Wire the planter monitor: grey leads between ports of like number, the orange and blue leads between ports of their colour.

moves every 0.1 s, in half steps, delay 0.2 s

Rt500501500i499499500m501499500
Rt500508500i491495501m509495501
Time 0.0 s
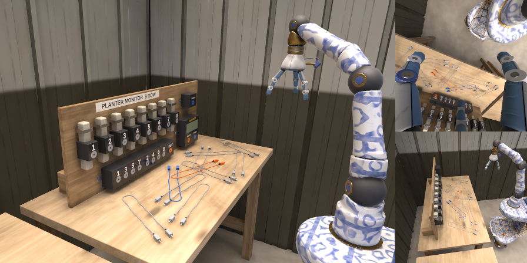C517 R592540537499600500445500416142t500418647i571541647m429541647e631520479

Rt500526506i475486506m525486506
Rt500548506i468481505m532481505
Rt500549502i468481502m532481502
Rt500552491i469482497m531482497
Rt500550477i477487494m523487494
Rt500545468
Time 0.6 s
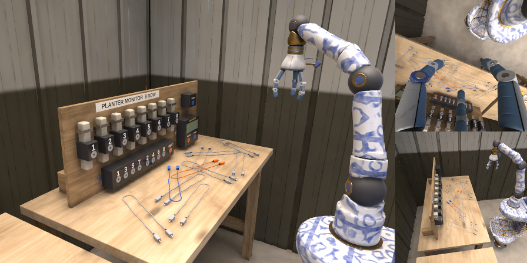C517 R592540537499600500445500416073t500461653i541524652m459524652e631520479

Rt500536459i493496497m507496497
Rt500522470
hold
Rt500503493
hold
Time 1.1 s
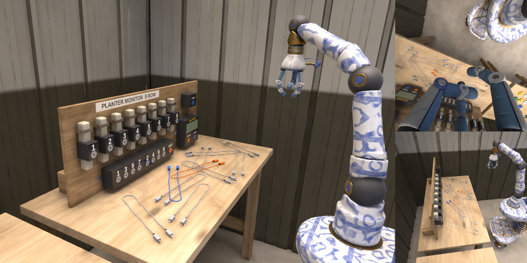C517 R592540537499600500445500416030t500526609i519511646m481511646e631520479

hold
R500506500e500506500
R500520500e500520500
R500534500e500536500
R500540500e499544501
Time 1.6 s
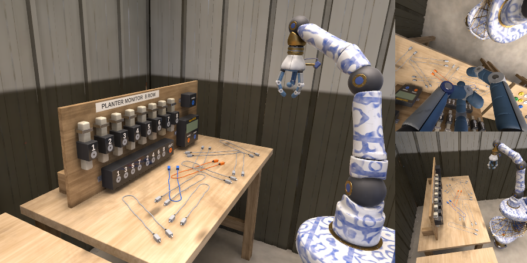C517 R592541537499600500445500416031t500529602i518510646m482510646e631520479

R500536500e499540501
R500524500e501526501
hold
hold
hold
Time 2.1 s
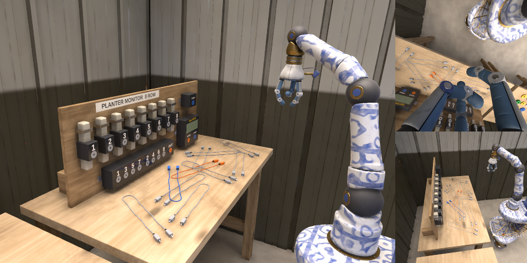C517 R592550537499600500445500416031t500529602i518510646m482510646e631529479

hold
R494510503500510500500
R487518507500522500500
R483522509500534500500
R482524510500546500500
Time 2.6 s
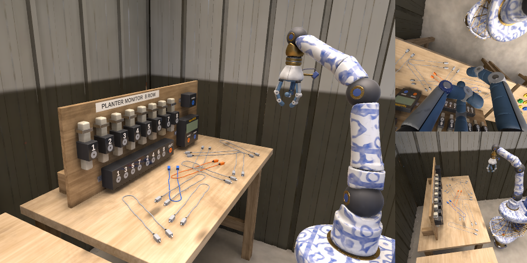C517 R591551538499600500441500419031t500529602i518510646m482510646e631529479

R483524509500554500500
R483522509501556501500
R486520509501556501500
R486520509500556500500
R486520509500558500500
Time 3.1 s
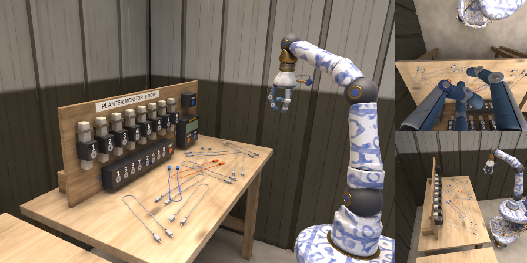C517 R586557540499600501412500452031t500529602i518510646m482510646e630529480

R484520507500558500500
R486518506501556501500
R486520509501556501500
R486520509500558500500
R486520509500558500500
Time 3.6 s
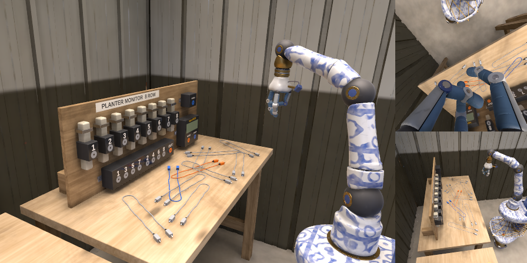C517 R582563542500600501400500503031t500529602i518510646m482510646e628530481

R484520507500556500500
R484522507500556500500
R483522509500550500500
R486520509501542501500
R487516507501532501500
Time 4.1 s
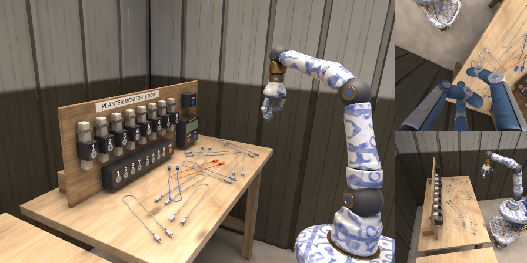C517 R578569544500600500417500556031t500529602i518510646m482510646e626531483

R489514506500524500500
R493508504500514500500
hold
hold
hold
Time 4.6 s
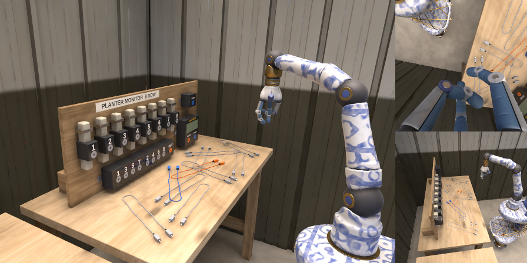C517 R576572546500600501429500570031t500529602i518510646m482510646e625531484

hold
B503497500
B509492500
B517486500
B524481500
B529476501
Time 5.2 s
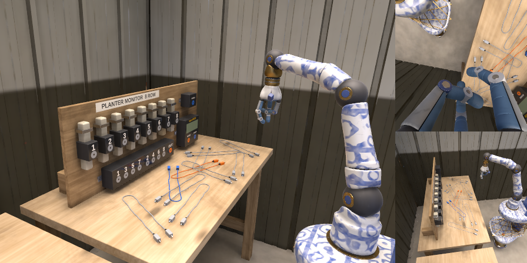C517 R575572549500600501429499570031t500529602i518510646m482510646e624531488

B535471501
B539467500
B543464500
B545462500
R500500500 B547460501
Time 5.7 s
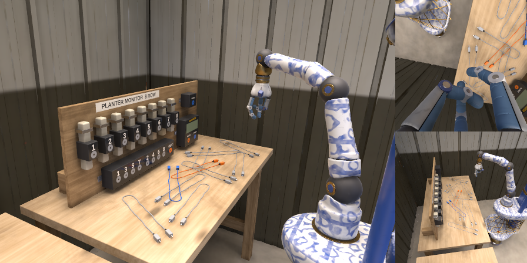C517 R569572568500600501429500570031t500529602i518510646m482510646e618531506

B548459501
B547460501
B545462500
B543464500
B540467500
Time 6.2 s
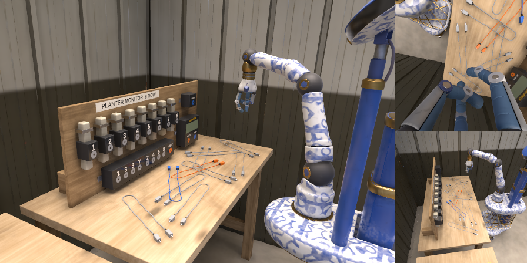C517 R559572599500600501428500570031t500529602i518510646m482510646e609531537

B536470501
B530475501
B524480500
B517485500
B511491500
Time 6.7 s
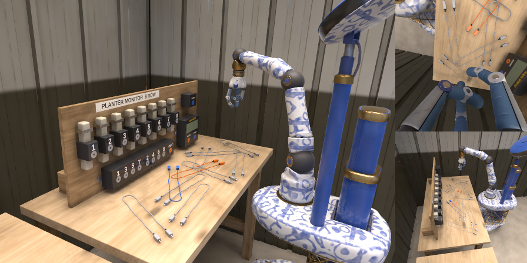C517 R551572624500600501428500570031t500529602i518510646m482510646e601531562

hold
hold
hold
hold
hold
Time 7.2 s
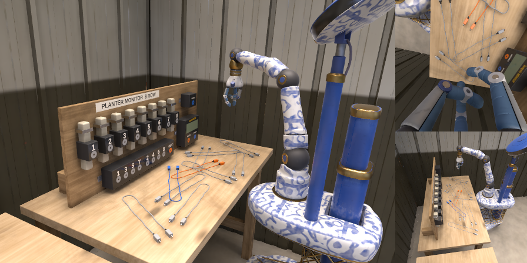C517 R549572630500600501428500570031t500529602i518510646m482510646e599531568

hold
R499504499
R490522493500502500500
R482542484503508503500
R476556479506524506500
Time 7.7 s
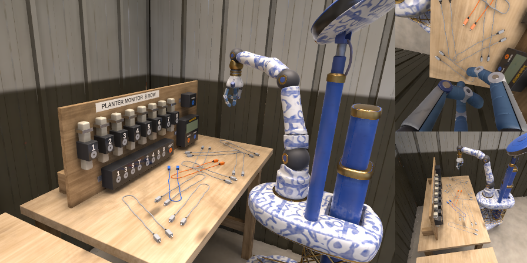C517 R549573630500600501429500570031t500529602i518510646m482510646e599531568

R476558476511540508500
R476556479516550510500
R477550477517552511500
R477548480517554508500
R480546480518554507500
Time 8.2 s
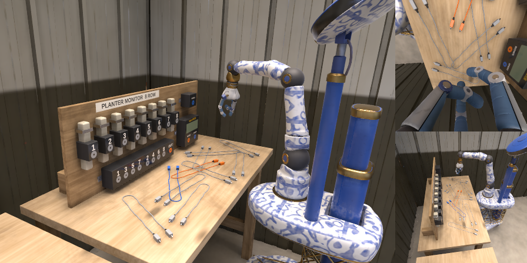C517 R543587624496599510453489588031t500529602i518510646m482510646e600528559

R479546482518554504500
R480542483518552504500
R479544484518554501500
R480542483520554500500
R479544482520554497500
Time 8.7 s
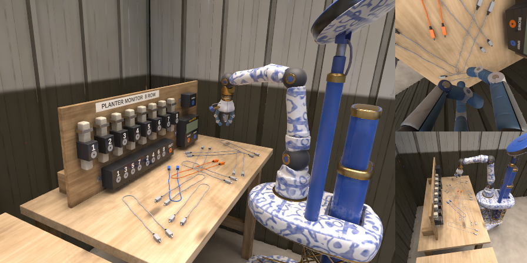C517 R537600620501596527500473596031t500529602i518510646m482510646e600527552

R477542483518554496500
R477544483517554494500
R477546483518554493500
R476550482517554491500
R473552479516554490500
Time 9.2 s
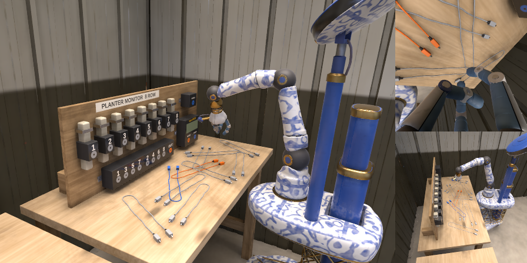C517 R532611615521590538543457579031t500529602i518510646m482510646e592530559

R473554479514552489500
R475554477511544489500
R479552476507528493500e445540527
R483544475503514497500
R490526482
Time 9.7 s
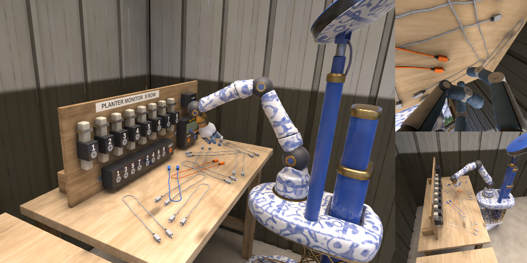C517 R526625609546582533566443548031t500529602i518510646m482510646e572540569

R494512492
hold
hold
hold
R501514496497496503500
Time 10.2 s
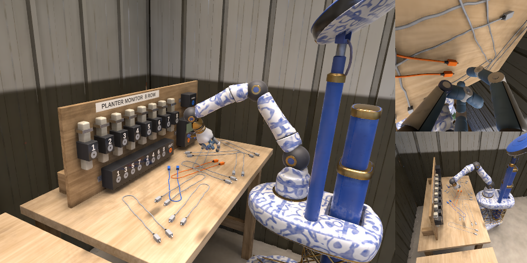C517 R524630606548582532568442546031t500529602i518510646m482510646e567544572

R503532492496494507500
R504548490493494510500
R503556492493494510500
R501552496
R500538500
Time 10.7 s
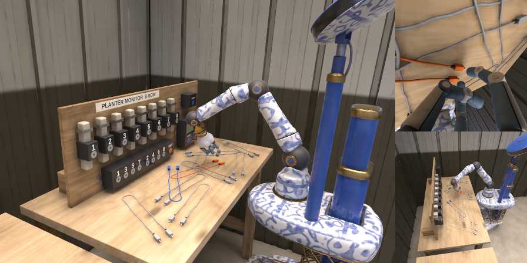C517 R525638604543585531569447550031t500529602i518510646m482510646e568544572

R500520500
R500508500
hold
hold
hold
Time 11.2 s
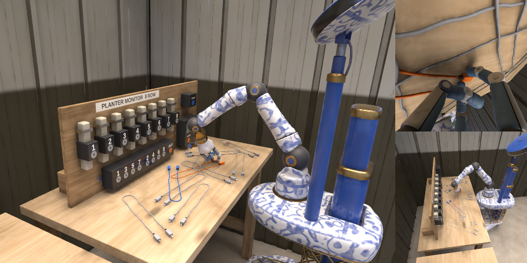C517 R525645604541586530569449551031t500529602i518510646m482510646e566546573

hold
Ri491495500m509495500
Ri475486485m525486485
Ri474485482m526485482
Ri474486481m526486481
Ri472492480m528492480
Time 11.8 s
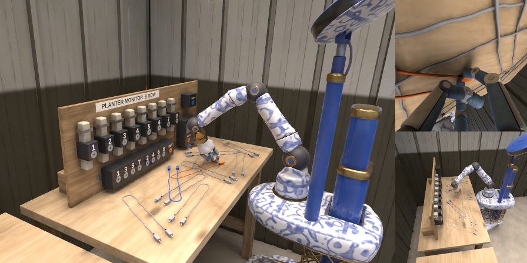C517 R525645604541586530569449551020t500529602i512504645m488504645e566546573

Ri470498479m530498479
Ri469500479m531500479
hold
hold
hold
R501472499500494500500
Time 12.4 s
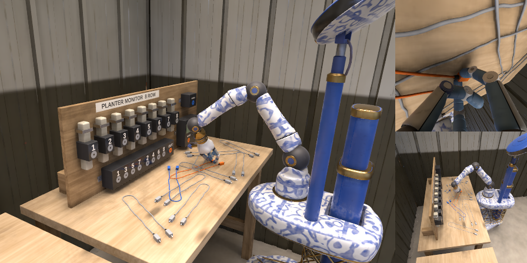C517 R525645604541586530569449551019t500529602i512499642m488499642e566546573

R501440499500484500500
R504416496500470500500e548460472
R507408493501456499500e562454463
R514408489501448499500
R521416479501444499500
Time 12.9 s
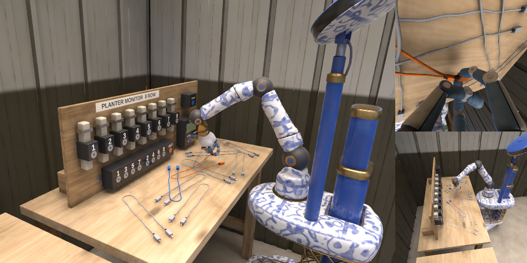C517 R525632604535586537560449562019t500529602i512499642m488500642e572540570

R534438466503444497500
R544462453503444497500
R535486448500444497500
R517502449500444497500
R479510470501444499500
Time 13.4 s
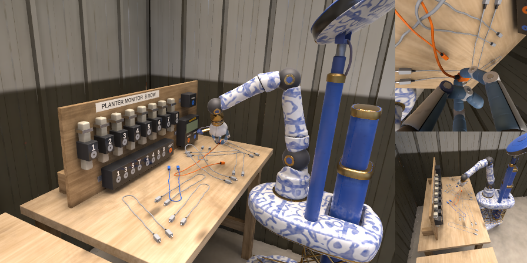C517 R533616594510585552517447583019t500529602i512500642m488500642e598527546

R446508494500442500500
R431506513500442500500
R428504519500444500500
R429504523501442501500
R428504527501442501500
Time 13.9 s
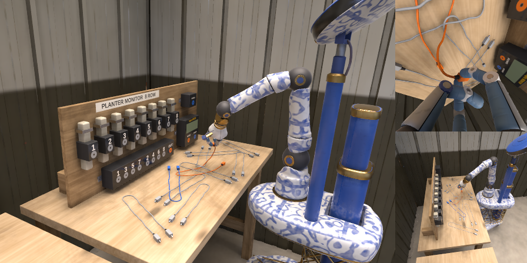C517 R520618592483584551473446579019t500529602i512500642m488500642e600526543

R425504530501442501500
R421504531500442503500
R418502534500444503500
R417502538500448503500e468520578
R425504535500458503500e470524581
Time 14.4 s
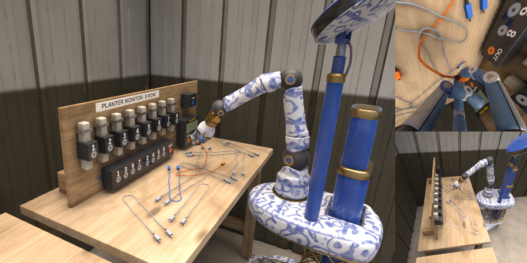C517 R499618599459583537437445554019t500529602i512500642m488500642e594528554

R438502531500468503500
R459502518500480503500
R479500510
R492498503
R497500503
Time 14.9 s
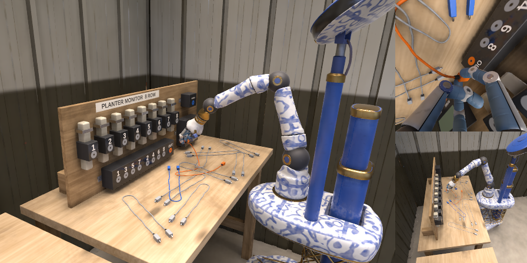C517 R485619605450583526426444537019t500529602i512500642m488500642e588533568

hold
hold
hold
R496510499
R492522497501500501500
R489536497501500504500
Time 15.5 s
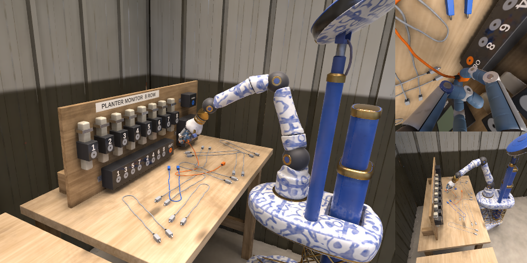C517 R485619605450582526426443537019t500529602i512500642m488500642e588533568

R487542496501500504500
R483544497501500504500
R480542497
R479532501501500501500
R476518507
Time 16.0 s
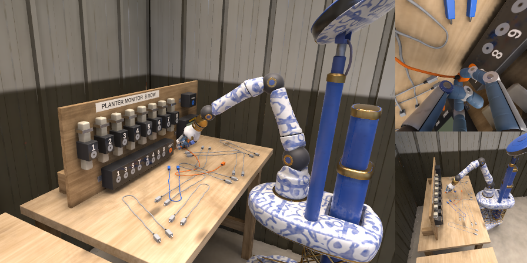C517 R481629604447581526428441536019t500529602i512500642m488500642e580536570

R479508510
R482502510
R483500509507502499500
R484498507514500494500
R483498506517500491500
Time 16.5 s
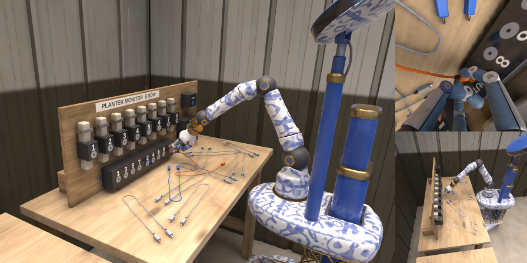C517 R476633606447581527428441536019t500529602i512500642m488500642e576539572

R483498509516500493500
R484500507499500501500
R486500509477500511500
R489502511466500517500
R492502509470500516500
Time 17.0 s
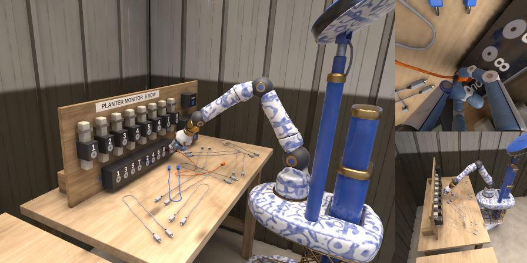C517 R473633607451580534426441531019t500529602i512497641m488497641e571540569

R490500507494500506500
R487500504516498493500
R489500503517498491500
R490500504507500499500
R492500506
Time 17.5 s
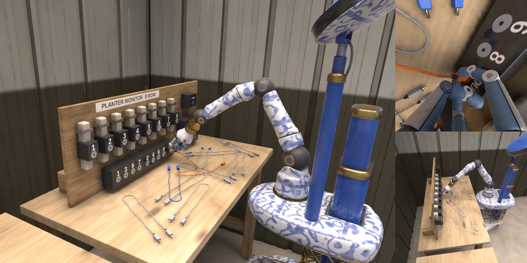C517 R472633608446581525429441538020t500529602i512495640m488496640e574542575

hold
hold
R497500503
R501500501
R507500499
R508500497
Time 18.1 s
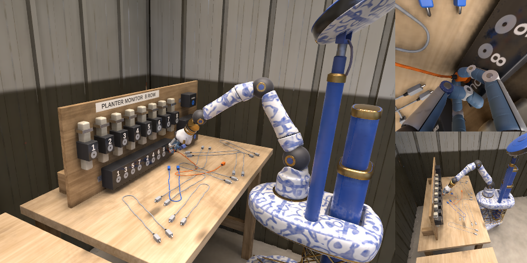C517 R472633607447580527429440537020t500529602i512495640m488496640e573541573

R507498499
hold
hold
Ri487501492m511502493
Ri513507498m487508498
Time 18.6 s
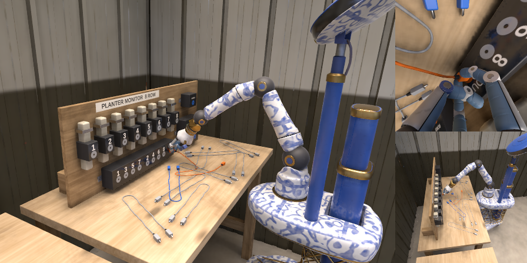C517 R473633607447580527429440536019t500529602i512499642m489499642e574540572

Ri513507497
Ri513507497m487507497
Ri509507501m490506502
Ri500504505m499504505
Ri493502506m506502506
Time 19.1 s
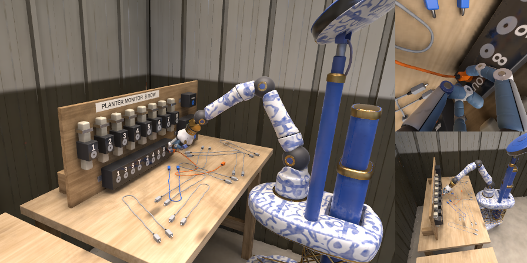C517 R473633607447580527429440537037t500529602i525507639m476508639e574540572

Ri492501505m507501505
Ri494500503
Rm503500502
R500500500i499500501
hold
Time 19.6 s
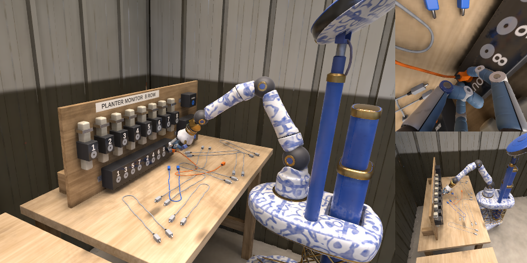C517 R473633607447580527429440536032t500529602i519510646m481511646e574540572

R503496500
R517478497501494499500
R538460496500486497500
R565452506499470499500
R583450521497456497500e609488546
R582444539497448497500e612506566
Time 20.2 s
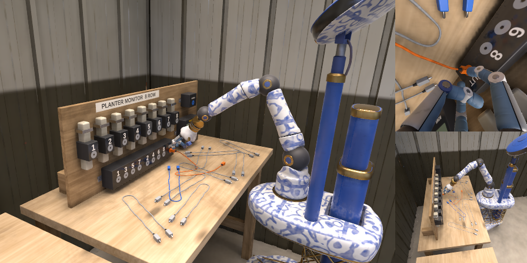C517 R479628606446581524426441531031t500529602i519510646m482510647e580538572

R568448551497444497500e602532587
R551494556499446499500e574560605
R535548549499452499500
R521570535499464499500
R510560521499476499500
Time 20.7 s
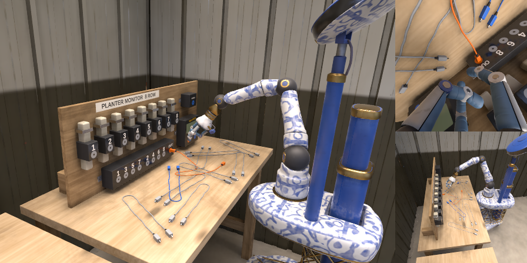C517 R497622618443582495419442492031t500529602i519510646m482510647e606546596

R506534508500488500500
R501514504500496500500
R501502501
hold
hold
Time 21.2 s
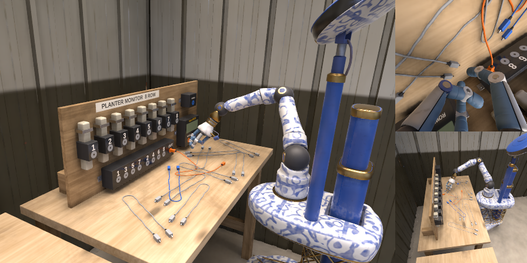C517 R498631621444582488420443483031t500529602i519510646m482510647e607554604

R499514504
R496530510500502500500
R496546510
R497552508500502500500
R499546504
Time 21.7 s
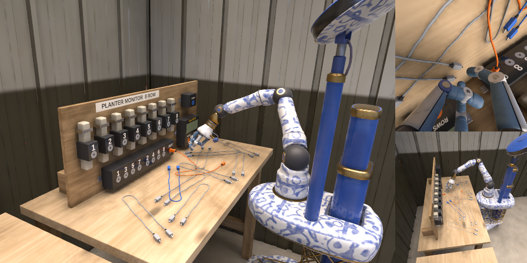C517 R498635622444582489420443484031t500529602i519510646m482510647e606555605

R500536503
R500518500
R500508500
hold
hold
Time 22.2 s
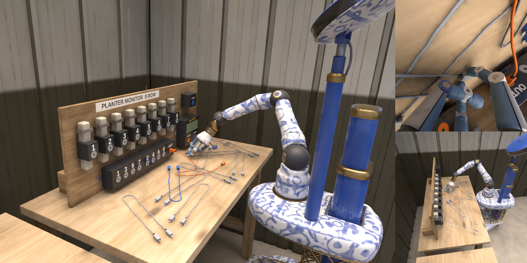C517 R498644623444582489420443484031t500529602i519510646m482510647e604559608

hold
Ri491495501m508495500
Ri475486485m525486485
Ri474485482m526485482
Ri474487481m526486481
Ri472493480m528492480
Ri469499479m530498479
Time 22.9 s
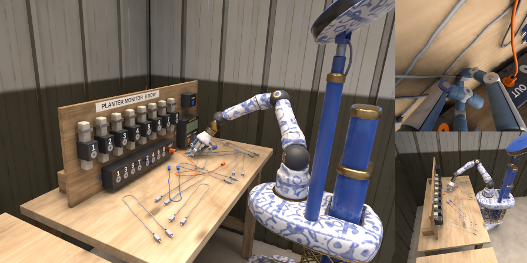C517 R497644623444582489420443484019t500529602i512501643m488501644e604559608

Ri469500479m531500479
hold
hold
R506472494
R513444484
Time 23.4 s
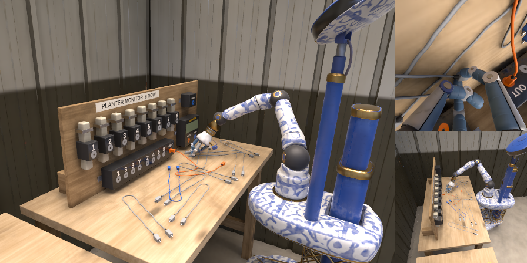C517 R498644623444582489420443484019t500529602i512499642m489500642e604559608

R523426458
R528426429
R534438398
R534458378500500500500
R520476367500506500500
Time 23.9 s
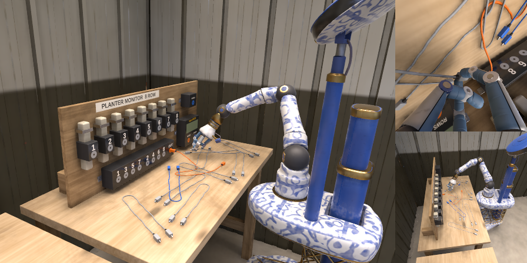C517 R502631615444582490420443484019t500529602i512500642m489500642e610549599

R500486361499514499500
R476498363497522500500
R463504370499526501500
R459506397499524501500e443470398
R465506425500520500500e455486429
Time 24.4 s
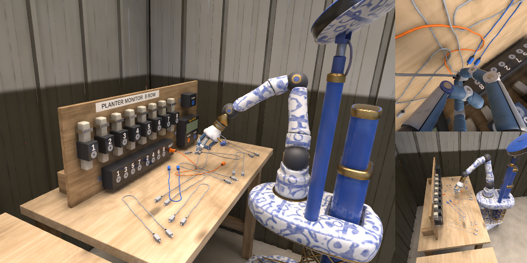C517 R503624578443582497418443495019t500529602i512500642m489500642e606529565

R467506442499518501500e462494448
R466502443499518501500e466498458
R463502441499518501500e465502470
R460502438501520501500e460504483
R457502435501520501500e455508489
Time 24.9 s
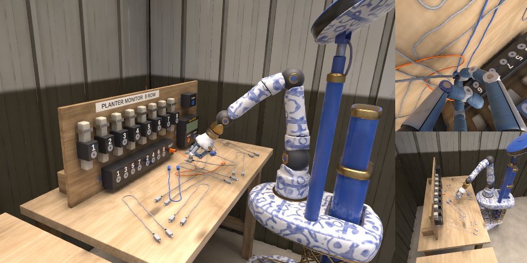C517 R495626560443582506419443509019t500529602i512500642m489500642e597527552

R450500436500522503500e443512494
R421494438500528503500
R391486451500530503500
R380476482500528503500
R387468514500524503500
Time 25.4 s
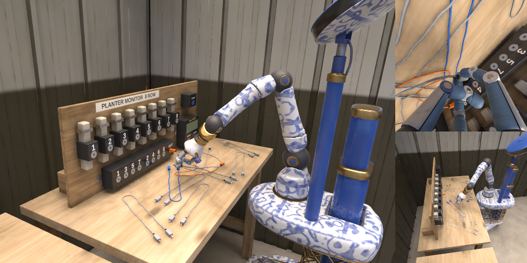C517 R481626544445582518422442524019t500529602i512500642m489500642e582531550

R411470530499516501500
R436478530
R463486520500502503500
R482492510
hold
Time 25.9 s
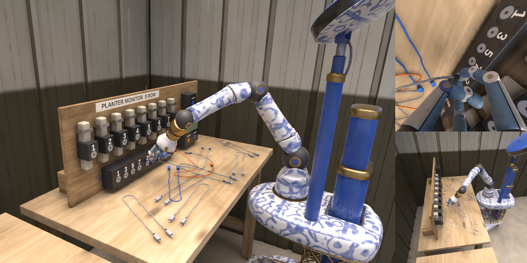C517 R455620546449582527427443538019t500529602i512500642m489500642e561542553

hold
R500498500
hold
hold
R500500500
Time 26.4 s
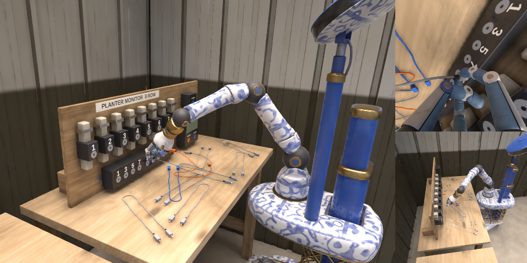C517 R453619548448581527428442538019t500529602i512500642m489500642e560543554

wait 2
R499508499
R496520496501500501500
R493534493
R491542492501500504500
R490544493501500504500
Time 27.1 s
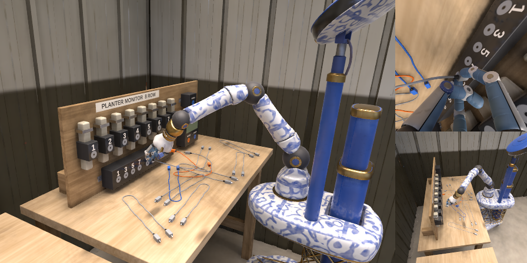C517 R452622547448581528429441538019t500529602i512500642m489500642e559544553

R489542494501502504500
R484534499
R479522504e479522507
R479510507
R482502510
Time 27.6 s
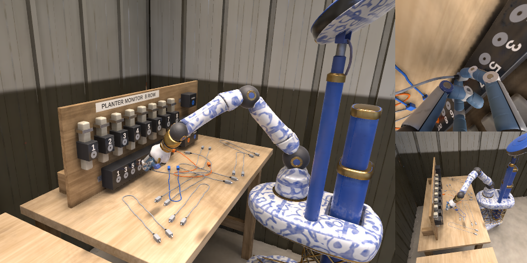C517 R448633546446579529430439538019t500529602i512500642m489500642e552549552

R483498509506500497500
R483498509514500494500
R483500506517500491500
R483500509516500493500
R484502510499500501500
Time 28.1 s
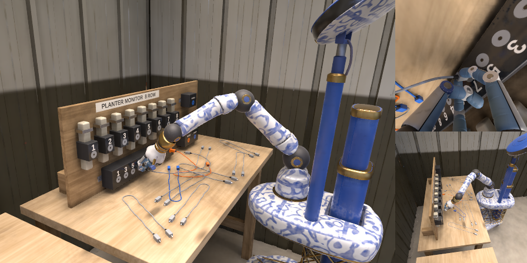C517 R444633548449579534428439534019t500529602i512498642m488499642e549552551

R487502513480500511500
R489502517469500517500
R487502516469500517500
R490502510490500504500
R493498504516500493500
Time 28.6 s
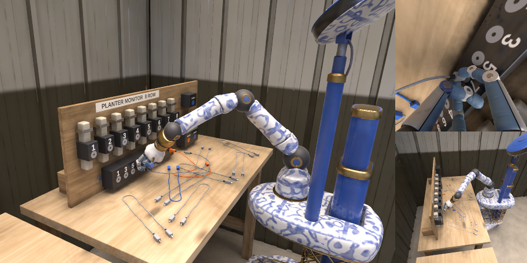C517 R442633549444579525432439541020t500529602i512496640m488497640e549553554

R493500501517500491500
R496500504508500497500
hold
hold
hold
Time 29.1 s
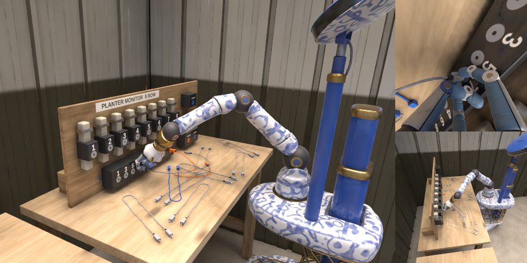C517 R441633550446579529430439537019t500529602i512496640m488497641e548553553

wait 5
R499502501
R500502500
R501500499
R503500497
hold
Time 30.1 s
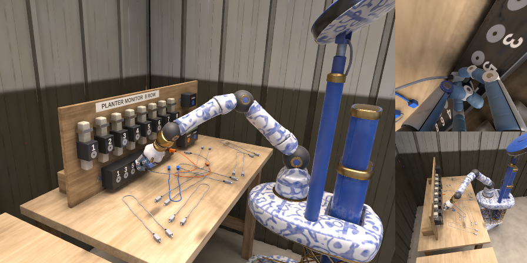C517 R442633549446579529431439537019t500529602i512496640m488498641e548553553

R500500500
hold
hold
Ri506506499m495506499
Ri513508498m487507498
Ri513507497m487507497
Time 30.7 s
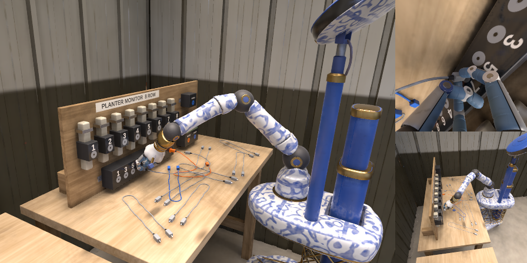C517 R442633549446579529431438537019t500529602i512497641m488499641e549553553

Ri515507498m486507497
Ri505505504m494506503
Ri497504506m502504506
Ri491502505m509501505
Ri487502504m508500505
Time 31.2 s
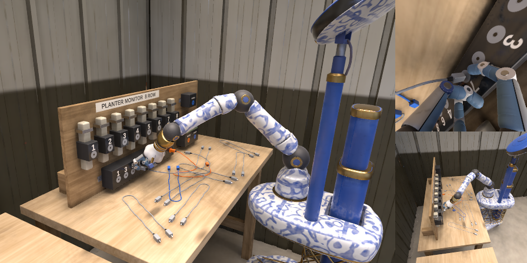C517 R442633549446579529431438537040t500529602i527507640m473509640e549553553

Ri482502502m514500503
Ri482503501m515500502
Ri488506502m513502502
Ri498508503m507505502
R499502504499500499500i506510501m502507499
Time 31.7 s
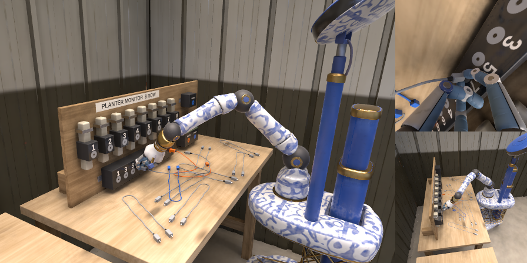C517 R442633549446579529431438537023t500529602i511507647m485508648e549553553

R508504500497500494500i512511498m497509496
R520504494496498490500i513509497m489512497
R527500490493496487500i514505497m486507497
R530498487493496484500i505498498m493498499
R521500490493498487500i497495501m501494501
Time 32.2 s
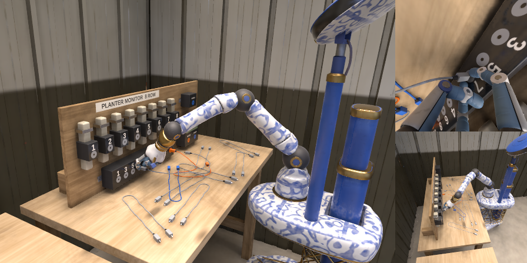C517 R445634548449582527427443538038t500529602i521516646m482517646e550552554

Ri493495501m506493501
R503500500i493496501
hold
Rm502499500
R504500499i499499501
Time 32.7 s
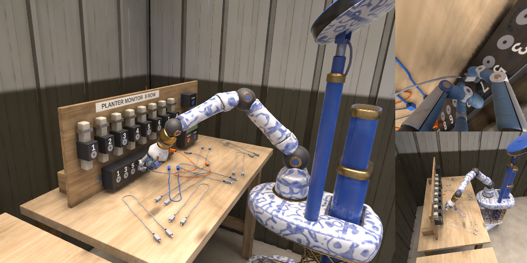C517 R449634546454586523423449539033t500529602i520511646m481511646e551551556

R508500497499500499500i500500501
R508500497
hold
hold
R503500500
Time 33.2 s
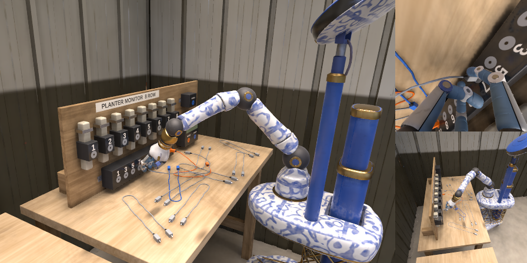C517 R450634546455586522423450539031t500529602i519511647m482511646e551551556

R504502501
hold
R501500501
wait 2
Ri492495500m509495501
Ri490494500m510494501
hold
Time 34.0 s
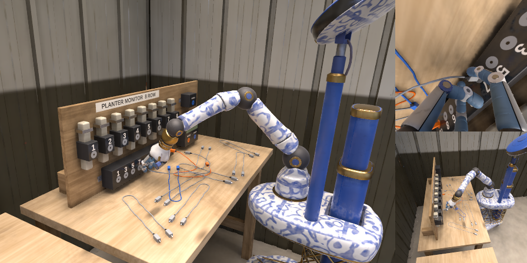C517 R451634546455586522423450539031t500529602i519511647m482511646e552550556

Rm505497499
hold
Ri498499499
Ri496499498m502498498
Ri495499498m503498498
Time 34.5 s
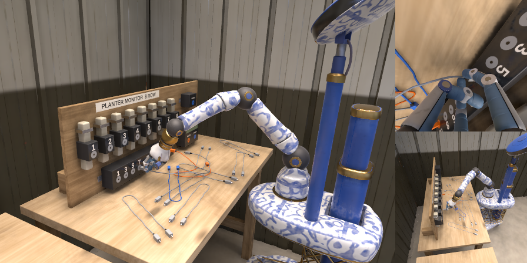C517 R451634546455586522423450539018t500529602i510505647m491506647e552550556

Rm504498497
Ri494499497
Rm505498497
Rm506497498
Ri495499498m507497498
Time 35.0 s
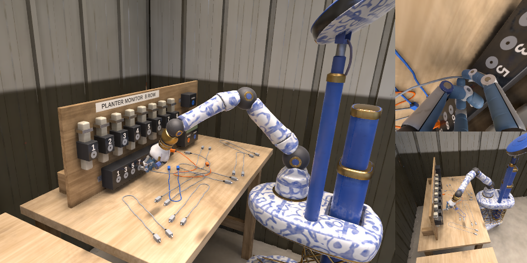C517 R451634546455586522423450539017t500529602i508505646m491505646e552550556

R499496496
R496494493i495499499m507498498
R492494497
R487496504
hold
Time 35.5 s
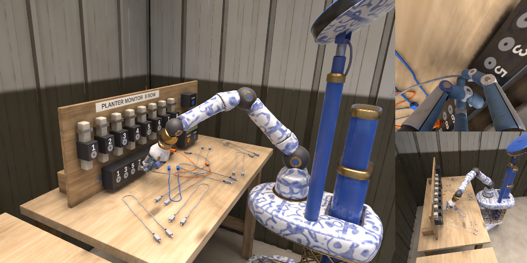C517 R450633545455587522423450539015t500529602i509503647m492503647e551551555

Ri500506500m499506500
Ri500510500m499511500
Ri499514499m499514499
Ri498512500m500513499
Rm501511500
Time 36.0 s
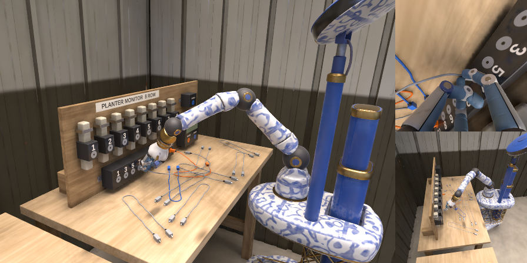C517 R449633546455587522423450540017t500529602i509505646m491505646e551551555

Ri486495492m515495492
Ri484492489m518491489
Ri485493490m517492490
Ri485497491m516496491
Ri487497492m513496492
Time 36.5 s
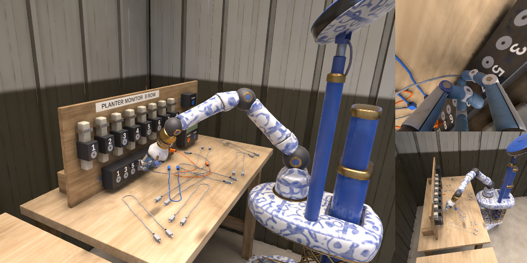C517 R449633546455587522423450540012t500529602i505504643m494505643e551551555

hold
hold
R500500500
Ri487498493
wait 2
R501500499
R506500497
R507500496
R506500497
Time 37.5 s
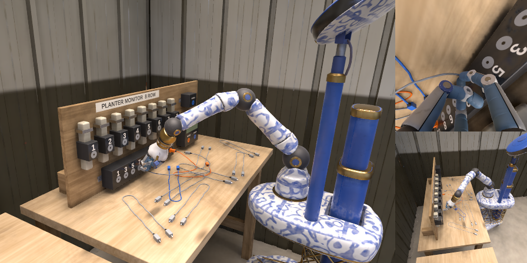C517 R449633546455586522423450539011t500529602i505502642m494503642e551551555

R503500497
hold
hold
hold
hold
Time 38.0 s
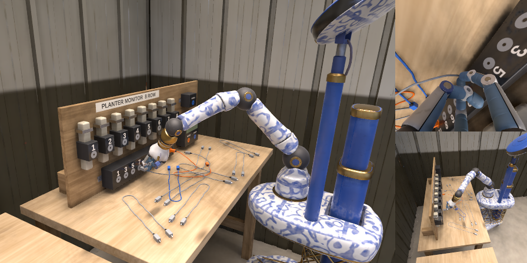C517 R450633545455586522423450539011t500529602i505502642m494503642e551551555

Ri493502499m506502500
Ri512509504m490508504
Ri513508504m489507504
hold
Rm494502501
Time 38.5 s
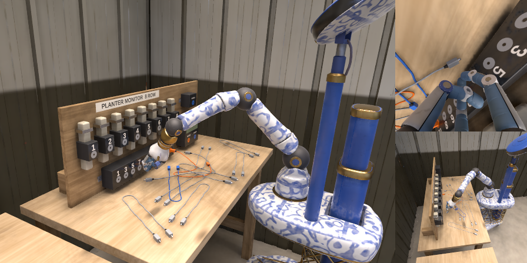C517 R450633545455586522423450539022t500529602i511508645m488508645e551551555

hold
hold
Ri501500500m499500500
hold
hold
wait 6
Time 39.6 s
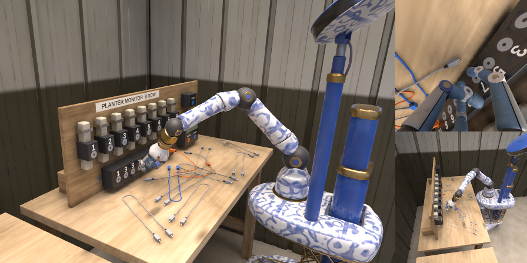C517 R450633545455586522423450539031t500529602i518510646m482510646e551551555

hold
hold
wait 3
R520484491501494499500
R544468482501486501500
R572466470501474504500
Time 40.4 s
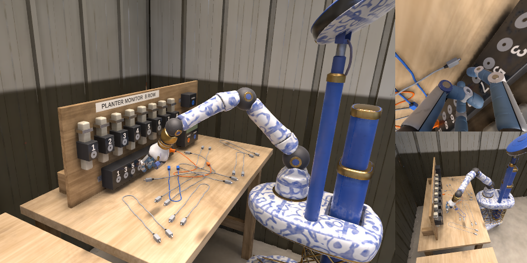C517 R450633545455587522423450539031t500529602i518510646m482510646e551551555

R590478463501460501500
R595486464501452501500
R578492476500448503500e579462522
R513498504500444503500e526502562
R442502535500444503500e468550603
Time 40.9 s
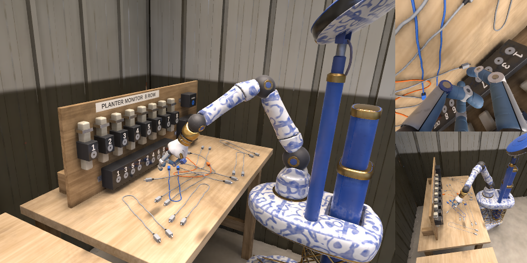C517 R471626536447584508416447512031t500529602i518510646m482510646e570537555

R405508552497448503500
R408510552497454503500
R441522534499466504500
R475532514499478504500
R496522504
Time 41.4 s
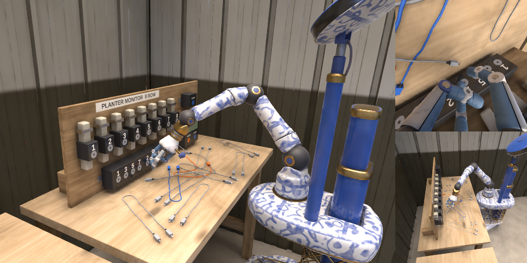C517 R456628545447583483421444475031t500529602i518510646m482510646e564550578

R501510501
hold
hold
hold
hold
R499514504
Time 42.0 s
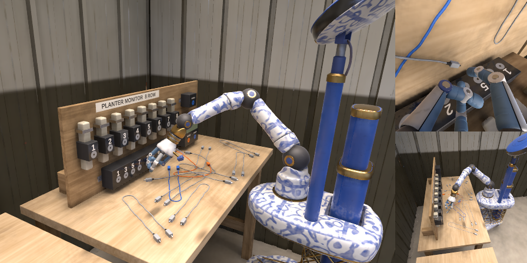C517 R454632545447582479424443470031t500529602i518510646m482510646e562556584

R496528507
R496542507
R497550506
R499546504
R500534503
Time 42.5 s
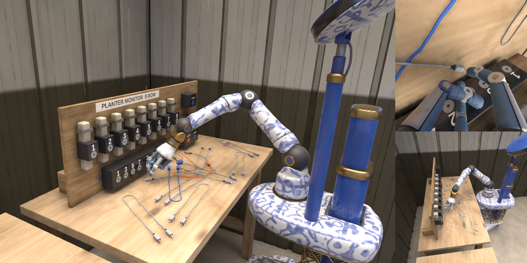C517 R454638547447582479424443470031t500529602i518510646m482510646e560557584

R500518500
R500508500
hold
hold
hold
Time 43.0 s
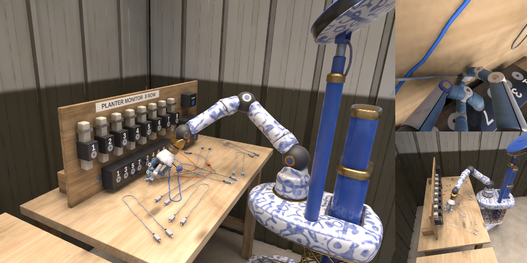C517 R453645547447582479424443470031t500529602i518510646m482510646e558560584

Ri481489493m519489493
Ri474485483m526485483
Ri475486483m525486483
Ri474489480m526489480
Ri472494479m528494479
Ri470498479m530498479
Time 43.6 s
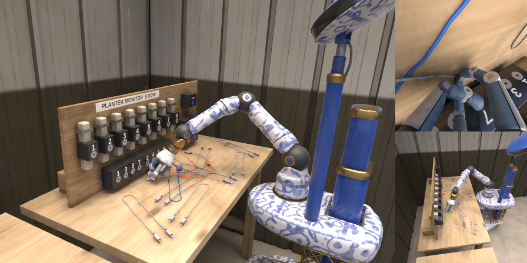C517 R453645547446582479424443470019t500529602i512500642m488500642e558560584

Ri470499480m530499480
hold
hold
R506472500
R517446503e528480511
R545430520500498500500e558468524
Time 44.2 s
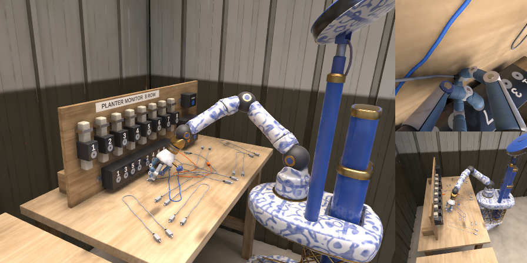C517 R454645547447582479424443470019t500529602i512500642m488500642e558560584

R572432544
R593448562
R603466575499500499500
R609480580499504499500
R612484583499508499500e623482527
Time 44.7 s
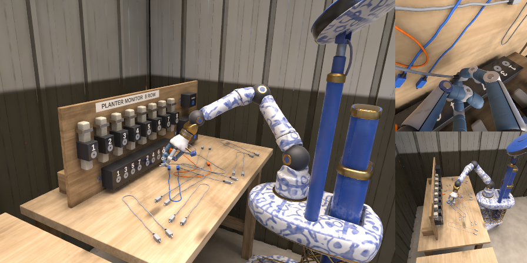C517 R470629557446582479424442470019t500529602i512500642m488500642e575551590

R612486580499518499500e622480508
R608488571500526497500e615470481
R576494514501534499500
R535502456500536500500
R494510424499534499500
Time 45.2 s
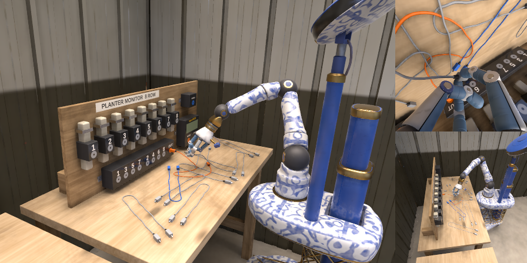C517 R498624577443582487420442482019t500529602i512500642m488500642e607544593

R469510421500532497500
R457508421501528499500e432470384
R455502424501526501500e442486417
R456500431500524503500e448498453
R455500432500524503500e448506473
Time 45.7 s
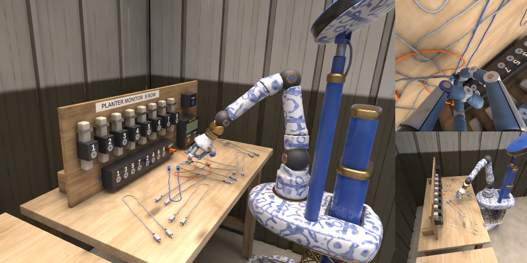C517 R494627558443582504418443506019t500529602i512500642m488500642e598529561

R439498434500526503500e428518493
R407490438499532501500
R384482461499534501500
R381476495500530503500
R397470521500522503500
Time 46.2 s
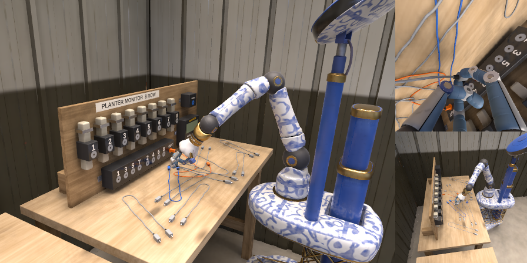C517 R476626542446582518422443526019t500529602i512500642m488500642e579533556

R419474530
R448482524
R473490516
R489494506500500500500
R494496503
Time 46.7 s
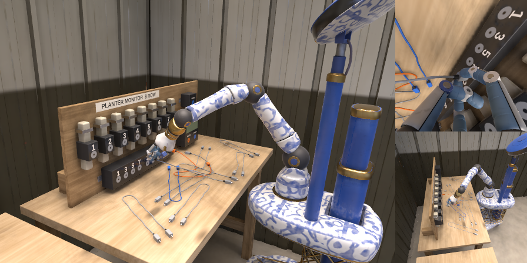C517 R454620547448582525426443536019t500529602i512500642m488500642e560544558

hold
R500500500500500503500
hold
hold
hold
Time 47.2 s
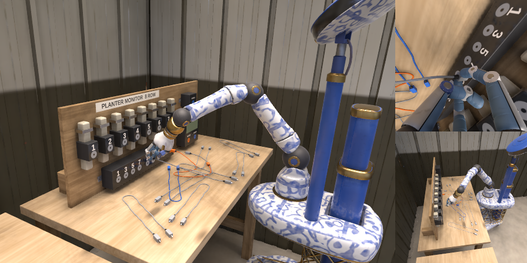C517 R453620547448581525427442536019t500529602i512500642m488500642e559545559

R499510499
R496520496501500501500
R493532493503502503500
R491540492503502506500e482514496
R489544492503502506500
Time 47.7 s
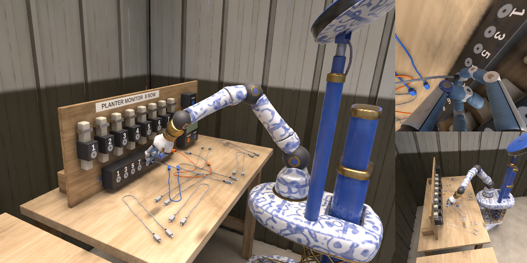C517 R452623547447581526427441536019t500529602i512500642m488500642e558545558

R487540493501500504500
R482530499
R479518504
R480508509
R482500510
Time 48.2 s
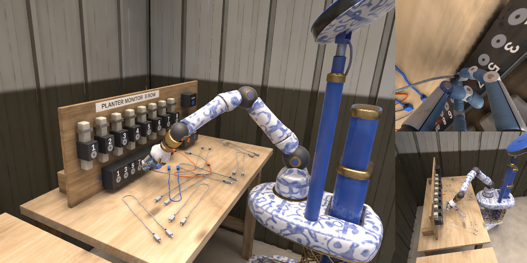C517 R448633546445579528430438535019t500529602i512500642m488500642e553550557

R483498509507500499500
R482498507514500494500
R483500506517500491500
R484500507513500493500
R487500510497500503500
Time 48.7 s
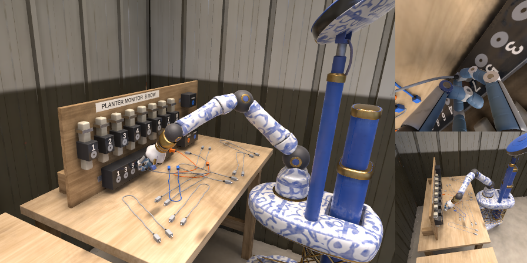C517 R444633548447578533428438531019t500529602i512499641m488498641e549554556

R487502513479500513500
R490502516469500517500
R490502516470500516500
R490502510493500504500
R493500504516500493500
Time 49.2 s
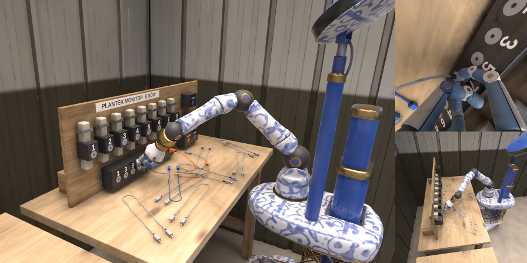C517 R442633549442578523432438539020t500529602i512498640m488495640e549554558

R493502501517502491500
hold
R496502504501500499500
hold
hold
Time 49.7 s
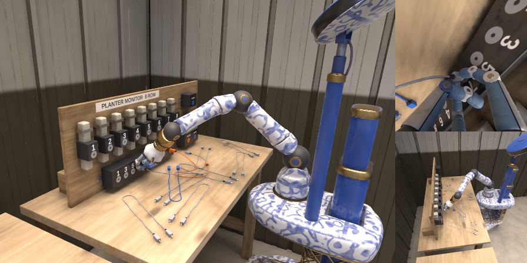C517 R441633549445578528430438536020t500529602i512498640m488495639e548555557

R499502504
R500502503
R501502501
R503502500
hold
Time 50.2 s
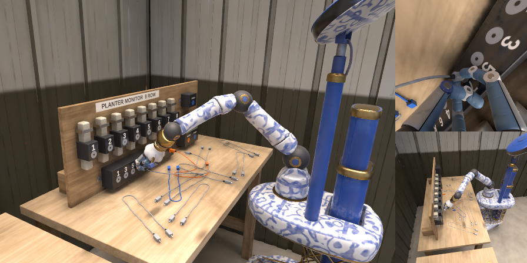C517 R442633549445579527430438535019t500529602i512499641m488495640e548554558

R500500500
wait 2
Ri505505497m493507499
Ri513507497m487508497
Ri513507497
Ri514507497m486507497
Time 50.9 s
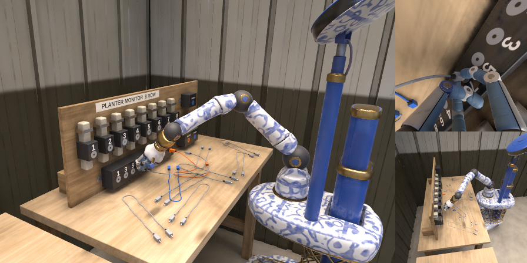C517 R442633549445579528430438536019t500529602i512500641m488497640e548554557

Ri504505504m495506505
Ri496502506m504504506
Ri490499505m510502505
Ri490499504m507502505
Ri486499502
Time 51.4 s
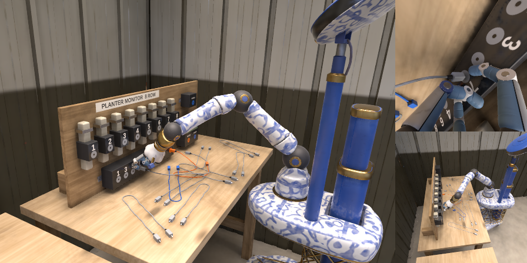C517 R442633549445579528430438536039t500529602i525510641m474508641e548554557

Ri496502505m500502504
Ri500503505m500503504
Ri509506505m500505504
R500502503i515508504m500507503
R508504497497500494500i519510502m499508502
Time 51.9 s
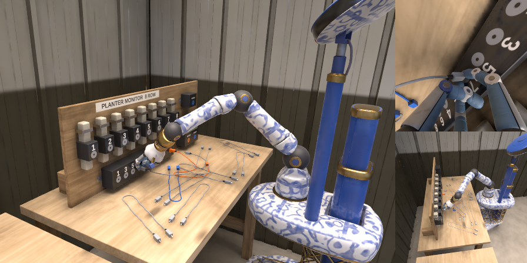C517 R442633548445579528430438536026t500529602i512508646m481508646e549554557

R518504493496500490500i516508498m498508500e501502513
R524504490493500484500i513507496m496505498
R530504490491500483500i498499496m499498497
R524502490493500487500i491496499m500495498
R513502496i488494501m501495500
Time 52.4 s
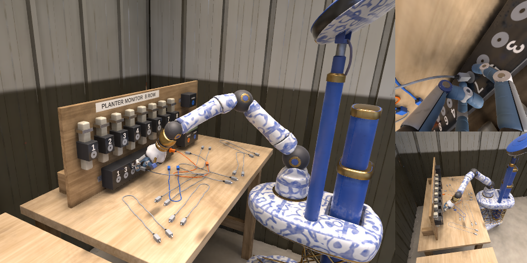C517 R446634547450583525426444537042t500529602i530516647m481516648e549554559

R504500499i491496501
Ri494497501
Rm501499500
R501500499
R506500497499500499500
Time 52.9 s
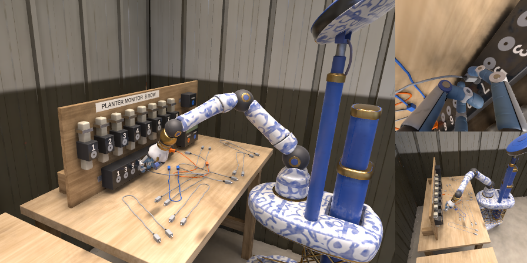C517 R449634546455586523423449539033t500529602i520511647m481511647e550554560

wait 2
R500500500
hold
Ri497498499m503498500
Ri490495499m510495500
Ri491495500
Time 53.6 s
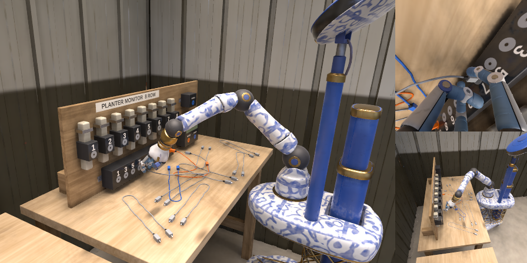C517 R450634545455586522423450539031t500529602i518510647m482510646e550553560

hold
hold
Rm503498499
Ri497498499m504497499
Ri495498498m505496498
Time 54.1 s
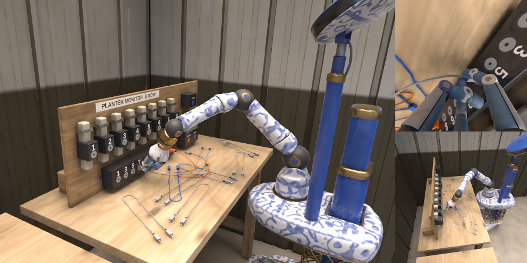C517 R450634545455586522423450539019t500529602i510506647m490506647e550553560

Ri494497497m506496498
Ri493498497
Ri493498496m507498497
Ri492499496m507499496
hold
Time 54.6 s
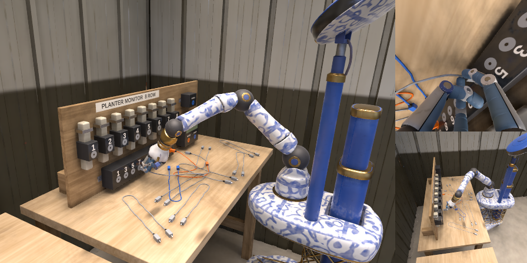C517 R450634545455586522423450539016t500529602i509504647m491504647e550553560

hold
R500496497
R497492497
R494490500
R490494507
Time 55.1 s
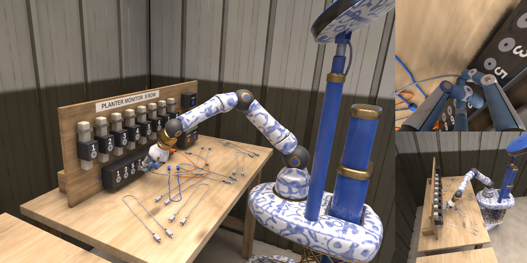C517 R450634545455586522423450539016t500529602i508505646m491504647e550553560

R490498507
Ri500503501m501503500
Ri501507502m501508501
Ri501511503m502512502
R499500504i500512503m503514502
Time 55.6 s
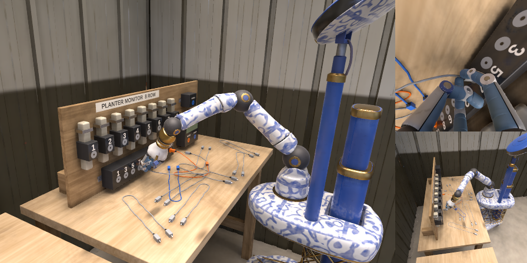C517 R448633545455587522423450539016t500529602i509502646m491502646e549554560

Ri500514503m503515502
Ri490502496m511503496
Ri483497488m517498489
hold
Ri484498490
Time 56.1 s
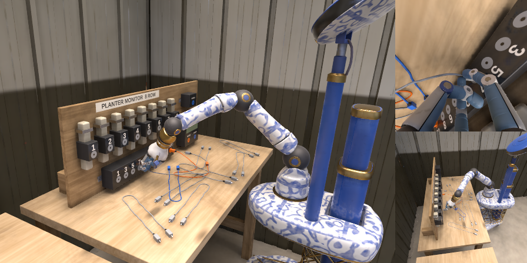C517 R449633545455587522423450539016t500529602i509505647m493505646e550554560

Ri484500492m515501492
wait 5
R496502504
R493504504
R490504507
R487502510
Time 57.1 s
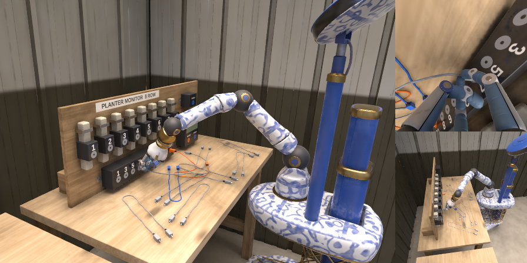C517 R448633546455587522423450539015t500529602i509503645m492503644e549554560

hold
hold
hold
R490502510
R487502510
R484502513
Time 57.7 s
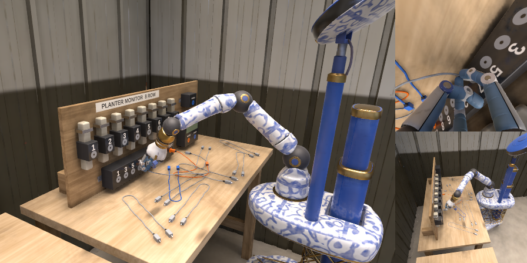C517 R447633546455587522423450539014t500529602i509499644m492499643e548555560

R483504514
Ri485507495m515508495
Ri484507494m516508494
hold
Rm516507494
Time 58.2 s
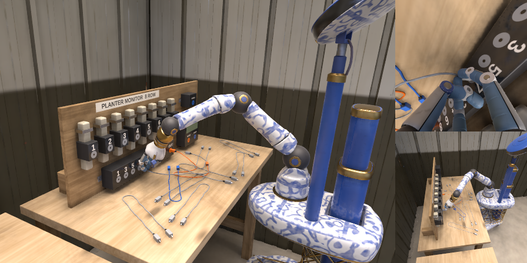C517 R446633547455587522423450539015t500529602i509497643m492497642e548556561

hold
R497504503
R504504499
R510504496
R513504493
hold
R504500499
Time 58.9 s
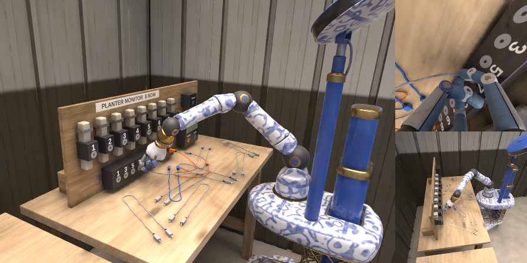C517 R447633547455586522423450539014t500529602i508502644m492502644e549555560

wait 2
Ri503503499m497503499
Ri513507498m487507498
hold
Ri516508499m484508499
R500500500i505502502m495502502
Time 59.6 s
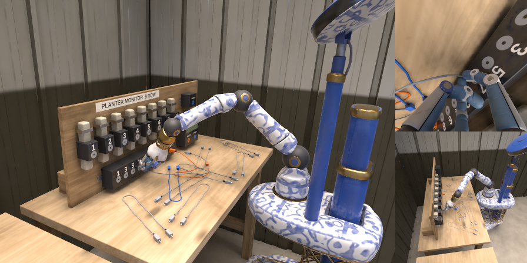C517 R448634546455587522423450539024t500529602i513509644m487509643e549554560

Ri499499503m500499503
Rm504497503
Ri496497502
hold
hold
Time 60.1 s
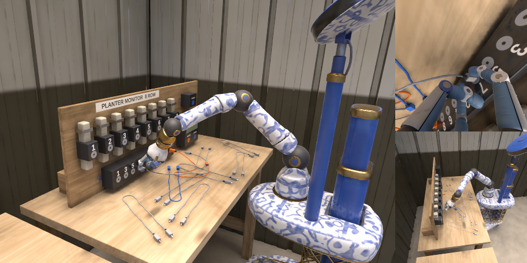C517 R448634546455586522423450539035t500529602i521512646m479512646e549554560

hold
R517480494
R538464487
R571458483
R593464491e576438500
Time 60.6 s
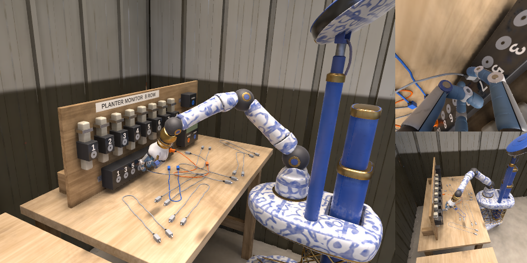C517 R451631545455586522423450539031t500529602i518510647m482511646e550553560

R600456521
R593450554
R579446579
R567444595501500496500
R560448605501490496500e586472504
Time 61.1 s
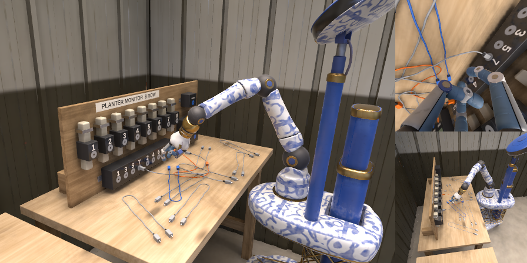C517 R474619551454586522423449539031t500529602i518510647m482511646e572537560

R557456607501480499500e583478507
R557472613500474500500e576486511
R557490613500470503500e567496530
R558512614500466503500e562510565
R560528616500464503500e562530602
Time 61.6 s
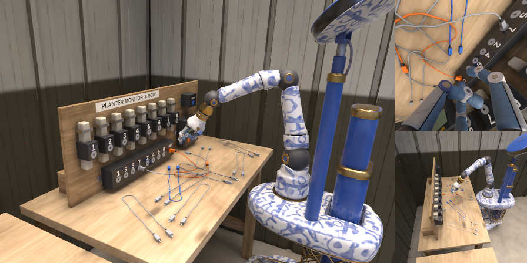C517 R490608581450585515418448524031t500529602i518510647m482511646e599529562

R555544614500464503500e564550623
R548554610501464504500e560570630
R534558610501464504500e545586627
R519558609500466503500
R492554602500472503500
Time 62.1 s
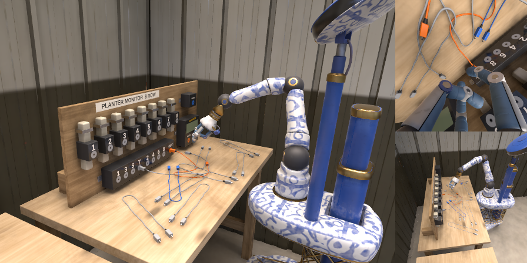C517 R502618607445583499417445499031t500529602i518510647m482511646e612539586

R470546589500478503500
R462536567501486501500
R463524545501492501500
R475510523
hold
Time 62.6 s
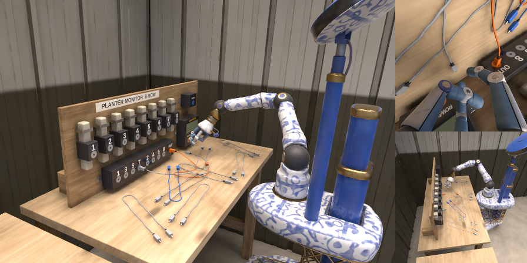C517 R498630630444582487420443482031t500529602i518510647m482511646e610563611

R497498500
hold
hold
hold
R499502499500508500500
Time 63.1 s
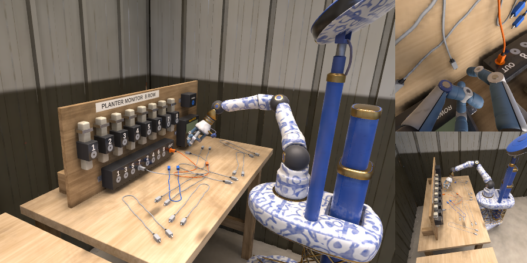C517 R495631632444582487420443481031t500529602i518510647m482511646e606566612

R499508499500518500500
R499510496500526500500
R497512494500532500500
R497512494500536500500
R499510496500536500500
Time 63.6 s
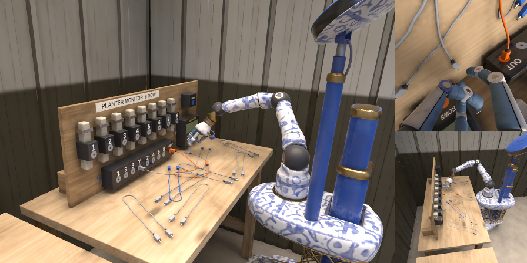C517 R495633631443582497418443496031t500529602i518510647m482511646e605559608

R497510497503538500500
R497512497503538500500
R499512496500538500500
R500512497500538500500
R499516499500534500500
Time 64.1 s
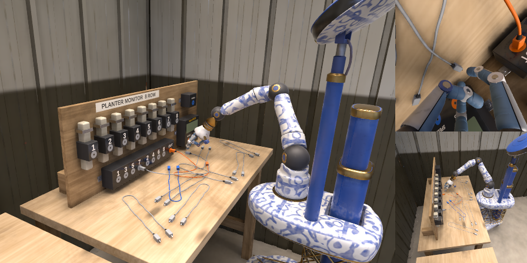C517 R494636631444582514421443520031t500529602i518510647m482511646e599549598

R499522499500528500500
R500528500500516500500
R499528499
R500520500
R500508500501500499500
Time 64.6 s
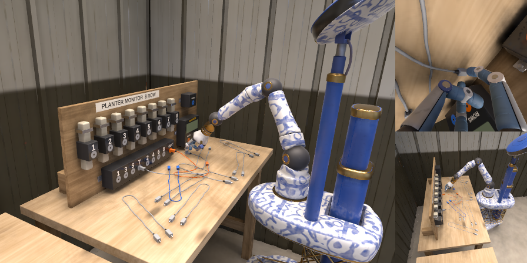C517 R494642631449582526428443538031t500529602i518510647m482511646e587543586

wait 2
R500500500
hold
Ri492496500m508495501
Ri475486486m524486487
Ri474485483m526485483
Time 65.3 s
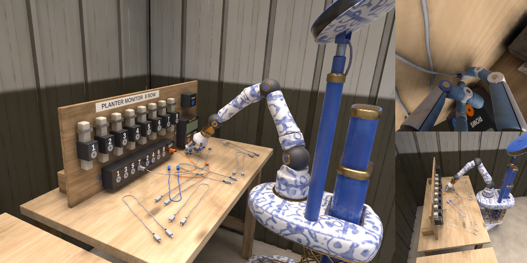C517 R494644631449582527427443538031t500529602i518510647m482511646e585543586

Ri474486481m526486481
Ri472491480m527491480
Ri470497479m530497479
Ri470499480m531499480
hold
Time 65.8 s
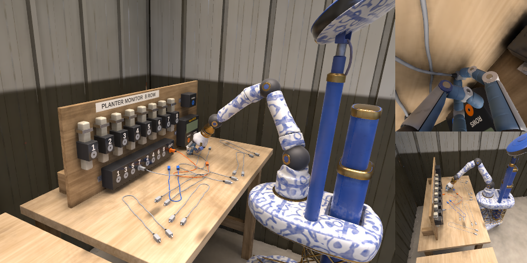C517 R494644631449582527427443538019t500529602i512498643m488498642e585543586

Ri470498480
hold
hold
R499474499
R499446496
R499416487e538478484
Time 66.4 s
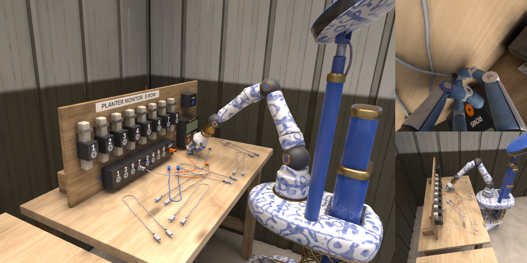C517 R494644631450582527427443538019t500529602i512499643m489499642e585543586

R494400475e540474474
R491388463
R487386453
R486384446
R484386445500498500500
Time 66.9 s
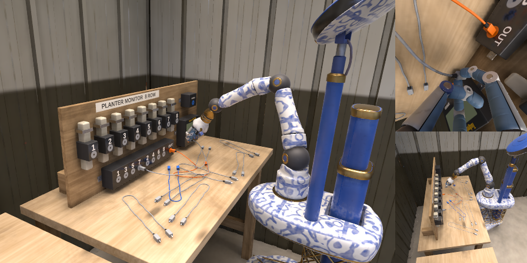C517 R493619625449582527427443538019t500529602i512499643m489499642e593537580

R484386445
R483390443499498501500
R477396441499498501500
R470410442500498500500e491496486
R460448452500498500500
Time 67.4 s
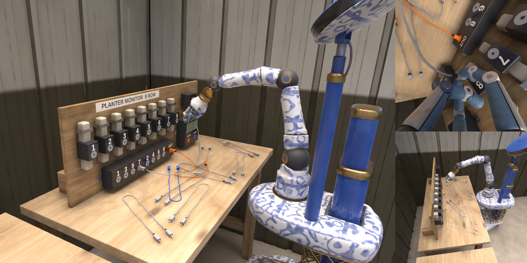C517 R489589610449582526427442537019t500529602i512499643m489499642e597530566

R458488469
R467508485
R484508496
hold
R497502500
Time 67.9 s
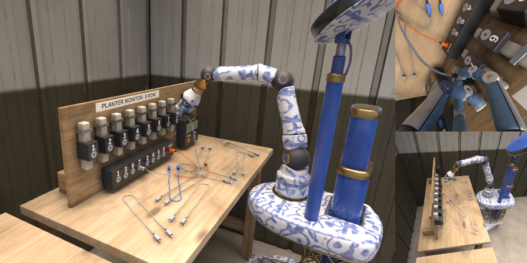C517 R480581601449582526427443537019t500529602i512499643m489499642e592531566

hold
hold
hold
R499510499501500501500
R496520499
R492532497501500504500
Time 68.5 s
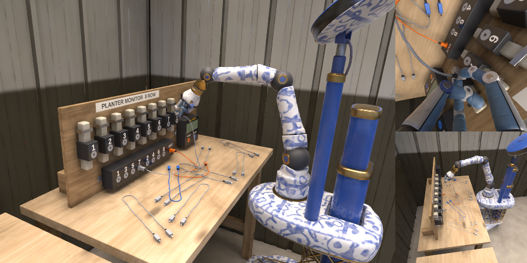C517 R479582601448582526427442536019t500529602i512499643m489499642e592532566

R490540496503500506500
R487542496503500506500
R486540497501500504500
R482530504
R479516507
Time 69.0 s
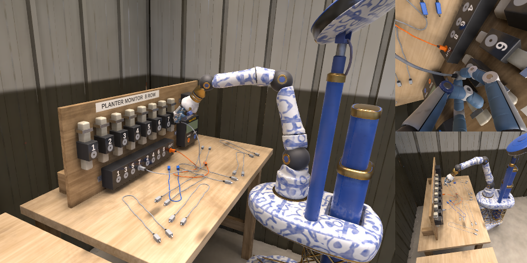C517 R477590600446579527429439535019t500529602i512499643m489499642e591532566

R480508509
R483502509
R484500507508500497500
R484498507514500494500
R484498504517500491500
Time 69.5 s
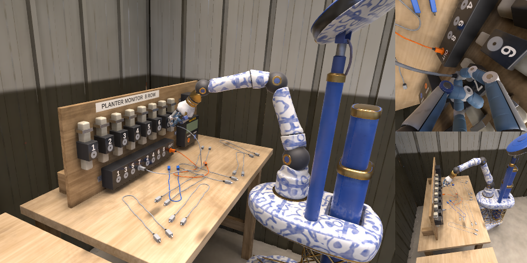C517 R472595602445579528429439535019t500529602i512499643m489500642e585535570

R484500507513500493500
R487502507497500503500
R490504510479500513500
R492506511469500517500
R490504510470500516500
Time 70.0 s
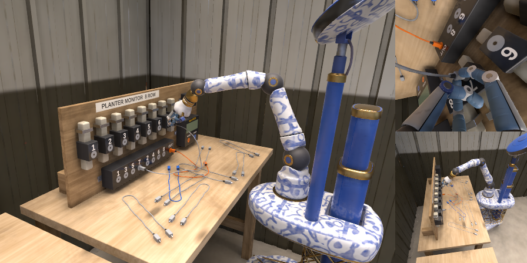C517 R470594602448579534427439530019t500529602i512496641m488497641e582535569

R489504506493500504500
R487504504516498493500
R487504501517498491500
hold
hold
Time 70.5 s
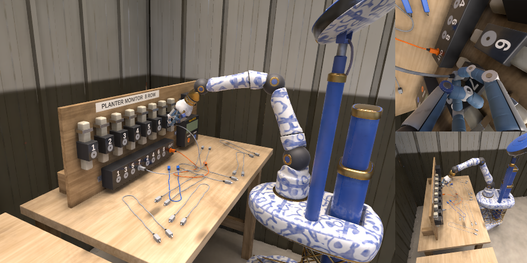C517 R469594603444579525430438537020t500529602i512495640m488496640e584536572

R489506503517502497500
R489506503528504497500
R490504501510504504500
R494504506482502513500
R494504508469500517500e520508540
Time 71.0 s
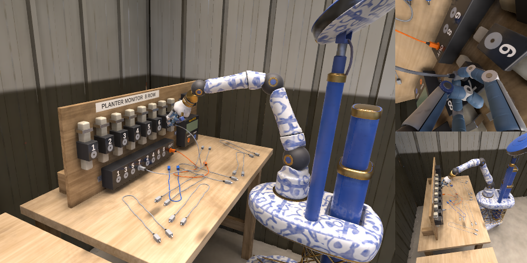C517 R468595603446576536429436529020t500529602i512495640m488496640e582535568

R494504508470498516500e518510541
R492504506493498504500e500506514
R490504501516500493500
R490502501517500491500
hold
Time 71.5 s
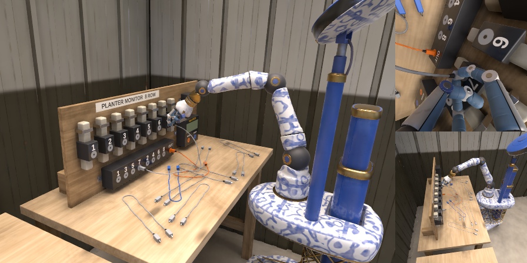C517 R468594603439576524435435540020t500529602i512495640m488495640e585536573

hold
R497504503
R500504500
R504504499
R506502497
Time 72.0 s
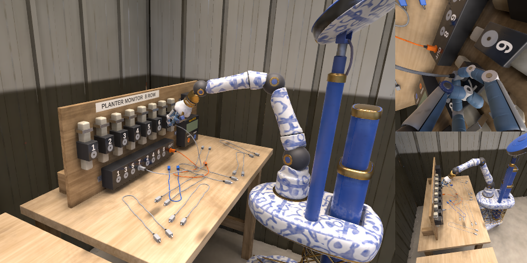C517 R468594603442576530433435535020t500529602i512495640m488496640e584535570

R504502499
hold
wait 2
Ri505505498m494506499
Ri513507498m487507498
Ri513507497m487507497
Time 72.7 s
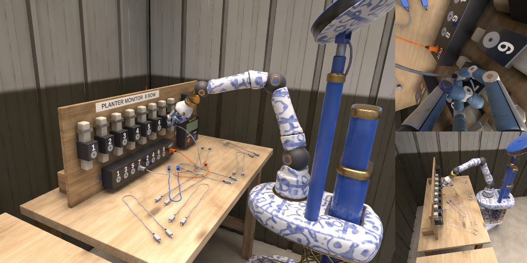C517 R469595603442576530433435535019t500529602i512499642m489499642e585534569

Ri513507496m485507498
Ri504506503m495506504
Ri497504506m502504506
Ri491501505m508501505
Ri493501504m507500503
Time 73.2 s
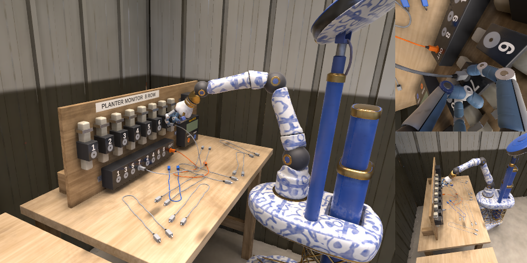C517 R469595603442576530433435535039t500529602i526507638m474508640e585534569

Rm505500502
Ri499501502
R500500500i499501502m503502502
Ri499502503m503502502
R501496499m503503502
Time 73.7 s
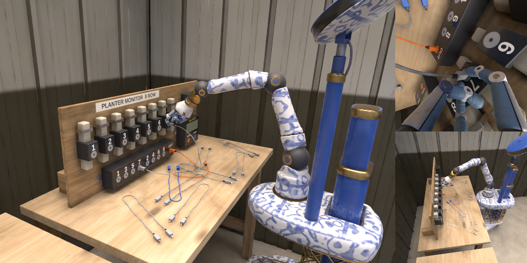C517 R470595603442576530433435535031t500529602i519509646m481509646e585534569

R514480497500504500500i499503502m501504501
R533464496501508499500m499504499
R564464504500520497500i500500499m498501499
R586478518499534499500m498498498
R575500527499534499500i501498498m499498499
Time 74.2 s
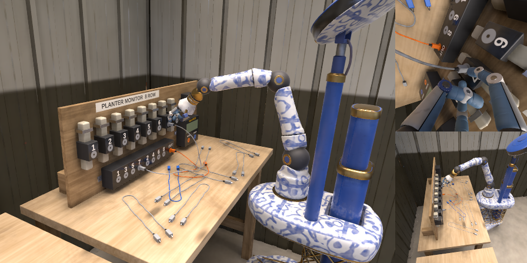C517 R477589603445576534435435540032t500529602i518512648m483513647e591531563

R538508518499520499500m499498500
hold
hold
R491492492500494500500
R489490489500492500500
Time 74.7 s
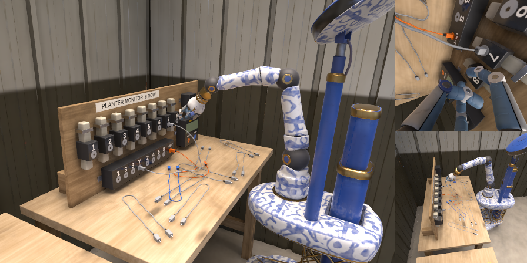C517 R487589607451577541442436550031t500529602i518510646m482511647e595529557

R518512513499512499500
R554540545497536497500
R567556561497550497500
R561560561499552499500
R554562559499552499500
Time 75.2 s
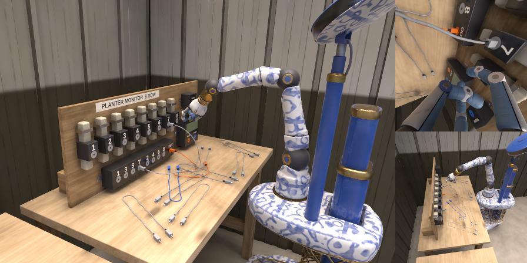C517 R493594611458578546448437558031t500529602i518510646m482511647e595528556

R552562561497552497500
R552562561497552497500
R551562562499552499500
R547566569497554500500
R540570576497552500500
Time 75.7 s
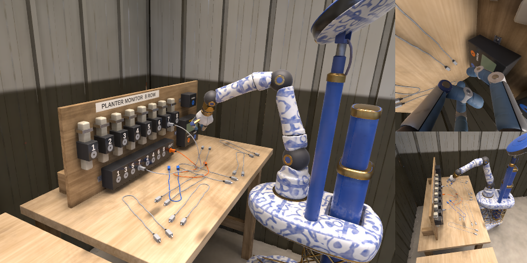C517 R508611628485580558480440577031t500529602i518510646m482511647e590531562

R523570579497546500500
R502562575497538500500e446556571
R483548562497528500500
R476532547500518500500
R480514523501508501500
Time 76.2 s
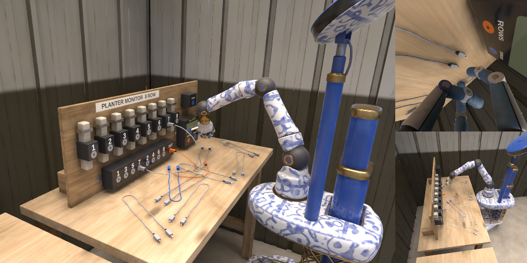C517 R514628647509582556513443581031t500529602i518510646m482511647e577541578

R490504507
R499498501
hold
hold
hold
R500516503
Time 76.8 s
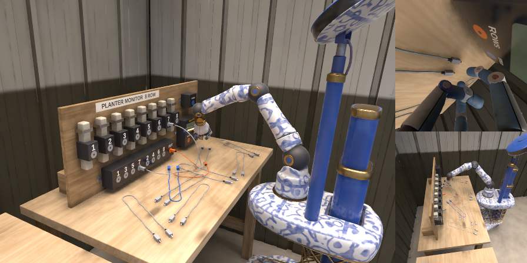C517 R511631652512582556518443580031t500529602i518510646m482511647e571548583

R499532504500498500500
R499548504500496500500
R500552503
R499548501500498500500
R499536499
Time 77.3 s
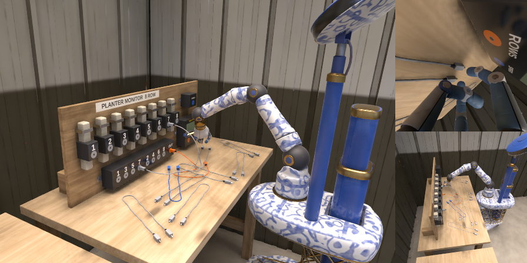C517 R511639653511582556517443580031t500529602i518510646m482511647e570550585

R501520499
hold
hold
hold
hold
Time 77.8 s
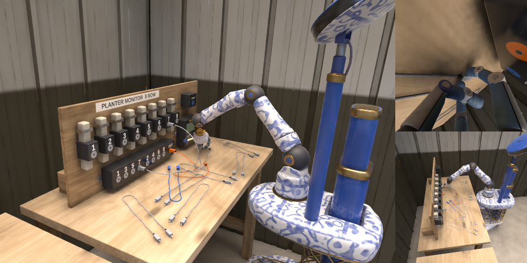C517 R511645653511582556516443580031t500529602i518510646m482511647e568552586

Ri481489493m518490494
Ri474486483m526485483
Ri475486482m525485482
Ri474489480m526488480
R500502500i472495480m528494480
Ri470499479m530499479
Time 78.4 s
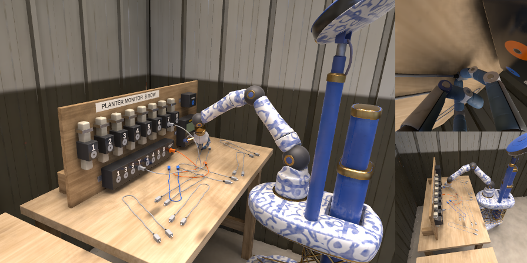C517 R511645653511582556516443580019t500529602i512499642m488500642e568552586

hold
hold
hold
hold
R521486490
R541466479500498500500e540460480
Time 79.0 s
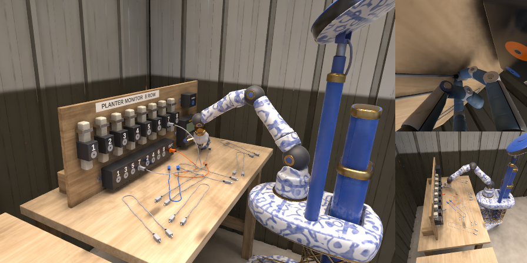C517 R511645653511582556516443580019t500529602i511499641m488500642e568552586

R548428472500490500500e559442466
R542404466500482497500e571432449
R541408436500470497500e579426423
R542430401500462500500e585428398
R542456375500456500500
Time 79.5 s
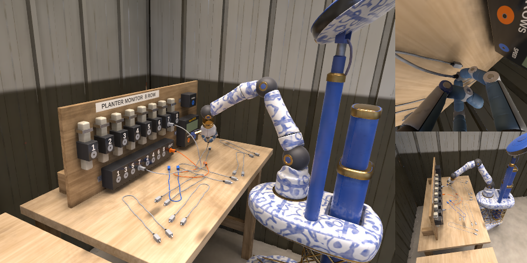C517 R522628643504582558505442581019t500529602i512499641m488500642e583537574

R538478366499450499500
R525490361499446499500
R511494361499446499500
R483494364499446499500
R453492374499444499500
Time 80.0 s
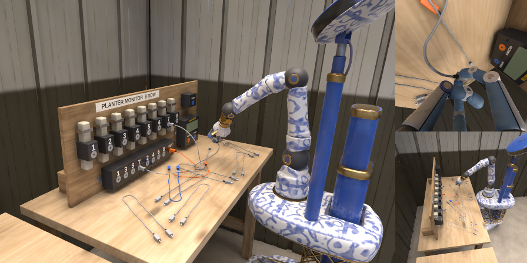C517 R529621612480581555473441576019t500529602i512499641m488500642e600526548

R421494393499444499500
R397494417499446499500
R374498454497450500500
R363498488497454500500
R364502517499460501500
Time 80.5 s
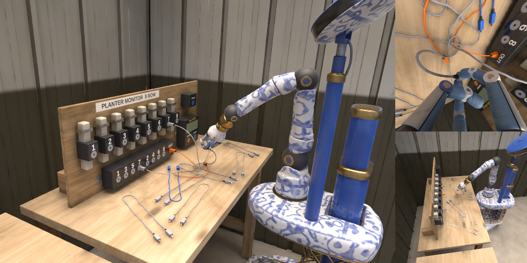C517 R511619585457581541440441554019t500529602i512499641m488500642e606526537

R374502533500468503500
R397502536500482503500
R424502528
R452500517
R476498510
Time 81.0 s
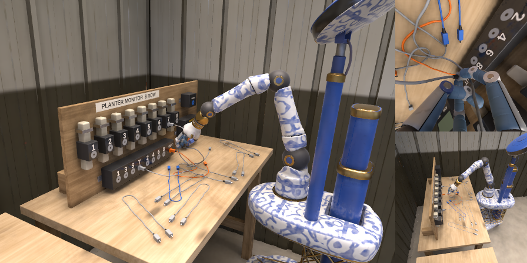C517 R480620589449581528428442538019t500529602i512499641m488501642e586531560

R492498503
hold
R499500501
hold
hold
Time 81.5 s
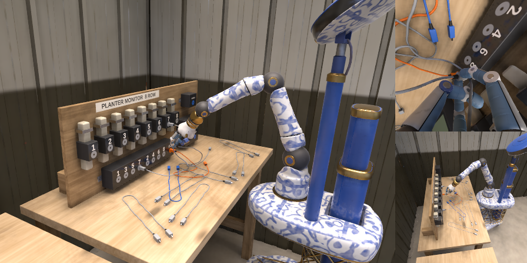C517 R475620591448581528428441538019t500529602i512499641m488501642e581534563

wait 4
R499510499
R496520496501500501500
R493532496503502506500
R492538494504502507500
R490542493503502506500
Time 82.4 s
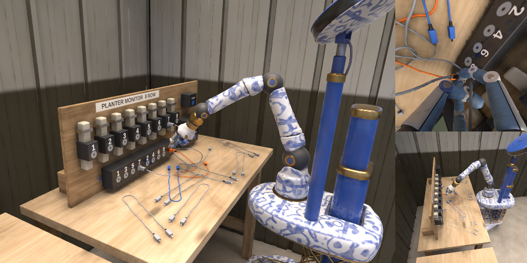C517 R475622591448580528429441537019t500529602i512499641m488501642e580534563

R486540494501502504500
R483530500
R479520507e477516514
R479508510
R482502510
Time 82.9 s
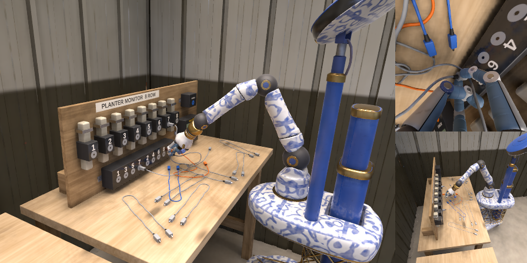C517 R471632590445578530432437537019t500529602i512499641m488501642e572538562

R483500506508500497500
R482500507514500494500
R482500504517500491500
R482500507514500494500
R484502507497500503500
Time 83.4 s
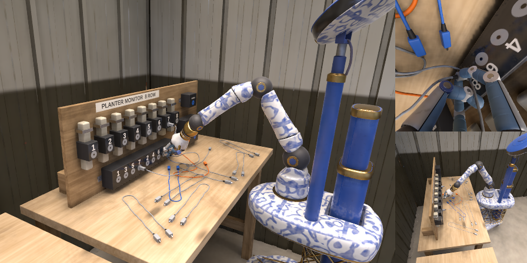C517 R467633592446577534430437534019t500529601i512498640m488500641e569540563

R487504507479500510500
R490506510469500514500
R492502509470498516500
R490500504494498506500
R489500500516500493500
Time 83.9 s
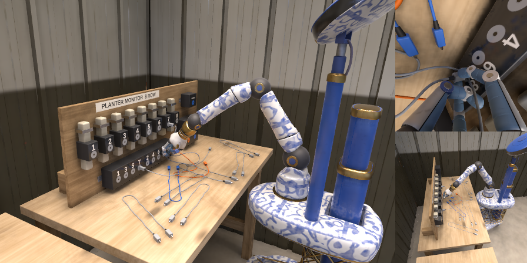C517 R465633593444578528433438540020t500529602i511495639m488500641e569541567

R490500496517500491500
Ri478509488
Ri490506495
Rm515493484
Rm517494481
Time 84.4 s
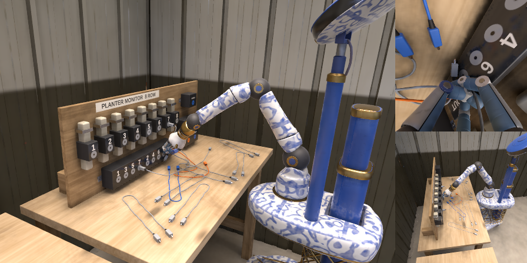C517 R463633593445578530432437538019t500529601i488491622m506507634e567541565

Rm518494479
R500500500m517494479
Rm514492480
R501500499m513490480
R504500499m511489482
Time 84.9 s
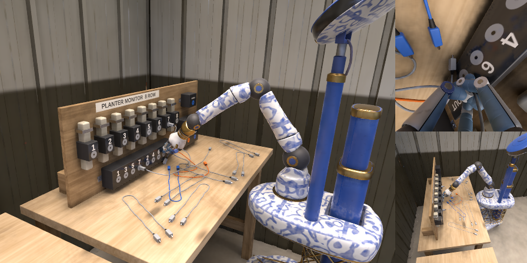C517 R464633594444578530432437538028t500530599i485490619m516510628e568541565

R506500497i496506499m510489482
hold
hold
hold
hold
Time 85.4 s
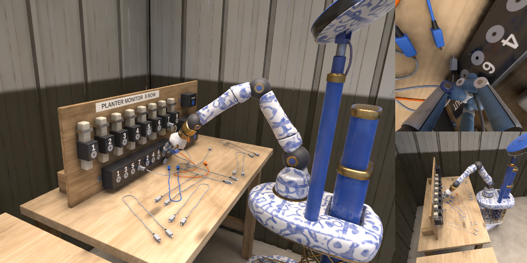C517 R464633593445578530432437537031t500530599i485490618m519510624e568541565

R514496494
R525492489
R531488483
R530490484
R520494491
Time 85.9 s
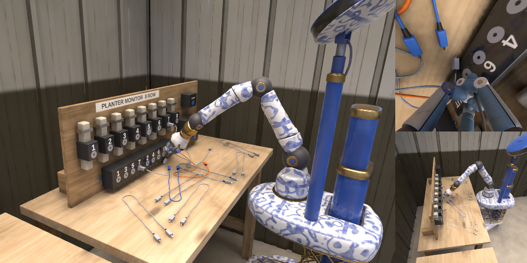C517 R467632592445578530432437537031t500530598i485490619m519510625e570539563

hold
hold
Ri506505510m498489499
Ri514510518m467498520
Ri522514522m466499521
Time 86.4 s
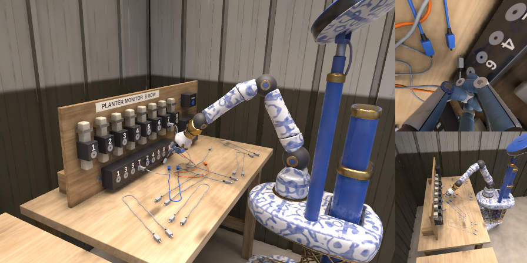C517 R471631590445578530432437537031t500530599i485490618m519510625e573537561

Ri523516520m467501517
Ri524516516m483502507
Ri517511509
hold
Rm499501500
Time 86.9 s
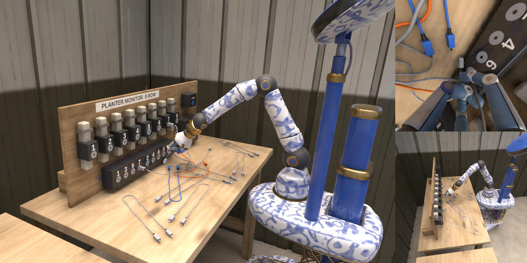C517 R471631590445578530432437537021t500529602i508504642m485509646e573537561

hold
hold
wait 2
R520496489
R544492476
R568488463
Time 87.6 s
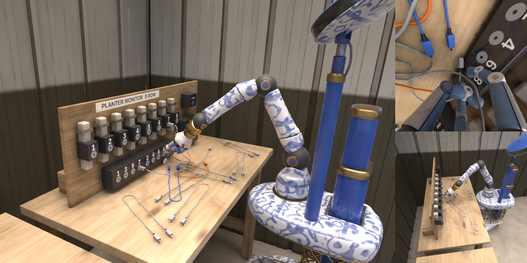C517 R471631590445578530432437537031t500529602i518511647m482511647e573537561

R582488455
R593486449
R599486455
R593488474500496497500
R585490497499490496500
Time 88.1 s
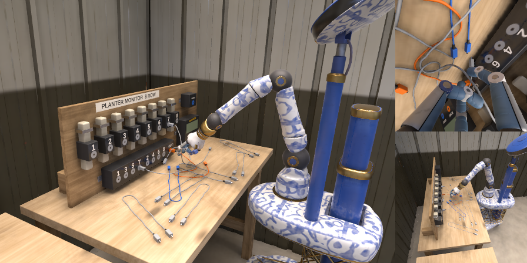C517 R489627580444577530432437537031t500529602i518511647m482511647e588529550

R574490511499488496500
R555490524497488497500
R538492532497486497500
R531492537497486497500
R531490540499486499500
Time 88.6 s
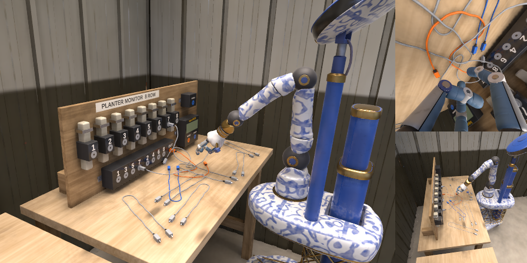C517 R510624580443578526429437532031t500529602i518511647m482511647e607526541

R527492555499482499500
R521498578499478496500
R504502589499474496500
R468510589500470497500
R435520582503472497500
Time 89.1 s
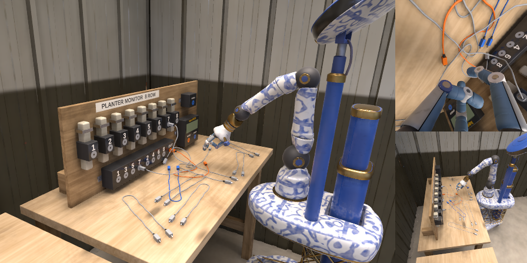C517 R517622593442580516423440522031t500529602i518511647m482511647e609526545

R422526569503476497500
R431522552501482499500
R443518537500490500500
R460512526
R482506513
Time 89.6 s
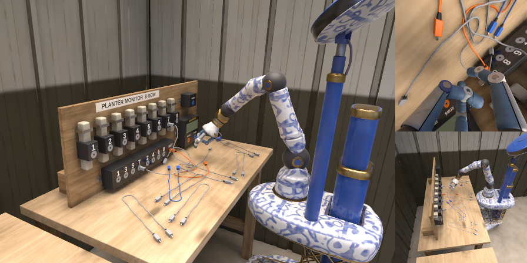C517 R503627612443582502418443504031t500529602i518511647m482511647e578533553

R494502506
hold
hold
hold
R489506500
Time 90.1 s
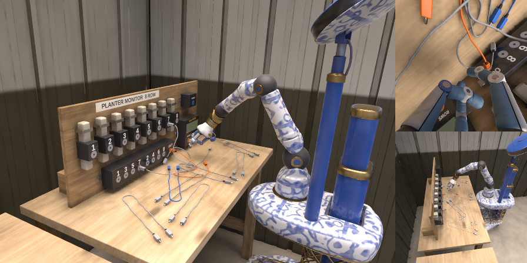C517 R498629616443582501418443503031t500529602i518511647m482511647e572536556

R476516501
R465530504
R462540504
R467548504
R476550501
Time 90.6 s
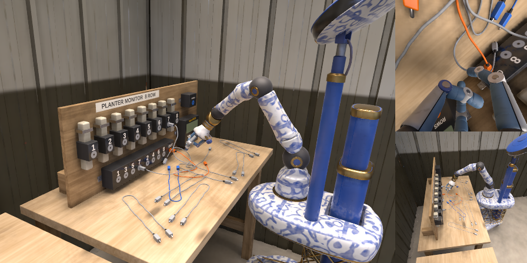C517 R492634616443582501418443503031t500529602i518511647m482511647e568539557

R487542501
R494532503
R499518501
hold
R500500500
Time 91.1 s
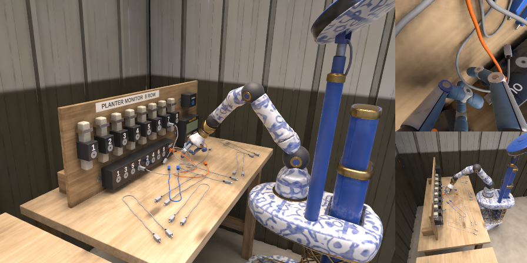C517 R488645617443582501418443503031t500529602i518511647m482511647e560544561

hold
hold
hold
Ri485491497m514492497
hold
hold
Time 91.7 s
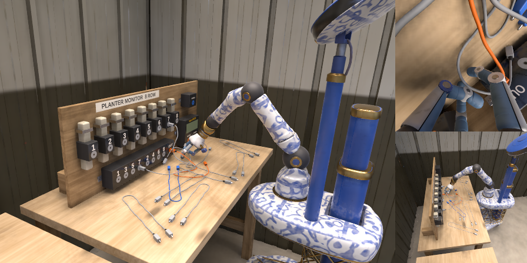C517 R488645617443582502418443503031t500529602i518511647m482511647e560545561

hold
Ri497499499
Rm503499499
hold
hold
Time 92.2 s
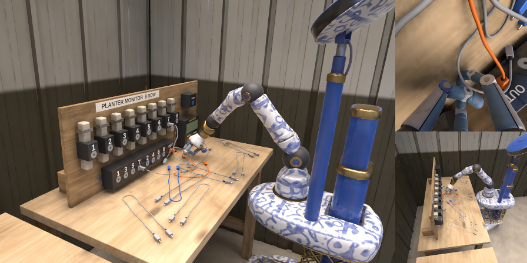C517 R488645617443582502418443503013t500529602i506503645m493503645e560545561

hold
R501486501
R504472501
R506458503
R507450504
R511444508
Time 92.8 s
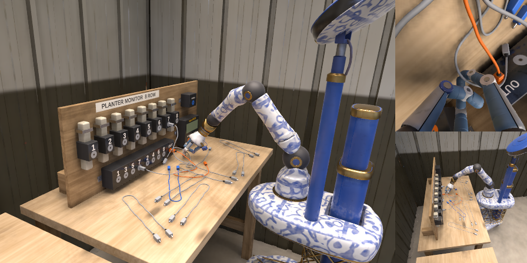C517 R488640617443582502418442503013t500529602i506503645m493503645e562543560

R517444514
R524452521
R530456530501500499500
R533464532
R533472530
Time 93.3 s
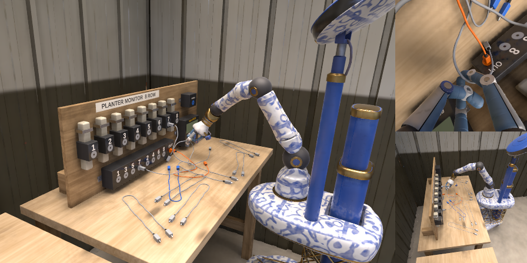C517 R492628621442582502418442503013t500529602i507503645m493503645e568539559

R528482525
R518486518
R511492511
hold
hold
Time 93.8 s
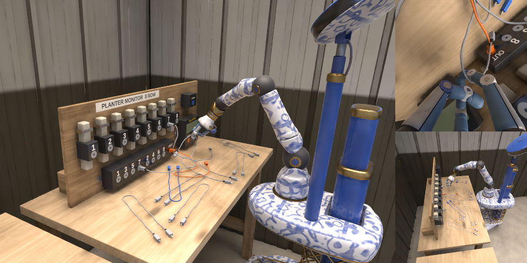C517 R499622628443582502418443502013t500529602i507503645m493503645e571538561

R500498500
hold
hold
R510492510
R518486521
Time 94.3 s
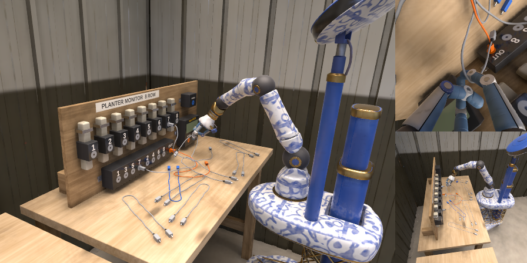C517 R499621628443582502418443502013t500529602i507503645m494503645e571537561

R528478534
R535478541
R541494544
R542514540
R534538528e490512521
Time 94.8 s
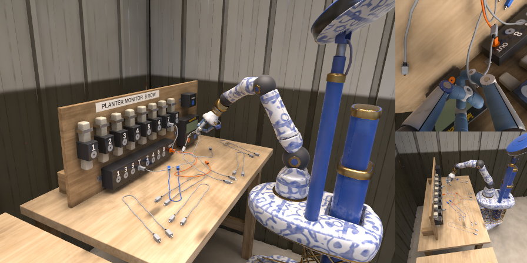C517 R506618635443582502418443502013t500529602i507503645m494503645e573537563

R524556516e483516520
R516566504
R514568500
R511564500
R510558501
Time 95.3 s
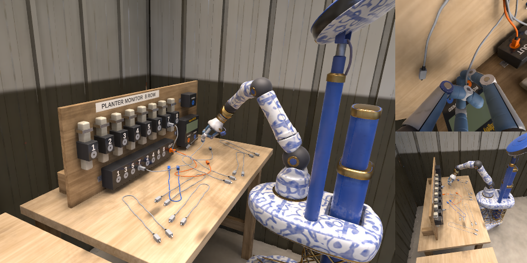C517 R513630640443582502418443502012t500529602i507503645m494503645e571541569

R508546500
R507534499
R503518500
hold
R500500500
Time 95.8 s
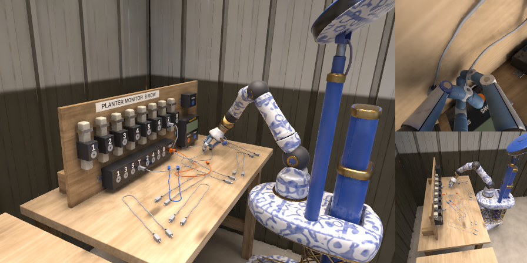C517 R516643640443582502418443502012t500529602i507503645m494503645e568544574

hold
hold
hold
R511498491500502500500
R525498483500506500500
R540496472499514501500
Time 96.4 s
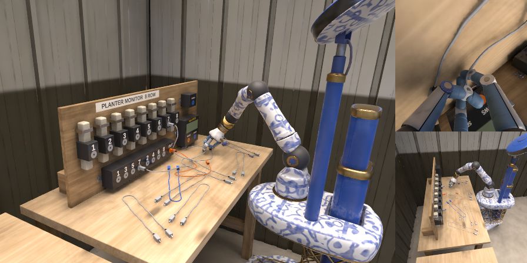C517 R516643640443582502418443502012t500529602i507503645m494503645e569544574

R547498465499520501500
R549500459500524500500
R551502457500526500500e537466455
R547502459499524499500
R538504465499518499500
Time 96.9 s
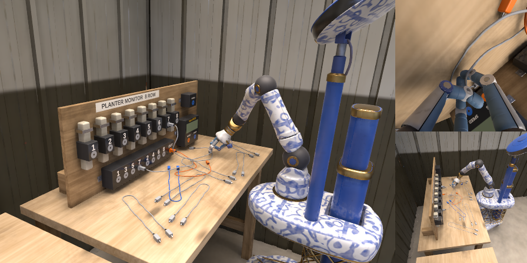C517 R525643633443582510420442514013t500529602i507503645m494503645e576537567

R530504476499512499500
R521504482500506500500
R511502489
hold
R500500500499500499500
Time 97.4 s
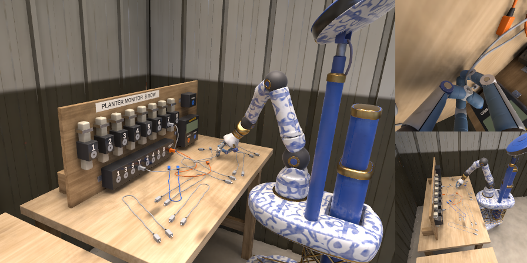C517 R535644625445582518422442526012t500529602i507503645m494503645e584532560

hold
hold
Ri510507502m491506502
Ri515510501m485510501
Rm486509501
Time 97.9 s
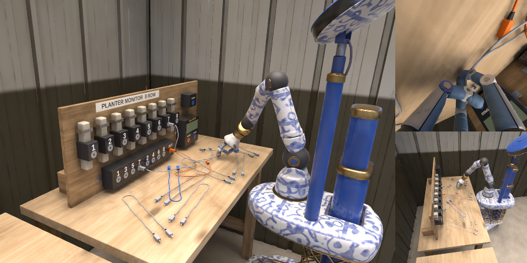C517 R536644624446582518422443526013t500529602i507503645m494503645e584532560

hold
hold
hold
hold
hold
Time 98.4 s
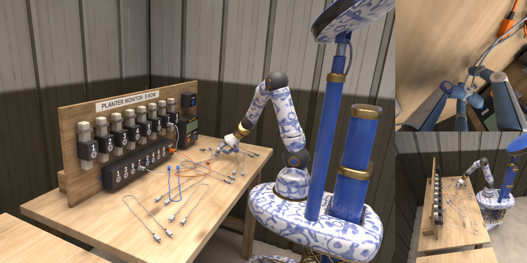C517 R536644624446582518422443526035t500529602i521512646m479512646e584532560

hold
R484498507
R467492513
R459474518
R459456521500502500500
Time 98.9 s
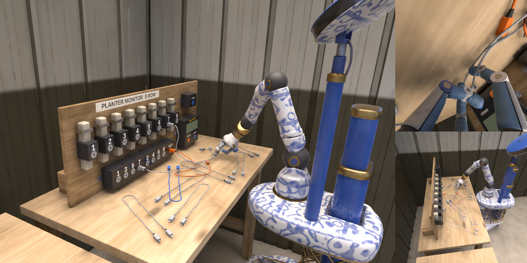C517 R533644625446582518422443526036t500529602i522513646m479512646e584532560

R458448528500508500500
R456452538500514500500
R456468547500516500500
R456484550501516501500
R462494541501512501500
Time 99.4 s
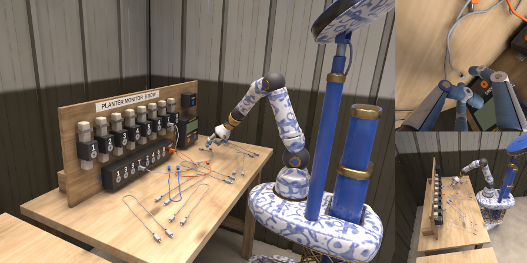C517 R521632635448582522424443533036t500529602i522513646m479512646e579533559

R473496530
R486496517500502500500
hold
hold
R501500501
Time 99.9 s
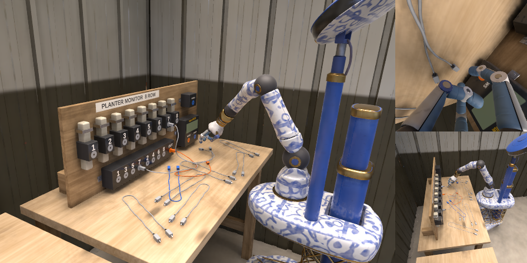C517 R515631642449582525426443537036t500529602i522513646m479512646e573537561

hold
hold
Ri496498500m503498500
hold
hold
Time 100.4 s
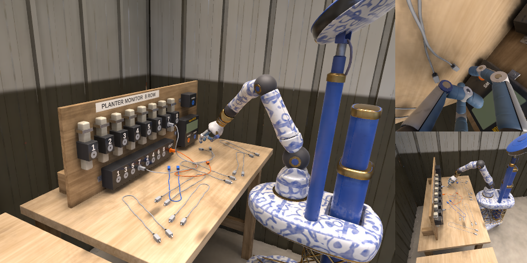C517 R515631642449582525427443537036t500529602i522513646m479512646e573537562

hold
hold
hold
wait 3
R497502503500508497500
R496506507499514496500
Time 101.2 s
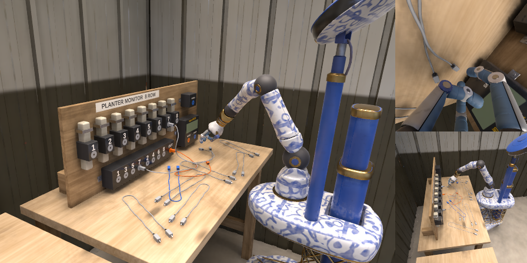C517 R515631642449582525427443537031t500529602i518511646m482510646e573537562

R494510508496520493500e469514486
R496510510494524492500
R494514508494528489500
R494514508491530489500
R494514506491530489500
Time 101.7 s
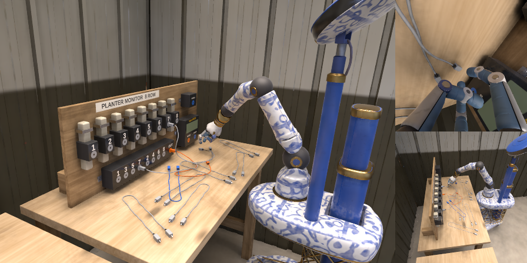C517 R514633643456585529430447548031t500529602i518511646m482510646e568539559

R496516507493530490500
R497524506493526493500
R497530506494518494500
R499532504497510497500
R499528501
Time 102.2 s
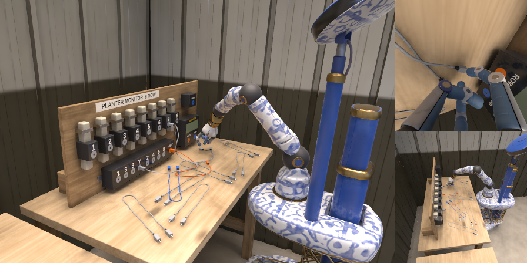C517 R513638645472590533441457568031t500529602i518511646m482510646e556547556

R500518500
hold
hold
hold
Ri481489494m519489494
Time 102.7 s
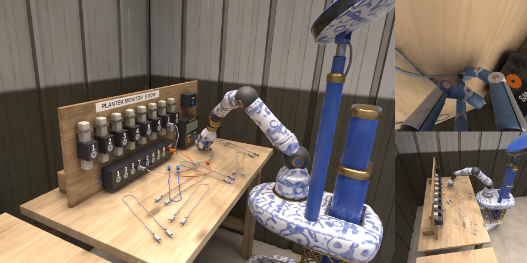C517 R513644646475591533443459571031t500529602i518511646m482510646e553550557

Ri475485484m525486484
Ri475486483m525486483
Ri473489480m527489480
Rm529495479
Rm531500479
hold
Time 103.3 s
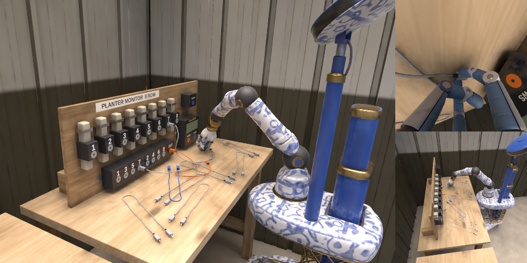C517 R513644646475591533443459571019t500529602i512499642m488498642e553549557

Ri473496483
Ri472497483m528498480
hold
R500502500
hold
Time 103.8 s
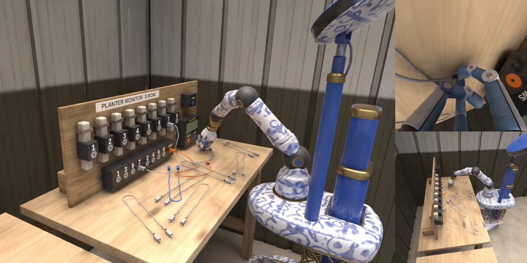C517 R513643646475591533443459571019t500529602i515494642m493504640e553549557

hold
hold
Ri520504515m487507506
Ri525512519m475508512
Ri523515519m474505513
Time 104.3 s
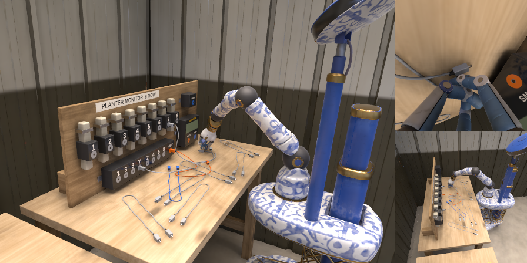C517 R513644646475591533443459571023t500529602i488488624m509508633e553550557

Ri519521511
Ri517518506m492499503
Ri510509503
Ri503502501
Ri498498500
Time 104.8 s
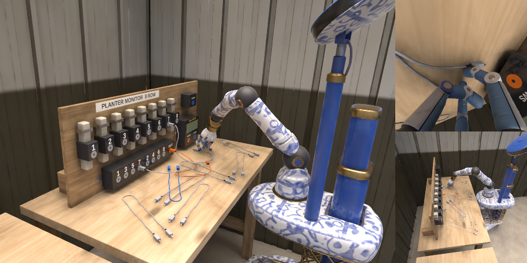C517 R513644646475591533443459571031t500529602i519510647m484513645e553550557

Rm500499501
Ri498500500m499499501
Rm499498501
hold
R500494500m500499500
R500474500
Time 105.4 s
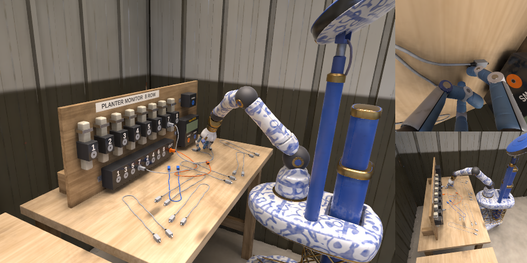C517 R513644646475591533443459571032t500529602i519510647m482511647e553550557

R503448497e510486482
R513424487e521474470
R518420482
R500456492
R477500506
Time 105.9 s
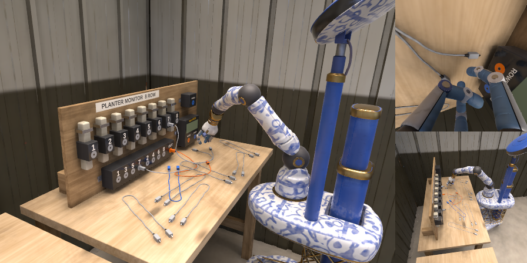C517 R515632644474591533443458571031t500529602i519510647m482511647e556546553

R475516509
R490506504
hold
hold
hold
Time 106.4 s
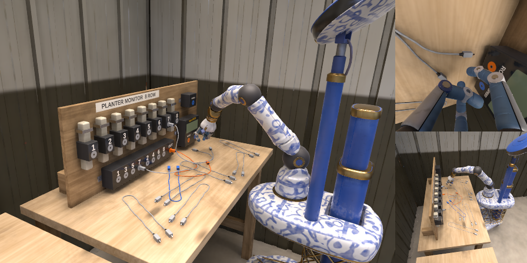C517 R512630645475591533443459571031t500529602i519510647m482511647e555546552

R493506499503492503500
R487512499506484506500
R484516499509478508500
R484518499510472510500
R486520497510468513500
R486522497511468514500
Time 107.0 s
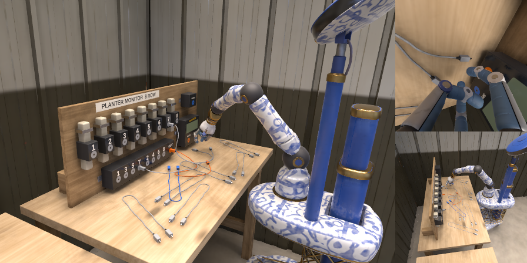C517 R509633644467588533437453562031t500529602i519510647m482511647e558545554

R487530499510472513500
R487538499506480508500
R492540500503488506500
R497534500
R500520500
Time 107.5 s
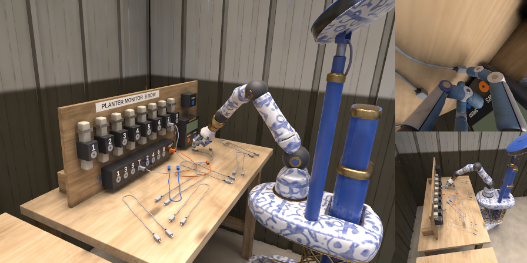C517 R505641644451582530429443542031t500529602i518510647m482511647e564543564

R500508500
hold
hold
Ri492496500m508495500
Ri475486485m525486486
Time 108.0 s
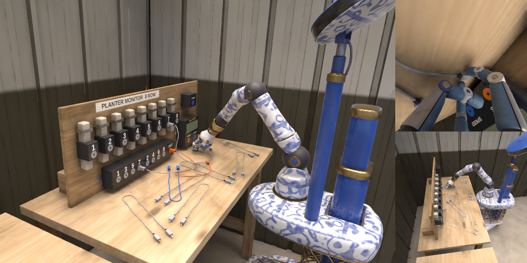C517 R505645644450582529430442541031t500529602i518510647m482511647e564544567

Ri474485483m526485483
Ri474486481m526486481
Ri472492480m527491480
Ri470497479m530496479
Ri470499480m530499479
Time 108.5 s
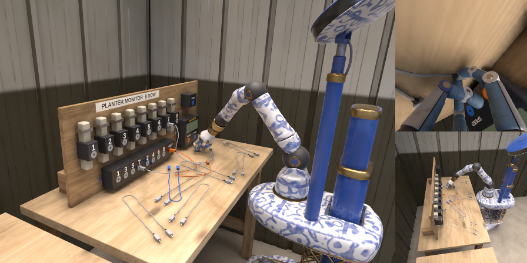C517 R505644644450582529430442541019t500529602i512499643m488499643e564544567

Rm530499480
Ri470498480
hold
hold
Ri505506498m494506498
Ri513508498m487508498
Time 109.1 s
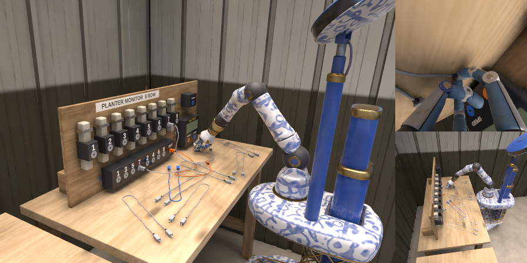C517 R505645644450582529430442541019t500529602i512499643m489500642e564544567

Ri513507497m487507497
R500500500i515507497m485507497
Ri504505503m496504503
Ri497503506m503503506
Ri491501505m509500505
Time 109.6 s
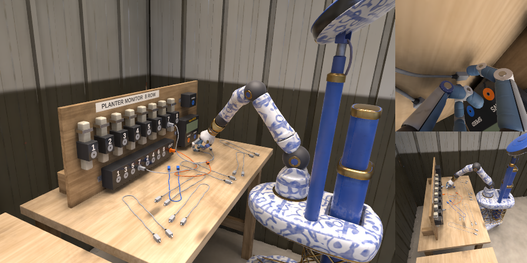C517 R505645644450582529430442541038t500529602i525507639m475508639e564544567

Ri493500504m507500504
hold
hold
Rm501500501
Ri499501500
R501500499
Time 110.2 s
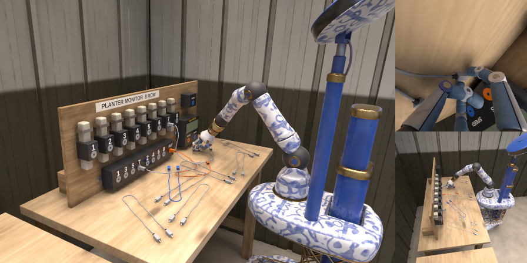C517 R505645644450582529430442541031t500529602i519510646m481510646e564544567

R510502496500494500500
R518504493500490500500e506496503
R516502496e504498501
hold
hold
hold
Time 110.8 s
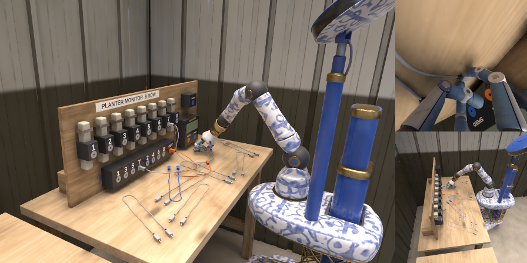C517 R507645643449582527428442538031t500529602i518511646m482510647e565543567

Ri492495500m509495500
Ri476486487m525486485
Ri474485483m526485483
Ri474486481m526486481
Ri473491480m527492480
Ri471496479m530497479
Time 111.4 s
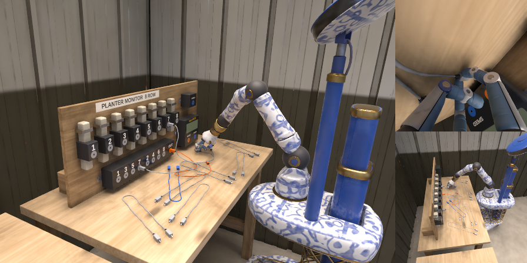C517 R507645643449582527428442538019t500529602i512501643m488500643e565543567

Ri470498480
hold
hold
R506478497
R511452489
R524432470
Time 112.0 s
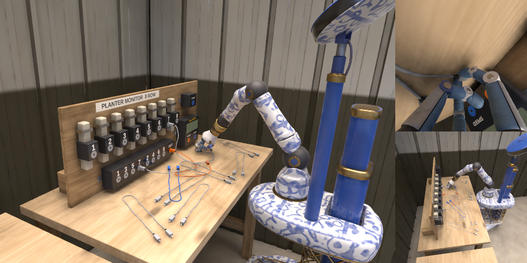C517 R507645643449582527428442538019t500529602i512500642m488499642e565543567

R534428449
R547436425
R555454405499498499500
R554470395
R548480390
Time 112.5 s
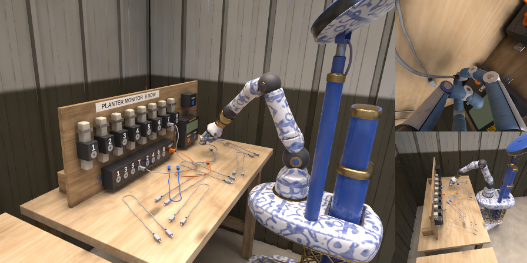C517 R516628630449581528428442538019t500529602i512500642m488499642e585530553

R531486384
R511490381
R484492383500498500500
R467492386
R457496387501498499500
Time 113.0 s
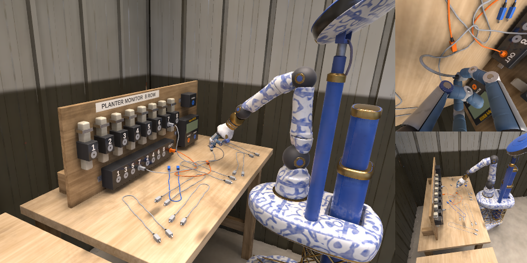C517 R523623600448581527428442537019t500529602i512500642m488499642e612526545

R450498388
R447500388
R445500388500498503500
R435500395
R421500415
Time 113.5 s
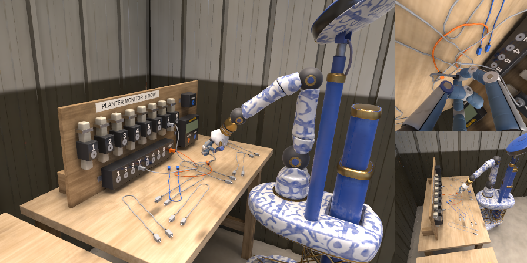C517 R513623573448581527427442536019t500529602i512500642m488499642e611526539

R401500455499498501500
R391500496
R387500531
R394498555499498504500
R410496579
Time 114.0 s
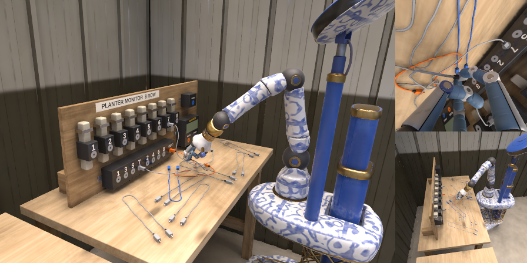C517 R490623556447581526427441534019t500529602i512500642m488499642e592528544

R431494595500500503500
R470492606
R506488607
R527486589
R527492564
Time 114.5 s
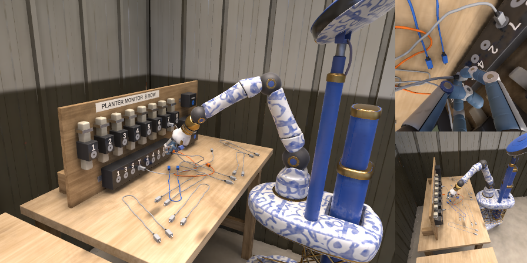C517 R470622576447581526427441535019t500529602i512500642m488499642e576534556

R520496537
R511496520
R504498507
hold
R501500501
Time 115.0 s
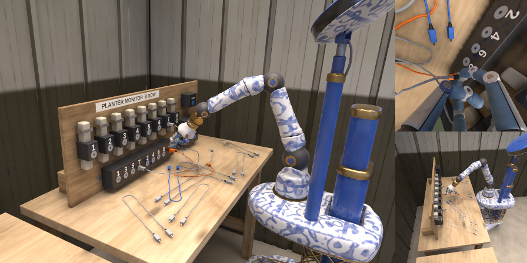C517 R475620591446580526428440534019t500529602i512500642m488499642e581533561

hold
hold
hold
R499510499
R494522497501500501500
R493532496501500504500
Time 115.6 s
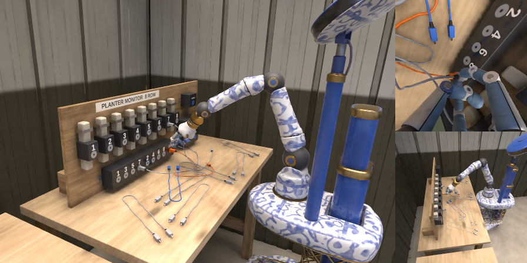C517 R475620592446580526428440534019t500529602i512500642m488499642e581533561

R493538496503500506500
R490542496503500506500
R486540494503500506500
R483530500
R482516504
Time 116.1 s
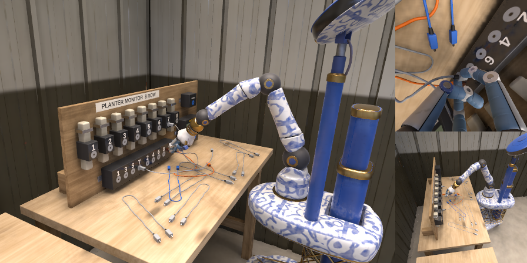C517 R473629590443578527430437533019t500529602i512500642m488499642e576535559

R484508507
R490502507
hold
R499498501
hold
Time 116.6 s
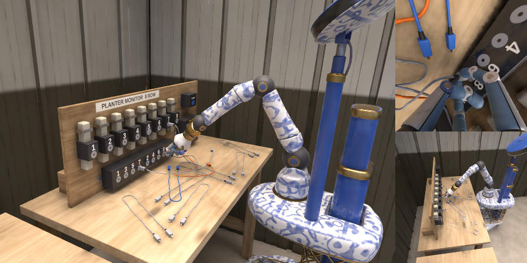C517 R469633591442577528431436533019t500529602i512500642m488499642e570538559

hold
R496498501
R493498504
R489500506507500496500
R486500506513500493500
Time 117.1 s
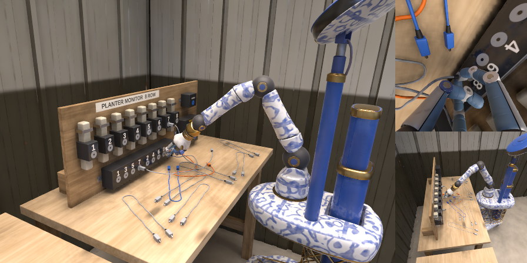C517 R468633592442577528431436533019t500529602i512500642m488499642e570538559

R484500504517502491500
R486500506514502494500
R487500507497500503500
R490502510477500511500
R492504511468500516500
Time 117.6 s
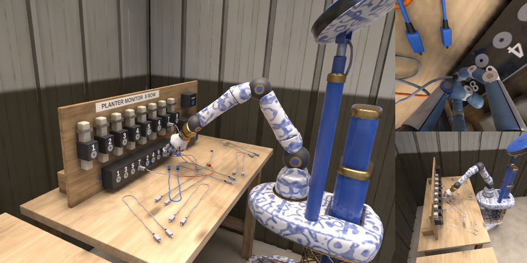C517 R466633592446576536427437527019t500529602i512497641m488496641e566539556

R492504511470500516500
R490502507493500504500
R489502506516500493500
R487500501518498493500
hold
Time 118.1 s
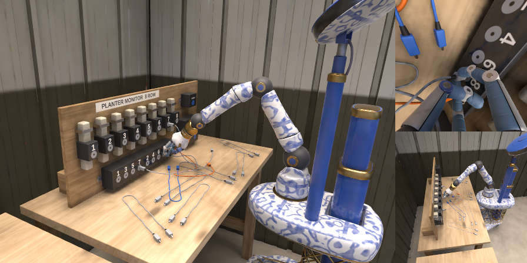C517 R465633593441577524432436537020t500529602i512495640m488495640e570540565

R492502506
hold
R492502506503502500500
R490502504514502494500
R489502503523504491500
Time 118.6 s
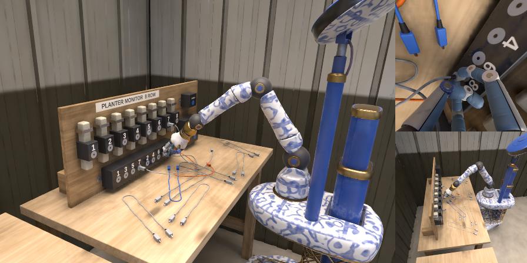C517 R465633593442577528431436533021t500529602i512495640m488494640e568540561

R490502504507502501500
R490504507483502511500
R493504510469500517500
R494504508470500516500
R494502506493500504500
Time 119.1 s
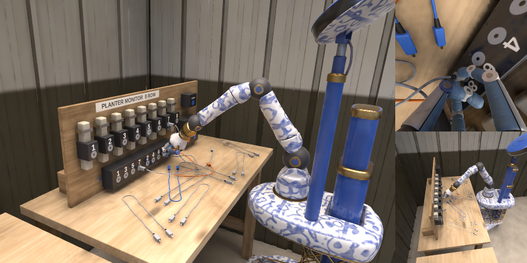C517 R464633593442576530432435534021t500529602i512495640m488494640e566540557

R492502503516500493500
R492500503517500491500
R493500504
hold
hold
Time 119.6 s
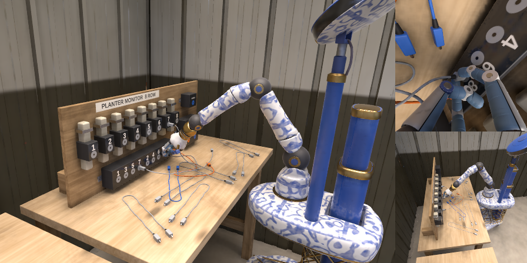C517 R464633593442576529432435534021t500529602i512495640m488494640e567540559

R499500501
R503500500
R507500499
R508500497
R507500499
hold
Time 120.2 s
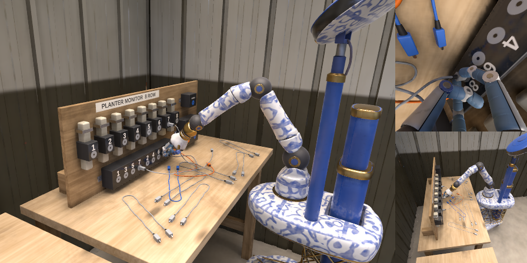C517 R465633593442576529432435534019t500529602i512498641m489497641e567539558

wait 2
Ri505506498m493506499
Ri513507498m487507498
Ri513507497m487507497
Ri513506496m485507498
Ri504505503m496506504
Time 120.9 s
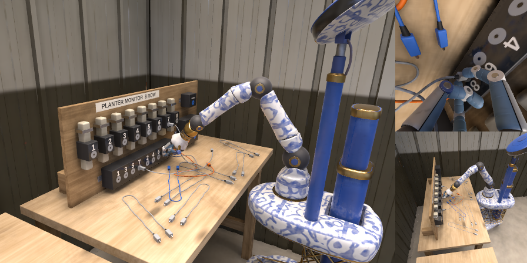C517 R466633593442576529432435534027t500529602i518504640m483503640e567539558

Ri497504506m503504506
Ri491501505m508502505
Ri493501505m507501504
hold
hold
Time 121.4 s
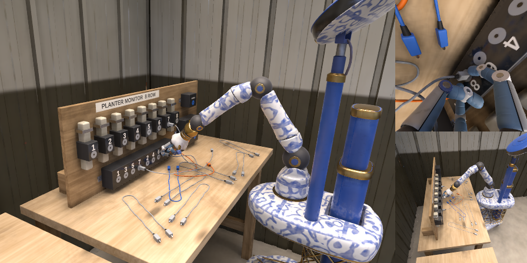C517 R466633593442576529432435534034t500529602i521510644m479510644e568539558

hold
hold
R507480487
R518462470
R540452452
R562456440
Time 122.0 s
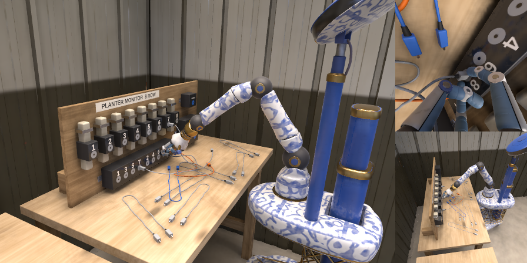C517 R466632592442576529432435534031t500529602i519510646m481510646e569538557

R580466433
R590476432
R596482432
R600484442
R606488464500504497500
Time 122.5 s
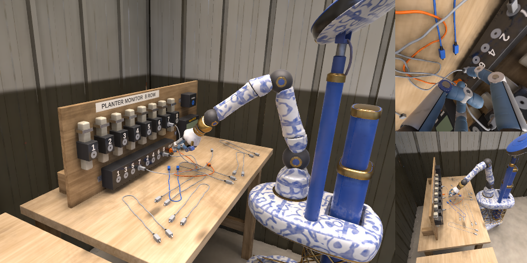C517 R483622577441575529433434534031t500529602i519510646m482510646e587529547

R610494494500508497500
R602498534497518497500
R588502568497530497500
R574506588497538494500
R569506595497542494500
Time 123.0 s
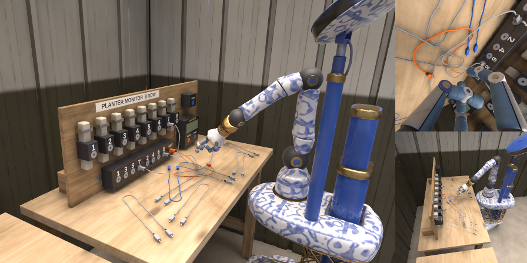C517 R511618572443576533435434538031t500529602i519510646m482510646e613526539

R565506599496546496500
R562506602497548497500
R547510606497548497500
R531512613497548497500
R509518616496548496500
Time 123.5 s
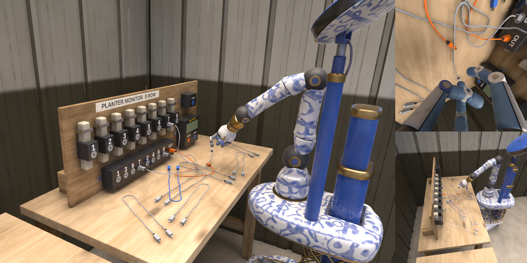C517 R530620599463579550454438564031t500529602i519510646m482510646e613526539

R489522616497548497500
R473526615499544499500
R463526613499540499500
R462526606499532499500
R465524595500524500500
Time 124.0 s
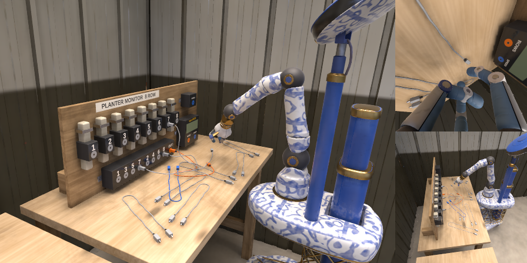C517 R529626629487582556482442580031t500529602i519510646m482510646e589530555

R475518576
R480514557501504501500
R489508534
hold
R500498503
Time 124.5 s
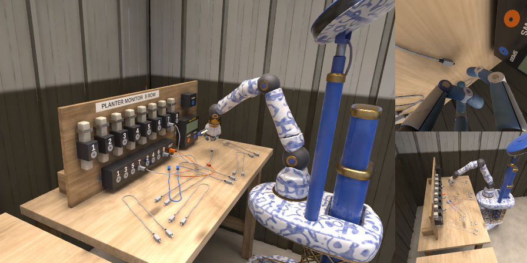C517 R523631648496582557494443582031t500529602i519510646m482510646e577536566

hold
R499500501
hold
R501502499
R504506490500502500500
R508514483500504500500
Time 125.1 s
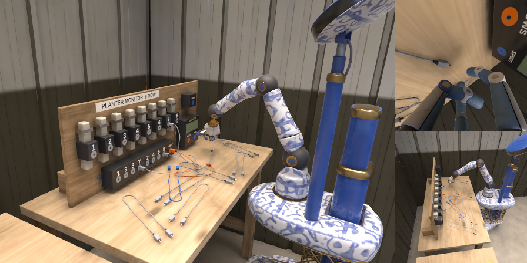C517 R522631650496582557494443582031t500529602i519510646m482510646e576537567

R511526475500506500500
R513534473500506500500
R510542476500506500500
R507544484
R503538494
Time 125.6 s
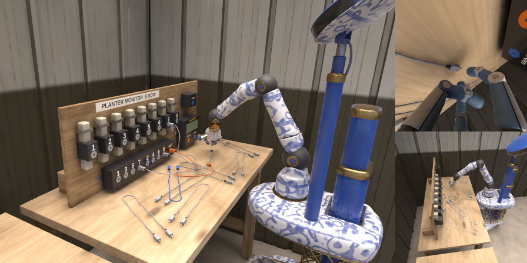C517 R525638645498582557497443582031t500529602i519510646m482510646e575537565

R501528499
R500516500
hold
hold
hold
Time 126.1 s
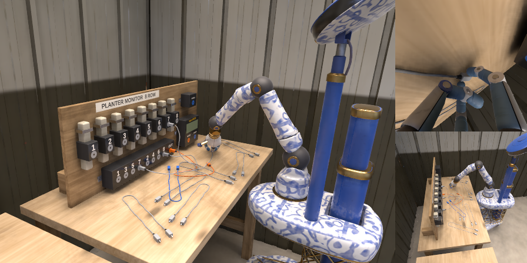C517 R525645643499582557498443582031t500529602i519510646m482510646e570539565

Ri482490495m518490495
Ri474485484m526485484
Ri475486482m525486482
Ri474488480m526488480
Ri472494480m528494480
Ri469499479m531499479
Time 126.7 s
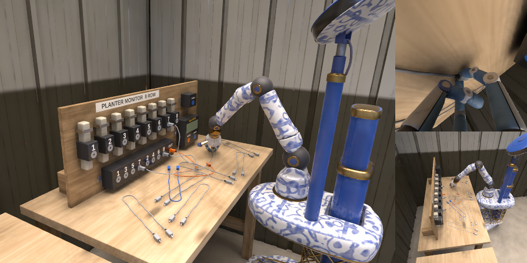C517 R525645643499582557498443582019t500529602i512501643m488501643e571539565

Ri468501479m531501479
hold
Rm531499478
hold
hold
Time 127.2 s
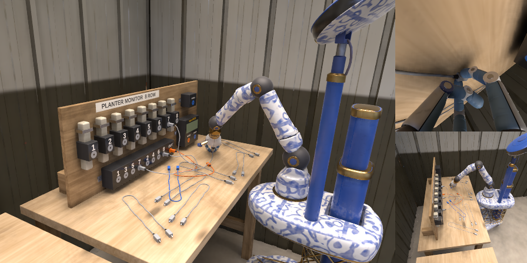C517 R525645643499582557498443582019t500529602i511501642m488501642e570539565

hold
R499472499500496500500
R499440496500490500500
R490410487501476501500
R476394479500462500500
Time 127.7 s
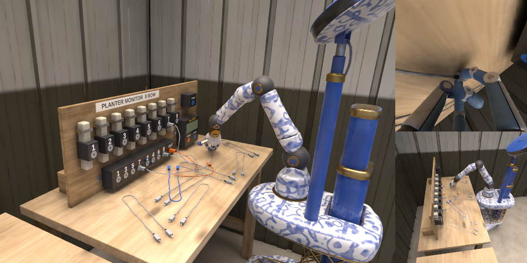C517 R525641643498582557496443582019t500529602i511501642m488501642e572538565

R466390469500452500500
R458392463500446500500
R453396459500442500500
R450400459500442500500
R448404459501442501500
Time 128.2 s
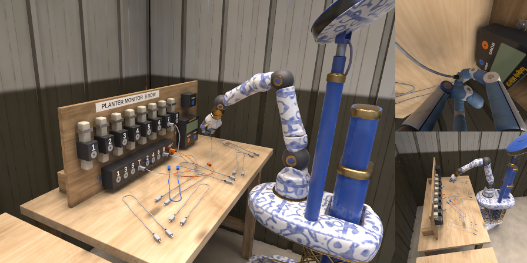C517 R515611634473582551462442572019t500529602i511501642m488501642e592529556

R443404458501442501500
R436406456500444500500
R429416458499450501500
R429444466499462501500
R439470476499474501500
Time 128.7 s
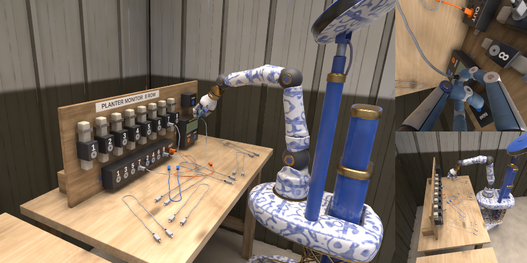C517 R501588624453581535434441547019t500529602i511501642m488501642e596528553

R459490487499486501500
R479498496
R492500497500498500500
hold
hold
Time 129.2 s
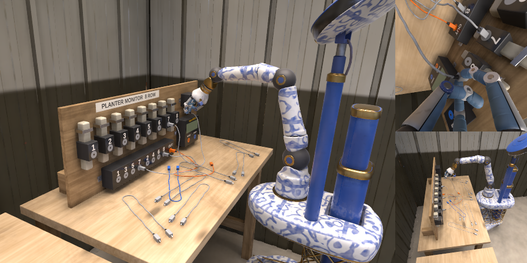C517 R489583619447581526428441536019t500529602i511501642m488501642e591530558

hold
hold
hold
hold
hold
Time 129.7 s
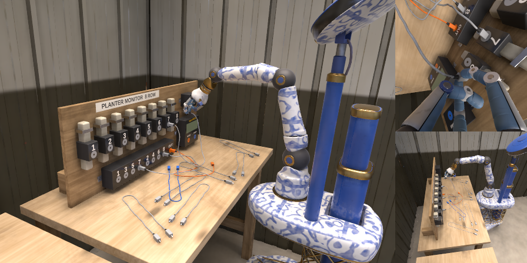C517 R489583619447581526428441536019t500529602i511501642m488501642e591530558

R497508500
R496520499
R492532497500498500500
R490538499
R487544499
R486540500
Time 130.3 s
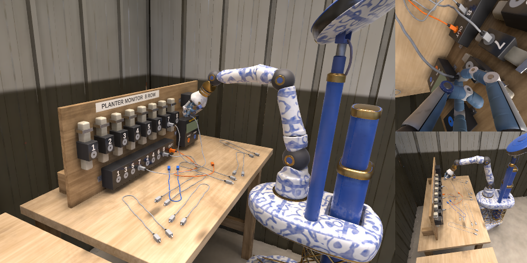C517 R488588619447581526427441535019t500529602i511501642m488501642e590530559

R483530503
R479516507
R480506509
R483502509
R483500509507500499500
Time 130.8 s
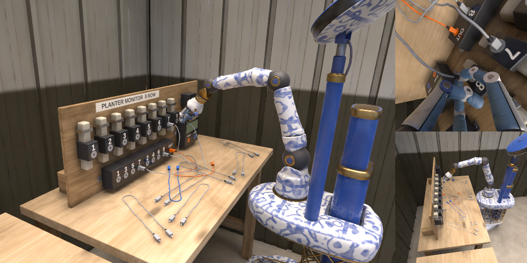C517 R483596619447581526427441535019t500529602i511501642m488501642e587532562

R484500507514500494500
R484500507517500491500
R482500507516500493500
R483500509497500503500
R489502509477500511500
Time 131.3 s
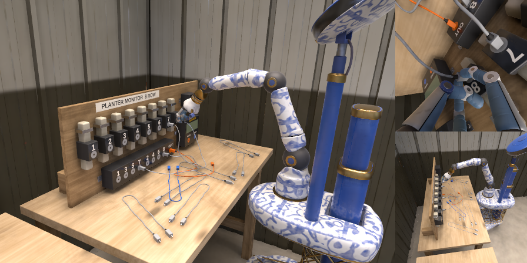C517 R480596621451581533424442530019t500529602i512499642m488500641e583533562

R493502510468500516500e510510544
R490502510470500516500
R489502509493500504500
R487502504516498493500
R489502503518500493500
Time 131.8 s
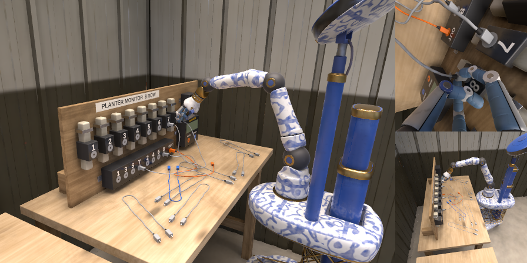C517 R479595622444581519429442540019t500529602i512498641m488497640e583535568

hold
hold
hold
R497502503
R501502501
R506502500
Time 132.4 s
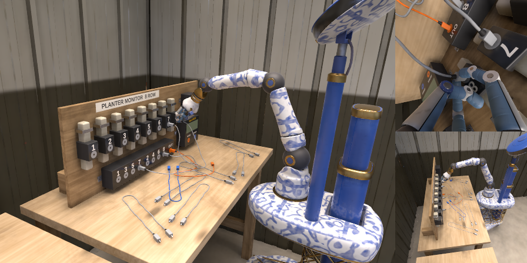C517 R478595622447581526427441535020t500529602i512497640m488497640e582534566

R507502499
R507502499
R503500500
hold
hold
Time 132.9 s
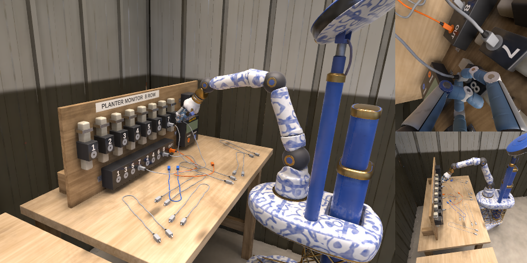C517 R480596621447580526428441535019t500529602i512502642m488501642e584533565

Ri486501492m513501492
Ri513507497m487507497
hold
Ri513507497m487507497
Ri510507502m491506502
Ri500503505m500503505
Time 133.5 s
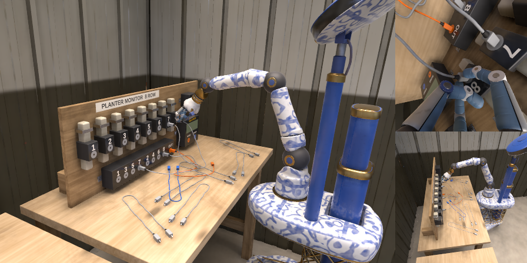C517 R480596621447581526427441535028t500529602i518505639m482505639e584533565

Ri494501505m506501505
Ri492499505m507500505
Ri494499503m505500504
hold
hold
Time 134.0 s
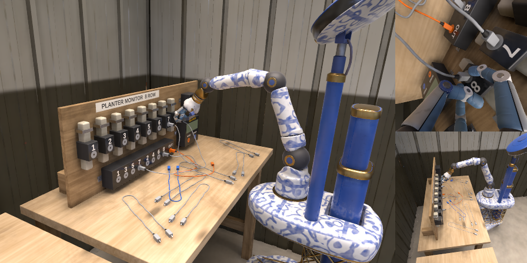C517 R480596621447581526427441535035t500529602i521511644m479510644e584533565

hold
R513480487m501500500
R527460470500504500500
R541450442500514500500
R548458415499524499500
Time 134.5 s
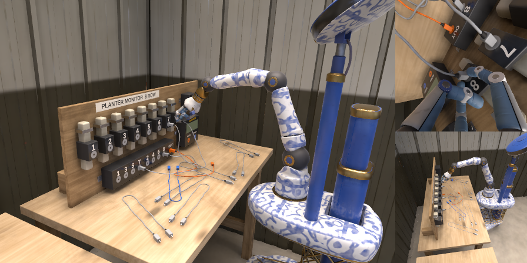C517 R481593620447581526428441535031t500529602i518510646m481511646e585533564

R554468392499534499500
R555484385499540499500
R549518388500544497500
R545554398500546497500
R537584412499546499500
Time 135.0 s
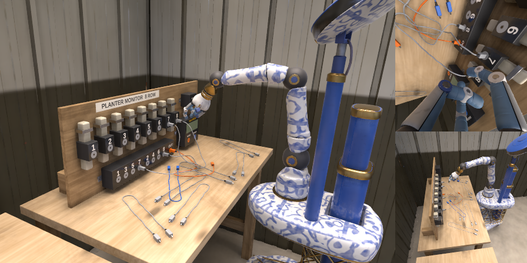C517 R495585595455581539440441554031t500529602i518510646m482511646e598527546

R530600425500546500500
R518614436499548499500
R503616449499548499500
R467610468499544501500
R434598485499542501500
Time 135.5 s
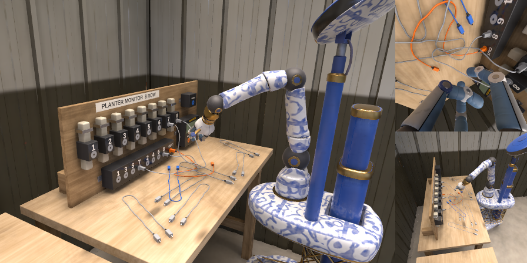C517 R503610575476581553466442574031t500529602i518510646m482511646e596527543

R411572504497536500500
R405546519499530501500
R418524523499520501500
R438514520500512503500
R466504514500506503500
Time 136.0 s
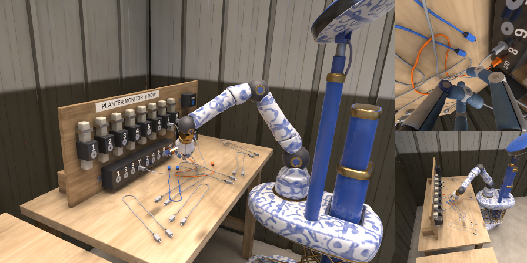C517 R485630574495582557492442581031t500529602i518510646m482511646e562541551

R486498506
hold
hold
hold
R500500500
hold
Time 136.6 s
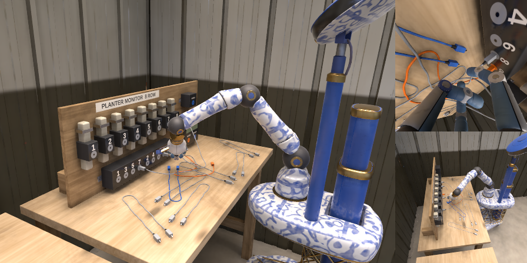C517 R478631576497582557496442582031t500529602i518510646m482511646e554547552

R503508500
R507520499500498500500
R508538500
R508552500500498500500
R506552500
R503542500e486516509
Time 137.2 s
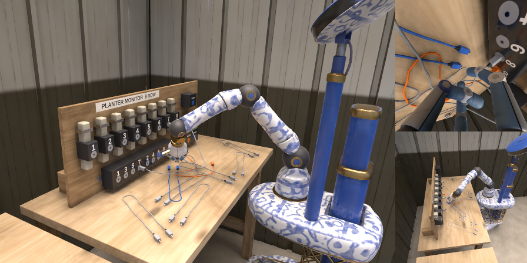C517 R479636576496582557495442582031t500529602i518510646m482511646e554547552

R500528500
hold
R500504500
R500500500
hold
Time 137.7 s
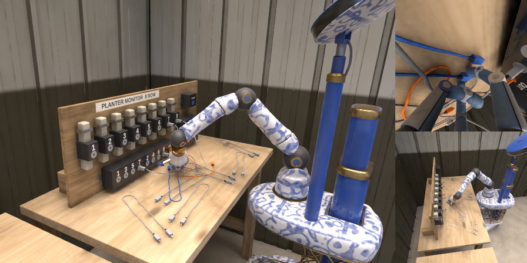C517 R480645576496582557495442582031t500529602i518510646m482511646e551551553

hold
Ri491495500m508495500
Ri475486485m524486486
Ri474486483m526485483
Ri474487481m526486481
Ri473492480m527492480
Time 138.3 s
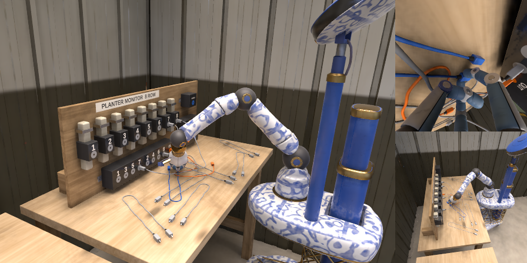C517 R480645576496582557495442582019t500529602i512501643m487502644e551551553

Ri470497479m530496479
Ri470499480m530498480
hold
hold
R503476500
R506448497
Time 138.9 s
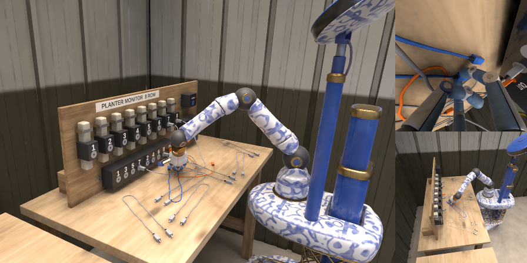C517 R480645576496582557495442582019t500529602i511499642m488500642e551551553

R520426486
R540418472
R565428457
R588448455
R602466480
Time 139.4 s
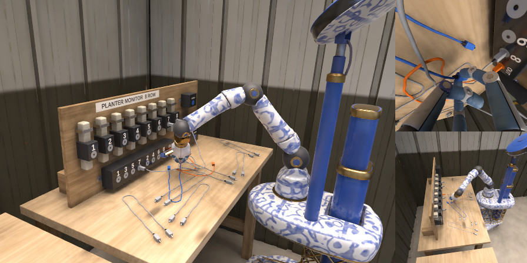C517 R484632573496582557495443582019t500529602i511499642m488500642e559543551

R608476514500500497500
R603484552500492497500
R592490578500482497500
R575496595499474499500
R561496606500468500500
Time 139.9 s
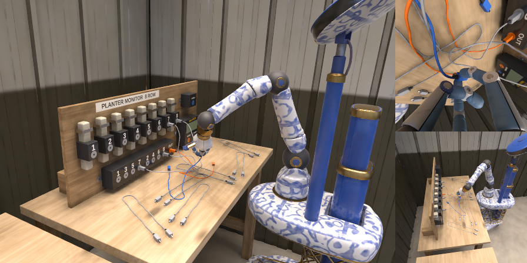C517 R509622572494582558492442581019t500529602i511499642m488500642e584530546

R545496613501462499500
R534498616501458499500
R524500617501456499500
R521498617500456500500
R517496602500460500500
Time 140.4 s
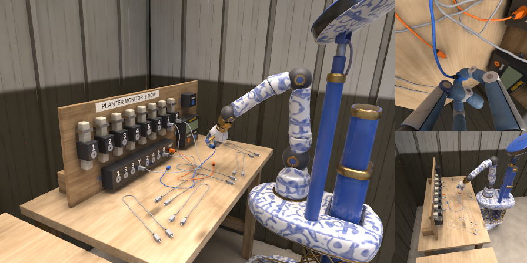C517 R523621600477582553468442575019t500529602i511499642m488500642e603526543

R513496586501466501500
R510498581501470501500
R510498589503468500500e485508555
R509496596503466500500e492512574
R500496605501464501500
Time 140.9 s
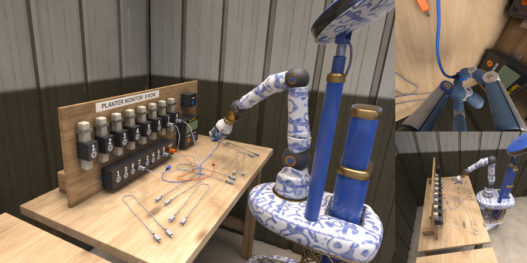C517 R527621626460581543445442560019t500529602i511499642m488500642e601527550

R483496610500464503500
R466496610501472501500
R452496602501482501500
R444498579501490501500
R448500561
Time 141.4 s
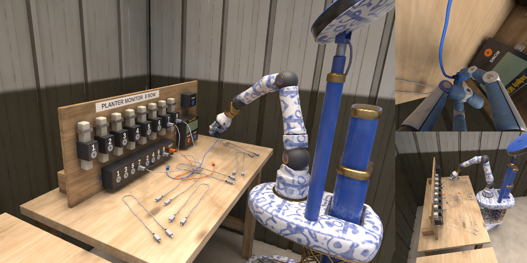C517 R525620654450581530431441542019t500529602i511499642m488500642e598533574

R462498538
R476498518
R489498506
R496500501
hold
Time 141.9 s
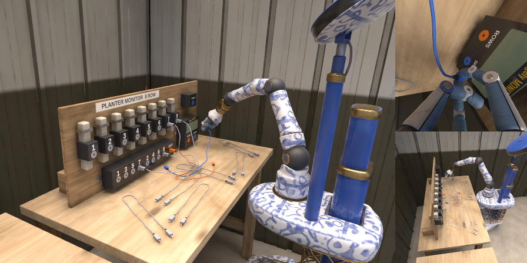C517 R514620668448581528429441539019t500529602i511499642m488500642e591542587

hold
hold
R499508499
R497520497501498501500
R496532496
R494540494503498503500
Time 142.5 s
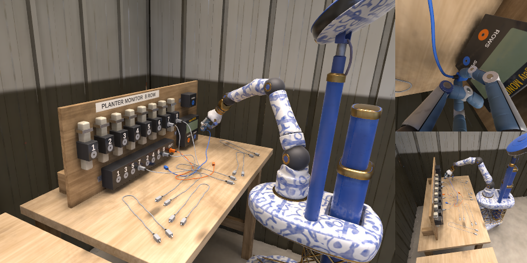C517 R514621668448580528429441539019t500529602i511499642m488500642e590542587

R489544494501498504500
R489542497
R484528501
R482518504
R480508509
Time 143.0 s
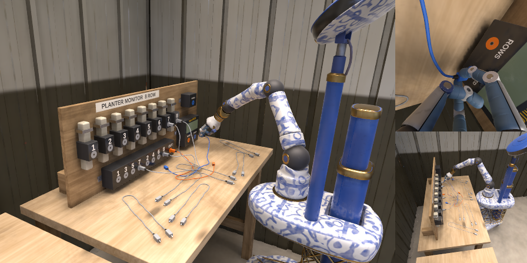C517 R511632667445579528430439537019t500529602i511499642m488500642e590546592

R482502510503500500500
R482500507508500497500
R484498507514500494500
R483500506517500491500
R482500507513500493500
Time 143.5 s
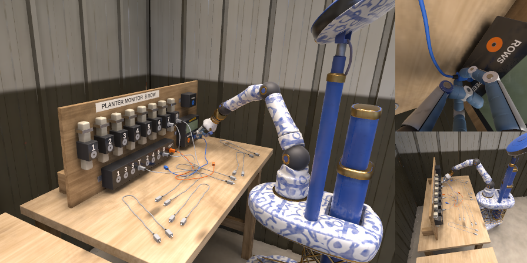C517 R507633669446579530430438535019t500529602i512499642m488499642e586548593

R483500509496500501500
R486500509477500511500
R487502510469500517500
R486502509472500517500
R486504506493500504500
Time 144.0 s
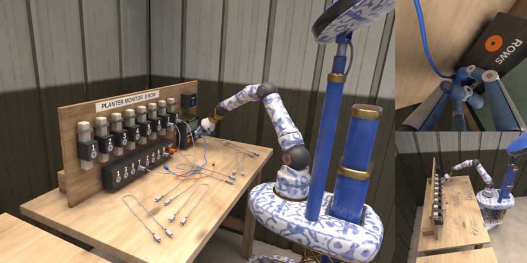C517 R505633670447579531429439535020t500529602i512494640m488496640e584549593

R484504501516500493500
R486502500518500493500
hold
hold
hold
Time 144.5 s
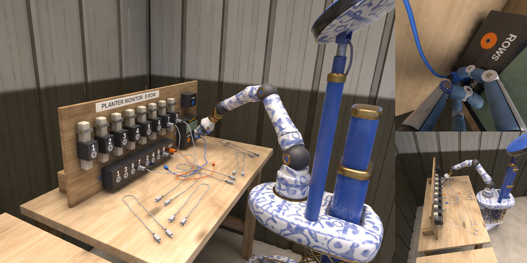C517 R503633671445579528431438537020t500529602i511494639m488496640e584550595

hold
hold
hold
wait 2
R497502500
R499502499
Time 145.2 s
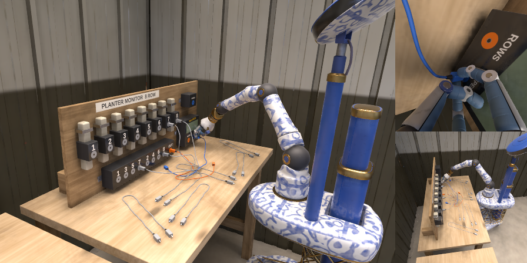C517 R503633671445579529431438537020t500529602i511494639m488496640e584550595

R500502500
R501502499
hold
hold
hold
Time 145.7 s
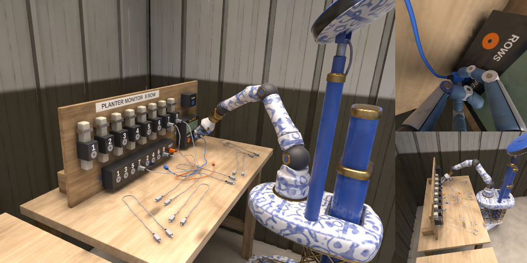C517 R504633671445578529431438537019t500529602i511495640m488498641e585550594

Ri489503495m511502494
Ri513508499m487508498
Ri513508498
Ri513507497m487507497
Ri512507501m489506501
Ri501505505m499504505
Ri495504506m506503506
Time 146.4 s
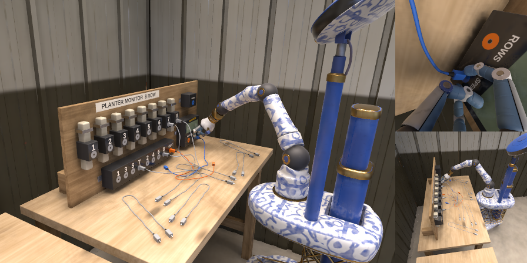C517 R504633671445578529431438537035t500529602i523503638m476505638e585550595

Ri491503505m508501505
Ri494502503m514502503
Ri494504504m517503502
Ri493505504m517505501
Ri492507504m509507502
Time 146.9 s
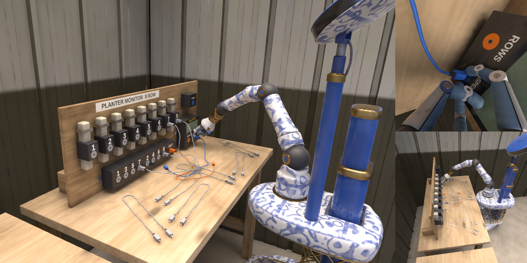C517 R504633671445578529431438537030t500529602i520507645m483507645e585550594

Ri495509503m498509502
R496500499500498497500i497510501m489510501
R504502496497498494500i500511498m487507498
R514504491496500490500i506512496m485504497
R523504486494500486500i512509496m484501496
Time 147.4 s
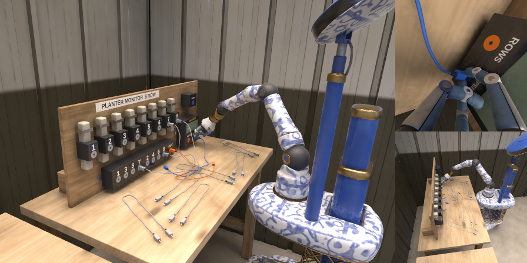C517 R505633670446579528429439536027t500529602i515510648m486511647e585549594

R528502483493498484500i509499497m496497499
R523502486493498487500i502493500m504497501
R516504490494498492500i496492502m509498503
R508502494
R506500497i496497501m505499501
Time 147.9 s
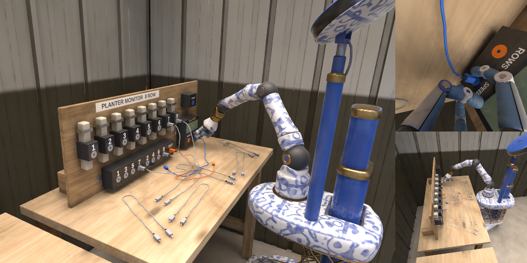C517 R510634666455586523423449538040t500529602i523515645m475512645e584548592

hold
hold
hold
Ri490494500m510494500
hold
hold
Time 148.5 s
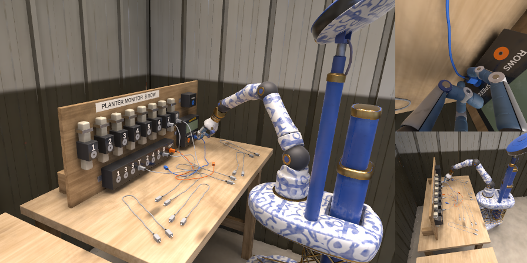C517 R511635666455587522422450538031t500529602i518511646m482510647e584548591

hold
Ri497498500
Ri495497499m503499499
Ri494497499m504499499
Ri493497498m505499498
Ri493497497m506499497
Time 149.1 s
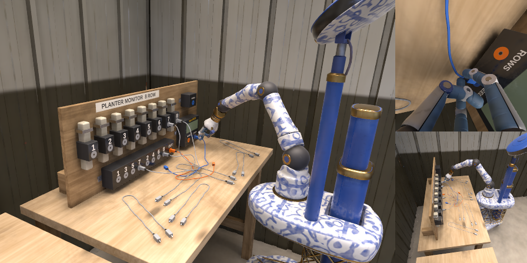C517 R511635666455587522422450538018t500529602i510505647m490505647e584548591

Ri493497496m508500497
Ri493497495m509500496
hold
R500498500
R500492503
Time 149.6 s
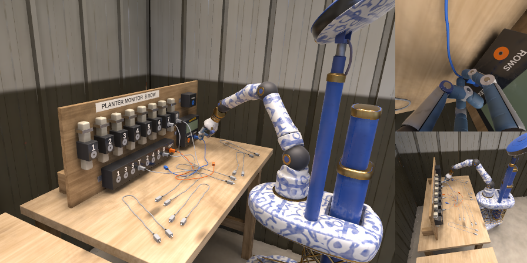C517 R511635666455587522422450538017t500529602i509505647m491505647e584548591

R500486506
R496488507
R490494507
hold
R493500501i499505501m500504501
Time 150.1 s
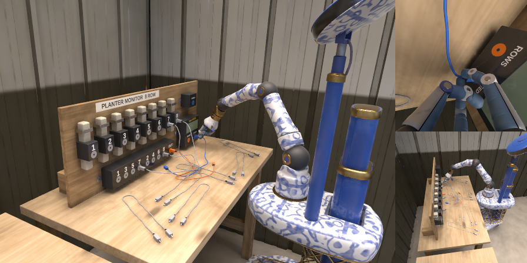C517 R511633667455587522422450539015t500529602i509502646m491503646e584548591

Ri498509502m500507502
Ri497513503m500511503
Ri495514502m501513503
Ri494516501m502515502
Ri483500489m517500490
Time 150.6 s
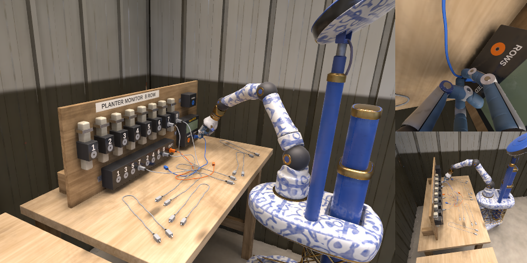C517 R511632667456587522422451539017t500529602i510504647m490503647e583548592

Ri482499488m518498488
R492502503
Ri484501491m517500490
Ri484502492m516502492
hold
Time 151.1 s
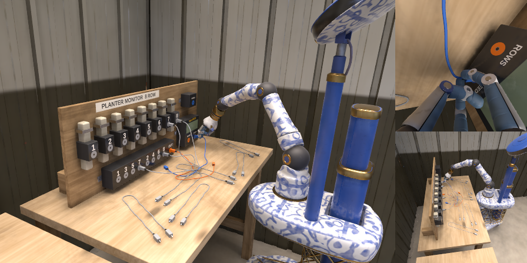C517 R510633667456587522422450539015t500529602i508503644m491503644e583548592

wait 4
R493502501
R490502501
R487502504
R484502504
hold
R489502503
hold
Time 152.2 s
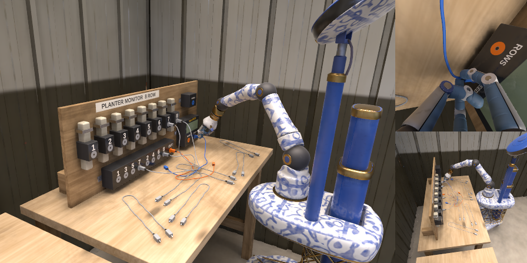C517 R509633667456587522422451539015t500529602i508501643m491501643e582549592

hold
R487502504
R484504507
R482504507
R479504507
R482502507
hold
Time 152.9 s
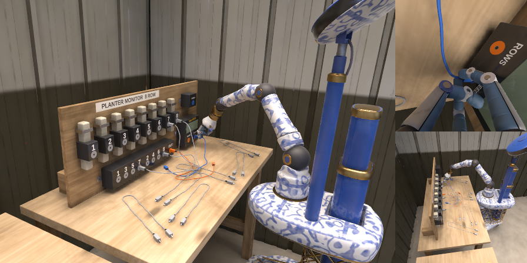C517 R508633668456587522422451539015t500529602i508497642m491497642e581550593

hold
hold
R483504506
R479504507
R476504507
R475502509
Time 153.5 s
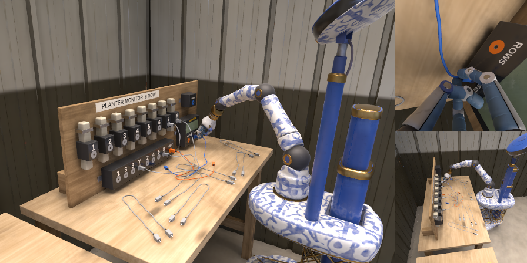C517 R508633669456587522422451539016t500529602i508495641m491495641e581550593

hold
R482498507501500501500
hold
hold
R494500500
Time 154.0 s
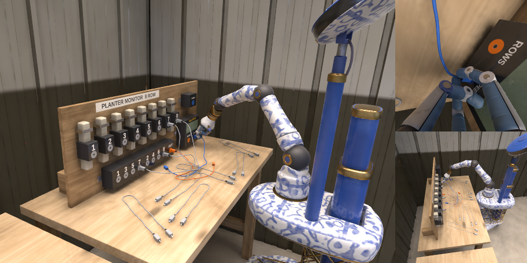C517 R506633669456587521422451539017t500529602i509494641m492493641e580552594

R504500496
R513502493
R516500490
R511500494i484504493m516504493
Ri483499491m517499491
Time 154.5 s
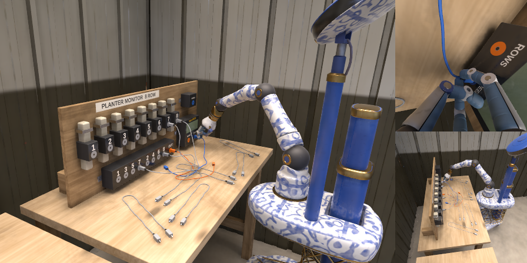C517 R509634668456587522422451539015t500529602i508502644m491502644e581550593

Ri483497490
Rm517497490
R501498499i503503499m497503499
Ri513508498m487508498
hold
Ri514507497m486508498
Ri505502502m495502502
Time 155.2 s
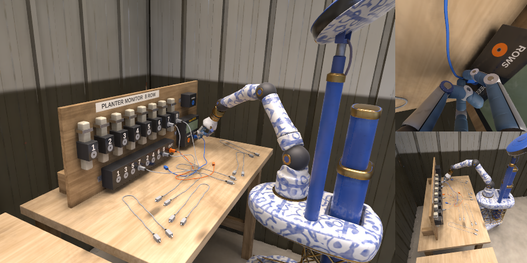C517 R510634667456587522422450539021t500529602i511507644m489507644e583549592

Ri500499503m501499503
Ri496497504m504497504
hold
Rm503498501
hold
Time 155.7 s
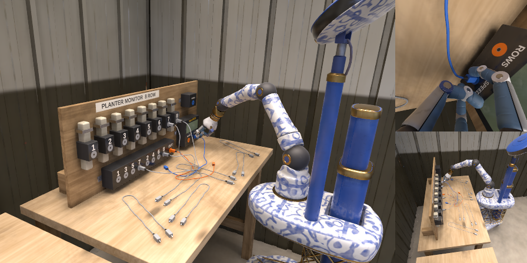C517 R510634667456587522422450539035t500529602i521512645m479512645e583549592

hold
R508478489500504500500
R520454472500508500500
R521438439501518501500
R517436412501530501500
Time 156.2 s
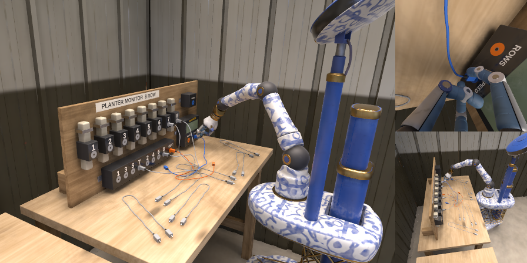C517 R511631666456587523423450540031t500529602i518510646m482510646e583547591

R517430395501540501500
R520428390501548501500
R522436387501554501500
R522450381501556501500
R522482378503556500500
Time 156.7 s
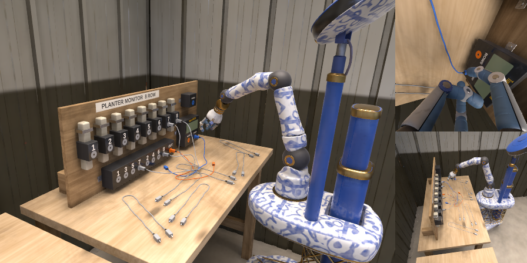C517 R517612638466585540444448564031t500529602i518510646m482510646e591529558

R522514378504556501500
R520544384504556501500
R517566392504552501500
R511576404504546499500
R506572415504538499500
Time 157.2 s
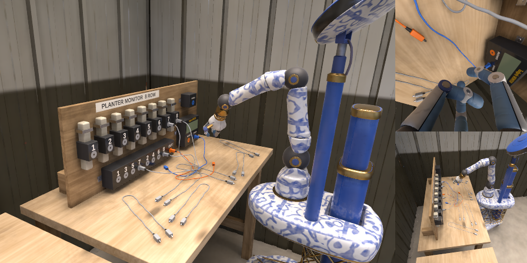C517 R523615611485583553478445580031t500529602i518510646m482510646e599526546

R497560435501526499500
R493548456500516500500
R494528477
R496512490
hold
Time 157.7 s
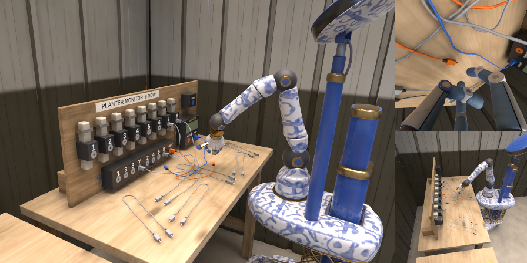C517 R524631593499582558499442582031t500529602i518510646m482510646e588529545

hold
hold
R504514499500502500500
R508530497
R508546497
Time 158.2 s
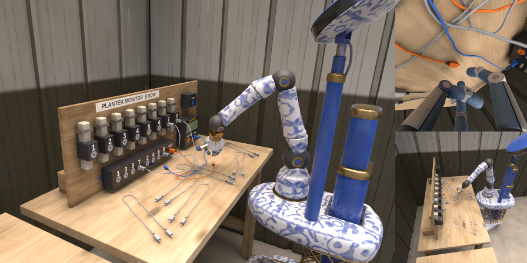C517 R523632592499582557499443582031t500529602i518510646m482510646e587529545

R507554499
R504548499
R503536500
R500518500
R500508500
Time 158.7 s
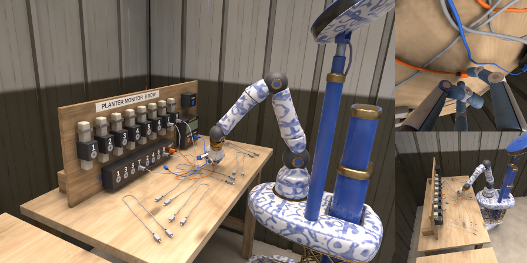C517 R525644592500582557499443582031t500529602i518510646m482510646e580531546

hold
hold
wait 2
Ri491495500m509495500
Ri475486485m525486485
Ri474485483m526485482
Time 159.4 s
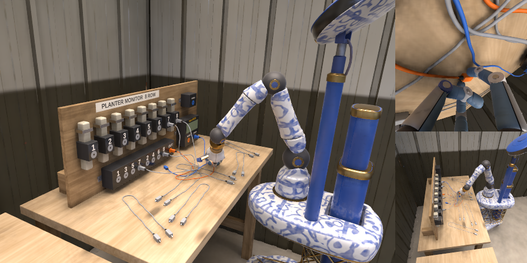C517 R525646592500582557499443582029t500529602i517510646m483510647e578532546

Ri475486481m525485481
Ri473491480m527490480
Ri471495479m529495479
Rm529497480
Ri471497480
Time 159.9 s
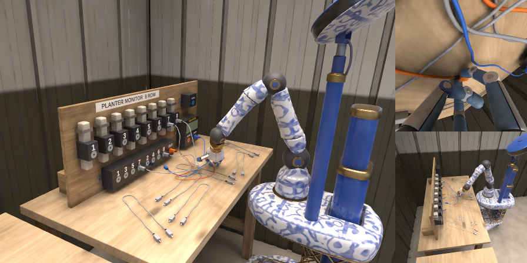C517 R525645592500582557499443582019t500529602i512500642m488500642e578532546

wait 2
R500474503500496500500
R500446511500488500500
R500426537501474501500
R499424566503462500500
R497436591503452500500
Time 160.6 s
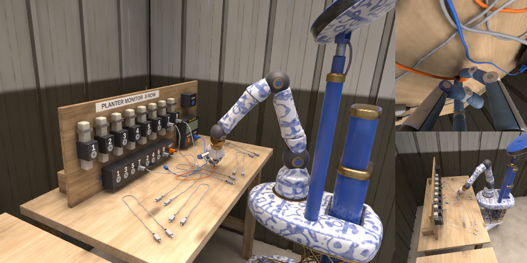C517 R525640593498582557496443582019t500529602i512500642m488500642e583530545

R495452599503446500500
R492468596504448501500
R492478591504450501500
R489482582504454501500
R485484578503458503500
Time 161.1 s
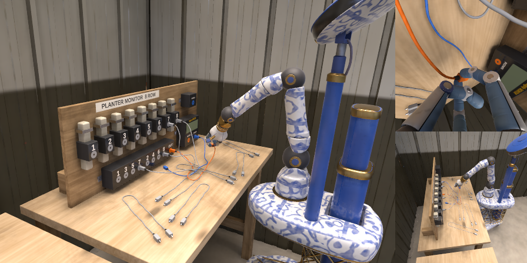C517 R523625615473581553464441572019t500529602i512500642m488500642e597527547

R479486575503460503500e499510561
R466490582503456503500
R451492592503450503500
R442496584501456504500
R445498564501468504500
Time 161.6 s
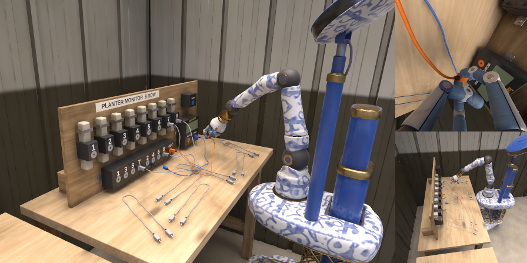C517 R517621636454579541441439552019t500529602i512500642m488500642e596529561

R459500535501480504500
R476502516501490501500
R492502506
R496502501
hold
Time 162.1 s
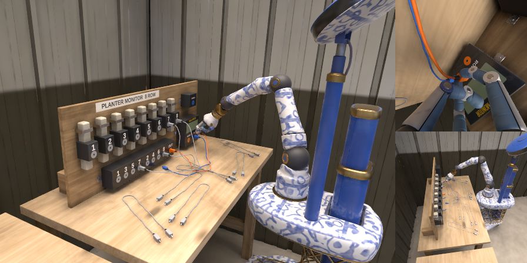C517 R506620650444577529431437535019t500529602i512500642m488500642e595537581

hold
hold
R499508499501500501500
R494520497
R493532496501498504500
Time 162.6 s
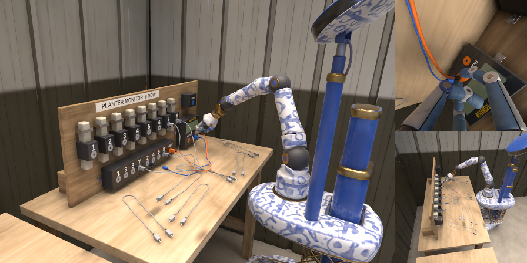C517 R505621650444577529431437535019t500529602i512500642m488500642e595537581

R492540494501498504500
R490542496501498504500
R486540497
R483530503
R480518506
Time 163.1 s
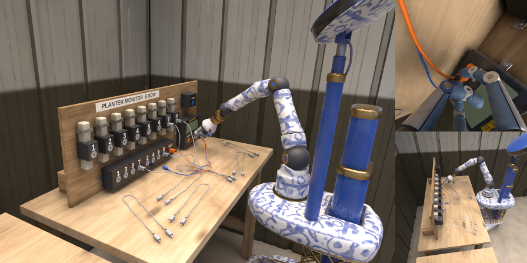C517 R503629649441575529433434534019t500529602i512500642m488500642e594540585

R479506507
R483502509503500500500
R483500509508500497500
R483498509514500494500
R483498506516500493500
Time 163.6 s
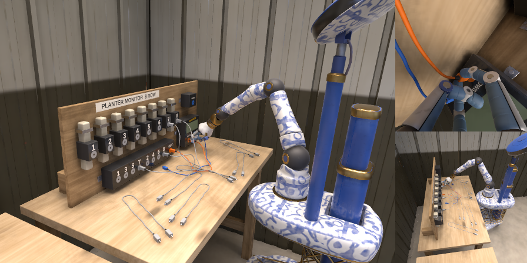C517 R498634651441575530433434533019t500529602i512500642m488500642e590543589

R482500507513502493500
R484500507497502500500
R489500509479500510500
R494502508469500517500
R493500507472500517500
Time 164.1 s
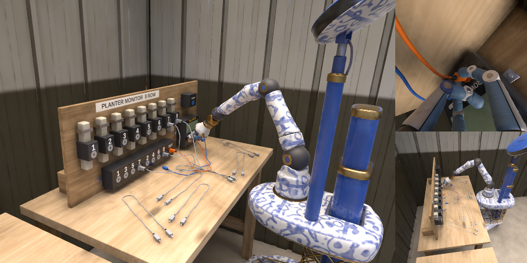C517 R495633652444575536430434528020t500529602i512496640m488497640e583543585

R492500506493500504500
R492498503516498493500
R494498500517500491500
hold
R496500501
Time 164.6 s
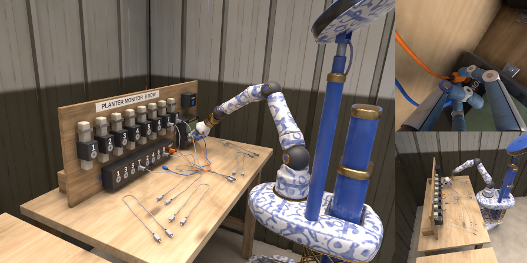C517 R494634653440575527434434535020t500529602i512495640m488497640e588546591

hold
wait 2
R500500500
R501500499
R501500499
R501500499
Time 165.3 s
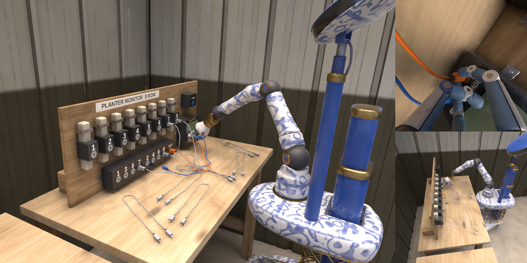C517 R494633653441575530433434534020t500529602i512496640m488497640e586545590

hold
R500500500
hold
Ri490502495m510502495
Ri513508498m487508498
hold
Ri513508497m487507497
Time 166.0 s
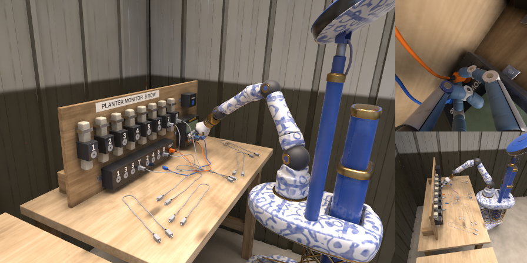C517 R495634653441575530433434534020t500529602i512497640m488498641e587545589

Ri511508502m489507502
Ri501505506m499504506
Ri494503506m506503506
Ri491502505m508501505
Ri494501503m512502504
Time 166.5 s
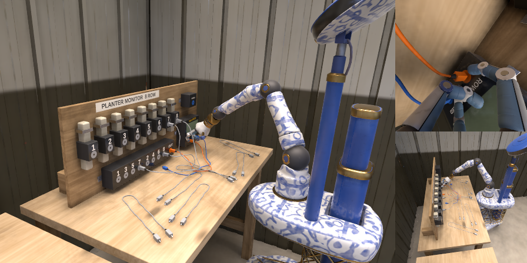C517 R495634653441575530433434534040t500529602i527509642m474509642e587545590

Ri495501503m514503503
Ri495502503m514505502
Ri495503503m508507502
Ri496505502m499509501
R497500500i498506500m490511499
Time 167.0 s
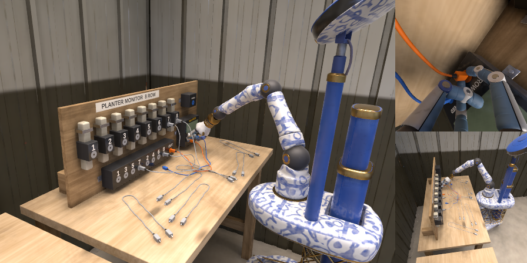C517 R495633653441575530433434534026t500529602i518508647m489508647e587545589

R506500494497500494500i500507498m488509497
R516500490493500487500
R523500486490500482500i504497498m495496500
R524500487490500479500i503496499m500494501
R517498491493500484500i502496500m503495501
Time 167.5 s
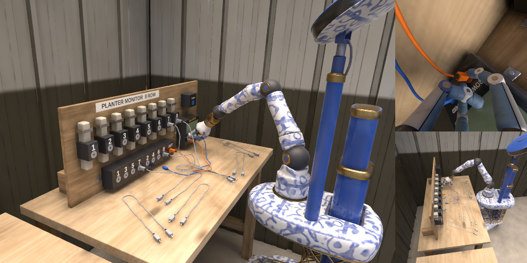C517 R497634651444578528430438535034t500529602i516514646m480516645e586544588

R507500496496500493500
Ri500500501
hold
hold
R504500499499500499500
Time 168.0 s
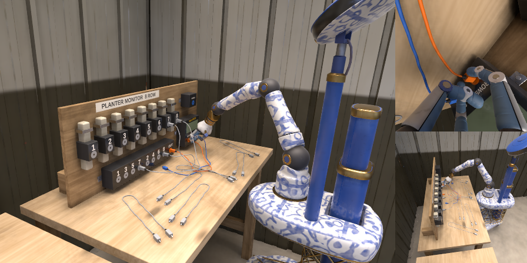C517 R501634649453585523424447538032t500529602i519510646m481511646e584543585

R507498496497500494500
R507498496
R504500496
hold
hold
Ri496498500m504498500
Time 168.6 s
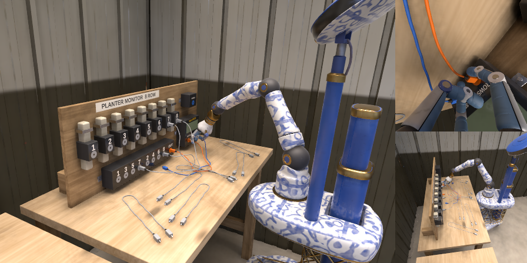C517 R502634648455586522423450539031t500529602i519510647m481511646e584543584

Ri490495500m510494500
hold
hold
Rm503498500
Ri497498499m502499500
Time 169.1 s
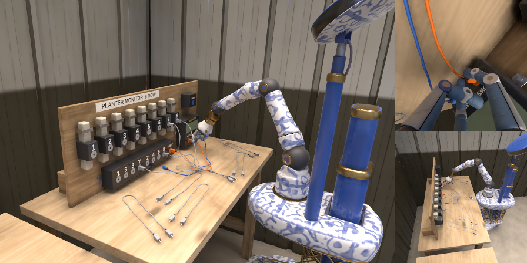C517 R502634648455586522423450539020t500529602i511506647m489506646e584543584

Ri495497499m503499500
Ri494497498m504499500
Ri493497497m505499499
Ri492497496m506499498
Rm507500497
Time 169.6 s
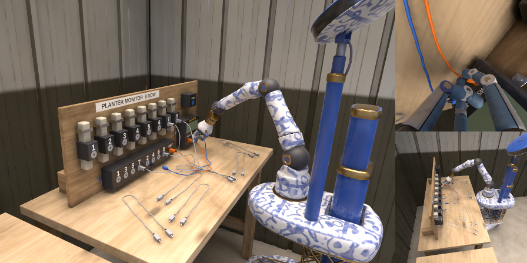C517 R502634648455586522423450539017t500529602i509505648m490505648e584543584

Ri491498495m507500496
R501498501
R501496504
R500492506
R496492507
R490496507
R490500504
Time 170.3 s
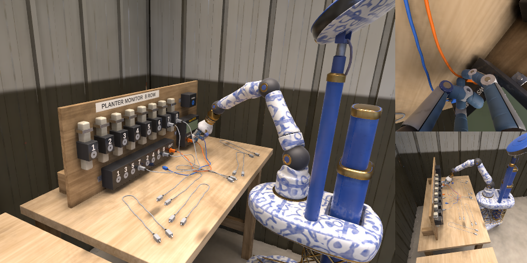C517 R502633649455587522423450539016t500529602i509504646m491504647e584543585

Ri500505501m501504501
Ri500510503m502508502
Ri500513503m503511502
Ri499515503m505513502
Ri489504496m511503496
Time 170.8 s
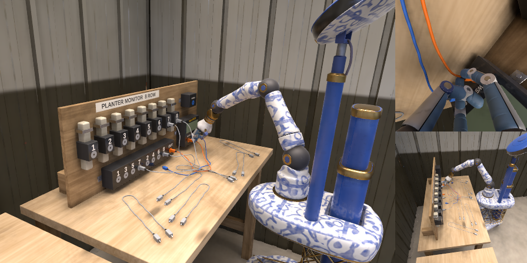C517 R501633650455587522423450539016t500529602i510502646m490503646e583543585

Ri482499488m519498487
Ri481499488
Ri483500490m517499489
Ri484502492m516501491
hold
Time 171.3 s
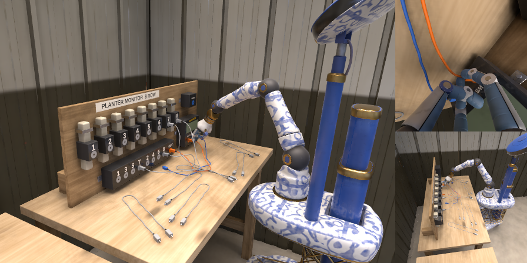C517 R501633650455587522423450539015t500529602i509503645m492503645e583543585

hold
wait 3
R494500503
R490502504
R487502504
R486500506
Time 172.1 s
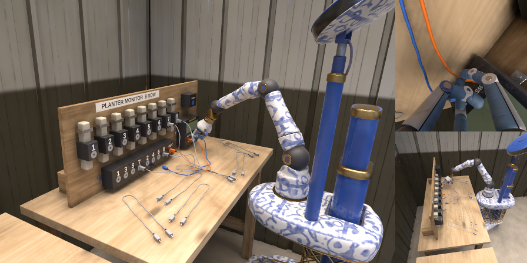C517 R501633650455587522423450539015t500529602i509502644m492502644e583543585

R486500506
hold
hold
hold
hold
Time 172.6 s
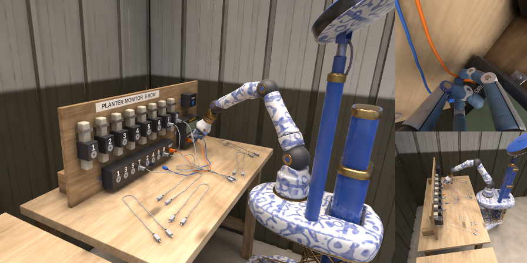C517 R500633650455587522423450539014t500529602i509499643m492499643e582544586

R489500506
R486500506
R483500509
R482502510
R483502509
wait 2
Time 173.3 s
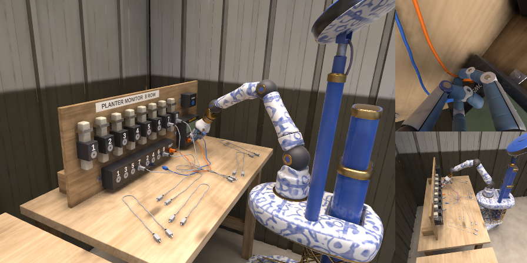C517 R498633651455587522422450539015t500529602i509497642m492497642e581545586

hold
R496500501
R503500497
R511502494
R513502493
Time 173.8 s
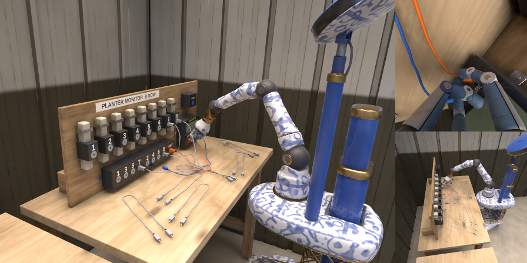C517 R499633651455587522423450539014t500529602i509499643m492499643e581545586

R510500496
hold
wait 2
Ri514508499m486508499
Ri513507498m487507498
Ri513507497m487507497
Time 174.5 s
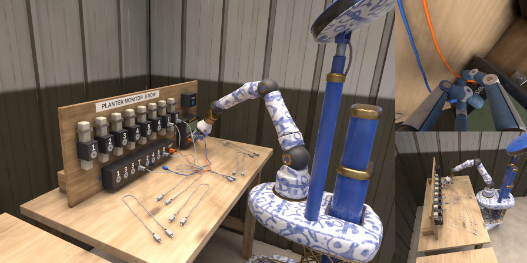C517 R501633650455586522423450539017t500529602i509506645m492506645e583543585

Ri511506499m491504500
Ri502501503m498500503
Ri498498504m502498504
Ri495496503
Ri496497501
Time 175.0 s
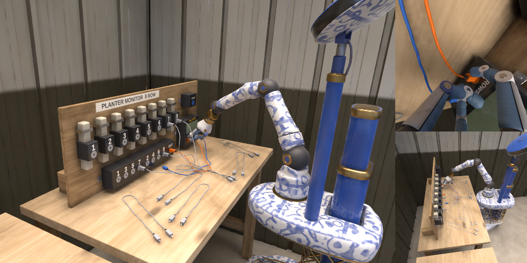C517 R501633650455586522423450539039t500529602i524514643m478514643e583543585

Ri497498501
hold
hold
R514480489m500499501
R534462474500502500500
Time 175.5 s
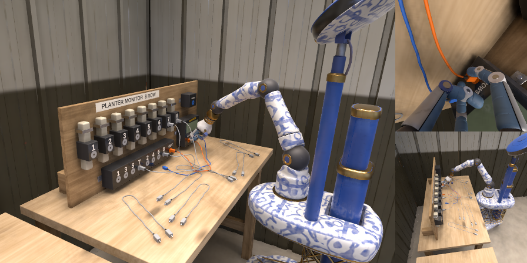C517 R501633650455586522423450539032t500529602i518511647m482511646e583543585

R558458448500504500500
R568462426501506501500
R555456402501510501500
R531446387501512501500
R505440381501512501500
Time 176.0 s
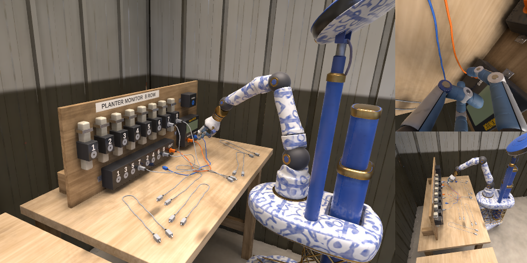C517 R514623634455585526426448542031t500529602i518511647m481510647e594531567

R491438381500514503500
R481448377500514503500
R479464371503514503500
R477490370503514503500
R477514373501512504500
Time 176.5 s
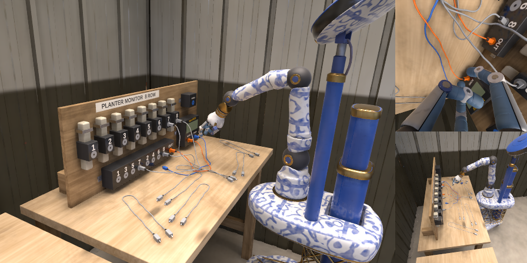C517 R512610606456584532432445549031t500529602i518511647m481510647e602526546

R474540378500512503500
R470556388501510501500
R447566405
R421564429
R395554466497500503500
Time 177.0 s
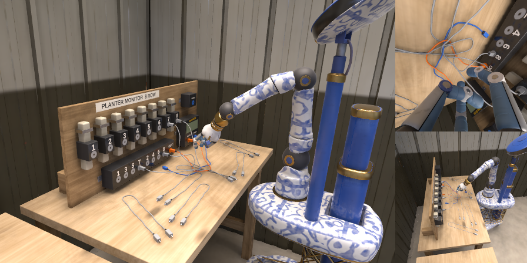C517 R506618574458582539438443553031t500529602i518511647m481510647e604526538

R381540500
R383528527
R394520538
R415512534e435546540
R438508528e455536528
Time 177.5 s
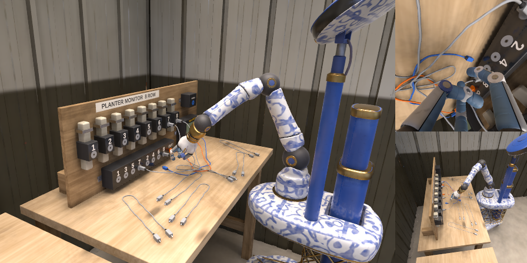C517 R475630570458583537438444555031t500529602i518511647m481510647e571538562

R466504517e476520513
R486500509e492506503
hold
hold
hold
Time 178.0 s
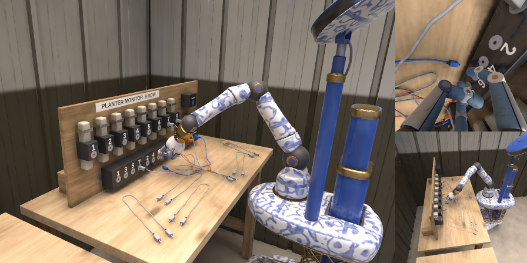C517 R467631574457582538438443554031t500529602i518511647m481510647e565543566

hold
hold
R503514503
R506530506
R507546507
R504554504
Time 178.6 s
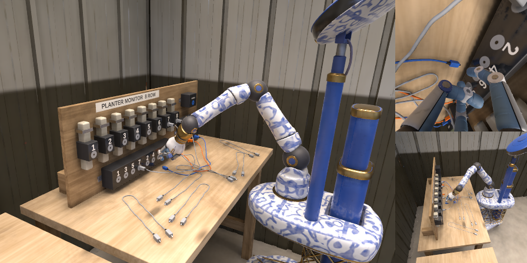C517 R467633574457582538439443554031t500529602i518511647m481510647e565543566

R503550503
R500536500501500501500
R501520501
hold
hold
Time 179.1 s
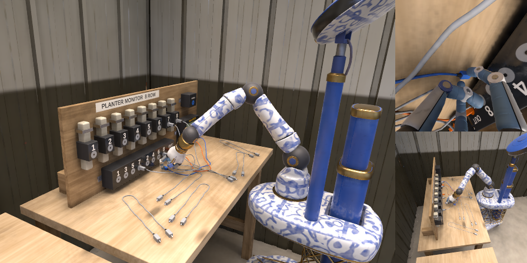C517 R468645575457582538439442554031t500529602i518511647m481510647e560546566

hold
R500500500
hold
Ri492495500m508496500
Ri475486485m525486485
Ri474485482m526485482
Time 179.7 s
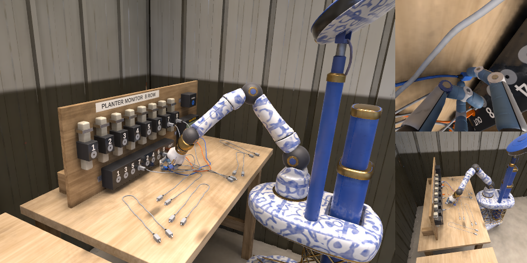C517 R468645575457582538439442554031t500529602i518510647m481510647e560546566

Ri474486481m526486481
Ri473491480m528492480
Ri470496479m530497479
Ri470498479m531500479
hold
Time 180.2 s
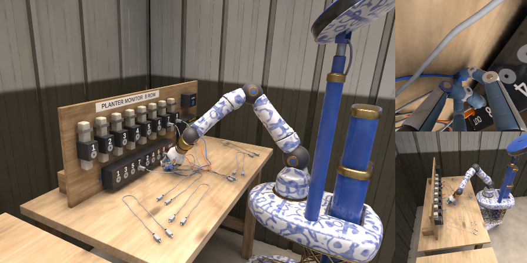C517 R468645575457582538439442554019t500529602i512499642m488499642e560546566

hold
hold
hold
R504478499
R511452494e527480499
R531432486
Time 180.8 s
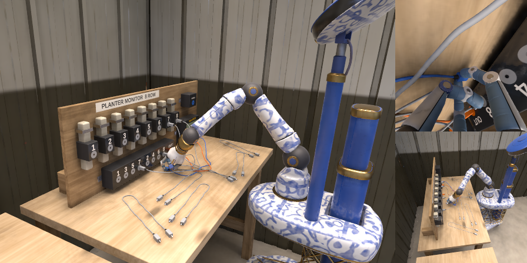C517 R468644575457582538439442554019t500529602i512500642m488500642e561546566

R549426479
R572432467
R589444462
R599456466
R605464474500502497500
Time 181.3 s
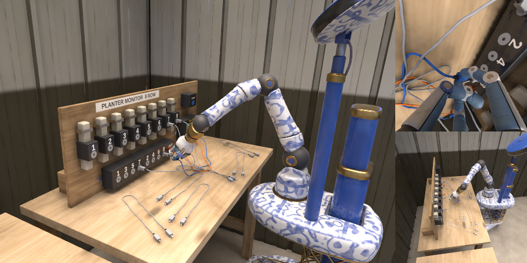C517 R480628570456581538439442554019t500529602i512500642m488500642e574536561

R607466497
R606468521499500496500
R596468548499496496500
R584468566499494499500
R572464580500492500500
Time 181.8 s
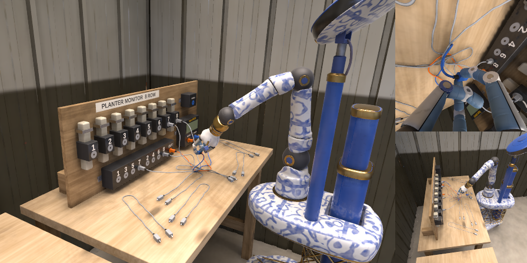C517 R507618569456582538439442554019t500529602i512500642m488500642e602526539

R564460589500492500500
R551456593500490500500
R538450595501490501500
R524444598503490500500
R514440599503490500500
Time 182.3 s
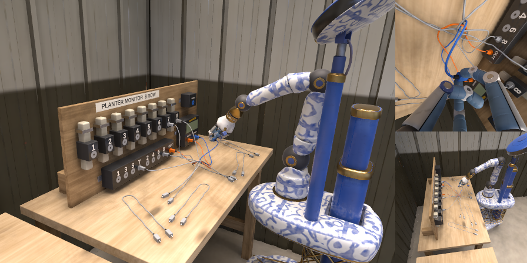C517 R524608591452581534435441549019t500529602i512500642m488500642e618527531

R507438600503490500500
R504436598501490501500
R502436598501490501500
R500436596503490503500
R497438596503490503500
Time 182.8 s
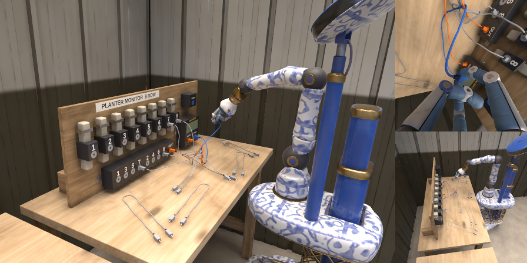C517 R526590620448580530431440541019t500529602i512500642m489500642e613526541

R489438596501490501500
R475440596503492500500
R462444592503494500500
R452450585503496503500
R445456578
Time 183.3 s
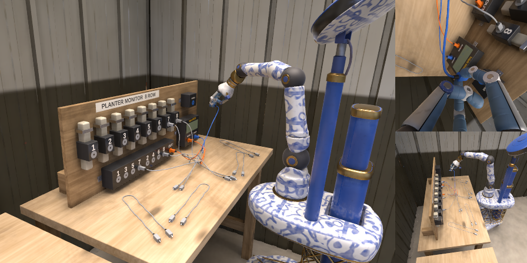C517 R523575643446580527428440535019t500529602i512500642m489500642e599527553

R448466561
R458476543
R475484526
R489492514
hold
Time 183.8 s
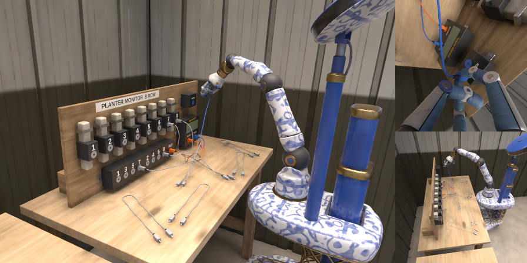C517 R510566659445579526428439534019t500529602i512500642m489500642e582536571

R499498501
hold
hold
hold
R499508499
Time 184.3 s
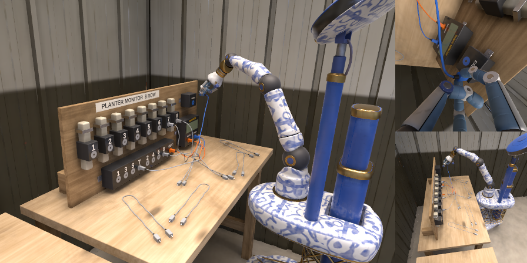C517 R509566660445579527429438534019t500529602i512500642m489500642e581538573

R494520497
R493532496
R493540496
R490542496
R486540497500502500500
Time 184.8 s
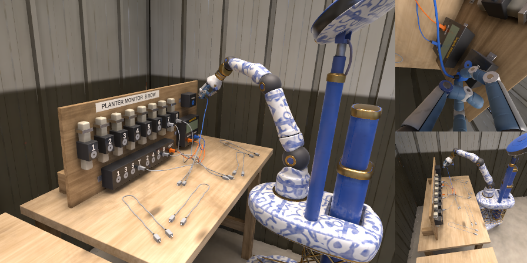C517 R508570659444579527429438534019t500529602i512500642m489500642e581537572

R483528500
R480516506
R480508509
R482502510
R483498509508500497500
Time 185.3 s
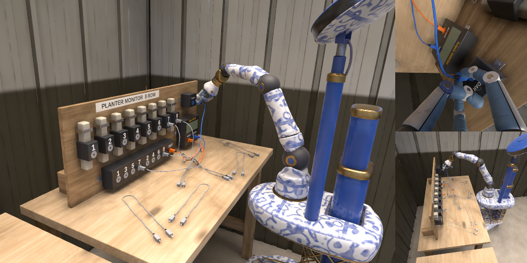C517 R504578659445579527429438535019t500529602i512500642m489500642e580537572

R484500507514500494500
R483500506517500491500
R482500507513500493500
R483500506497500503500
R487502507479500513500
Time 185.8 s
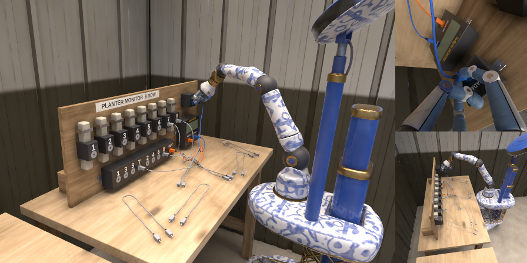C517 R501578661448578534426439529019t500529602i512497641m489499641e576539572

R489504509469500517500
R486504509470498516500
R484504504493498504500
R484504501516500493500
R489502497517500491500
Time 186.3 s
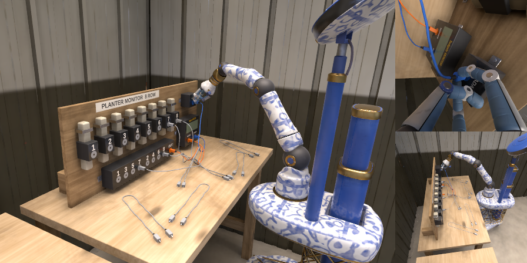C517 R500578663441578520432439540020t500529602i513494640m489497640e576543579

hold
hold
R493500499
hold
hold
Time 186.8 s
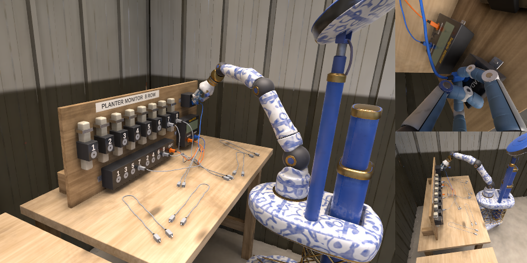C517 R499578663445579527429438535020t500529602i512494639m489499641e575542577

hold
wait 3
R496502499
R497502497
R500502497
R500502497
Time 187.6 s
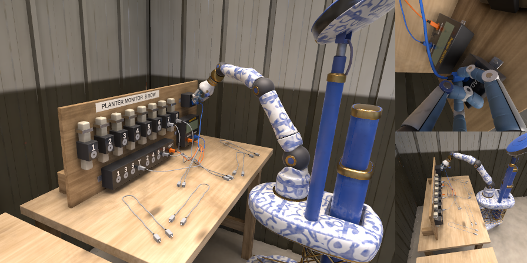C517 R499578663445579527429438535020t500529602i512494640m489499641e575542577

hold
hold
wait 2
Ri507506499m496505497
Ri513508498m487507498
Rm487508497
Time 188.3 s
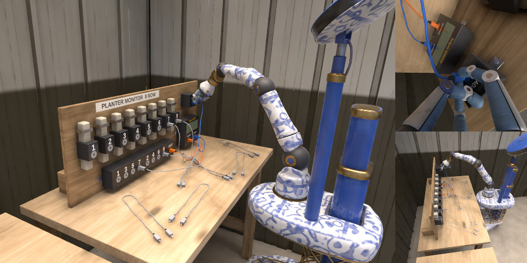C517 R499578662445579527430438535019t500529602i512495640m489501641e575541576

Ri514507497m486507497
Ri505506504m495505503
Ri500503505m501504506
Ri496501506m514499504
Rm517500503
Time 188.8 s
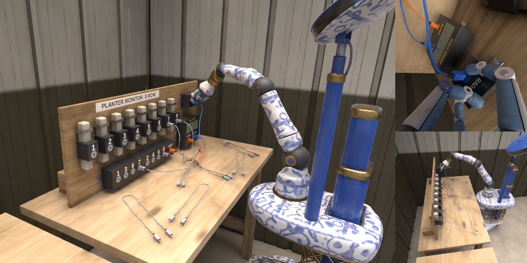C517 R499578662445579527429438535038t500529602i526504637m476508637e575541576

Ri497499501m517500502
Rm510500502
Rm499502503
Rm488504501
R499502499m484502497
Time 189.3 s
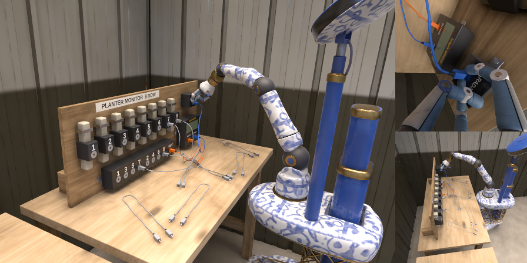C517 R499578662445579527430438535026t500529602i522505643m491507645e575541576

R508502494497500494500m483500497
R521504487496500490500m483501495
R527504484494500486500i498502501m495503500
R527502484493500484500i497504503m505504504
R523504489493502487500m510503505
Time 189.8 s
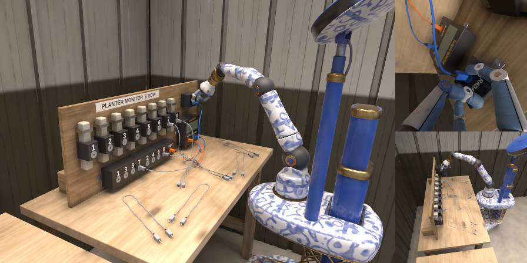C517 R501579661447581526427441536036t500529602i522505643m474506641e576541575

R516504490494502492500i497503502m509501504
R508502494
R504500499
hold
hold
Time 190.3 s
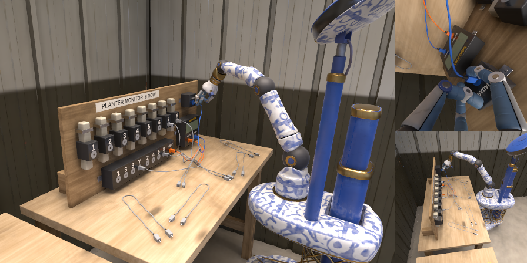C517 R506580658455587522423450539032t500529602i519510646m481511646e576541575

hold
Ri491495500m509495500
Ri490495500m510495500
Rm509495500
hold
Ri496498499
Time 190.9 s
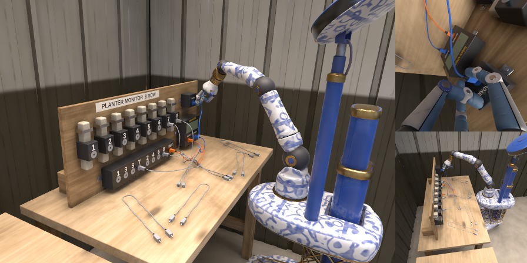C517 R506580658455587522423450539023t500529602i513507647m486508647e576541575

Ri495498499m503499500
Ri493497499m504498500
Ri493497498m505498499
Ri492497496m507498498
Rm508498497
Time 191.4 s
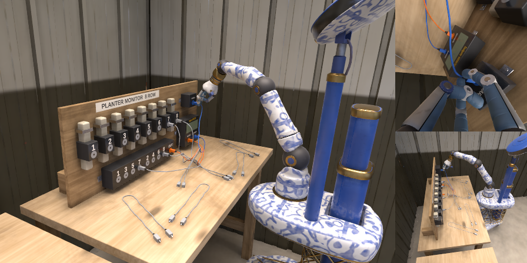C517 R506580658455587522423450539017t500529602i509505648m490505648e576541575

Ri493498494m508498496
R501500499
hold
hold
R501492501
R500486503
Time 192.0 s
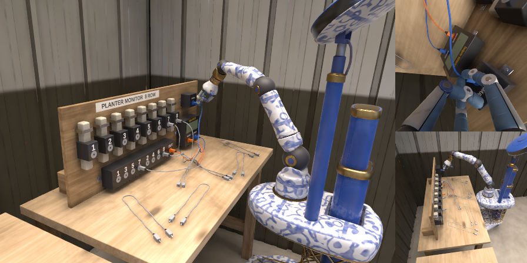C517 R506580658455587522423450539016t500529602i509504646m491505647e576541575

R494488506
R489496506
R490500504
R493500501
hold
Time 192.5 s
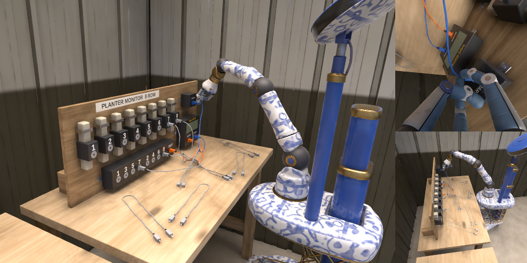C517 R505578659456587522423450539015t500529602i508501644m491501646e575542577

hold
Ri485497491m515498489
Ri484497490
hold
Ri485499492
Rm515500492
hold
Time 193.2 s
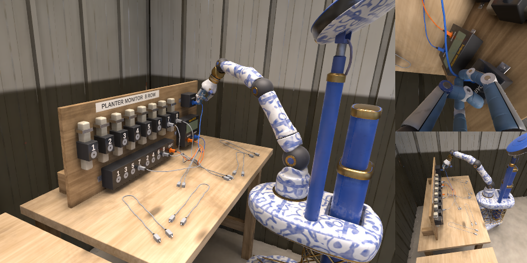C517 R505578659455587522423450539014t500529602i507499642m491499644e574543577

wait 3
R497500503
R493500504
R490500504
R487502504
hold
hold
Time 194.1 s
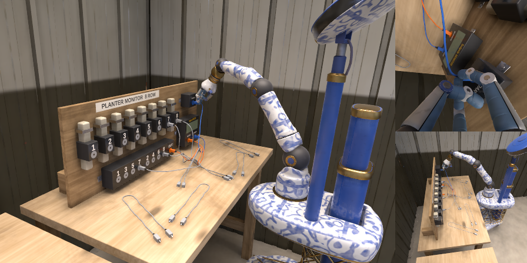C517 R504578659455587522423450539014t500529602i507497642m491498643e574543578

hold
hold
R492500503
R487500504
R483502506
R483502506
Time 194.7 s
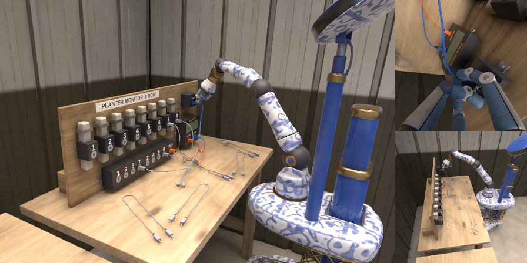C517 R504578660456587522423450539016t500529602i507495641m491496642e573544579

R484504504i486506495m515506495
hold
Rm515508496
Ri487508496
hold
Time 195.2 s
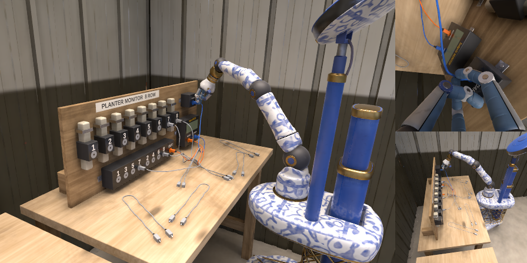C517 R503578660456587522423450539018t500529602i507492640m491493641e572545580

R484504501m514508496
R480504503
R477504506
R477506506
R483504506
hold
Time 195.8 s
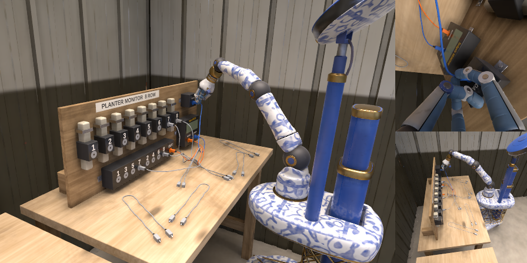C517 R501578660456587522422450539019t500529602i507492640m491492641e571546581

hold
hold
R497504500
R507504496
R516504493
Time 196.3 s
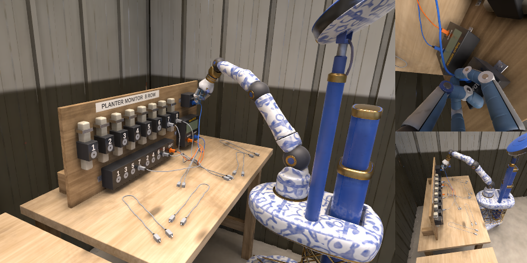C517 R501578661456587522423450539019t500529602i507491639m491491640e571547582

R517504491
R513504493
Ri487499493m514499493
R503500500i487496492m514496492
hold
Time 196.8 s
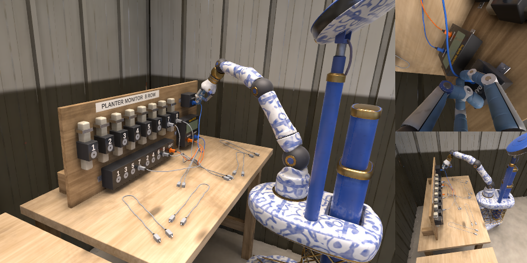C517 R504579659455586522423450539014t500529602i507502643m491503644e574543577

Ri505504500m496503499
Ri513508498m487508498
hold
Ri515509499m485509499
Ri506504503m495503502
Ri501501505m501501504
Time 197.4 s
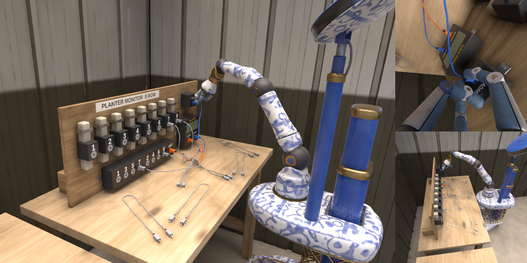C517 R505579659455587522423450539027t500529602i515507642m483508642e574542577

Ri497499504m504499504
Ri496499502
Rm503499501
hold
hold
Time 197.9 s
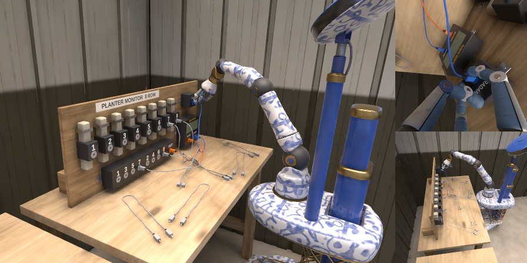C517 R505579659455587522423450539033t500529602i520511646m480511646e574542577

R510478487500498500500
R521458470500494500500
R524460436501484501500
R520484407501472501500
R518512388500462500500
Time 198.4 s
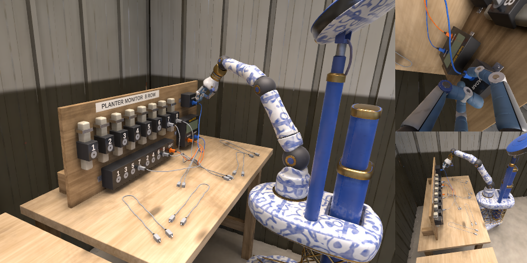C517 R507573655454586521422450536032t500529602i519511646m482511646e576540575

R517536381499454501500
R517550381499450501500
R517554381499446501500
R515554388499444501500
R513554391499444501500
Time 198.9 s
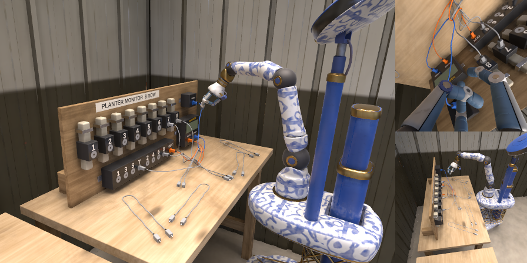C517 R512580624448585503415448504031t500529602i519511646m482511646e592529558

R508554395497444500500
R501554397497444500500
R490556400497442500500
R480556401497442503500
R467556405496444501500
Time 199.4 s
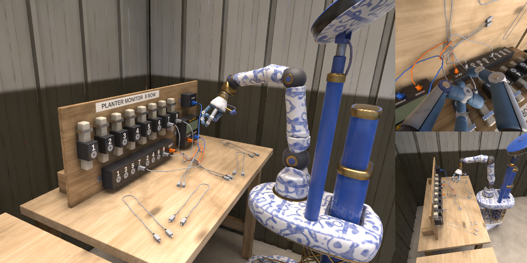C517 R514594595452584477424446462031t500529602i519511646m482511646e599527551

R459558405497446500500
R446560407499446501500
R439562408497446503500
R436564408496448501500
R435566407497450500500e411536513
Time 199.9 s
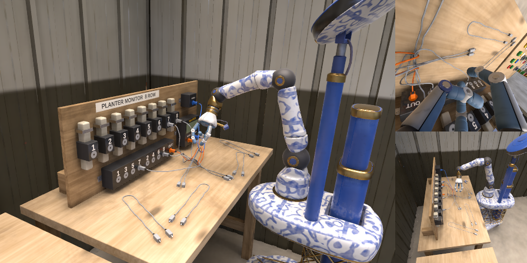C517 R504610569468583455453445431031t500529602i519511646m482511646e589529554

R440564412499458501500
R448562422499466501500
R462552442499476501500
R474542460499486501500
R487524479500494503500
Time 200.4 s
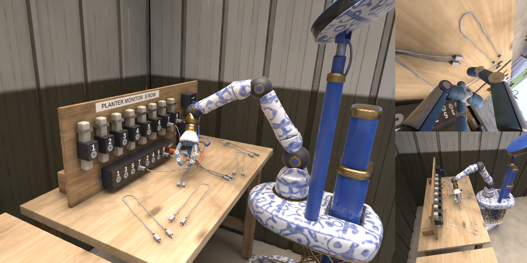C517 R489627545489582444483443420031t500529602i519511646m482511646e568539557

R494510492
hold
hold
hold
hold
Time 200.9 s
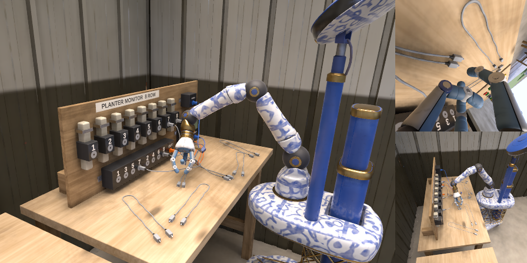C517 R487632541491582444487443419031t500529602i519511646m482511646e562542557

R507510487499496499500
R514520475499492499500
R515524467500492500500
R514522472500492500500
R510514482
R504508493
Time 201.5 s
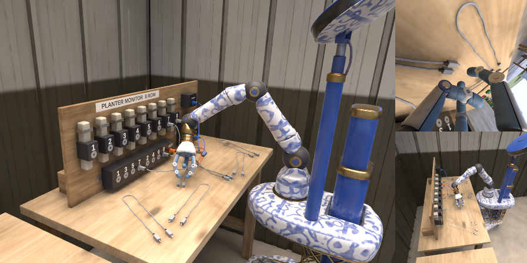C517 R489636536494582443491442419031t500529602i519511646m482511646e562542557

R501518499
R500534500
R500536500
R500528500
R500520500
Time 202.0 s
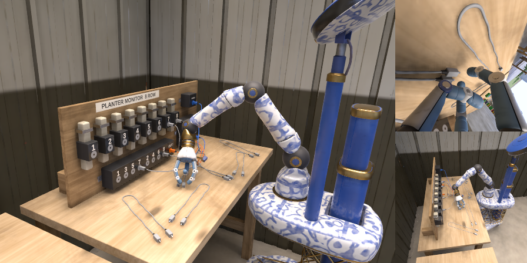C517 R490642534495582442492442419031t500529602i519511646m482511646e560544557

R501514501
R514506500
R528502497
R534500497
R534500497
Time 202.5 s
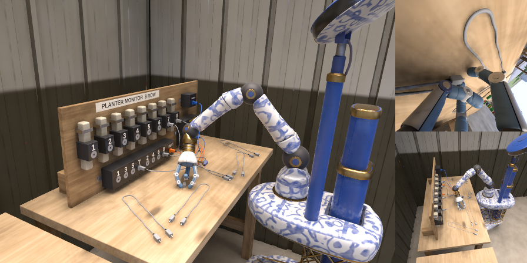C517 R492646534495582443492442419031t500529602i519511646m482511646e559545558

R534500497
R531498497
R520496497
R507490499
R500476500
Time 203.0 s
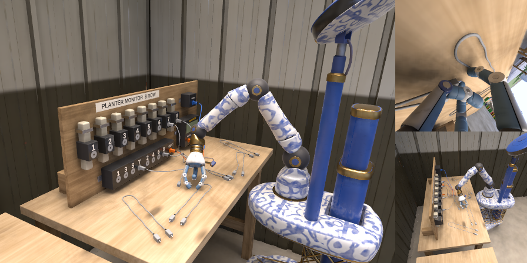C517 R501646533495582443492442419031t500529602i518511646m482511647e564541557

R500466500
R500474500
hold
hold
hold
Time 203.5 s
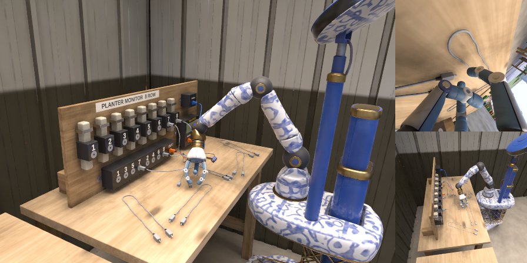C517 R501640533495582443492443419032t500529602i518511646m482511647e567538556

R500480500
R496460504500502500500
R479444513501506501500e513490487
R458444523500510500500
R442460530500510500500
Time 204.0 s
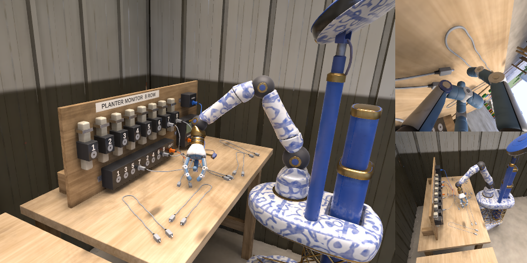C517 R499633535494582443491443419032t500529602i518511646m482511646e570537555

R438482534500510500500
R453508527
R477524517499504501500
R494522508
R500510503
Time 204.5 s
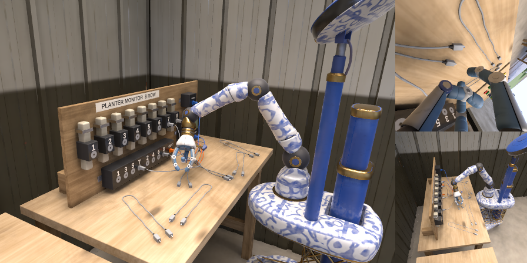C517 R487630542490582443485443419031t500529602i518511646m482511646e563541557

hold
hold
hold
R496514501
R492530503
R492544503500498500500
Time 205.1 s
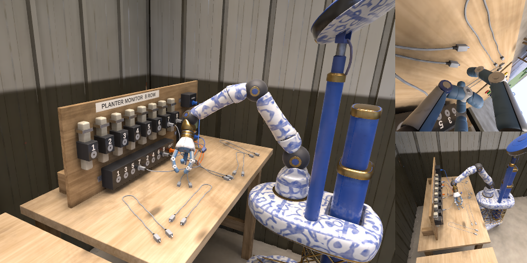C517 R487632542489582443485442420031t500529602i518511646m482511647e563542558

R494550503
R497546503
R499536501
R500520500
hold
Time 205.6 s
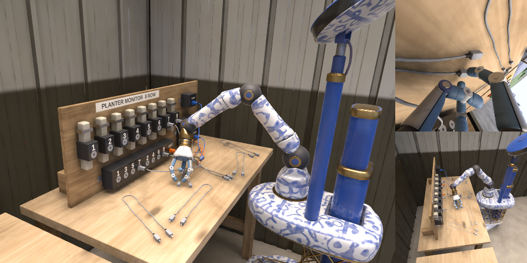C517 R485643542490582443486442420032t500529602i518511646m482511646e557546560

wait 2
R500500500
Ri492495500m508495500
Ri476486487m524486486
Ri475485483m526485482
Ri475486481m526486481
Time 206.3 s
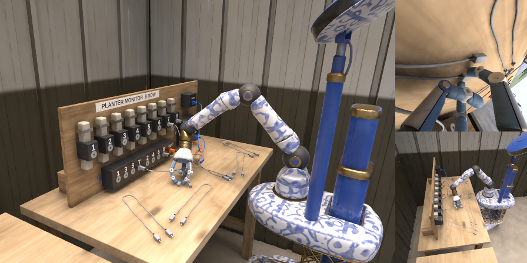C517 R485645542490582443486442420030t500529602i518510646m483510647e557547561

Ri473491480m527491480
Ri471497479m530497479
Ri469499479m530499479
hold
hold
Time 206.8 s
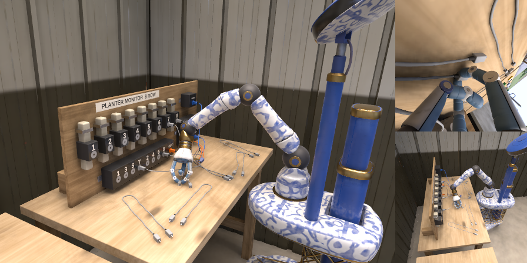C517 R485645542490582443486442420019t500529602i512499642m488498642e557547561

hold
R500474500500506500500
R500448503500516500500
R501430507500532500500
R500426511500546500500
R499426516500554500500
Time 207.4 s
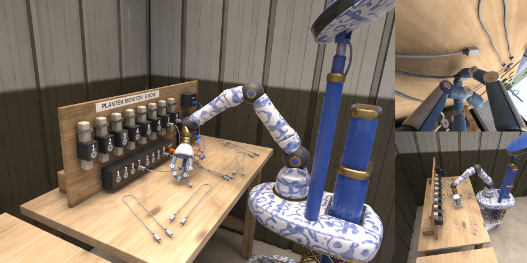C517 R485636543483582445476442422019t500529602i512500642m488499642e563542558

R496430518500556500500
R494436523500556500500
R493440524500556500500
R493444527500558500500
R492448528500558500500
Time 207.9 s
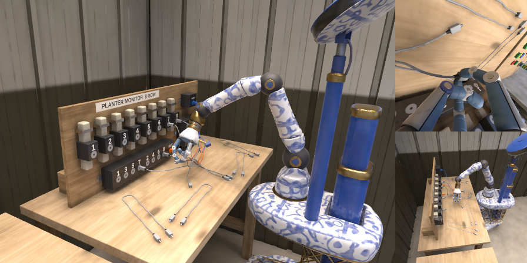C517 R483620548460582458444442441019t500529602i512500642m488499642e576533552

R489454534499558501500
R486464540499558501500
R483484548500558500500
R483506551500558500500
R482528550500560500500
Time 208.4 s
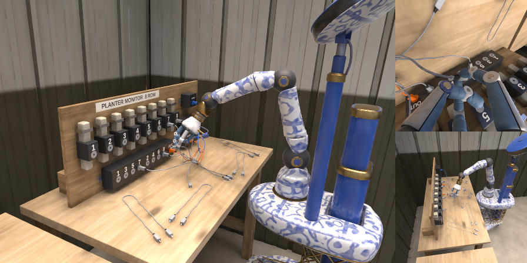C517 R479608558444581484422442478019t500529602i512500642m488499642e588529546

R482542550500560500500e467510479
R480546551501558499500
R477542554503554500500
R476530552501544501500
R480518545501534501500
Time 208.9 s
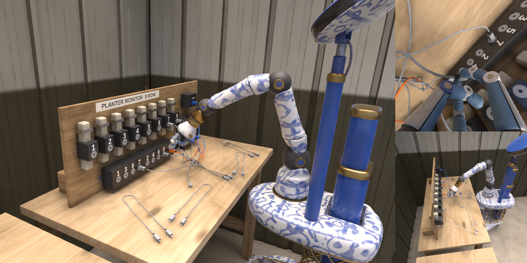C517 R474616573444581514421442520019t500529602i512500642m488499642e582530542

R489510531501520499500
R493504516501508499500
R497502508
hold
hold
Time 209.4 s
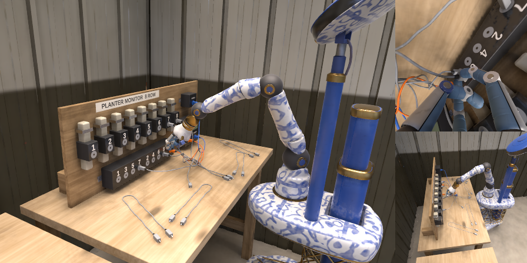C517 R470620581448581526427442535019t500529602i512500642m488499642e573534539

hold
hold
R497510497
R496520496500500503500
R492532494501500504500
R490538493503500506500
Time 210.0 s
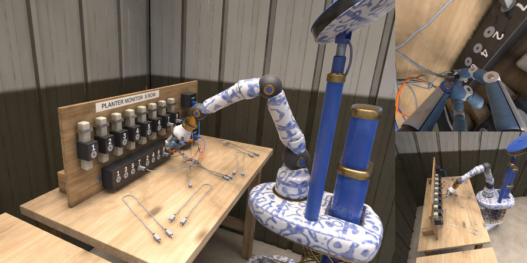C517 R470621581447581526427441535019t500529602i512500642m488499642e572534539

R487544493
R487542496
R483530503501500501500
R480516506
R480506509
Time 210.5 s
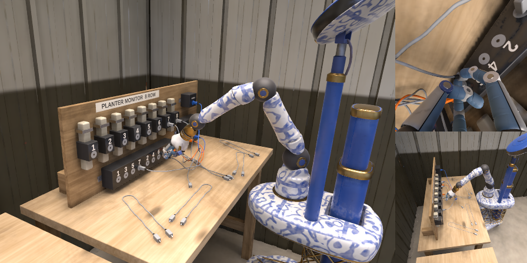C517 R467632580445579527429439535019t500529602i512500642m488499642e566538538

R483502509
R484500507507500496500
R484500504517500491500
R483498503521500490500
R486500506518500493500
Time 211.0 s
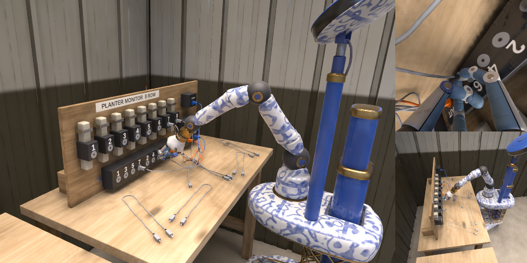C517 R462633582447579530428439532019t500529602i512499642m488499642e561541537

R489502509497500503500
R489500511475500514500
R492500514470500516500
R492498511479500513500
R493500504494500503500
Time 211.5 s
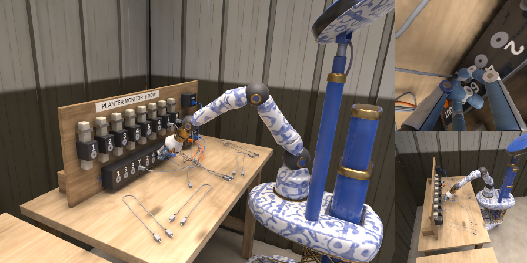C517 R460633583445579528429438534020t500529602i512497640m488496640e559542537

R494498503507500496500
R494500503510500496500
hold
hold
hold
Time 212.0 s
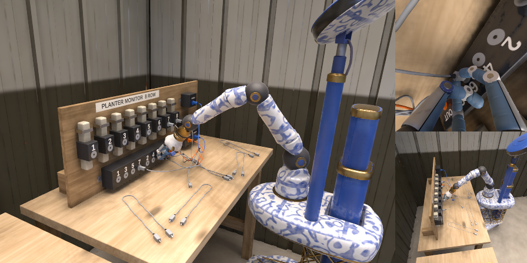C517 R460633583445579527429438534020t500529602i512498640m488496640e560542540

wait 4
R499500501
R501500501
R503500500
hold
R503500500
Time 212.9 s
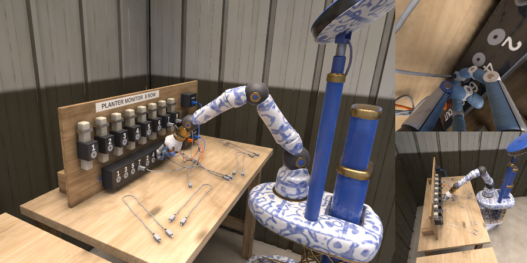C517 R460633583445579527429438534019t500529602i512499641m488497640e560542540

hold
hold
hold
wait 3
Ri473497483m526499484
Ri507506497m490507499
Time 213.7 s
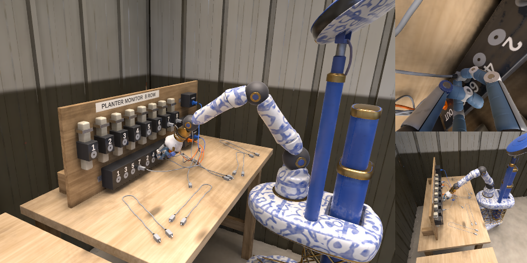C517 R460633583445579527429438534019t500529602i512501642m488498641e560542540

Ri513507497m487507497
Ri513507497m487507497
Ri516508499m485508500
Ri503504504m497505505
Ri495502506m505503506
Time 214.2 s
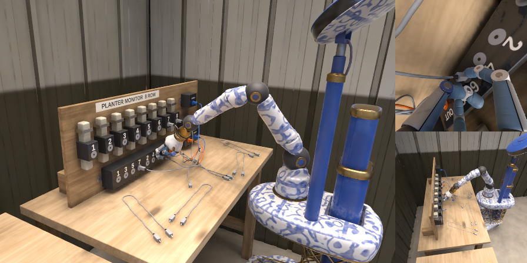C517 R460633583445579527429438534032t500529602i521506639m479504638e560542540

Ri490499505m509501505
Ri493499504m507501503
Rm504501502
Ri499500502
Rm501501501
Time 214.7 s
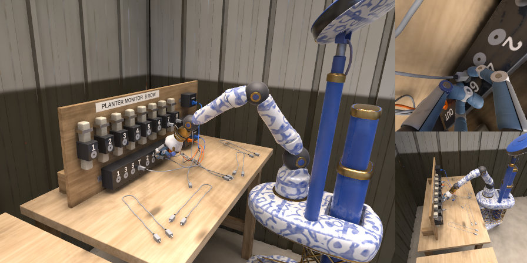C517 R460633583445579527429438534033t500529602i520510644m480510645e560542540

Rm502501502
R503500500499500499500
R514498494494502492500m502502502
R524498487491502483500m501502501
R525500486490502482500m500500499
R521500490491502486500m499499499
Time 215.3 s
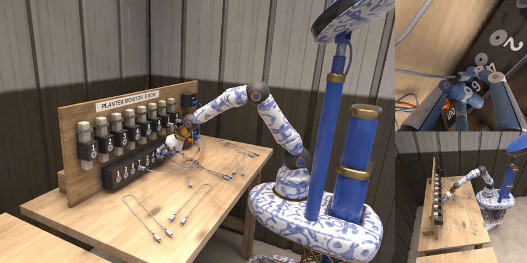C517 R462633582448581526427442536031t500529602i519510646m483511648e561541540

R513500496
R506500497
hold
hold
Ri491496500m508495499
Ri490495500m509494499
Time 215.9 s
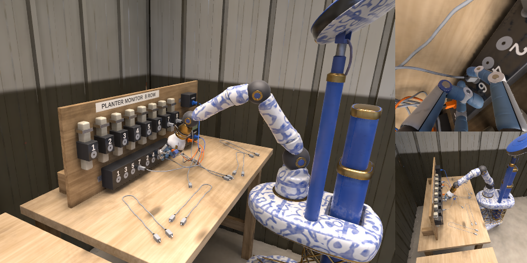C517 R466633580455586522423450539031t500529602i519510646m482511647e562541540

hold
hold
Ri496498499m502499500
Ri494497499m502499500
Ri493496498m504499500
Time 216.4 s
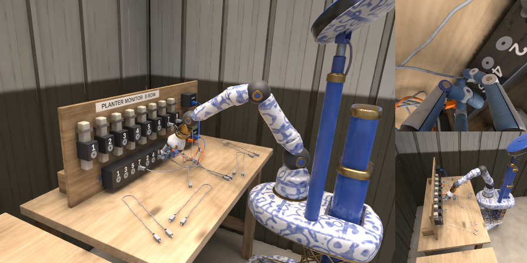C517 R466633580455586522423450539019t500529602i511506647m490505647e562541540

Ri492496497m505499499
Ri492496496m506499498
Ri492497495m508499497
Ri492497494m509499496
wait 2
R499498499
R497496500
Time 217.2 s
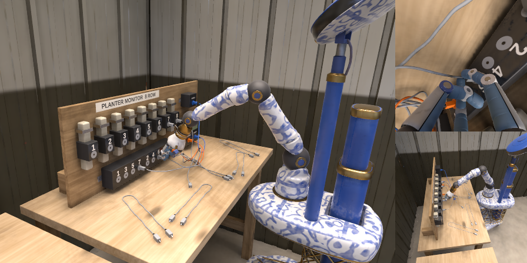C517 R466633580455586522423450539016t500529602i509504646m491504647e562541540

R493496501
R489498506
hold
Ri499507502m501505500
R496500501500500500500i499512504m501510501
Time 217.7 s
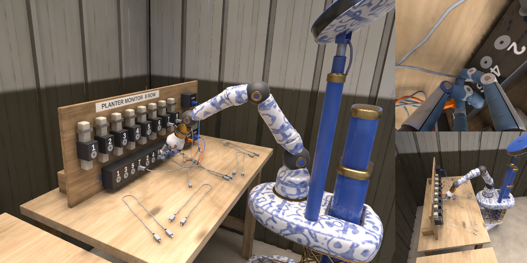C517 R465633581455587522423450540015t500529602i509500645m491501646e561541540

Ri498516505m501513501
Ri497517504m503515500
Ri497519503m504516501
Ri496518501m505514501
Ri490494491m513492491
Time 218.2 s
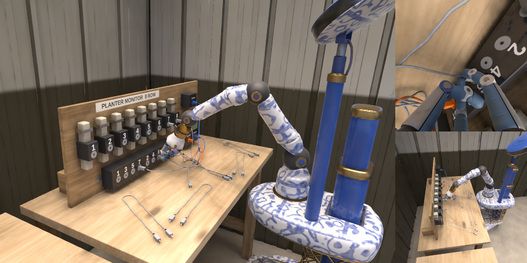C517 R465633580456587522423451540018t500529602i509505648m490506646e561541540

Ri489492490m517488487
Rm516489488
Ri490498494m514495491
Ri490500494m513498493
Ri490499494
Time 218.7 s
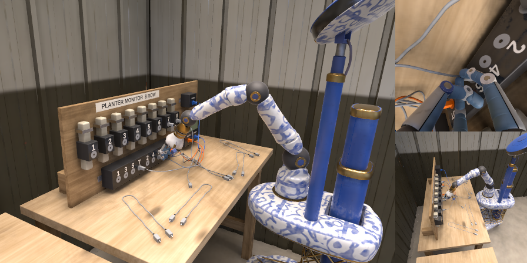C517 R464633581456587522423450540014t500529602i509500645m492500643e560542541

Ri490498493
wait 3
R499500501
R496500504
R493500504
R490500504
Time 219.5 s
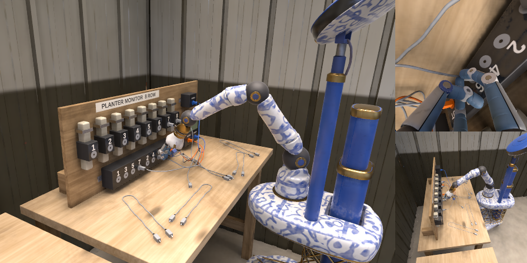C517 R464633581455587522423450540014t500529602i509500643m493501643e560542541

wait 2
Ri490500494
Ri490498493
R494502503
R493502504i491497492
R492502503m511503496
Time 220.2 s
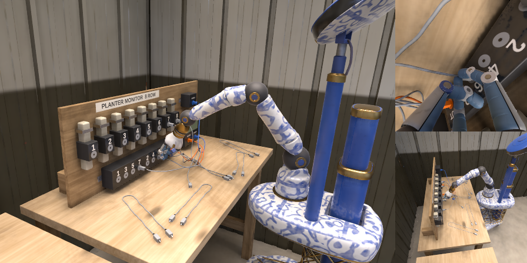C517 R463633582456587522423450540015t500529602i509497641m493497642e559542541

R489502506m510504497
R486500506
hold
hold
hold
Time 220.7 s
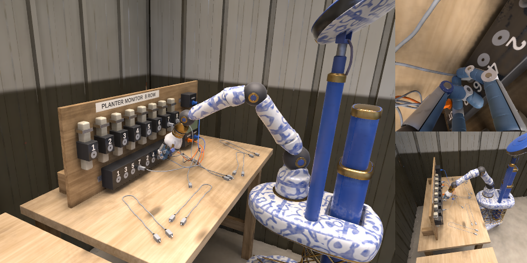C517 R462633583456587522423451540018t500529602i511492638m494492639e558543542

R490502504
R486504506
R483504509
R482502507
R483502509
hold
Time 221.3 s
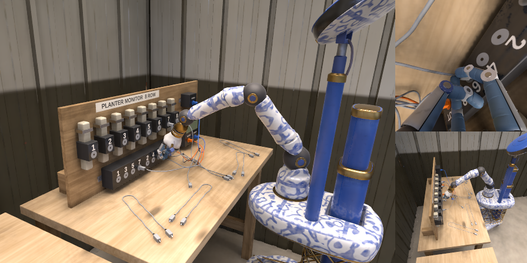C517 R461633583456587522423451540021t500529602i511490637m494489638e557544542

hold
R487504504501500501500
hold
hold
R484506507
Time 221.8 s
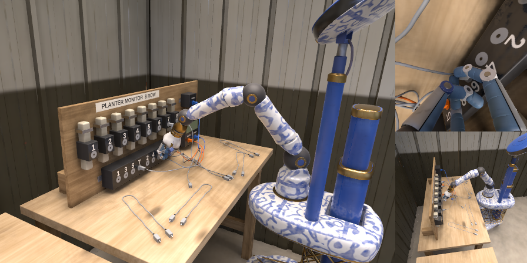C517 R461633583456587522422451539023t500529602i511488636m494487637e557544542

R483506509
R480506511
R477506511
R477506511
hold
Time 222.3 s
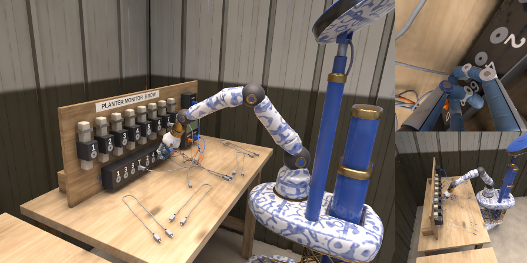C517 R460633584456587522422451539026t500529602i511485635m495485635e556545542

hold
hold
R480508511
R477510514
R475512514
R473510516
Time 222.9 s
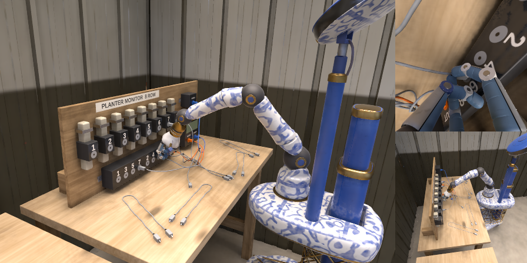C517 R459633584456587522422451539029t500529602i512483633m495483634e556545543

R473510516
hold
hold
R472512517
R469514520
R466514523
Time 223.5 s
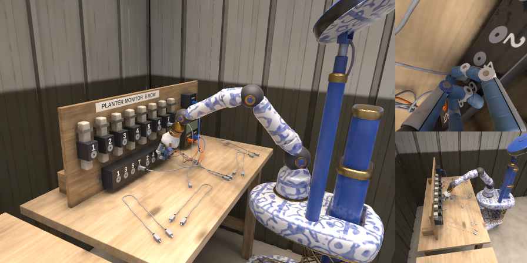C517 R459633584457588522422452539030t500529602i510482632m494481634e555546543

R463512526t500498496
R463512526t500496496
Rt500495497
Rt500500501
Rt500503504
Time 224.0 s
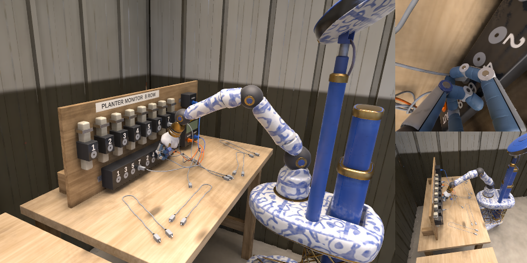C517 R459633584457588521421453539029t500526598i510482632m493481633e554547544

R468512524t500504504
R493508504499500499500
hold
hold
hold
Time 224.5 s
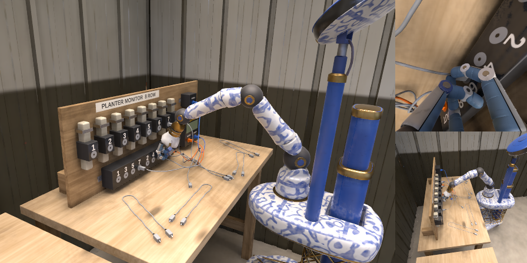C517 R459633584459589520420454540028t500528602i510484633m494483635e555546544

hold
Ri514506506m488506508
Ri521510506m477511509
Ri521510507m476512510
Rt500499502i521512505m478513507
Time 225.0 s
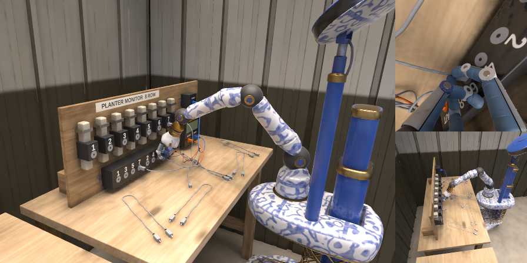C517 R459634584459589520420454540030t500529602i513484634m491483636e555546544

Rt500498501i508505502m476512505
Rt500497500i500501500m475510503
Ri495497499m474508501
Ri495497499m477505501
Rt500502504m481504502
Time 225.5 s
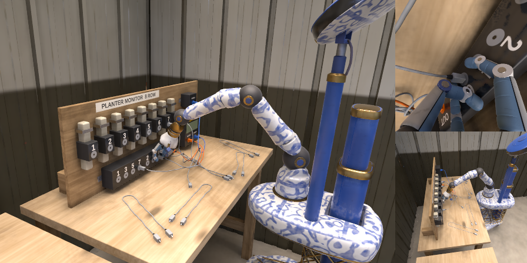C517 R457634583458588521421453539042t500526598i533495641m472497644e554546543

R501504513t500503504m486501504
Rt500504506m491498504
Rt500504509m496495503
R501504513t500503512m500493502
R506496506t500501515m502491499
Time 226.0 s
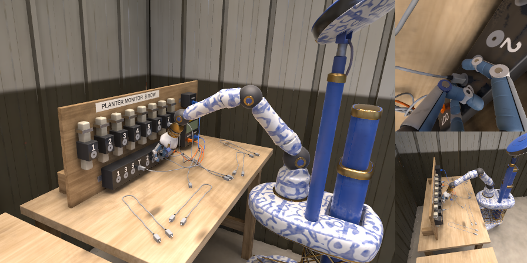C517 R458633583457588521421452539043t500529599i529493640m471497646e554546543

R511488497t500496516m504492496
R524476487t500490514m505495493
R534466477t500486507m501500496
R540460474t500494495i496505503m500507501
R538464476t500502489i493511505m502515505
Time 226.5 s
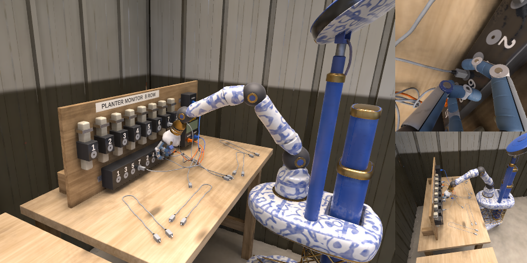C517 R461629582458588521421453539040t500527615i529493640m477488642e558543542

R531472483t500506490i491513506m504517505
R523478486t500505493i493511504m505514503
R513486493t500503497i495507502m503509501
R506496497
Rm501503500
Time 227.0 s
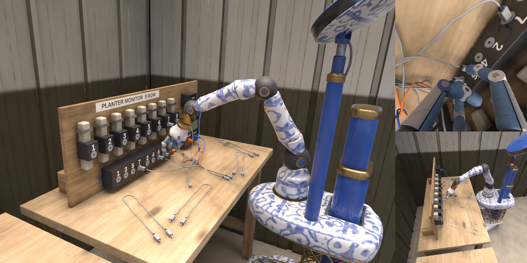C517 R469621576458588520421453540031t500527603i521507646m480506646e568537539

R500500500i499501500
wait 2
R514502486500494500500
R528504472501486501500
R535502467501470501500
R532504470500456503500
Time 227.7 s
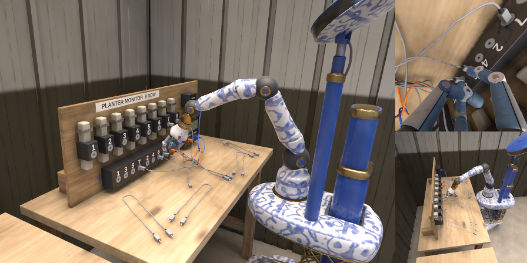C517 R471621575458589520420454538031t500528603i519510646m482510646e570536539

R528504474500448503500
R525502474500444503500
R525502474500442503500
R524504479499442504500
R523502480499442504500
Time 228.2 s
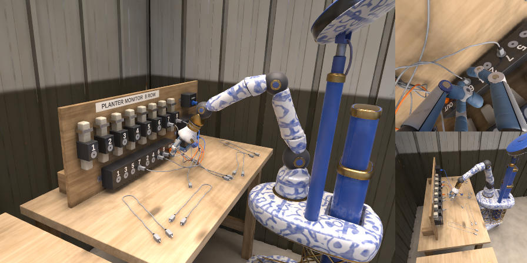C517 R479622567451587503413451505031t500528603i519510646m482510646e580531545

R523504480499442504500
R521504479497440503500
R520504480497440503500
R518502482497442503500
R520502480497442503500
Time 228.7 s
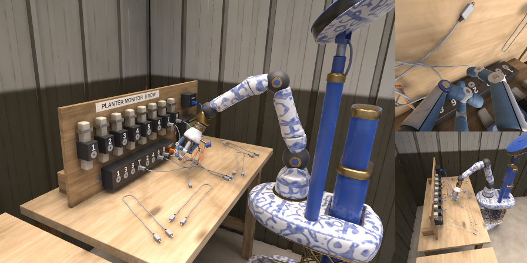C517 R486623560455585474426448458031t500528603i518510646m482510646e582531553

R520504480497442503500
R518506479499442501500
R518508479497442500500
R518508479496442501500
R520508475496442501500
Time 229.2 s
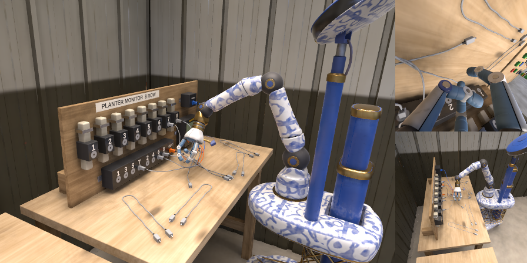C517 R491624554470584454455445429031t500529603i518510646m482510646e578534558

R518510470497444500500
R517512469497446500500e463522506
R514516472497454500500
R507522470497468500500
R500526472499482499500
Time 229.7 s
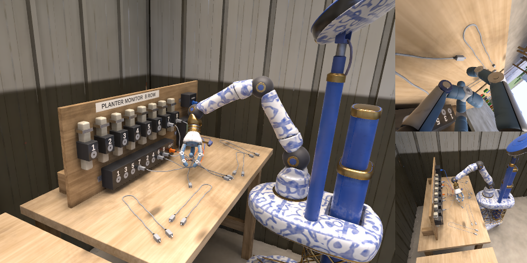C517 R496627547497582443496443418031t500528603i518510646m482510646e569539562

R499518482500492500500
R500508492
hold
hold
hold
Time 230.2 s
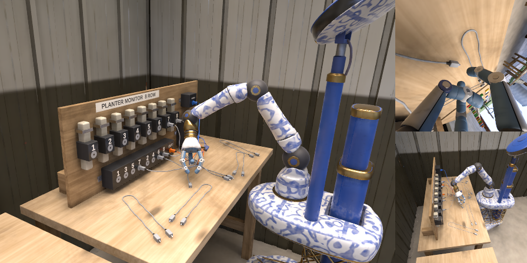C517 R497631541506582442510442419031t500528603i518510646m482510646e564542562

R494514500
R490530499500498500500
R490546499
R493552499
R497546500
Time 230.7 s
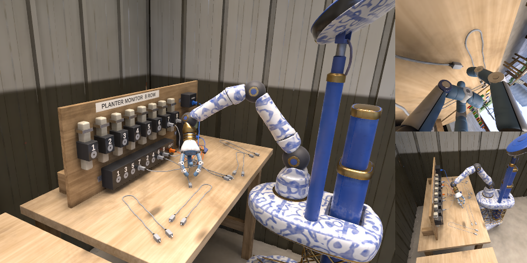C517 R496636541507581442510442419031t500529603i518510646m482510646e562544563

R497536500
R500520500
R500508500
hold
hold
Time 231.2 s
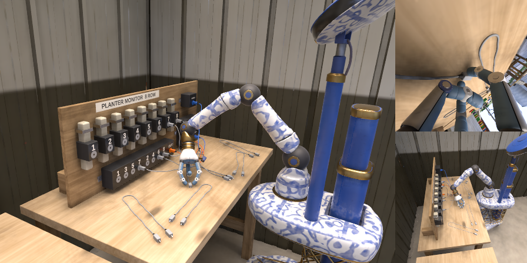C517 R495645541507581442510442419031t500528603i518510646m482510646e558548565

hold
Ri492496500m508495500
Ri476486487m525486485
Ri474485483m526485483
Ri474486481m526486481
Ri473491480m527492480
Ri471496479m529497479
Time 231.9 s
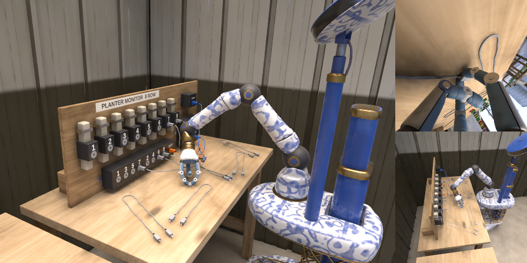C517 R495645541507582442510442419019t500528603i513503644m488502643e558548565

Ri470498480
hold
hold
R500472503
R499444504501504499500
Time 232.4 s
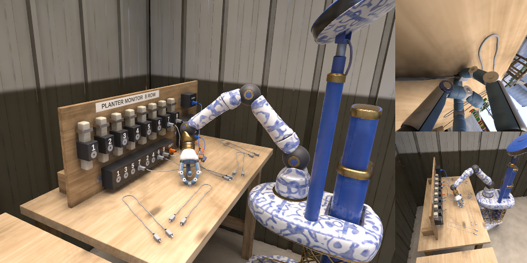C517 R495645541507581442510442419019t500528603i512500642m488499642e558548565

R496428510500522500500
R492426517500542500500
R490428524500554500500
R487434524499556499500
R486442525497558500500
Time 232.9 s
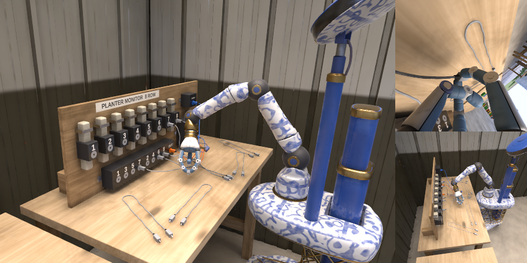C517 R493628545492582443489443419019t500528603i512500642m488499642e569539561

R484448527499558501500
R486452528500558500500
R484454527500558500500
R486454525500556500500
R486456525500556500500
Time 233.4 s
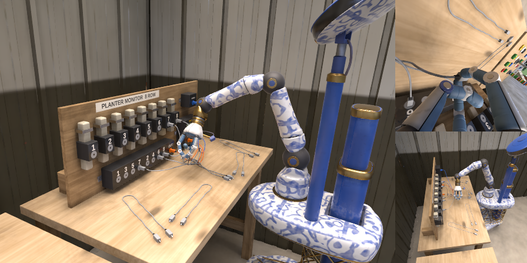C517 R489615551466581453452442434019t500528603i512500642m488499642e580533556

R484456527500558500500
R483456525500558500500
R483456525500558500500
R482456527500558500500
R482454530501558501500
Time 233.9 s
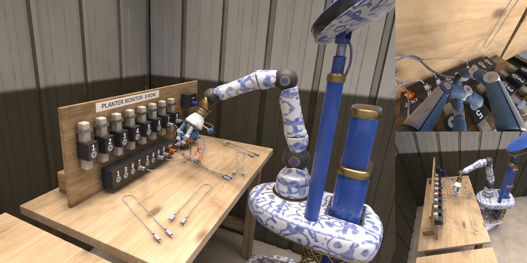C517 R483603560446581478424442471019t500528603i512500642m488499642e592528548

R480452531501560501500
R479452533500558500500
R476450535500558500500
R473452544500558500500
R472452548501554501500
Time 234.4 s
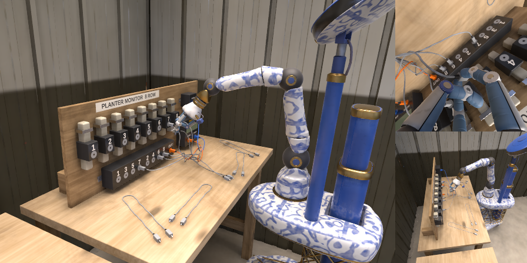C517 R478591568442581505419442508019t500528603i512500642m488499642e594527545

R472466554500538500500
R473480552500518500500
R483492540
R492498520501502501500
R499500507
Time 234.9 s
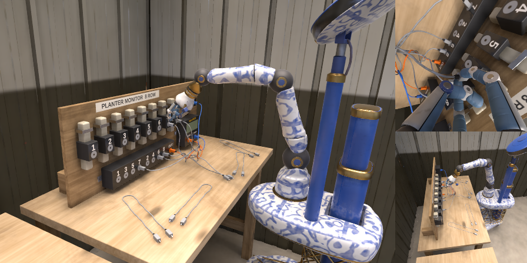C517 R471582581447581524426442534019t500528603i512500642m488499642e585530546

hold
hold
hold
hold
hold
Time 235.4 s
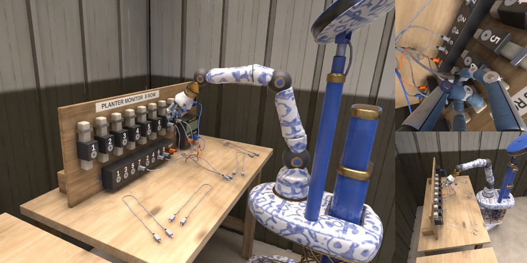C517 R471582583447581525427441534019t500528603i512500642m488499642e584530547

R496510499
R494522497501500501500
R492534494503500503500
R490538493503500506500
R487542493
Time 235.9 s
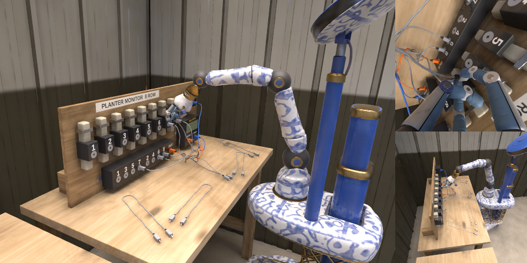C517 R470586582446580525427441534019t500528603i512500642m488499642e583530547

R486540497501500504500
R482532501
R477520506
R479508507e476508499
R483502509
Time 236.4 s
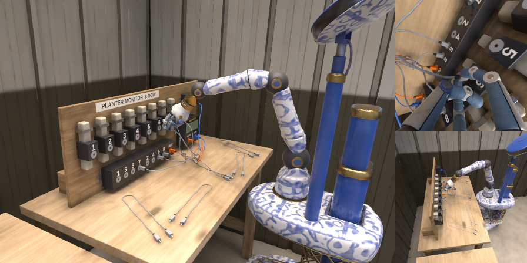C517 R466595582444578526429438533019t500528603i512500642m488499642e580531547

R484498507507500496500
R483498509513500493500
R484500507517500491500
R487500507514500494500
R489502509497500503500
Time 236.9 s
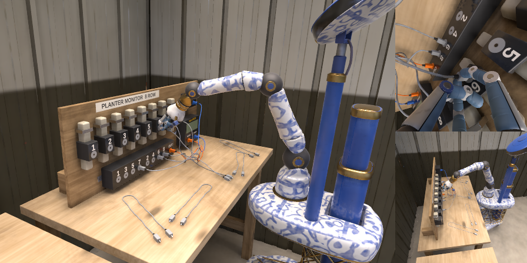C517 R462596583446579531427438529019t500528603i512499642m488497641e575533546

R489502509477500511500
R492502511467500516500
R493502510470500516500
R493502507493500504500
R493502504516500493500
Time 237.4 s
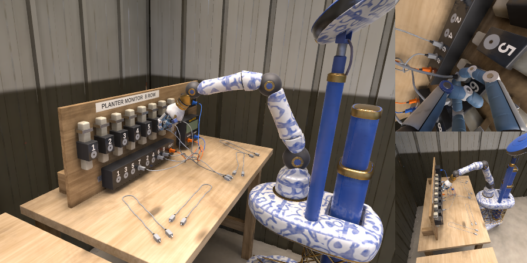C517 R460596584441578521430438537019t500528603i512497641m488496640e574534549

R492502503517500491500
R493502504508500497500
hold
hold
R497502503
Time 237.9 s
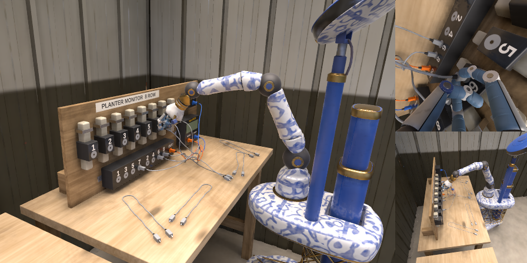C517 R460595584443578526429438532020t500528603i512497640m488495640e574534548

R501502501
R503502500
R504502499
hold
hold
hold
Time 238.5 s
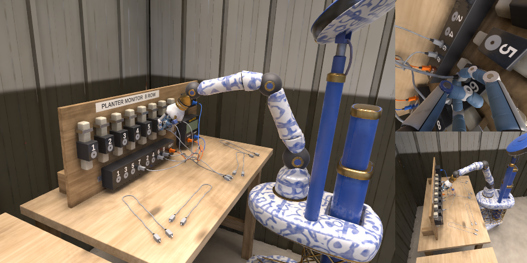C517 R460596584443578526429437532019t500528603i512499641m488497641e575533548

hold
Ri490502495m510502495
Ri513508498m487508498
hold
Ri513507497m487507497
Ri510507502m490507502
Ri500504506m500505506
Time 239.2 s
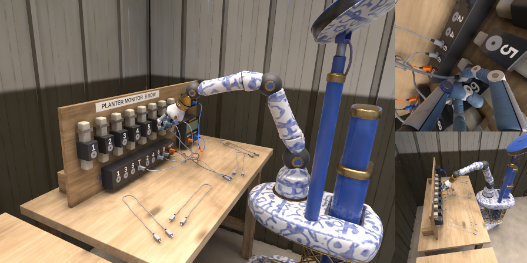C517 R460596584443578526429437532028t500528603i518504639m482502639e575533548

Ri494502506m506503506
Ri493500505m508502505
Rm506501503
Ri497500502
hold
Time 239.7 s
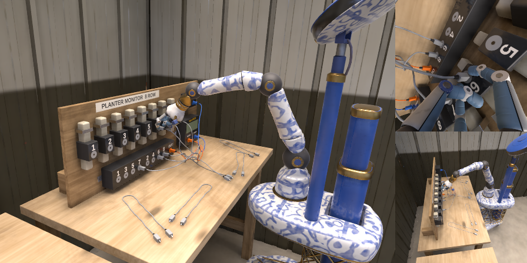C517 R460596584443578526429437532034t500529603i521510645m478510645e575534548

Rm502500501
R503496500i499500500
R514478497499496499500m503501501
R530458493500488497500m501500500
R545448494500472497500
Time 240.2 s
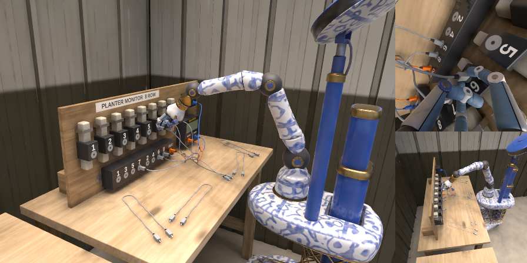C517 R461595584443578526429438532031t500529603i518510647m482510647e575533548

R557452497500456497500m499500500
R565472494497446497500m499500500
R568496486499442496500
R562514480500442497500
R558524479500442497500
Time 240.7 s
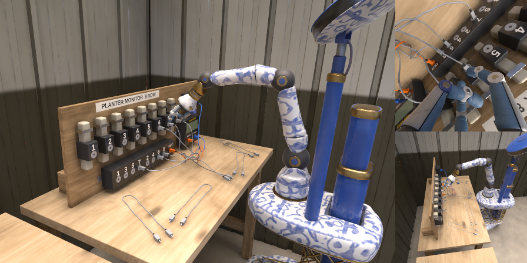C517 R475585582440580506421439507031t500529603i518510647m483510647e588529550

R552530482499442496500
R549530482499442496500
R547532482500440497500
R544532482500440497500
R542534483501442496500
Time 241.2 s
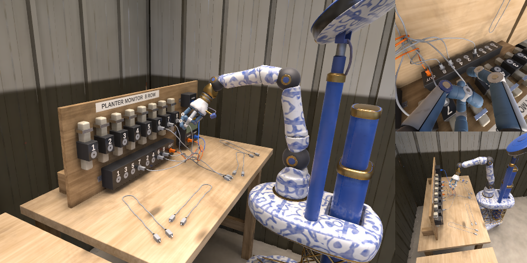C517 R491593575448581474428442462031t500528603i518510647m482510647e593528552

R542534483501442496500
R542532483501442496500
R541532484501442496500
R540532483503444497500
R541532482503444497500
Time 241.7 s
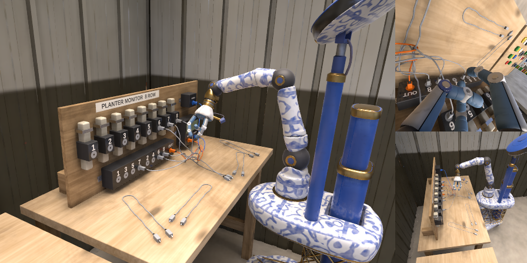C517 R502601570470583453456444430031t500528603i518510647m482510647e589530557

R542530480503444497500
R542532480503442497500
R541532479503442500500
R542534480503444500500
R545534477504444499500
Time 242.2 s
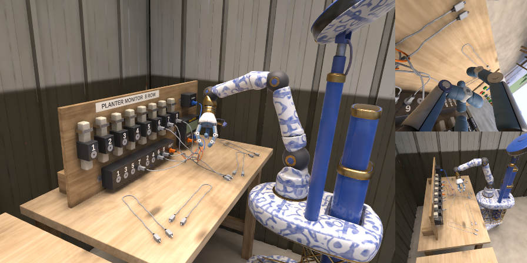C517 R513609565495584447493446416031t500529603i518510647m482510647e585532560

R545536477504444499500
R549540479503444500500
R552542482503444500500
R552546484503448500500
R547548490503452500500
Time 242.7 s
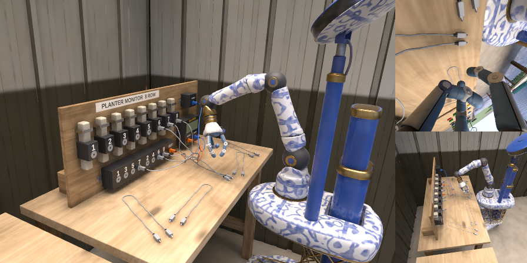C517 R526619560521586453536449422031t500528603i518510647m482510647e583532561

R535544501503462500500
R524536510501474501500
R513522510501486501500
R506508506
hold
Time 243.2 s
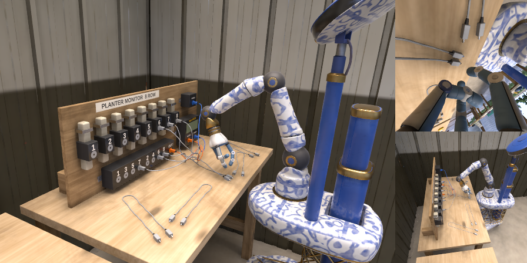C517 R537631560535587465562450439031t500528603i518510647m482510647e581533561

hold
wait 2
R499512516496498496500
R497524531491496492500
R497530537490496490500
R497524531491496492500
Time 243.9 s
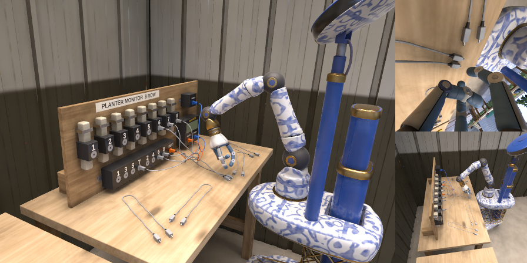C517 R537632561536586465562449440031t500528603i518510647m482510647e580534562

R499514521
R500510508
R501518501
R500532500
R499536501
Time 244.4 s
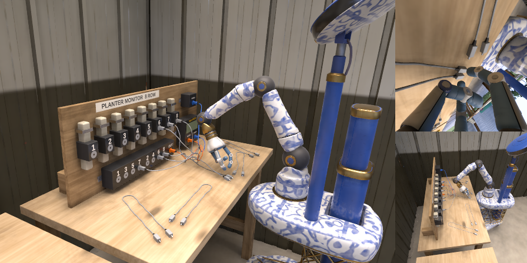C517 R537637568542582460560442444031t500529603i518510647m482510647e574539569

R500530500
R500520500
R501514501
R510506510
R520502520
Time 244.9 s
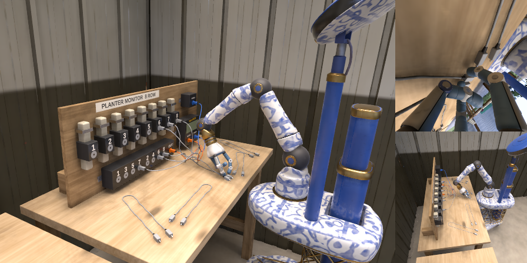C517 R537645568542582461560442444031t500528603i518510647m482510647e571542572

R526500525m500500499
R523498525
R516496516
R506490506
R500476500
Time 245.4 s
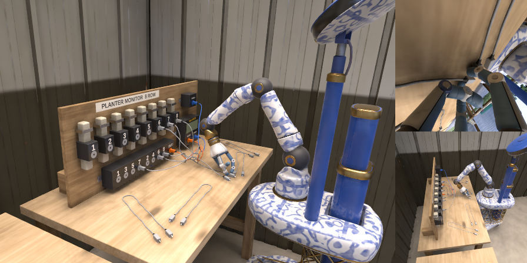C517 R541646572542582461560443444031t500528603i518510647m482511647e573541573

R499466499
R501476499
R500490500
hold
R500500500
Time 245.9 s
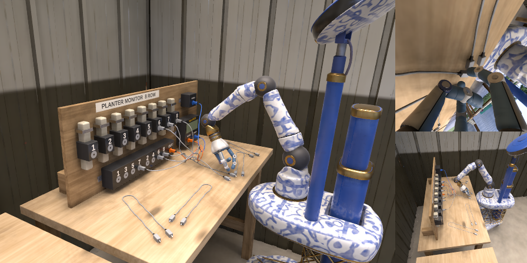C517 R542640573542582461560443444031t500528603i518510647m482511646e575539571

R500496500
R500472497501500501500
R499448490504502504500
R490436465509504508500
R483442441510504510500
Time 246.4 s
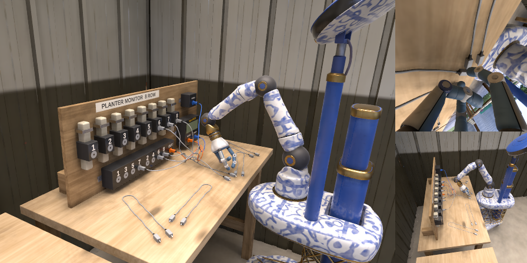C517 R542638573542582461560443444031t500528603i518510647m482511646e576538570

R480476438509502508500
R483512455504502504500
R487522476501502501500
hold
R499502499
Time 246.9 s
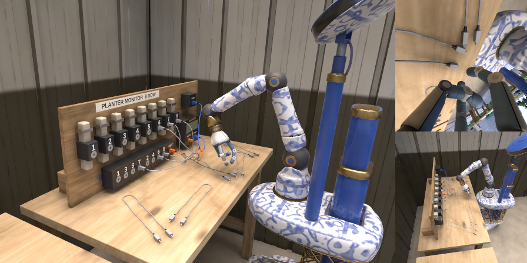C517 R538629561535588466562452439031t500528603i518510647m482511646e583532560

hold
hold
hold
R497514497
R493530493
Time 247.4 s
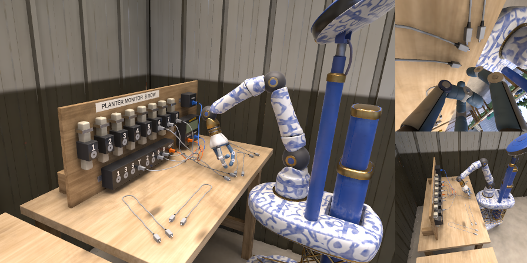C517 R537631560534588466562452438031t500528603i518510647m482511646e582533560

R493546493499500499500
R494554494
R497548497
R499536499
R500520500e490506499
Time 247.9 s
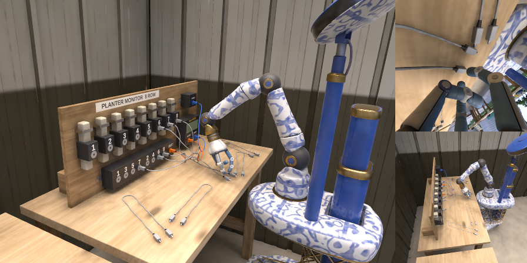C517 R536639559535587465562451439031t500529603i518510647m482511646e577536564

hold
R500500500
hold
hold
R500500500
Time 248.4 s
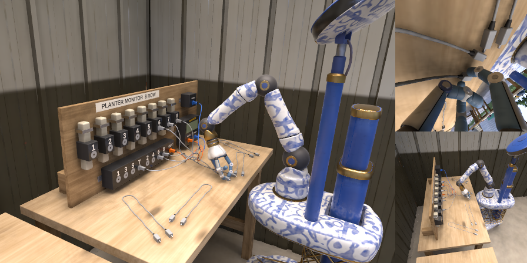C517 R535644558535587466562451439031t500528603i518510647m482511646e574537564

Ri492495500m509495501
Ri475486485m525486485
Ri474485482m526485482
Ri474486481m526486481
Ri472492480m528492480
Ri469498479m530498479
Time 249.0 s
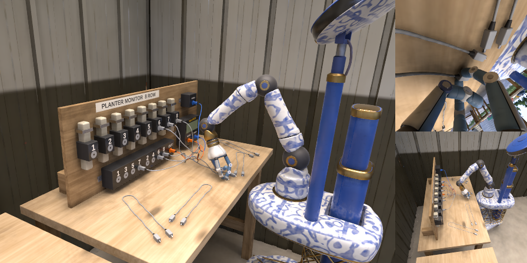C517 R535644558535587466562451439019t500528603i512500643m488500643e574537564

Ri469501479m531500479
hold
hold
hold
hold
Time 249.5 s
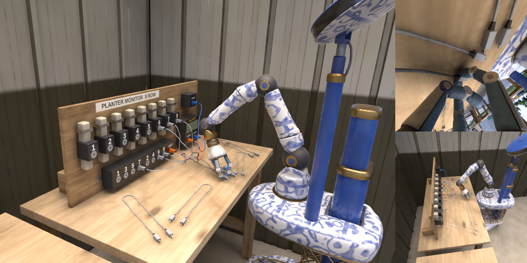C517 R535644558535587466562451439019t500528603i512500642m489499642e574537564

R500478500500502500500
R497456500500508500500
R490446496500524500500
R482448493499540499500
R475456489496550499500
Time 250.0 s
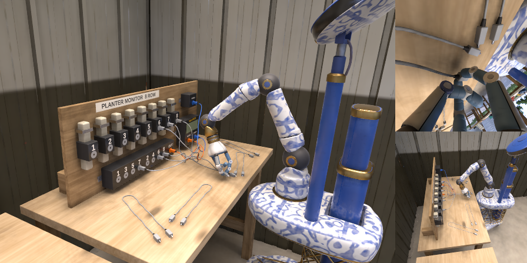C517 R535639558533587464559451436018t500528603i512501642m489500642e577536563

R467464487497552500500
R466472486497554500500
R465478485497554500500
R465484485497554500500
R465488485497554500500
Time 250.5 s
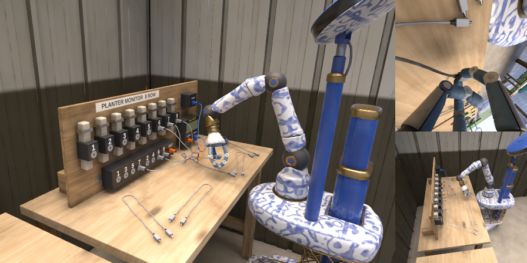C517 R527629555514586452524450417019t500529603i512501642m489500642e583532560

R466490486497556500500
R465490487497554500500
R467492487497554500500
R466492489499554501500
R466492492499554501500
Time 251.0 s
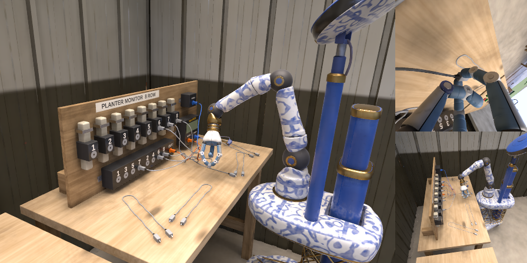C517 R516626551489585449481448417018t500528603i512501642m489500642e587530556

R465492493497554503500
R463492494497554503500
R465494496500554503500
R465494499500554503500
R465494499499554501500
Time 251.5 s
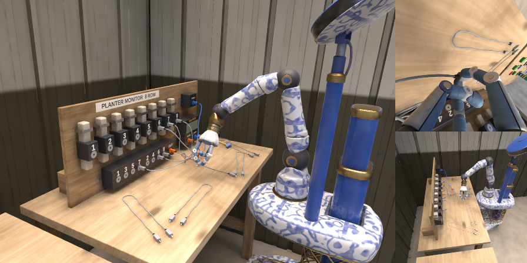C517 R506624549465584459444446437019t500528603i512501642m489500642e593528551

R462496501499556501500
R462496504500554503500
R463496506500554503500
R462498507500556503500
R459498510501556501500
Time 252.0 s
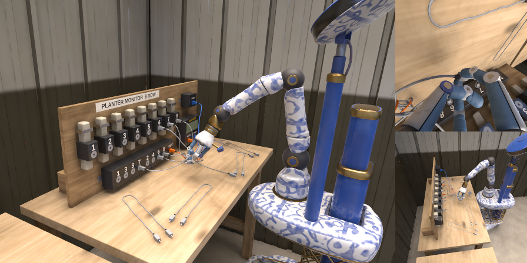C517 R496623550448584481422445471018t500528603i512501642m489500642e596527546

R456498513500556503500
R453498513500556503500
R451496516500556503500
R445496521503556503500
R439496530503552503500e436518465
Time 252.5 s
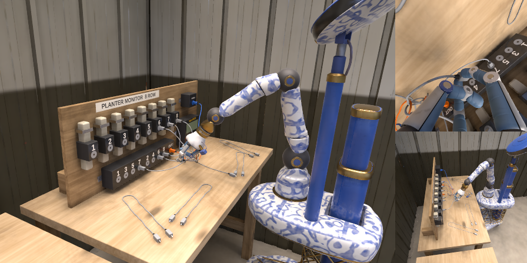C517 R484622553444583507418444513019t500528603i512501642m489500642e590528544

R432494545503534503500e433522482
R431490561
R449492568
R472492559
R490494538
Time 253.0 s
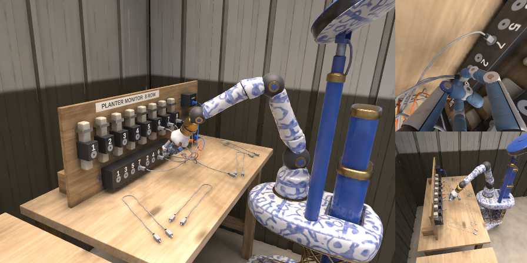C517 R467621565448582524426442535018t500528603i512501642m489500642e575533540

R497498520
hold
R500498503
hold
hold
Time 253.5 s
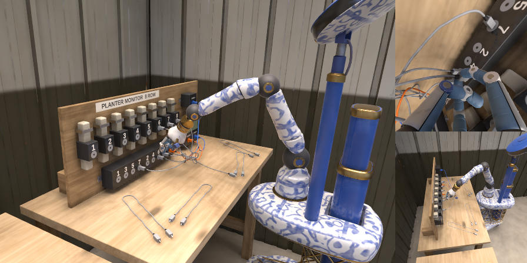C517 R465620571447581525427442535019t500528603i512501642m489500642e571535544

hold
R499510499
R497522497
R493534496501498501500
R492540494
R487542493501498501500
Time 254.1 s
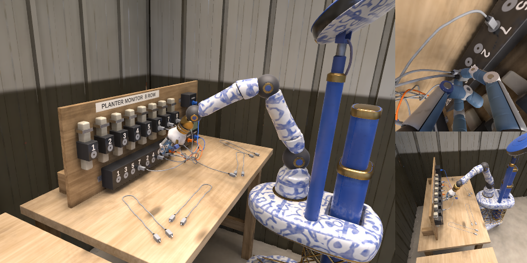C517 R464623571447581525427442535018t500528603i512501642m489500642e569536544

R486540494
R482530501
R480518506
R480508509
R483500509
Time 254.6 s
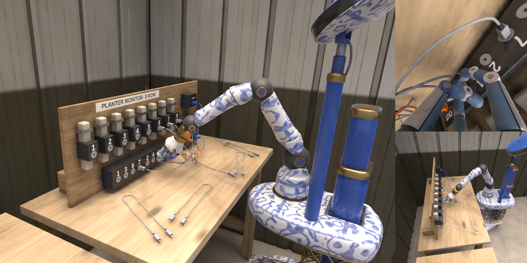C517 R461632570446581525427441533019t500528603i512501642m489500642e564539543

R484500507508500497500
R483498506516500493500
R484498504521500490500
R484500507518500493500
R486502509497500503500
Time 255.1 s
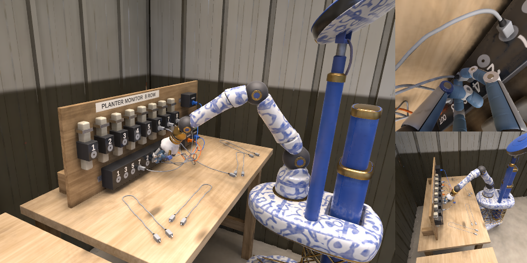C517 R457633572449581529425441530018t500528603i512500642m489499642e559542541

R489502511475500514500
R493500513470500516500
R490502510480500511500
R490502507494500503500
R489502506506500497500
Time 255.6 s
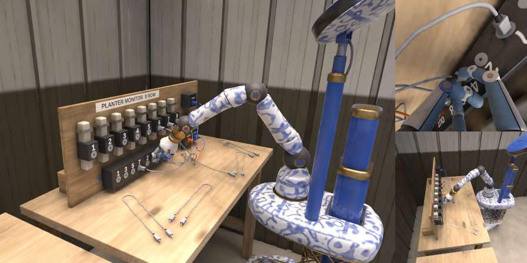C517 R455633573446581524427441534019t500528603i512496640m489496640e559542545

R490502504508500497500
hold
hold
R489502503518504493500
R486502503531508489500
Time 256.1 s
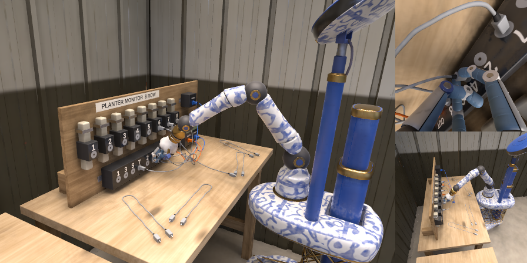C517 R455633573446580524427441533020t500528603i512496640m489495640e559542545

R486502503510506499500
R489502509480502511500
R493502513473500516500
R493500510480500511500
R493502507494500503500
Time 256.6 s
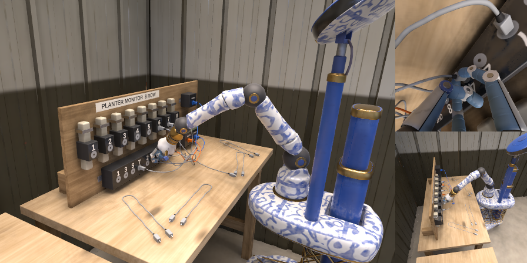C517 R454633573447580528428440534020t500529603i512496640m489495640e558543543

R492500506507500499500
R490500504508500497500
hold
hold
R497502503
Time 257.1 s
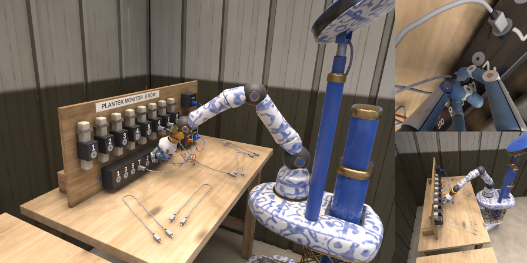C517 R454633573446580526428440535020t500528603i512495640m488495640e558543543

R501502501
R507500499
R508500497
hold
hold
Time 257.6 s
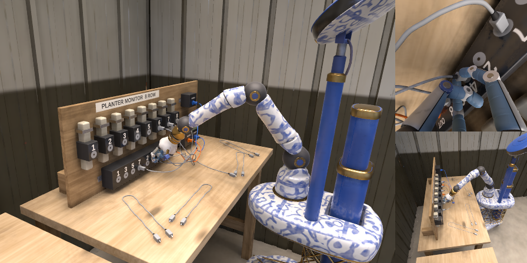C517 R455633573445579526429439535019t500528603i512498641m489497641e559543543

hold
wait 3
R503498500
R504498499
hold
hold
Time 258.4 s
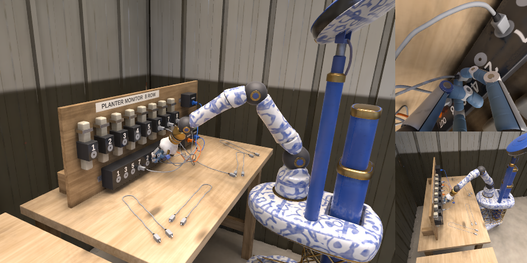C517 R455633572445580526429439535019t500528603i512500642m489500642e559542542

hold
Ri504505497m495505498
Ri513507498m487507498
Ri513507497m487507497
Ri513506496m487507496
Ri504505503m495505503
Ri497503506m502503506
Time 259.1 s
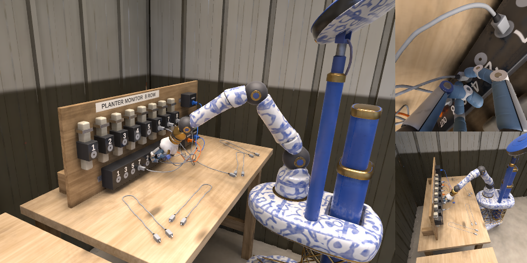C517 R456633572445579526429439535031t500528603i521506640m481505640e559542542

Ri491500505m508500505
Ri493499505m506500505
Ri496499503
Rm501501502
Ri499500501
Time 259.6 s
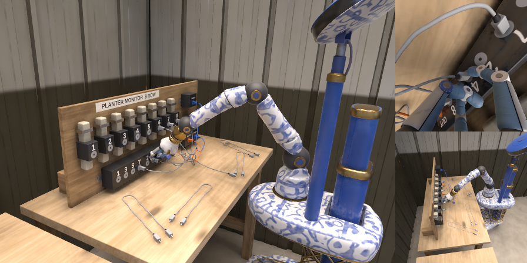C517 R456633572445579526429439535032t500528603i520510644m480510644e559542542

Rm501500500
R501494499
R510472496
R523448489501498499500
R545430472501488499500
R565426452501474499500
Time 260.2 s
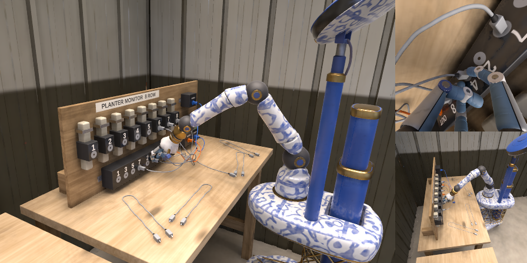C517 R457629572445579526429439535031t500529603i518510647m482510646e563539542

R578440431501458499500
R579460415503448497500
R563464405504444496500
R545462401504442496500
R530460400503440497500
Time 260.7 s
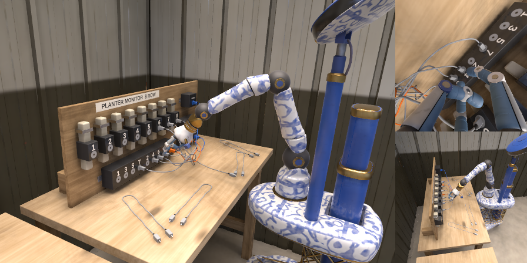C517 R473615558440579513422439513031t500528603i518510647m482510646e584530544

R520460404503440497500
R514466404503442497500
R513476400501442499500
R511492398503440500500
R513508397503440500500
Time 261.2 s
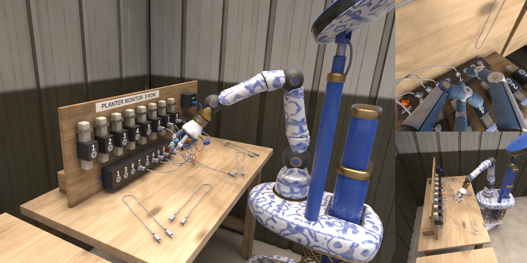C517 R481605532443581486425441470031t500528603i518510647m482510646e594527543

R511528398501440501500
R511544398501442501500
R510562397501444501500
R510574394501444501500
R507578402501454501500
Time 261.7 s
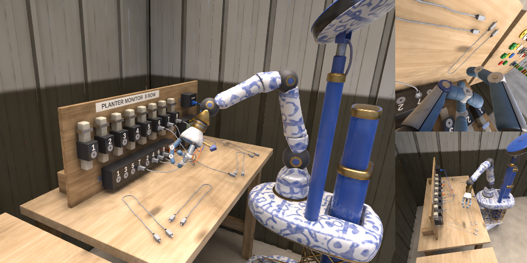C517 R485609504457581461451443434031t500528603i518510647m482510646e587529544

R503574412500468503500
R497560432500484503500
R493546453
R494528475
hold
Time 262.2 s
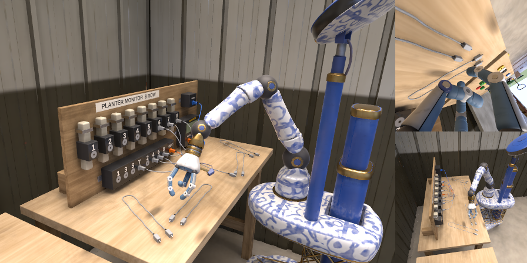C517 R487628480471582450478443420031t500529603i518510647m482510646e568536544

R500502500
hold
hold
hold
R494512503497500494500
R489528503496502487500
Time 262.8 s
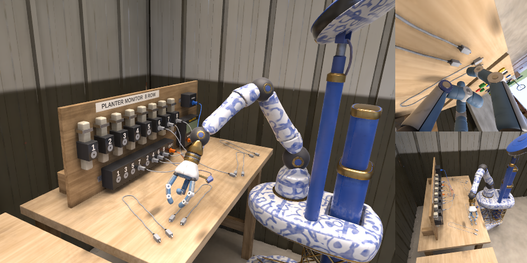C517 R486632477471581450478443421031t500528603i518510647m482510646e565538543

R486544503493504484500
R490550501494504486500
R496546501496502490500
R497536500
R500520500
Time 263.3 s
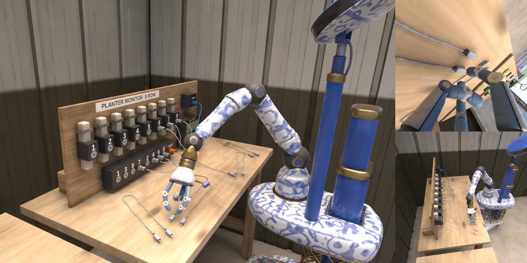C517 R484640477478582447471443423031t500528603i518510647m482510646e557544544

hold
hold
hold
hold
hold
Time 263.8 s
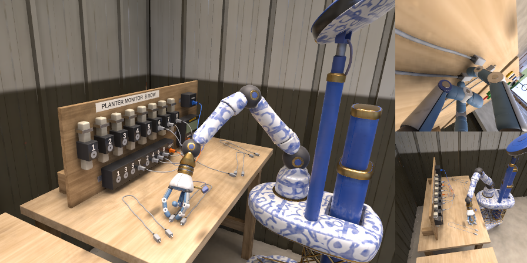C517 R484645477479582446470443424031t500528603i518510647m482510646e554546545

Ri492496500m509495501
Ri475486486m525486485
Ri474485483m526485483
Ri474486481m525486481
Ri472492480m528492480
Ri470497479m530498479
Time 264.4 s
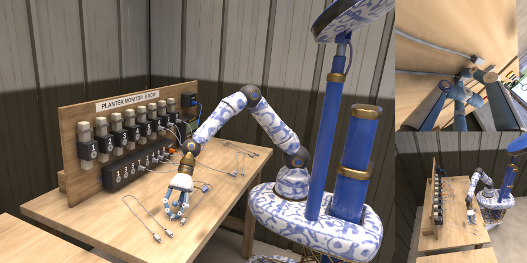C517 R484645477479582446470443424019t500529603i512500643m488499643e554546545

Ri469499479m531499479
hold
hold
hold
R500474503
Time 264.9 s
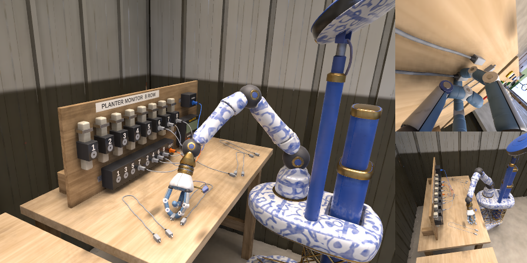C517 R484645477479582446470443424019t500528603i511500643m488499642e554546545

R497444511500504500500
R492428540500520500500
R486430568500538500500
R482446583500550500500
R480464588500554500500
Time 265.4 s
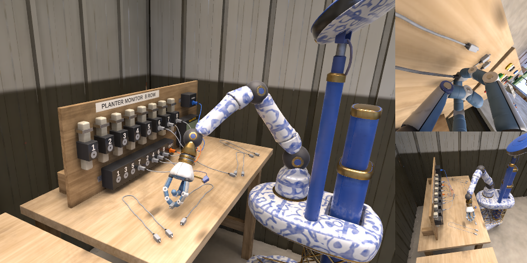C517 R482634483474582449463443427018t500528603i511500643m488499642e560542545

R479478586500556500500
R480482585500558500500
R480486579500558500500
R482488578503558500500
R480488576503558500500
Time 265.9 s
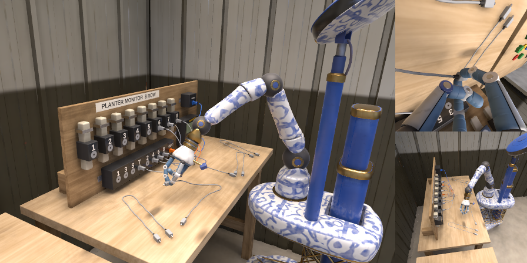C517 R476625506452582467432442455019t500528603i511500643m488499642e574533544

R480488576500558500500
R480488579500558500500
R479486581503558500500
R476486586503558500500
R475486591503558500500e480514458
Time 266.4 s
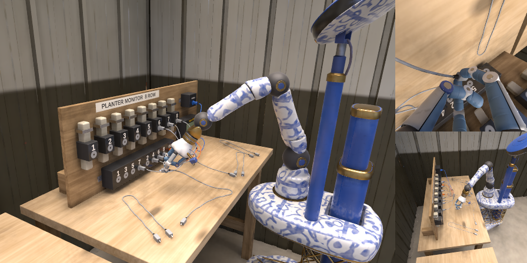C517 R471622527443582495418443495018t500528603i511500643m488499642e578532537

R470488598503556500500
R466490599503550500500
R468496592501532501500
R473500569501514501500
R483502542
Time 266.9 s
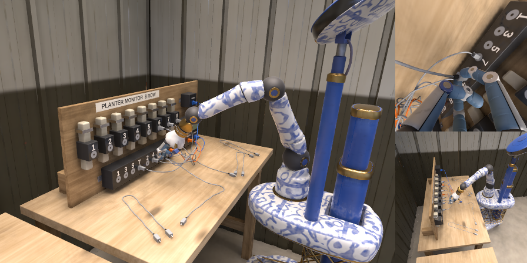C517 R463619553447582522425443533019t500529603i511500643m488499642e572535529

R492502520
R496500507
hold
hold
hold
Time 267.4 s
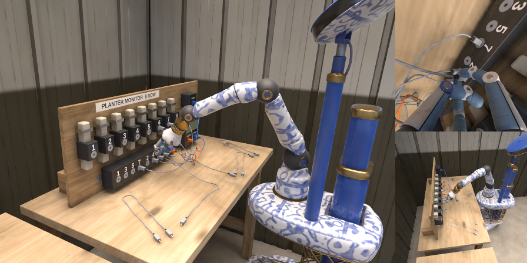C517 R460620561447582524426442535018t500528603i511500643m488499642e567538531

R499510499501500501500
R497522497
R492534494503500503500
R490540493503500506500
R487544493
R486542497501500504500
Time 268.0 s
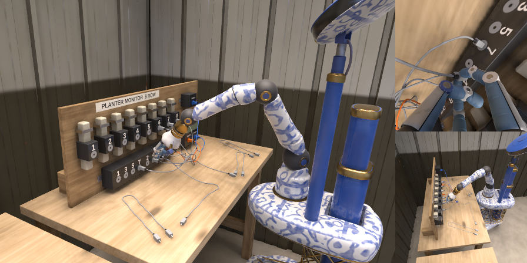C517 R459624561447581525427441534019t500529603i511500643m488499642e565539530

R482530501
R480518506
R480508509
R480502509501498499500
R483498509510498496500
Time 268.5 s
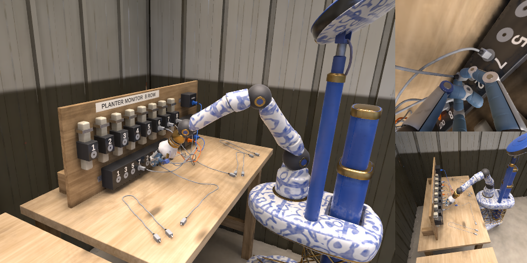C517 R454633560444579526429438534018t500528603i511500643m488499642e559544528

R484498507517500491500
R486498503520500491500
R486500506517500491500
R489502509497500503500
R490502510475500514500
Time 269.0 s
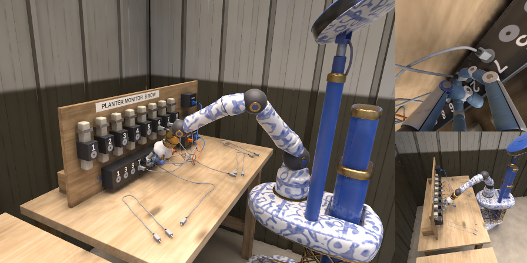C517 R450633562448578535425439526019t500529603i511499642m488498642e554549523

R493500513470500516500
R493500510477500511500
R493500504494500503500
R493500504508500497500
hold
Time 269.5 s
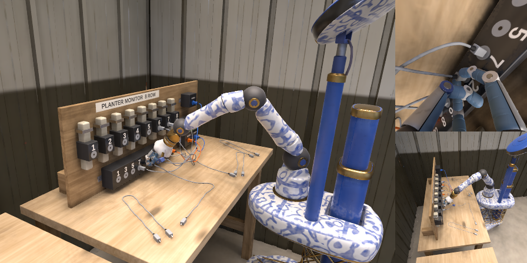C517 R449633563443579523430438536019t500528603i511497641m488497641e556546533

hold
hold
R497500503
R501500501
R503500500
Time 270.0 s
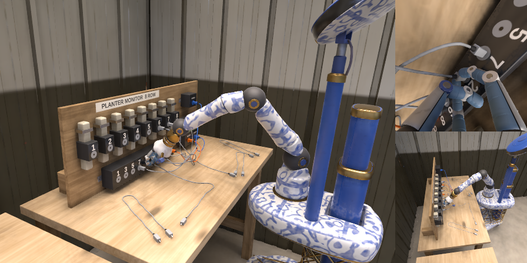C517 R449633563444579526429438533019t500529603i511497641m488496641e555546530

R506500500
hold
R503500500
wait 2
Ri487501493m512502494
Ri513507498m487508498
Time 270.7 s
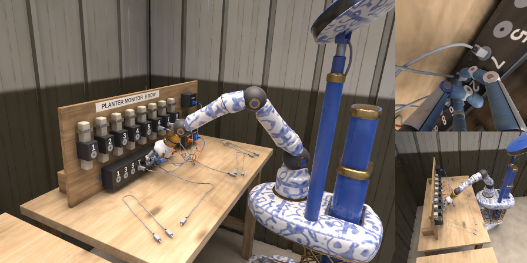C517 R450633562443578526429438533019t500528603i512500642m488499642e556546530

hold
Ri513507497m487507497
R500498500501500499500i509507501m490507502
Ri500504505m500504505
Ri495502506m505503506
Ri493501505m507501505
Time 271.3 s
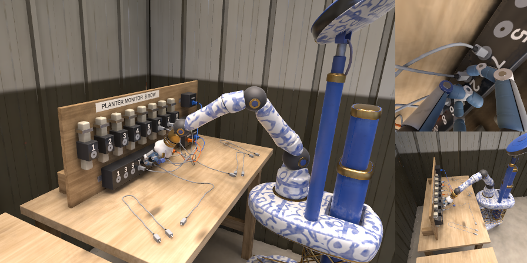C517 R450633563444579526429438533037t500528603i525507639m476507639e556546530

hold
Rm503500501
Ri498500501
hold
R501496499m501500500
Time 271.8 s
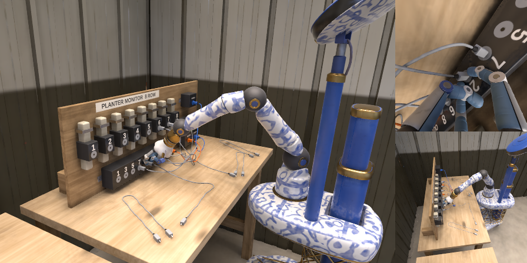C517 R450633562444579526429438533032t500528603i519510646m481510646e556546530

R511474494500496500500
R524450490500488500500
R548438483499472499500
R566440476499458499500
R579452472499448499500
R582468469499442499500
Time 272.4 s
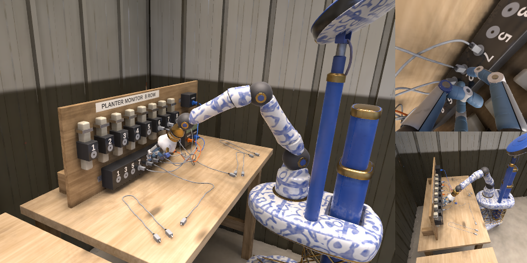C517 R455625560442579520426438526031t500529603i518510647m482510646e564539534

R581482470500440497500
R581490473500440497500
R576496477500442497500
R575498484499442499500
R574500491497440497500
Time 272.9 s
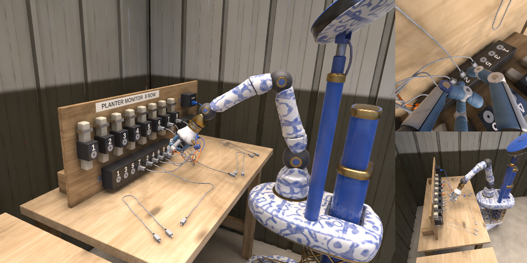C517 R476617552440579491422439487031t500528603i518510647m482510646e586529548

R572502498497440497500
R572504504499440499500
R572506510500440497500
R569508515500440497500
R568510520500442497500
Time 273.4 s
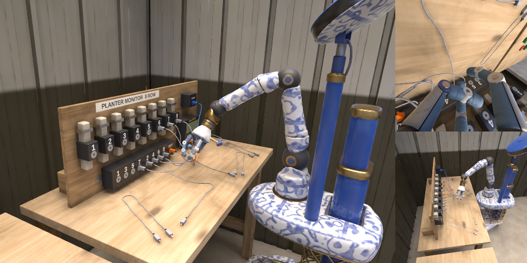C517 R496617550453580463438440449031t500528603i518510647m482510646e594528550

R571512525500442497500
R571514528500442497500
R571514531500440497500
R572514532501440499500
R575518532501442499500
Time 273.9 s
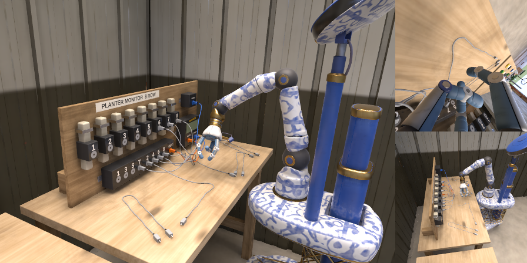C517 R515620554479581445472441424031t500529603i518510647m482510646e592529556

R578520535501442499500
R578524538501446499500
R574528539500450497500
R557534537500462497500
R538534532501472499500
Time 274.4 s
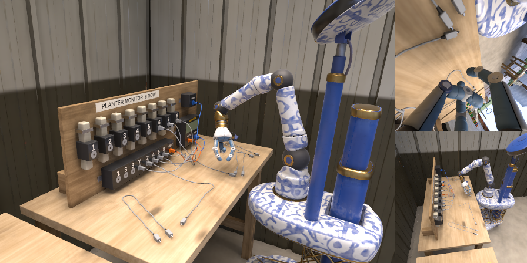C517 R538625564510582443517443420031t500528603i518510647m482510646e590531563

R520524520
R507510510501494499500
hold
R500500500
hold
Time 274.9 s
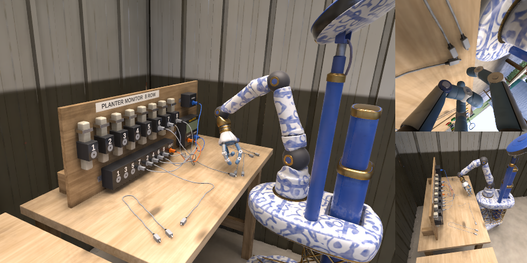C517 R545631570521582446530443424031t500528603i518510647m482510646e588533566

hold
hold
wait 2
R499500501
hold
hold
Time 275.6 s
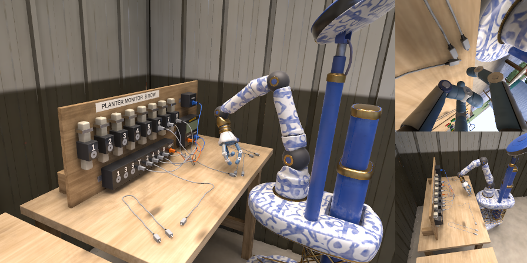C517 R545631570521582447530443424031t500528603i518510647m482510646e588533566

hold
R499508513500506500500
R497514525500514500500
R497518534500520500500
R497520537500524500500
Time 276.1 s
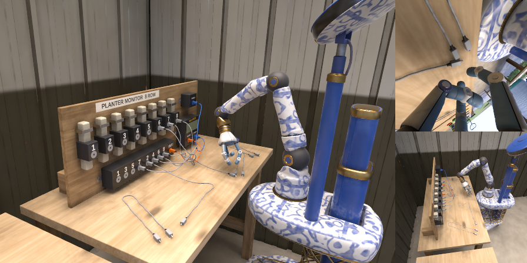C517 R545632571520582446528443423031t500529603i518510647m482510646e587533567

R497518534500522500500
R497514528501516501500
R497510517501508501500
R499508507e493502501
R500518500
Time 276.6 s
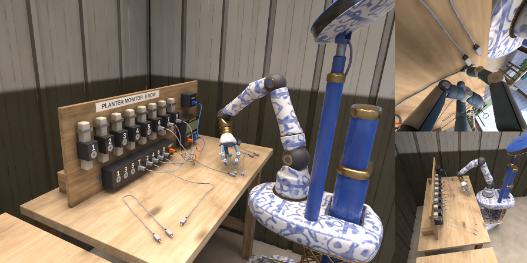C517 R543637580509582443514443419031t500529603i518510647m482510646e587536573

R500532500
R500536500
R500528500
R500520500
R503514500
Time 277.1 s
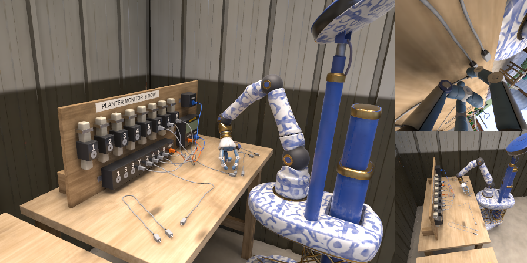C517 R543643580510582443514443419031t500528603i518510647m482510646e584537575

R511506497
R520502494
R524500493i501500500
R525500491i502499501m500500501
R525500491i504499501
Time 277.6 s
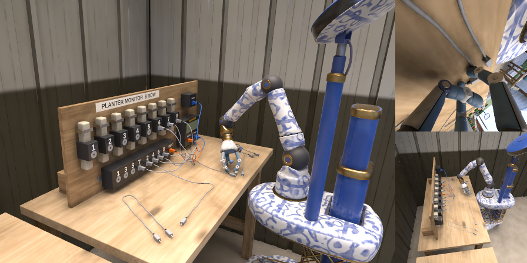C517 R546646579509582443514443419030t500528603i517511646m482511646e584538576

R524500493
R516498496i505499501m501499500
R507492499m502499499
R500478500i503500500m501499499
R500466500i499501500
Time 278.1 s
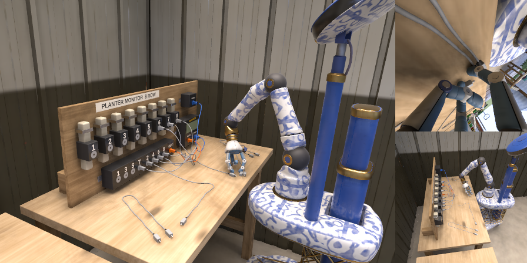C517 R551645578509582444514443419032t500529603i520510647m482511647e587536574

R500474500i497501499m499500500
hold
hold
hold
R500478500500494500500i499500500
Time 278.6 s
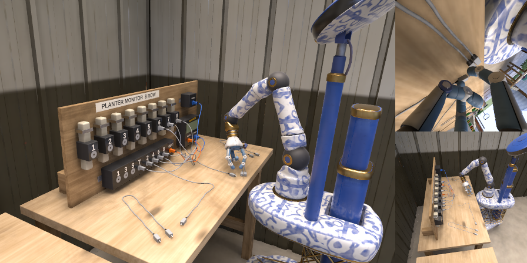C517 R551640578509582444514443419031t500528603i519511647m482510647e589534571

R499454499500484500500
R497442497500468500500
R494442497499456499500
R489446492499450499500
R482456482499446499500
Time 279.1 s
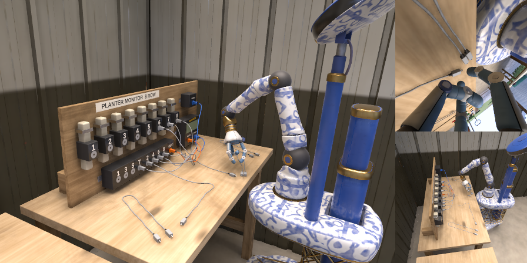C517 R551630578521582447530443424031t500528603i518511647m482510647e590532567

R474486475499448499500
R472518472500454500500
R474536475500466500500
R480536480500478500500
R489524489
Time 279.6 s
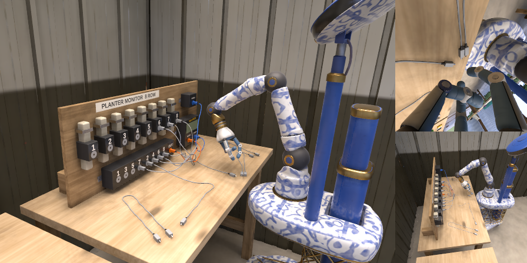C517 R546627573540582459558443442031t500529603i518511647m482510647e585533566

R494510494
R499502499
R500500500500500500500
hold
hold
R497514497
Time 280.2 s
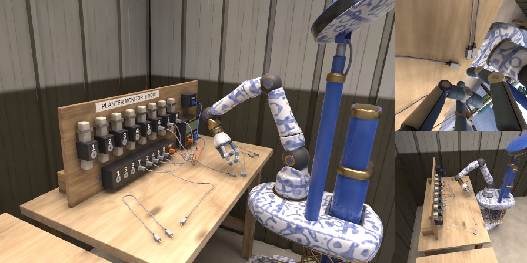C517 R544631570543582462561442446031t500529603i518511647m482510647e580535568

R494530494
R493544493
R494552494
R497548497
R499536499
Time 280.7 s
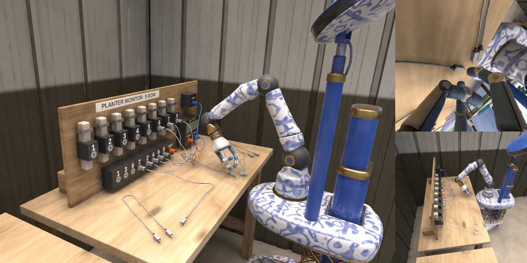C517 R543639569544582462561442446031t500528603i518511647m482510647e578537570

R501518499
R501506499
R500500500
hold
hold
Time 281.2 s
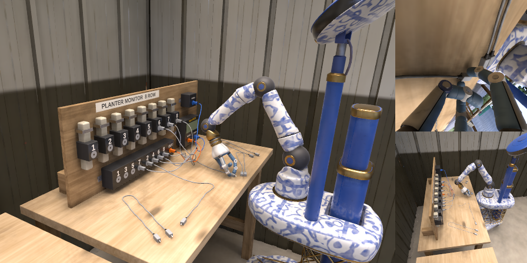C517 R543645569543582462561442446031t500528603i518511647m482510647e574540572

hold
Ri482490495m519490494
Ri474485484m526485483
Ri475485483m525486483
Ri474487480m526488480
Ri472493480m528494480
Ri470497479m530499479
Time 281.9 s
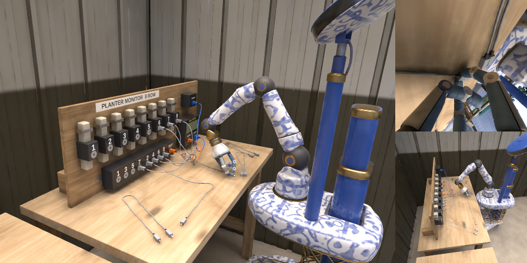C517 R543645569543582462561442446019t500528603i512500643m488499642e574540572

Ri470498480
hold
hold
R500472500500502500500
R496442499500510500500
R484418496500526500500
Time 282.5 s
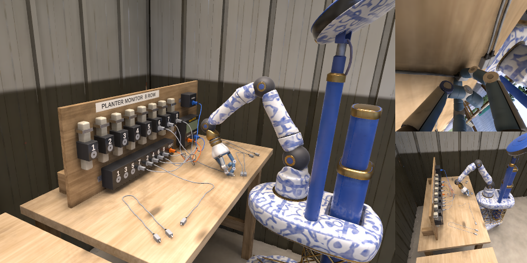C517 R543645569543582462561442446019t500528603i512500642m488499642e574540572

R472410494500542500500
R460410492500552500500
R455418489497556500500
R452426489497558500500
R452432489497560500500
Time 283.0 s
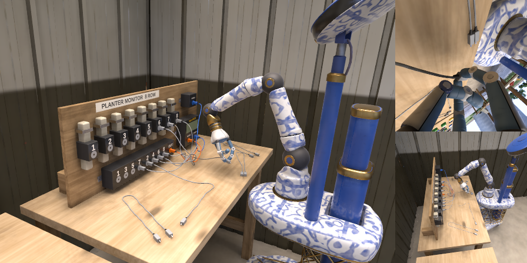C517 R537625567531582453545443431019t500529603i512500642m488499642e583534566

R453436487497560500500
R453438487497558500500
R456442487500556500500
R456444487500558500500
R456444487499558501500
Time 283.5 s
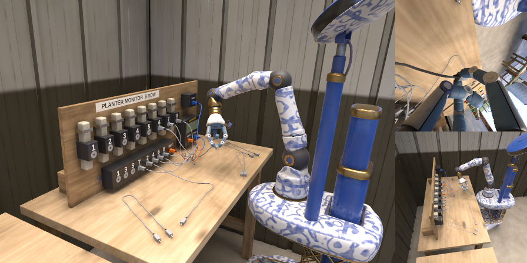C517 R523607564502582442503442418019t500528603i512500642m488499642e589530560

R456446487499558501500
R455448486499558501500
R453450485499558501500
R450456485500558500500
R446460483500558500500
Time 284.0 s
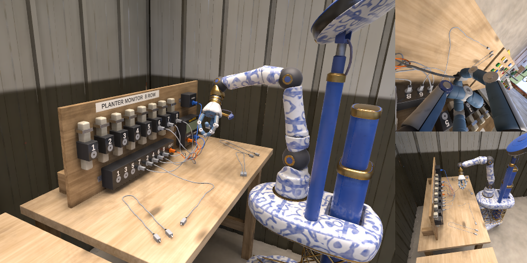C517 R509591560470582450458442430019t500529603i512500642m488499642e598527549

R442462482501558501500
R439466482501558501500
R436470482500558503500
R431476482500558503500
R428480479501558501500
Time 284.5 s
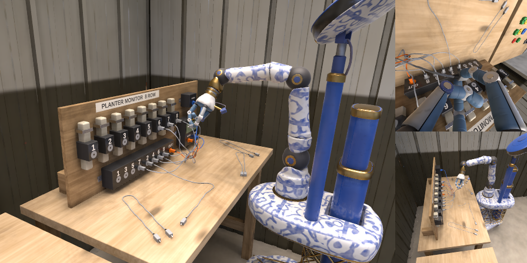C517 R495582557451582470430443457019t500528603i512500642m488499642e601526544

R422486479500558500500
R418490478501558501500
R412492478501558501500
R408500473503558503500
R408510476503554503500
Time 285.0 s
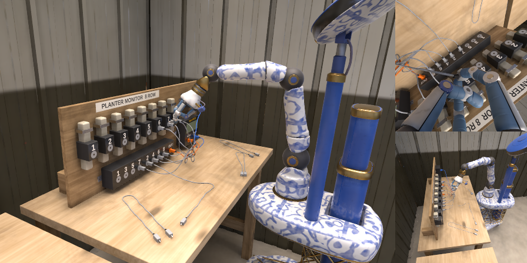C517 R476577552443582498418443498019t500529603i512500642m488499642e593527546

R421520478501544501500
R439526482501534501500
R463522489503520503500
R483514494
R496506501
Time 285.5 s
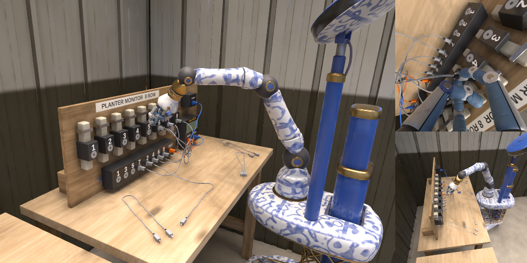C517 R455580547447582522425442532019t500528603i512500642m488499642e569536545

hold
hold
hold
R496510499
R493522496500502500500
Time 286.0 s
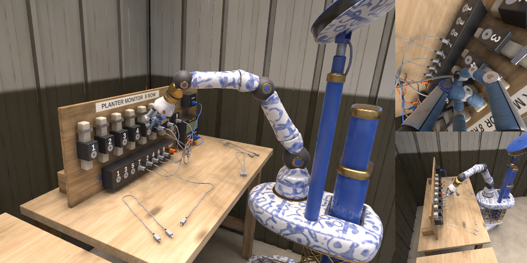C517 R452582546447581525426441534019t500528603i512500642m488499642e566538544

R490534493499504501500
R489542492500504503500
R484544493501504501500
R482542496
R479532501500502500500
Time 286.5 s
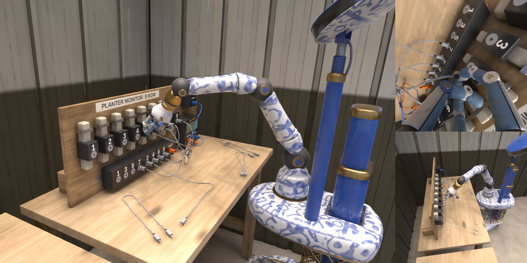C517 R450590545447580526428440535019t500528603i512500642m488499642e564539543

R477520506
R479508507
R483502509
R484498507507500499500
R484498507514500494500
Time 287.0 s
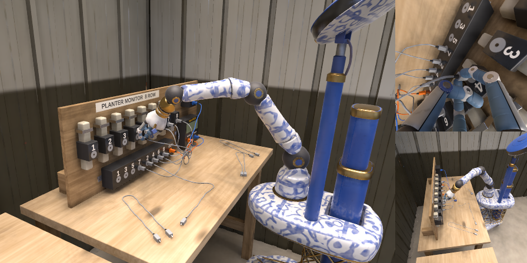C517 R445596545447581527428441536019t500528603i512500642m488499642e559543543

R483500506517500491500
R484502507513500493500
R486502509497500503500
R489504511479500513500
R490504513469500517500
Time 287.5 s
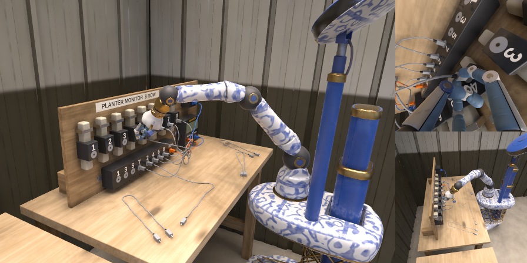C517 R442596546450580533426441531020t500528603i512496640m488496640e553547541

R490504513470500516500
R490504507493500504500
R494500503516500493500
R493500501517500491500
R494500503507500496500
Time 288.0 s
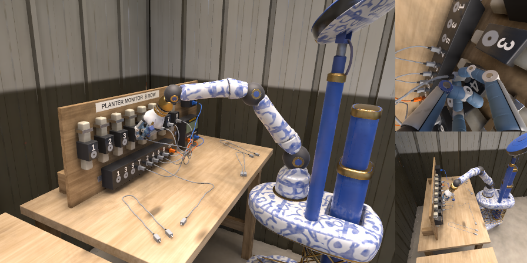C517 R441596548444580522430440540020t500529603i512495640m489497640e557544546

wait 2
R496500501
R497500500
R499500499
R500500500
R500500500
hold
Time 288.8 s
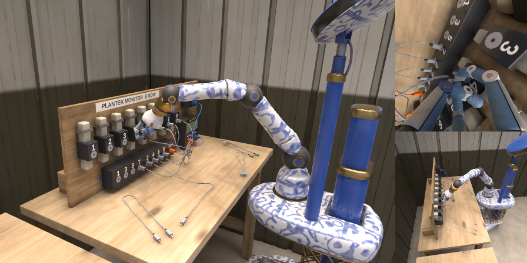C517 R441596548447580527428440536020t500528603i512496640m488497640e555546543

hold
Ri489503495m511502495
Ri513508498m487508498
hold
Ri513507497m487508497
R500500500i510508503m490508503
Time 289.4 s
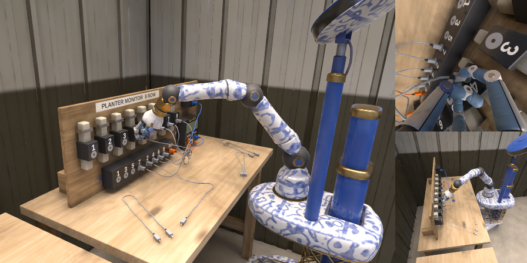C517 R441596547447580527428440536027t500528603i518501639m482502638e555545543

Ri500506506m500505506
Ri494504506m506503506
Ri493502505m507501505
Ri492502504m508501505
Ri490503504m512502503
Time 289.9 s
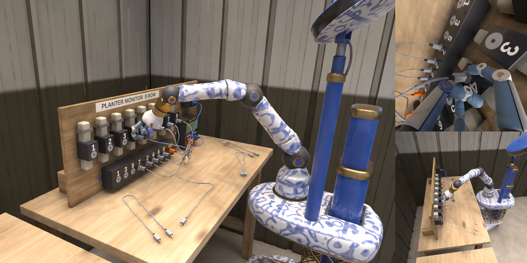C517 R441596547447580527428440536036t500528603i523508644m477509644e555546543

Ri489505504m513504503
Ri491507503m510507502
Ri497509501m504509501
R497502503i503511497m499510497
R506504500499500496500i510513497m490513497
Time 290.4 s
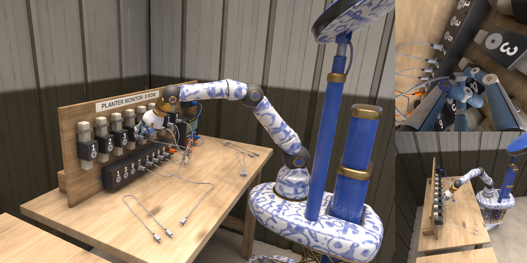C517 R442596547447580527428440536024t500529603i513508649m487508649e555545543

R517504494497500492500i511511497m489511497
R524502490494500489500i513507496m486506496
R527502490493500487500i507497498m492497498
R523502491496500490500i498493501m501493501
R516502493497500494500i494492503m506493503
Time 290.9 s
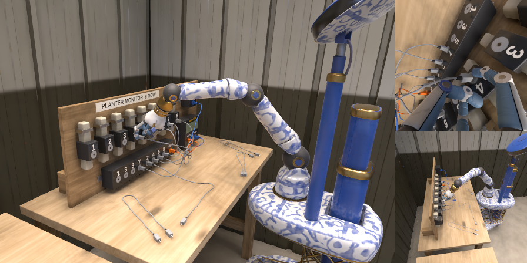C517 R446597545453585524424447538045t500528603i525519644m474518644e556544544

Ri493495502m508495502
Ri495497501
R500500500m503498500
R503500500
R504498501
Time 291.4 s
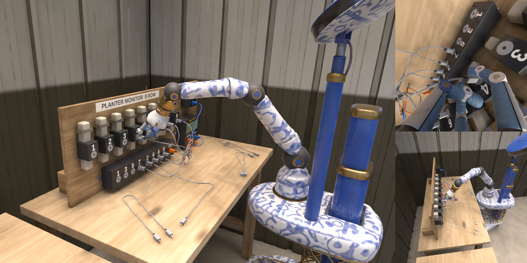C517 R448597544455586523423449539032t500528603i519511647m481511646e557544544

R504498501499500499500
hold
hold
hold
Ri497498500m504498501
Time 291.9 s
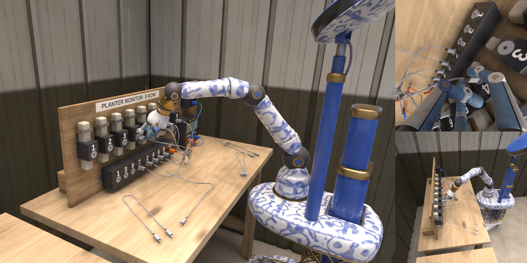C517 R449597544456587522423450539031t500529603i519511647m482510646e557544544

Ri490494500m510495501
Rm510495500
Rm507496499
hold
Rm503498499
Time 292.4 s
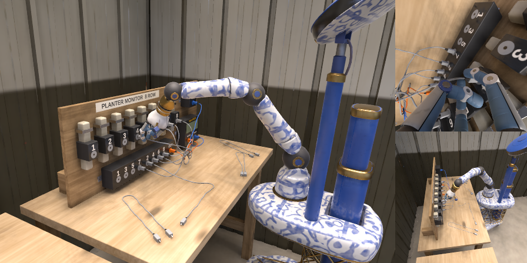C517 R449597544456587522423450539020t500528603i511506647m489506647e557544544

Ri497499499m504498499
Ri496499498m505497498
Ri495498497m506497497
Ri494498497m506496497
Ri493499497m507496497
Ri493499497m507497497
hold
R499496499
R497492497
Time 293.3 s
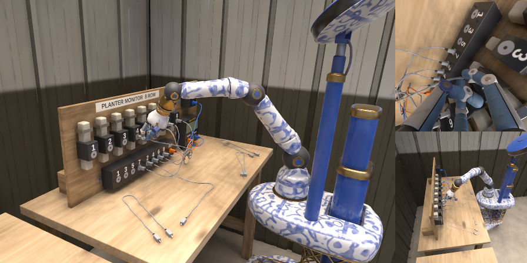C517 R449597545456587522423450539016t500528603i509505647m491504647e557544544

R492492500
R489496506
hold
hold
Ri501507502m501508500
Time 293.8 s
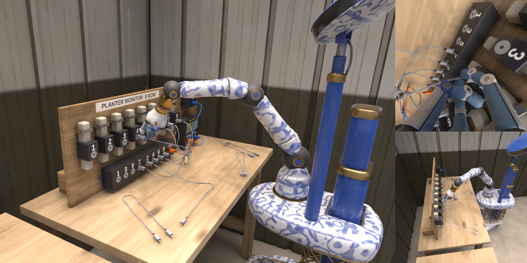C517 R447596545456587522422450539014t500528603i508501645m491501646e556545544

Ri502511503m502512500
Ri490503495m511504494
Ri484500490m520499487
Rm526495482
Rm530494479
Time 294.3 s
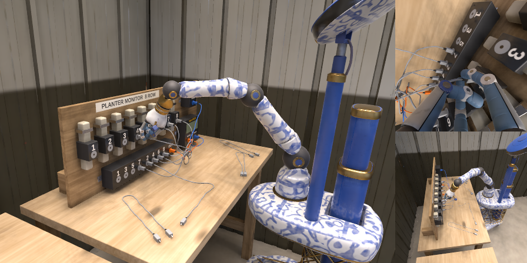C517 R448596545456587522422450539016t500528603i508503646m490504646e556545544

Rm527494477
Rm514496490
Rm507497496
Rm505497497
Rm506498497
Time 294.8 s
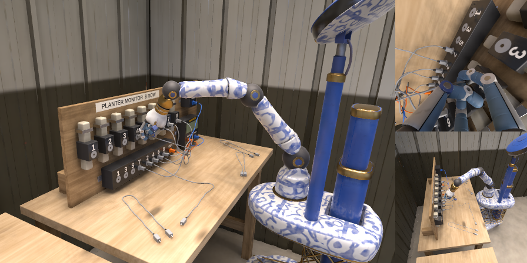C517 R447596545456587522423450539009t500528603i507499642m498501640e556545544

Rm505499498
Rm505499498
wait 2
R501498499
R506498497
R507498496
R507498496
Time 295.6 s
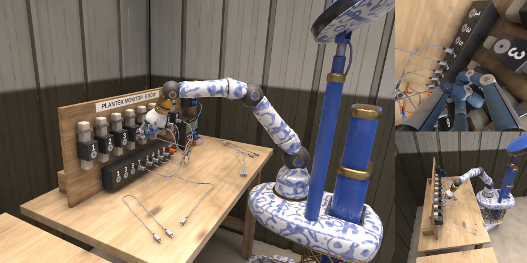C517 R447596545456587522423450539007t500528603i504500642m497500641e556545544

hold
hold
hold
Ri513507504m488513505
Ri515506504
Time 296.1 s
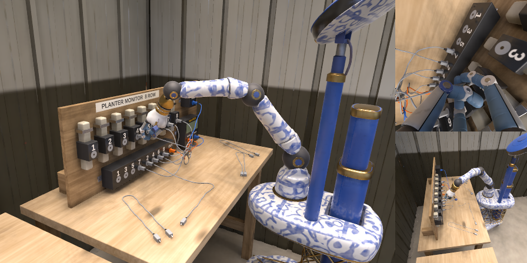C517 R448596544456587522423450539011t500528603i503505642m494497642e557544544

hold
Ri513505503m490510502
Ri505502501m491511501
Ri502500501m493512501
Ri499499500m498510501
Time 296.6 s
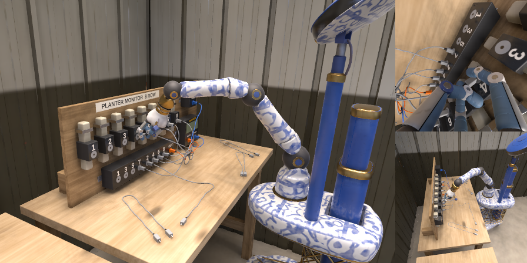C517 R448596544456587522423450539032t500528603i519511646m480510647e557544544

Rm506504500
Rm510500500
Rm509499499
hold
Rm504501500
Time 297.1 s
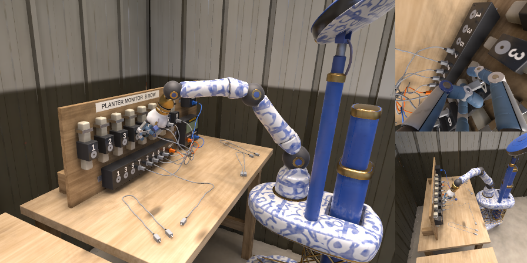C517 R448596544455587522423450539035t500529603i519510647m480518648e557544544

Rm504502500
Rm505502500
Rm505501499
Rm505501499
Rm496495500
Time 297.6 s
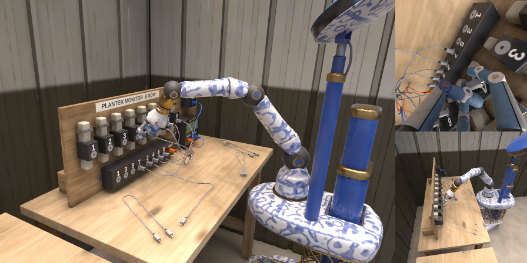C517 R448596544456587522423450539033t500529603i519510647m486519648e557544544

Rm491488499
Rm485481497
Rm486481495
Rm498497499
Rm506507502
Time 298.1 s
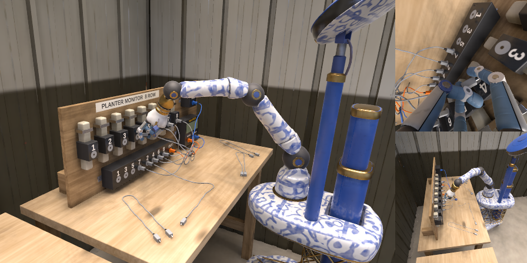C517 R448596544456587522423450539033t500528603i519510647m477504646e557544544

Rm509512503
hold
hold
hold
hold
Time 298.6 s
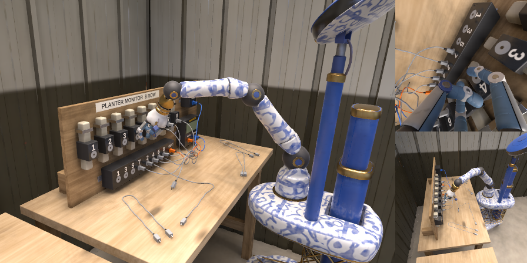C517 R448596544455587522423450539031t500528603i519510647m481510647e557544544

hold
hold
hold
hold
hold
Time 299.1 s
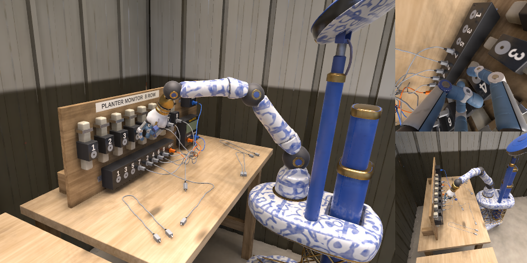C517 R448596544456587522423450539031t500529603i519510647m481510647e557544544

hold
hold
hold
hold
R521484490
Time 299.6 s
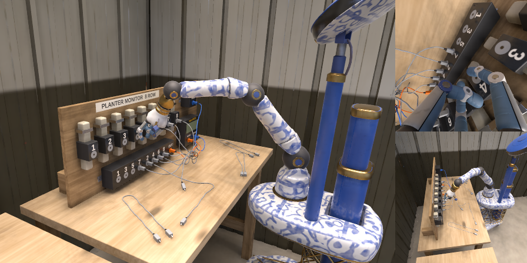C517 R448596544456587522423450539031t500528603i519510647m481510647e557544544

R542468483500498500500
R559466477500480500500
R565480477500460500500
R565490477500448500500
R562494477499444499500
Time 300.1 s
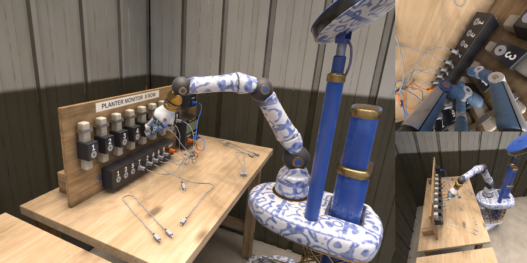C517 R459591540452586516418450528031t500528603i519510647m481510647e569536545

R558496479500442497500
R555498482500442497500
R551502483499442499500
R548506483499440499500
R545508483499440499500
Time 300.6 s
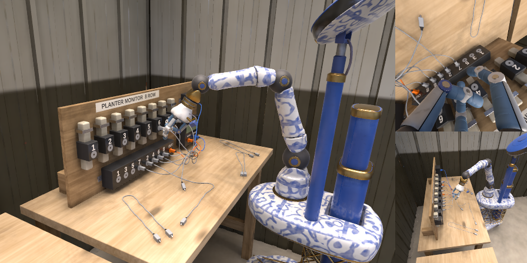C517 R474590534450586491415450483031t500528603i519510647m481510647e587529547

R542510483499442499500
R541514484499442499500
R541518484499442499500
R537520486499442499500
R535524484499440499500
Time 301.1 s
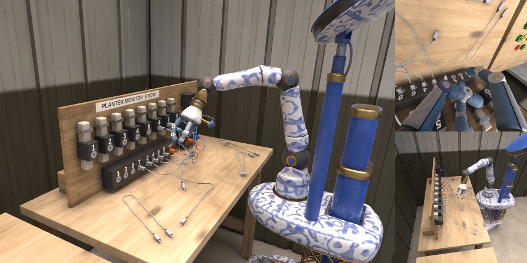C517 R485593529460586469432450446031t500529603i519510647m481510647e591528548

R534528486499442499500
R531532486499442499500
R525534489500442500500e466516542
R521540493500442500500
R514544497501444499500
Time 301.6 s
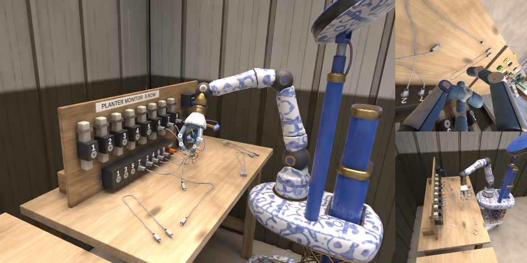C517 R495600525481586453469449420031t500528603i519510647m481510647e587530554

R501548499500444497500
R486550506499444499500
R475550514500442500500
R466546520500442500500
R460546523500444500500
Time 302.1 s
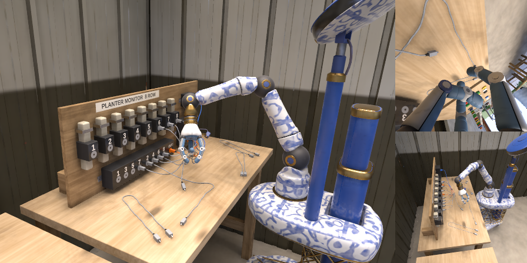C517 R495614525511586450518449416031t500528603i519510647m481510647e568542568

R460550526500450500500
R466552528501458501500
R482552530501474501500
R496546530
R501528521
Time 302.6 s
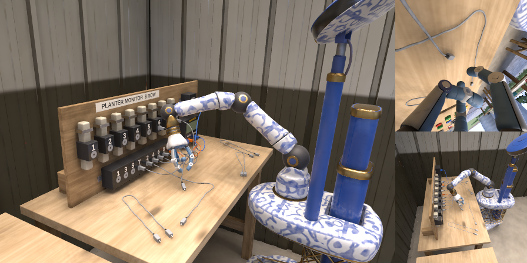C517 R487626532529586458550449430031t500529603i519510647m481510647e550558571

R501512510
hold
hold
hold
hold
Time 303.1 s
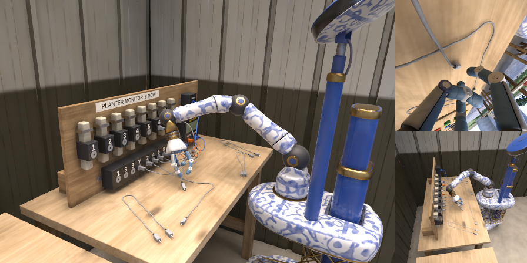C517 R487631535530586459551449430031t500528603i519510647m481510647e548561572

R504496496507504504500
R507494493517510511500
R508492489527516518500
R508492489534520520500
R508492489537522520500
R508492489535520518500
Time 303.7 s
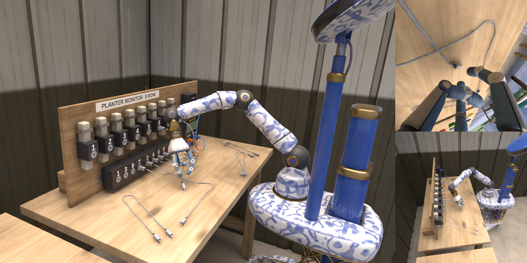C517 R488630534521592467549461422031t500528603i519510647m481510647e553554570

R510490487525516514500
R511490486517510508500
R510494490510504504500
R506496494
hold
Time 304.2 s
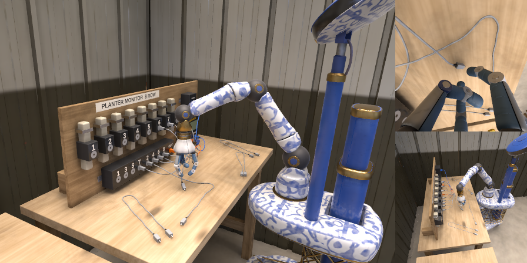C517 R490629532504599490539490409031t500528603i519510647m481510647e563542558

hold
hold
R494514500
R490530501
R487544504500502500500
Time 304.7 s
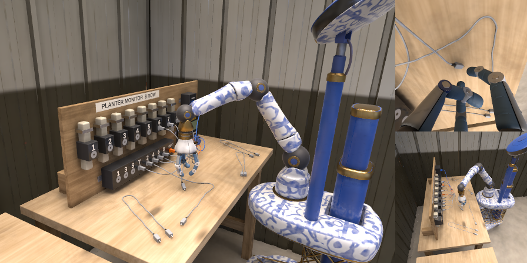C517 R491629531503600492539492408031t500528603i519510647m481510647e563541558

R490550507
R493544507
R496534507
R499518504
hold
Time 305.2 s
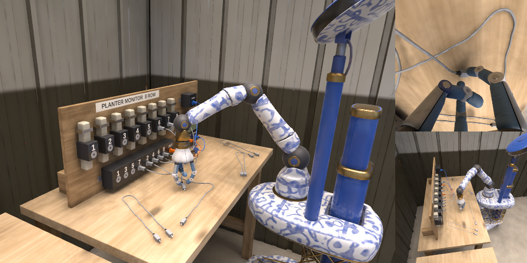C517 R488640532503600492538492408031t500528603i519510647m481510647e559545559

hold
hold
R501500501
hold
R500500500i491496500m508496500
Ri475486486m525486486
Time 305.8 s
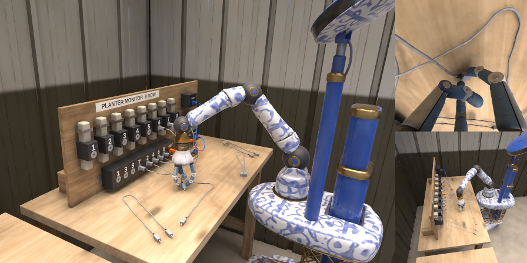C517 R488641533503600492538492408031t500528603i519510647m481510647e558546559

Ri474485483m526485483
Ri474486481m526486481
Ri472492480m528493480
Ri469498479m531499479
Ri469501480m532502480
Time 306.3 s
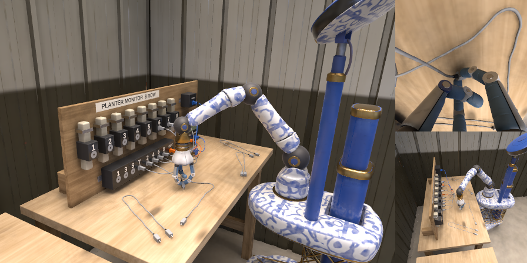C517 R488641533503600492538492408019t500528603i512498642m488498642e558546559

hold
Ri469499479m531500479
hold
hold
R497472503
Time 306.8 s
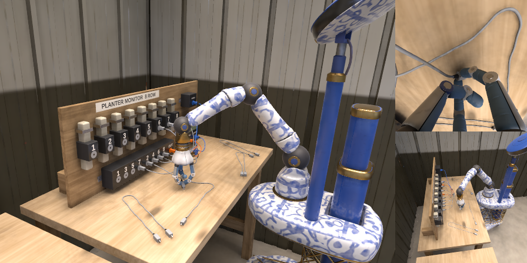C517 R488641533503600492538492408018t500528603i512500643m488500643e558546559

R492448506499506499500
R482440510494522497500
R473446516489540497500
R469452520486550497500
R468456518484554499500
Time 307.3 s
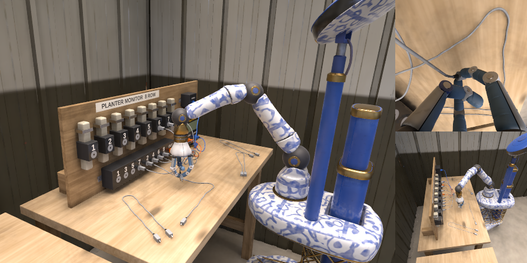C517 R484630534503599488523487404019t500529603i512500643m488500643e559545560

R468464518483554500500
R468468518484554501500
R468470518483554503500
R469472517484554504500
R470472518486554506500
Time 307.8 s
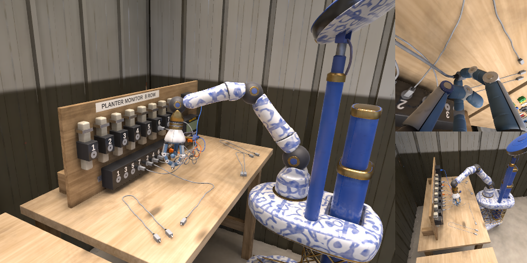C517 R476621538495597475480475405018t500528603i512500643m488500643e559545562

R472472517486554509500
R472474517487554510500
R473474516489554511500
R473472513489554511500
R476470513490554513500
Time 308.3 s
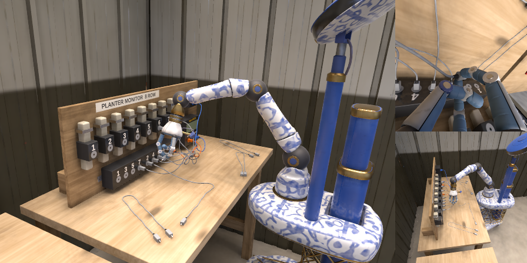C517 R468614543475592470440461430019t500528603i512500643m488500643e563542562

R476468513492556514500
R479466510493554516500
R480464509494554517500
R480462509496554516500
R484458507499556516500
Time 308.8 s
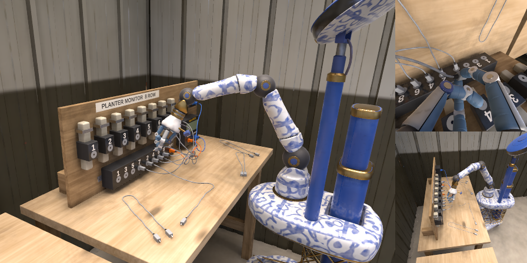C517 R461605547452586482420448470018t500528603i512500643m488500643e571537557

R492454503500556517500
R500450497500556517500
R506448494501554516500
R506442492504554516500
R503440489506550514500
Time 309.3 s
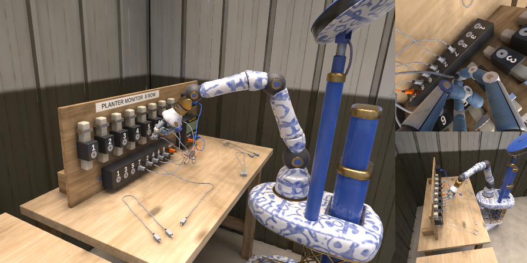C517 R458594548437577508424437511019t500529603i512500643m488500643e577532545

R482452490504536510500
R463470492504520504500
R466488494
R482498499
R494500500
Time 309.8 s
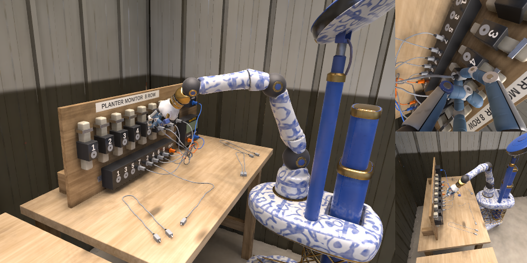C517 R453582546437571531436430532018t500528603i512500643m488500643e575533537

hold
R499498499
hold
hold
hold
R499510499
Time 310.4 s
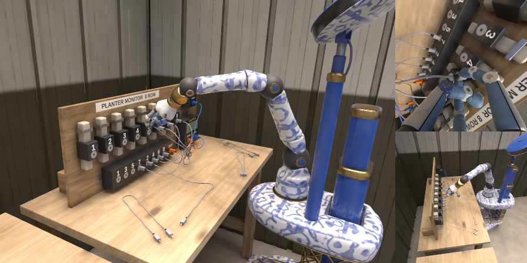C517 R452582546437571531436430531019t500529603i512500643m488500643e573534536

R494522497499502499500
R490532493497504497500
R489540492497504497500
R486544492499502496500
R484540496
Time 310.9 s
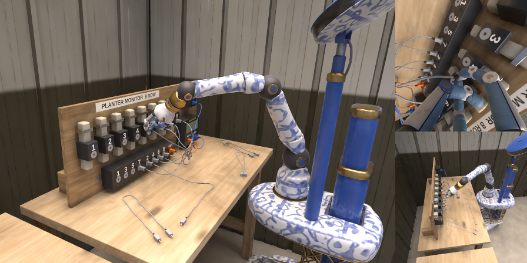C517 R450587545438572531436431533018t500528603i512500643m488500643e571535536

R480530500499502499500
R479518504
R479508507
R480502509
R483500509506498497500
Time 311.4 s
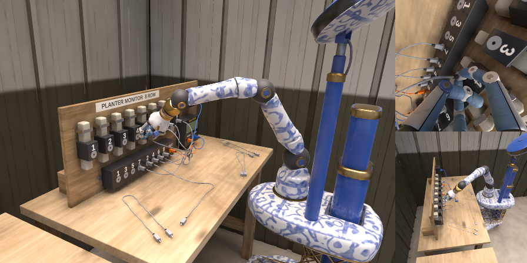C517 R446595545440574532435432535019t500528603i512500643m488500643e564539535

R484500507514498494500
R486500506517500491500
R484500507514500494500
R486502509497500503500
R489502511479500513500
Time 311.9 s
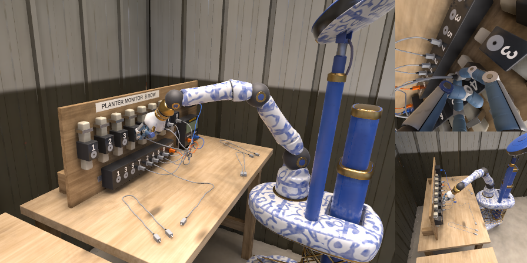C517 R442595546443573537431433528019t500528603i512498642m488498641e559543534

R490504513467500516500
R490504510470500516500
R490504507493500504500
R487504504516500493500
R487504504518500490500
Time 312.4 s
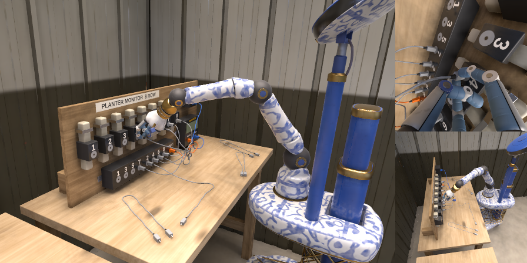C517 R442595547436573524438433541020t500529603i512495640m488496640e562540538

hold
hold
hold
R497504503
R500504500
R504504499
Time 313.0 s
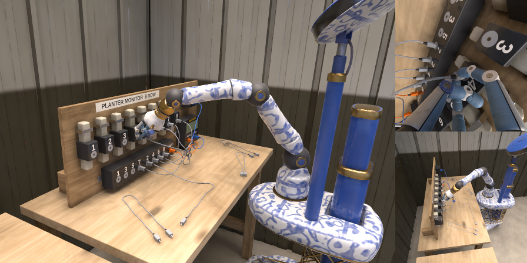C517 R441595547440574531435432534020t500528603i512496640m488496640e559542536

R504502499
R503502500
hold
R500500500
hold
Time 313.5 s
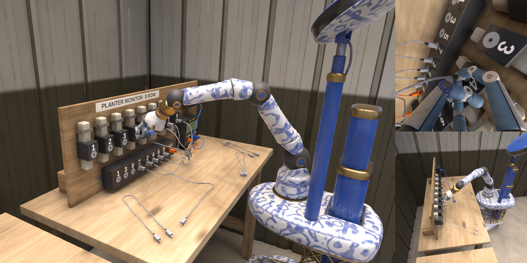C517 R442595547440574531435432534019t500528603i512498642m488499642e560541536

Ri487501493m513501493
Ri513508498m487508498
R500500500
Ri513507497m487508497
Ri510506501m490507501
Ri500504505m500504505
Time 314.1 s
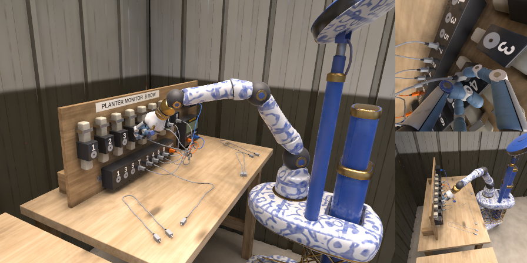C517 R442595547440574531435432534031t500528603i520504640m479505640e560541536

Ri495503506m506502506
Ri493502505m508500505
Ri495501503m506500503
Ri497500502
Ri498500501
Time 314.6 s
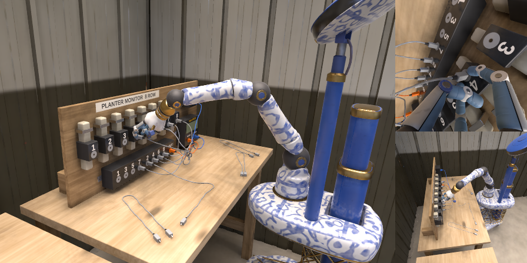C517 R442595547440574531435432534033t500529603i521510645m480510645e560541536

hold
hold
R516476496
R534454494500504500500
R562440500500518500500
R582446511499536499500
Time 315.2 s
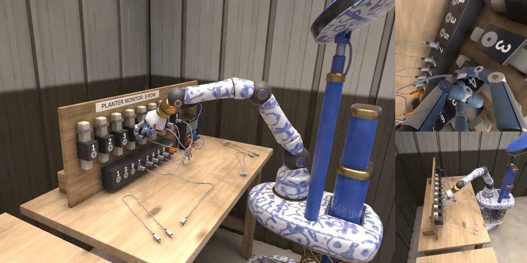C517 R444592546440574531435432534031t500528603i518510647m481510646e562540536

R595468530499550499500
R595496546500556497500
R591516554500558497500
R586524555497558497500
R579526554497558497500
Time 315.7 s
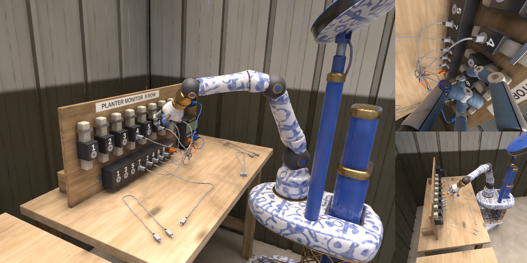C517 R466585554456574550452433556031t500528603i518510647m482510646e574534533

R574526551500556497500
R569526549500558497500
R568526548499558499500
R568526548497558497500
R565524548497558497500
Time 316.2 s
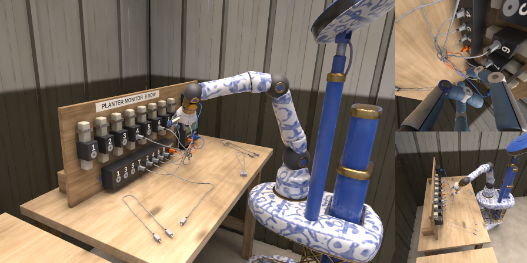C517 R487591568486575564485434574031t500529603i518510647m482510646e577532533

R562522545497558500500
R561522544497556500500
R562522545499556499500
R561522547499556499500
R559520545499556501500
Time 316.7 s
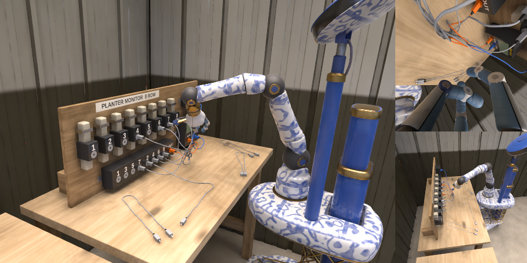C517 R505597580519577561524436573031t500528603i518510647m482510646e574534535

R559520545499554501500
R559520545497554500500
R561522547497556500500
R561522547499556501500
R562520545499556501500
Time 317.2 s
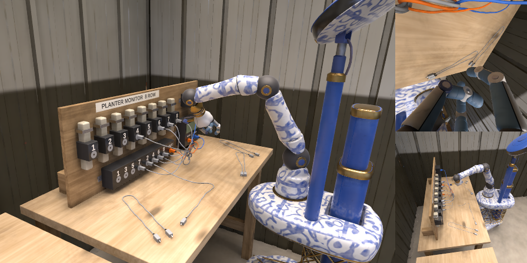C517 R522603592545578543557438553031t500528603i518510647m482510646e570536539

R562520545499556501500
R564522547500554500500
R564522549500554500500
R565522548500556503500
R567522549500556503500
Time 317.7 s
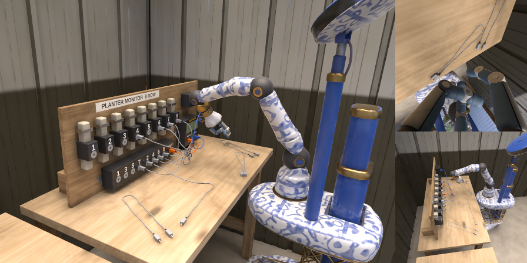C517 R540610604560579512578439515031t500528603i518510647m482510646e565538549

R571522551500554503500
R569522552500554503500
R574524554501554501500
R575526555501554501500
R579526556501554501500
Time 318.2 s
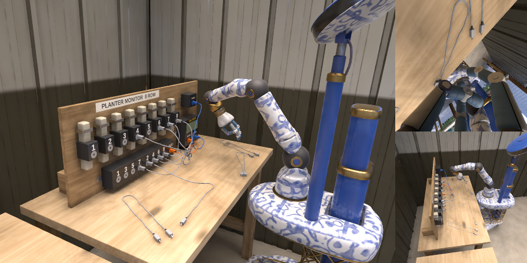C517 R557615616557580484577441478031t500528603i518510647m482510646e564541559

R584526561501554501500
R586530563501554501500
R584536563501550501500
R578540561501546501500
R558540549501532501500
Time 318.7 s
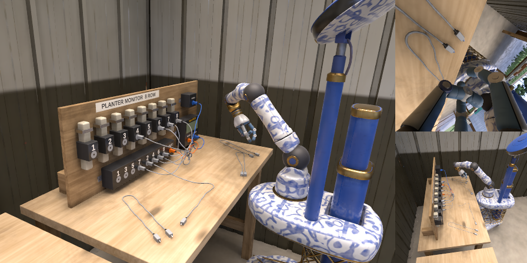C517 R578623631542581459557441443031t500528603i518510647m482510646e565548577

R537536537503520500500
R518522521
R506510508
hold
R500500500500500500500
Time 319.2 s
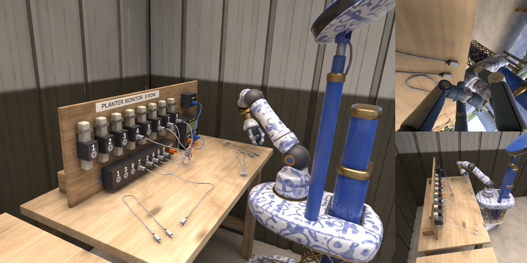C517 R589631641531582451544442431031t500528603i518510647m482510646e569557593

hold
hold
R496514499
R494530497
R493546499
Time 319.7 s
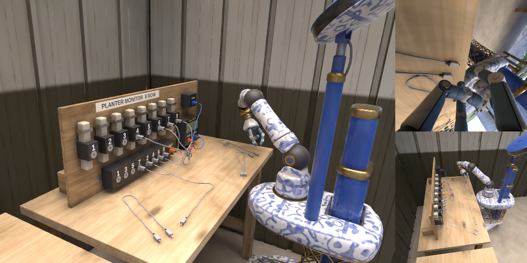C517 R589632641531582452544442431031t500529603i518510647m482510646e569558593

R494552500501500501500
R497546500
R499534499
R499518499
R500508500
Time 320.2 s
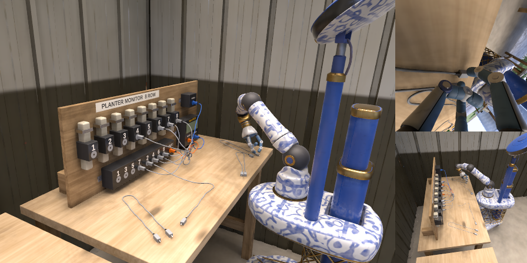C517 R588643641531582452544442431031t500528603i518510647m482510646e566562595

hold
hold
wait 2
Ri491495500m508495500
Ri475486485m524486487
Ri474485483m526485483
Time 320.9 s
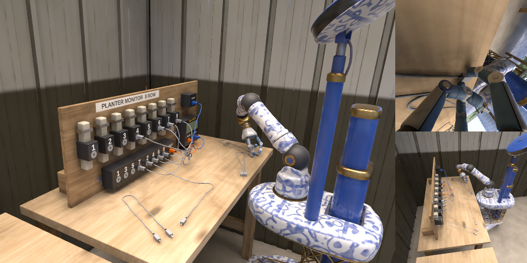C517 R588645641531582452544443431031t500528603i518510647m482510646e566562595

Ri474486481m526486481
Ri473492480m528492480
Ri471496479m530497479
Ri471498480m531499480
hold
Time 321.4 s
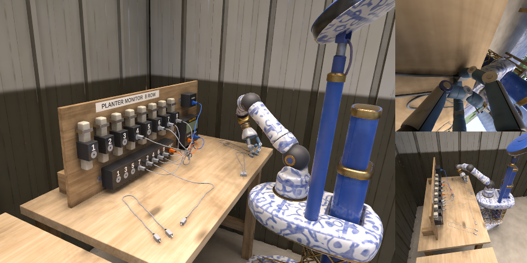C517 R588645641531582452544443431019t500528603i511498642m488499643e566562595

hold
R497474497500498500500
R491446492500490500500
R472430469500476500500
R448432445500460500500
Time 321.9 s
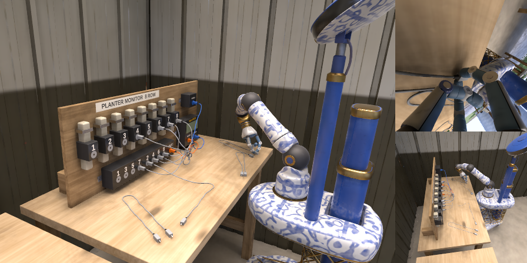C517 R587642640532582452545443432019t500528603i512499642m488500642e566562595

R431448428500450500500
R426466424499446499500
R428480425499444499500
R429488427499446499500
R433490431499446499500
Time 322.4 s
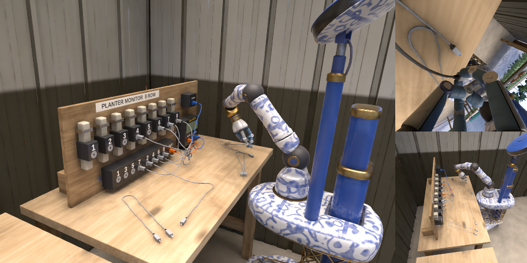C517 R573628625548582469569443455019t500528603i512499642m488500642e563547574

R435490432500446500500
R438490432499446501500
R438490432499446501500
R436490434499446499500
R438490432500446500500
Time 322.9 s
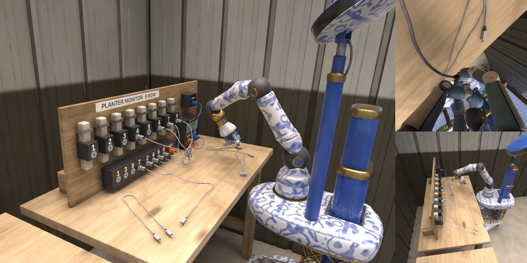C517 R554625605557582499582443498019t500529603i512499642m488500642e567538551

R436490431499446501500
R435490429499446501500
R428488425500446500500
R426488421500446500500
R432488427500452500500
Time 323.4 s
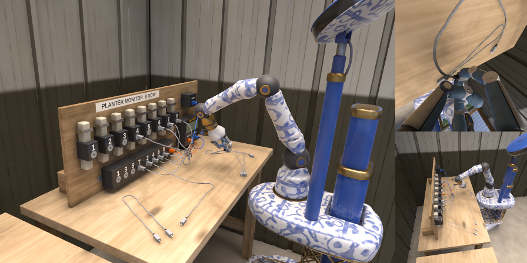C517 R538623589552582524574443535019t500528603i512499642m488500642e571535542

R439490434500460500500
R449492444499472501500
R460494458497482500500
R479498479
R493500493500498500500
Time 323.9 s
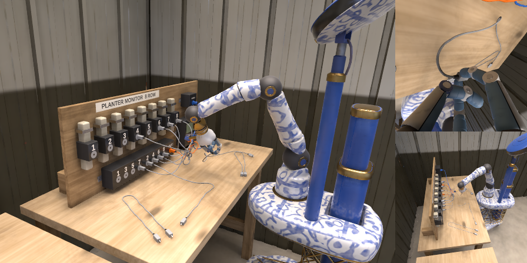C517 R521620572539582541557443559019t500528603i512499642m488500642e571535534

hold
hold
hold
hold
R500500503
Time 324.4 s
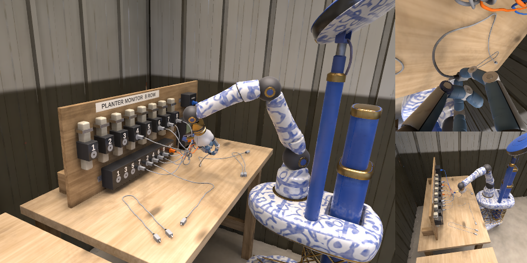C517 R519620570539582542556443560019t500528603i512499642m488500642e570536533

hold
hold
hold
B500502500
B500507500
B499514500
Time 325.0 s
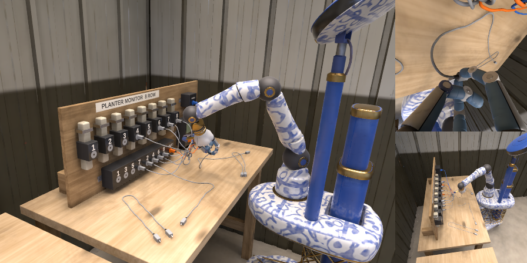C517 R519620571539582542556443560019t500529603i512499642m488500642e569536533

B498522500
B497530500
B497536501
B497540501
B497544501
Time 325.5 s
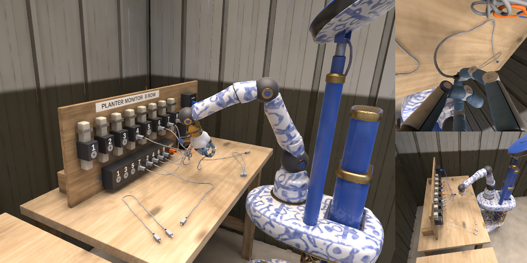C517 R514620561539582542556443560019t500528603i512499642m488500642e565536525

B496547500
B496548501
B496548501
B496547501
B497543500
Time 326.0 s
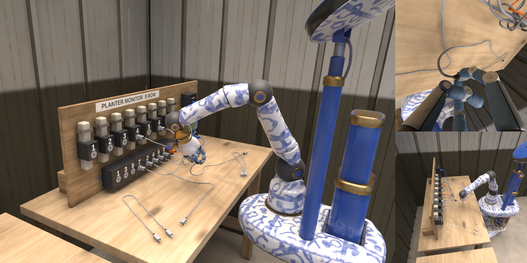C517 R503620540539582542556443560019t500529603i512499642m488500642e554536504

B497539500
B497535500
B497529501
B498521501
B499514500
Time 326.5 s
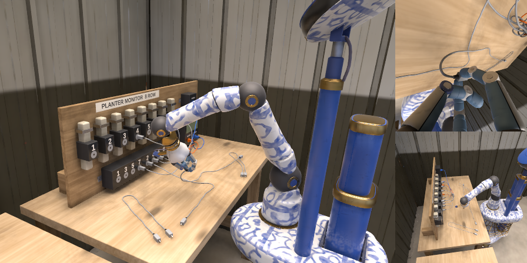C517 R493620520539582542556443560019t500528603i512499642m488500642e544536484

hold
hold
hold
hold
hold
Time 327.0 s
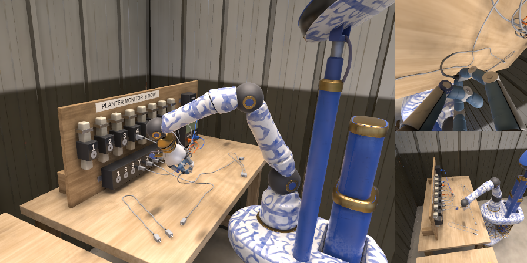C517 R491620516539582542556443560019t500529603i512499642m488500642e541536479

hold
hold
R484498507500492500500
R469496517500480500500
R459496521500466500500
R457496522500456500500
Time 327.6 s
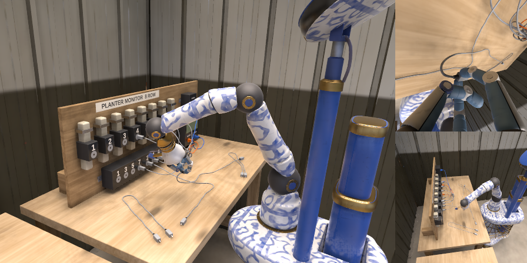C517 R488620517537582544553443563019t500528603i512499642m488500642e540536479

R459496521500448500500
R460498520501444501500
R465498518501444501500
R466500520501442501500
R466500520500442500500
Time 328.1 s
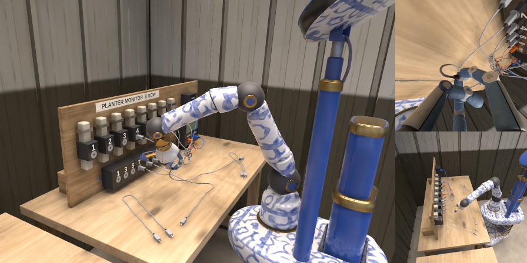C517 R477619523515582555521443579018t500528603i512499642m488500642e541536480

R467500518500444500500
R467500518501444501500
R469500520501444501500
R466500520500442500500
R465500521499444501500
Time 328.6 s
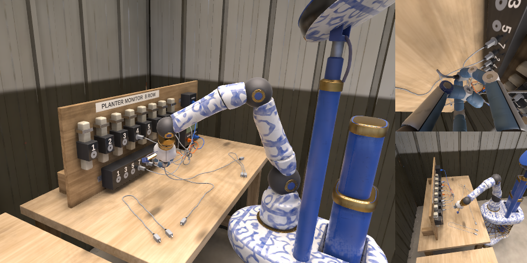C517 R467619528486581556479442579019t500528603i512499642m488500642e548532483

R465500521499444501500
R463500522499442501500
R462502524500444500500
R460502525501448501500
R462500521500456503500
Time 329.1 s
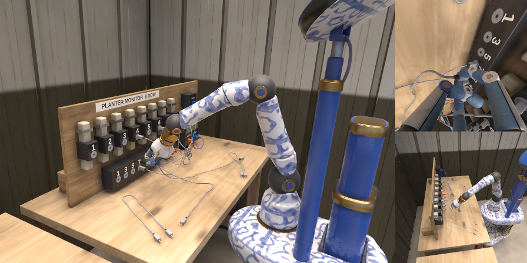C517 R456620533460582541443442558018t500528603i512499642m488500642e552530488

R469500520499466501500
R480500511500480500500
R489500506
R496498501499498501500
R499500501
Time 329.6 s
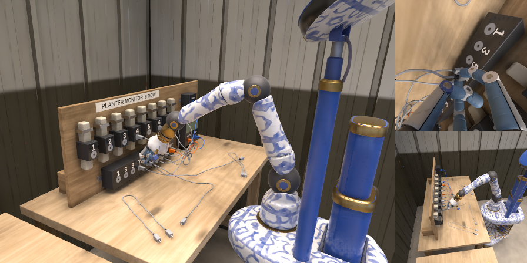C517 R448620537449581528428442538019t500528603i512499642m488500642e550532497

hold
hold
hold
R499510499501500501500
R496522496
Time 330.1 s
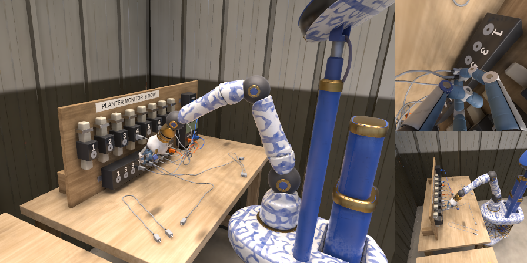C517 R448620537448581527429442538018t500528603i512499642m488500642e550532497

R492534494503504503500
R490540493501506504500
R487542493501504504500
R486540494
R482530499501502501500
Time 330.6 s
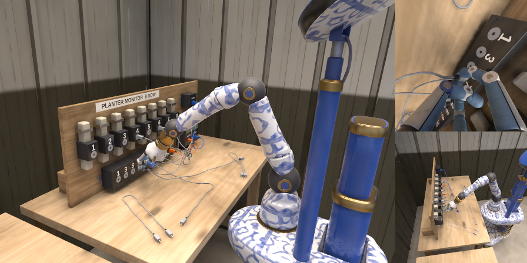C517 R446627536447580530431439539019t500528603i512499642m488500642e546534496

R480518506
R484508507
R490500504
R496500501
R499500501
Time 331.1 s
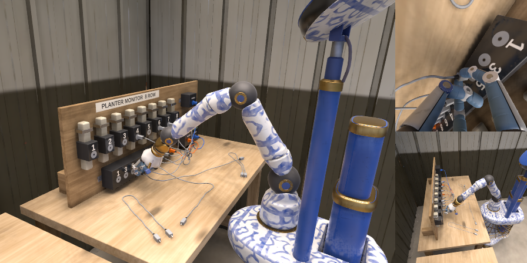C517 R442633537447579531432439540018t500528603i512499642m488500642e539537495

hold
hold
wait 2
R497500503501498501500
R491500506
R486500506508498497500
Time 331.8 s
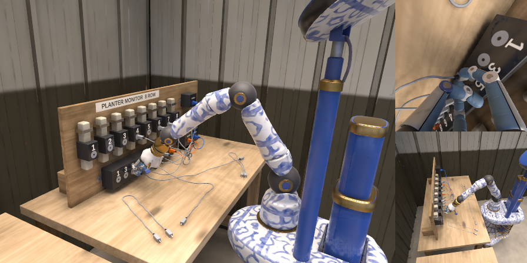C517 R441633537446579531432438539019t500528603i512499642m488500642e538537495

R484500504517498492500
R486500503521500490500
R484500504517500492500
R486502506496500504500
R489502508474500514500
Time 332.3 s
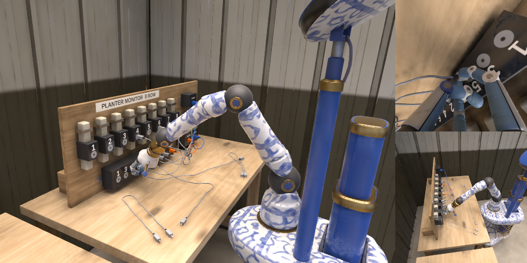C517 R439633538450577539428438531019t500528603i512497641m488499642e534539490

R490500510470500515500
R490500507479500513500
R490502504494498503500
R490502501507498496500
hold
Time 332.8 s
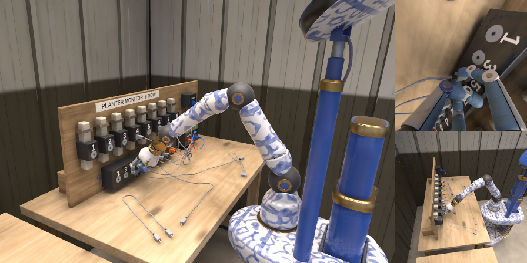C517 R437633539444578528434438541020t500528603i512495640m488497641e537539499

R493502501504500499500
hold
hold
R497502500
R500502497
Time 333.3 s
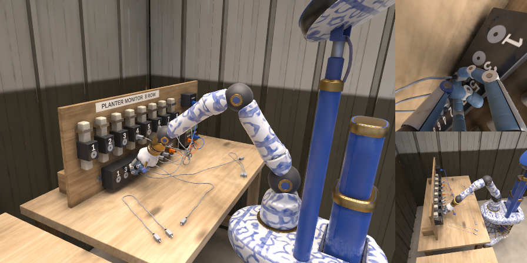C517 R437633539446578531432438538019t500528603i512495640m488497641e536539497

R503502497
R504502496
hold
hold
R501500499
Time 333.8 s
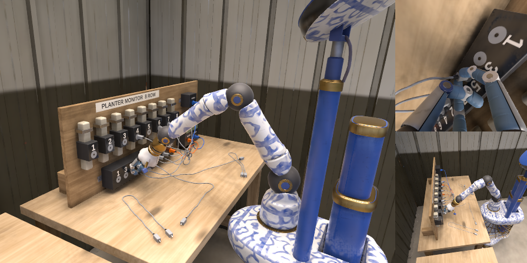C517 R438633539446578531432437538019t500528603i512498642m488500642e536539497

hold
Ri490501494m512501493
Ri513507498m487507498
hold
Ri514506497m486506497
Ri510507502m491506501
Ri500505505m500504505
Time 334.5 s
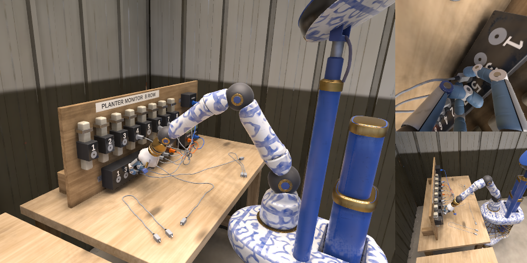C517 R438633538446578531432438538031t500528603i521504640m480506640e536539496

Ri494503506m506502506
Ri492502505m507501505
hold
hold
hold
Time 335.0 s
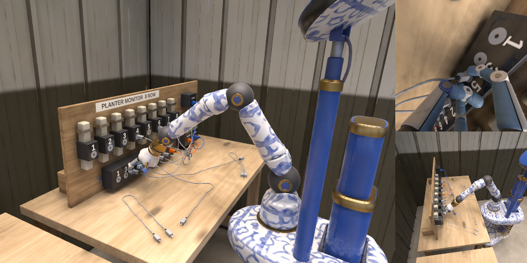C517 R438633538446578531432438538034t500529603i521510646m480511646e536539496

R520484492m501500501
R542470480500504500500
R576468466500514500500i499500500
R599478458499524499500
R616484455499532499500
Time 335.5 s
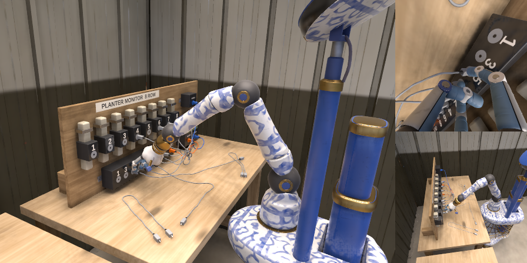C517 R444629536446578532433437539032t500529603i519510646m481511647e541536494

R626490462499540499500
R630496484499544499500
R629498513500548497500
R620498547500552497500
R609498573499552496500
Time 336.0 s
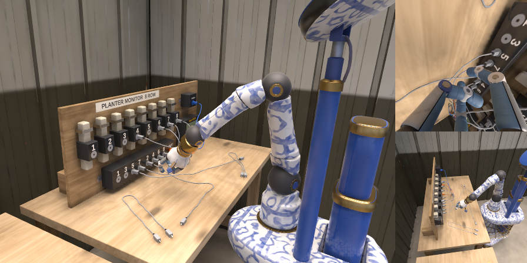C517 R476626528458579546449438559031t500528603i518510646m482511647e563527483

R600498589499554496500
R593498599500556497500
R589500604499558499500
R586500604499558499500
R587498605499556499500
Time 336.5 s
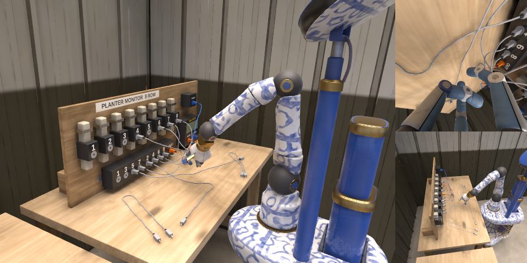C517 R503626550485580558481440578031t500528603i518510646m482511647e574526491

R589498604499556499500
R590498605499556499500
R587498605500554497500
R587498605500552497500
R586498606500550500500
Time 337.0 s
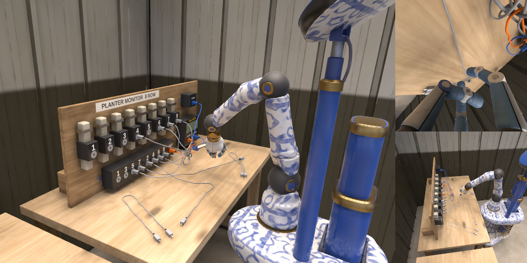C517 R527626577515581556521442579031t500528603i518510646m482511647e563527490

R587500608500546500500
R586502606500542500500
R582508599500538500500
R573516591501532501500
R553524571503522500500
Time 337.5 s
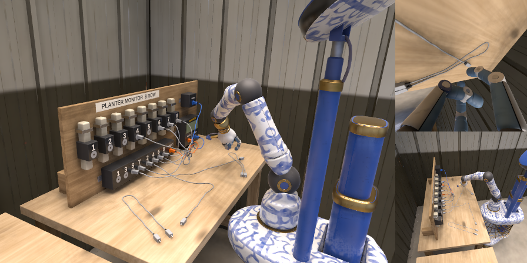C517 R550626604536582544551443564031t500529603i518510646m482511647e545535504

R535528550501512499500
R515520527
R506510511
R501502501501500501500
R500500500
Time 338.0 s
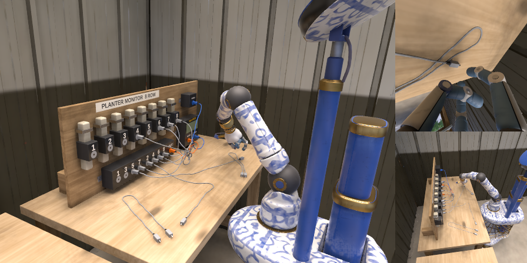C517 R560631618543582539560443556031t500528603i518510646m482511647e539545520

hold
hold
hold
hold
R504514496
R507528493
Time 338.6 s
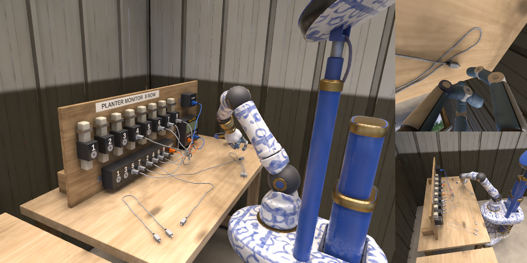C517 R560632618542582539560443556031t500528603i518510646m482511647e539545520

R506542494
R506550494500502500500
R503546497
R501534499
R500518500
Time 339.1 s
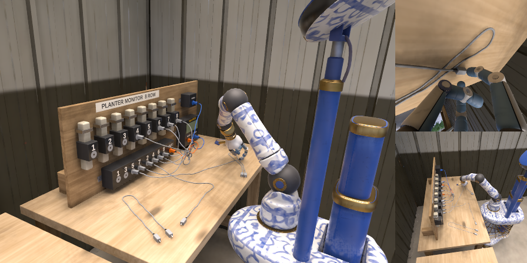C517 R562641617543582539560443555031t500528603i518510646m482511647e536547522

R500508500
hold
hold
hold
hold
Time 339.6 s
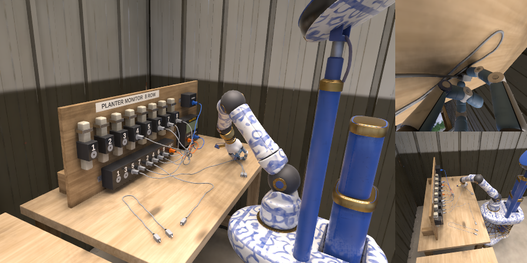C517 R562645617542582539561443555031t500529603i518510646m482511647e535549524

Ri491495501m508495500
Ri475486485m525486486
Ri474485483m526485483
Ri474486481m526486481
Ri473492480m528492480
Ri470497479m531497480
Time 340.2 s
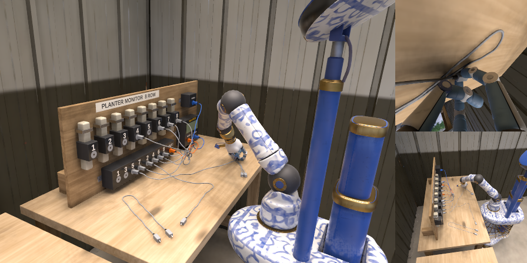C517 R562645617542582539561443555019t500528603i511500643m487501644e535549524

Ri470499480m531499480
hold
hold
R499472499500498500500
R492440494500494500500
R469416483500482500500
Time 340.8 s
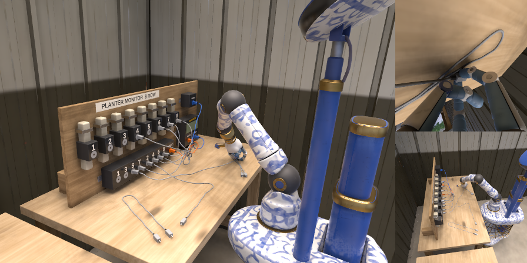C517 R562645617542582539560443555019t500528603i511499642m487500643e535549523

R442410467500468500500
R420412453501456499500
R407422446501450499500
R401432443500446497500
R403438444499442499500
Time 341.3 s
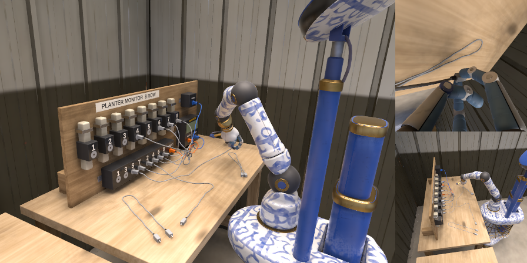C517 R548622609531581549544442569019t500528603i511499642m487500643e547534505

R404442446500442500500
R407444449500442500500
R408446450500442500500
R410446452501442501500
R410444452501442501500
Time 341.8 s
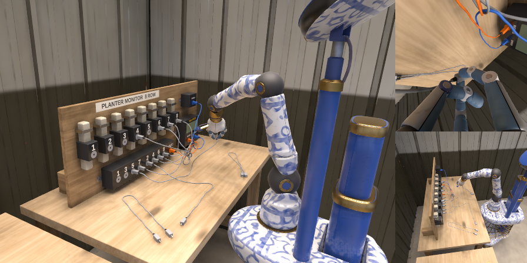C517 R524608596506581558507441581019t500528603i511496641m490506644e562528496

R410444452500442500500m513491486
R407444449500440500500i492505496
R408446450500444503500
R439464467500464503500m512491487
R475486489
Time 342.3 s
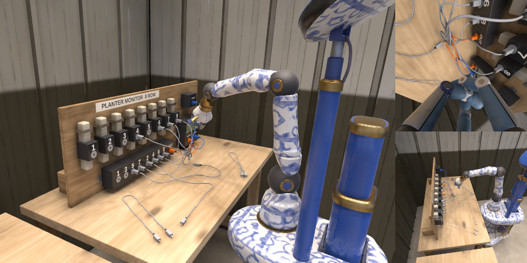C517 R499593582476580554465441572021t500529601i488492625m508509635e572526493

hold
hold
R500500500500500500500i499504501m503490496
Ri514509516m472501513
Ri524515520
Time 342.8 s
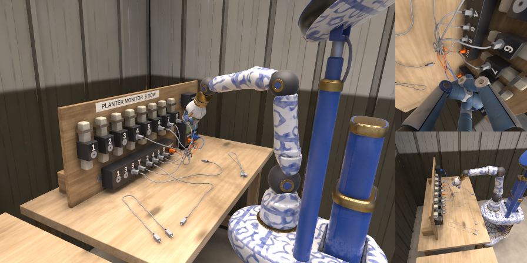C517 R491588578467580550455440566023t500529602i487491624m510509634e572526493

Ri524516519m475502509
Ri522514511
Ri513508505
hold
hold
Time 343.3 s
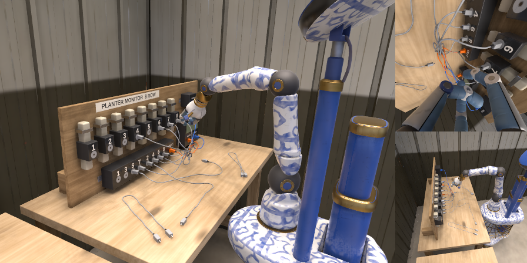C517 R491588578467580550455440566027t500528603i513508645m483510646e572526493

hold
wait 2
R516514513500498500500
R532528527500494500500
R549544541500486500500
R558556550497478500500
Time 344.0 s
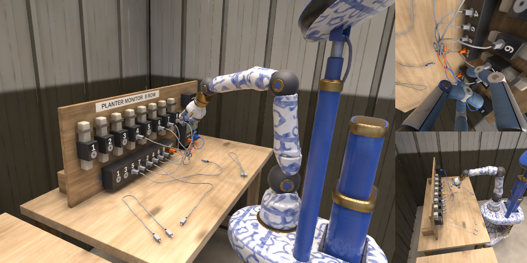C517 R492590579466580550454440566031t500529603i518511646m482511646e572526493

R563566555497472500500
R565574557499468499500
R561580555500466500500
R552584553500466500500
R538586544500470500500
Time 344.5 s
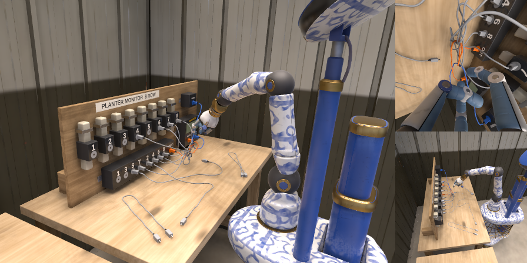C517 R507605592458581541442442556031t500528603i518511646m482510646e568527498

R528584534500474500500
R517570523500482500500
R508552514501488499500
R503528508501494499500
R501512504
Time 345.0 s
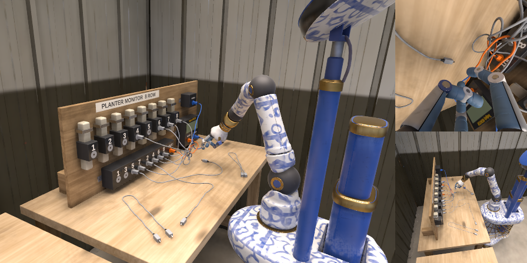C517 R517629602450582528429443541031t500529603i518511646m482510646e558534517

R500502500
hold
hold
hold
hold
R499498499
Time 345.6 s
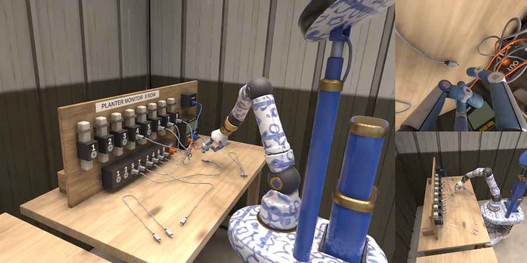C517 R517631603450582528428443539031t500529603i518511646m482510646e557535518

hold
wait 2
R504514501
R508530506
R510546507
R508554506499502501500
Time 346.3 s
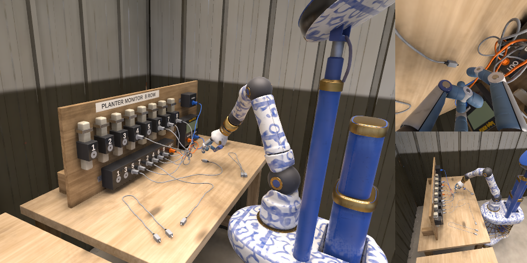C517 R517632603450582528428443539031t500529603i518511646m482510646e557535518

R504550501
R501536501
R500520500
R500508500
hold
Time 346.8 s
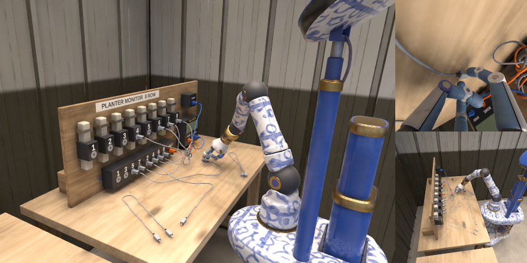C517 R519645604450582527429443540031t500528603i518511646m482510646e555540526

hold
hold
Ri492495500m508495500
Ri475485485m524486487
Ri474485483m526485483
Ri474486481m526486481
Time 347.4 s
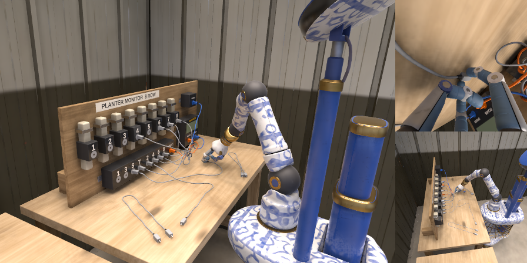C517 R519645604450582527429443540026t500528603i515509647m484509647e555540526

Ri473492480m528492480
Ri470497479m530497479
Rm531499480
hold
hold
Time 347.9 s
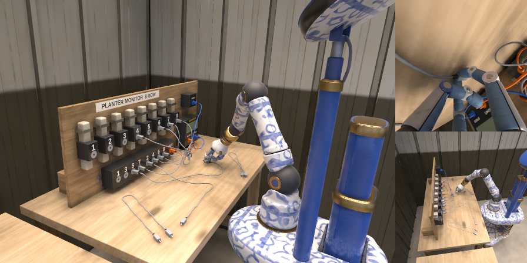C517 R519645604450582528429443540019t500528603i511498642m488499642e555539526

R500474497
R500444492
R500414472
R499402450
R499400425
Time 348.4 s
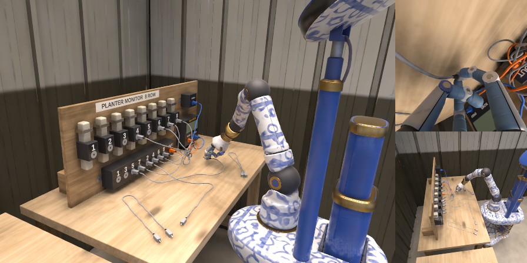C517 R519637603450582528429443540019t500528603i512499642m488500642e556537522

R496404408
R486410401
R471412402500498500500
R449412412
R430414423
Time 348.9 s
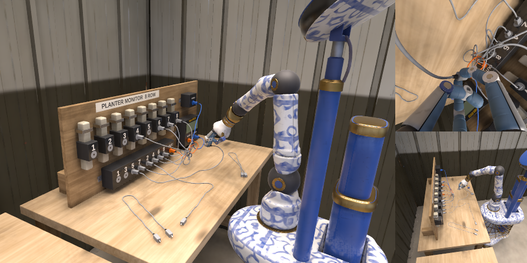C517 R515610579449581529429442539019t500528603i512499642m488500642e579526493

R411418439
R398422452
R387432466
R381442474
R378458488500500503500
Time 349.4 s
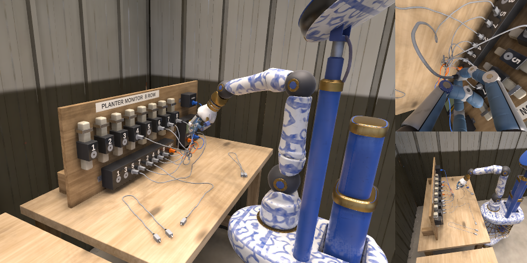C517 R495590564449581528429442539019t500529603i512499642m488500642e584525488

R381470500
R400486507
R425496512
R456500510
R479502507
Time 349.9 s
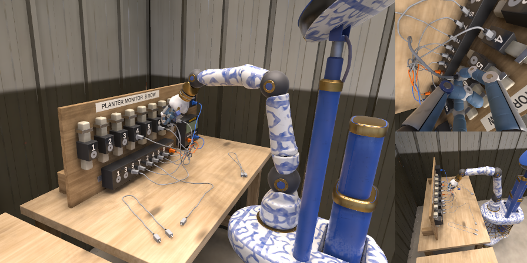C517 R465582563449582528429442539019t500528603i512499642m488500642e565527496

R493500501
R499500501
R500500500501500501500
hold
hold
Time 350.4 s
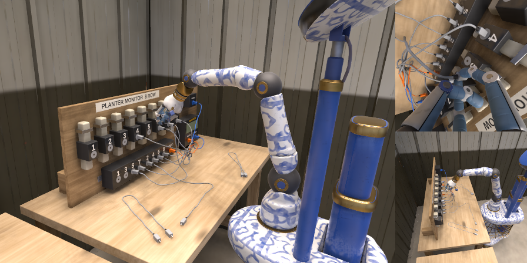C517 R461582564448581528429441539019t500528603i512499642m488500642e560529498

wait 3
R497510500
R496520499501500501500
R493532496503500503500
R492538494501500504500
R487542496501500504500
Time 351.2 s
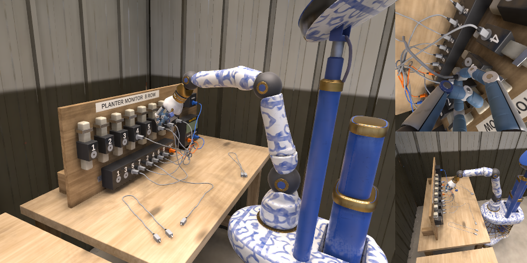C517 R460585564448580529430440539019t500528603i512499642m488500642e560529498

R486542500
R483530503
R479516507
R480508508
R483502508501500501500
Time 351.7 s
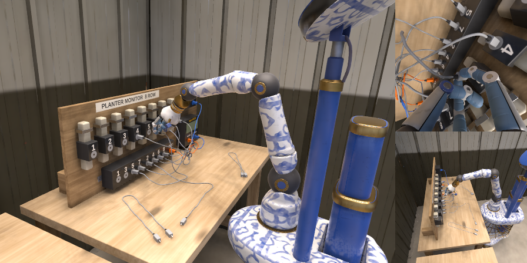C517 R457594563446579530431438538018t500528603i512499642m488500642e557530499

R484500507507500499500
R484498507514500494500
R486500506517500492500
R486500506513500493500
R486502506497500503500
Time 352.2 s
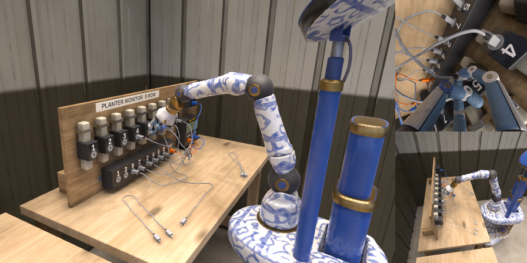C517 R452595565447578533430438535019t500528603i512498642m488499642e553531500

R487502507479500513500
R490502510469500517500
R489502508470500515500
R489502506493500504500
R487504501516498493500
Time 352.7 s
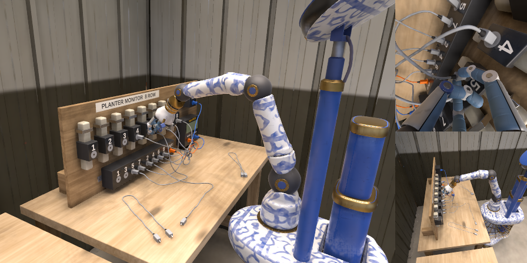C517 R451595566444578528433438540020t500528603i512495640m488497641e552532503

R489504500517498492500
hold
R490504504
hold
R489504503504500499500
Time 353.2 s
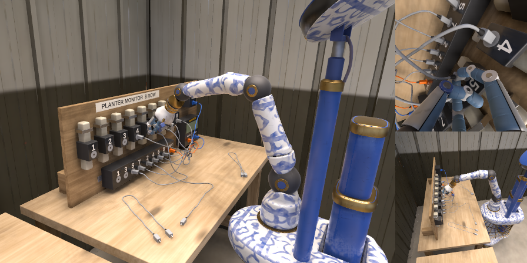C517 R451595566445578529431438538020t500528603i512494640m488496640e551532502

R489504503516502496500
R487506501525504494500
R486506503508504503500
R489504506483502511500
R491502508469500517500
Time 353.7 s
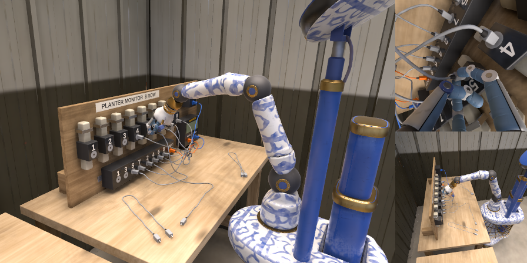C517 R450595566448576539430436532020t500528603i512494640m488496640e551532500

R491502508470498515500
R490502504493498504500
R489502503516500493500
R490502501517500492500
hold
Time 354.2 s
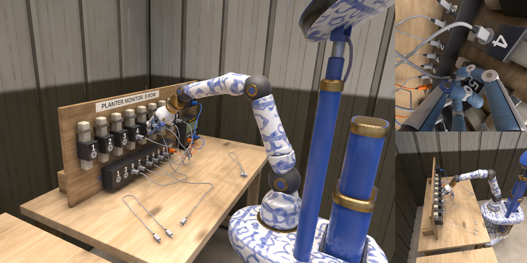C517 R450595567441577526436436543020t500528603i512494640m488495640e552532504

R490502504
hold
R492502503
R496502501
R501504499
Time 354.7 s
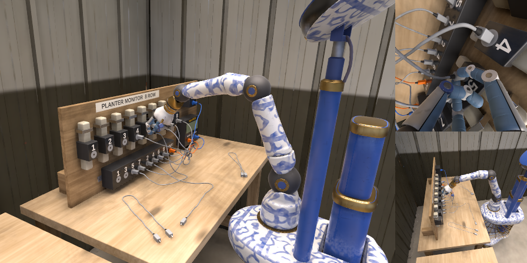C517 R450595567444577531434436539020t500528603i512493639m488495640e551532502

R506502497
R510502496
hold
hold
R501500499
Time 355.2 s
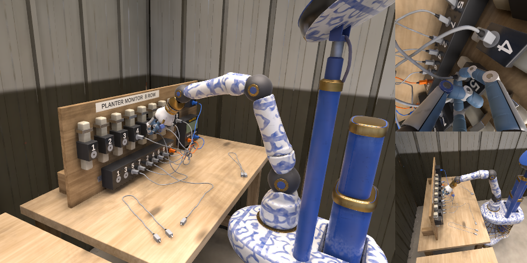C517 R451595566444577532434436538019t500528603i512498642m489500642e553531501

hold
Ri488501493m512501493
Ri513507498m487507498
hold
Ri514506497m487506497
Ri509506501m491506501
Ri499505505m500504505
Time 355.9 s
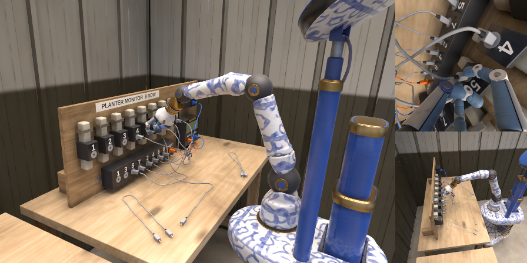C517 R451595566444577532434436538033t500528603i523504639m478506640e553531501

Ri494503506m505502506
Ri493502505m507501505
Ri495501503
hold
Ri498500501
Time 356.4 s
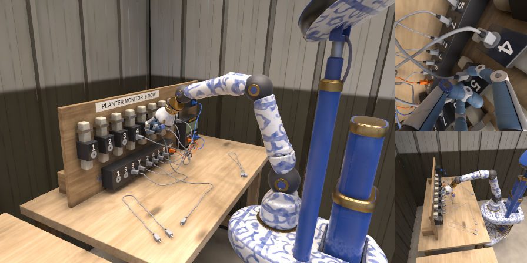C517 R451595566444577532434436538033t500529603i520510646m480510646e553531501

hold
Ri499500500
R503496500
R518482493
R542466486500498500500
R576464475500486500500
R605472472500472497500
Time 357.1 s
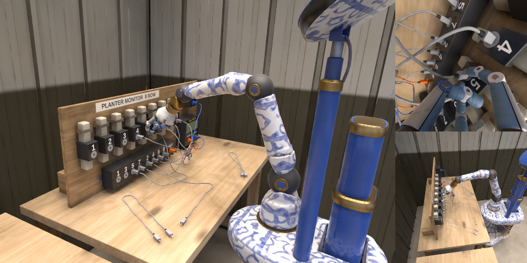C517 R454593565444577531434436538031t500528603i518510647m481510646e558530499

R620488479500458497500
R623504488499448496500
R616514498497442497500
R607518503497442497500
R599522509500442497500
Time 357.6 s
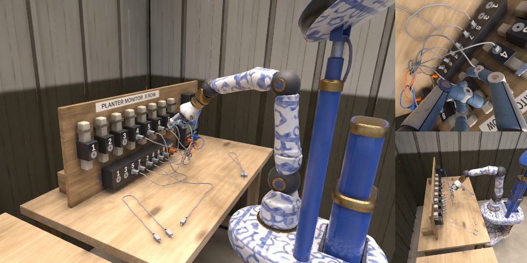C517 R479589560439577516425437519031t500529603i518510647m481510646e575526493

R595526513500442497500
R593528514499442496500
R592530516499442496500
R590528514500442497500
R590528514501440496500
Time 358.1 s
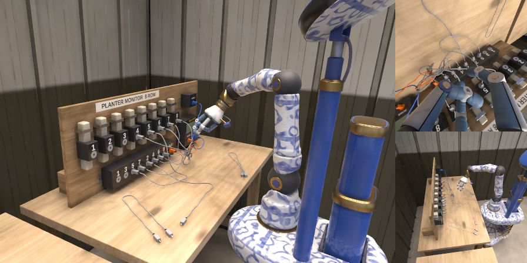C517 R506595561440579484424438479031t500528603i518510647m482510646e575526498

R592530516501440496500
R593532514501442496500
R596534514501442496500
R599536514501442496500
R600550519501444499500e484526555
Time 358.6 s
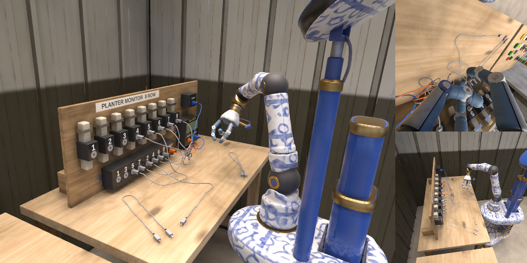C517 R530603564458580458444441442031t500528603i518510647m482510646e569530512

R598566522501446499500
R581582524501454496500
R561590524501466496500e503530557
R537582520501480499500e517524548
R518564516e524518535
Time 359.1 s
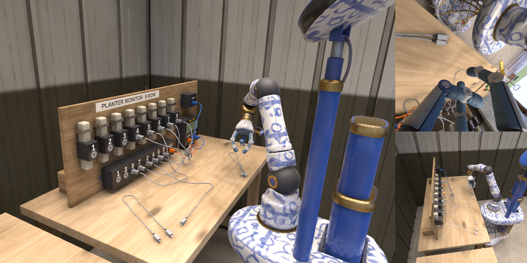C517 R555617568483581445477442422031t500528603i518510647m482510646e566537527

R507536510e518510518
R501514504e511502506
Re506498500
R500500500
hold
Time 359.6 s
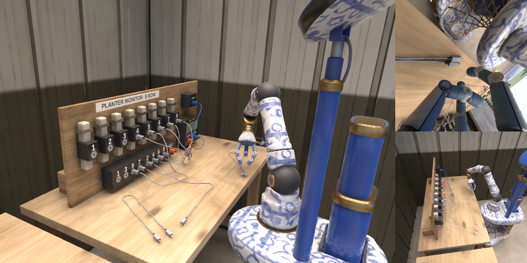C517 R561631572488582444483442420031t500529603i518510647m482510646e570541535

R500500500
R499502499
R490510490501492499500
R482520482501486499500
R477526477500486500500
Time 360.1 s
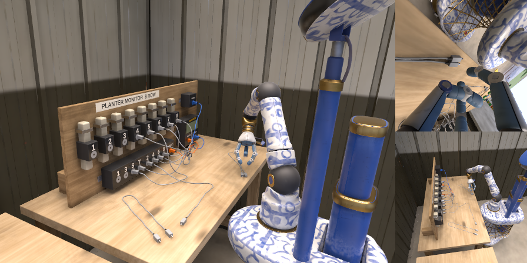C517 R561632572488582444483443420031t500528603i518510647m482510646e570541535

R479524479500492500500
R486516486500496500500
R493510493
R497520500
R500532500
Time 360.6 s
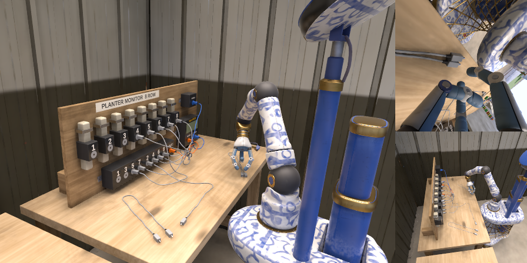C517 R556637567493582443490443419031t500528603i518510647m482510646e568541534

R500534500e508512517
R500528500e514508514
R500520500e511506511
R499514501e508504509
R487508501i501498500e508504506
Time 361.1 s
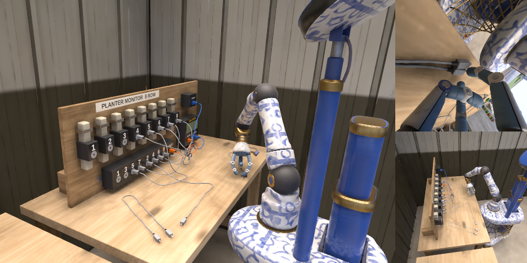C517 R556644566493582443491443419031t500529603i518511646m482510646e569543537

R477502503
R470500504m500500501
R469500503
R469500503i499498500
R472500503i498498500
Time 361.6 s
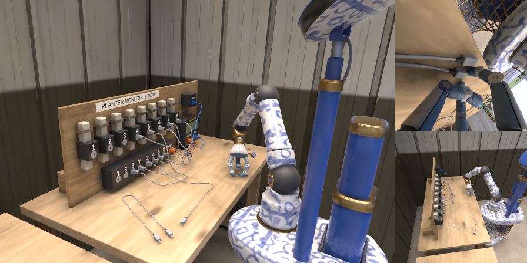C517 R551646567494582443490443419032t500528603i519511647m482510646e568545539

R482496501i497498500
R493490501i496499500
R500478500
R500468500i500501500
R500476500i502501500
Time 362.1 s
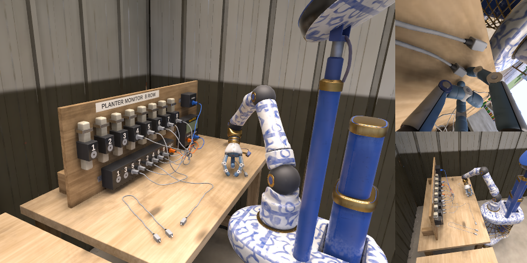C517 R546644568493582443490443419030t500528603i517509647m482510647e567545539

R500490500
hold
hold
R500486500500508500500
R503474500500516500500
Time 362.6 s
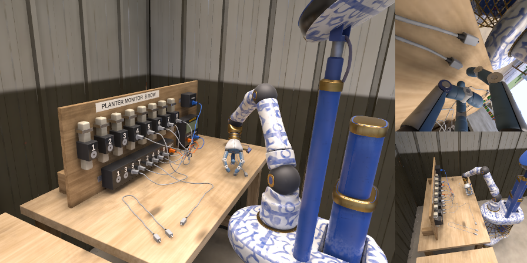C517 R546640568493582443490443419031t500528603i518510647m482510647e568543537

R506470500500528500500
R510470501500538500500
R516474501500544500500
R521478501499544501500
R525486506499542501500
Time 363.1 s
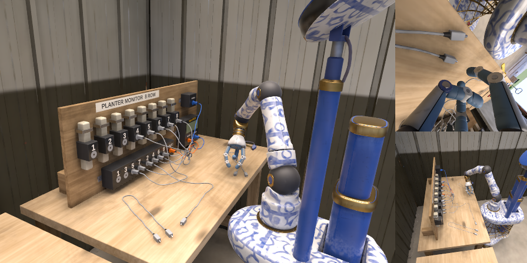C517 R547634568481582447472443423031t500529603i518510647m482510647e571540533

R527492507500540500500
R528498506500530500500
R525500506500520500500
R517502506
R507500501
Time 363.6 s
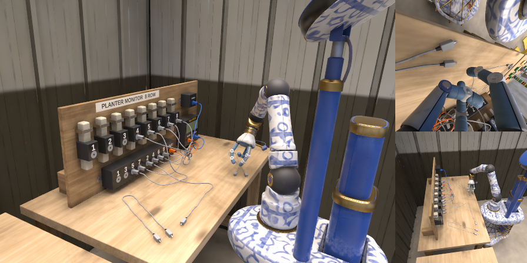C517 R553632570464582456448443437031t500528603i518510647m482510647e576536528

R501500501500500500500
hold
hold
hold
R496504504500494500500
R493510507500486500500
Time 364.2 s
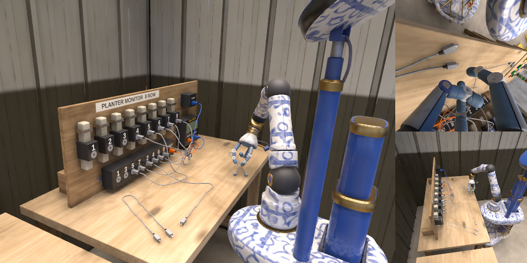C517 R555632570462582457446443438031t500528603i518510647m482510647e577536528

R491516511500478500500
R490518513500472500500
R490520513500468500500
R491524511500468500500
R494532508500476500500
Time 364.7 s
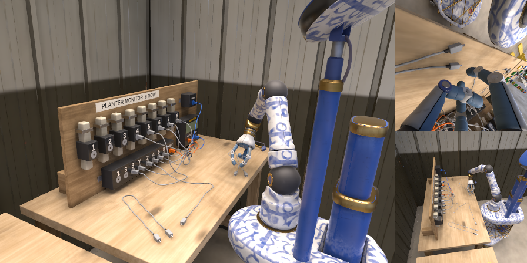C517 R553635572470582451458443430031t500528603i518510647m482510647e575541535

R494538506500482500500
R496536504
R499528501
R500518500501500499500
hold
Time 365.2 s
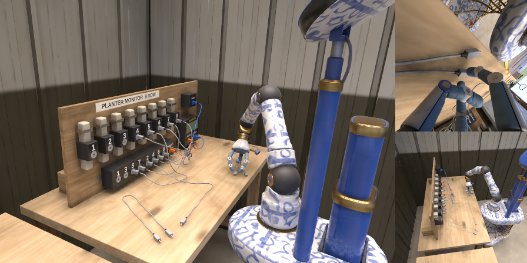C517 R552643574479582446471442424031t500529603i518510647m482510647e573545541

hold
hold
Ri492495500m508495500
Ri474485484m525486485
Ri474485483m526485483
Ri474486481m526486481
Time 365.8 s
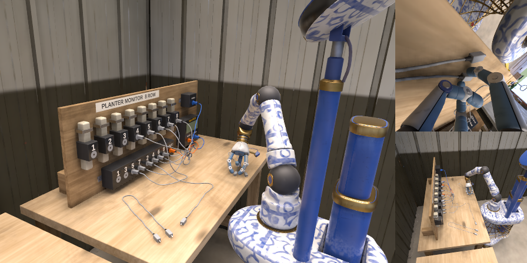C517 R552645574480582446470443424029t500528603i517510647m483510647e572546542

Ri473491480m528491480
R501502501i470496480m530496480
hold
Rm530497480
hold
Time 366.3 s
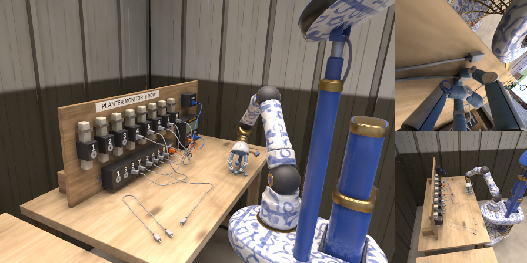C517 R552645574480582446470443424019t500528603i511500643m488500643e572546541

hold
R499474499
R493444496500504500500
R473418484500516500500
R451408470499528501500
R428410453499536501500
R413418446499544501500
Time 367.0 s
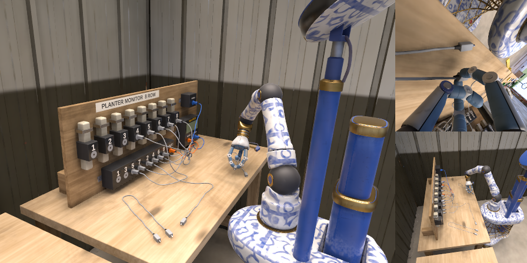C517 R548633572476582448464443426018t500528603i511500643m488500643e573539532

R401426440499548501500
R398434437497552503500
R396442435497554503500
R394452436497556503500
R393468435499556501500
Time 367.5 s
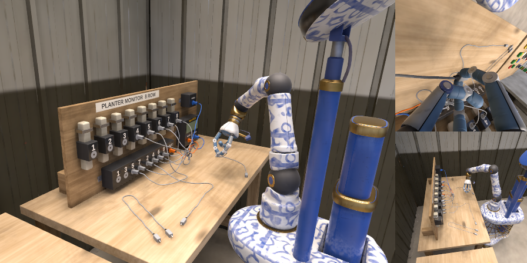C517 R526614559458582461440443444019t500528603i511500643m488500643e573530512

R391484433499558501500
R391502433500558503500
R389518433500558503500
R389532433500556503500
R390538437500554503500
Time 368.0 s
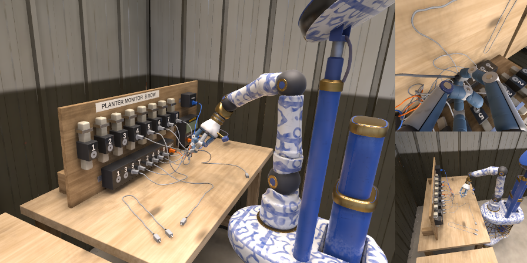C517 R497607543443581486421442481018t500528603i511500643m488500643e578526490

R403534450501546501500
R417526464501536501500
R424520471500532503500
R418518477501530504500
R402516484501530504500e419516527
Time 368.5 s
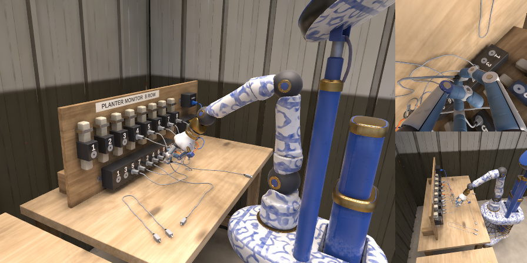C517 R472615529443581511421441516019t500528603i511500643m488500643e573526491

R398514494501530504500
R411512501503524503500
R431506510501518501500
R459504510501510501500
R480502506
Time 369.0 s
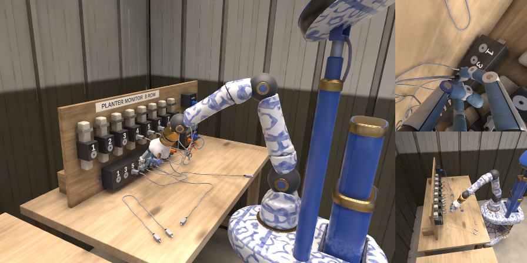C517 R449619526446580526428440535018t500528603i511500643m488500643e554530496

hold
hold
hold
R496510499
R493522496501500501500
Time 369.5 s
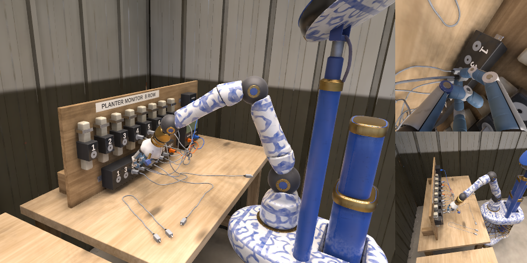C517 R443620527447580528430440538019t500528603i511500643m488500643e548532497

R492532494501500504500
R492538494503500506500
R487544493
R483540494503500503500
R482530501
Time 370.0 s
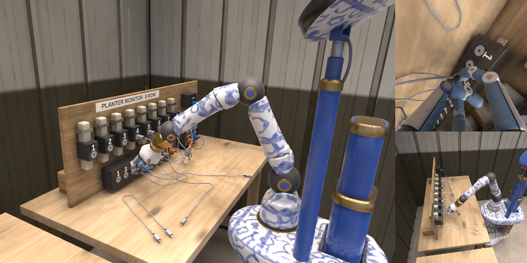C517 R441626526445578529431437537018t500528603i511500643m488500643e544534495

R480518506
R480508508
R483502508
R483498508507500496500
R483498506517500492500
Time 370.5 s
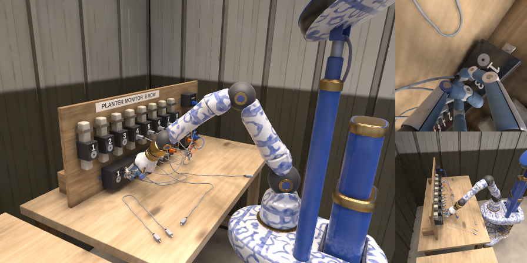C517 R436633526444577530432436537019t500528603i511500643m488500643e537538494

R484498504521500490500
R484498504517502492500
R487502507496500501500
R490502510474500514500
R491500511472500517500
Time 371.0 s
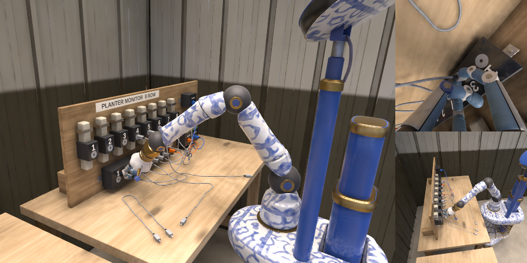C517 R433633528449577540428437529019t500528603i511497642m488497642e532541491

R491500508479500513500
R491502506494500503500
R492502503507500496500
hold
R494502503504500499500
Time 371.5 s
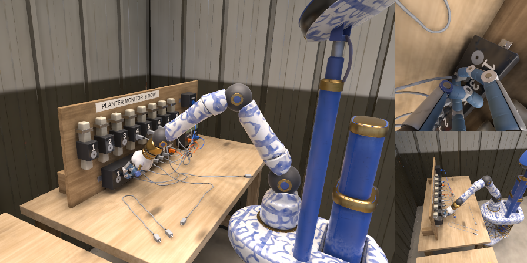C517 R432633529443577527434437540020t500528603i511495641m488496641e535540498

hold
hold
R499502501
R501502499
R504502499
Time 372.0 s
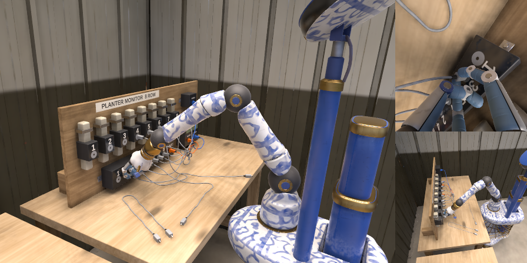C517 R432633529444577530432436537020t500528603i511495641m488496641e534540496

R506500497
hold
hold
hold
hold
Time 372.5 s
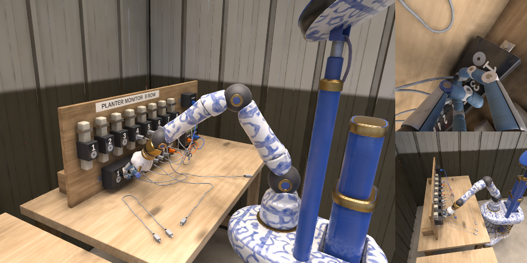C517 R432633528444577530432436537019t500528603i511498642m488499642e534539495

hold
R503500500
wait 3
Ri506506498m495505498
Ri513508498m487507498
hold
Ri515507498m486507498
Ri504505503m496505503
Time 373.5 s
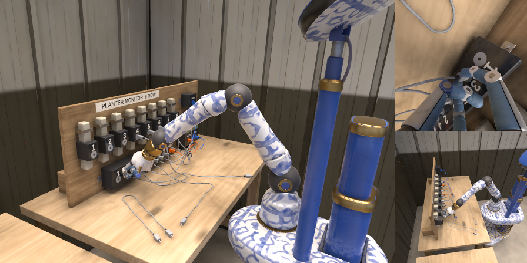C517 R433633528444577530432436537023t500528603i515502641m485502641e535539495

Ri497504505m503504505
Ri492502505m507502505
Ri493501504m506501504
Rm504500502
hold
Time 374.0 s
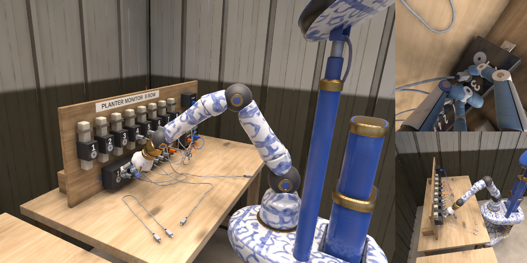C517 R433633528444577530432436537034t500529603i521510645m479510645e535539495

hold
Rm501500500
R503496497
R513478487
R526458472
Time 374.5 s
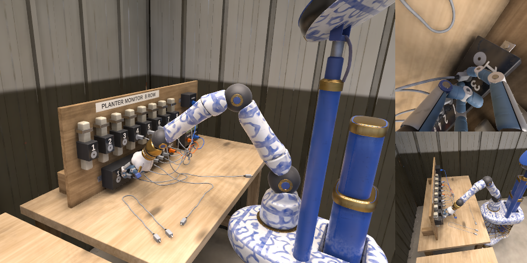C517 R433633528444577530432436537031t500528603i519510647m481510646e535539495

R541446442
R551440418
R558430408
R561424411499498499500
R558428422499484499500
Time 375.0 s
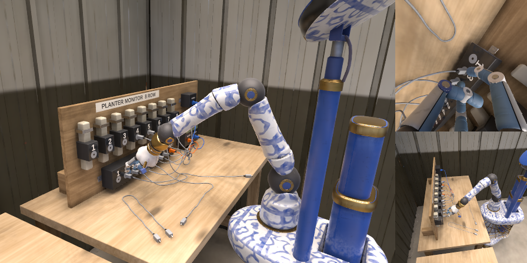C517 R441622517444577530432436537031t500528603i518510647m482510646e546533490

R551438435500468497500
R544452448499454496500
R537466455499446496500
R531476461497442497500
R528480463499440499500
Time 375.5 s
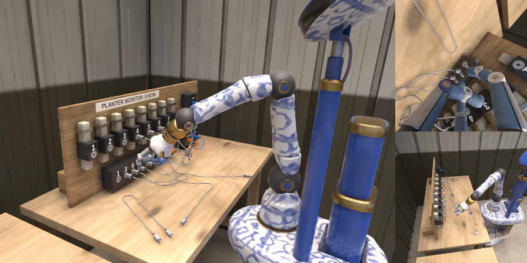C517 R455605498440577518426437522031t500529603i518510647m482510646e569526487

R527484465499440499500
R526488463499440499500
R526494463499440499500
R526498466500442497500
R524502468500442497500
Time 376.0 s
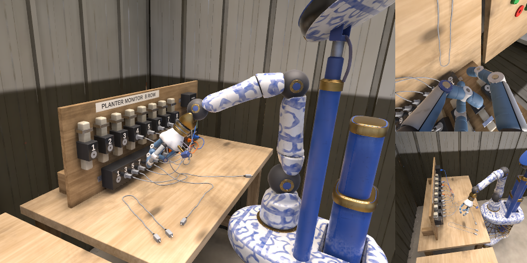C517 R463600487440579486423438482031t500528603i518510647m482510646e578525487

R524506468499440499500
R523512469500442500500
R521516470501442499500
R520518472501442499500
R520520472500442497500
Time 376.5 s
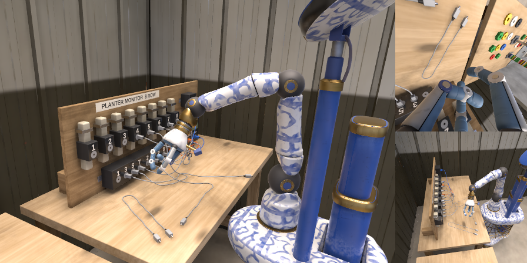C517 R470602477456579458442439445031t500528603i518510647m482510646e574526488

R520522472501442499500
R518526470501442499500
R516528470500444500500
R514530472500444500500
R514534472501442499500
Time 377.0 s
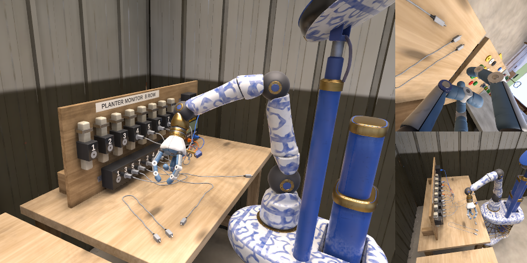C517 R476607469483581443477441423031t500529603i518510647m482510646e562527489

R510538473503444500500
R507544473501444501500
R506548475500444500500
R500552477501448499500
R497552480503454500500
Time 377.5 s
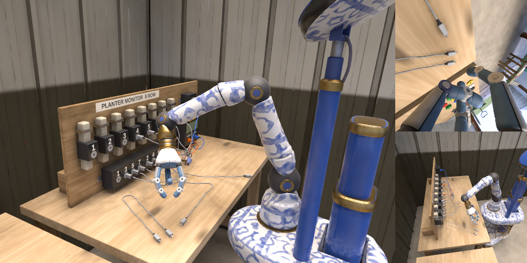C517 R480617462514581443520442421031t500528603i518510647m482510646e546533490

R496548484501466501500
R494540489501478501500
R497524494
R499510499
R500502500500500500500
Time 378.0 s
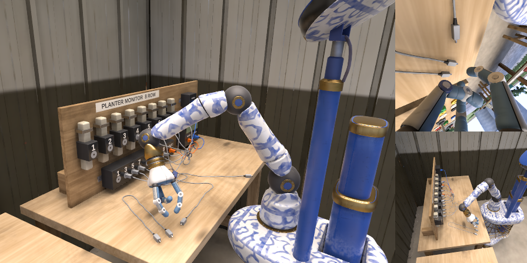C517 R480630457533582453547442433031t500528603i518510647m482510646e532541488

hold
hold
hold
R496514499
R492530494499502501500
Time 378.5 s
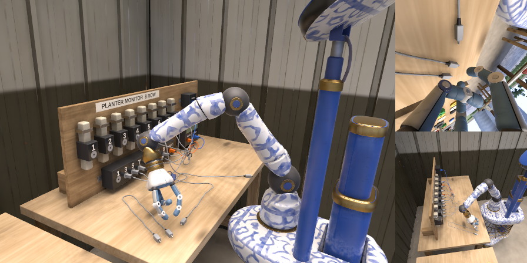C517 R480631457534582454548443433031t500528603i518510647m482510646e531541488

R490546493
R493552496
R497548497500502500500
R499536499
R500520500
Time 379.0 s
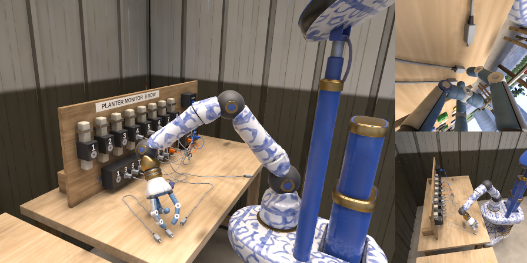C517 R478641456533582453547442433031t500529603i518510647m482510646e526546488

hold
hold
hold
Ri482490495m519489494
Ri474485483m526486483
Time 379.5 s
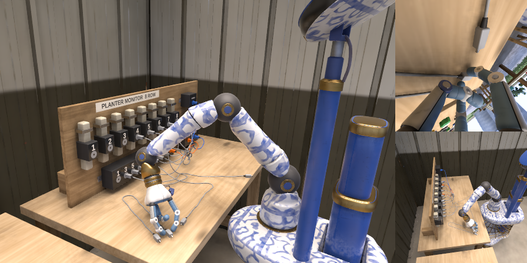C517 R478645455533582453547442433031t500528603i518510647m482510646e525547488

Ri475486483m525486483
Ri473488480m526488480
Ri471494480m528494480
Ri469498479m530498479
hold
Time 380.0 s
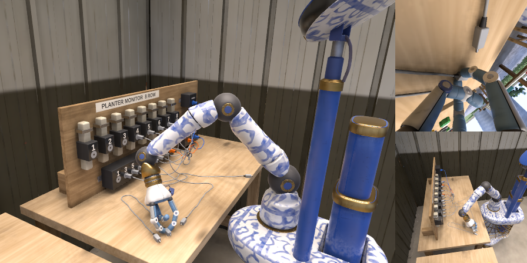C517 R478645455533582453547442433019t500528603i512499642m488499642e525546488

hold
hold
hold
R500474500501504501500
R501444501501512501500
R501422504500528500500
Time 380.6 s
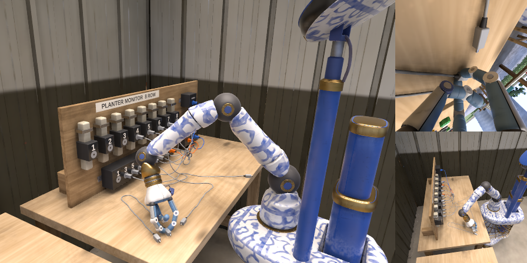C517 R478645456533582453547442433019t500528603i512500642m488499642e525546488

R499414507499544499500
R496412513499552499500
R493416518500554500500
R487426524500556500500
R484434530499556499500
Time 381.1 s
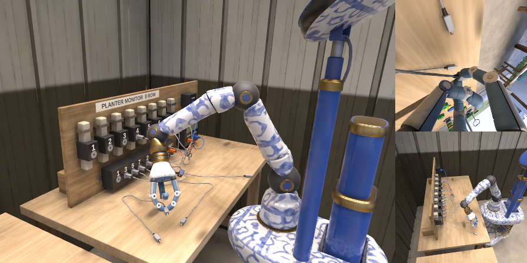C517 R477624457515582445522443421019t500529603i512500642m488499642e539536489

R480442534499556499500
R477446537500556500500
R474454540500556500500
R472460542500556500500
R469468545500556500500
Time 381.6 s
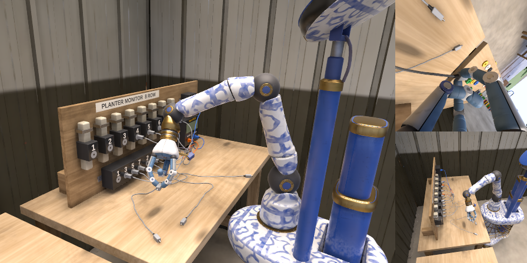C517 R471607466485582445479443421019t500528603i512500642m488499642e556529490

R469472548499558501500
R469482548499558501500
R467490549501556501500
R464500549503556500500
R464508549500556500500
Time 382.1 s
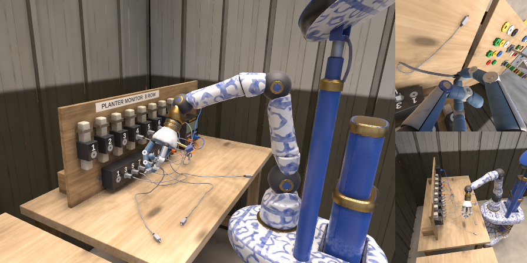C517 R462600479459581459442442443019t500529603i512500642m488499642e564527489

R464518549500558500500
R466526548500558500500
R466536548503558500500
R466542548503558500500
R466544548501558501500e460510483
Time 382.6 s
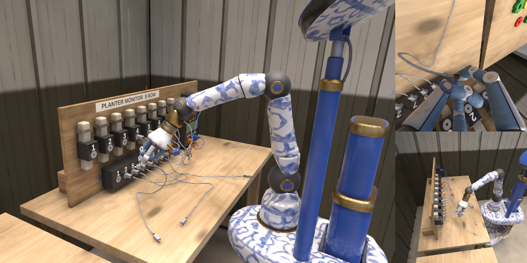C517 R452604493445582484421442479019t500528603i512500642m488499642e564527489

R463544551501558501500e449516474
R462544555501556501500
R462542561500552500500
R467532558501544499500
R473520549503532500500
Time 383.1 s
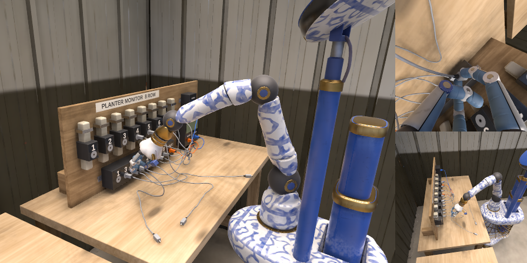C517 R442617509444582516422442524019t500528603i512500642m488499642e549532483

R484510532503518500500
R493504518
R496502507
hold
hold
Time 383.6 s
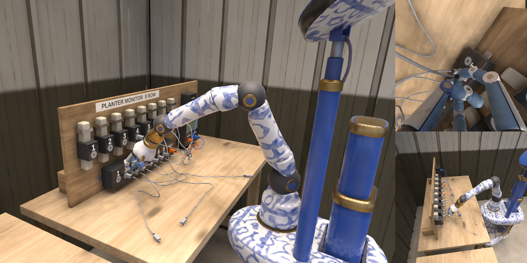C517 R438619517448582525426442535019t500528603i512500642m488499642e542535481

hold
R499510499501500501500
R496522499
R493534496501500504500
R490540493501500507500
R487542493503500506500
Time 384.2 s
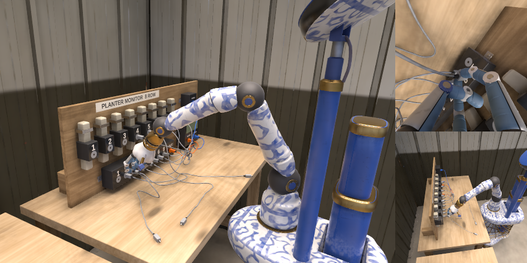C517 R437622517447581526427441535019t500528603i512500642m488499642e541536480

R486542497503500503500
R482530501
R479518507500500503500
R480508508
R483502508501500499500
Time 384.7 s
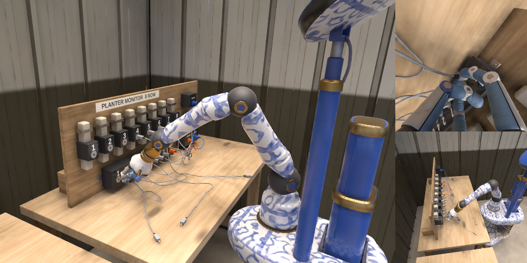C517 R433632516444579527429438534019t500528603i512500642m488499642e535540478

R484498507509500494500
R483498506517500492500
R484498504521500490500
R486500506517500492500
R489502508496500504500
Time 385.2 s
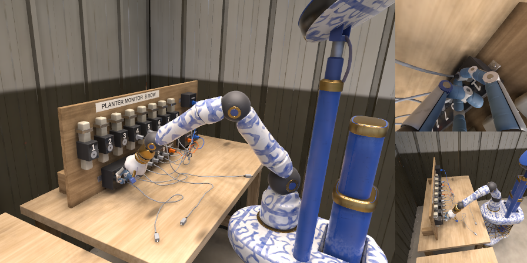C517 R429633518447578532427438530019t500528603i512499642m488499642e530543476

R491502511474500514500
R494500511470500515500
R494500508480500511500
R493502504494500503500
R493500504506500497500
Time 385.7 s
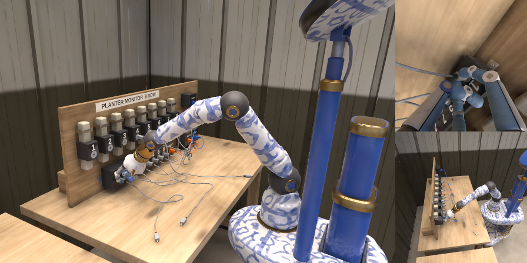C517 R427633519444578526429438534019t500528603i512497641m488497640e530543481

R493500504508500497500
R493502504504500499500
hold
hold
R499502504
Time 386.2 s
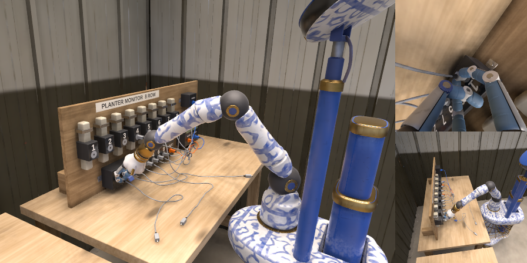C517 R427633519444578527429438534019t500528603i512497641m488496640e529543481

R501502501
R503502500
R506500500
R506500500
hold
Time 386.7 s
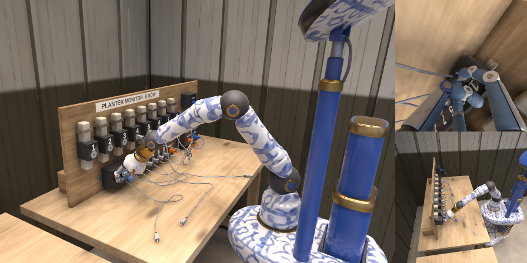C517 R427633519444578527429438533019t500528603i512498641m488497641e530543481

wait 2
Ri504505497m493506499
Ri513507498m487507498
Ri513507497m487507497
Ri514506496m485507498
Ri504505503m496505504
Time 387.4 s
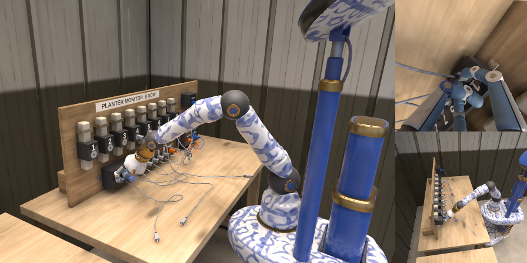C517 R427633518444578527429438534023t500528603i515502640m485502640e530543480

Ri497503506m503504506
Ri490501505m509501505
Ri493501505m507501505
hold
hold
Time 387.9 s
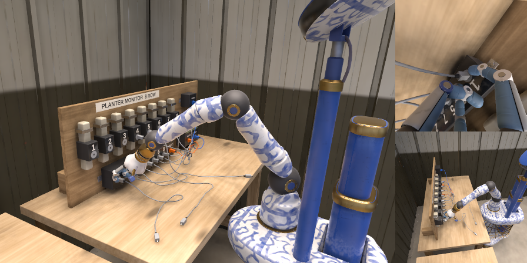C517 R428633519444578527429438534036t500528603i523510643m478510644e530542480

Ri499500501
hold
R503496500
R518478496
R540458494
R572450504
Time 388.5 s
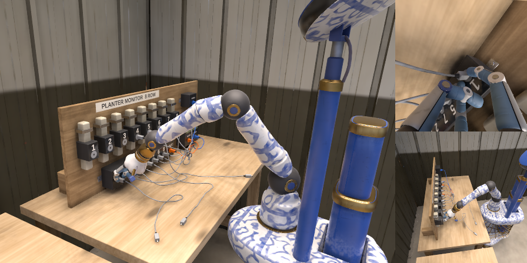C517 R428632518444578527429438534031t500529603i518510646m481510647e530542480

R599452520
R619454532
R626456539
R626456544
R624456546500504497500
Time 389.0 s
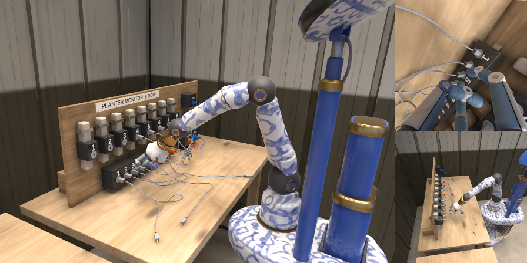C517 R454618524443578527430437533031t500528603i518510646m481510647e558529484

R617460541500518497500
R605464540500534497500
R588468534500548497500
R578474530500558497500
R571480526500560497500
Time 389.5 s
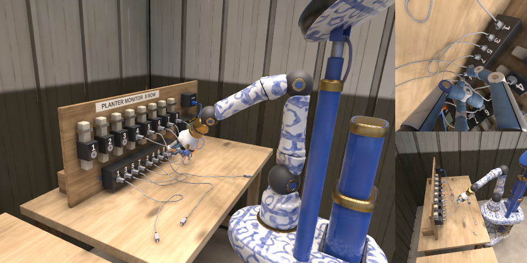C517 R483608534450578537438438548031t500528603i518510646m481510647e587526494

R566488524500560497500
R562494523500560497500
R559498523500560497500
R556502523499560499500
R555506521499558499500
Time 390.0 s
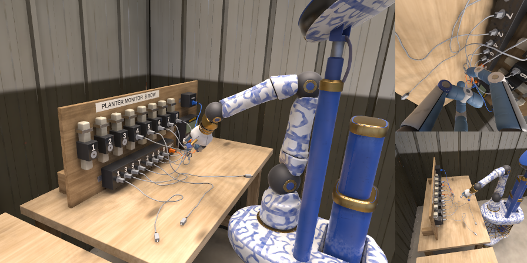C517 R500606540474579555466439572031t500529603i518510646m482510647e592526492

R554508520499558499500
R552512521500560500500
R551516520500558500500
R551518520499558499500
R548520520499558499500
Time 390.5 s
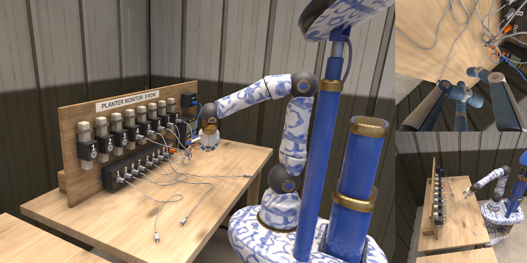C517 R515608546505580560508440580031t500529603i518510646m482510647e586526490

R548520520499558499500
R549522521499558499500
R551522523500556500500
R552522521500556500500
R554522523499556501500
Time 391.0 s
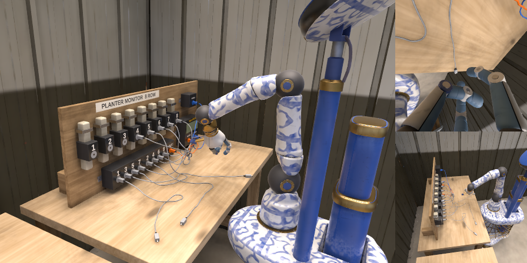C517 R531614552537581546550441563031t500528603i518510646m482510647e573526491

R555524524499558501500
R556524526500558500500
R561526527500556500500e455510517
R562530529499554501500e453512521
R559534531501552501500e453516530
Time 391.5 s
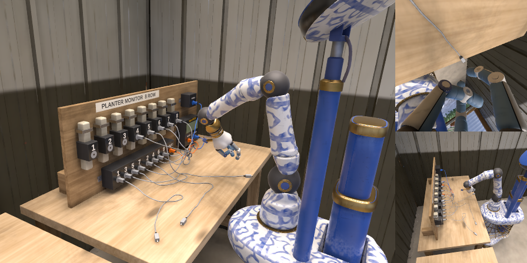C517 R545620557553581523574442533031t500528603i518510646m482510647e565527494

R559538534500548500500
R545536531500534500500
R531534528501520501500
R517522517
R506510509
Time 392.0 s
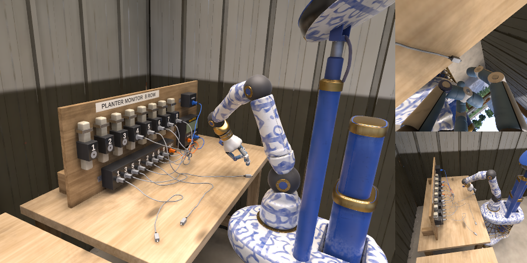C517 R559629565558582500582442501031t500529603i518510646m482510647e552532502

hold
R500500500500500500500
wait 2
R499512496
R500528492
R500544492
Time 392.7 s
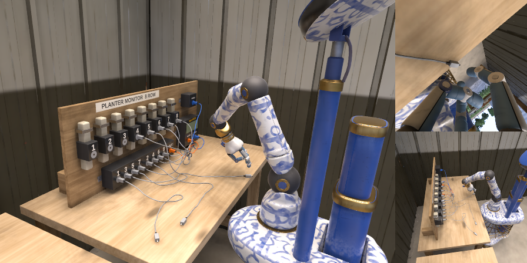C517 R561632567557582500582443499031t500529603i518510646m482510647e550533505

R501552493
R500546497
R499534499
R500518500
R500508500
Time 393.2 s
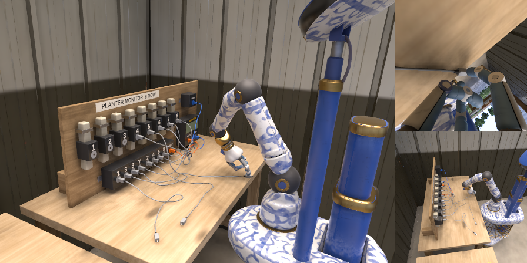C517 R561642565558582499582442499031t500528603i518510646m482510647e544537508

hold
hold
hold
hold
Ri491495500m508496500
Ri475486485m525486486
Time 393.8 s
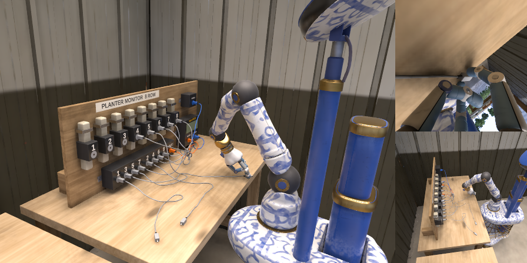C517 R561645565557582500582443499031t500528603i518510646m482510647e543538508

Ri474485483m526485483
Ri474486481m526486481
Ri473492480m528491480
Ri470497479m530496479
Rm531498480
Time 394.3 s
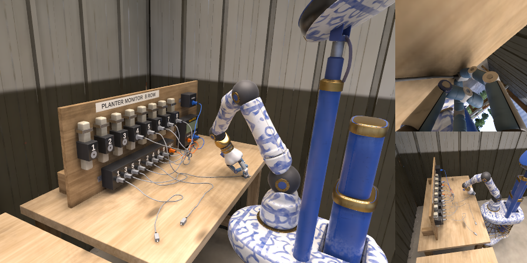C517 R561645565558582500582442499019t500529603i511499642m488500643e543537508

hold
Rm530498480
hold
hold
R499474499500498500500
R492446497500494500500
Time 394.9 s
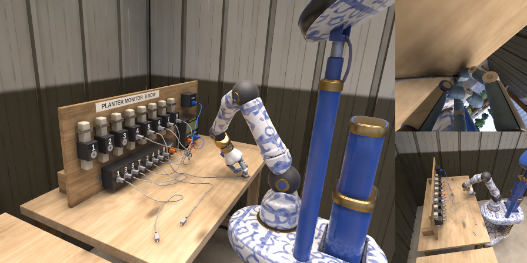C517 R561645565557582500582443499019t500529603i511499642m488500643e543537508

R470424487500480500500
R445416479500462500500
R425424473500452500500
R417438470499448499500
R414450470500446497500
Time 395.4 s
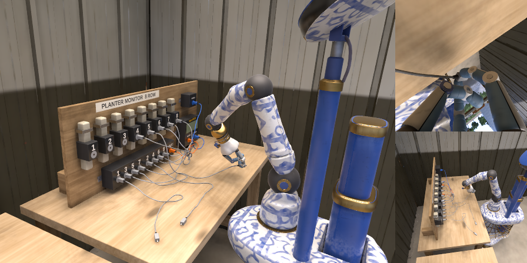C517 R552628562556582511581443515019t500528603i511499642m488500643e553531500

R415456469500446497500
R419462470500446500500
R422466473500446500500
R427466474500446500500
R427466474500446500500
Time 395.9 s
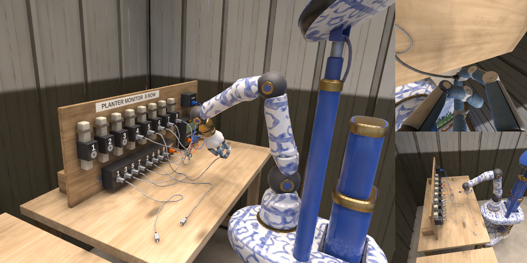C517 R530616555545582536564442551019t500529603i511499642m488500643e562528492

R429466474500446500500
R432468474500446500500
R432468477500446500500
R432468477500446500500
R432468477499446501500
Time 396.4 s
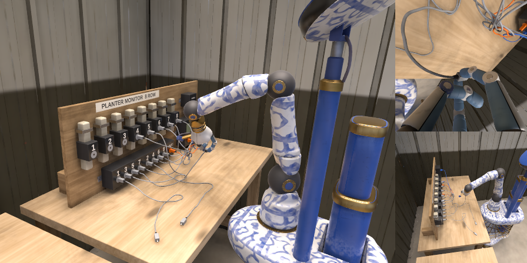C517 R510607548522581554531442575019t500528603i511499642m488500643e568526490

R432468477499446501500
R434468479500446500500
R429466477500446500500
R429466477500446500500
R429466477500446503500
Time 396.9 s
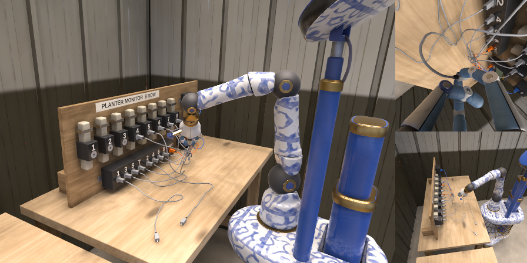C517 R489598541492582557487442581019t500528603i511499642m488500643e572526489

R425464476500446503500
R422462476499446501500
R417464476500444500500
R412464474500444500500
R405466473499448501500
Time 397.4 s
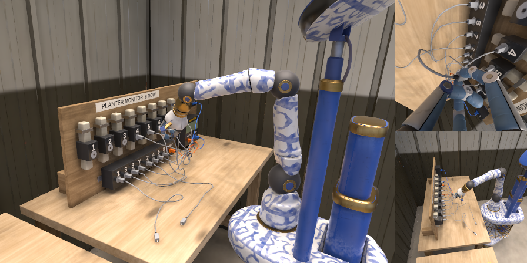C517 R470589535468582548454442567019t500528603i511499642m488500643e571526489

R404470474499452501500
R414480478500460503500
R434492484500472503500
R459498490499484501500
R479502496
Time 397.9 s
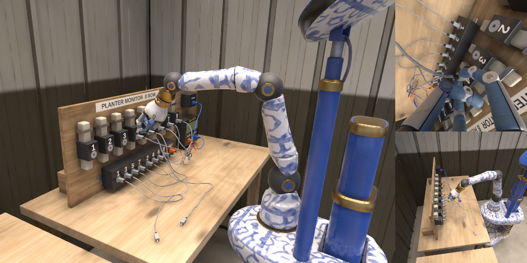C517 R447582528451582531430442542019t500529603i511499642m488500643e558528489

hold
R497500500501500501500
hold
hold
hold
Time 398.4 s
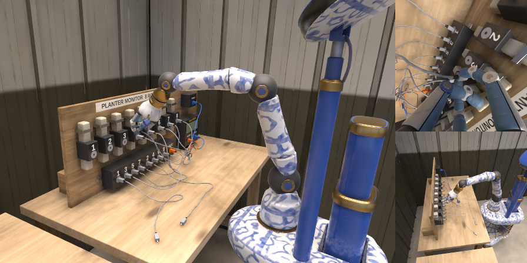C517 R442582527449581528429442539019t500528603i511499642m488500643e553530489

hold
hold
hold
hold
hold
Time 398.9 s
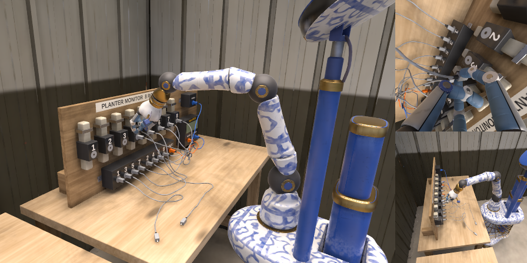C517 R442582527449581528429442539019t500529603i511499642m488500643e554530489

hold
hold
R497510497
R494522497501500501500
R492534494501500504500
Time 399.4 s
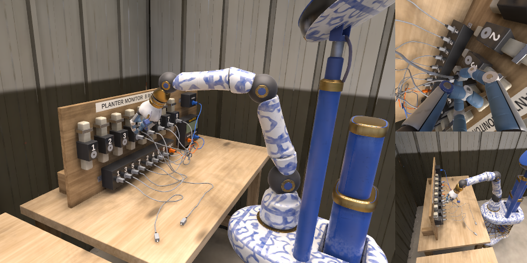C517 R442583527449581528429442539019t500528603i511499642m488500643e554530489

R489538494503500506500
R487542496501500504500
R486542497
R482530501500502503500
R480516506
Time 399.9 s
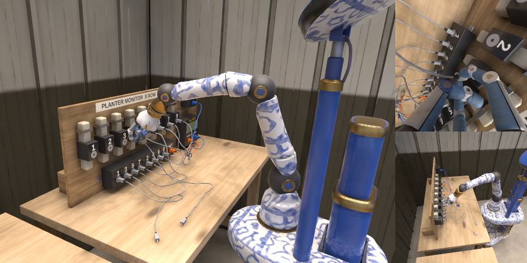C517 R439592526447579530431439538019t500529603i511499642m488500643e552530489

R480508508
R483502508501498499500
R483500508507498496500
R484498507514500494500
R486498506517502492500
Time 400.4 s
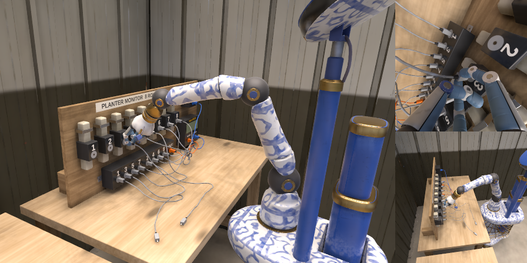C517 R434596527447579530431439538019t500528603i512499642m488500643e547533489

R486500506513500493500
R487502507497500503500
R489502508479500513500
R491502508469500517500
R491502508470498515500
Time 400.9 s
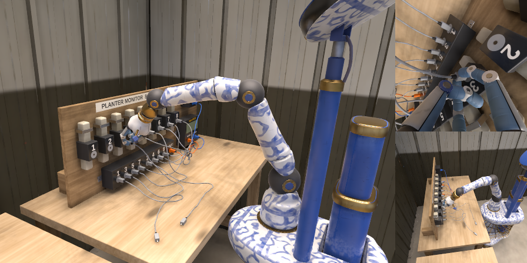C517 R432595528449578535429438535019t500529603i512496641m488497641e543534488

R491502506493498504500
R490502504516500493500
R492502500517500492500
R493502501
hold
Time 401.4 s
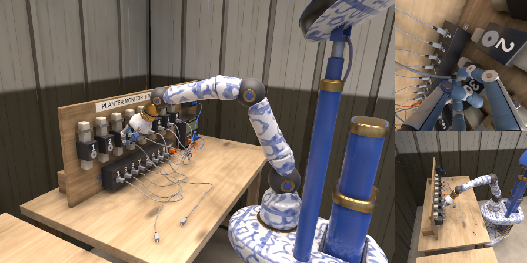C517 R431595529445579529432438539020t500528603i512495640m488496641e544534491

hold
R497502500
R500502500
R503502497
R506502497
hold
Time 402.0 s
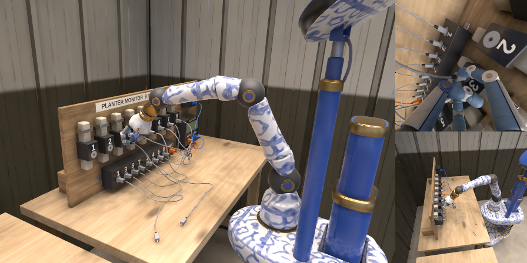C517 R431595529446579530431438538019t500528603i512495640m488497641e544534490

hold
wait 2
Ri506506499m494506498
Ri513508498m487507498
Ri513507497m487507497
Ri515507498m486507497
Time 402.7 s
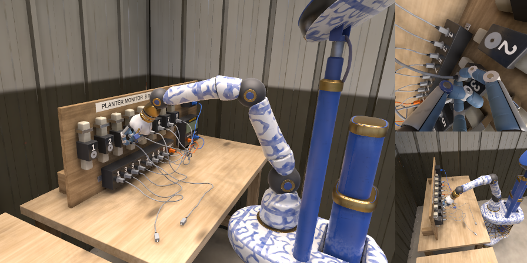C517 R432596529446579530431438538021t500528603i513499641m487501641e544534490

Ri505506504m496505503
Ri497504506m503503506
Ri491502505m509500505
Ri493501504m507500505
hold
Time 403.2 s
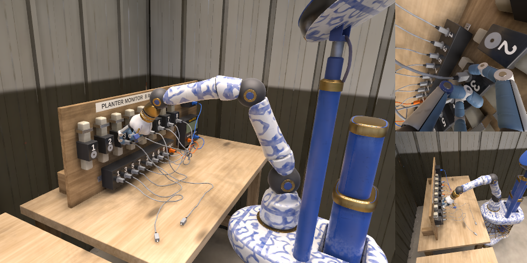C517 R432596529446579530431438538038t500528603i525509643m476510643e544534490

Ri498501502m501501502
Rm501501501
hold
R503498497
R520484489500496500500
R540470478500490500500
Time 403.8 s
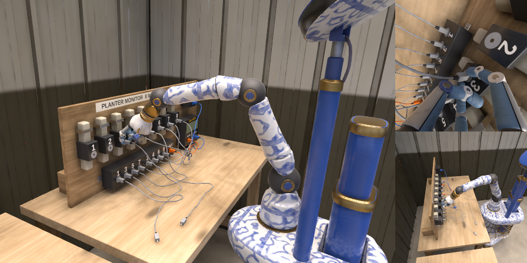C517 R432596529446579530431438538031t500528603i518511647m482511647e544534490

R564470465500474500500
R579478455500458497500
R584486451500448497500
R581494448497442497500
R574500449497442497500
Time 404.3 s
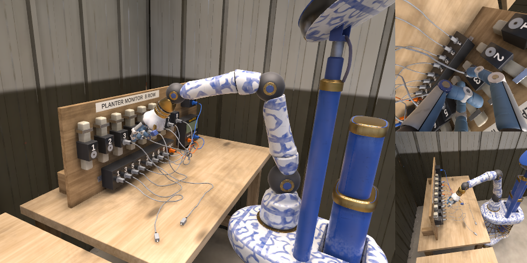C517 R446589520441579518424438522031t500529603i518511647m482511647e560528490

R565506449500442497500
R557512446500440497500
R548516446499440499500
R538522445499442499500
R530528442500442497500
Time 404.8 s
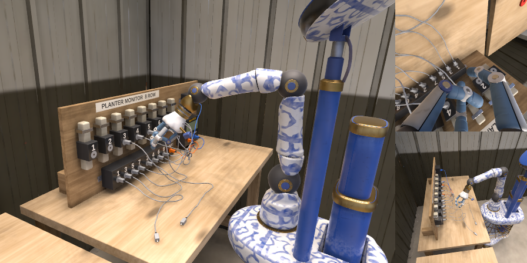C517 R464591506441580486423440481031t500528603i518511647m482511647e577526489

R523536441500442497500
R517538443499442499500
R512542443499444499500
R504544442500444497500
R502544442501442499500
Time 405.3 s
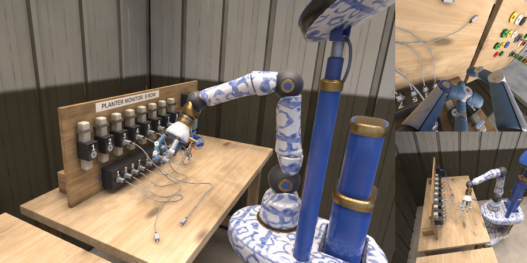C517 R472599490456580459442440445031t500528603i518511647m482511647e574526489

R502544442501442499500
R502548439500444500500
R502550436500444500500
R502552434501444499500
R500554432501444499500
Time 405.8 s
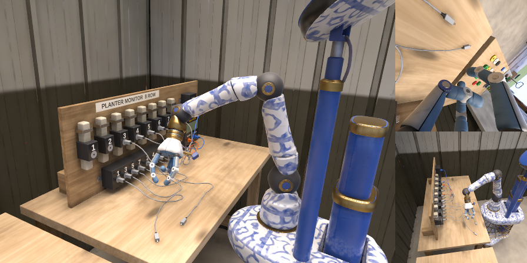C517 R473612473483581444477442422031t500529603i518511647m482511647e559528491

R499558431500448500500e429530483
R496558434500454500500
R493552445501464501500
R490542459501476501500
R493524476500488500500
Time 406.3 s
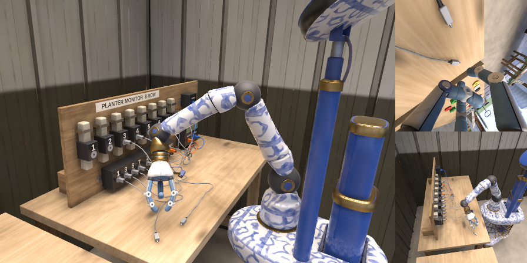C517 R474627455511582444515442420031t500528603i518511647m482511647e540536488

R497510492
hold
hold
hold
hold
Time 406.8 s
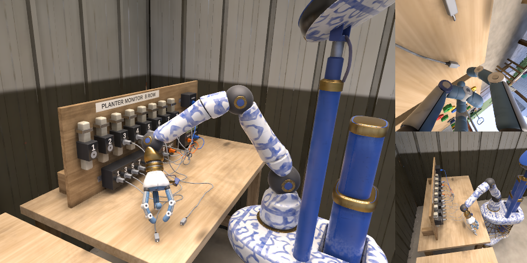C517 R473632451515582445521443421031t500528603i518511647m482511647e534539486

hold
R499500501
hold
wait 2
R496514499
R492530497501502501500
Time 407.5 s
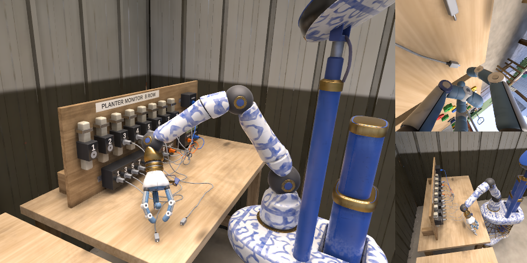C517 R472632451515582445521443421031t500528603i518511647m482511647e534539486

R489546497
R493552499499502501500
R496546499
R499534499500502500500
R501520499
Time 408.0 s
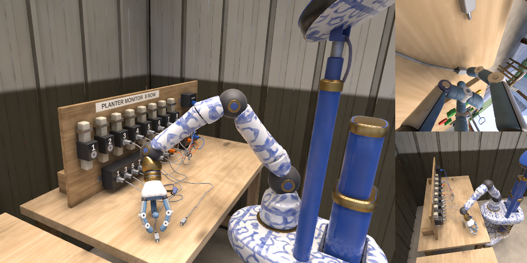C517 R470642451514582444520443421031t500528603i518511647m482511647e529543487

hold
hold
hold
R500500500i483490495m517490495
Ri474485483m526485483
Ri475485483m525485483
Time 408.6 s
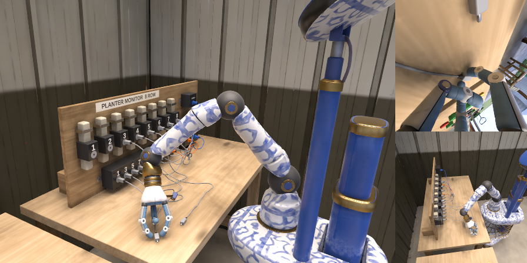C517 R470645451514582444520443420031t500529603i518510647m482511647e527544487

Ri474487480m526487480
Ri472493480m528493480
Ri470498479m530498479
Ri470499480m530499480
hold
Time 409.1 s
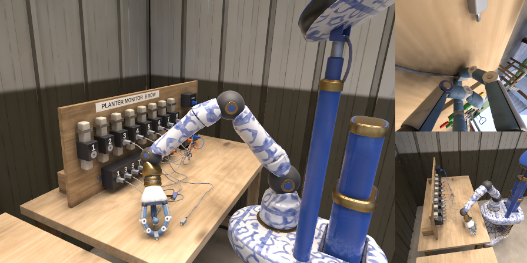C517 R470645451514582444520443420019t500528603i512498642m488498642e527544487

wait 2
R500472500
R499442501500504500500
R500420506500520500500
R500412508500538500500
R499414510500550500500
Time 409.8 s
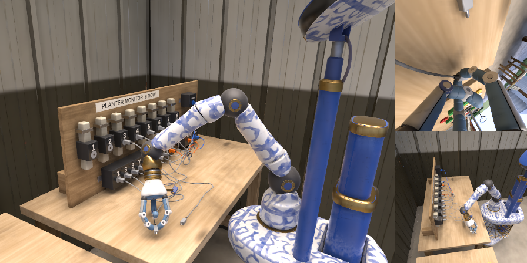C517 R470637451512582444517443420019t500528603i512499642m488499642e530542487

R496422513500556500500
R493430516500556500500
R490434518497556500500
R483440520497556500500
R476446521500558500500
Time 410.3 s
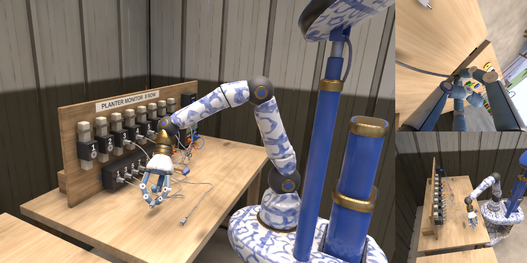C517 R468616454485582445479443421019t500528603i512499642m488499642e550531487

R472452523501558499500
R467456524500558500500
R465460524500558500500
R463464525500558500500
R460466525500558500500
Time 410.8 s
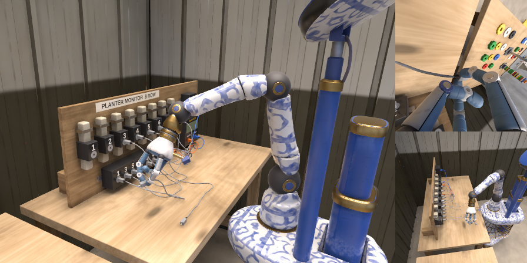C517 R459602462457582462439443446019t500528603i512499642m488499642e564527486

R457468525500558500500
R457470525500558500500
R455470528501558501500
R452468528501560501500
R449468528500560500500e459512470
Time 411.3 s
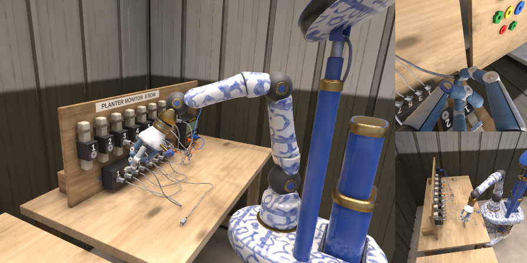C517 R449594468445582485421443479019t500528603i512499642m488499642e564527485

R446468534500560500500
R443468537501558501500
R440468545501558501500
R439470549501552501500
R447480552501534501500
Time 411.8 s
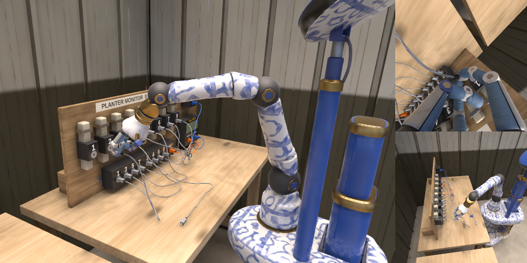C517 R434586478445582515421443522019t500529603i512499642m488499642e552531478

R460490554
R477496540
R489500520500500500500
hold
R500500503
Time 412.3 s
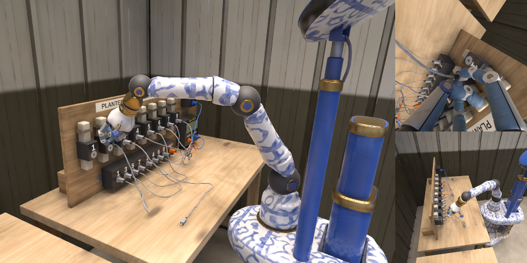C517 R424582490449582527427442537019t500528603i512499642m488499642e538538475

hold
hold
hold
R500500500
hold
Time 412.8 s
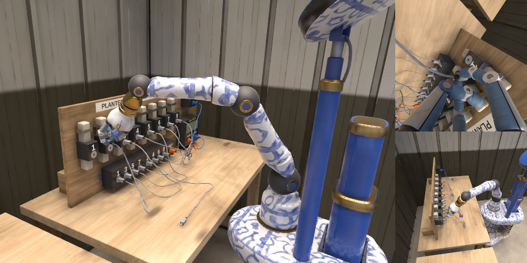C517 R424582490449582527427442537019t500528603i512499642m488499642e537538475

hold
R497510497500500503500
R496522496
R492532494501500504500
R489540491503500506500
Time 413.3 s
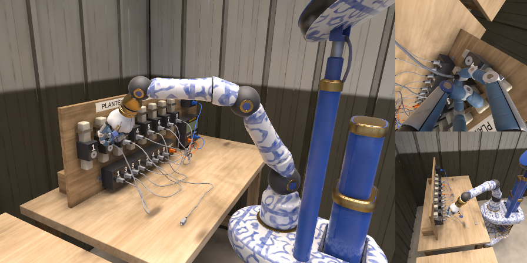C517 R423584490448581527428442537019t500528603i512499642m488499642e537538475

R487542490504500507500
R486540494
R483530500
R477518506
R480508508
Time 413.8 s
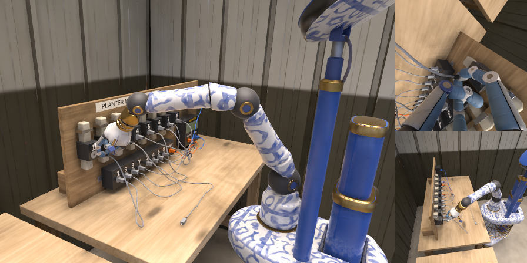C517 R420594489445578529430438536019t500528603i512499642m488499642e536539473

R483502508501500501500
R484498507507500499500
R484498507513500493500
R486500506517500492500
R484500507516500493500
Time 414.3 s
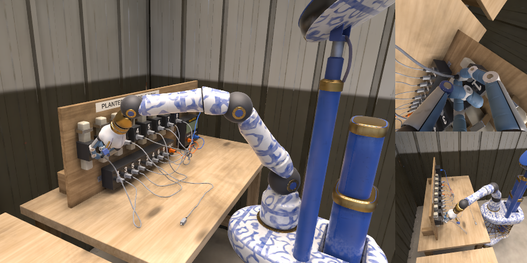C517 R415596490446578531429438534019t500528603i512499642m488499642e531543473

R487502510497500503500
R490502513477500511500
R491502514469500517500
R491502511470500515500
R491502508493500504500
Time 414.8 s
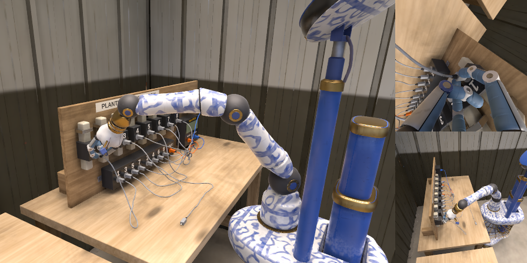C517 R413595491445578529430438536020t500529603i512496640m488496640e529545473

R490504507516500493500
R490504504517500492500
hold
hold
hold
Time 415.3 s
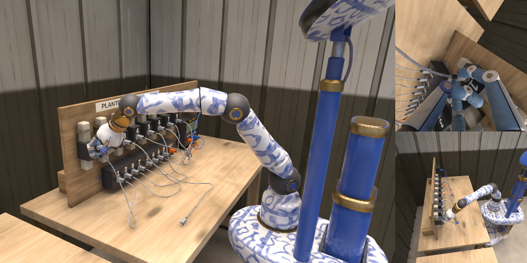C517 R413595491445578528430438536020t500528603i512496640m488495640e529544474

R497504506
R499504504
R501502501
R503502500
hold
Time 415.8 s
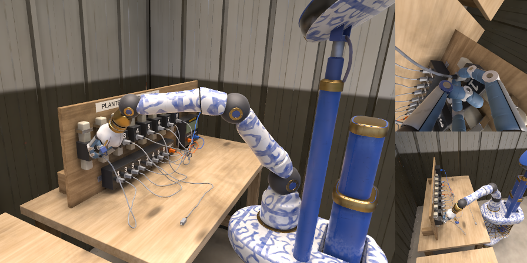C517 R413595491445578528430438536020t500529603i512497640m488496640e529544474

hold
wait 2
Ri507506499m493506499
Ri513507498m487508498
Ri513508497m487507497
Ri515508498m485508498
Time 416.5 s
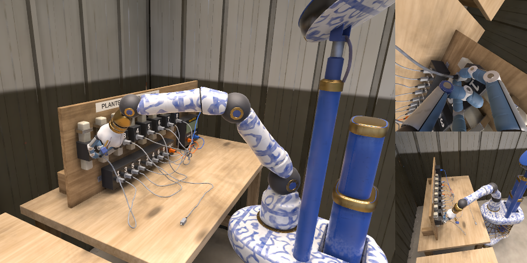C517 R413596491445578528430438536021t500528603i513499640m487499640e530544474

Ri504506505m496506505
Ri496504506m504505506
Ri491501505m509502505
Ri493501504m507501504
hold
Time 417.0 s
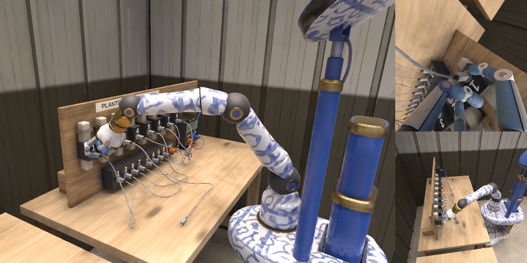C517 R413596491445578528430438536037t500529603i524510643m476509643e530544474

Rm502501502
Ri499500501
hold
R503500500500500497500
R514500494496500490500
R524500487492500483500
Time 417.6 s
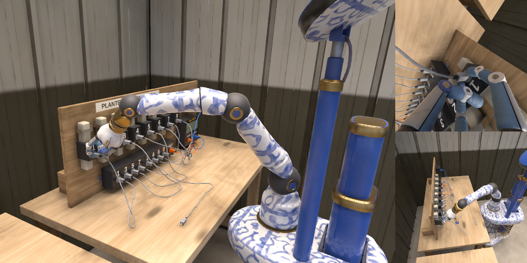C517 R413596491445578528430438536031t500528603i519510647m482510646e530544474

R524498487492500483500
R520500492493500484500
R511500494
hold
R501500499
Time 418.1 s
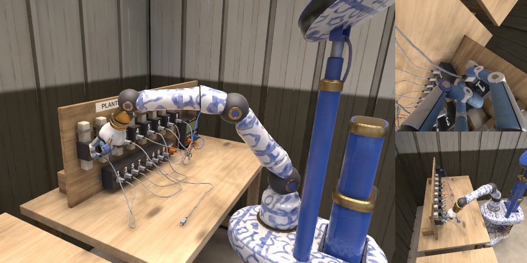C517 R419596489455586524423449539031t500529603i518510647m482510646e529544476

hold
hold
Ri492496500m509495500
Ri490495500m510494500
hold
hold
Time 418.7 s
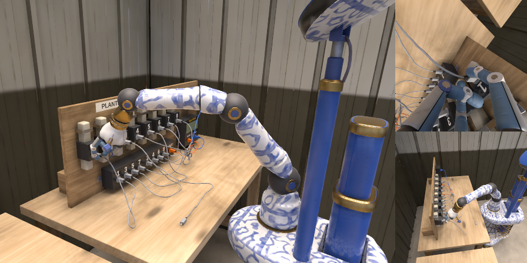C517 R419596488455586523423450539027t500529603i516509647m485509647e529544475

Rm502499500
Ri495497499m503499500
Ri494496498m504499499
Ri492496497m505498499
Ri491496495m506498497
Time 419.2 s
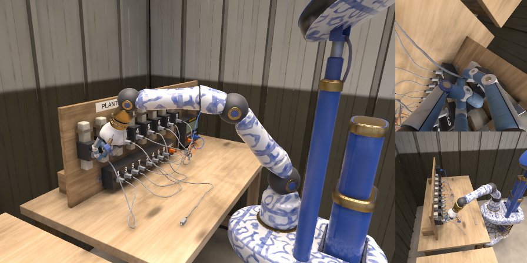C517 R419596488455586524423450539018t500528603i510505648m490505648e529544476

Ri491497494m507499496
Rm508499495
hold
hold
R501498501
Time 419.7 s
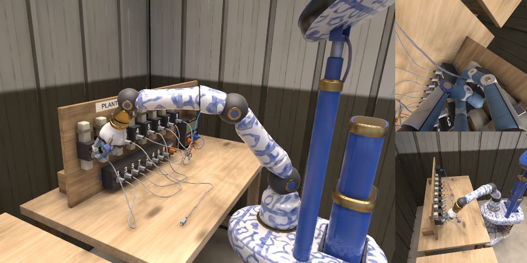C517 R419596489455586524423450539016t500528603i509504646m490505647e529544476

R499496501
R496494504
R490496507
hold
hold
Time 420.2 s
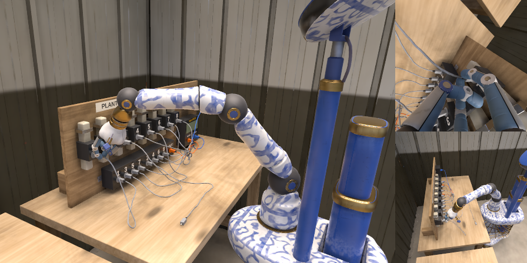C517 R418595489456586523423450539015t500528603i509501645m490502646e527545476

Ri500508503m502507502
Ri500512504m503510503
Ri488504495m514502494
Ri481501489m520500488
R496500504500500500500
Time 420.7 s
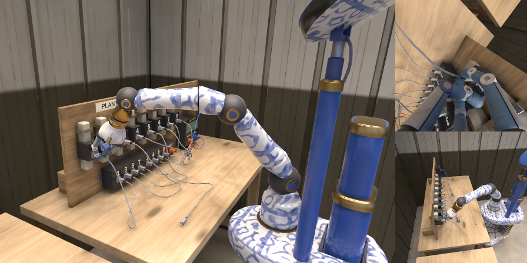C517 R418595489456587523423450539016t500528603i510502647m490502647e527545476

Rm518500490
Ri483501492
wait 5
R496500504
R491500506
R489500508
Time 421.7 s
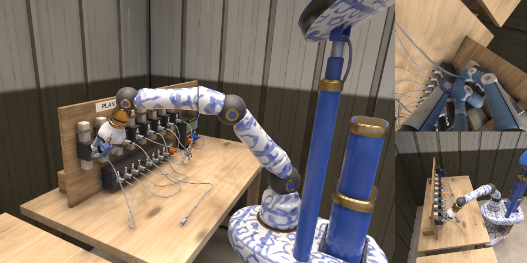C517 R418595489456587523423450539015t500528603i509502645m492502645e527546476

R487500510
R489500508
hold
hold
hold
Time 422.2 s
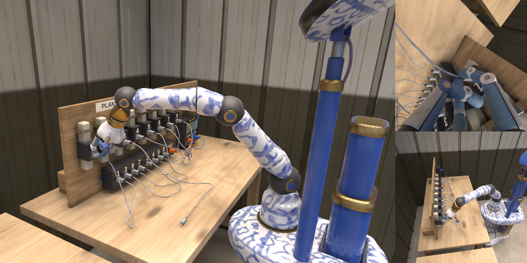C517 R416595490456587523423450539014t500528603i509499644m492499644e525547477

R499502504
R503502500
R506500497
R507500496
R506500497
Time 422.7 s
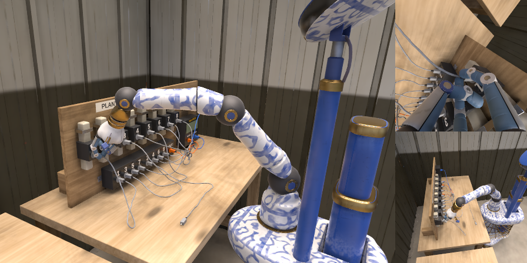C517 R417596490456587523423450539014t500528603i509500645m492501644e526546476

hold
hold
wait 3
R501498499
hold
hold
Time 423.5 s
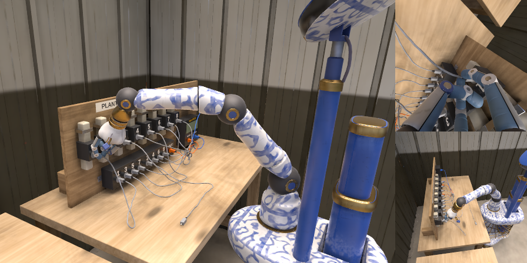C517 R418596489456587523423450539015t500528603i509504645m492504645e527545476

Ri502503499m499503498
Ri513508498m487508498
Ri513507498m487507498
Ri513507497m487507497
Ri506503501m493504501
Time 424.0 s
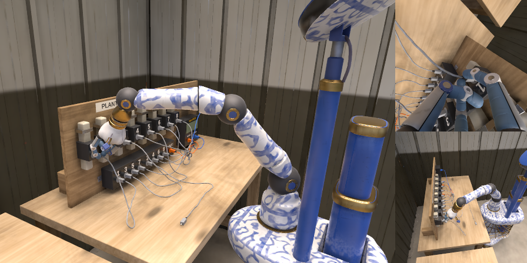C517 R418596489456587523423450539023t500528603i514507644m487508644e527545476

Ri500500503m499501503
Ri497499504m503499504
Ri496498502
hold
hold
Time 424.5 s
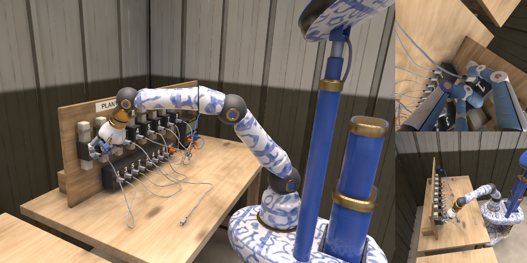C517 R418596489456587523423450539035t500528603i521511646m479512646e527545476

Ri499500500
hold
R504496499
R521484490500496500500
R541470479500490500500
R571468466500478497500
R593476455501464496500
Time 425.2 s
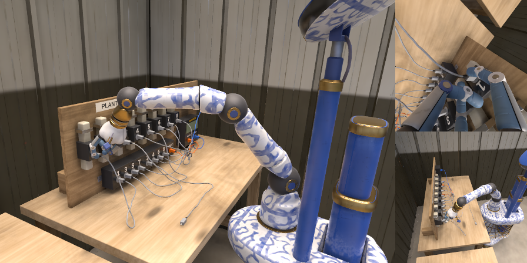C517 R419594488455587523422450538032t500529603i519510646m481511646e529544476

R606484448501452496500
R606490448503446494500
R601494451504444493500
R596494452503444494500
R591496455503444494500
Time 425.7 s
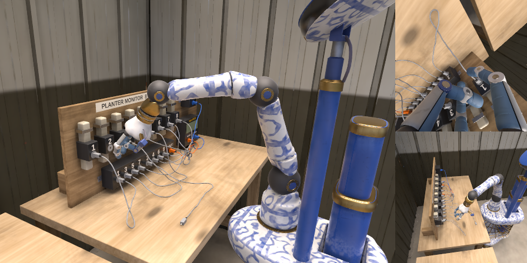C517 R443589476452587509413451509031t500528603i519510646m481511646e554530480

R586504456503444494500
R578528459504444496500
R569552465504444496500
R558574471504444496500
R548586475506444497500
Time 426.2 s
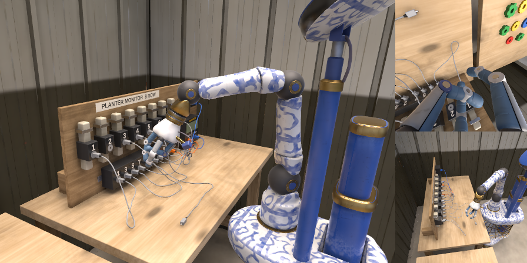C517 R466590464455589488419454464031t500529603i518510646m481511646e575526486

R543598478504444499500
R541604479504446499500
R535598482504452499500
R533588482503460500500
R527570487501472501500
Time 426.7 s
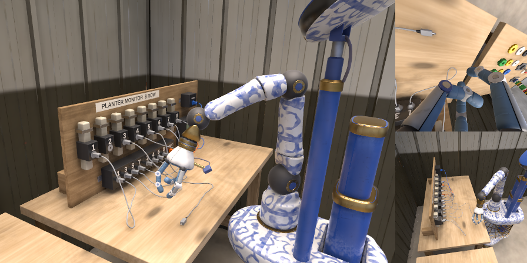C517 R480614457466590473446458427031t500528603i518510646m481511646e576526487

R521552490501482501500
R511528494
R504510499
hold
hold
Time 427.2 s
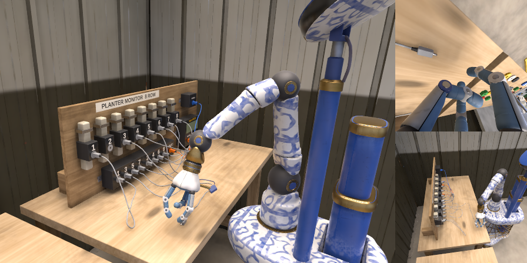C517 R487630454473591468465459416031t500528603i518510646m481511646e570526485

hold
hold
hold
R497500500
hold
R500500500
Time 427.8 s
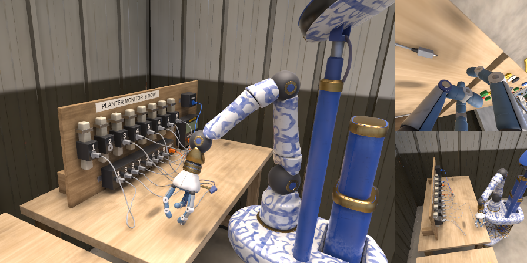C517 R487631454473591468465459416031t500528603i518510646m481511646e570526485

hold
hold
B500496500
B501485500
B503471500
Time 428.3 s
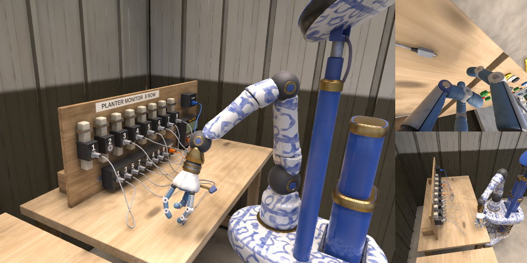C517 R487631454473591468465459416031t500529603i518510646m481511646e569526485

B504462500
B503464500
B502476500
hold
hold
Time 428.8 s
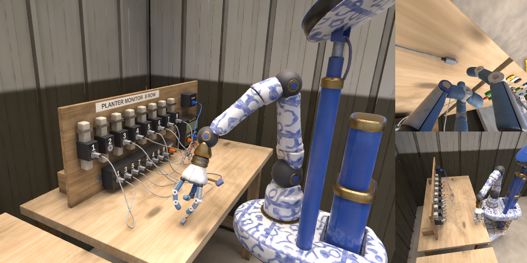C517 R494631468473591467465459416031t500528603i518510646m481511646e576526497

hold
hold
hold
hold
hold
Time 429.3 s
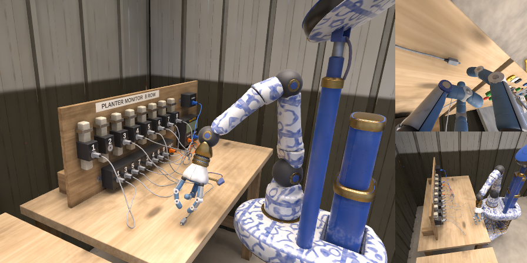C517 R494631468473591468465459416031t500528603i518510646m481511646e577526499

R500508508493498499500
R500518514486496497500
R497526520479492499500
R496530518475490497500
R496538516476492499500
R496544513483496500500
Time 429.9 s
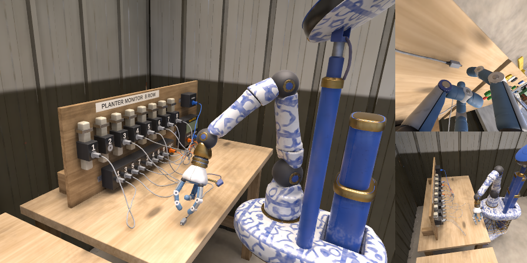C517 R494635471476587457467451419031t500528603i518510646m481511646e570527499

R500542508492498500500
R501532504
R501518501
R500508500
hold
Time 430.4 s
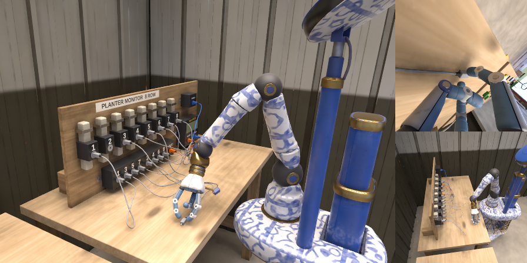C517 R494644473478582447469443424031t500529603i518510646m481511646e560530500

hold
hold
Ri492495500m508495500
Ri476486487m524486487
Ri474485483m525485484
Ri474486481m525486481
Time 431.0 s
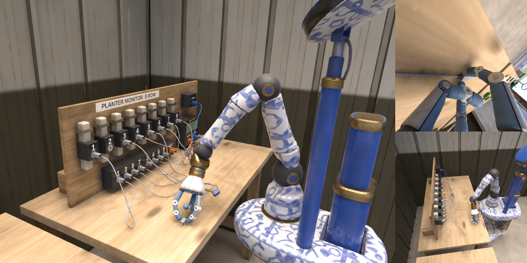C517 R494645473478582447469443424027t500529603i516509647m484509646e559531500

Ri472492480m527491480
Ri470497480m529496480
Ri469500479
hold
hold
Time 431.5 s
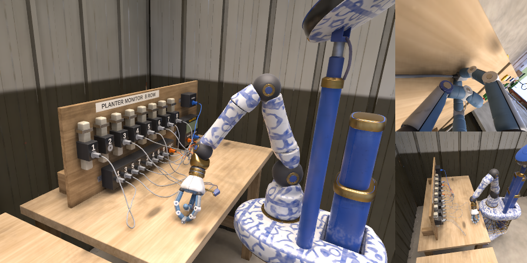C517 R494645473478582447469443424019t500528603i511499642m488499642e559530500

R500474500500502500500
R499442501500508500500
R493412504500524500500
R484394507499538499500
R476390513499548499500
R466396520500552500500
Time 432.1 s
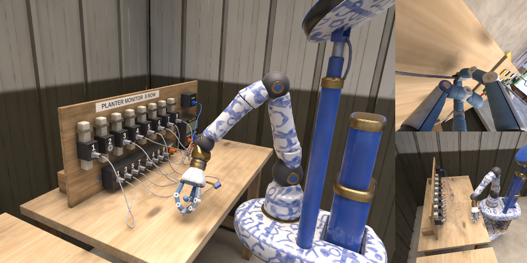C517 R492631474472582450460443428019t500528603i511499642m488499642e575526501

R455408522500556500500
R446422525500556500500
R438432531500556500500
R435442534499556501500
R431448535499558501500
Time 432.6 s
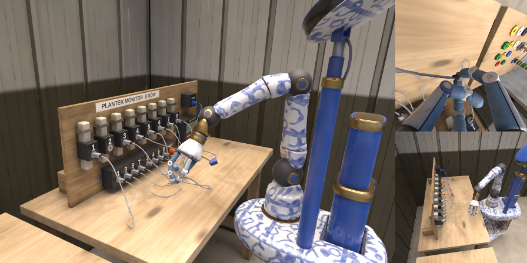C517 R482608479454582466434443451019t500528603i511499642m488499642e587525502

R429454534500556500500
R425456535500556500500
R422458538500556503500
R418456542500556503500
R416456544501556501500
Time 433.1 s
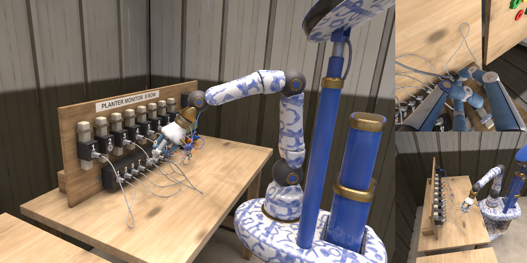C517 R461593490443582495418443494019t500528603i511499642m488499642e575526500

R411460549501556501500
R412464553501550501500e403536476
R426476553501540501500
R446490545501528501500
R469498531
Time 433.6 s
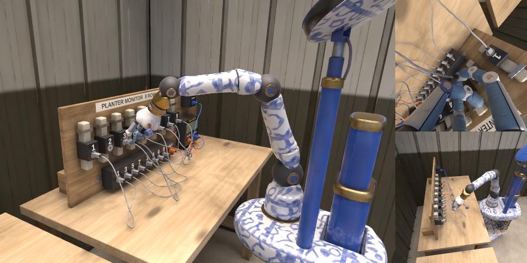C517 R438583503447582522425442531019t500529603i511499642m488499642e552534496

R486500517500504503500
hold
R500500503
hold
hold
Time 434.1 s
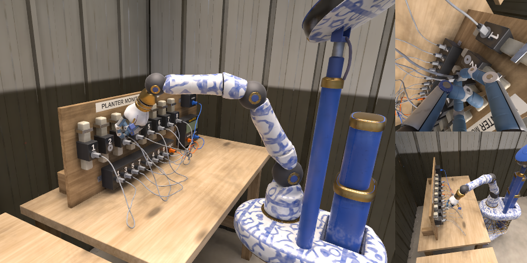C517 R433582509448581527428441538019t500528603i511499642m488499642e547537496

hold
R497510497
R496522496501500501500
R492534494503498503500
R490540493501496504500
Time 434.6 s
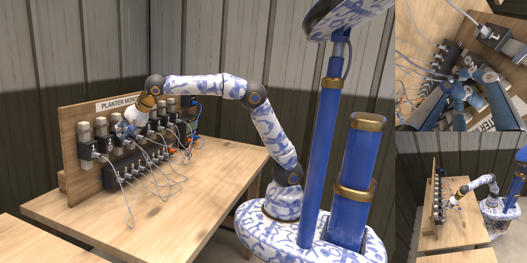C517 R432584509448581527429441538019t500528603i511499642m488499642e547537496

R487544493501496504500
R484542493
R482532499
R477520506
R479508510
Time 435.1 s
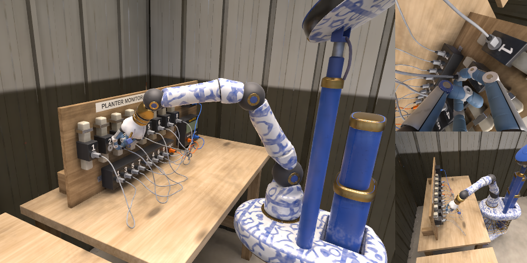C517 R429594507445579528429439535019t500528603i511499642m488499642e545538494

R483502508501500501500
R484498507507500499500
R484500507513500493500
R486500506517500492500
R487500507514500494500
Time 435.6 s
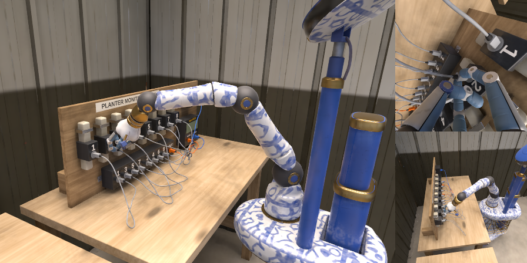C517 R424596509446579530429438533019t500528603i511499642m487499642e540541494

R487502510497500503500
R490502513479500510500
R493502516469500517500
R493502513470500515500
R493502510493500504500
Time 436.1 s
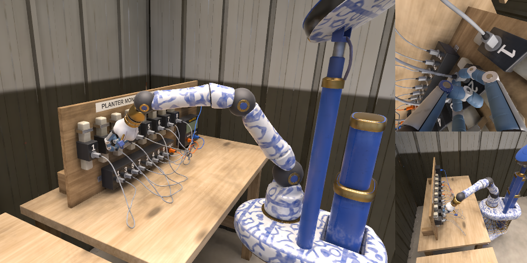C517 R422596510445579527429438535019t500528603i511498641m487496641e537543494

R491502506516500493500
R493504504517502492500
R494504506507502496500
hold
hold
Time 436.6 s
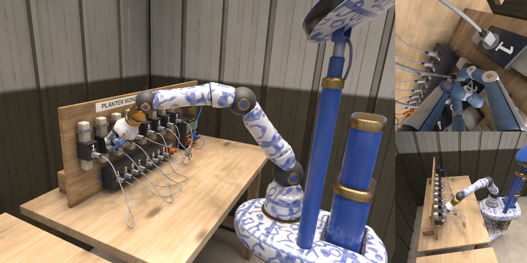C517 R422595510444579527430438535020t500528603i511497640m487496641e538542496

R497504506
R500504503
R504504501
R506504500
hold
R501502501
hold
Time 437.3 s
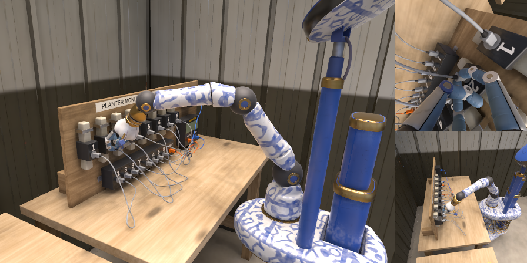C517 R422596510444578527430438535019t500528603i511499641m487498641e539542495

hold
Ri488502494m511501494
Ri513508498m487507498
hold
Ri513507497m487507497
Ri510507502m491507501
Ri501504506m501505505
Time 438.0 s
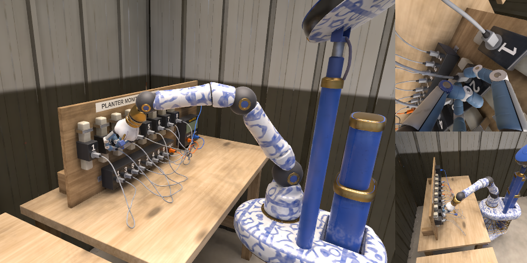C517 R422596510445579528430438535031t500529603i520505639m479504639e539542495

Ri495502506m507503506
Ri493500505m508501505
Ri494500502m506500503
hold
hold
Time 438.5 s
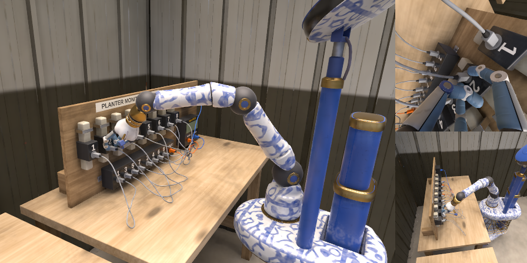C517 R422596510445579528430438535033t500528603i520510646m480510645e539542495

Ri499500501
R503496500
R516484493
R530470485
R554466472
R575472462
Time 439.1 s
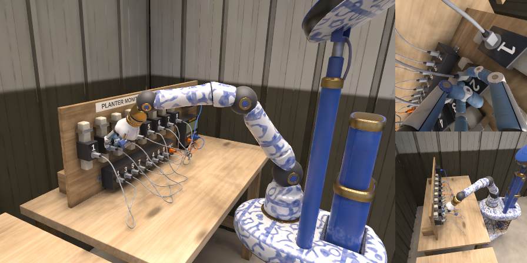C517 R424595509445579528430438535031t500529603i518510647m482510646e540541495

R589476454
R595482451
R598484451
R596484452
R585484458
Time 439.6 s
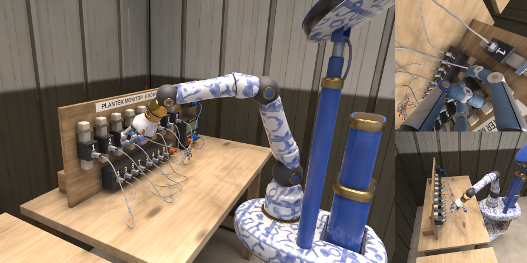C517 R443588499444578528430438535031t500528603i518510647m482510646e559531494

R571488463
R555490470
R543492478
R524496487
hold
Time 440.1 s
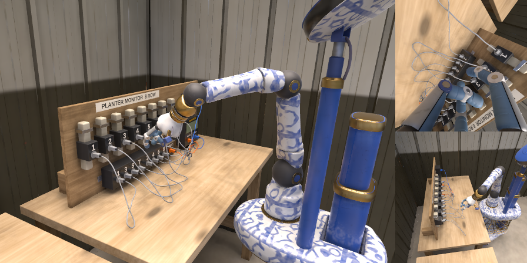C517 R464584489444578527430438535031t500529603i518510647m482510646e576526497

hold
hold
Rt500496510i511507500m491506501
Rt500482529i521512501m478513501
Rt500466540i532518504m469518504
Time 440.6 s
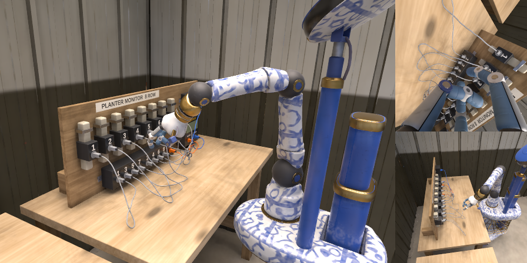C517 R467583487445579527430438535031t500528603i518510647m482510646e578526498

Rt500468527i532518501m469518501
Rt500464518i525514499m477514500
Rt500455513i520512497m481511498
Rt500449509i514508498m486508498
Rt500450502i511507498m488507498
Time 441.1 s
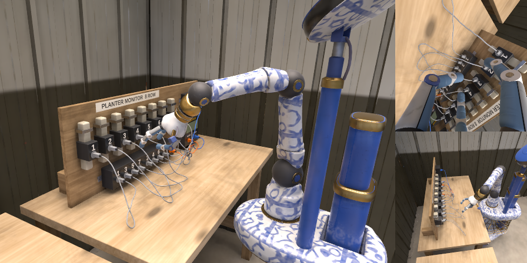C517 R467583487445579528430438535078t500487644i556532649m445532649e578526498

Rt500463496i507504498m491505498
Rt500476496
Rt500484497
hold
hold
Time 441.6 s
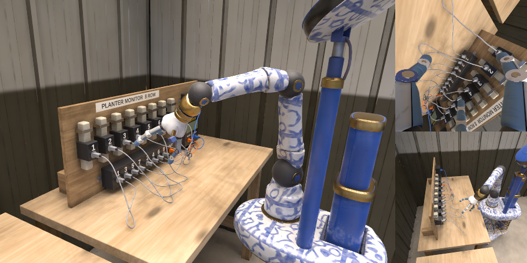C517 R467583487445579527430438535140t500427648i570540647m430540647e578526498

hold
hold
hold
hold
hold
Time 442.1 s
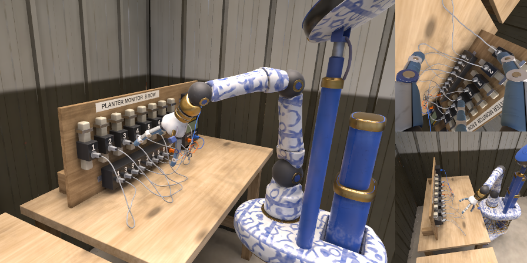C517 R467583487445579527430438535142t500418647i570541646m429541647e578526498

hold
hold
hold
hold
hold
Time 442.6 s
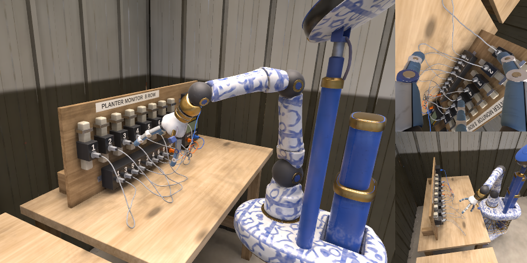C517 R467583487445579527430438535142t500418647i570541646m429541647e578526498

done
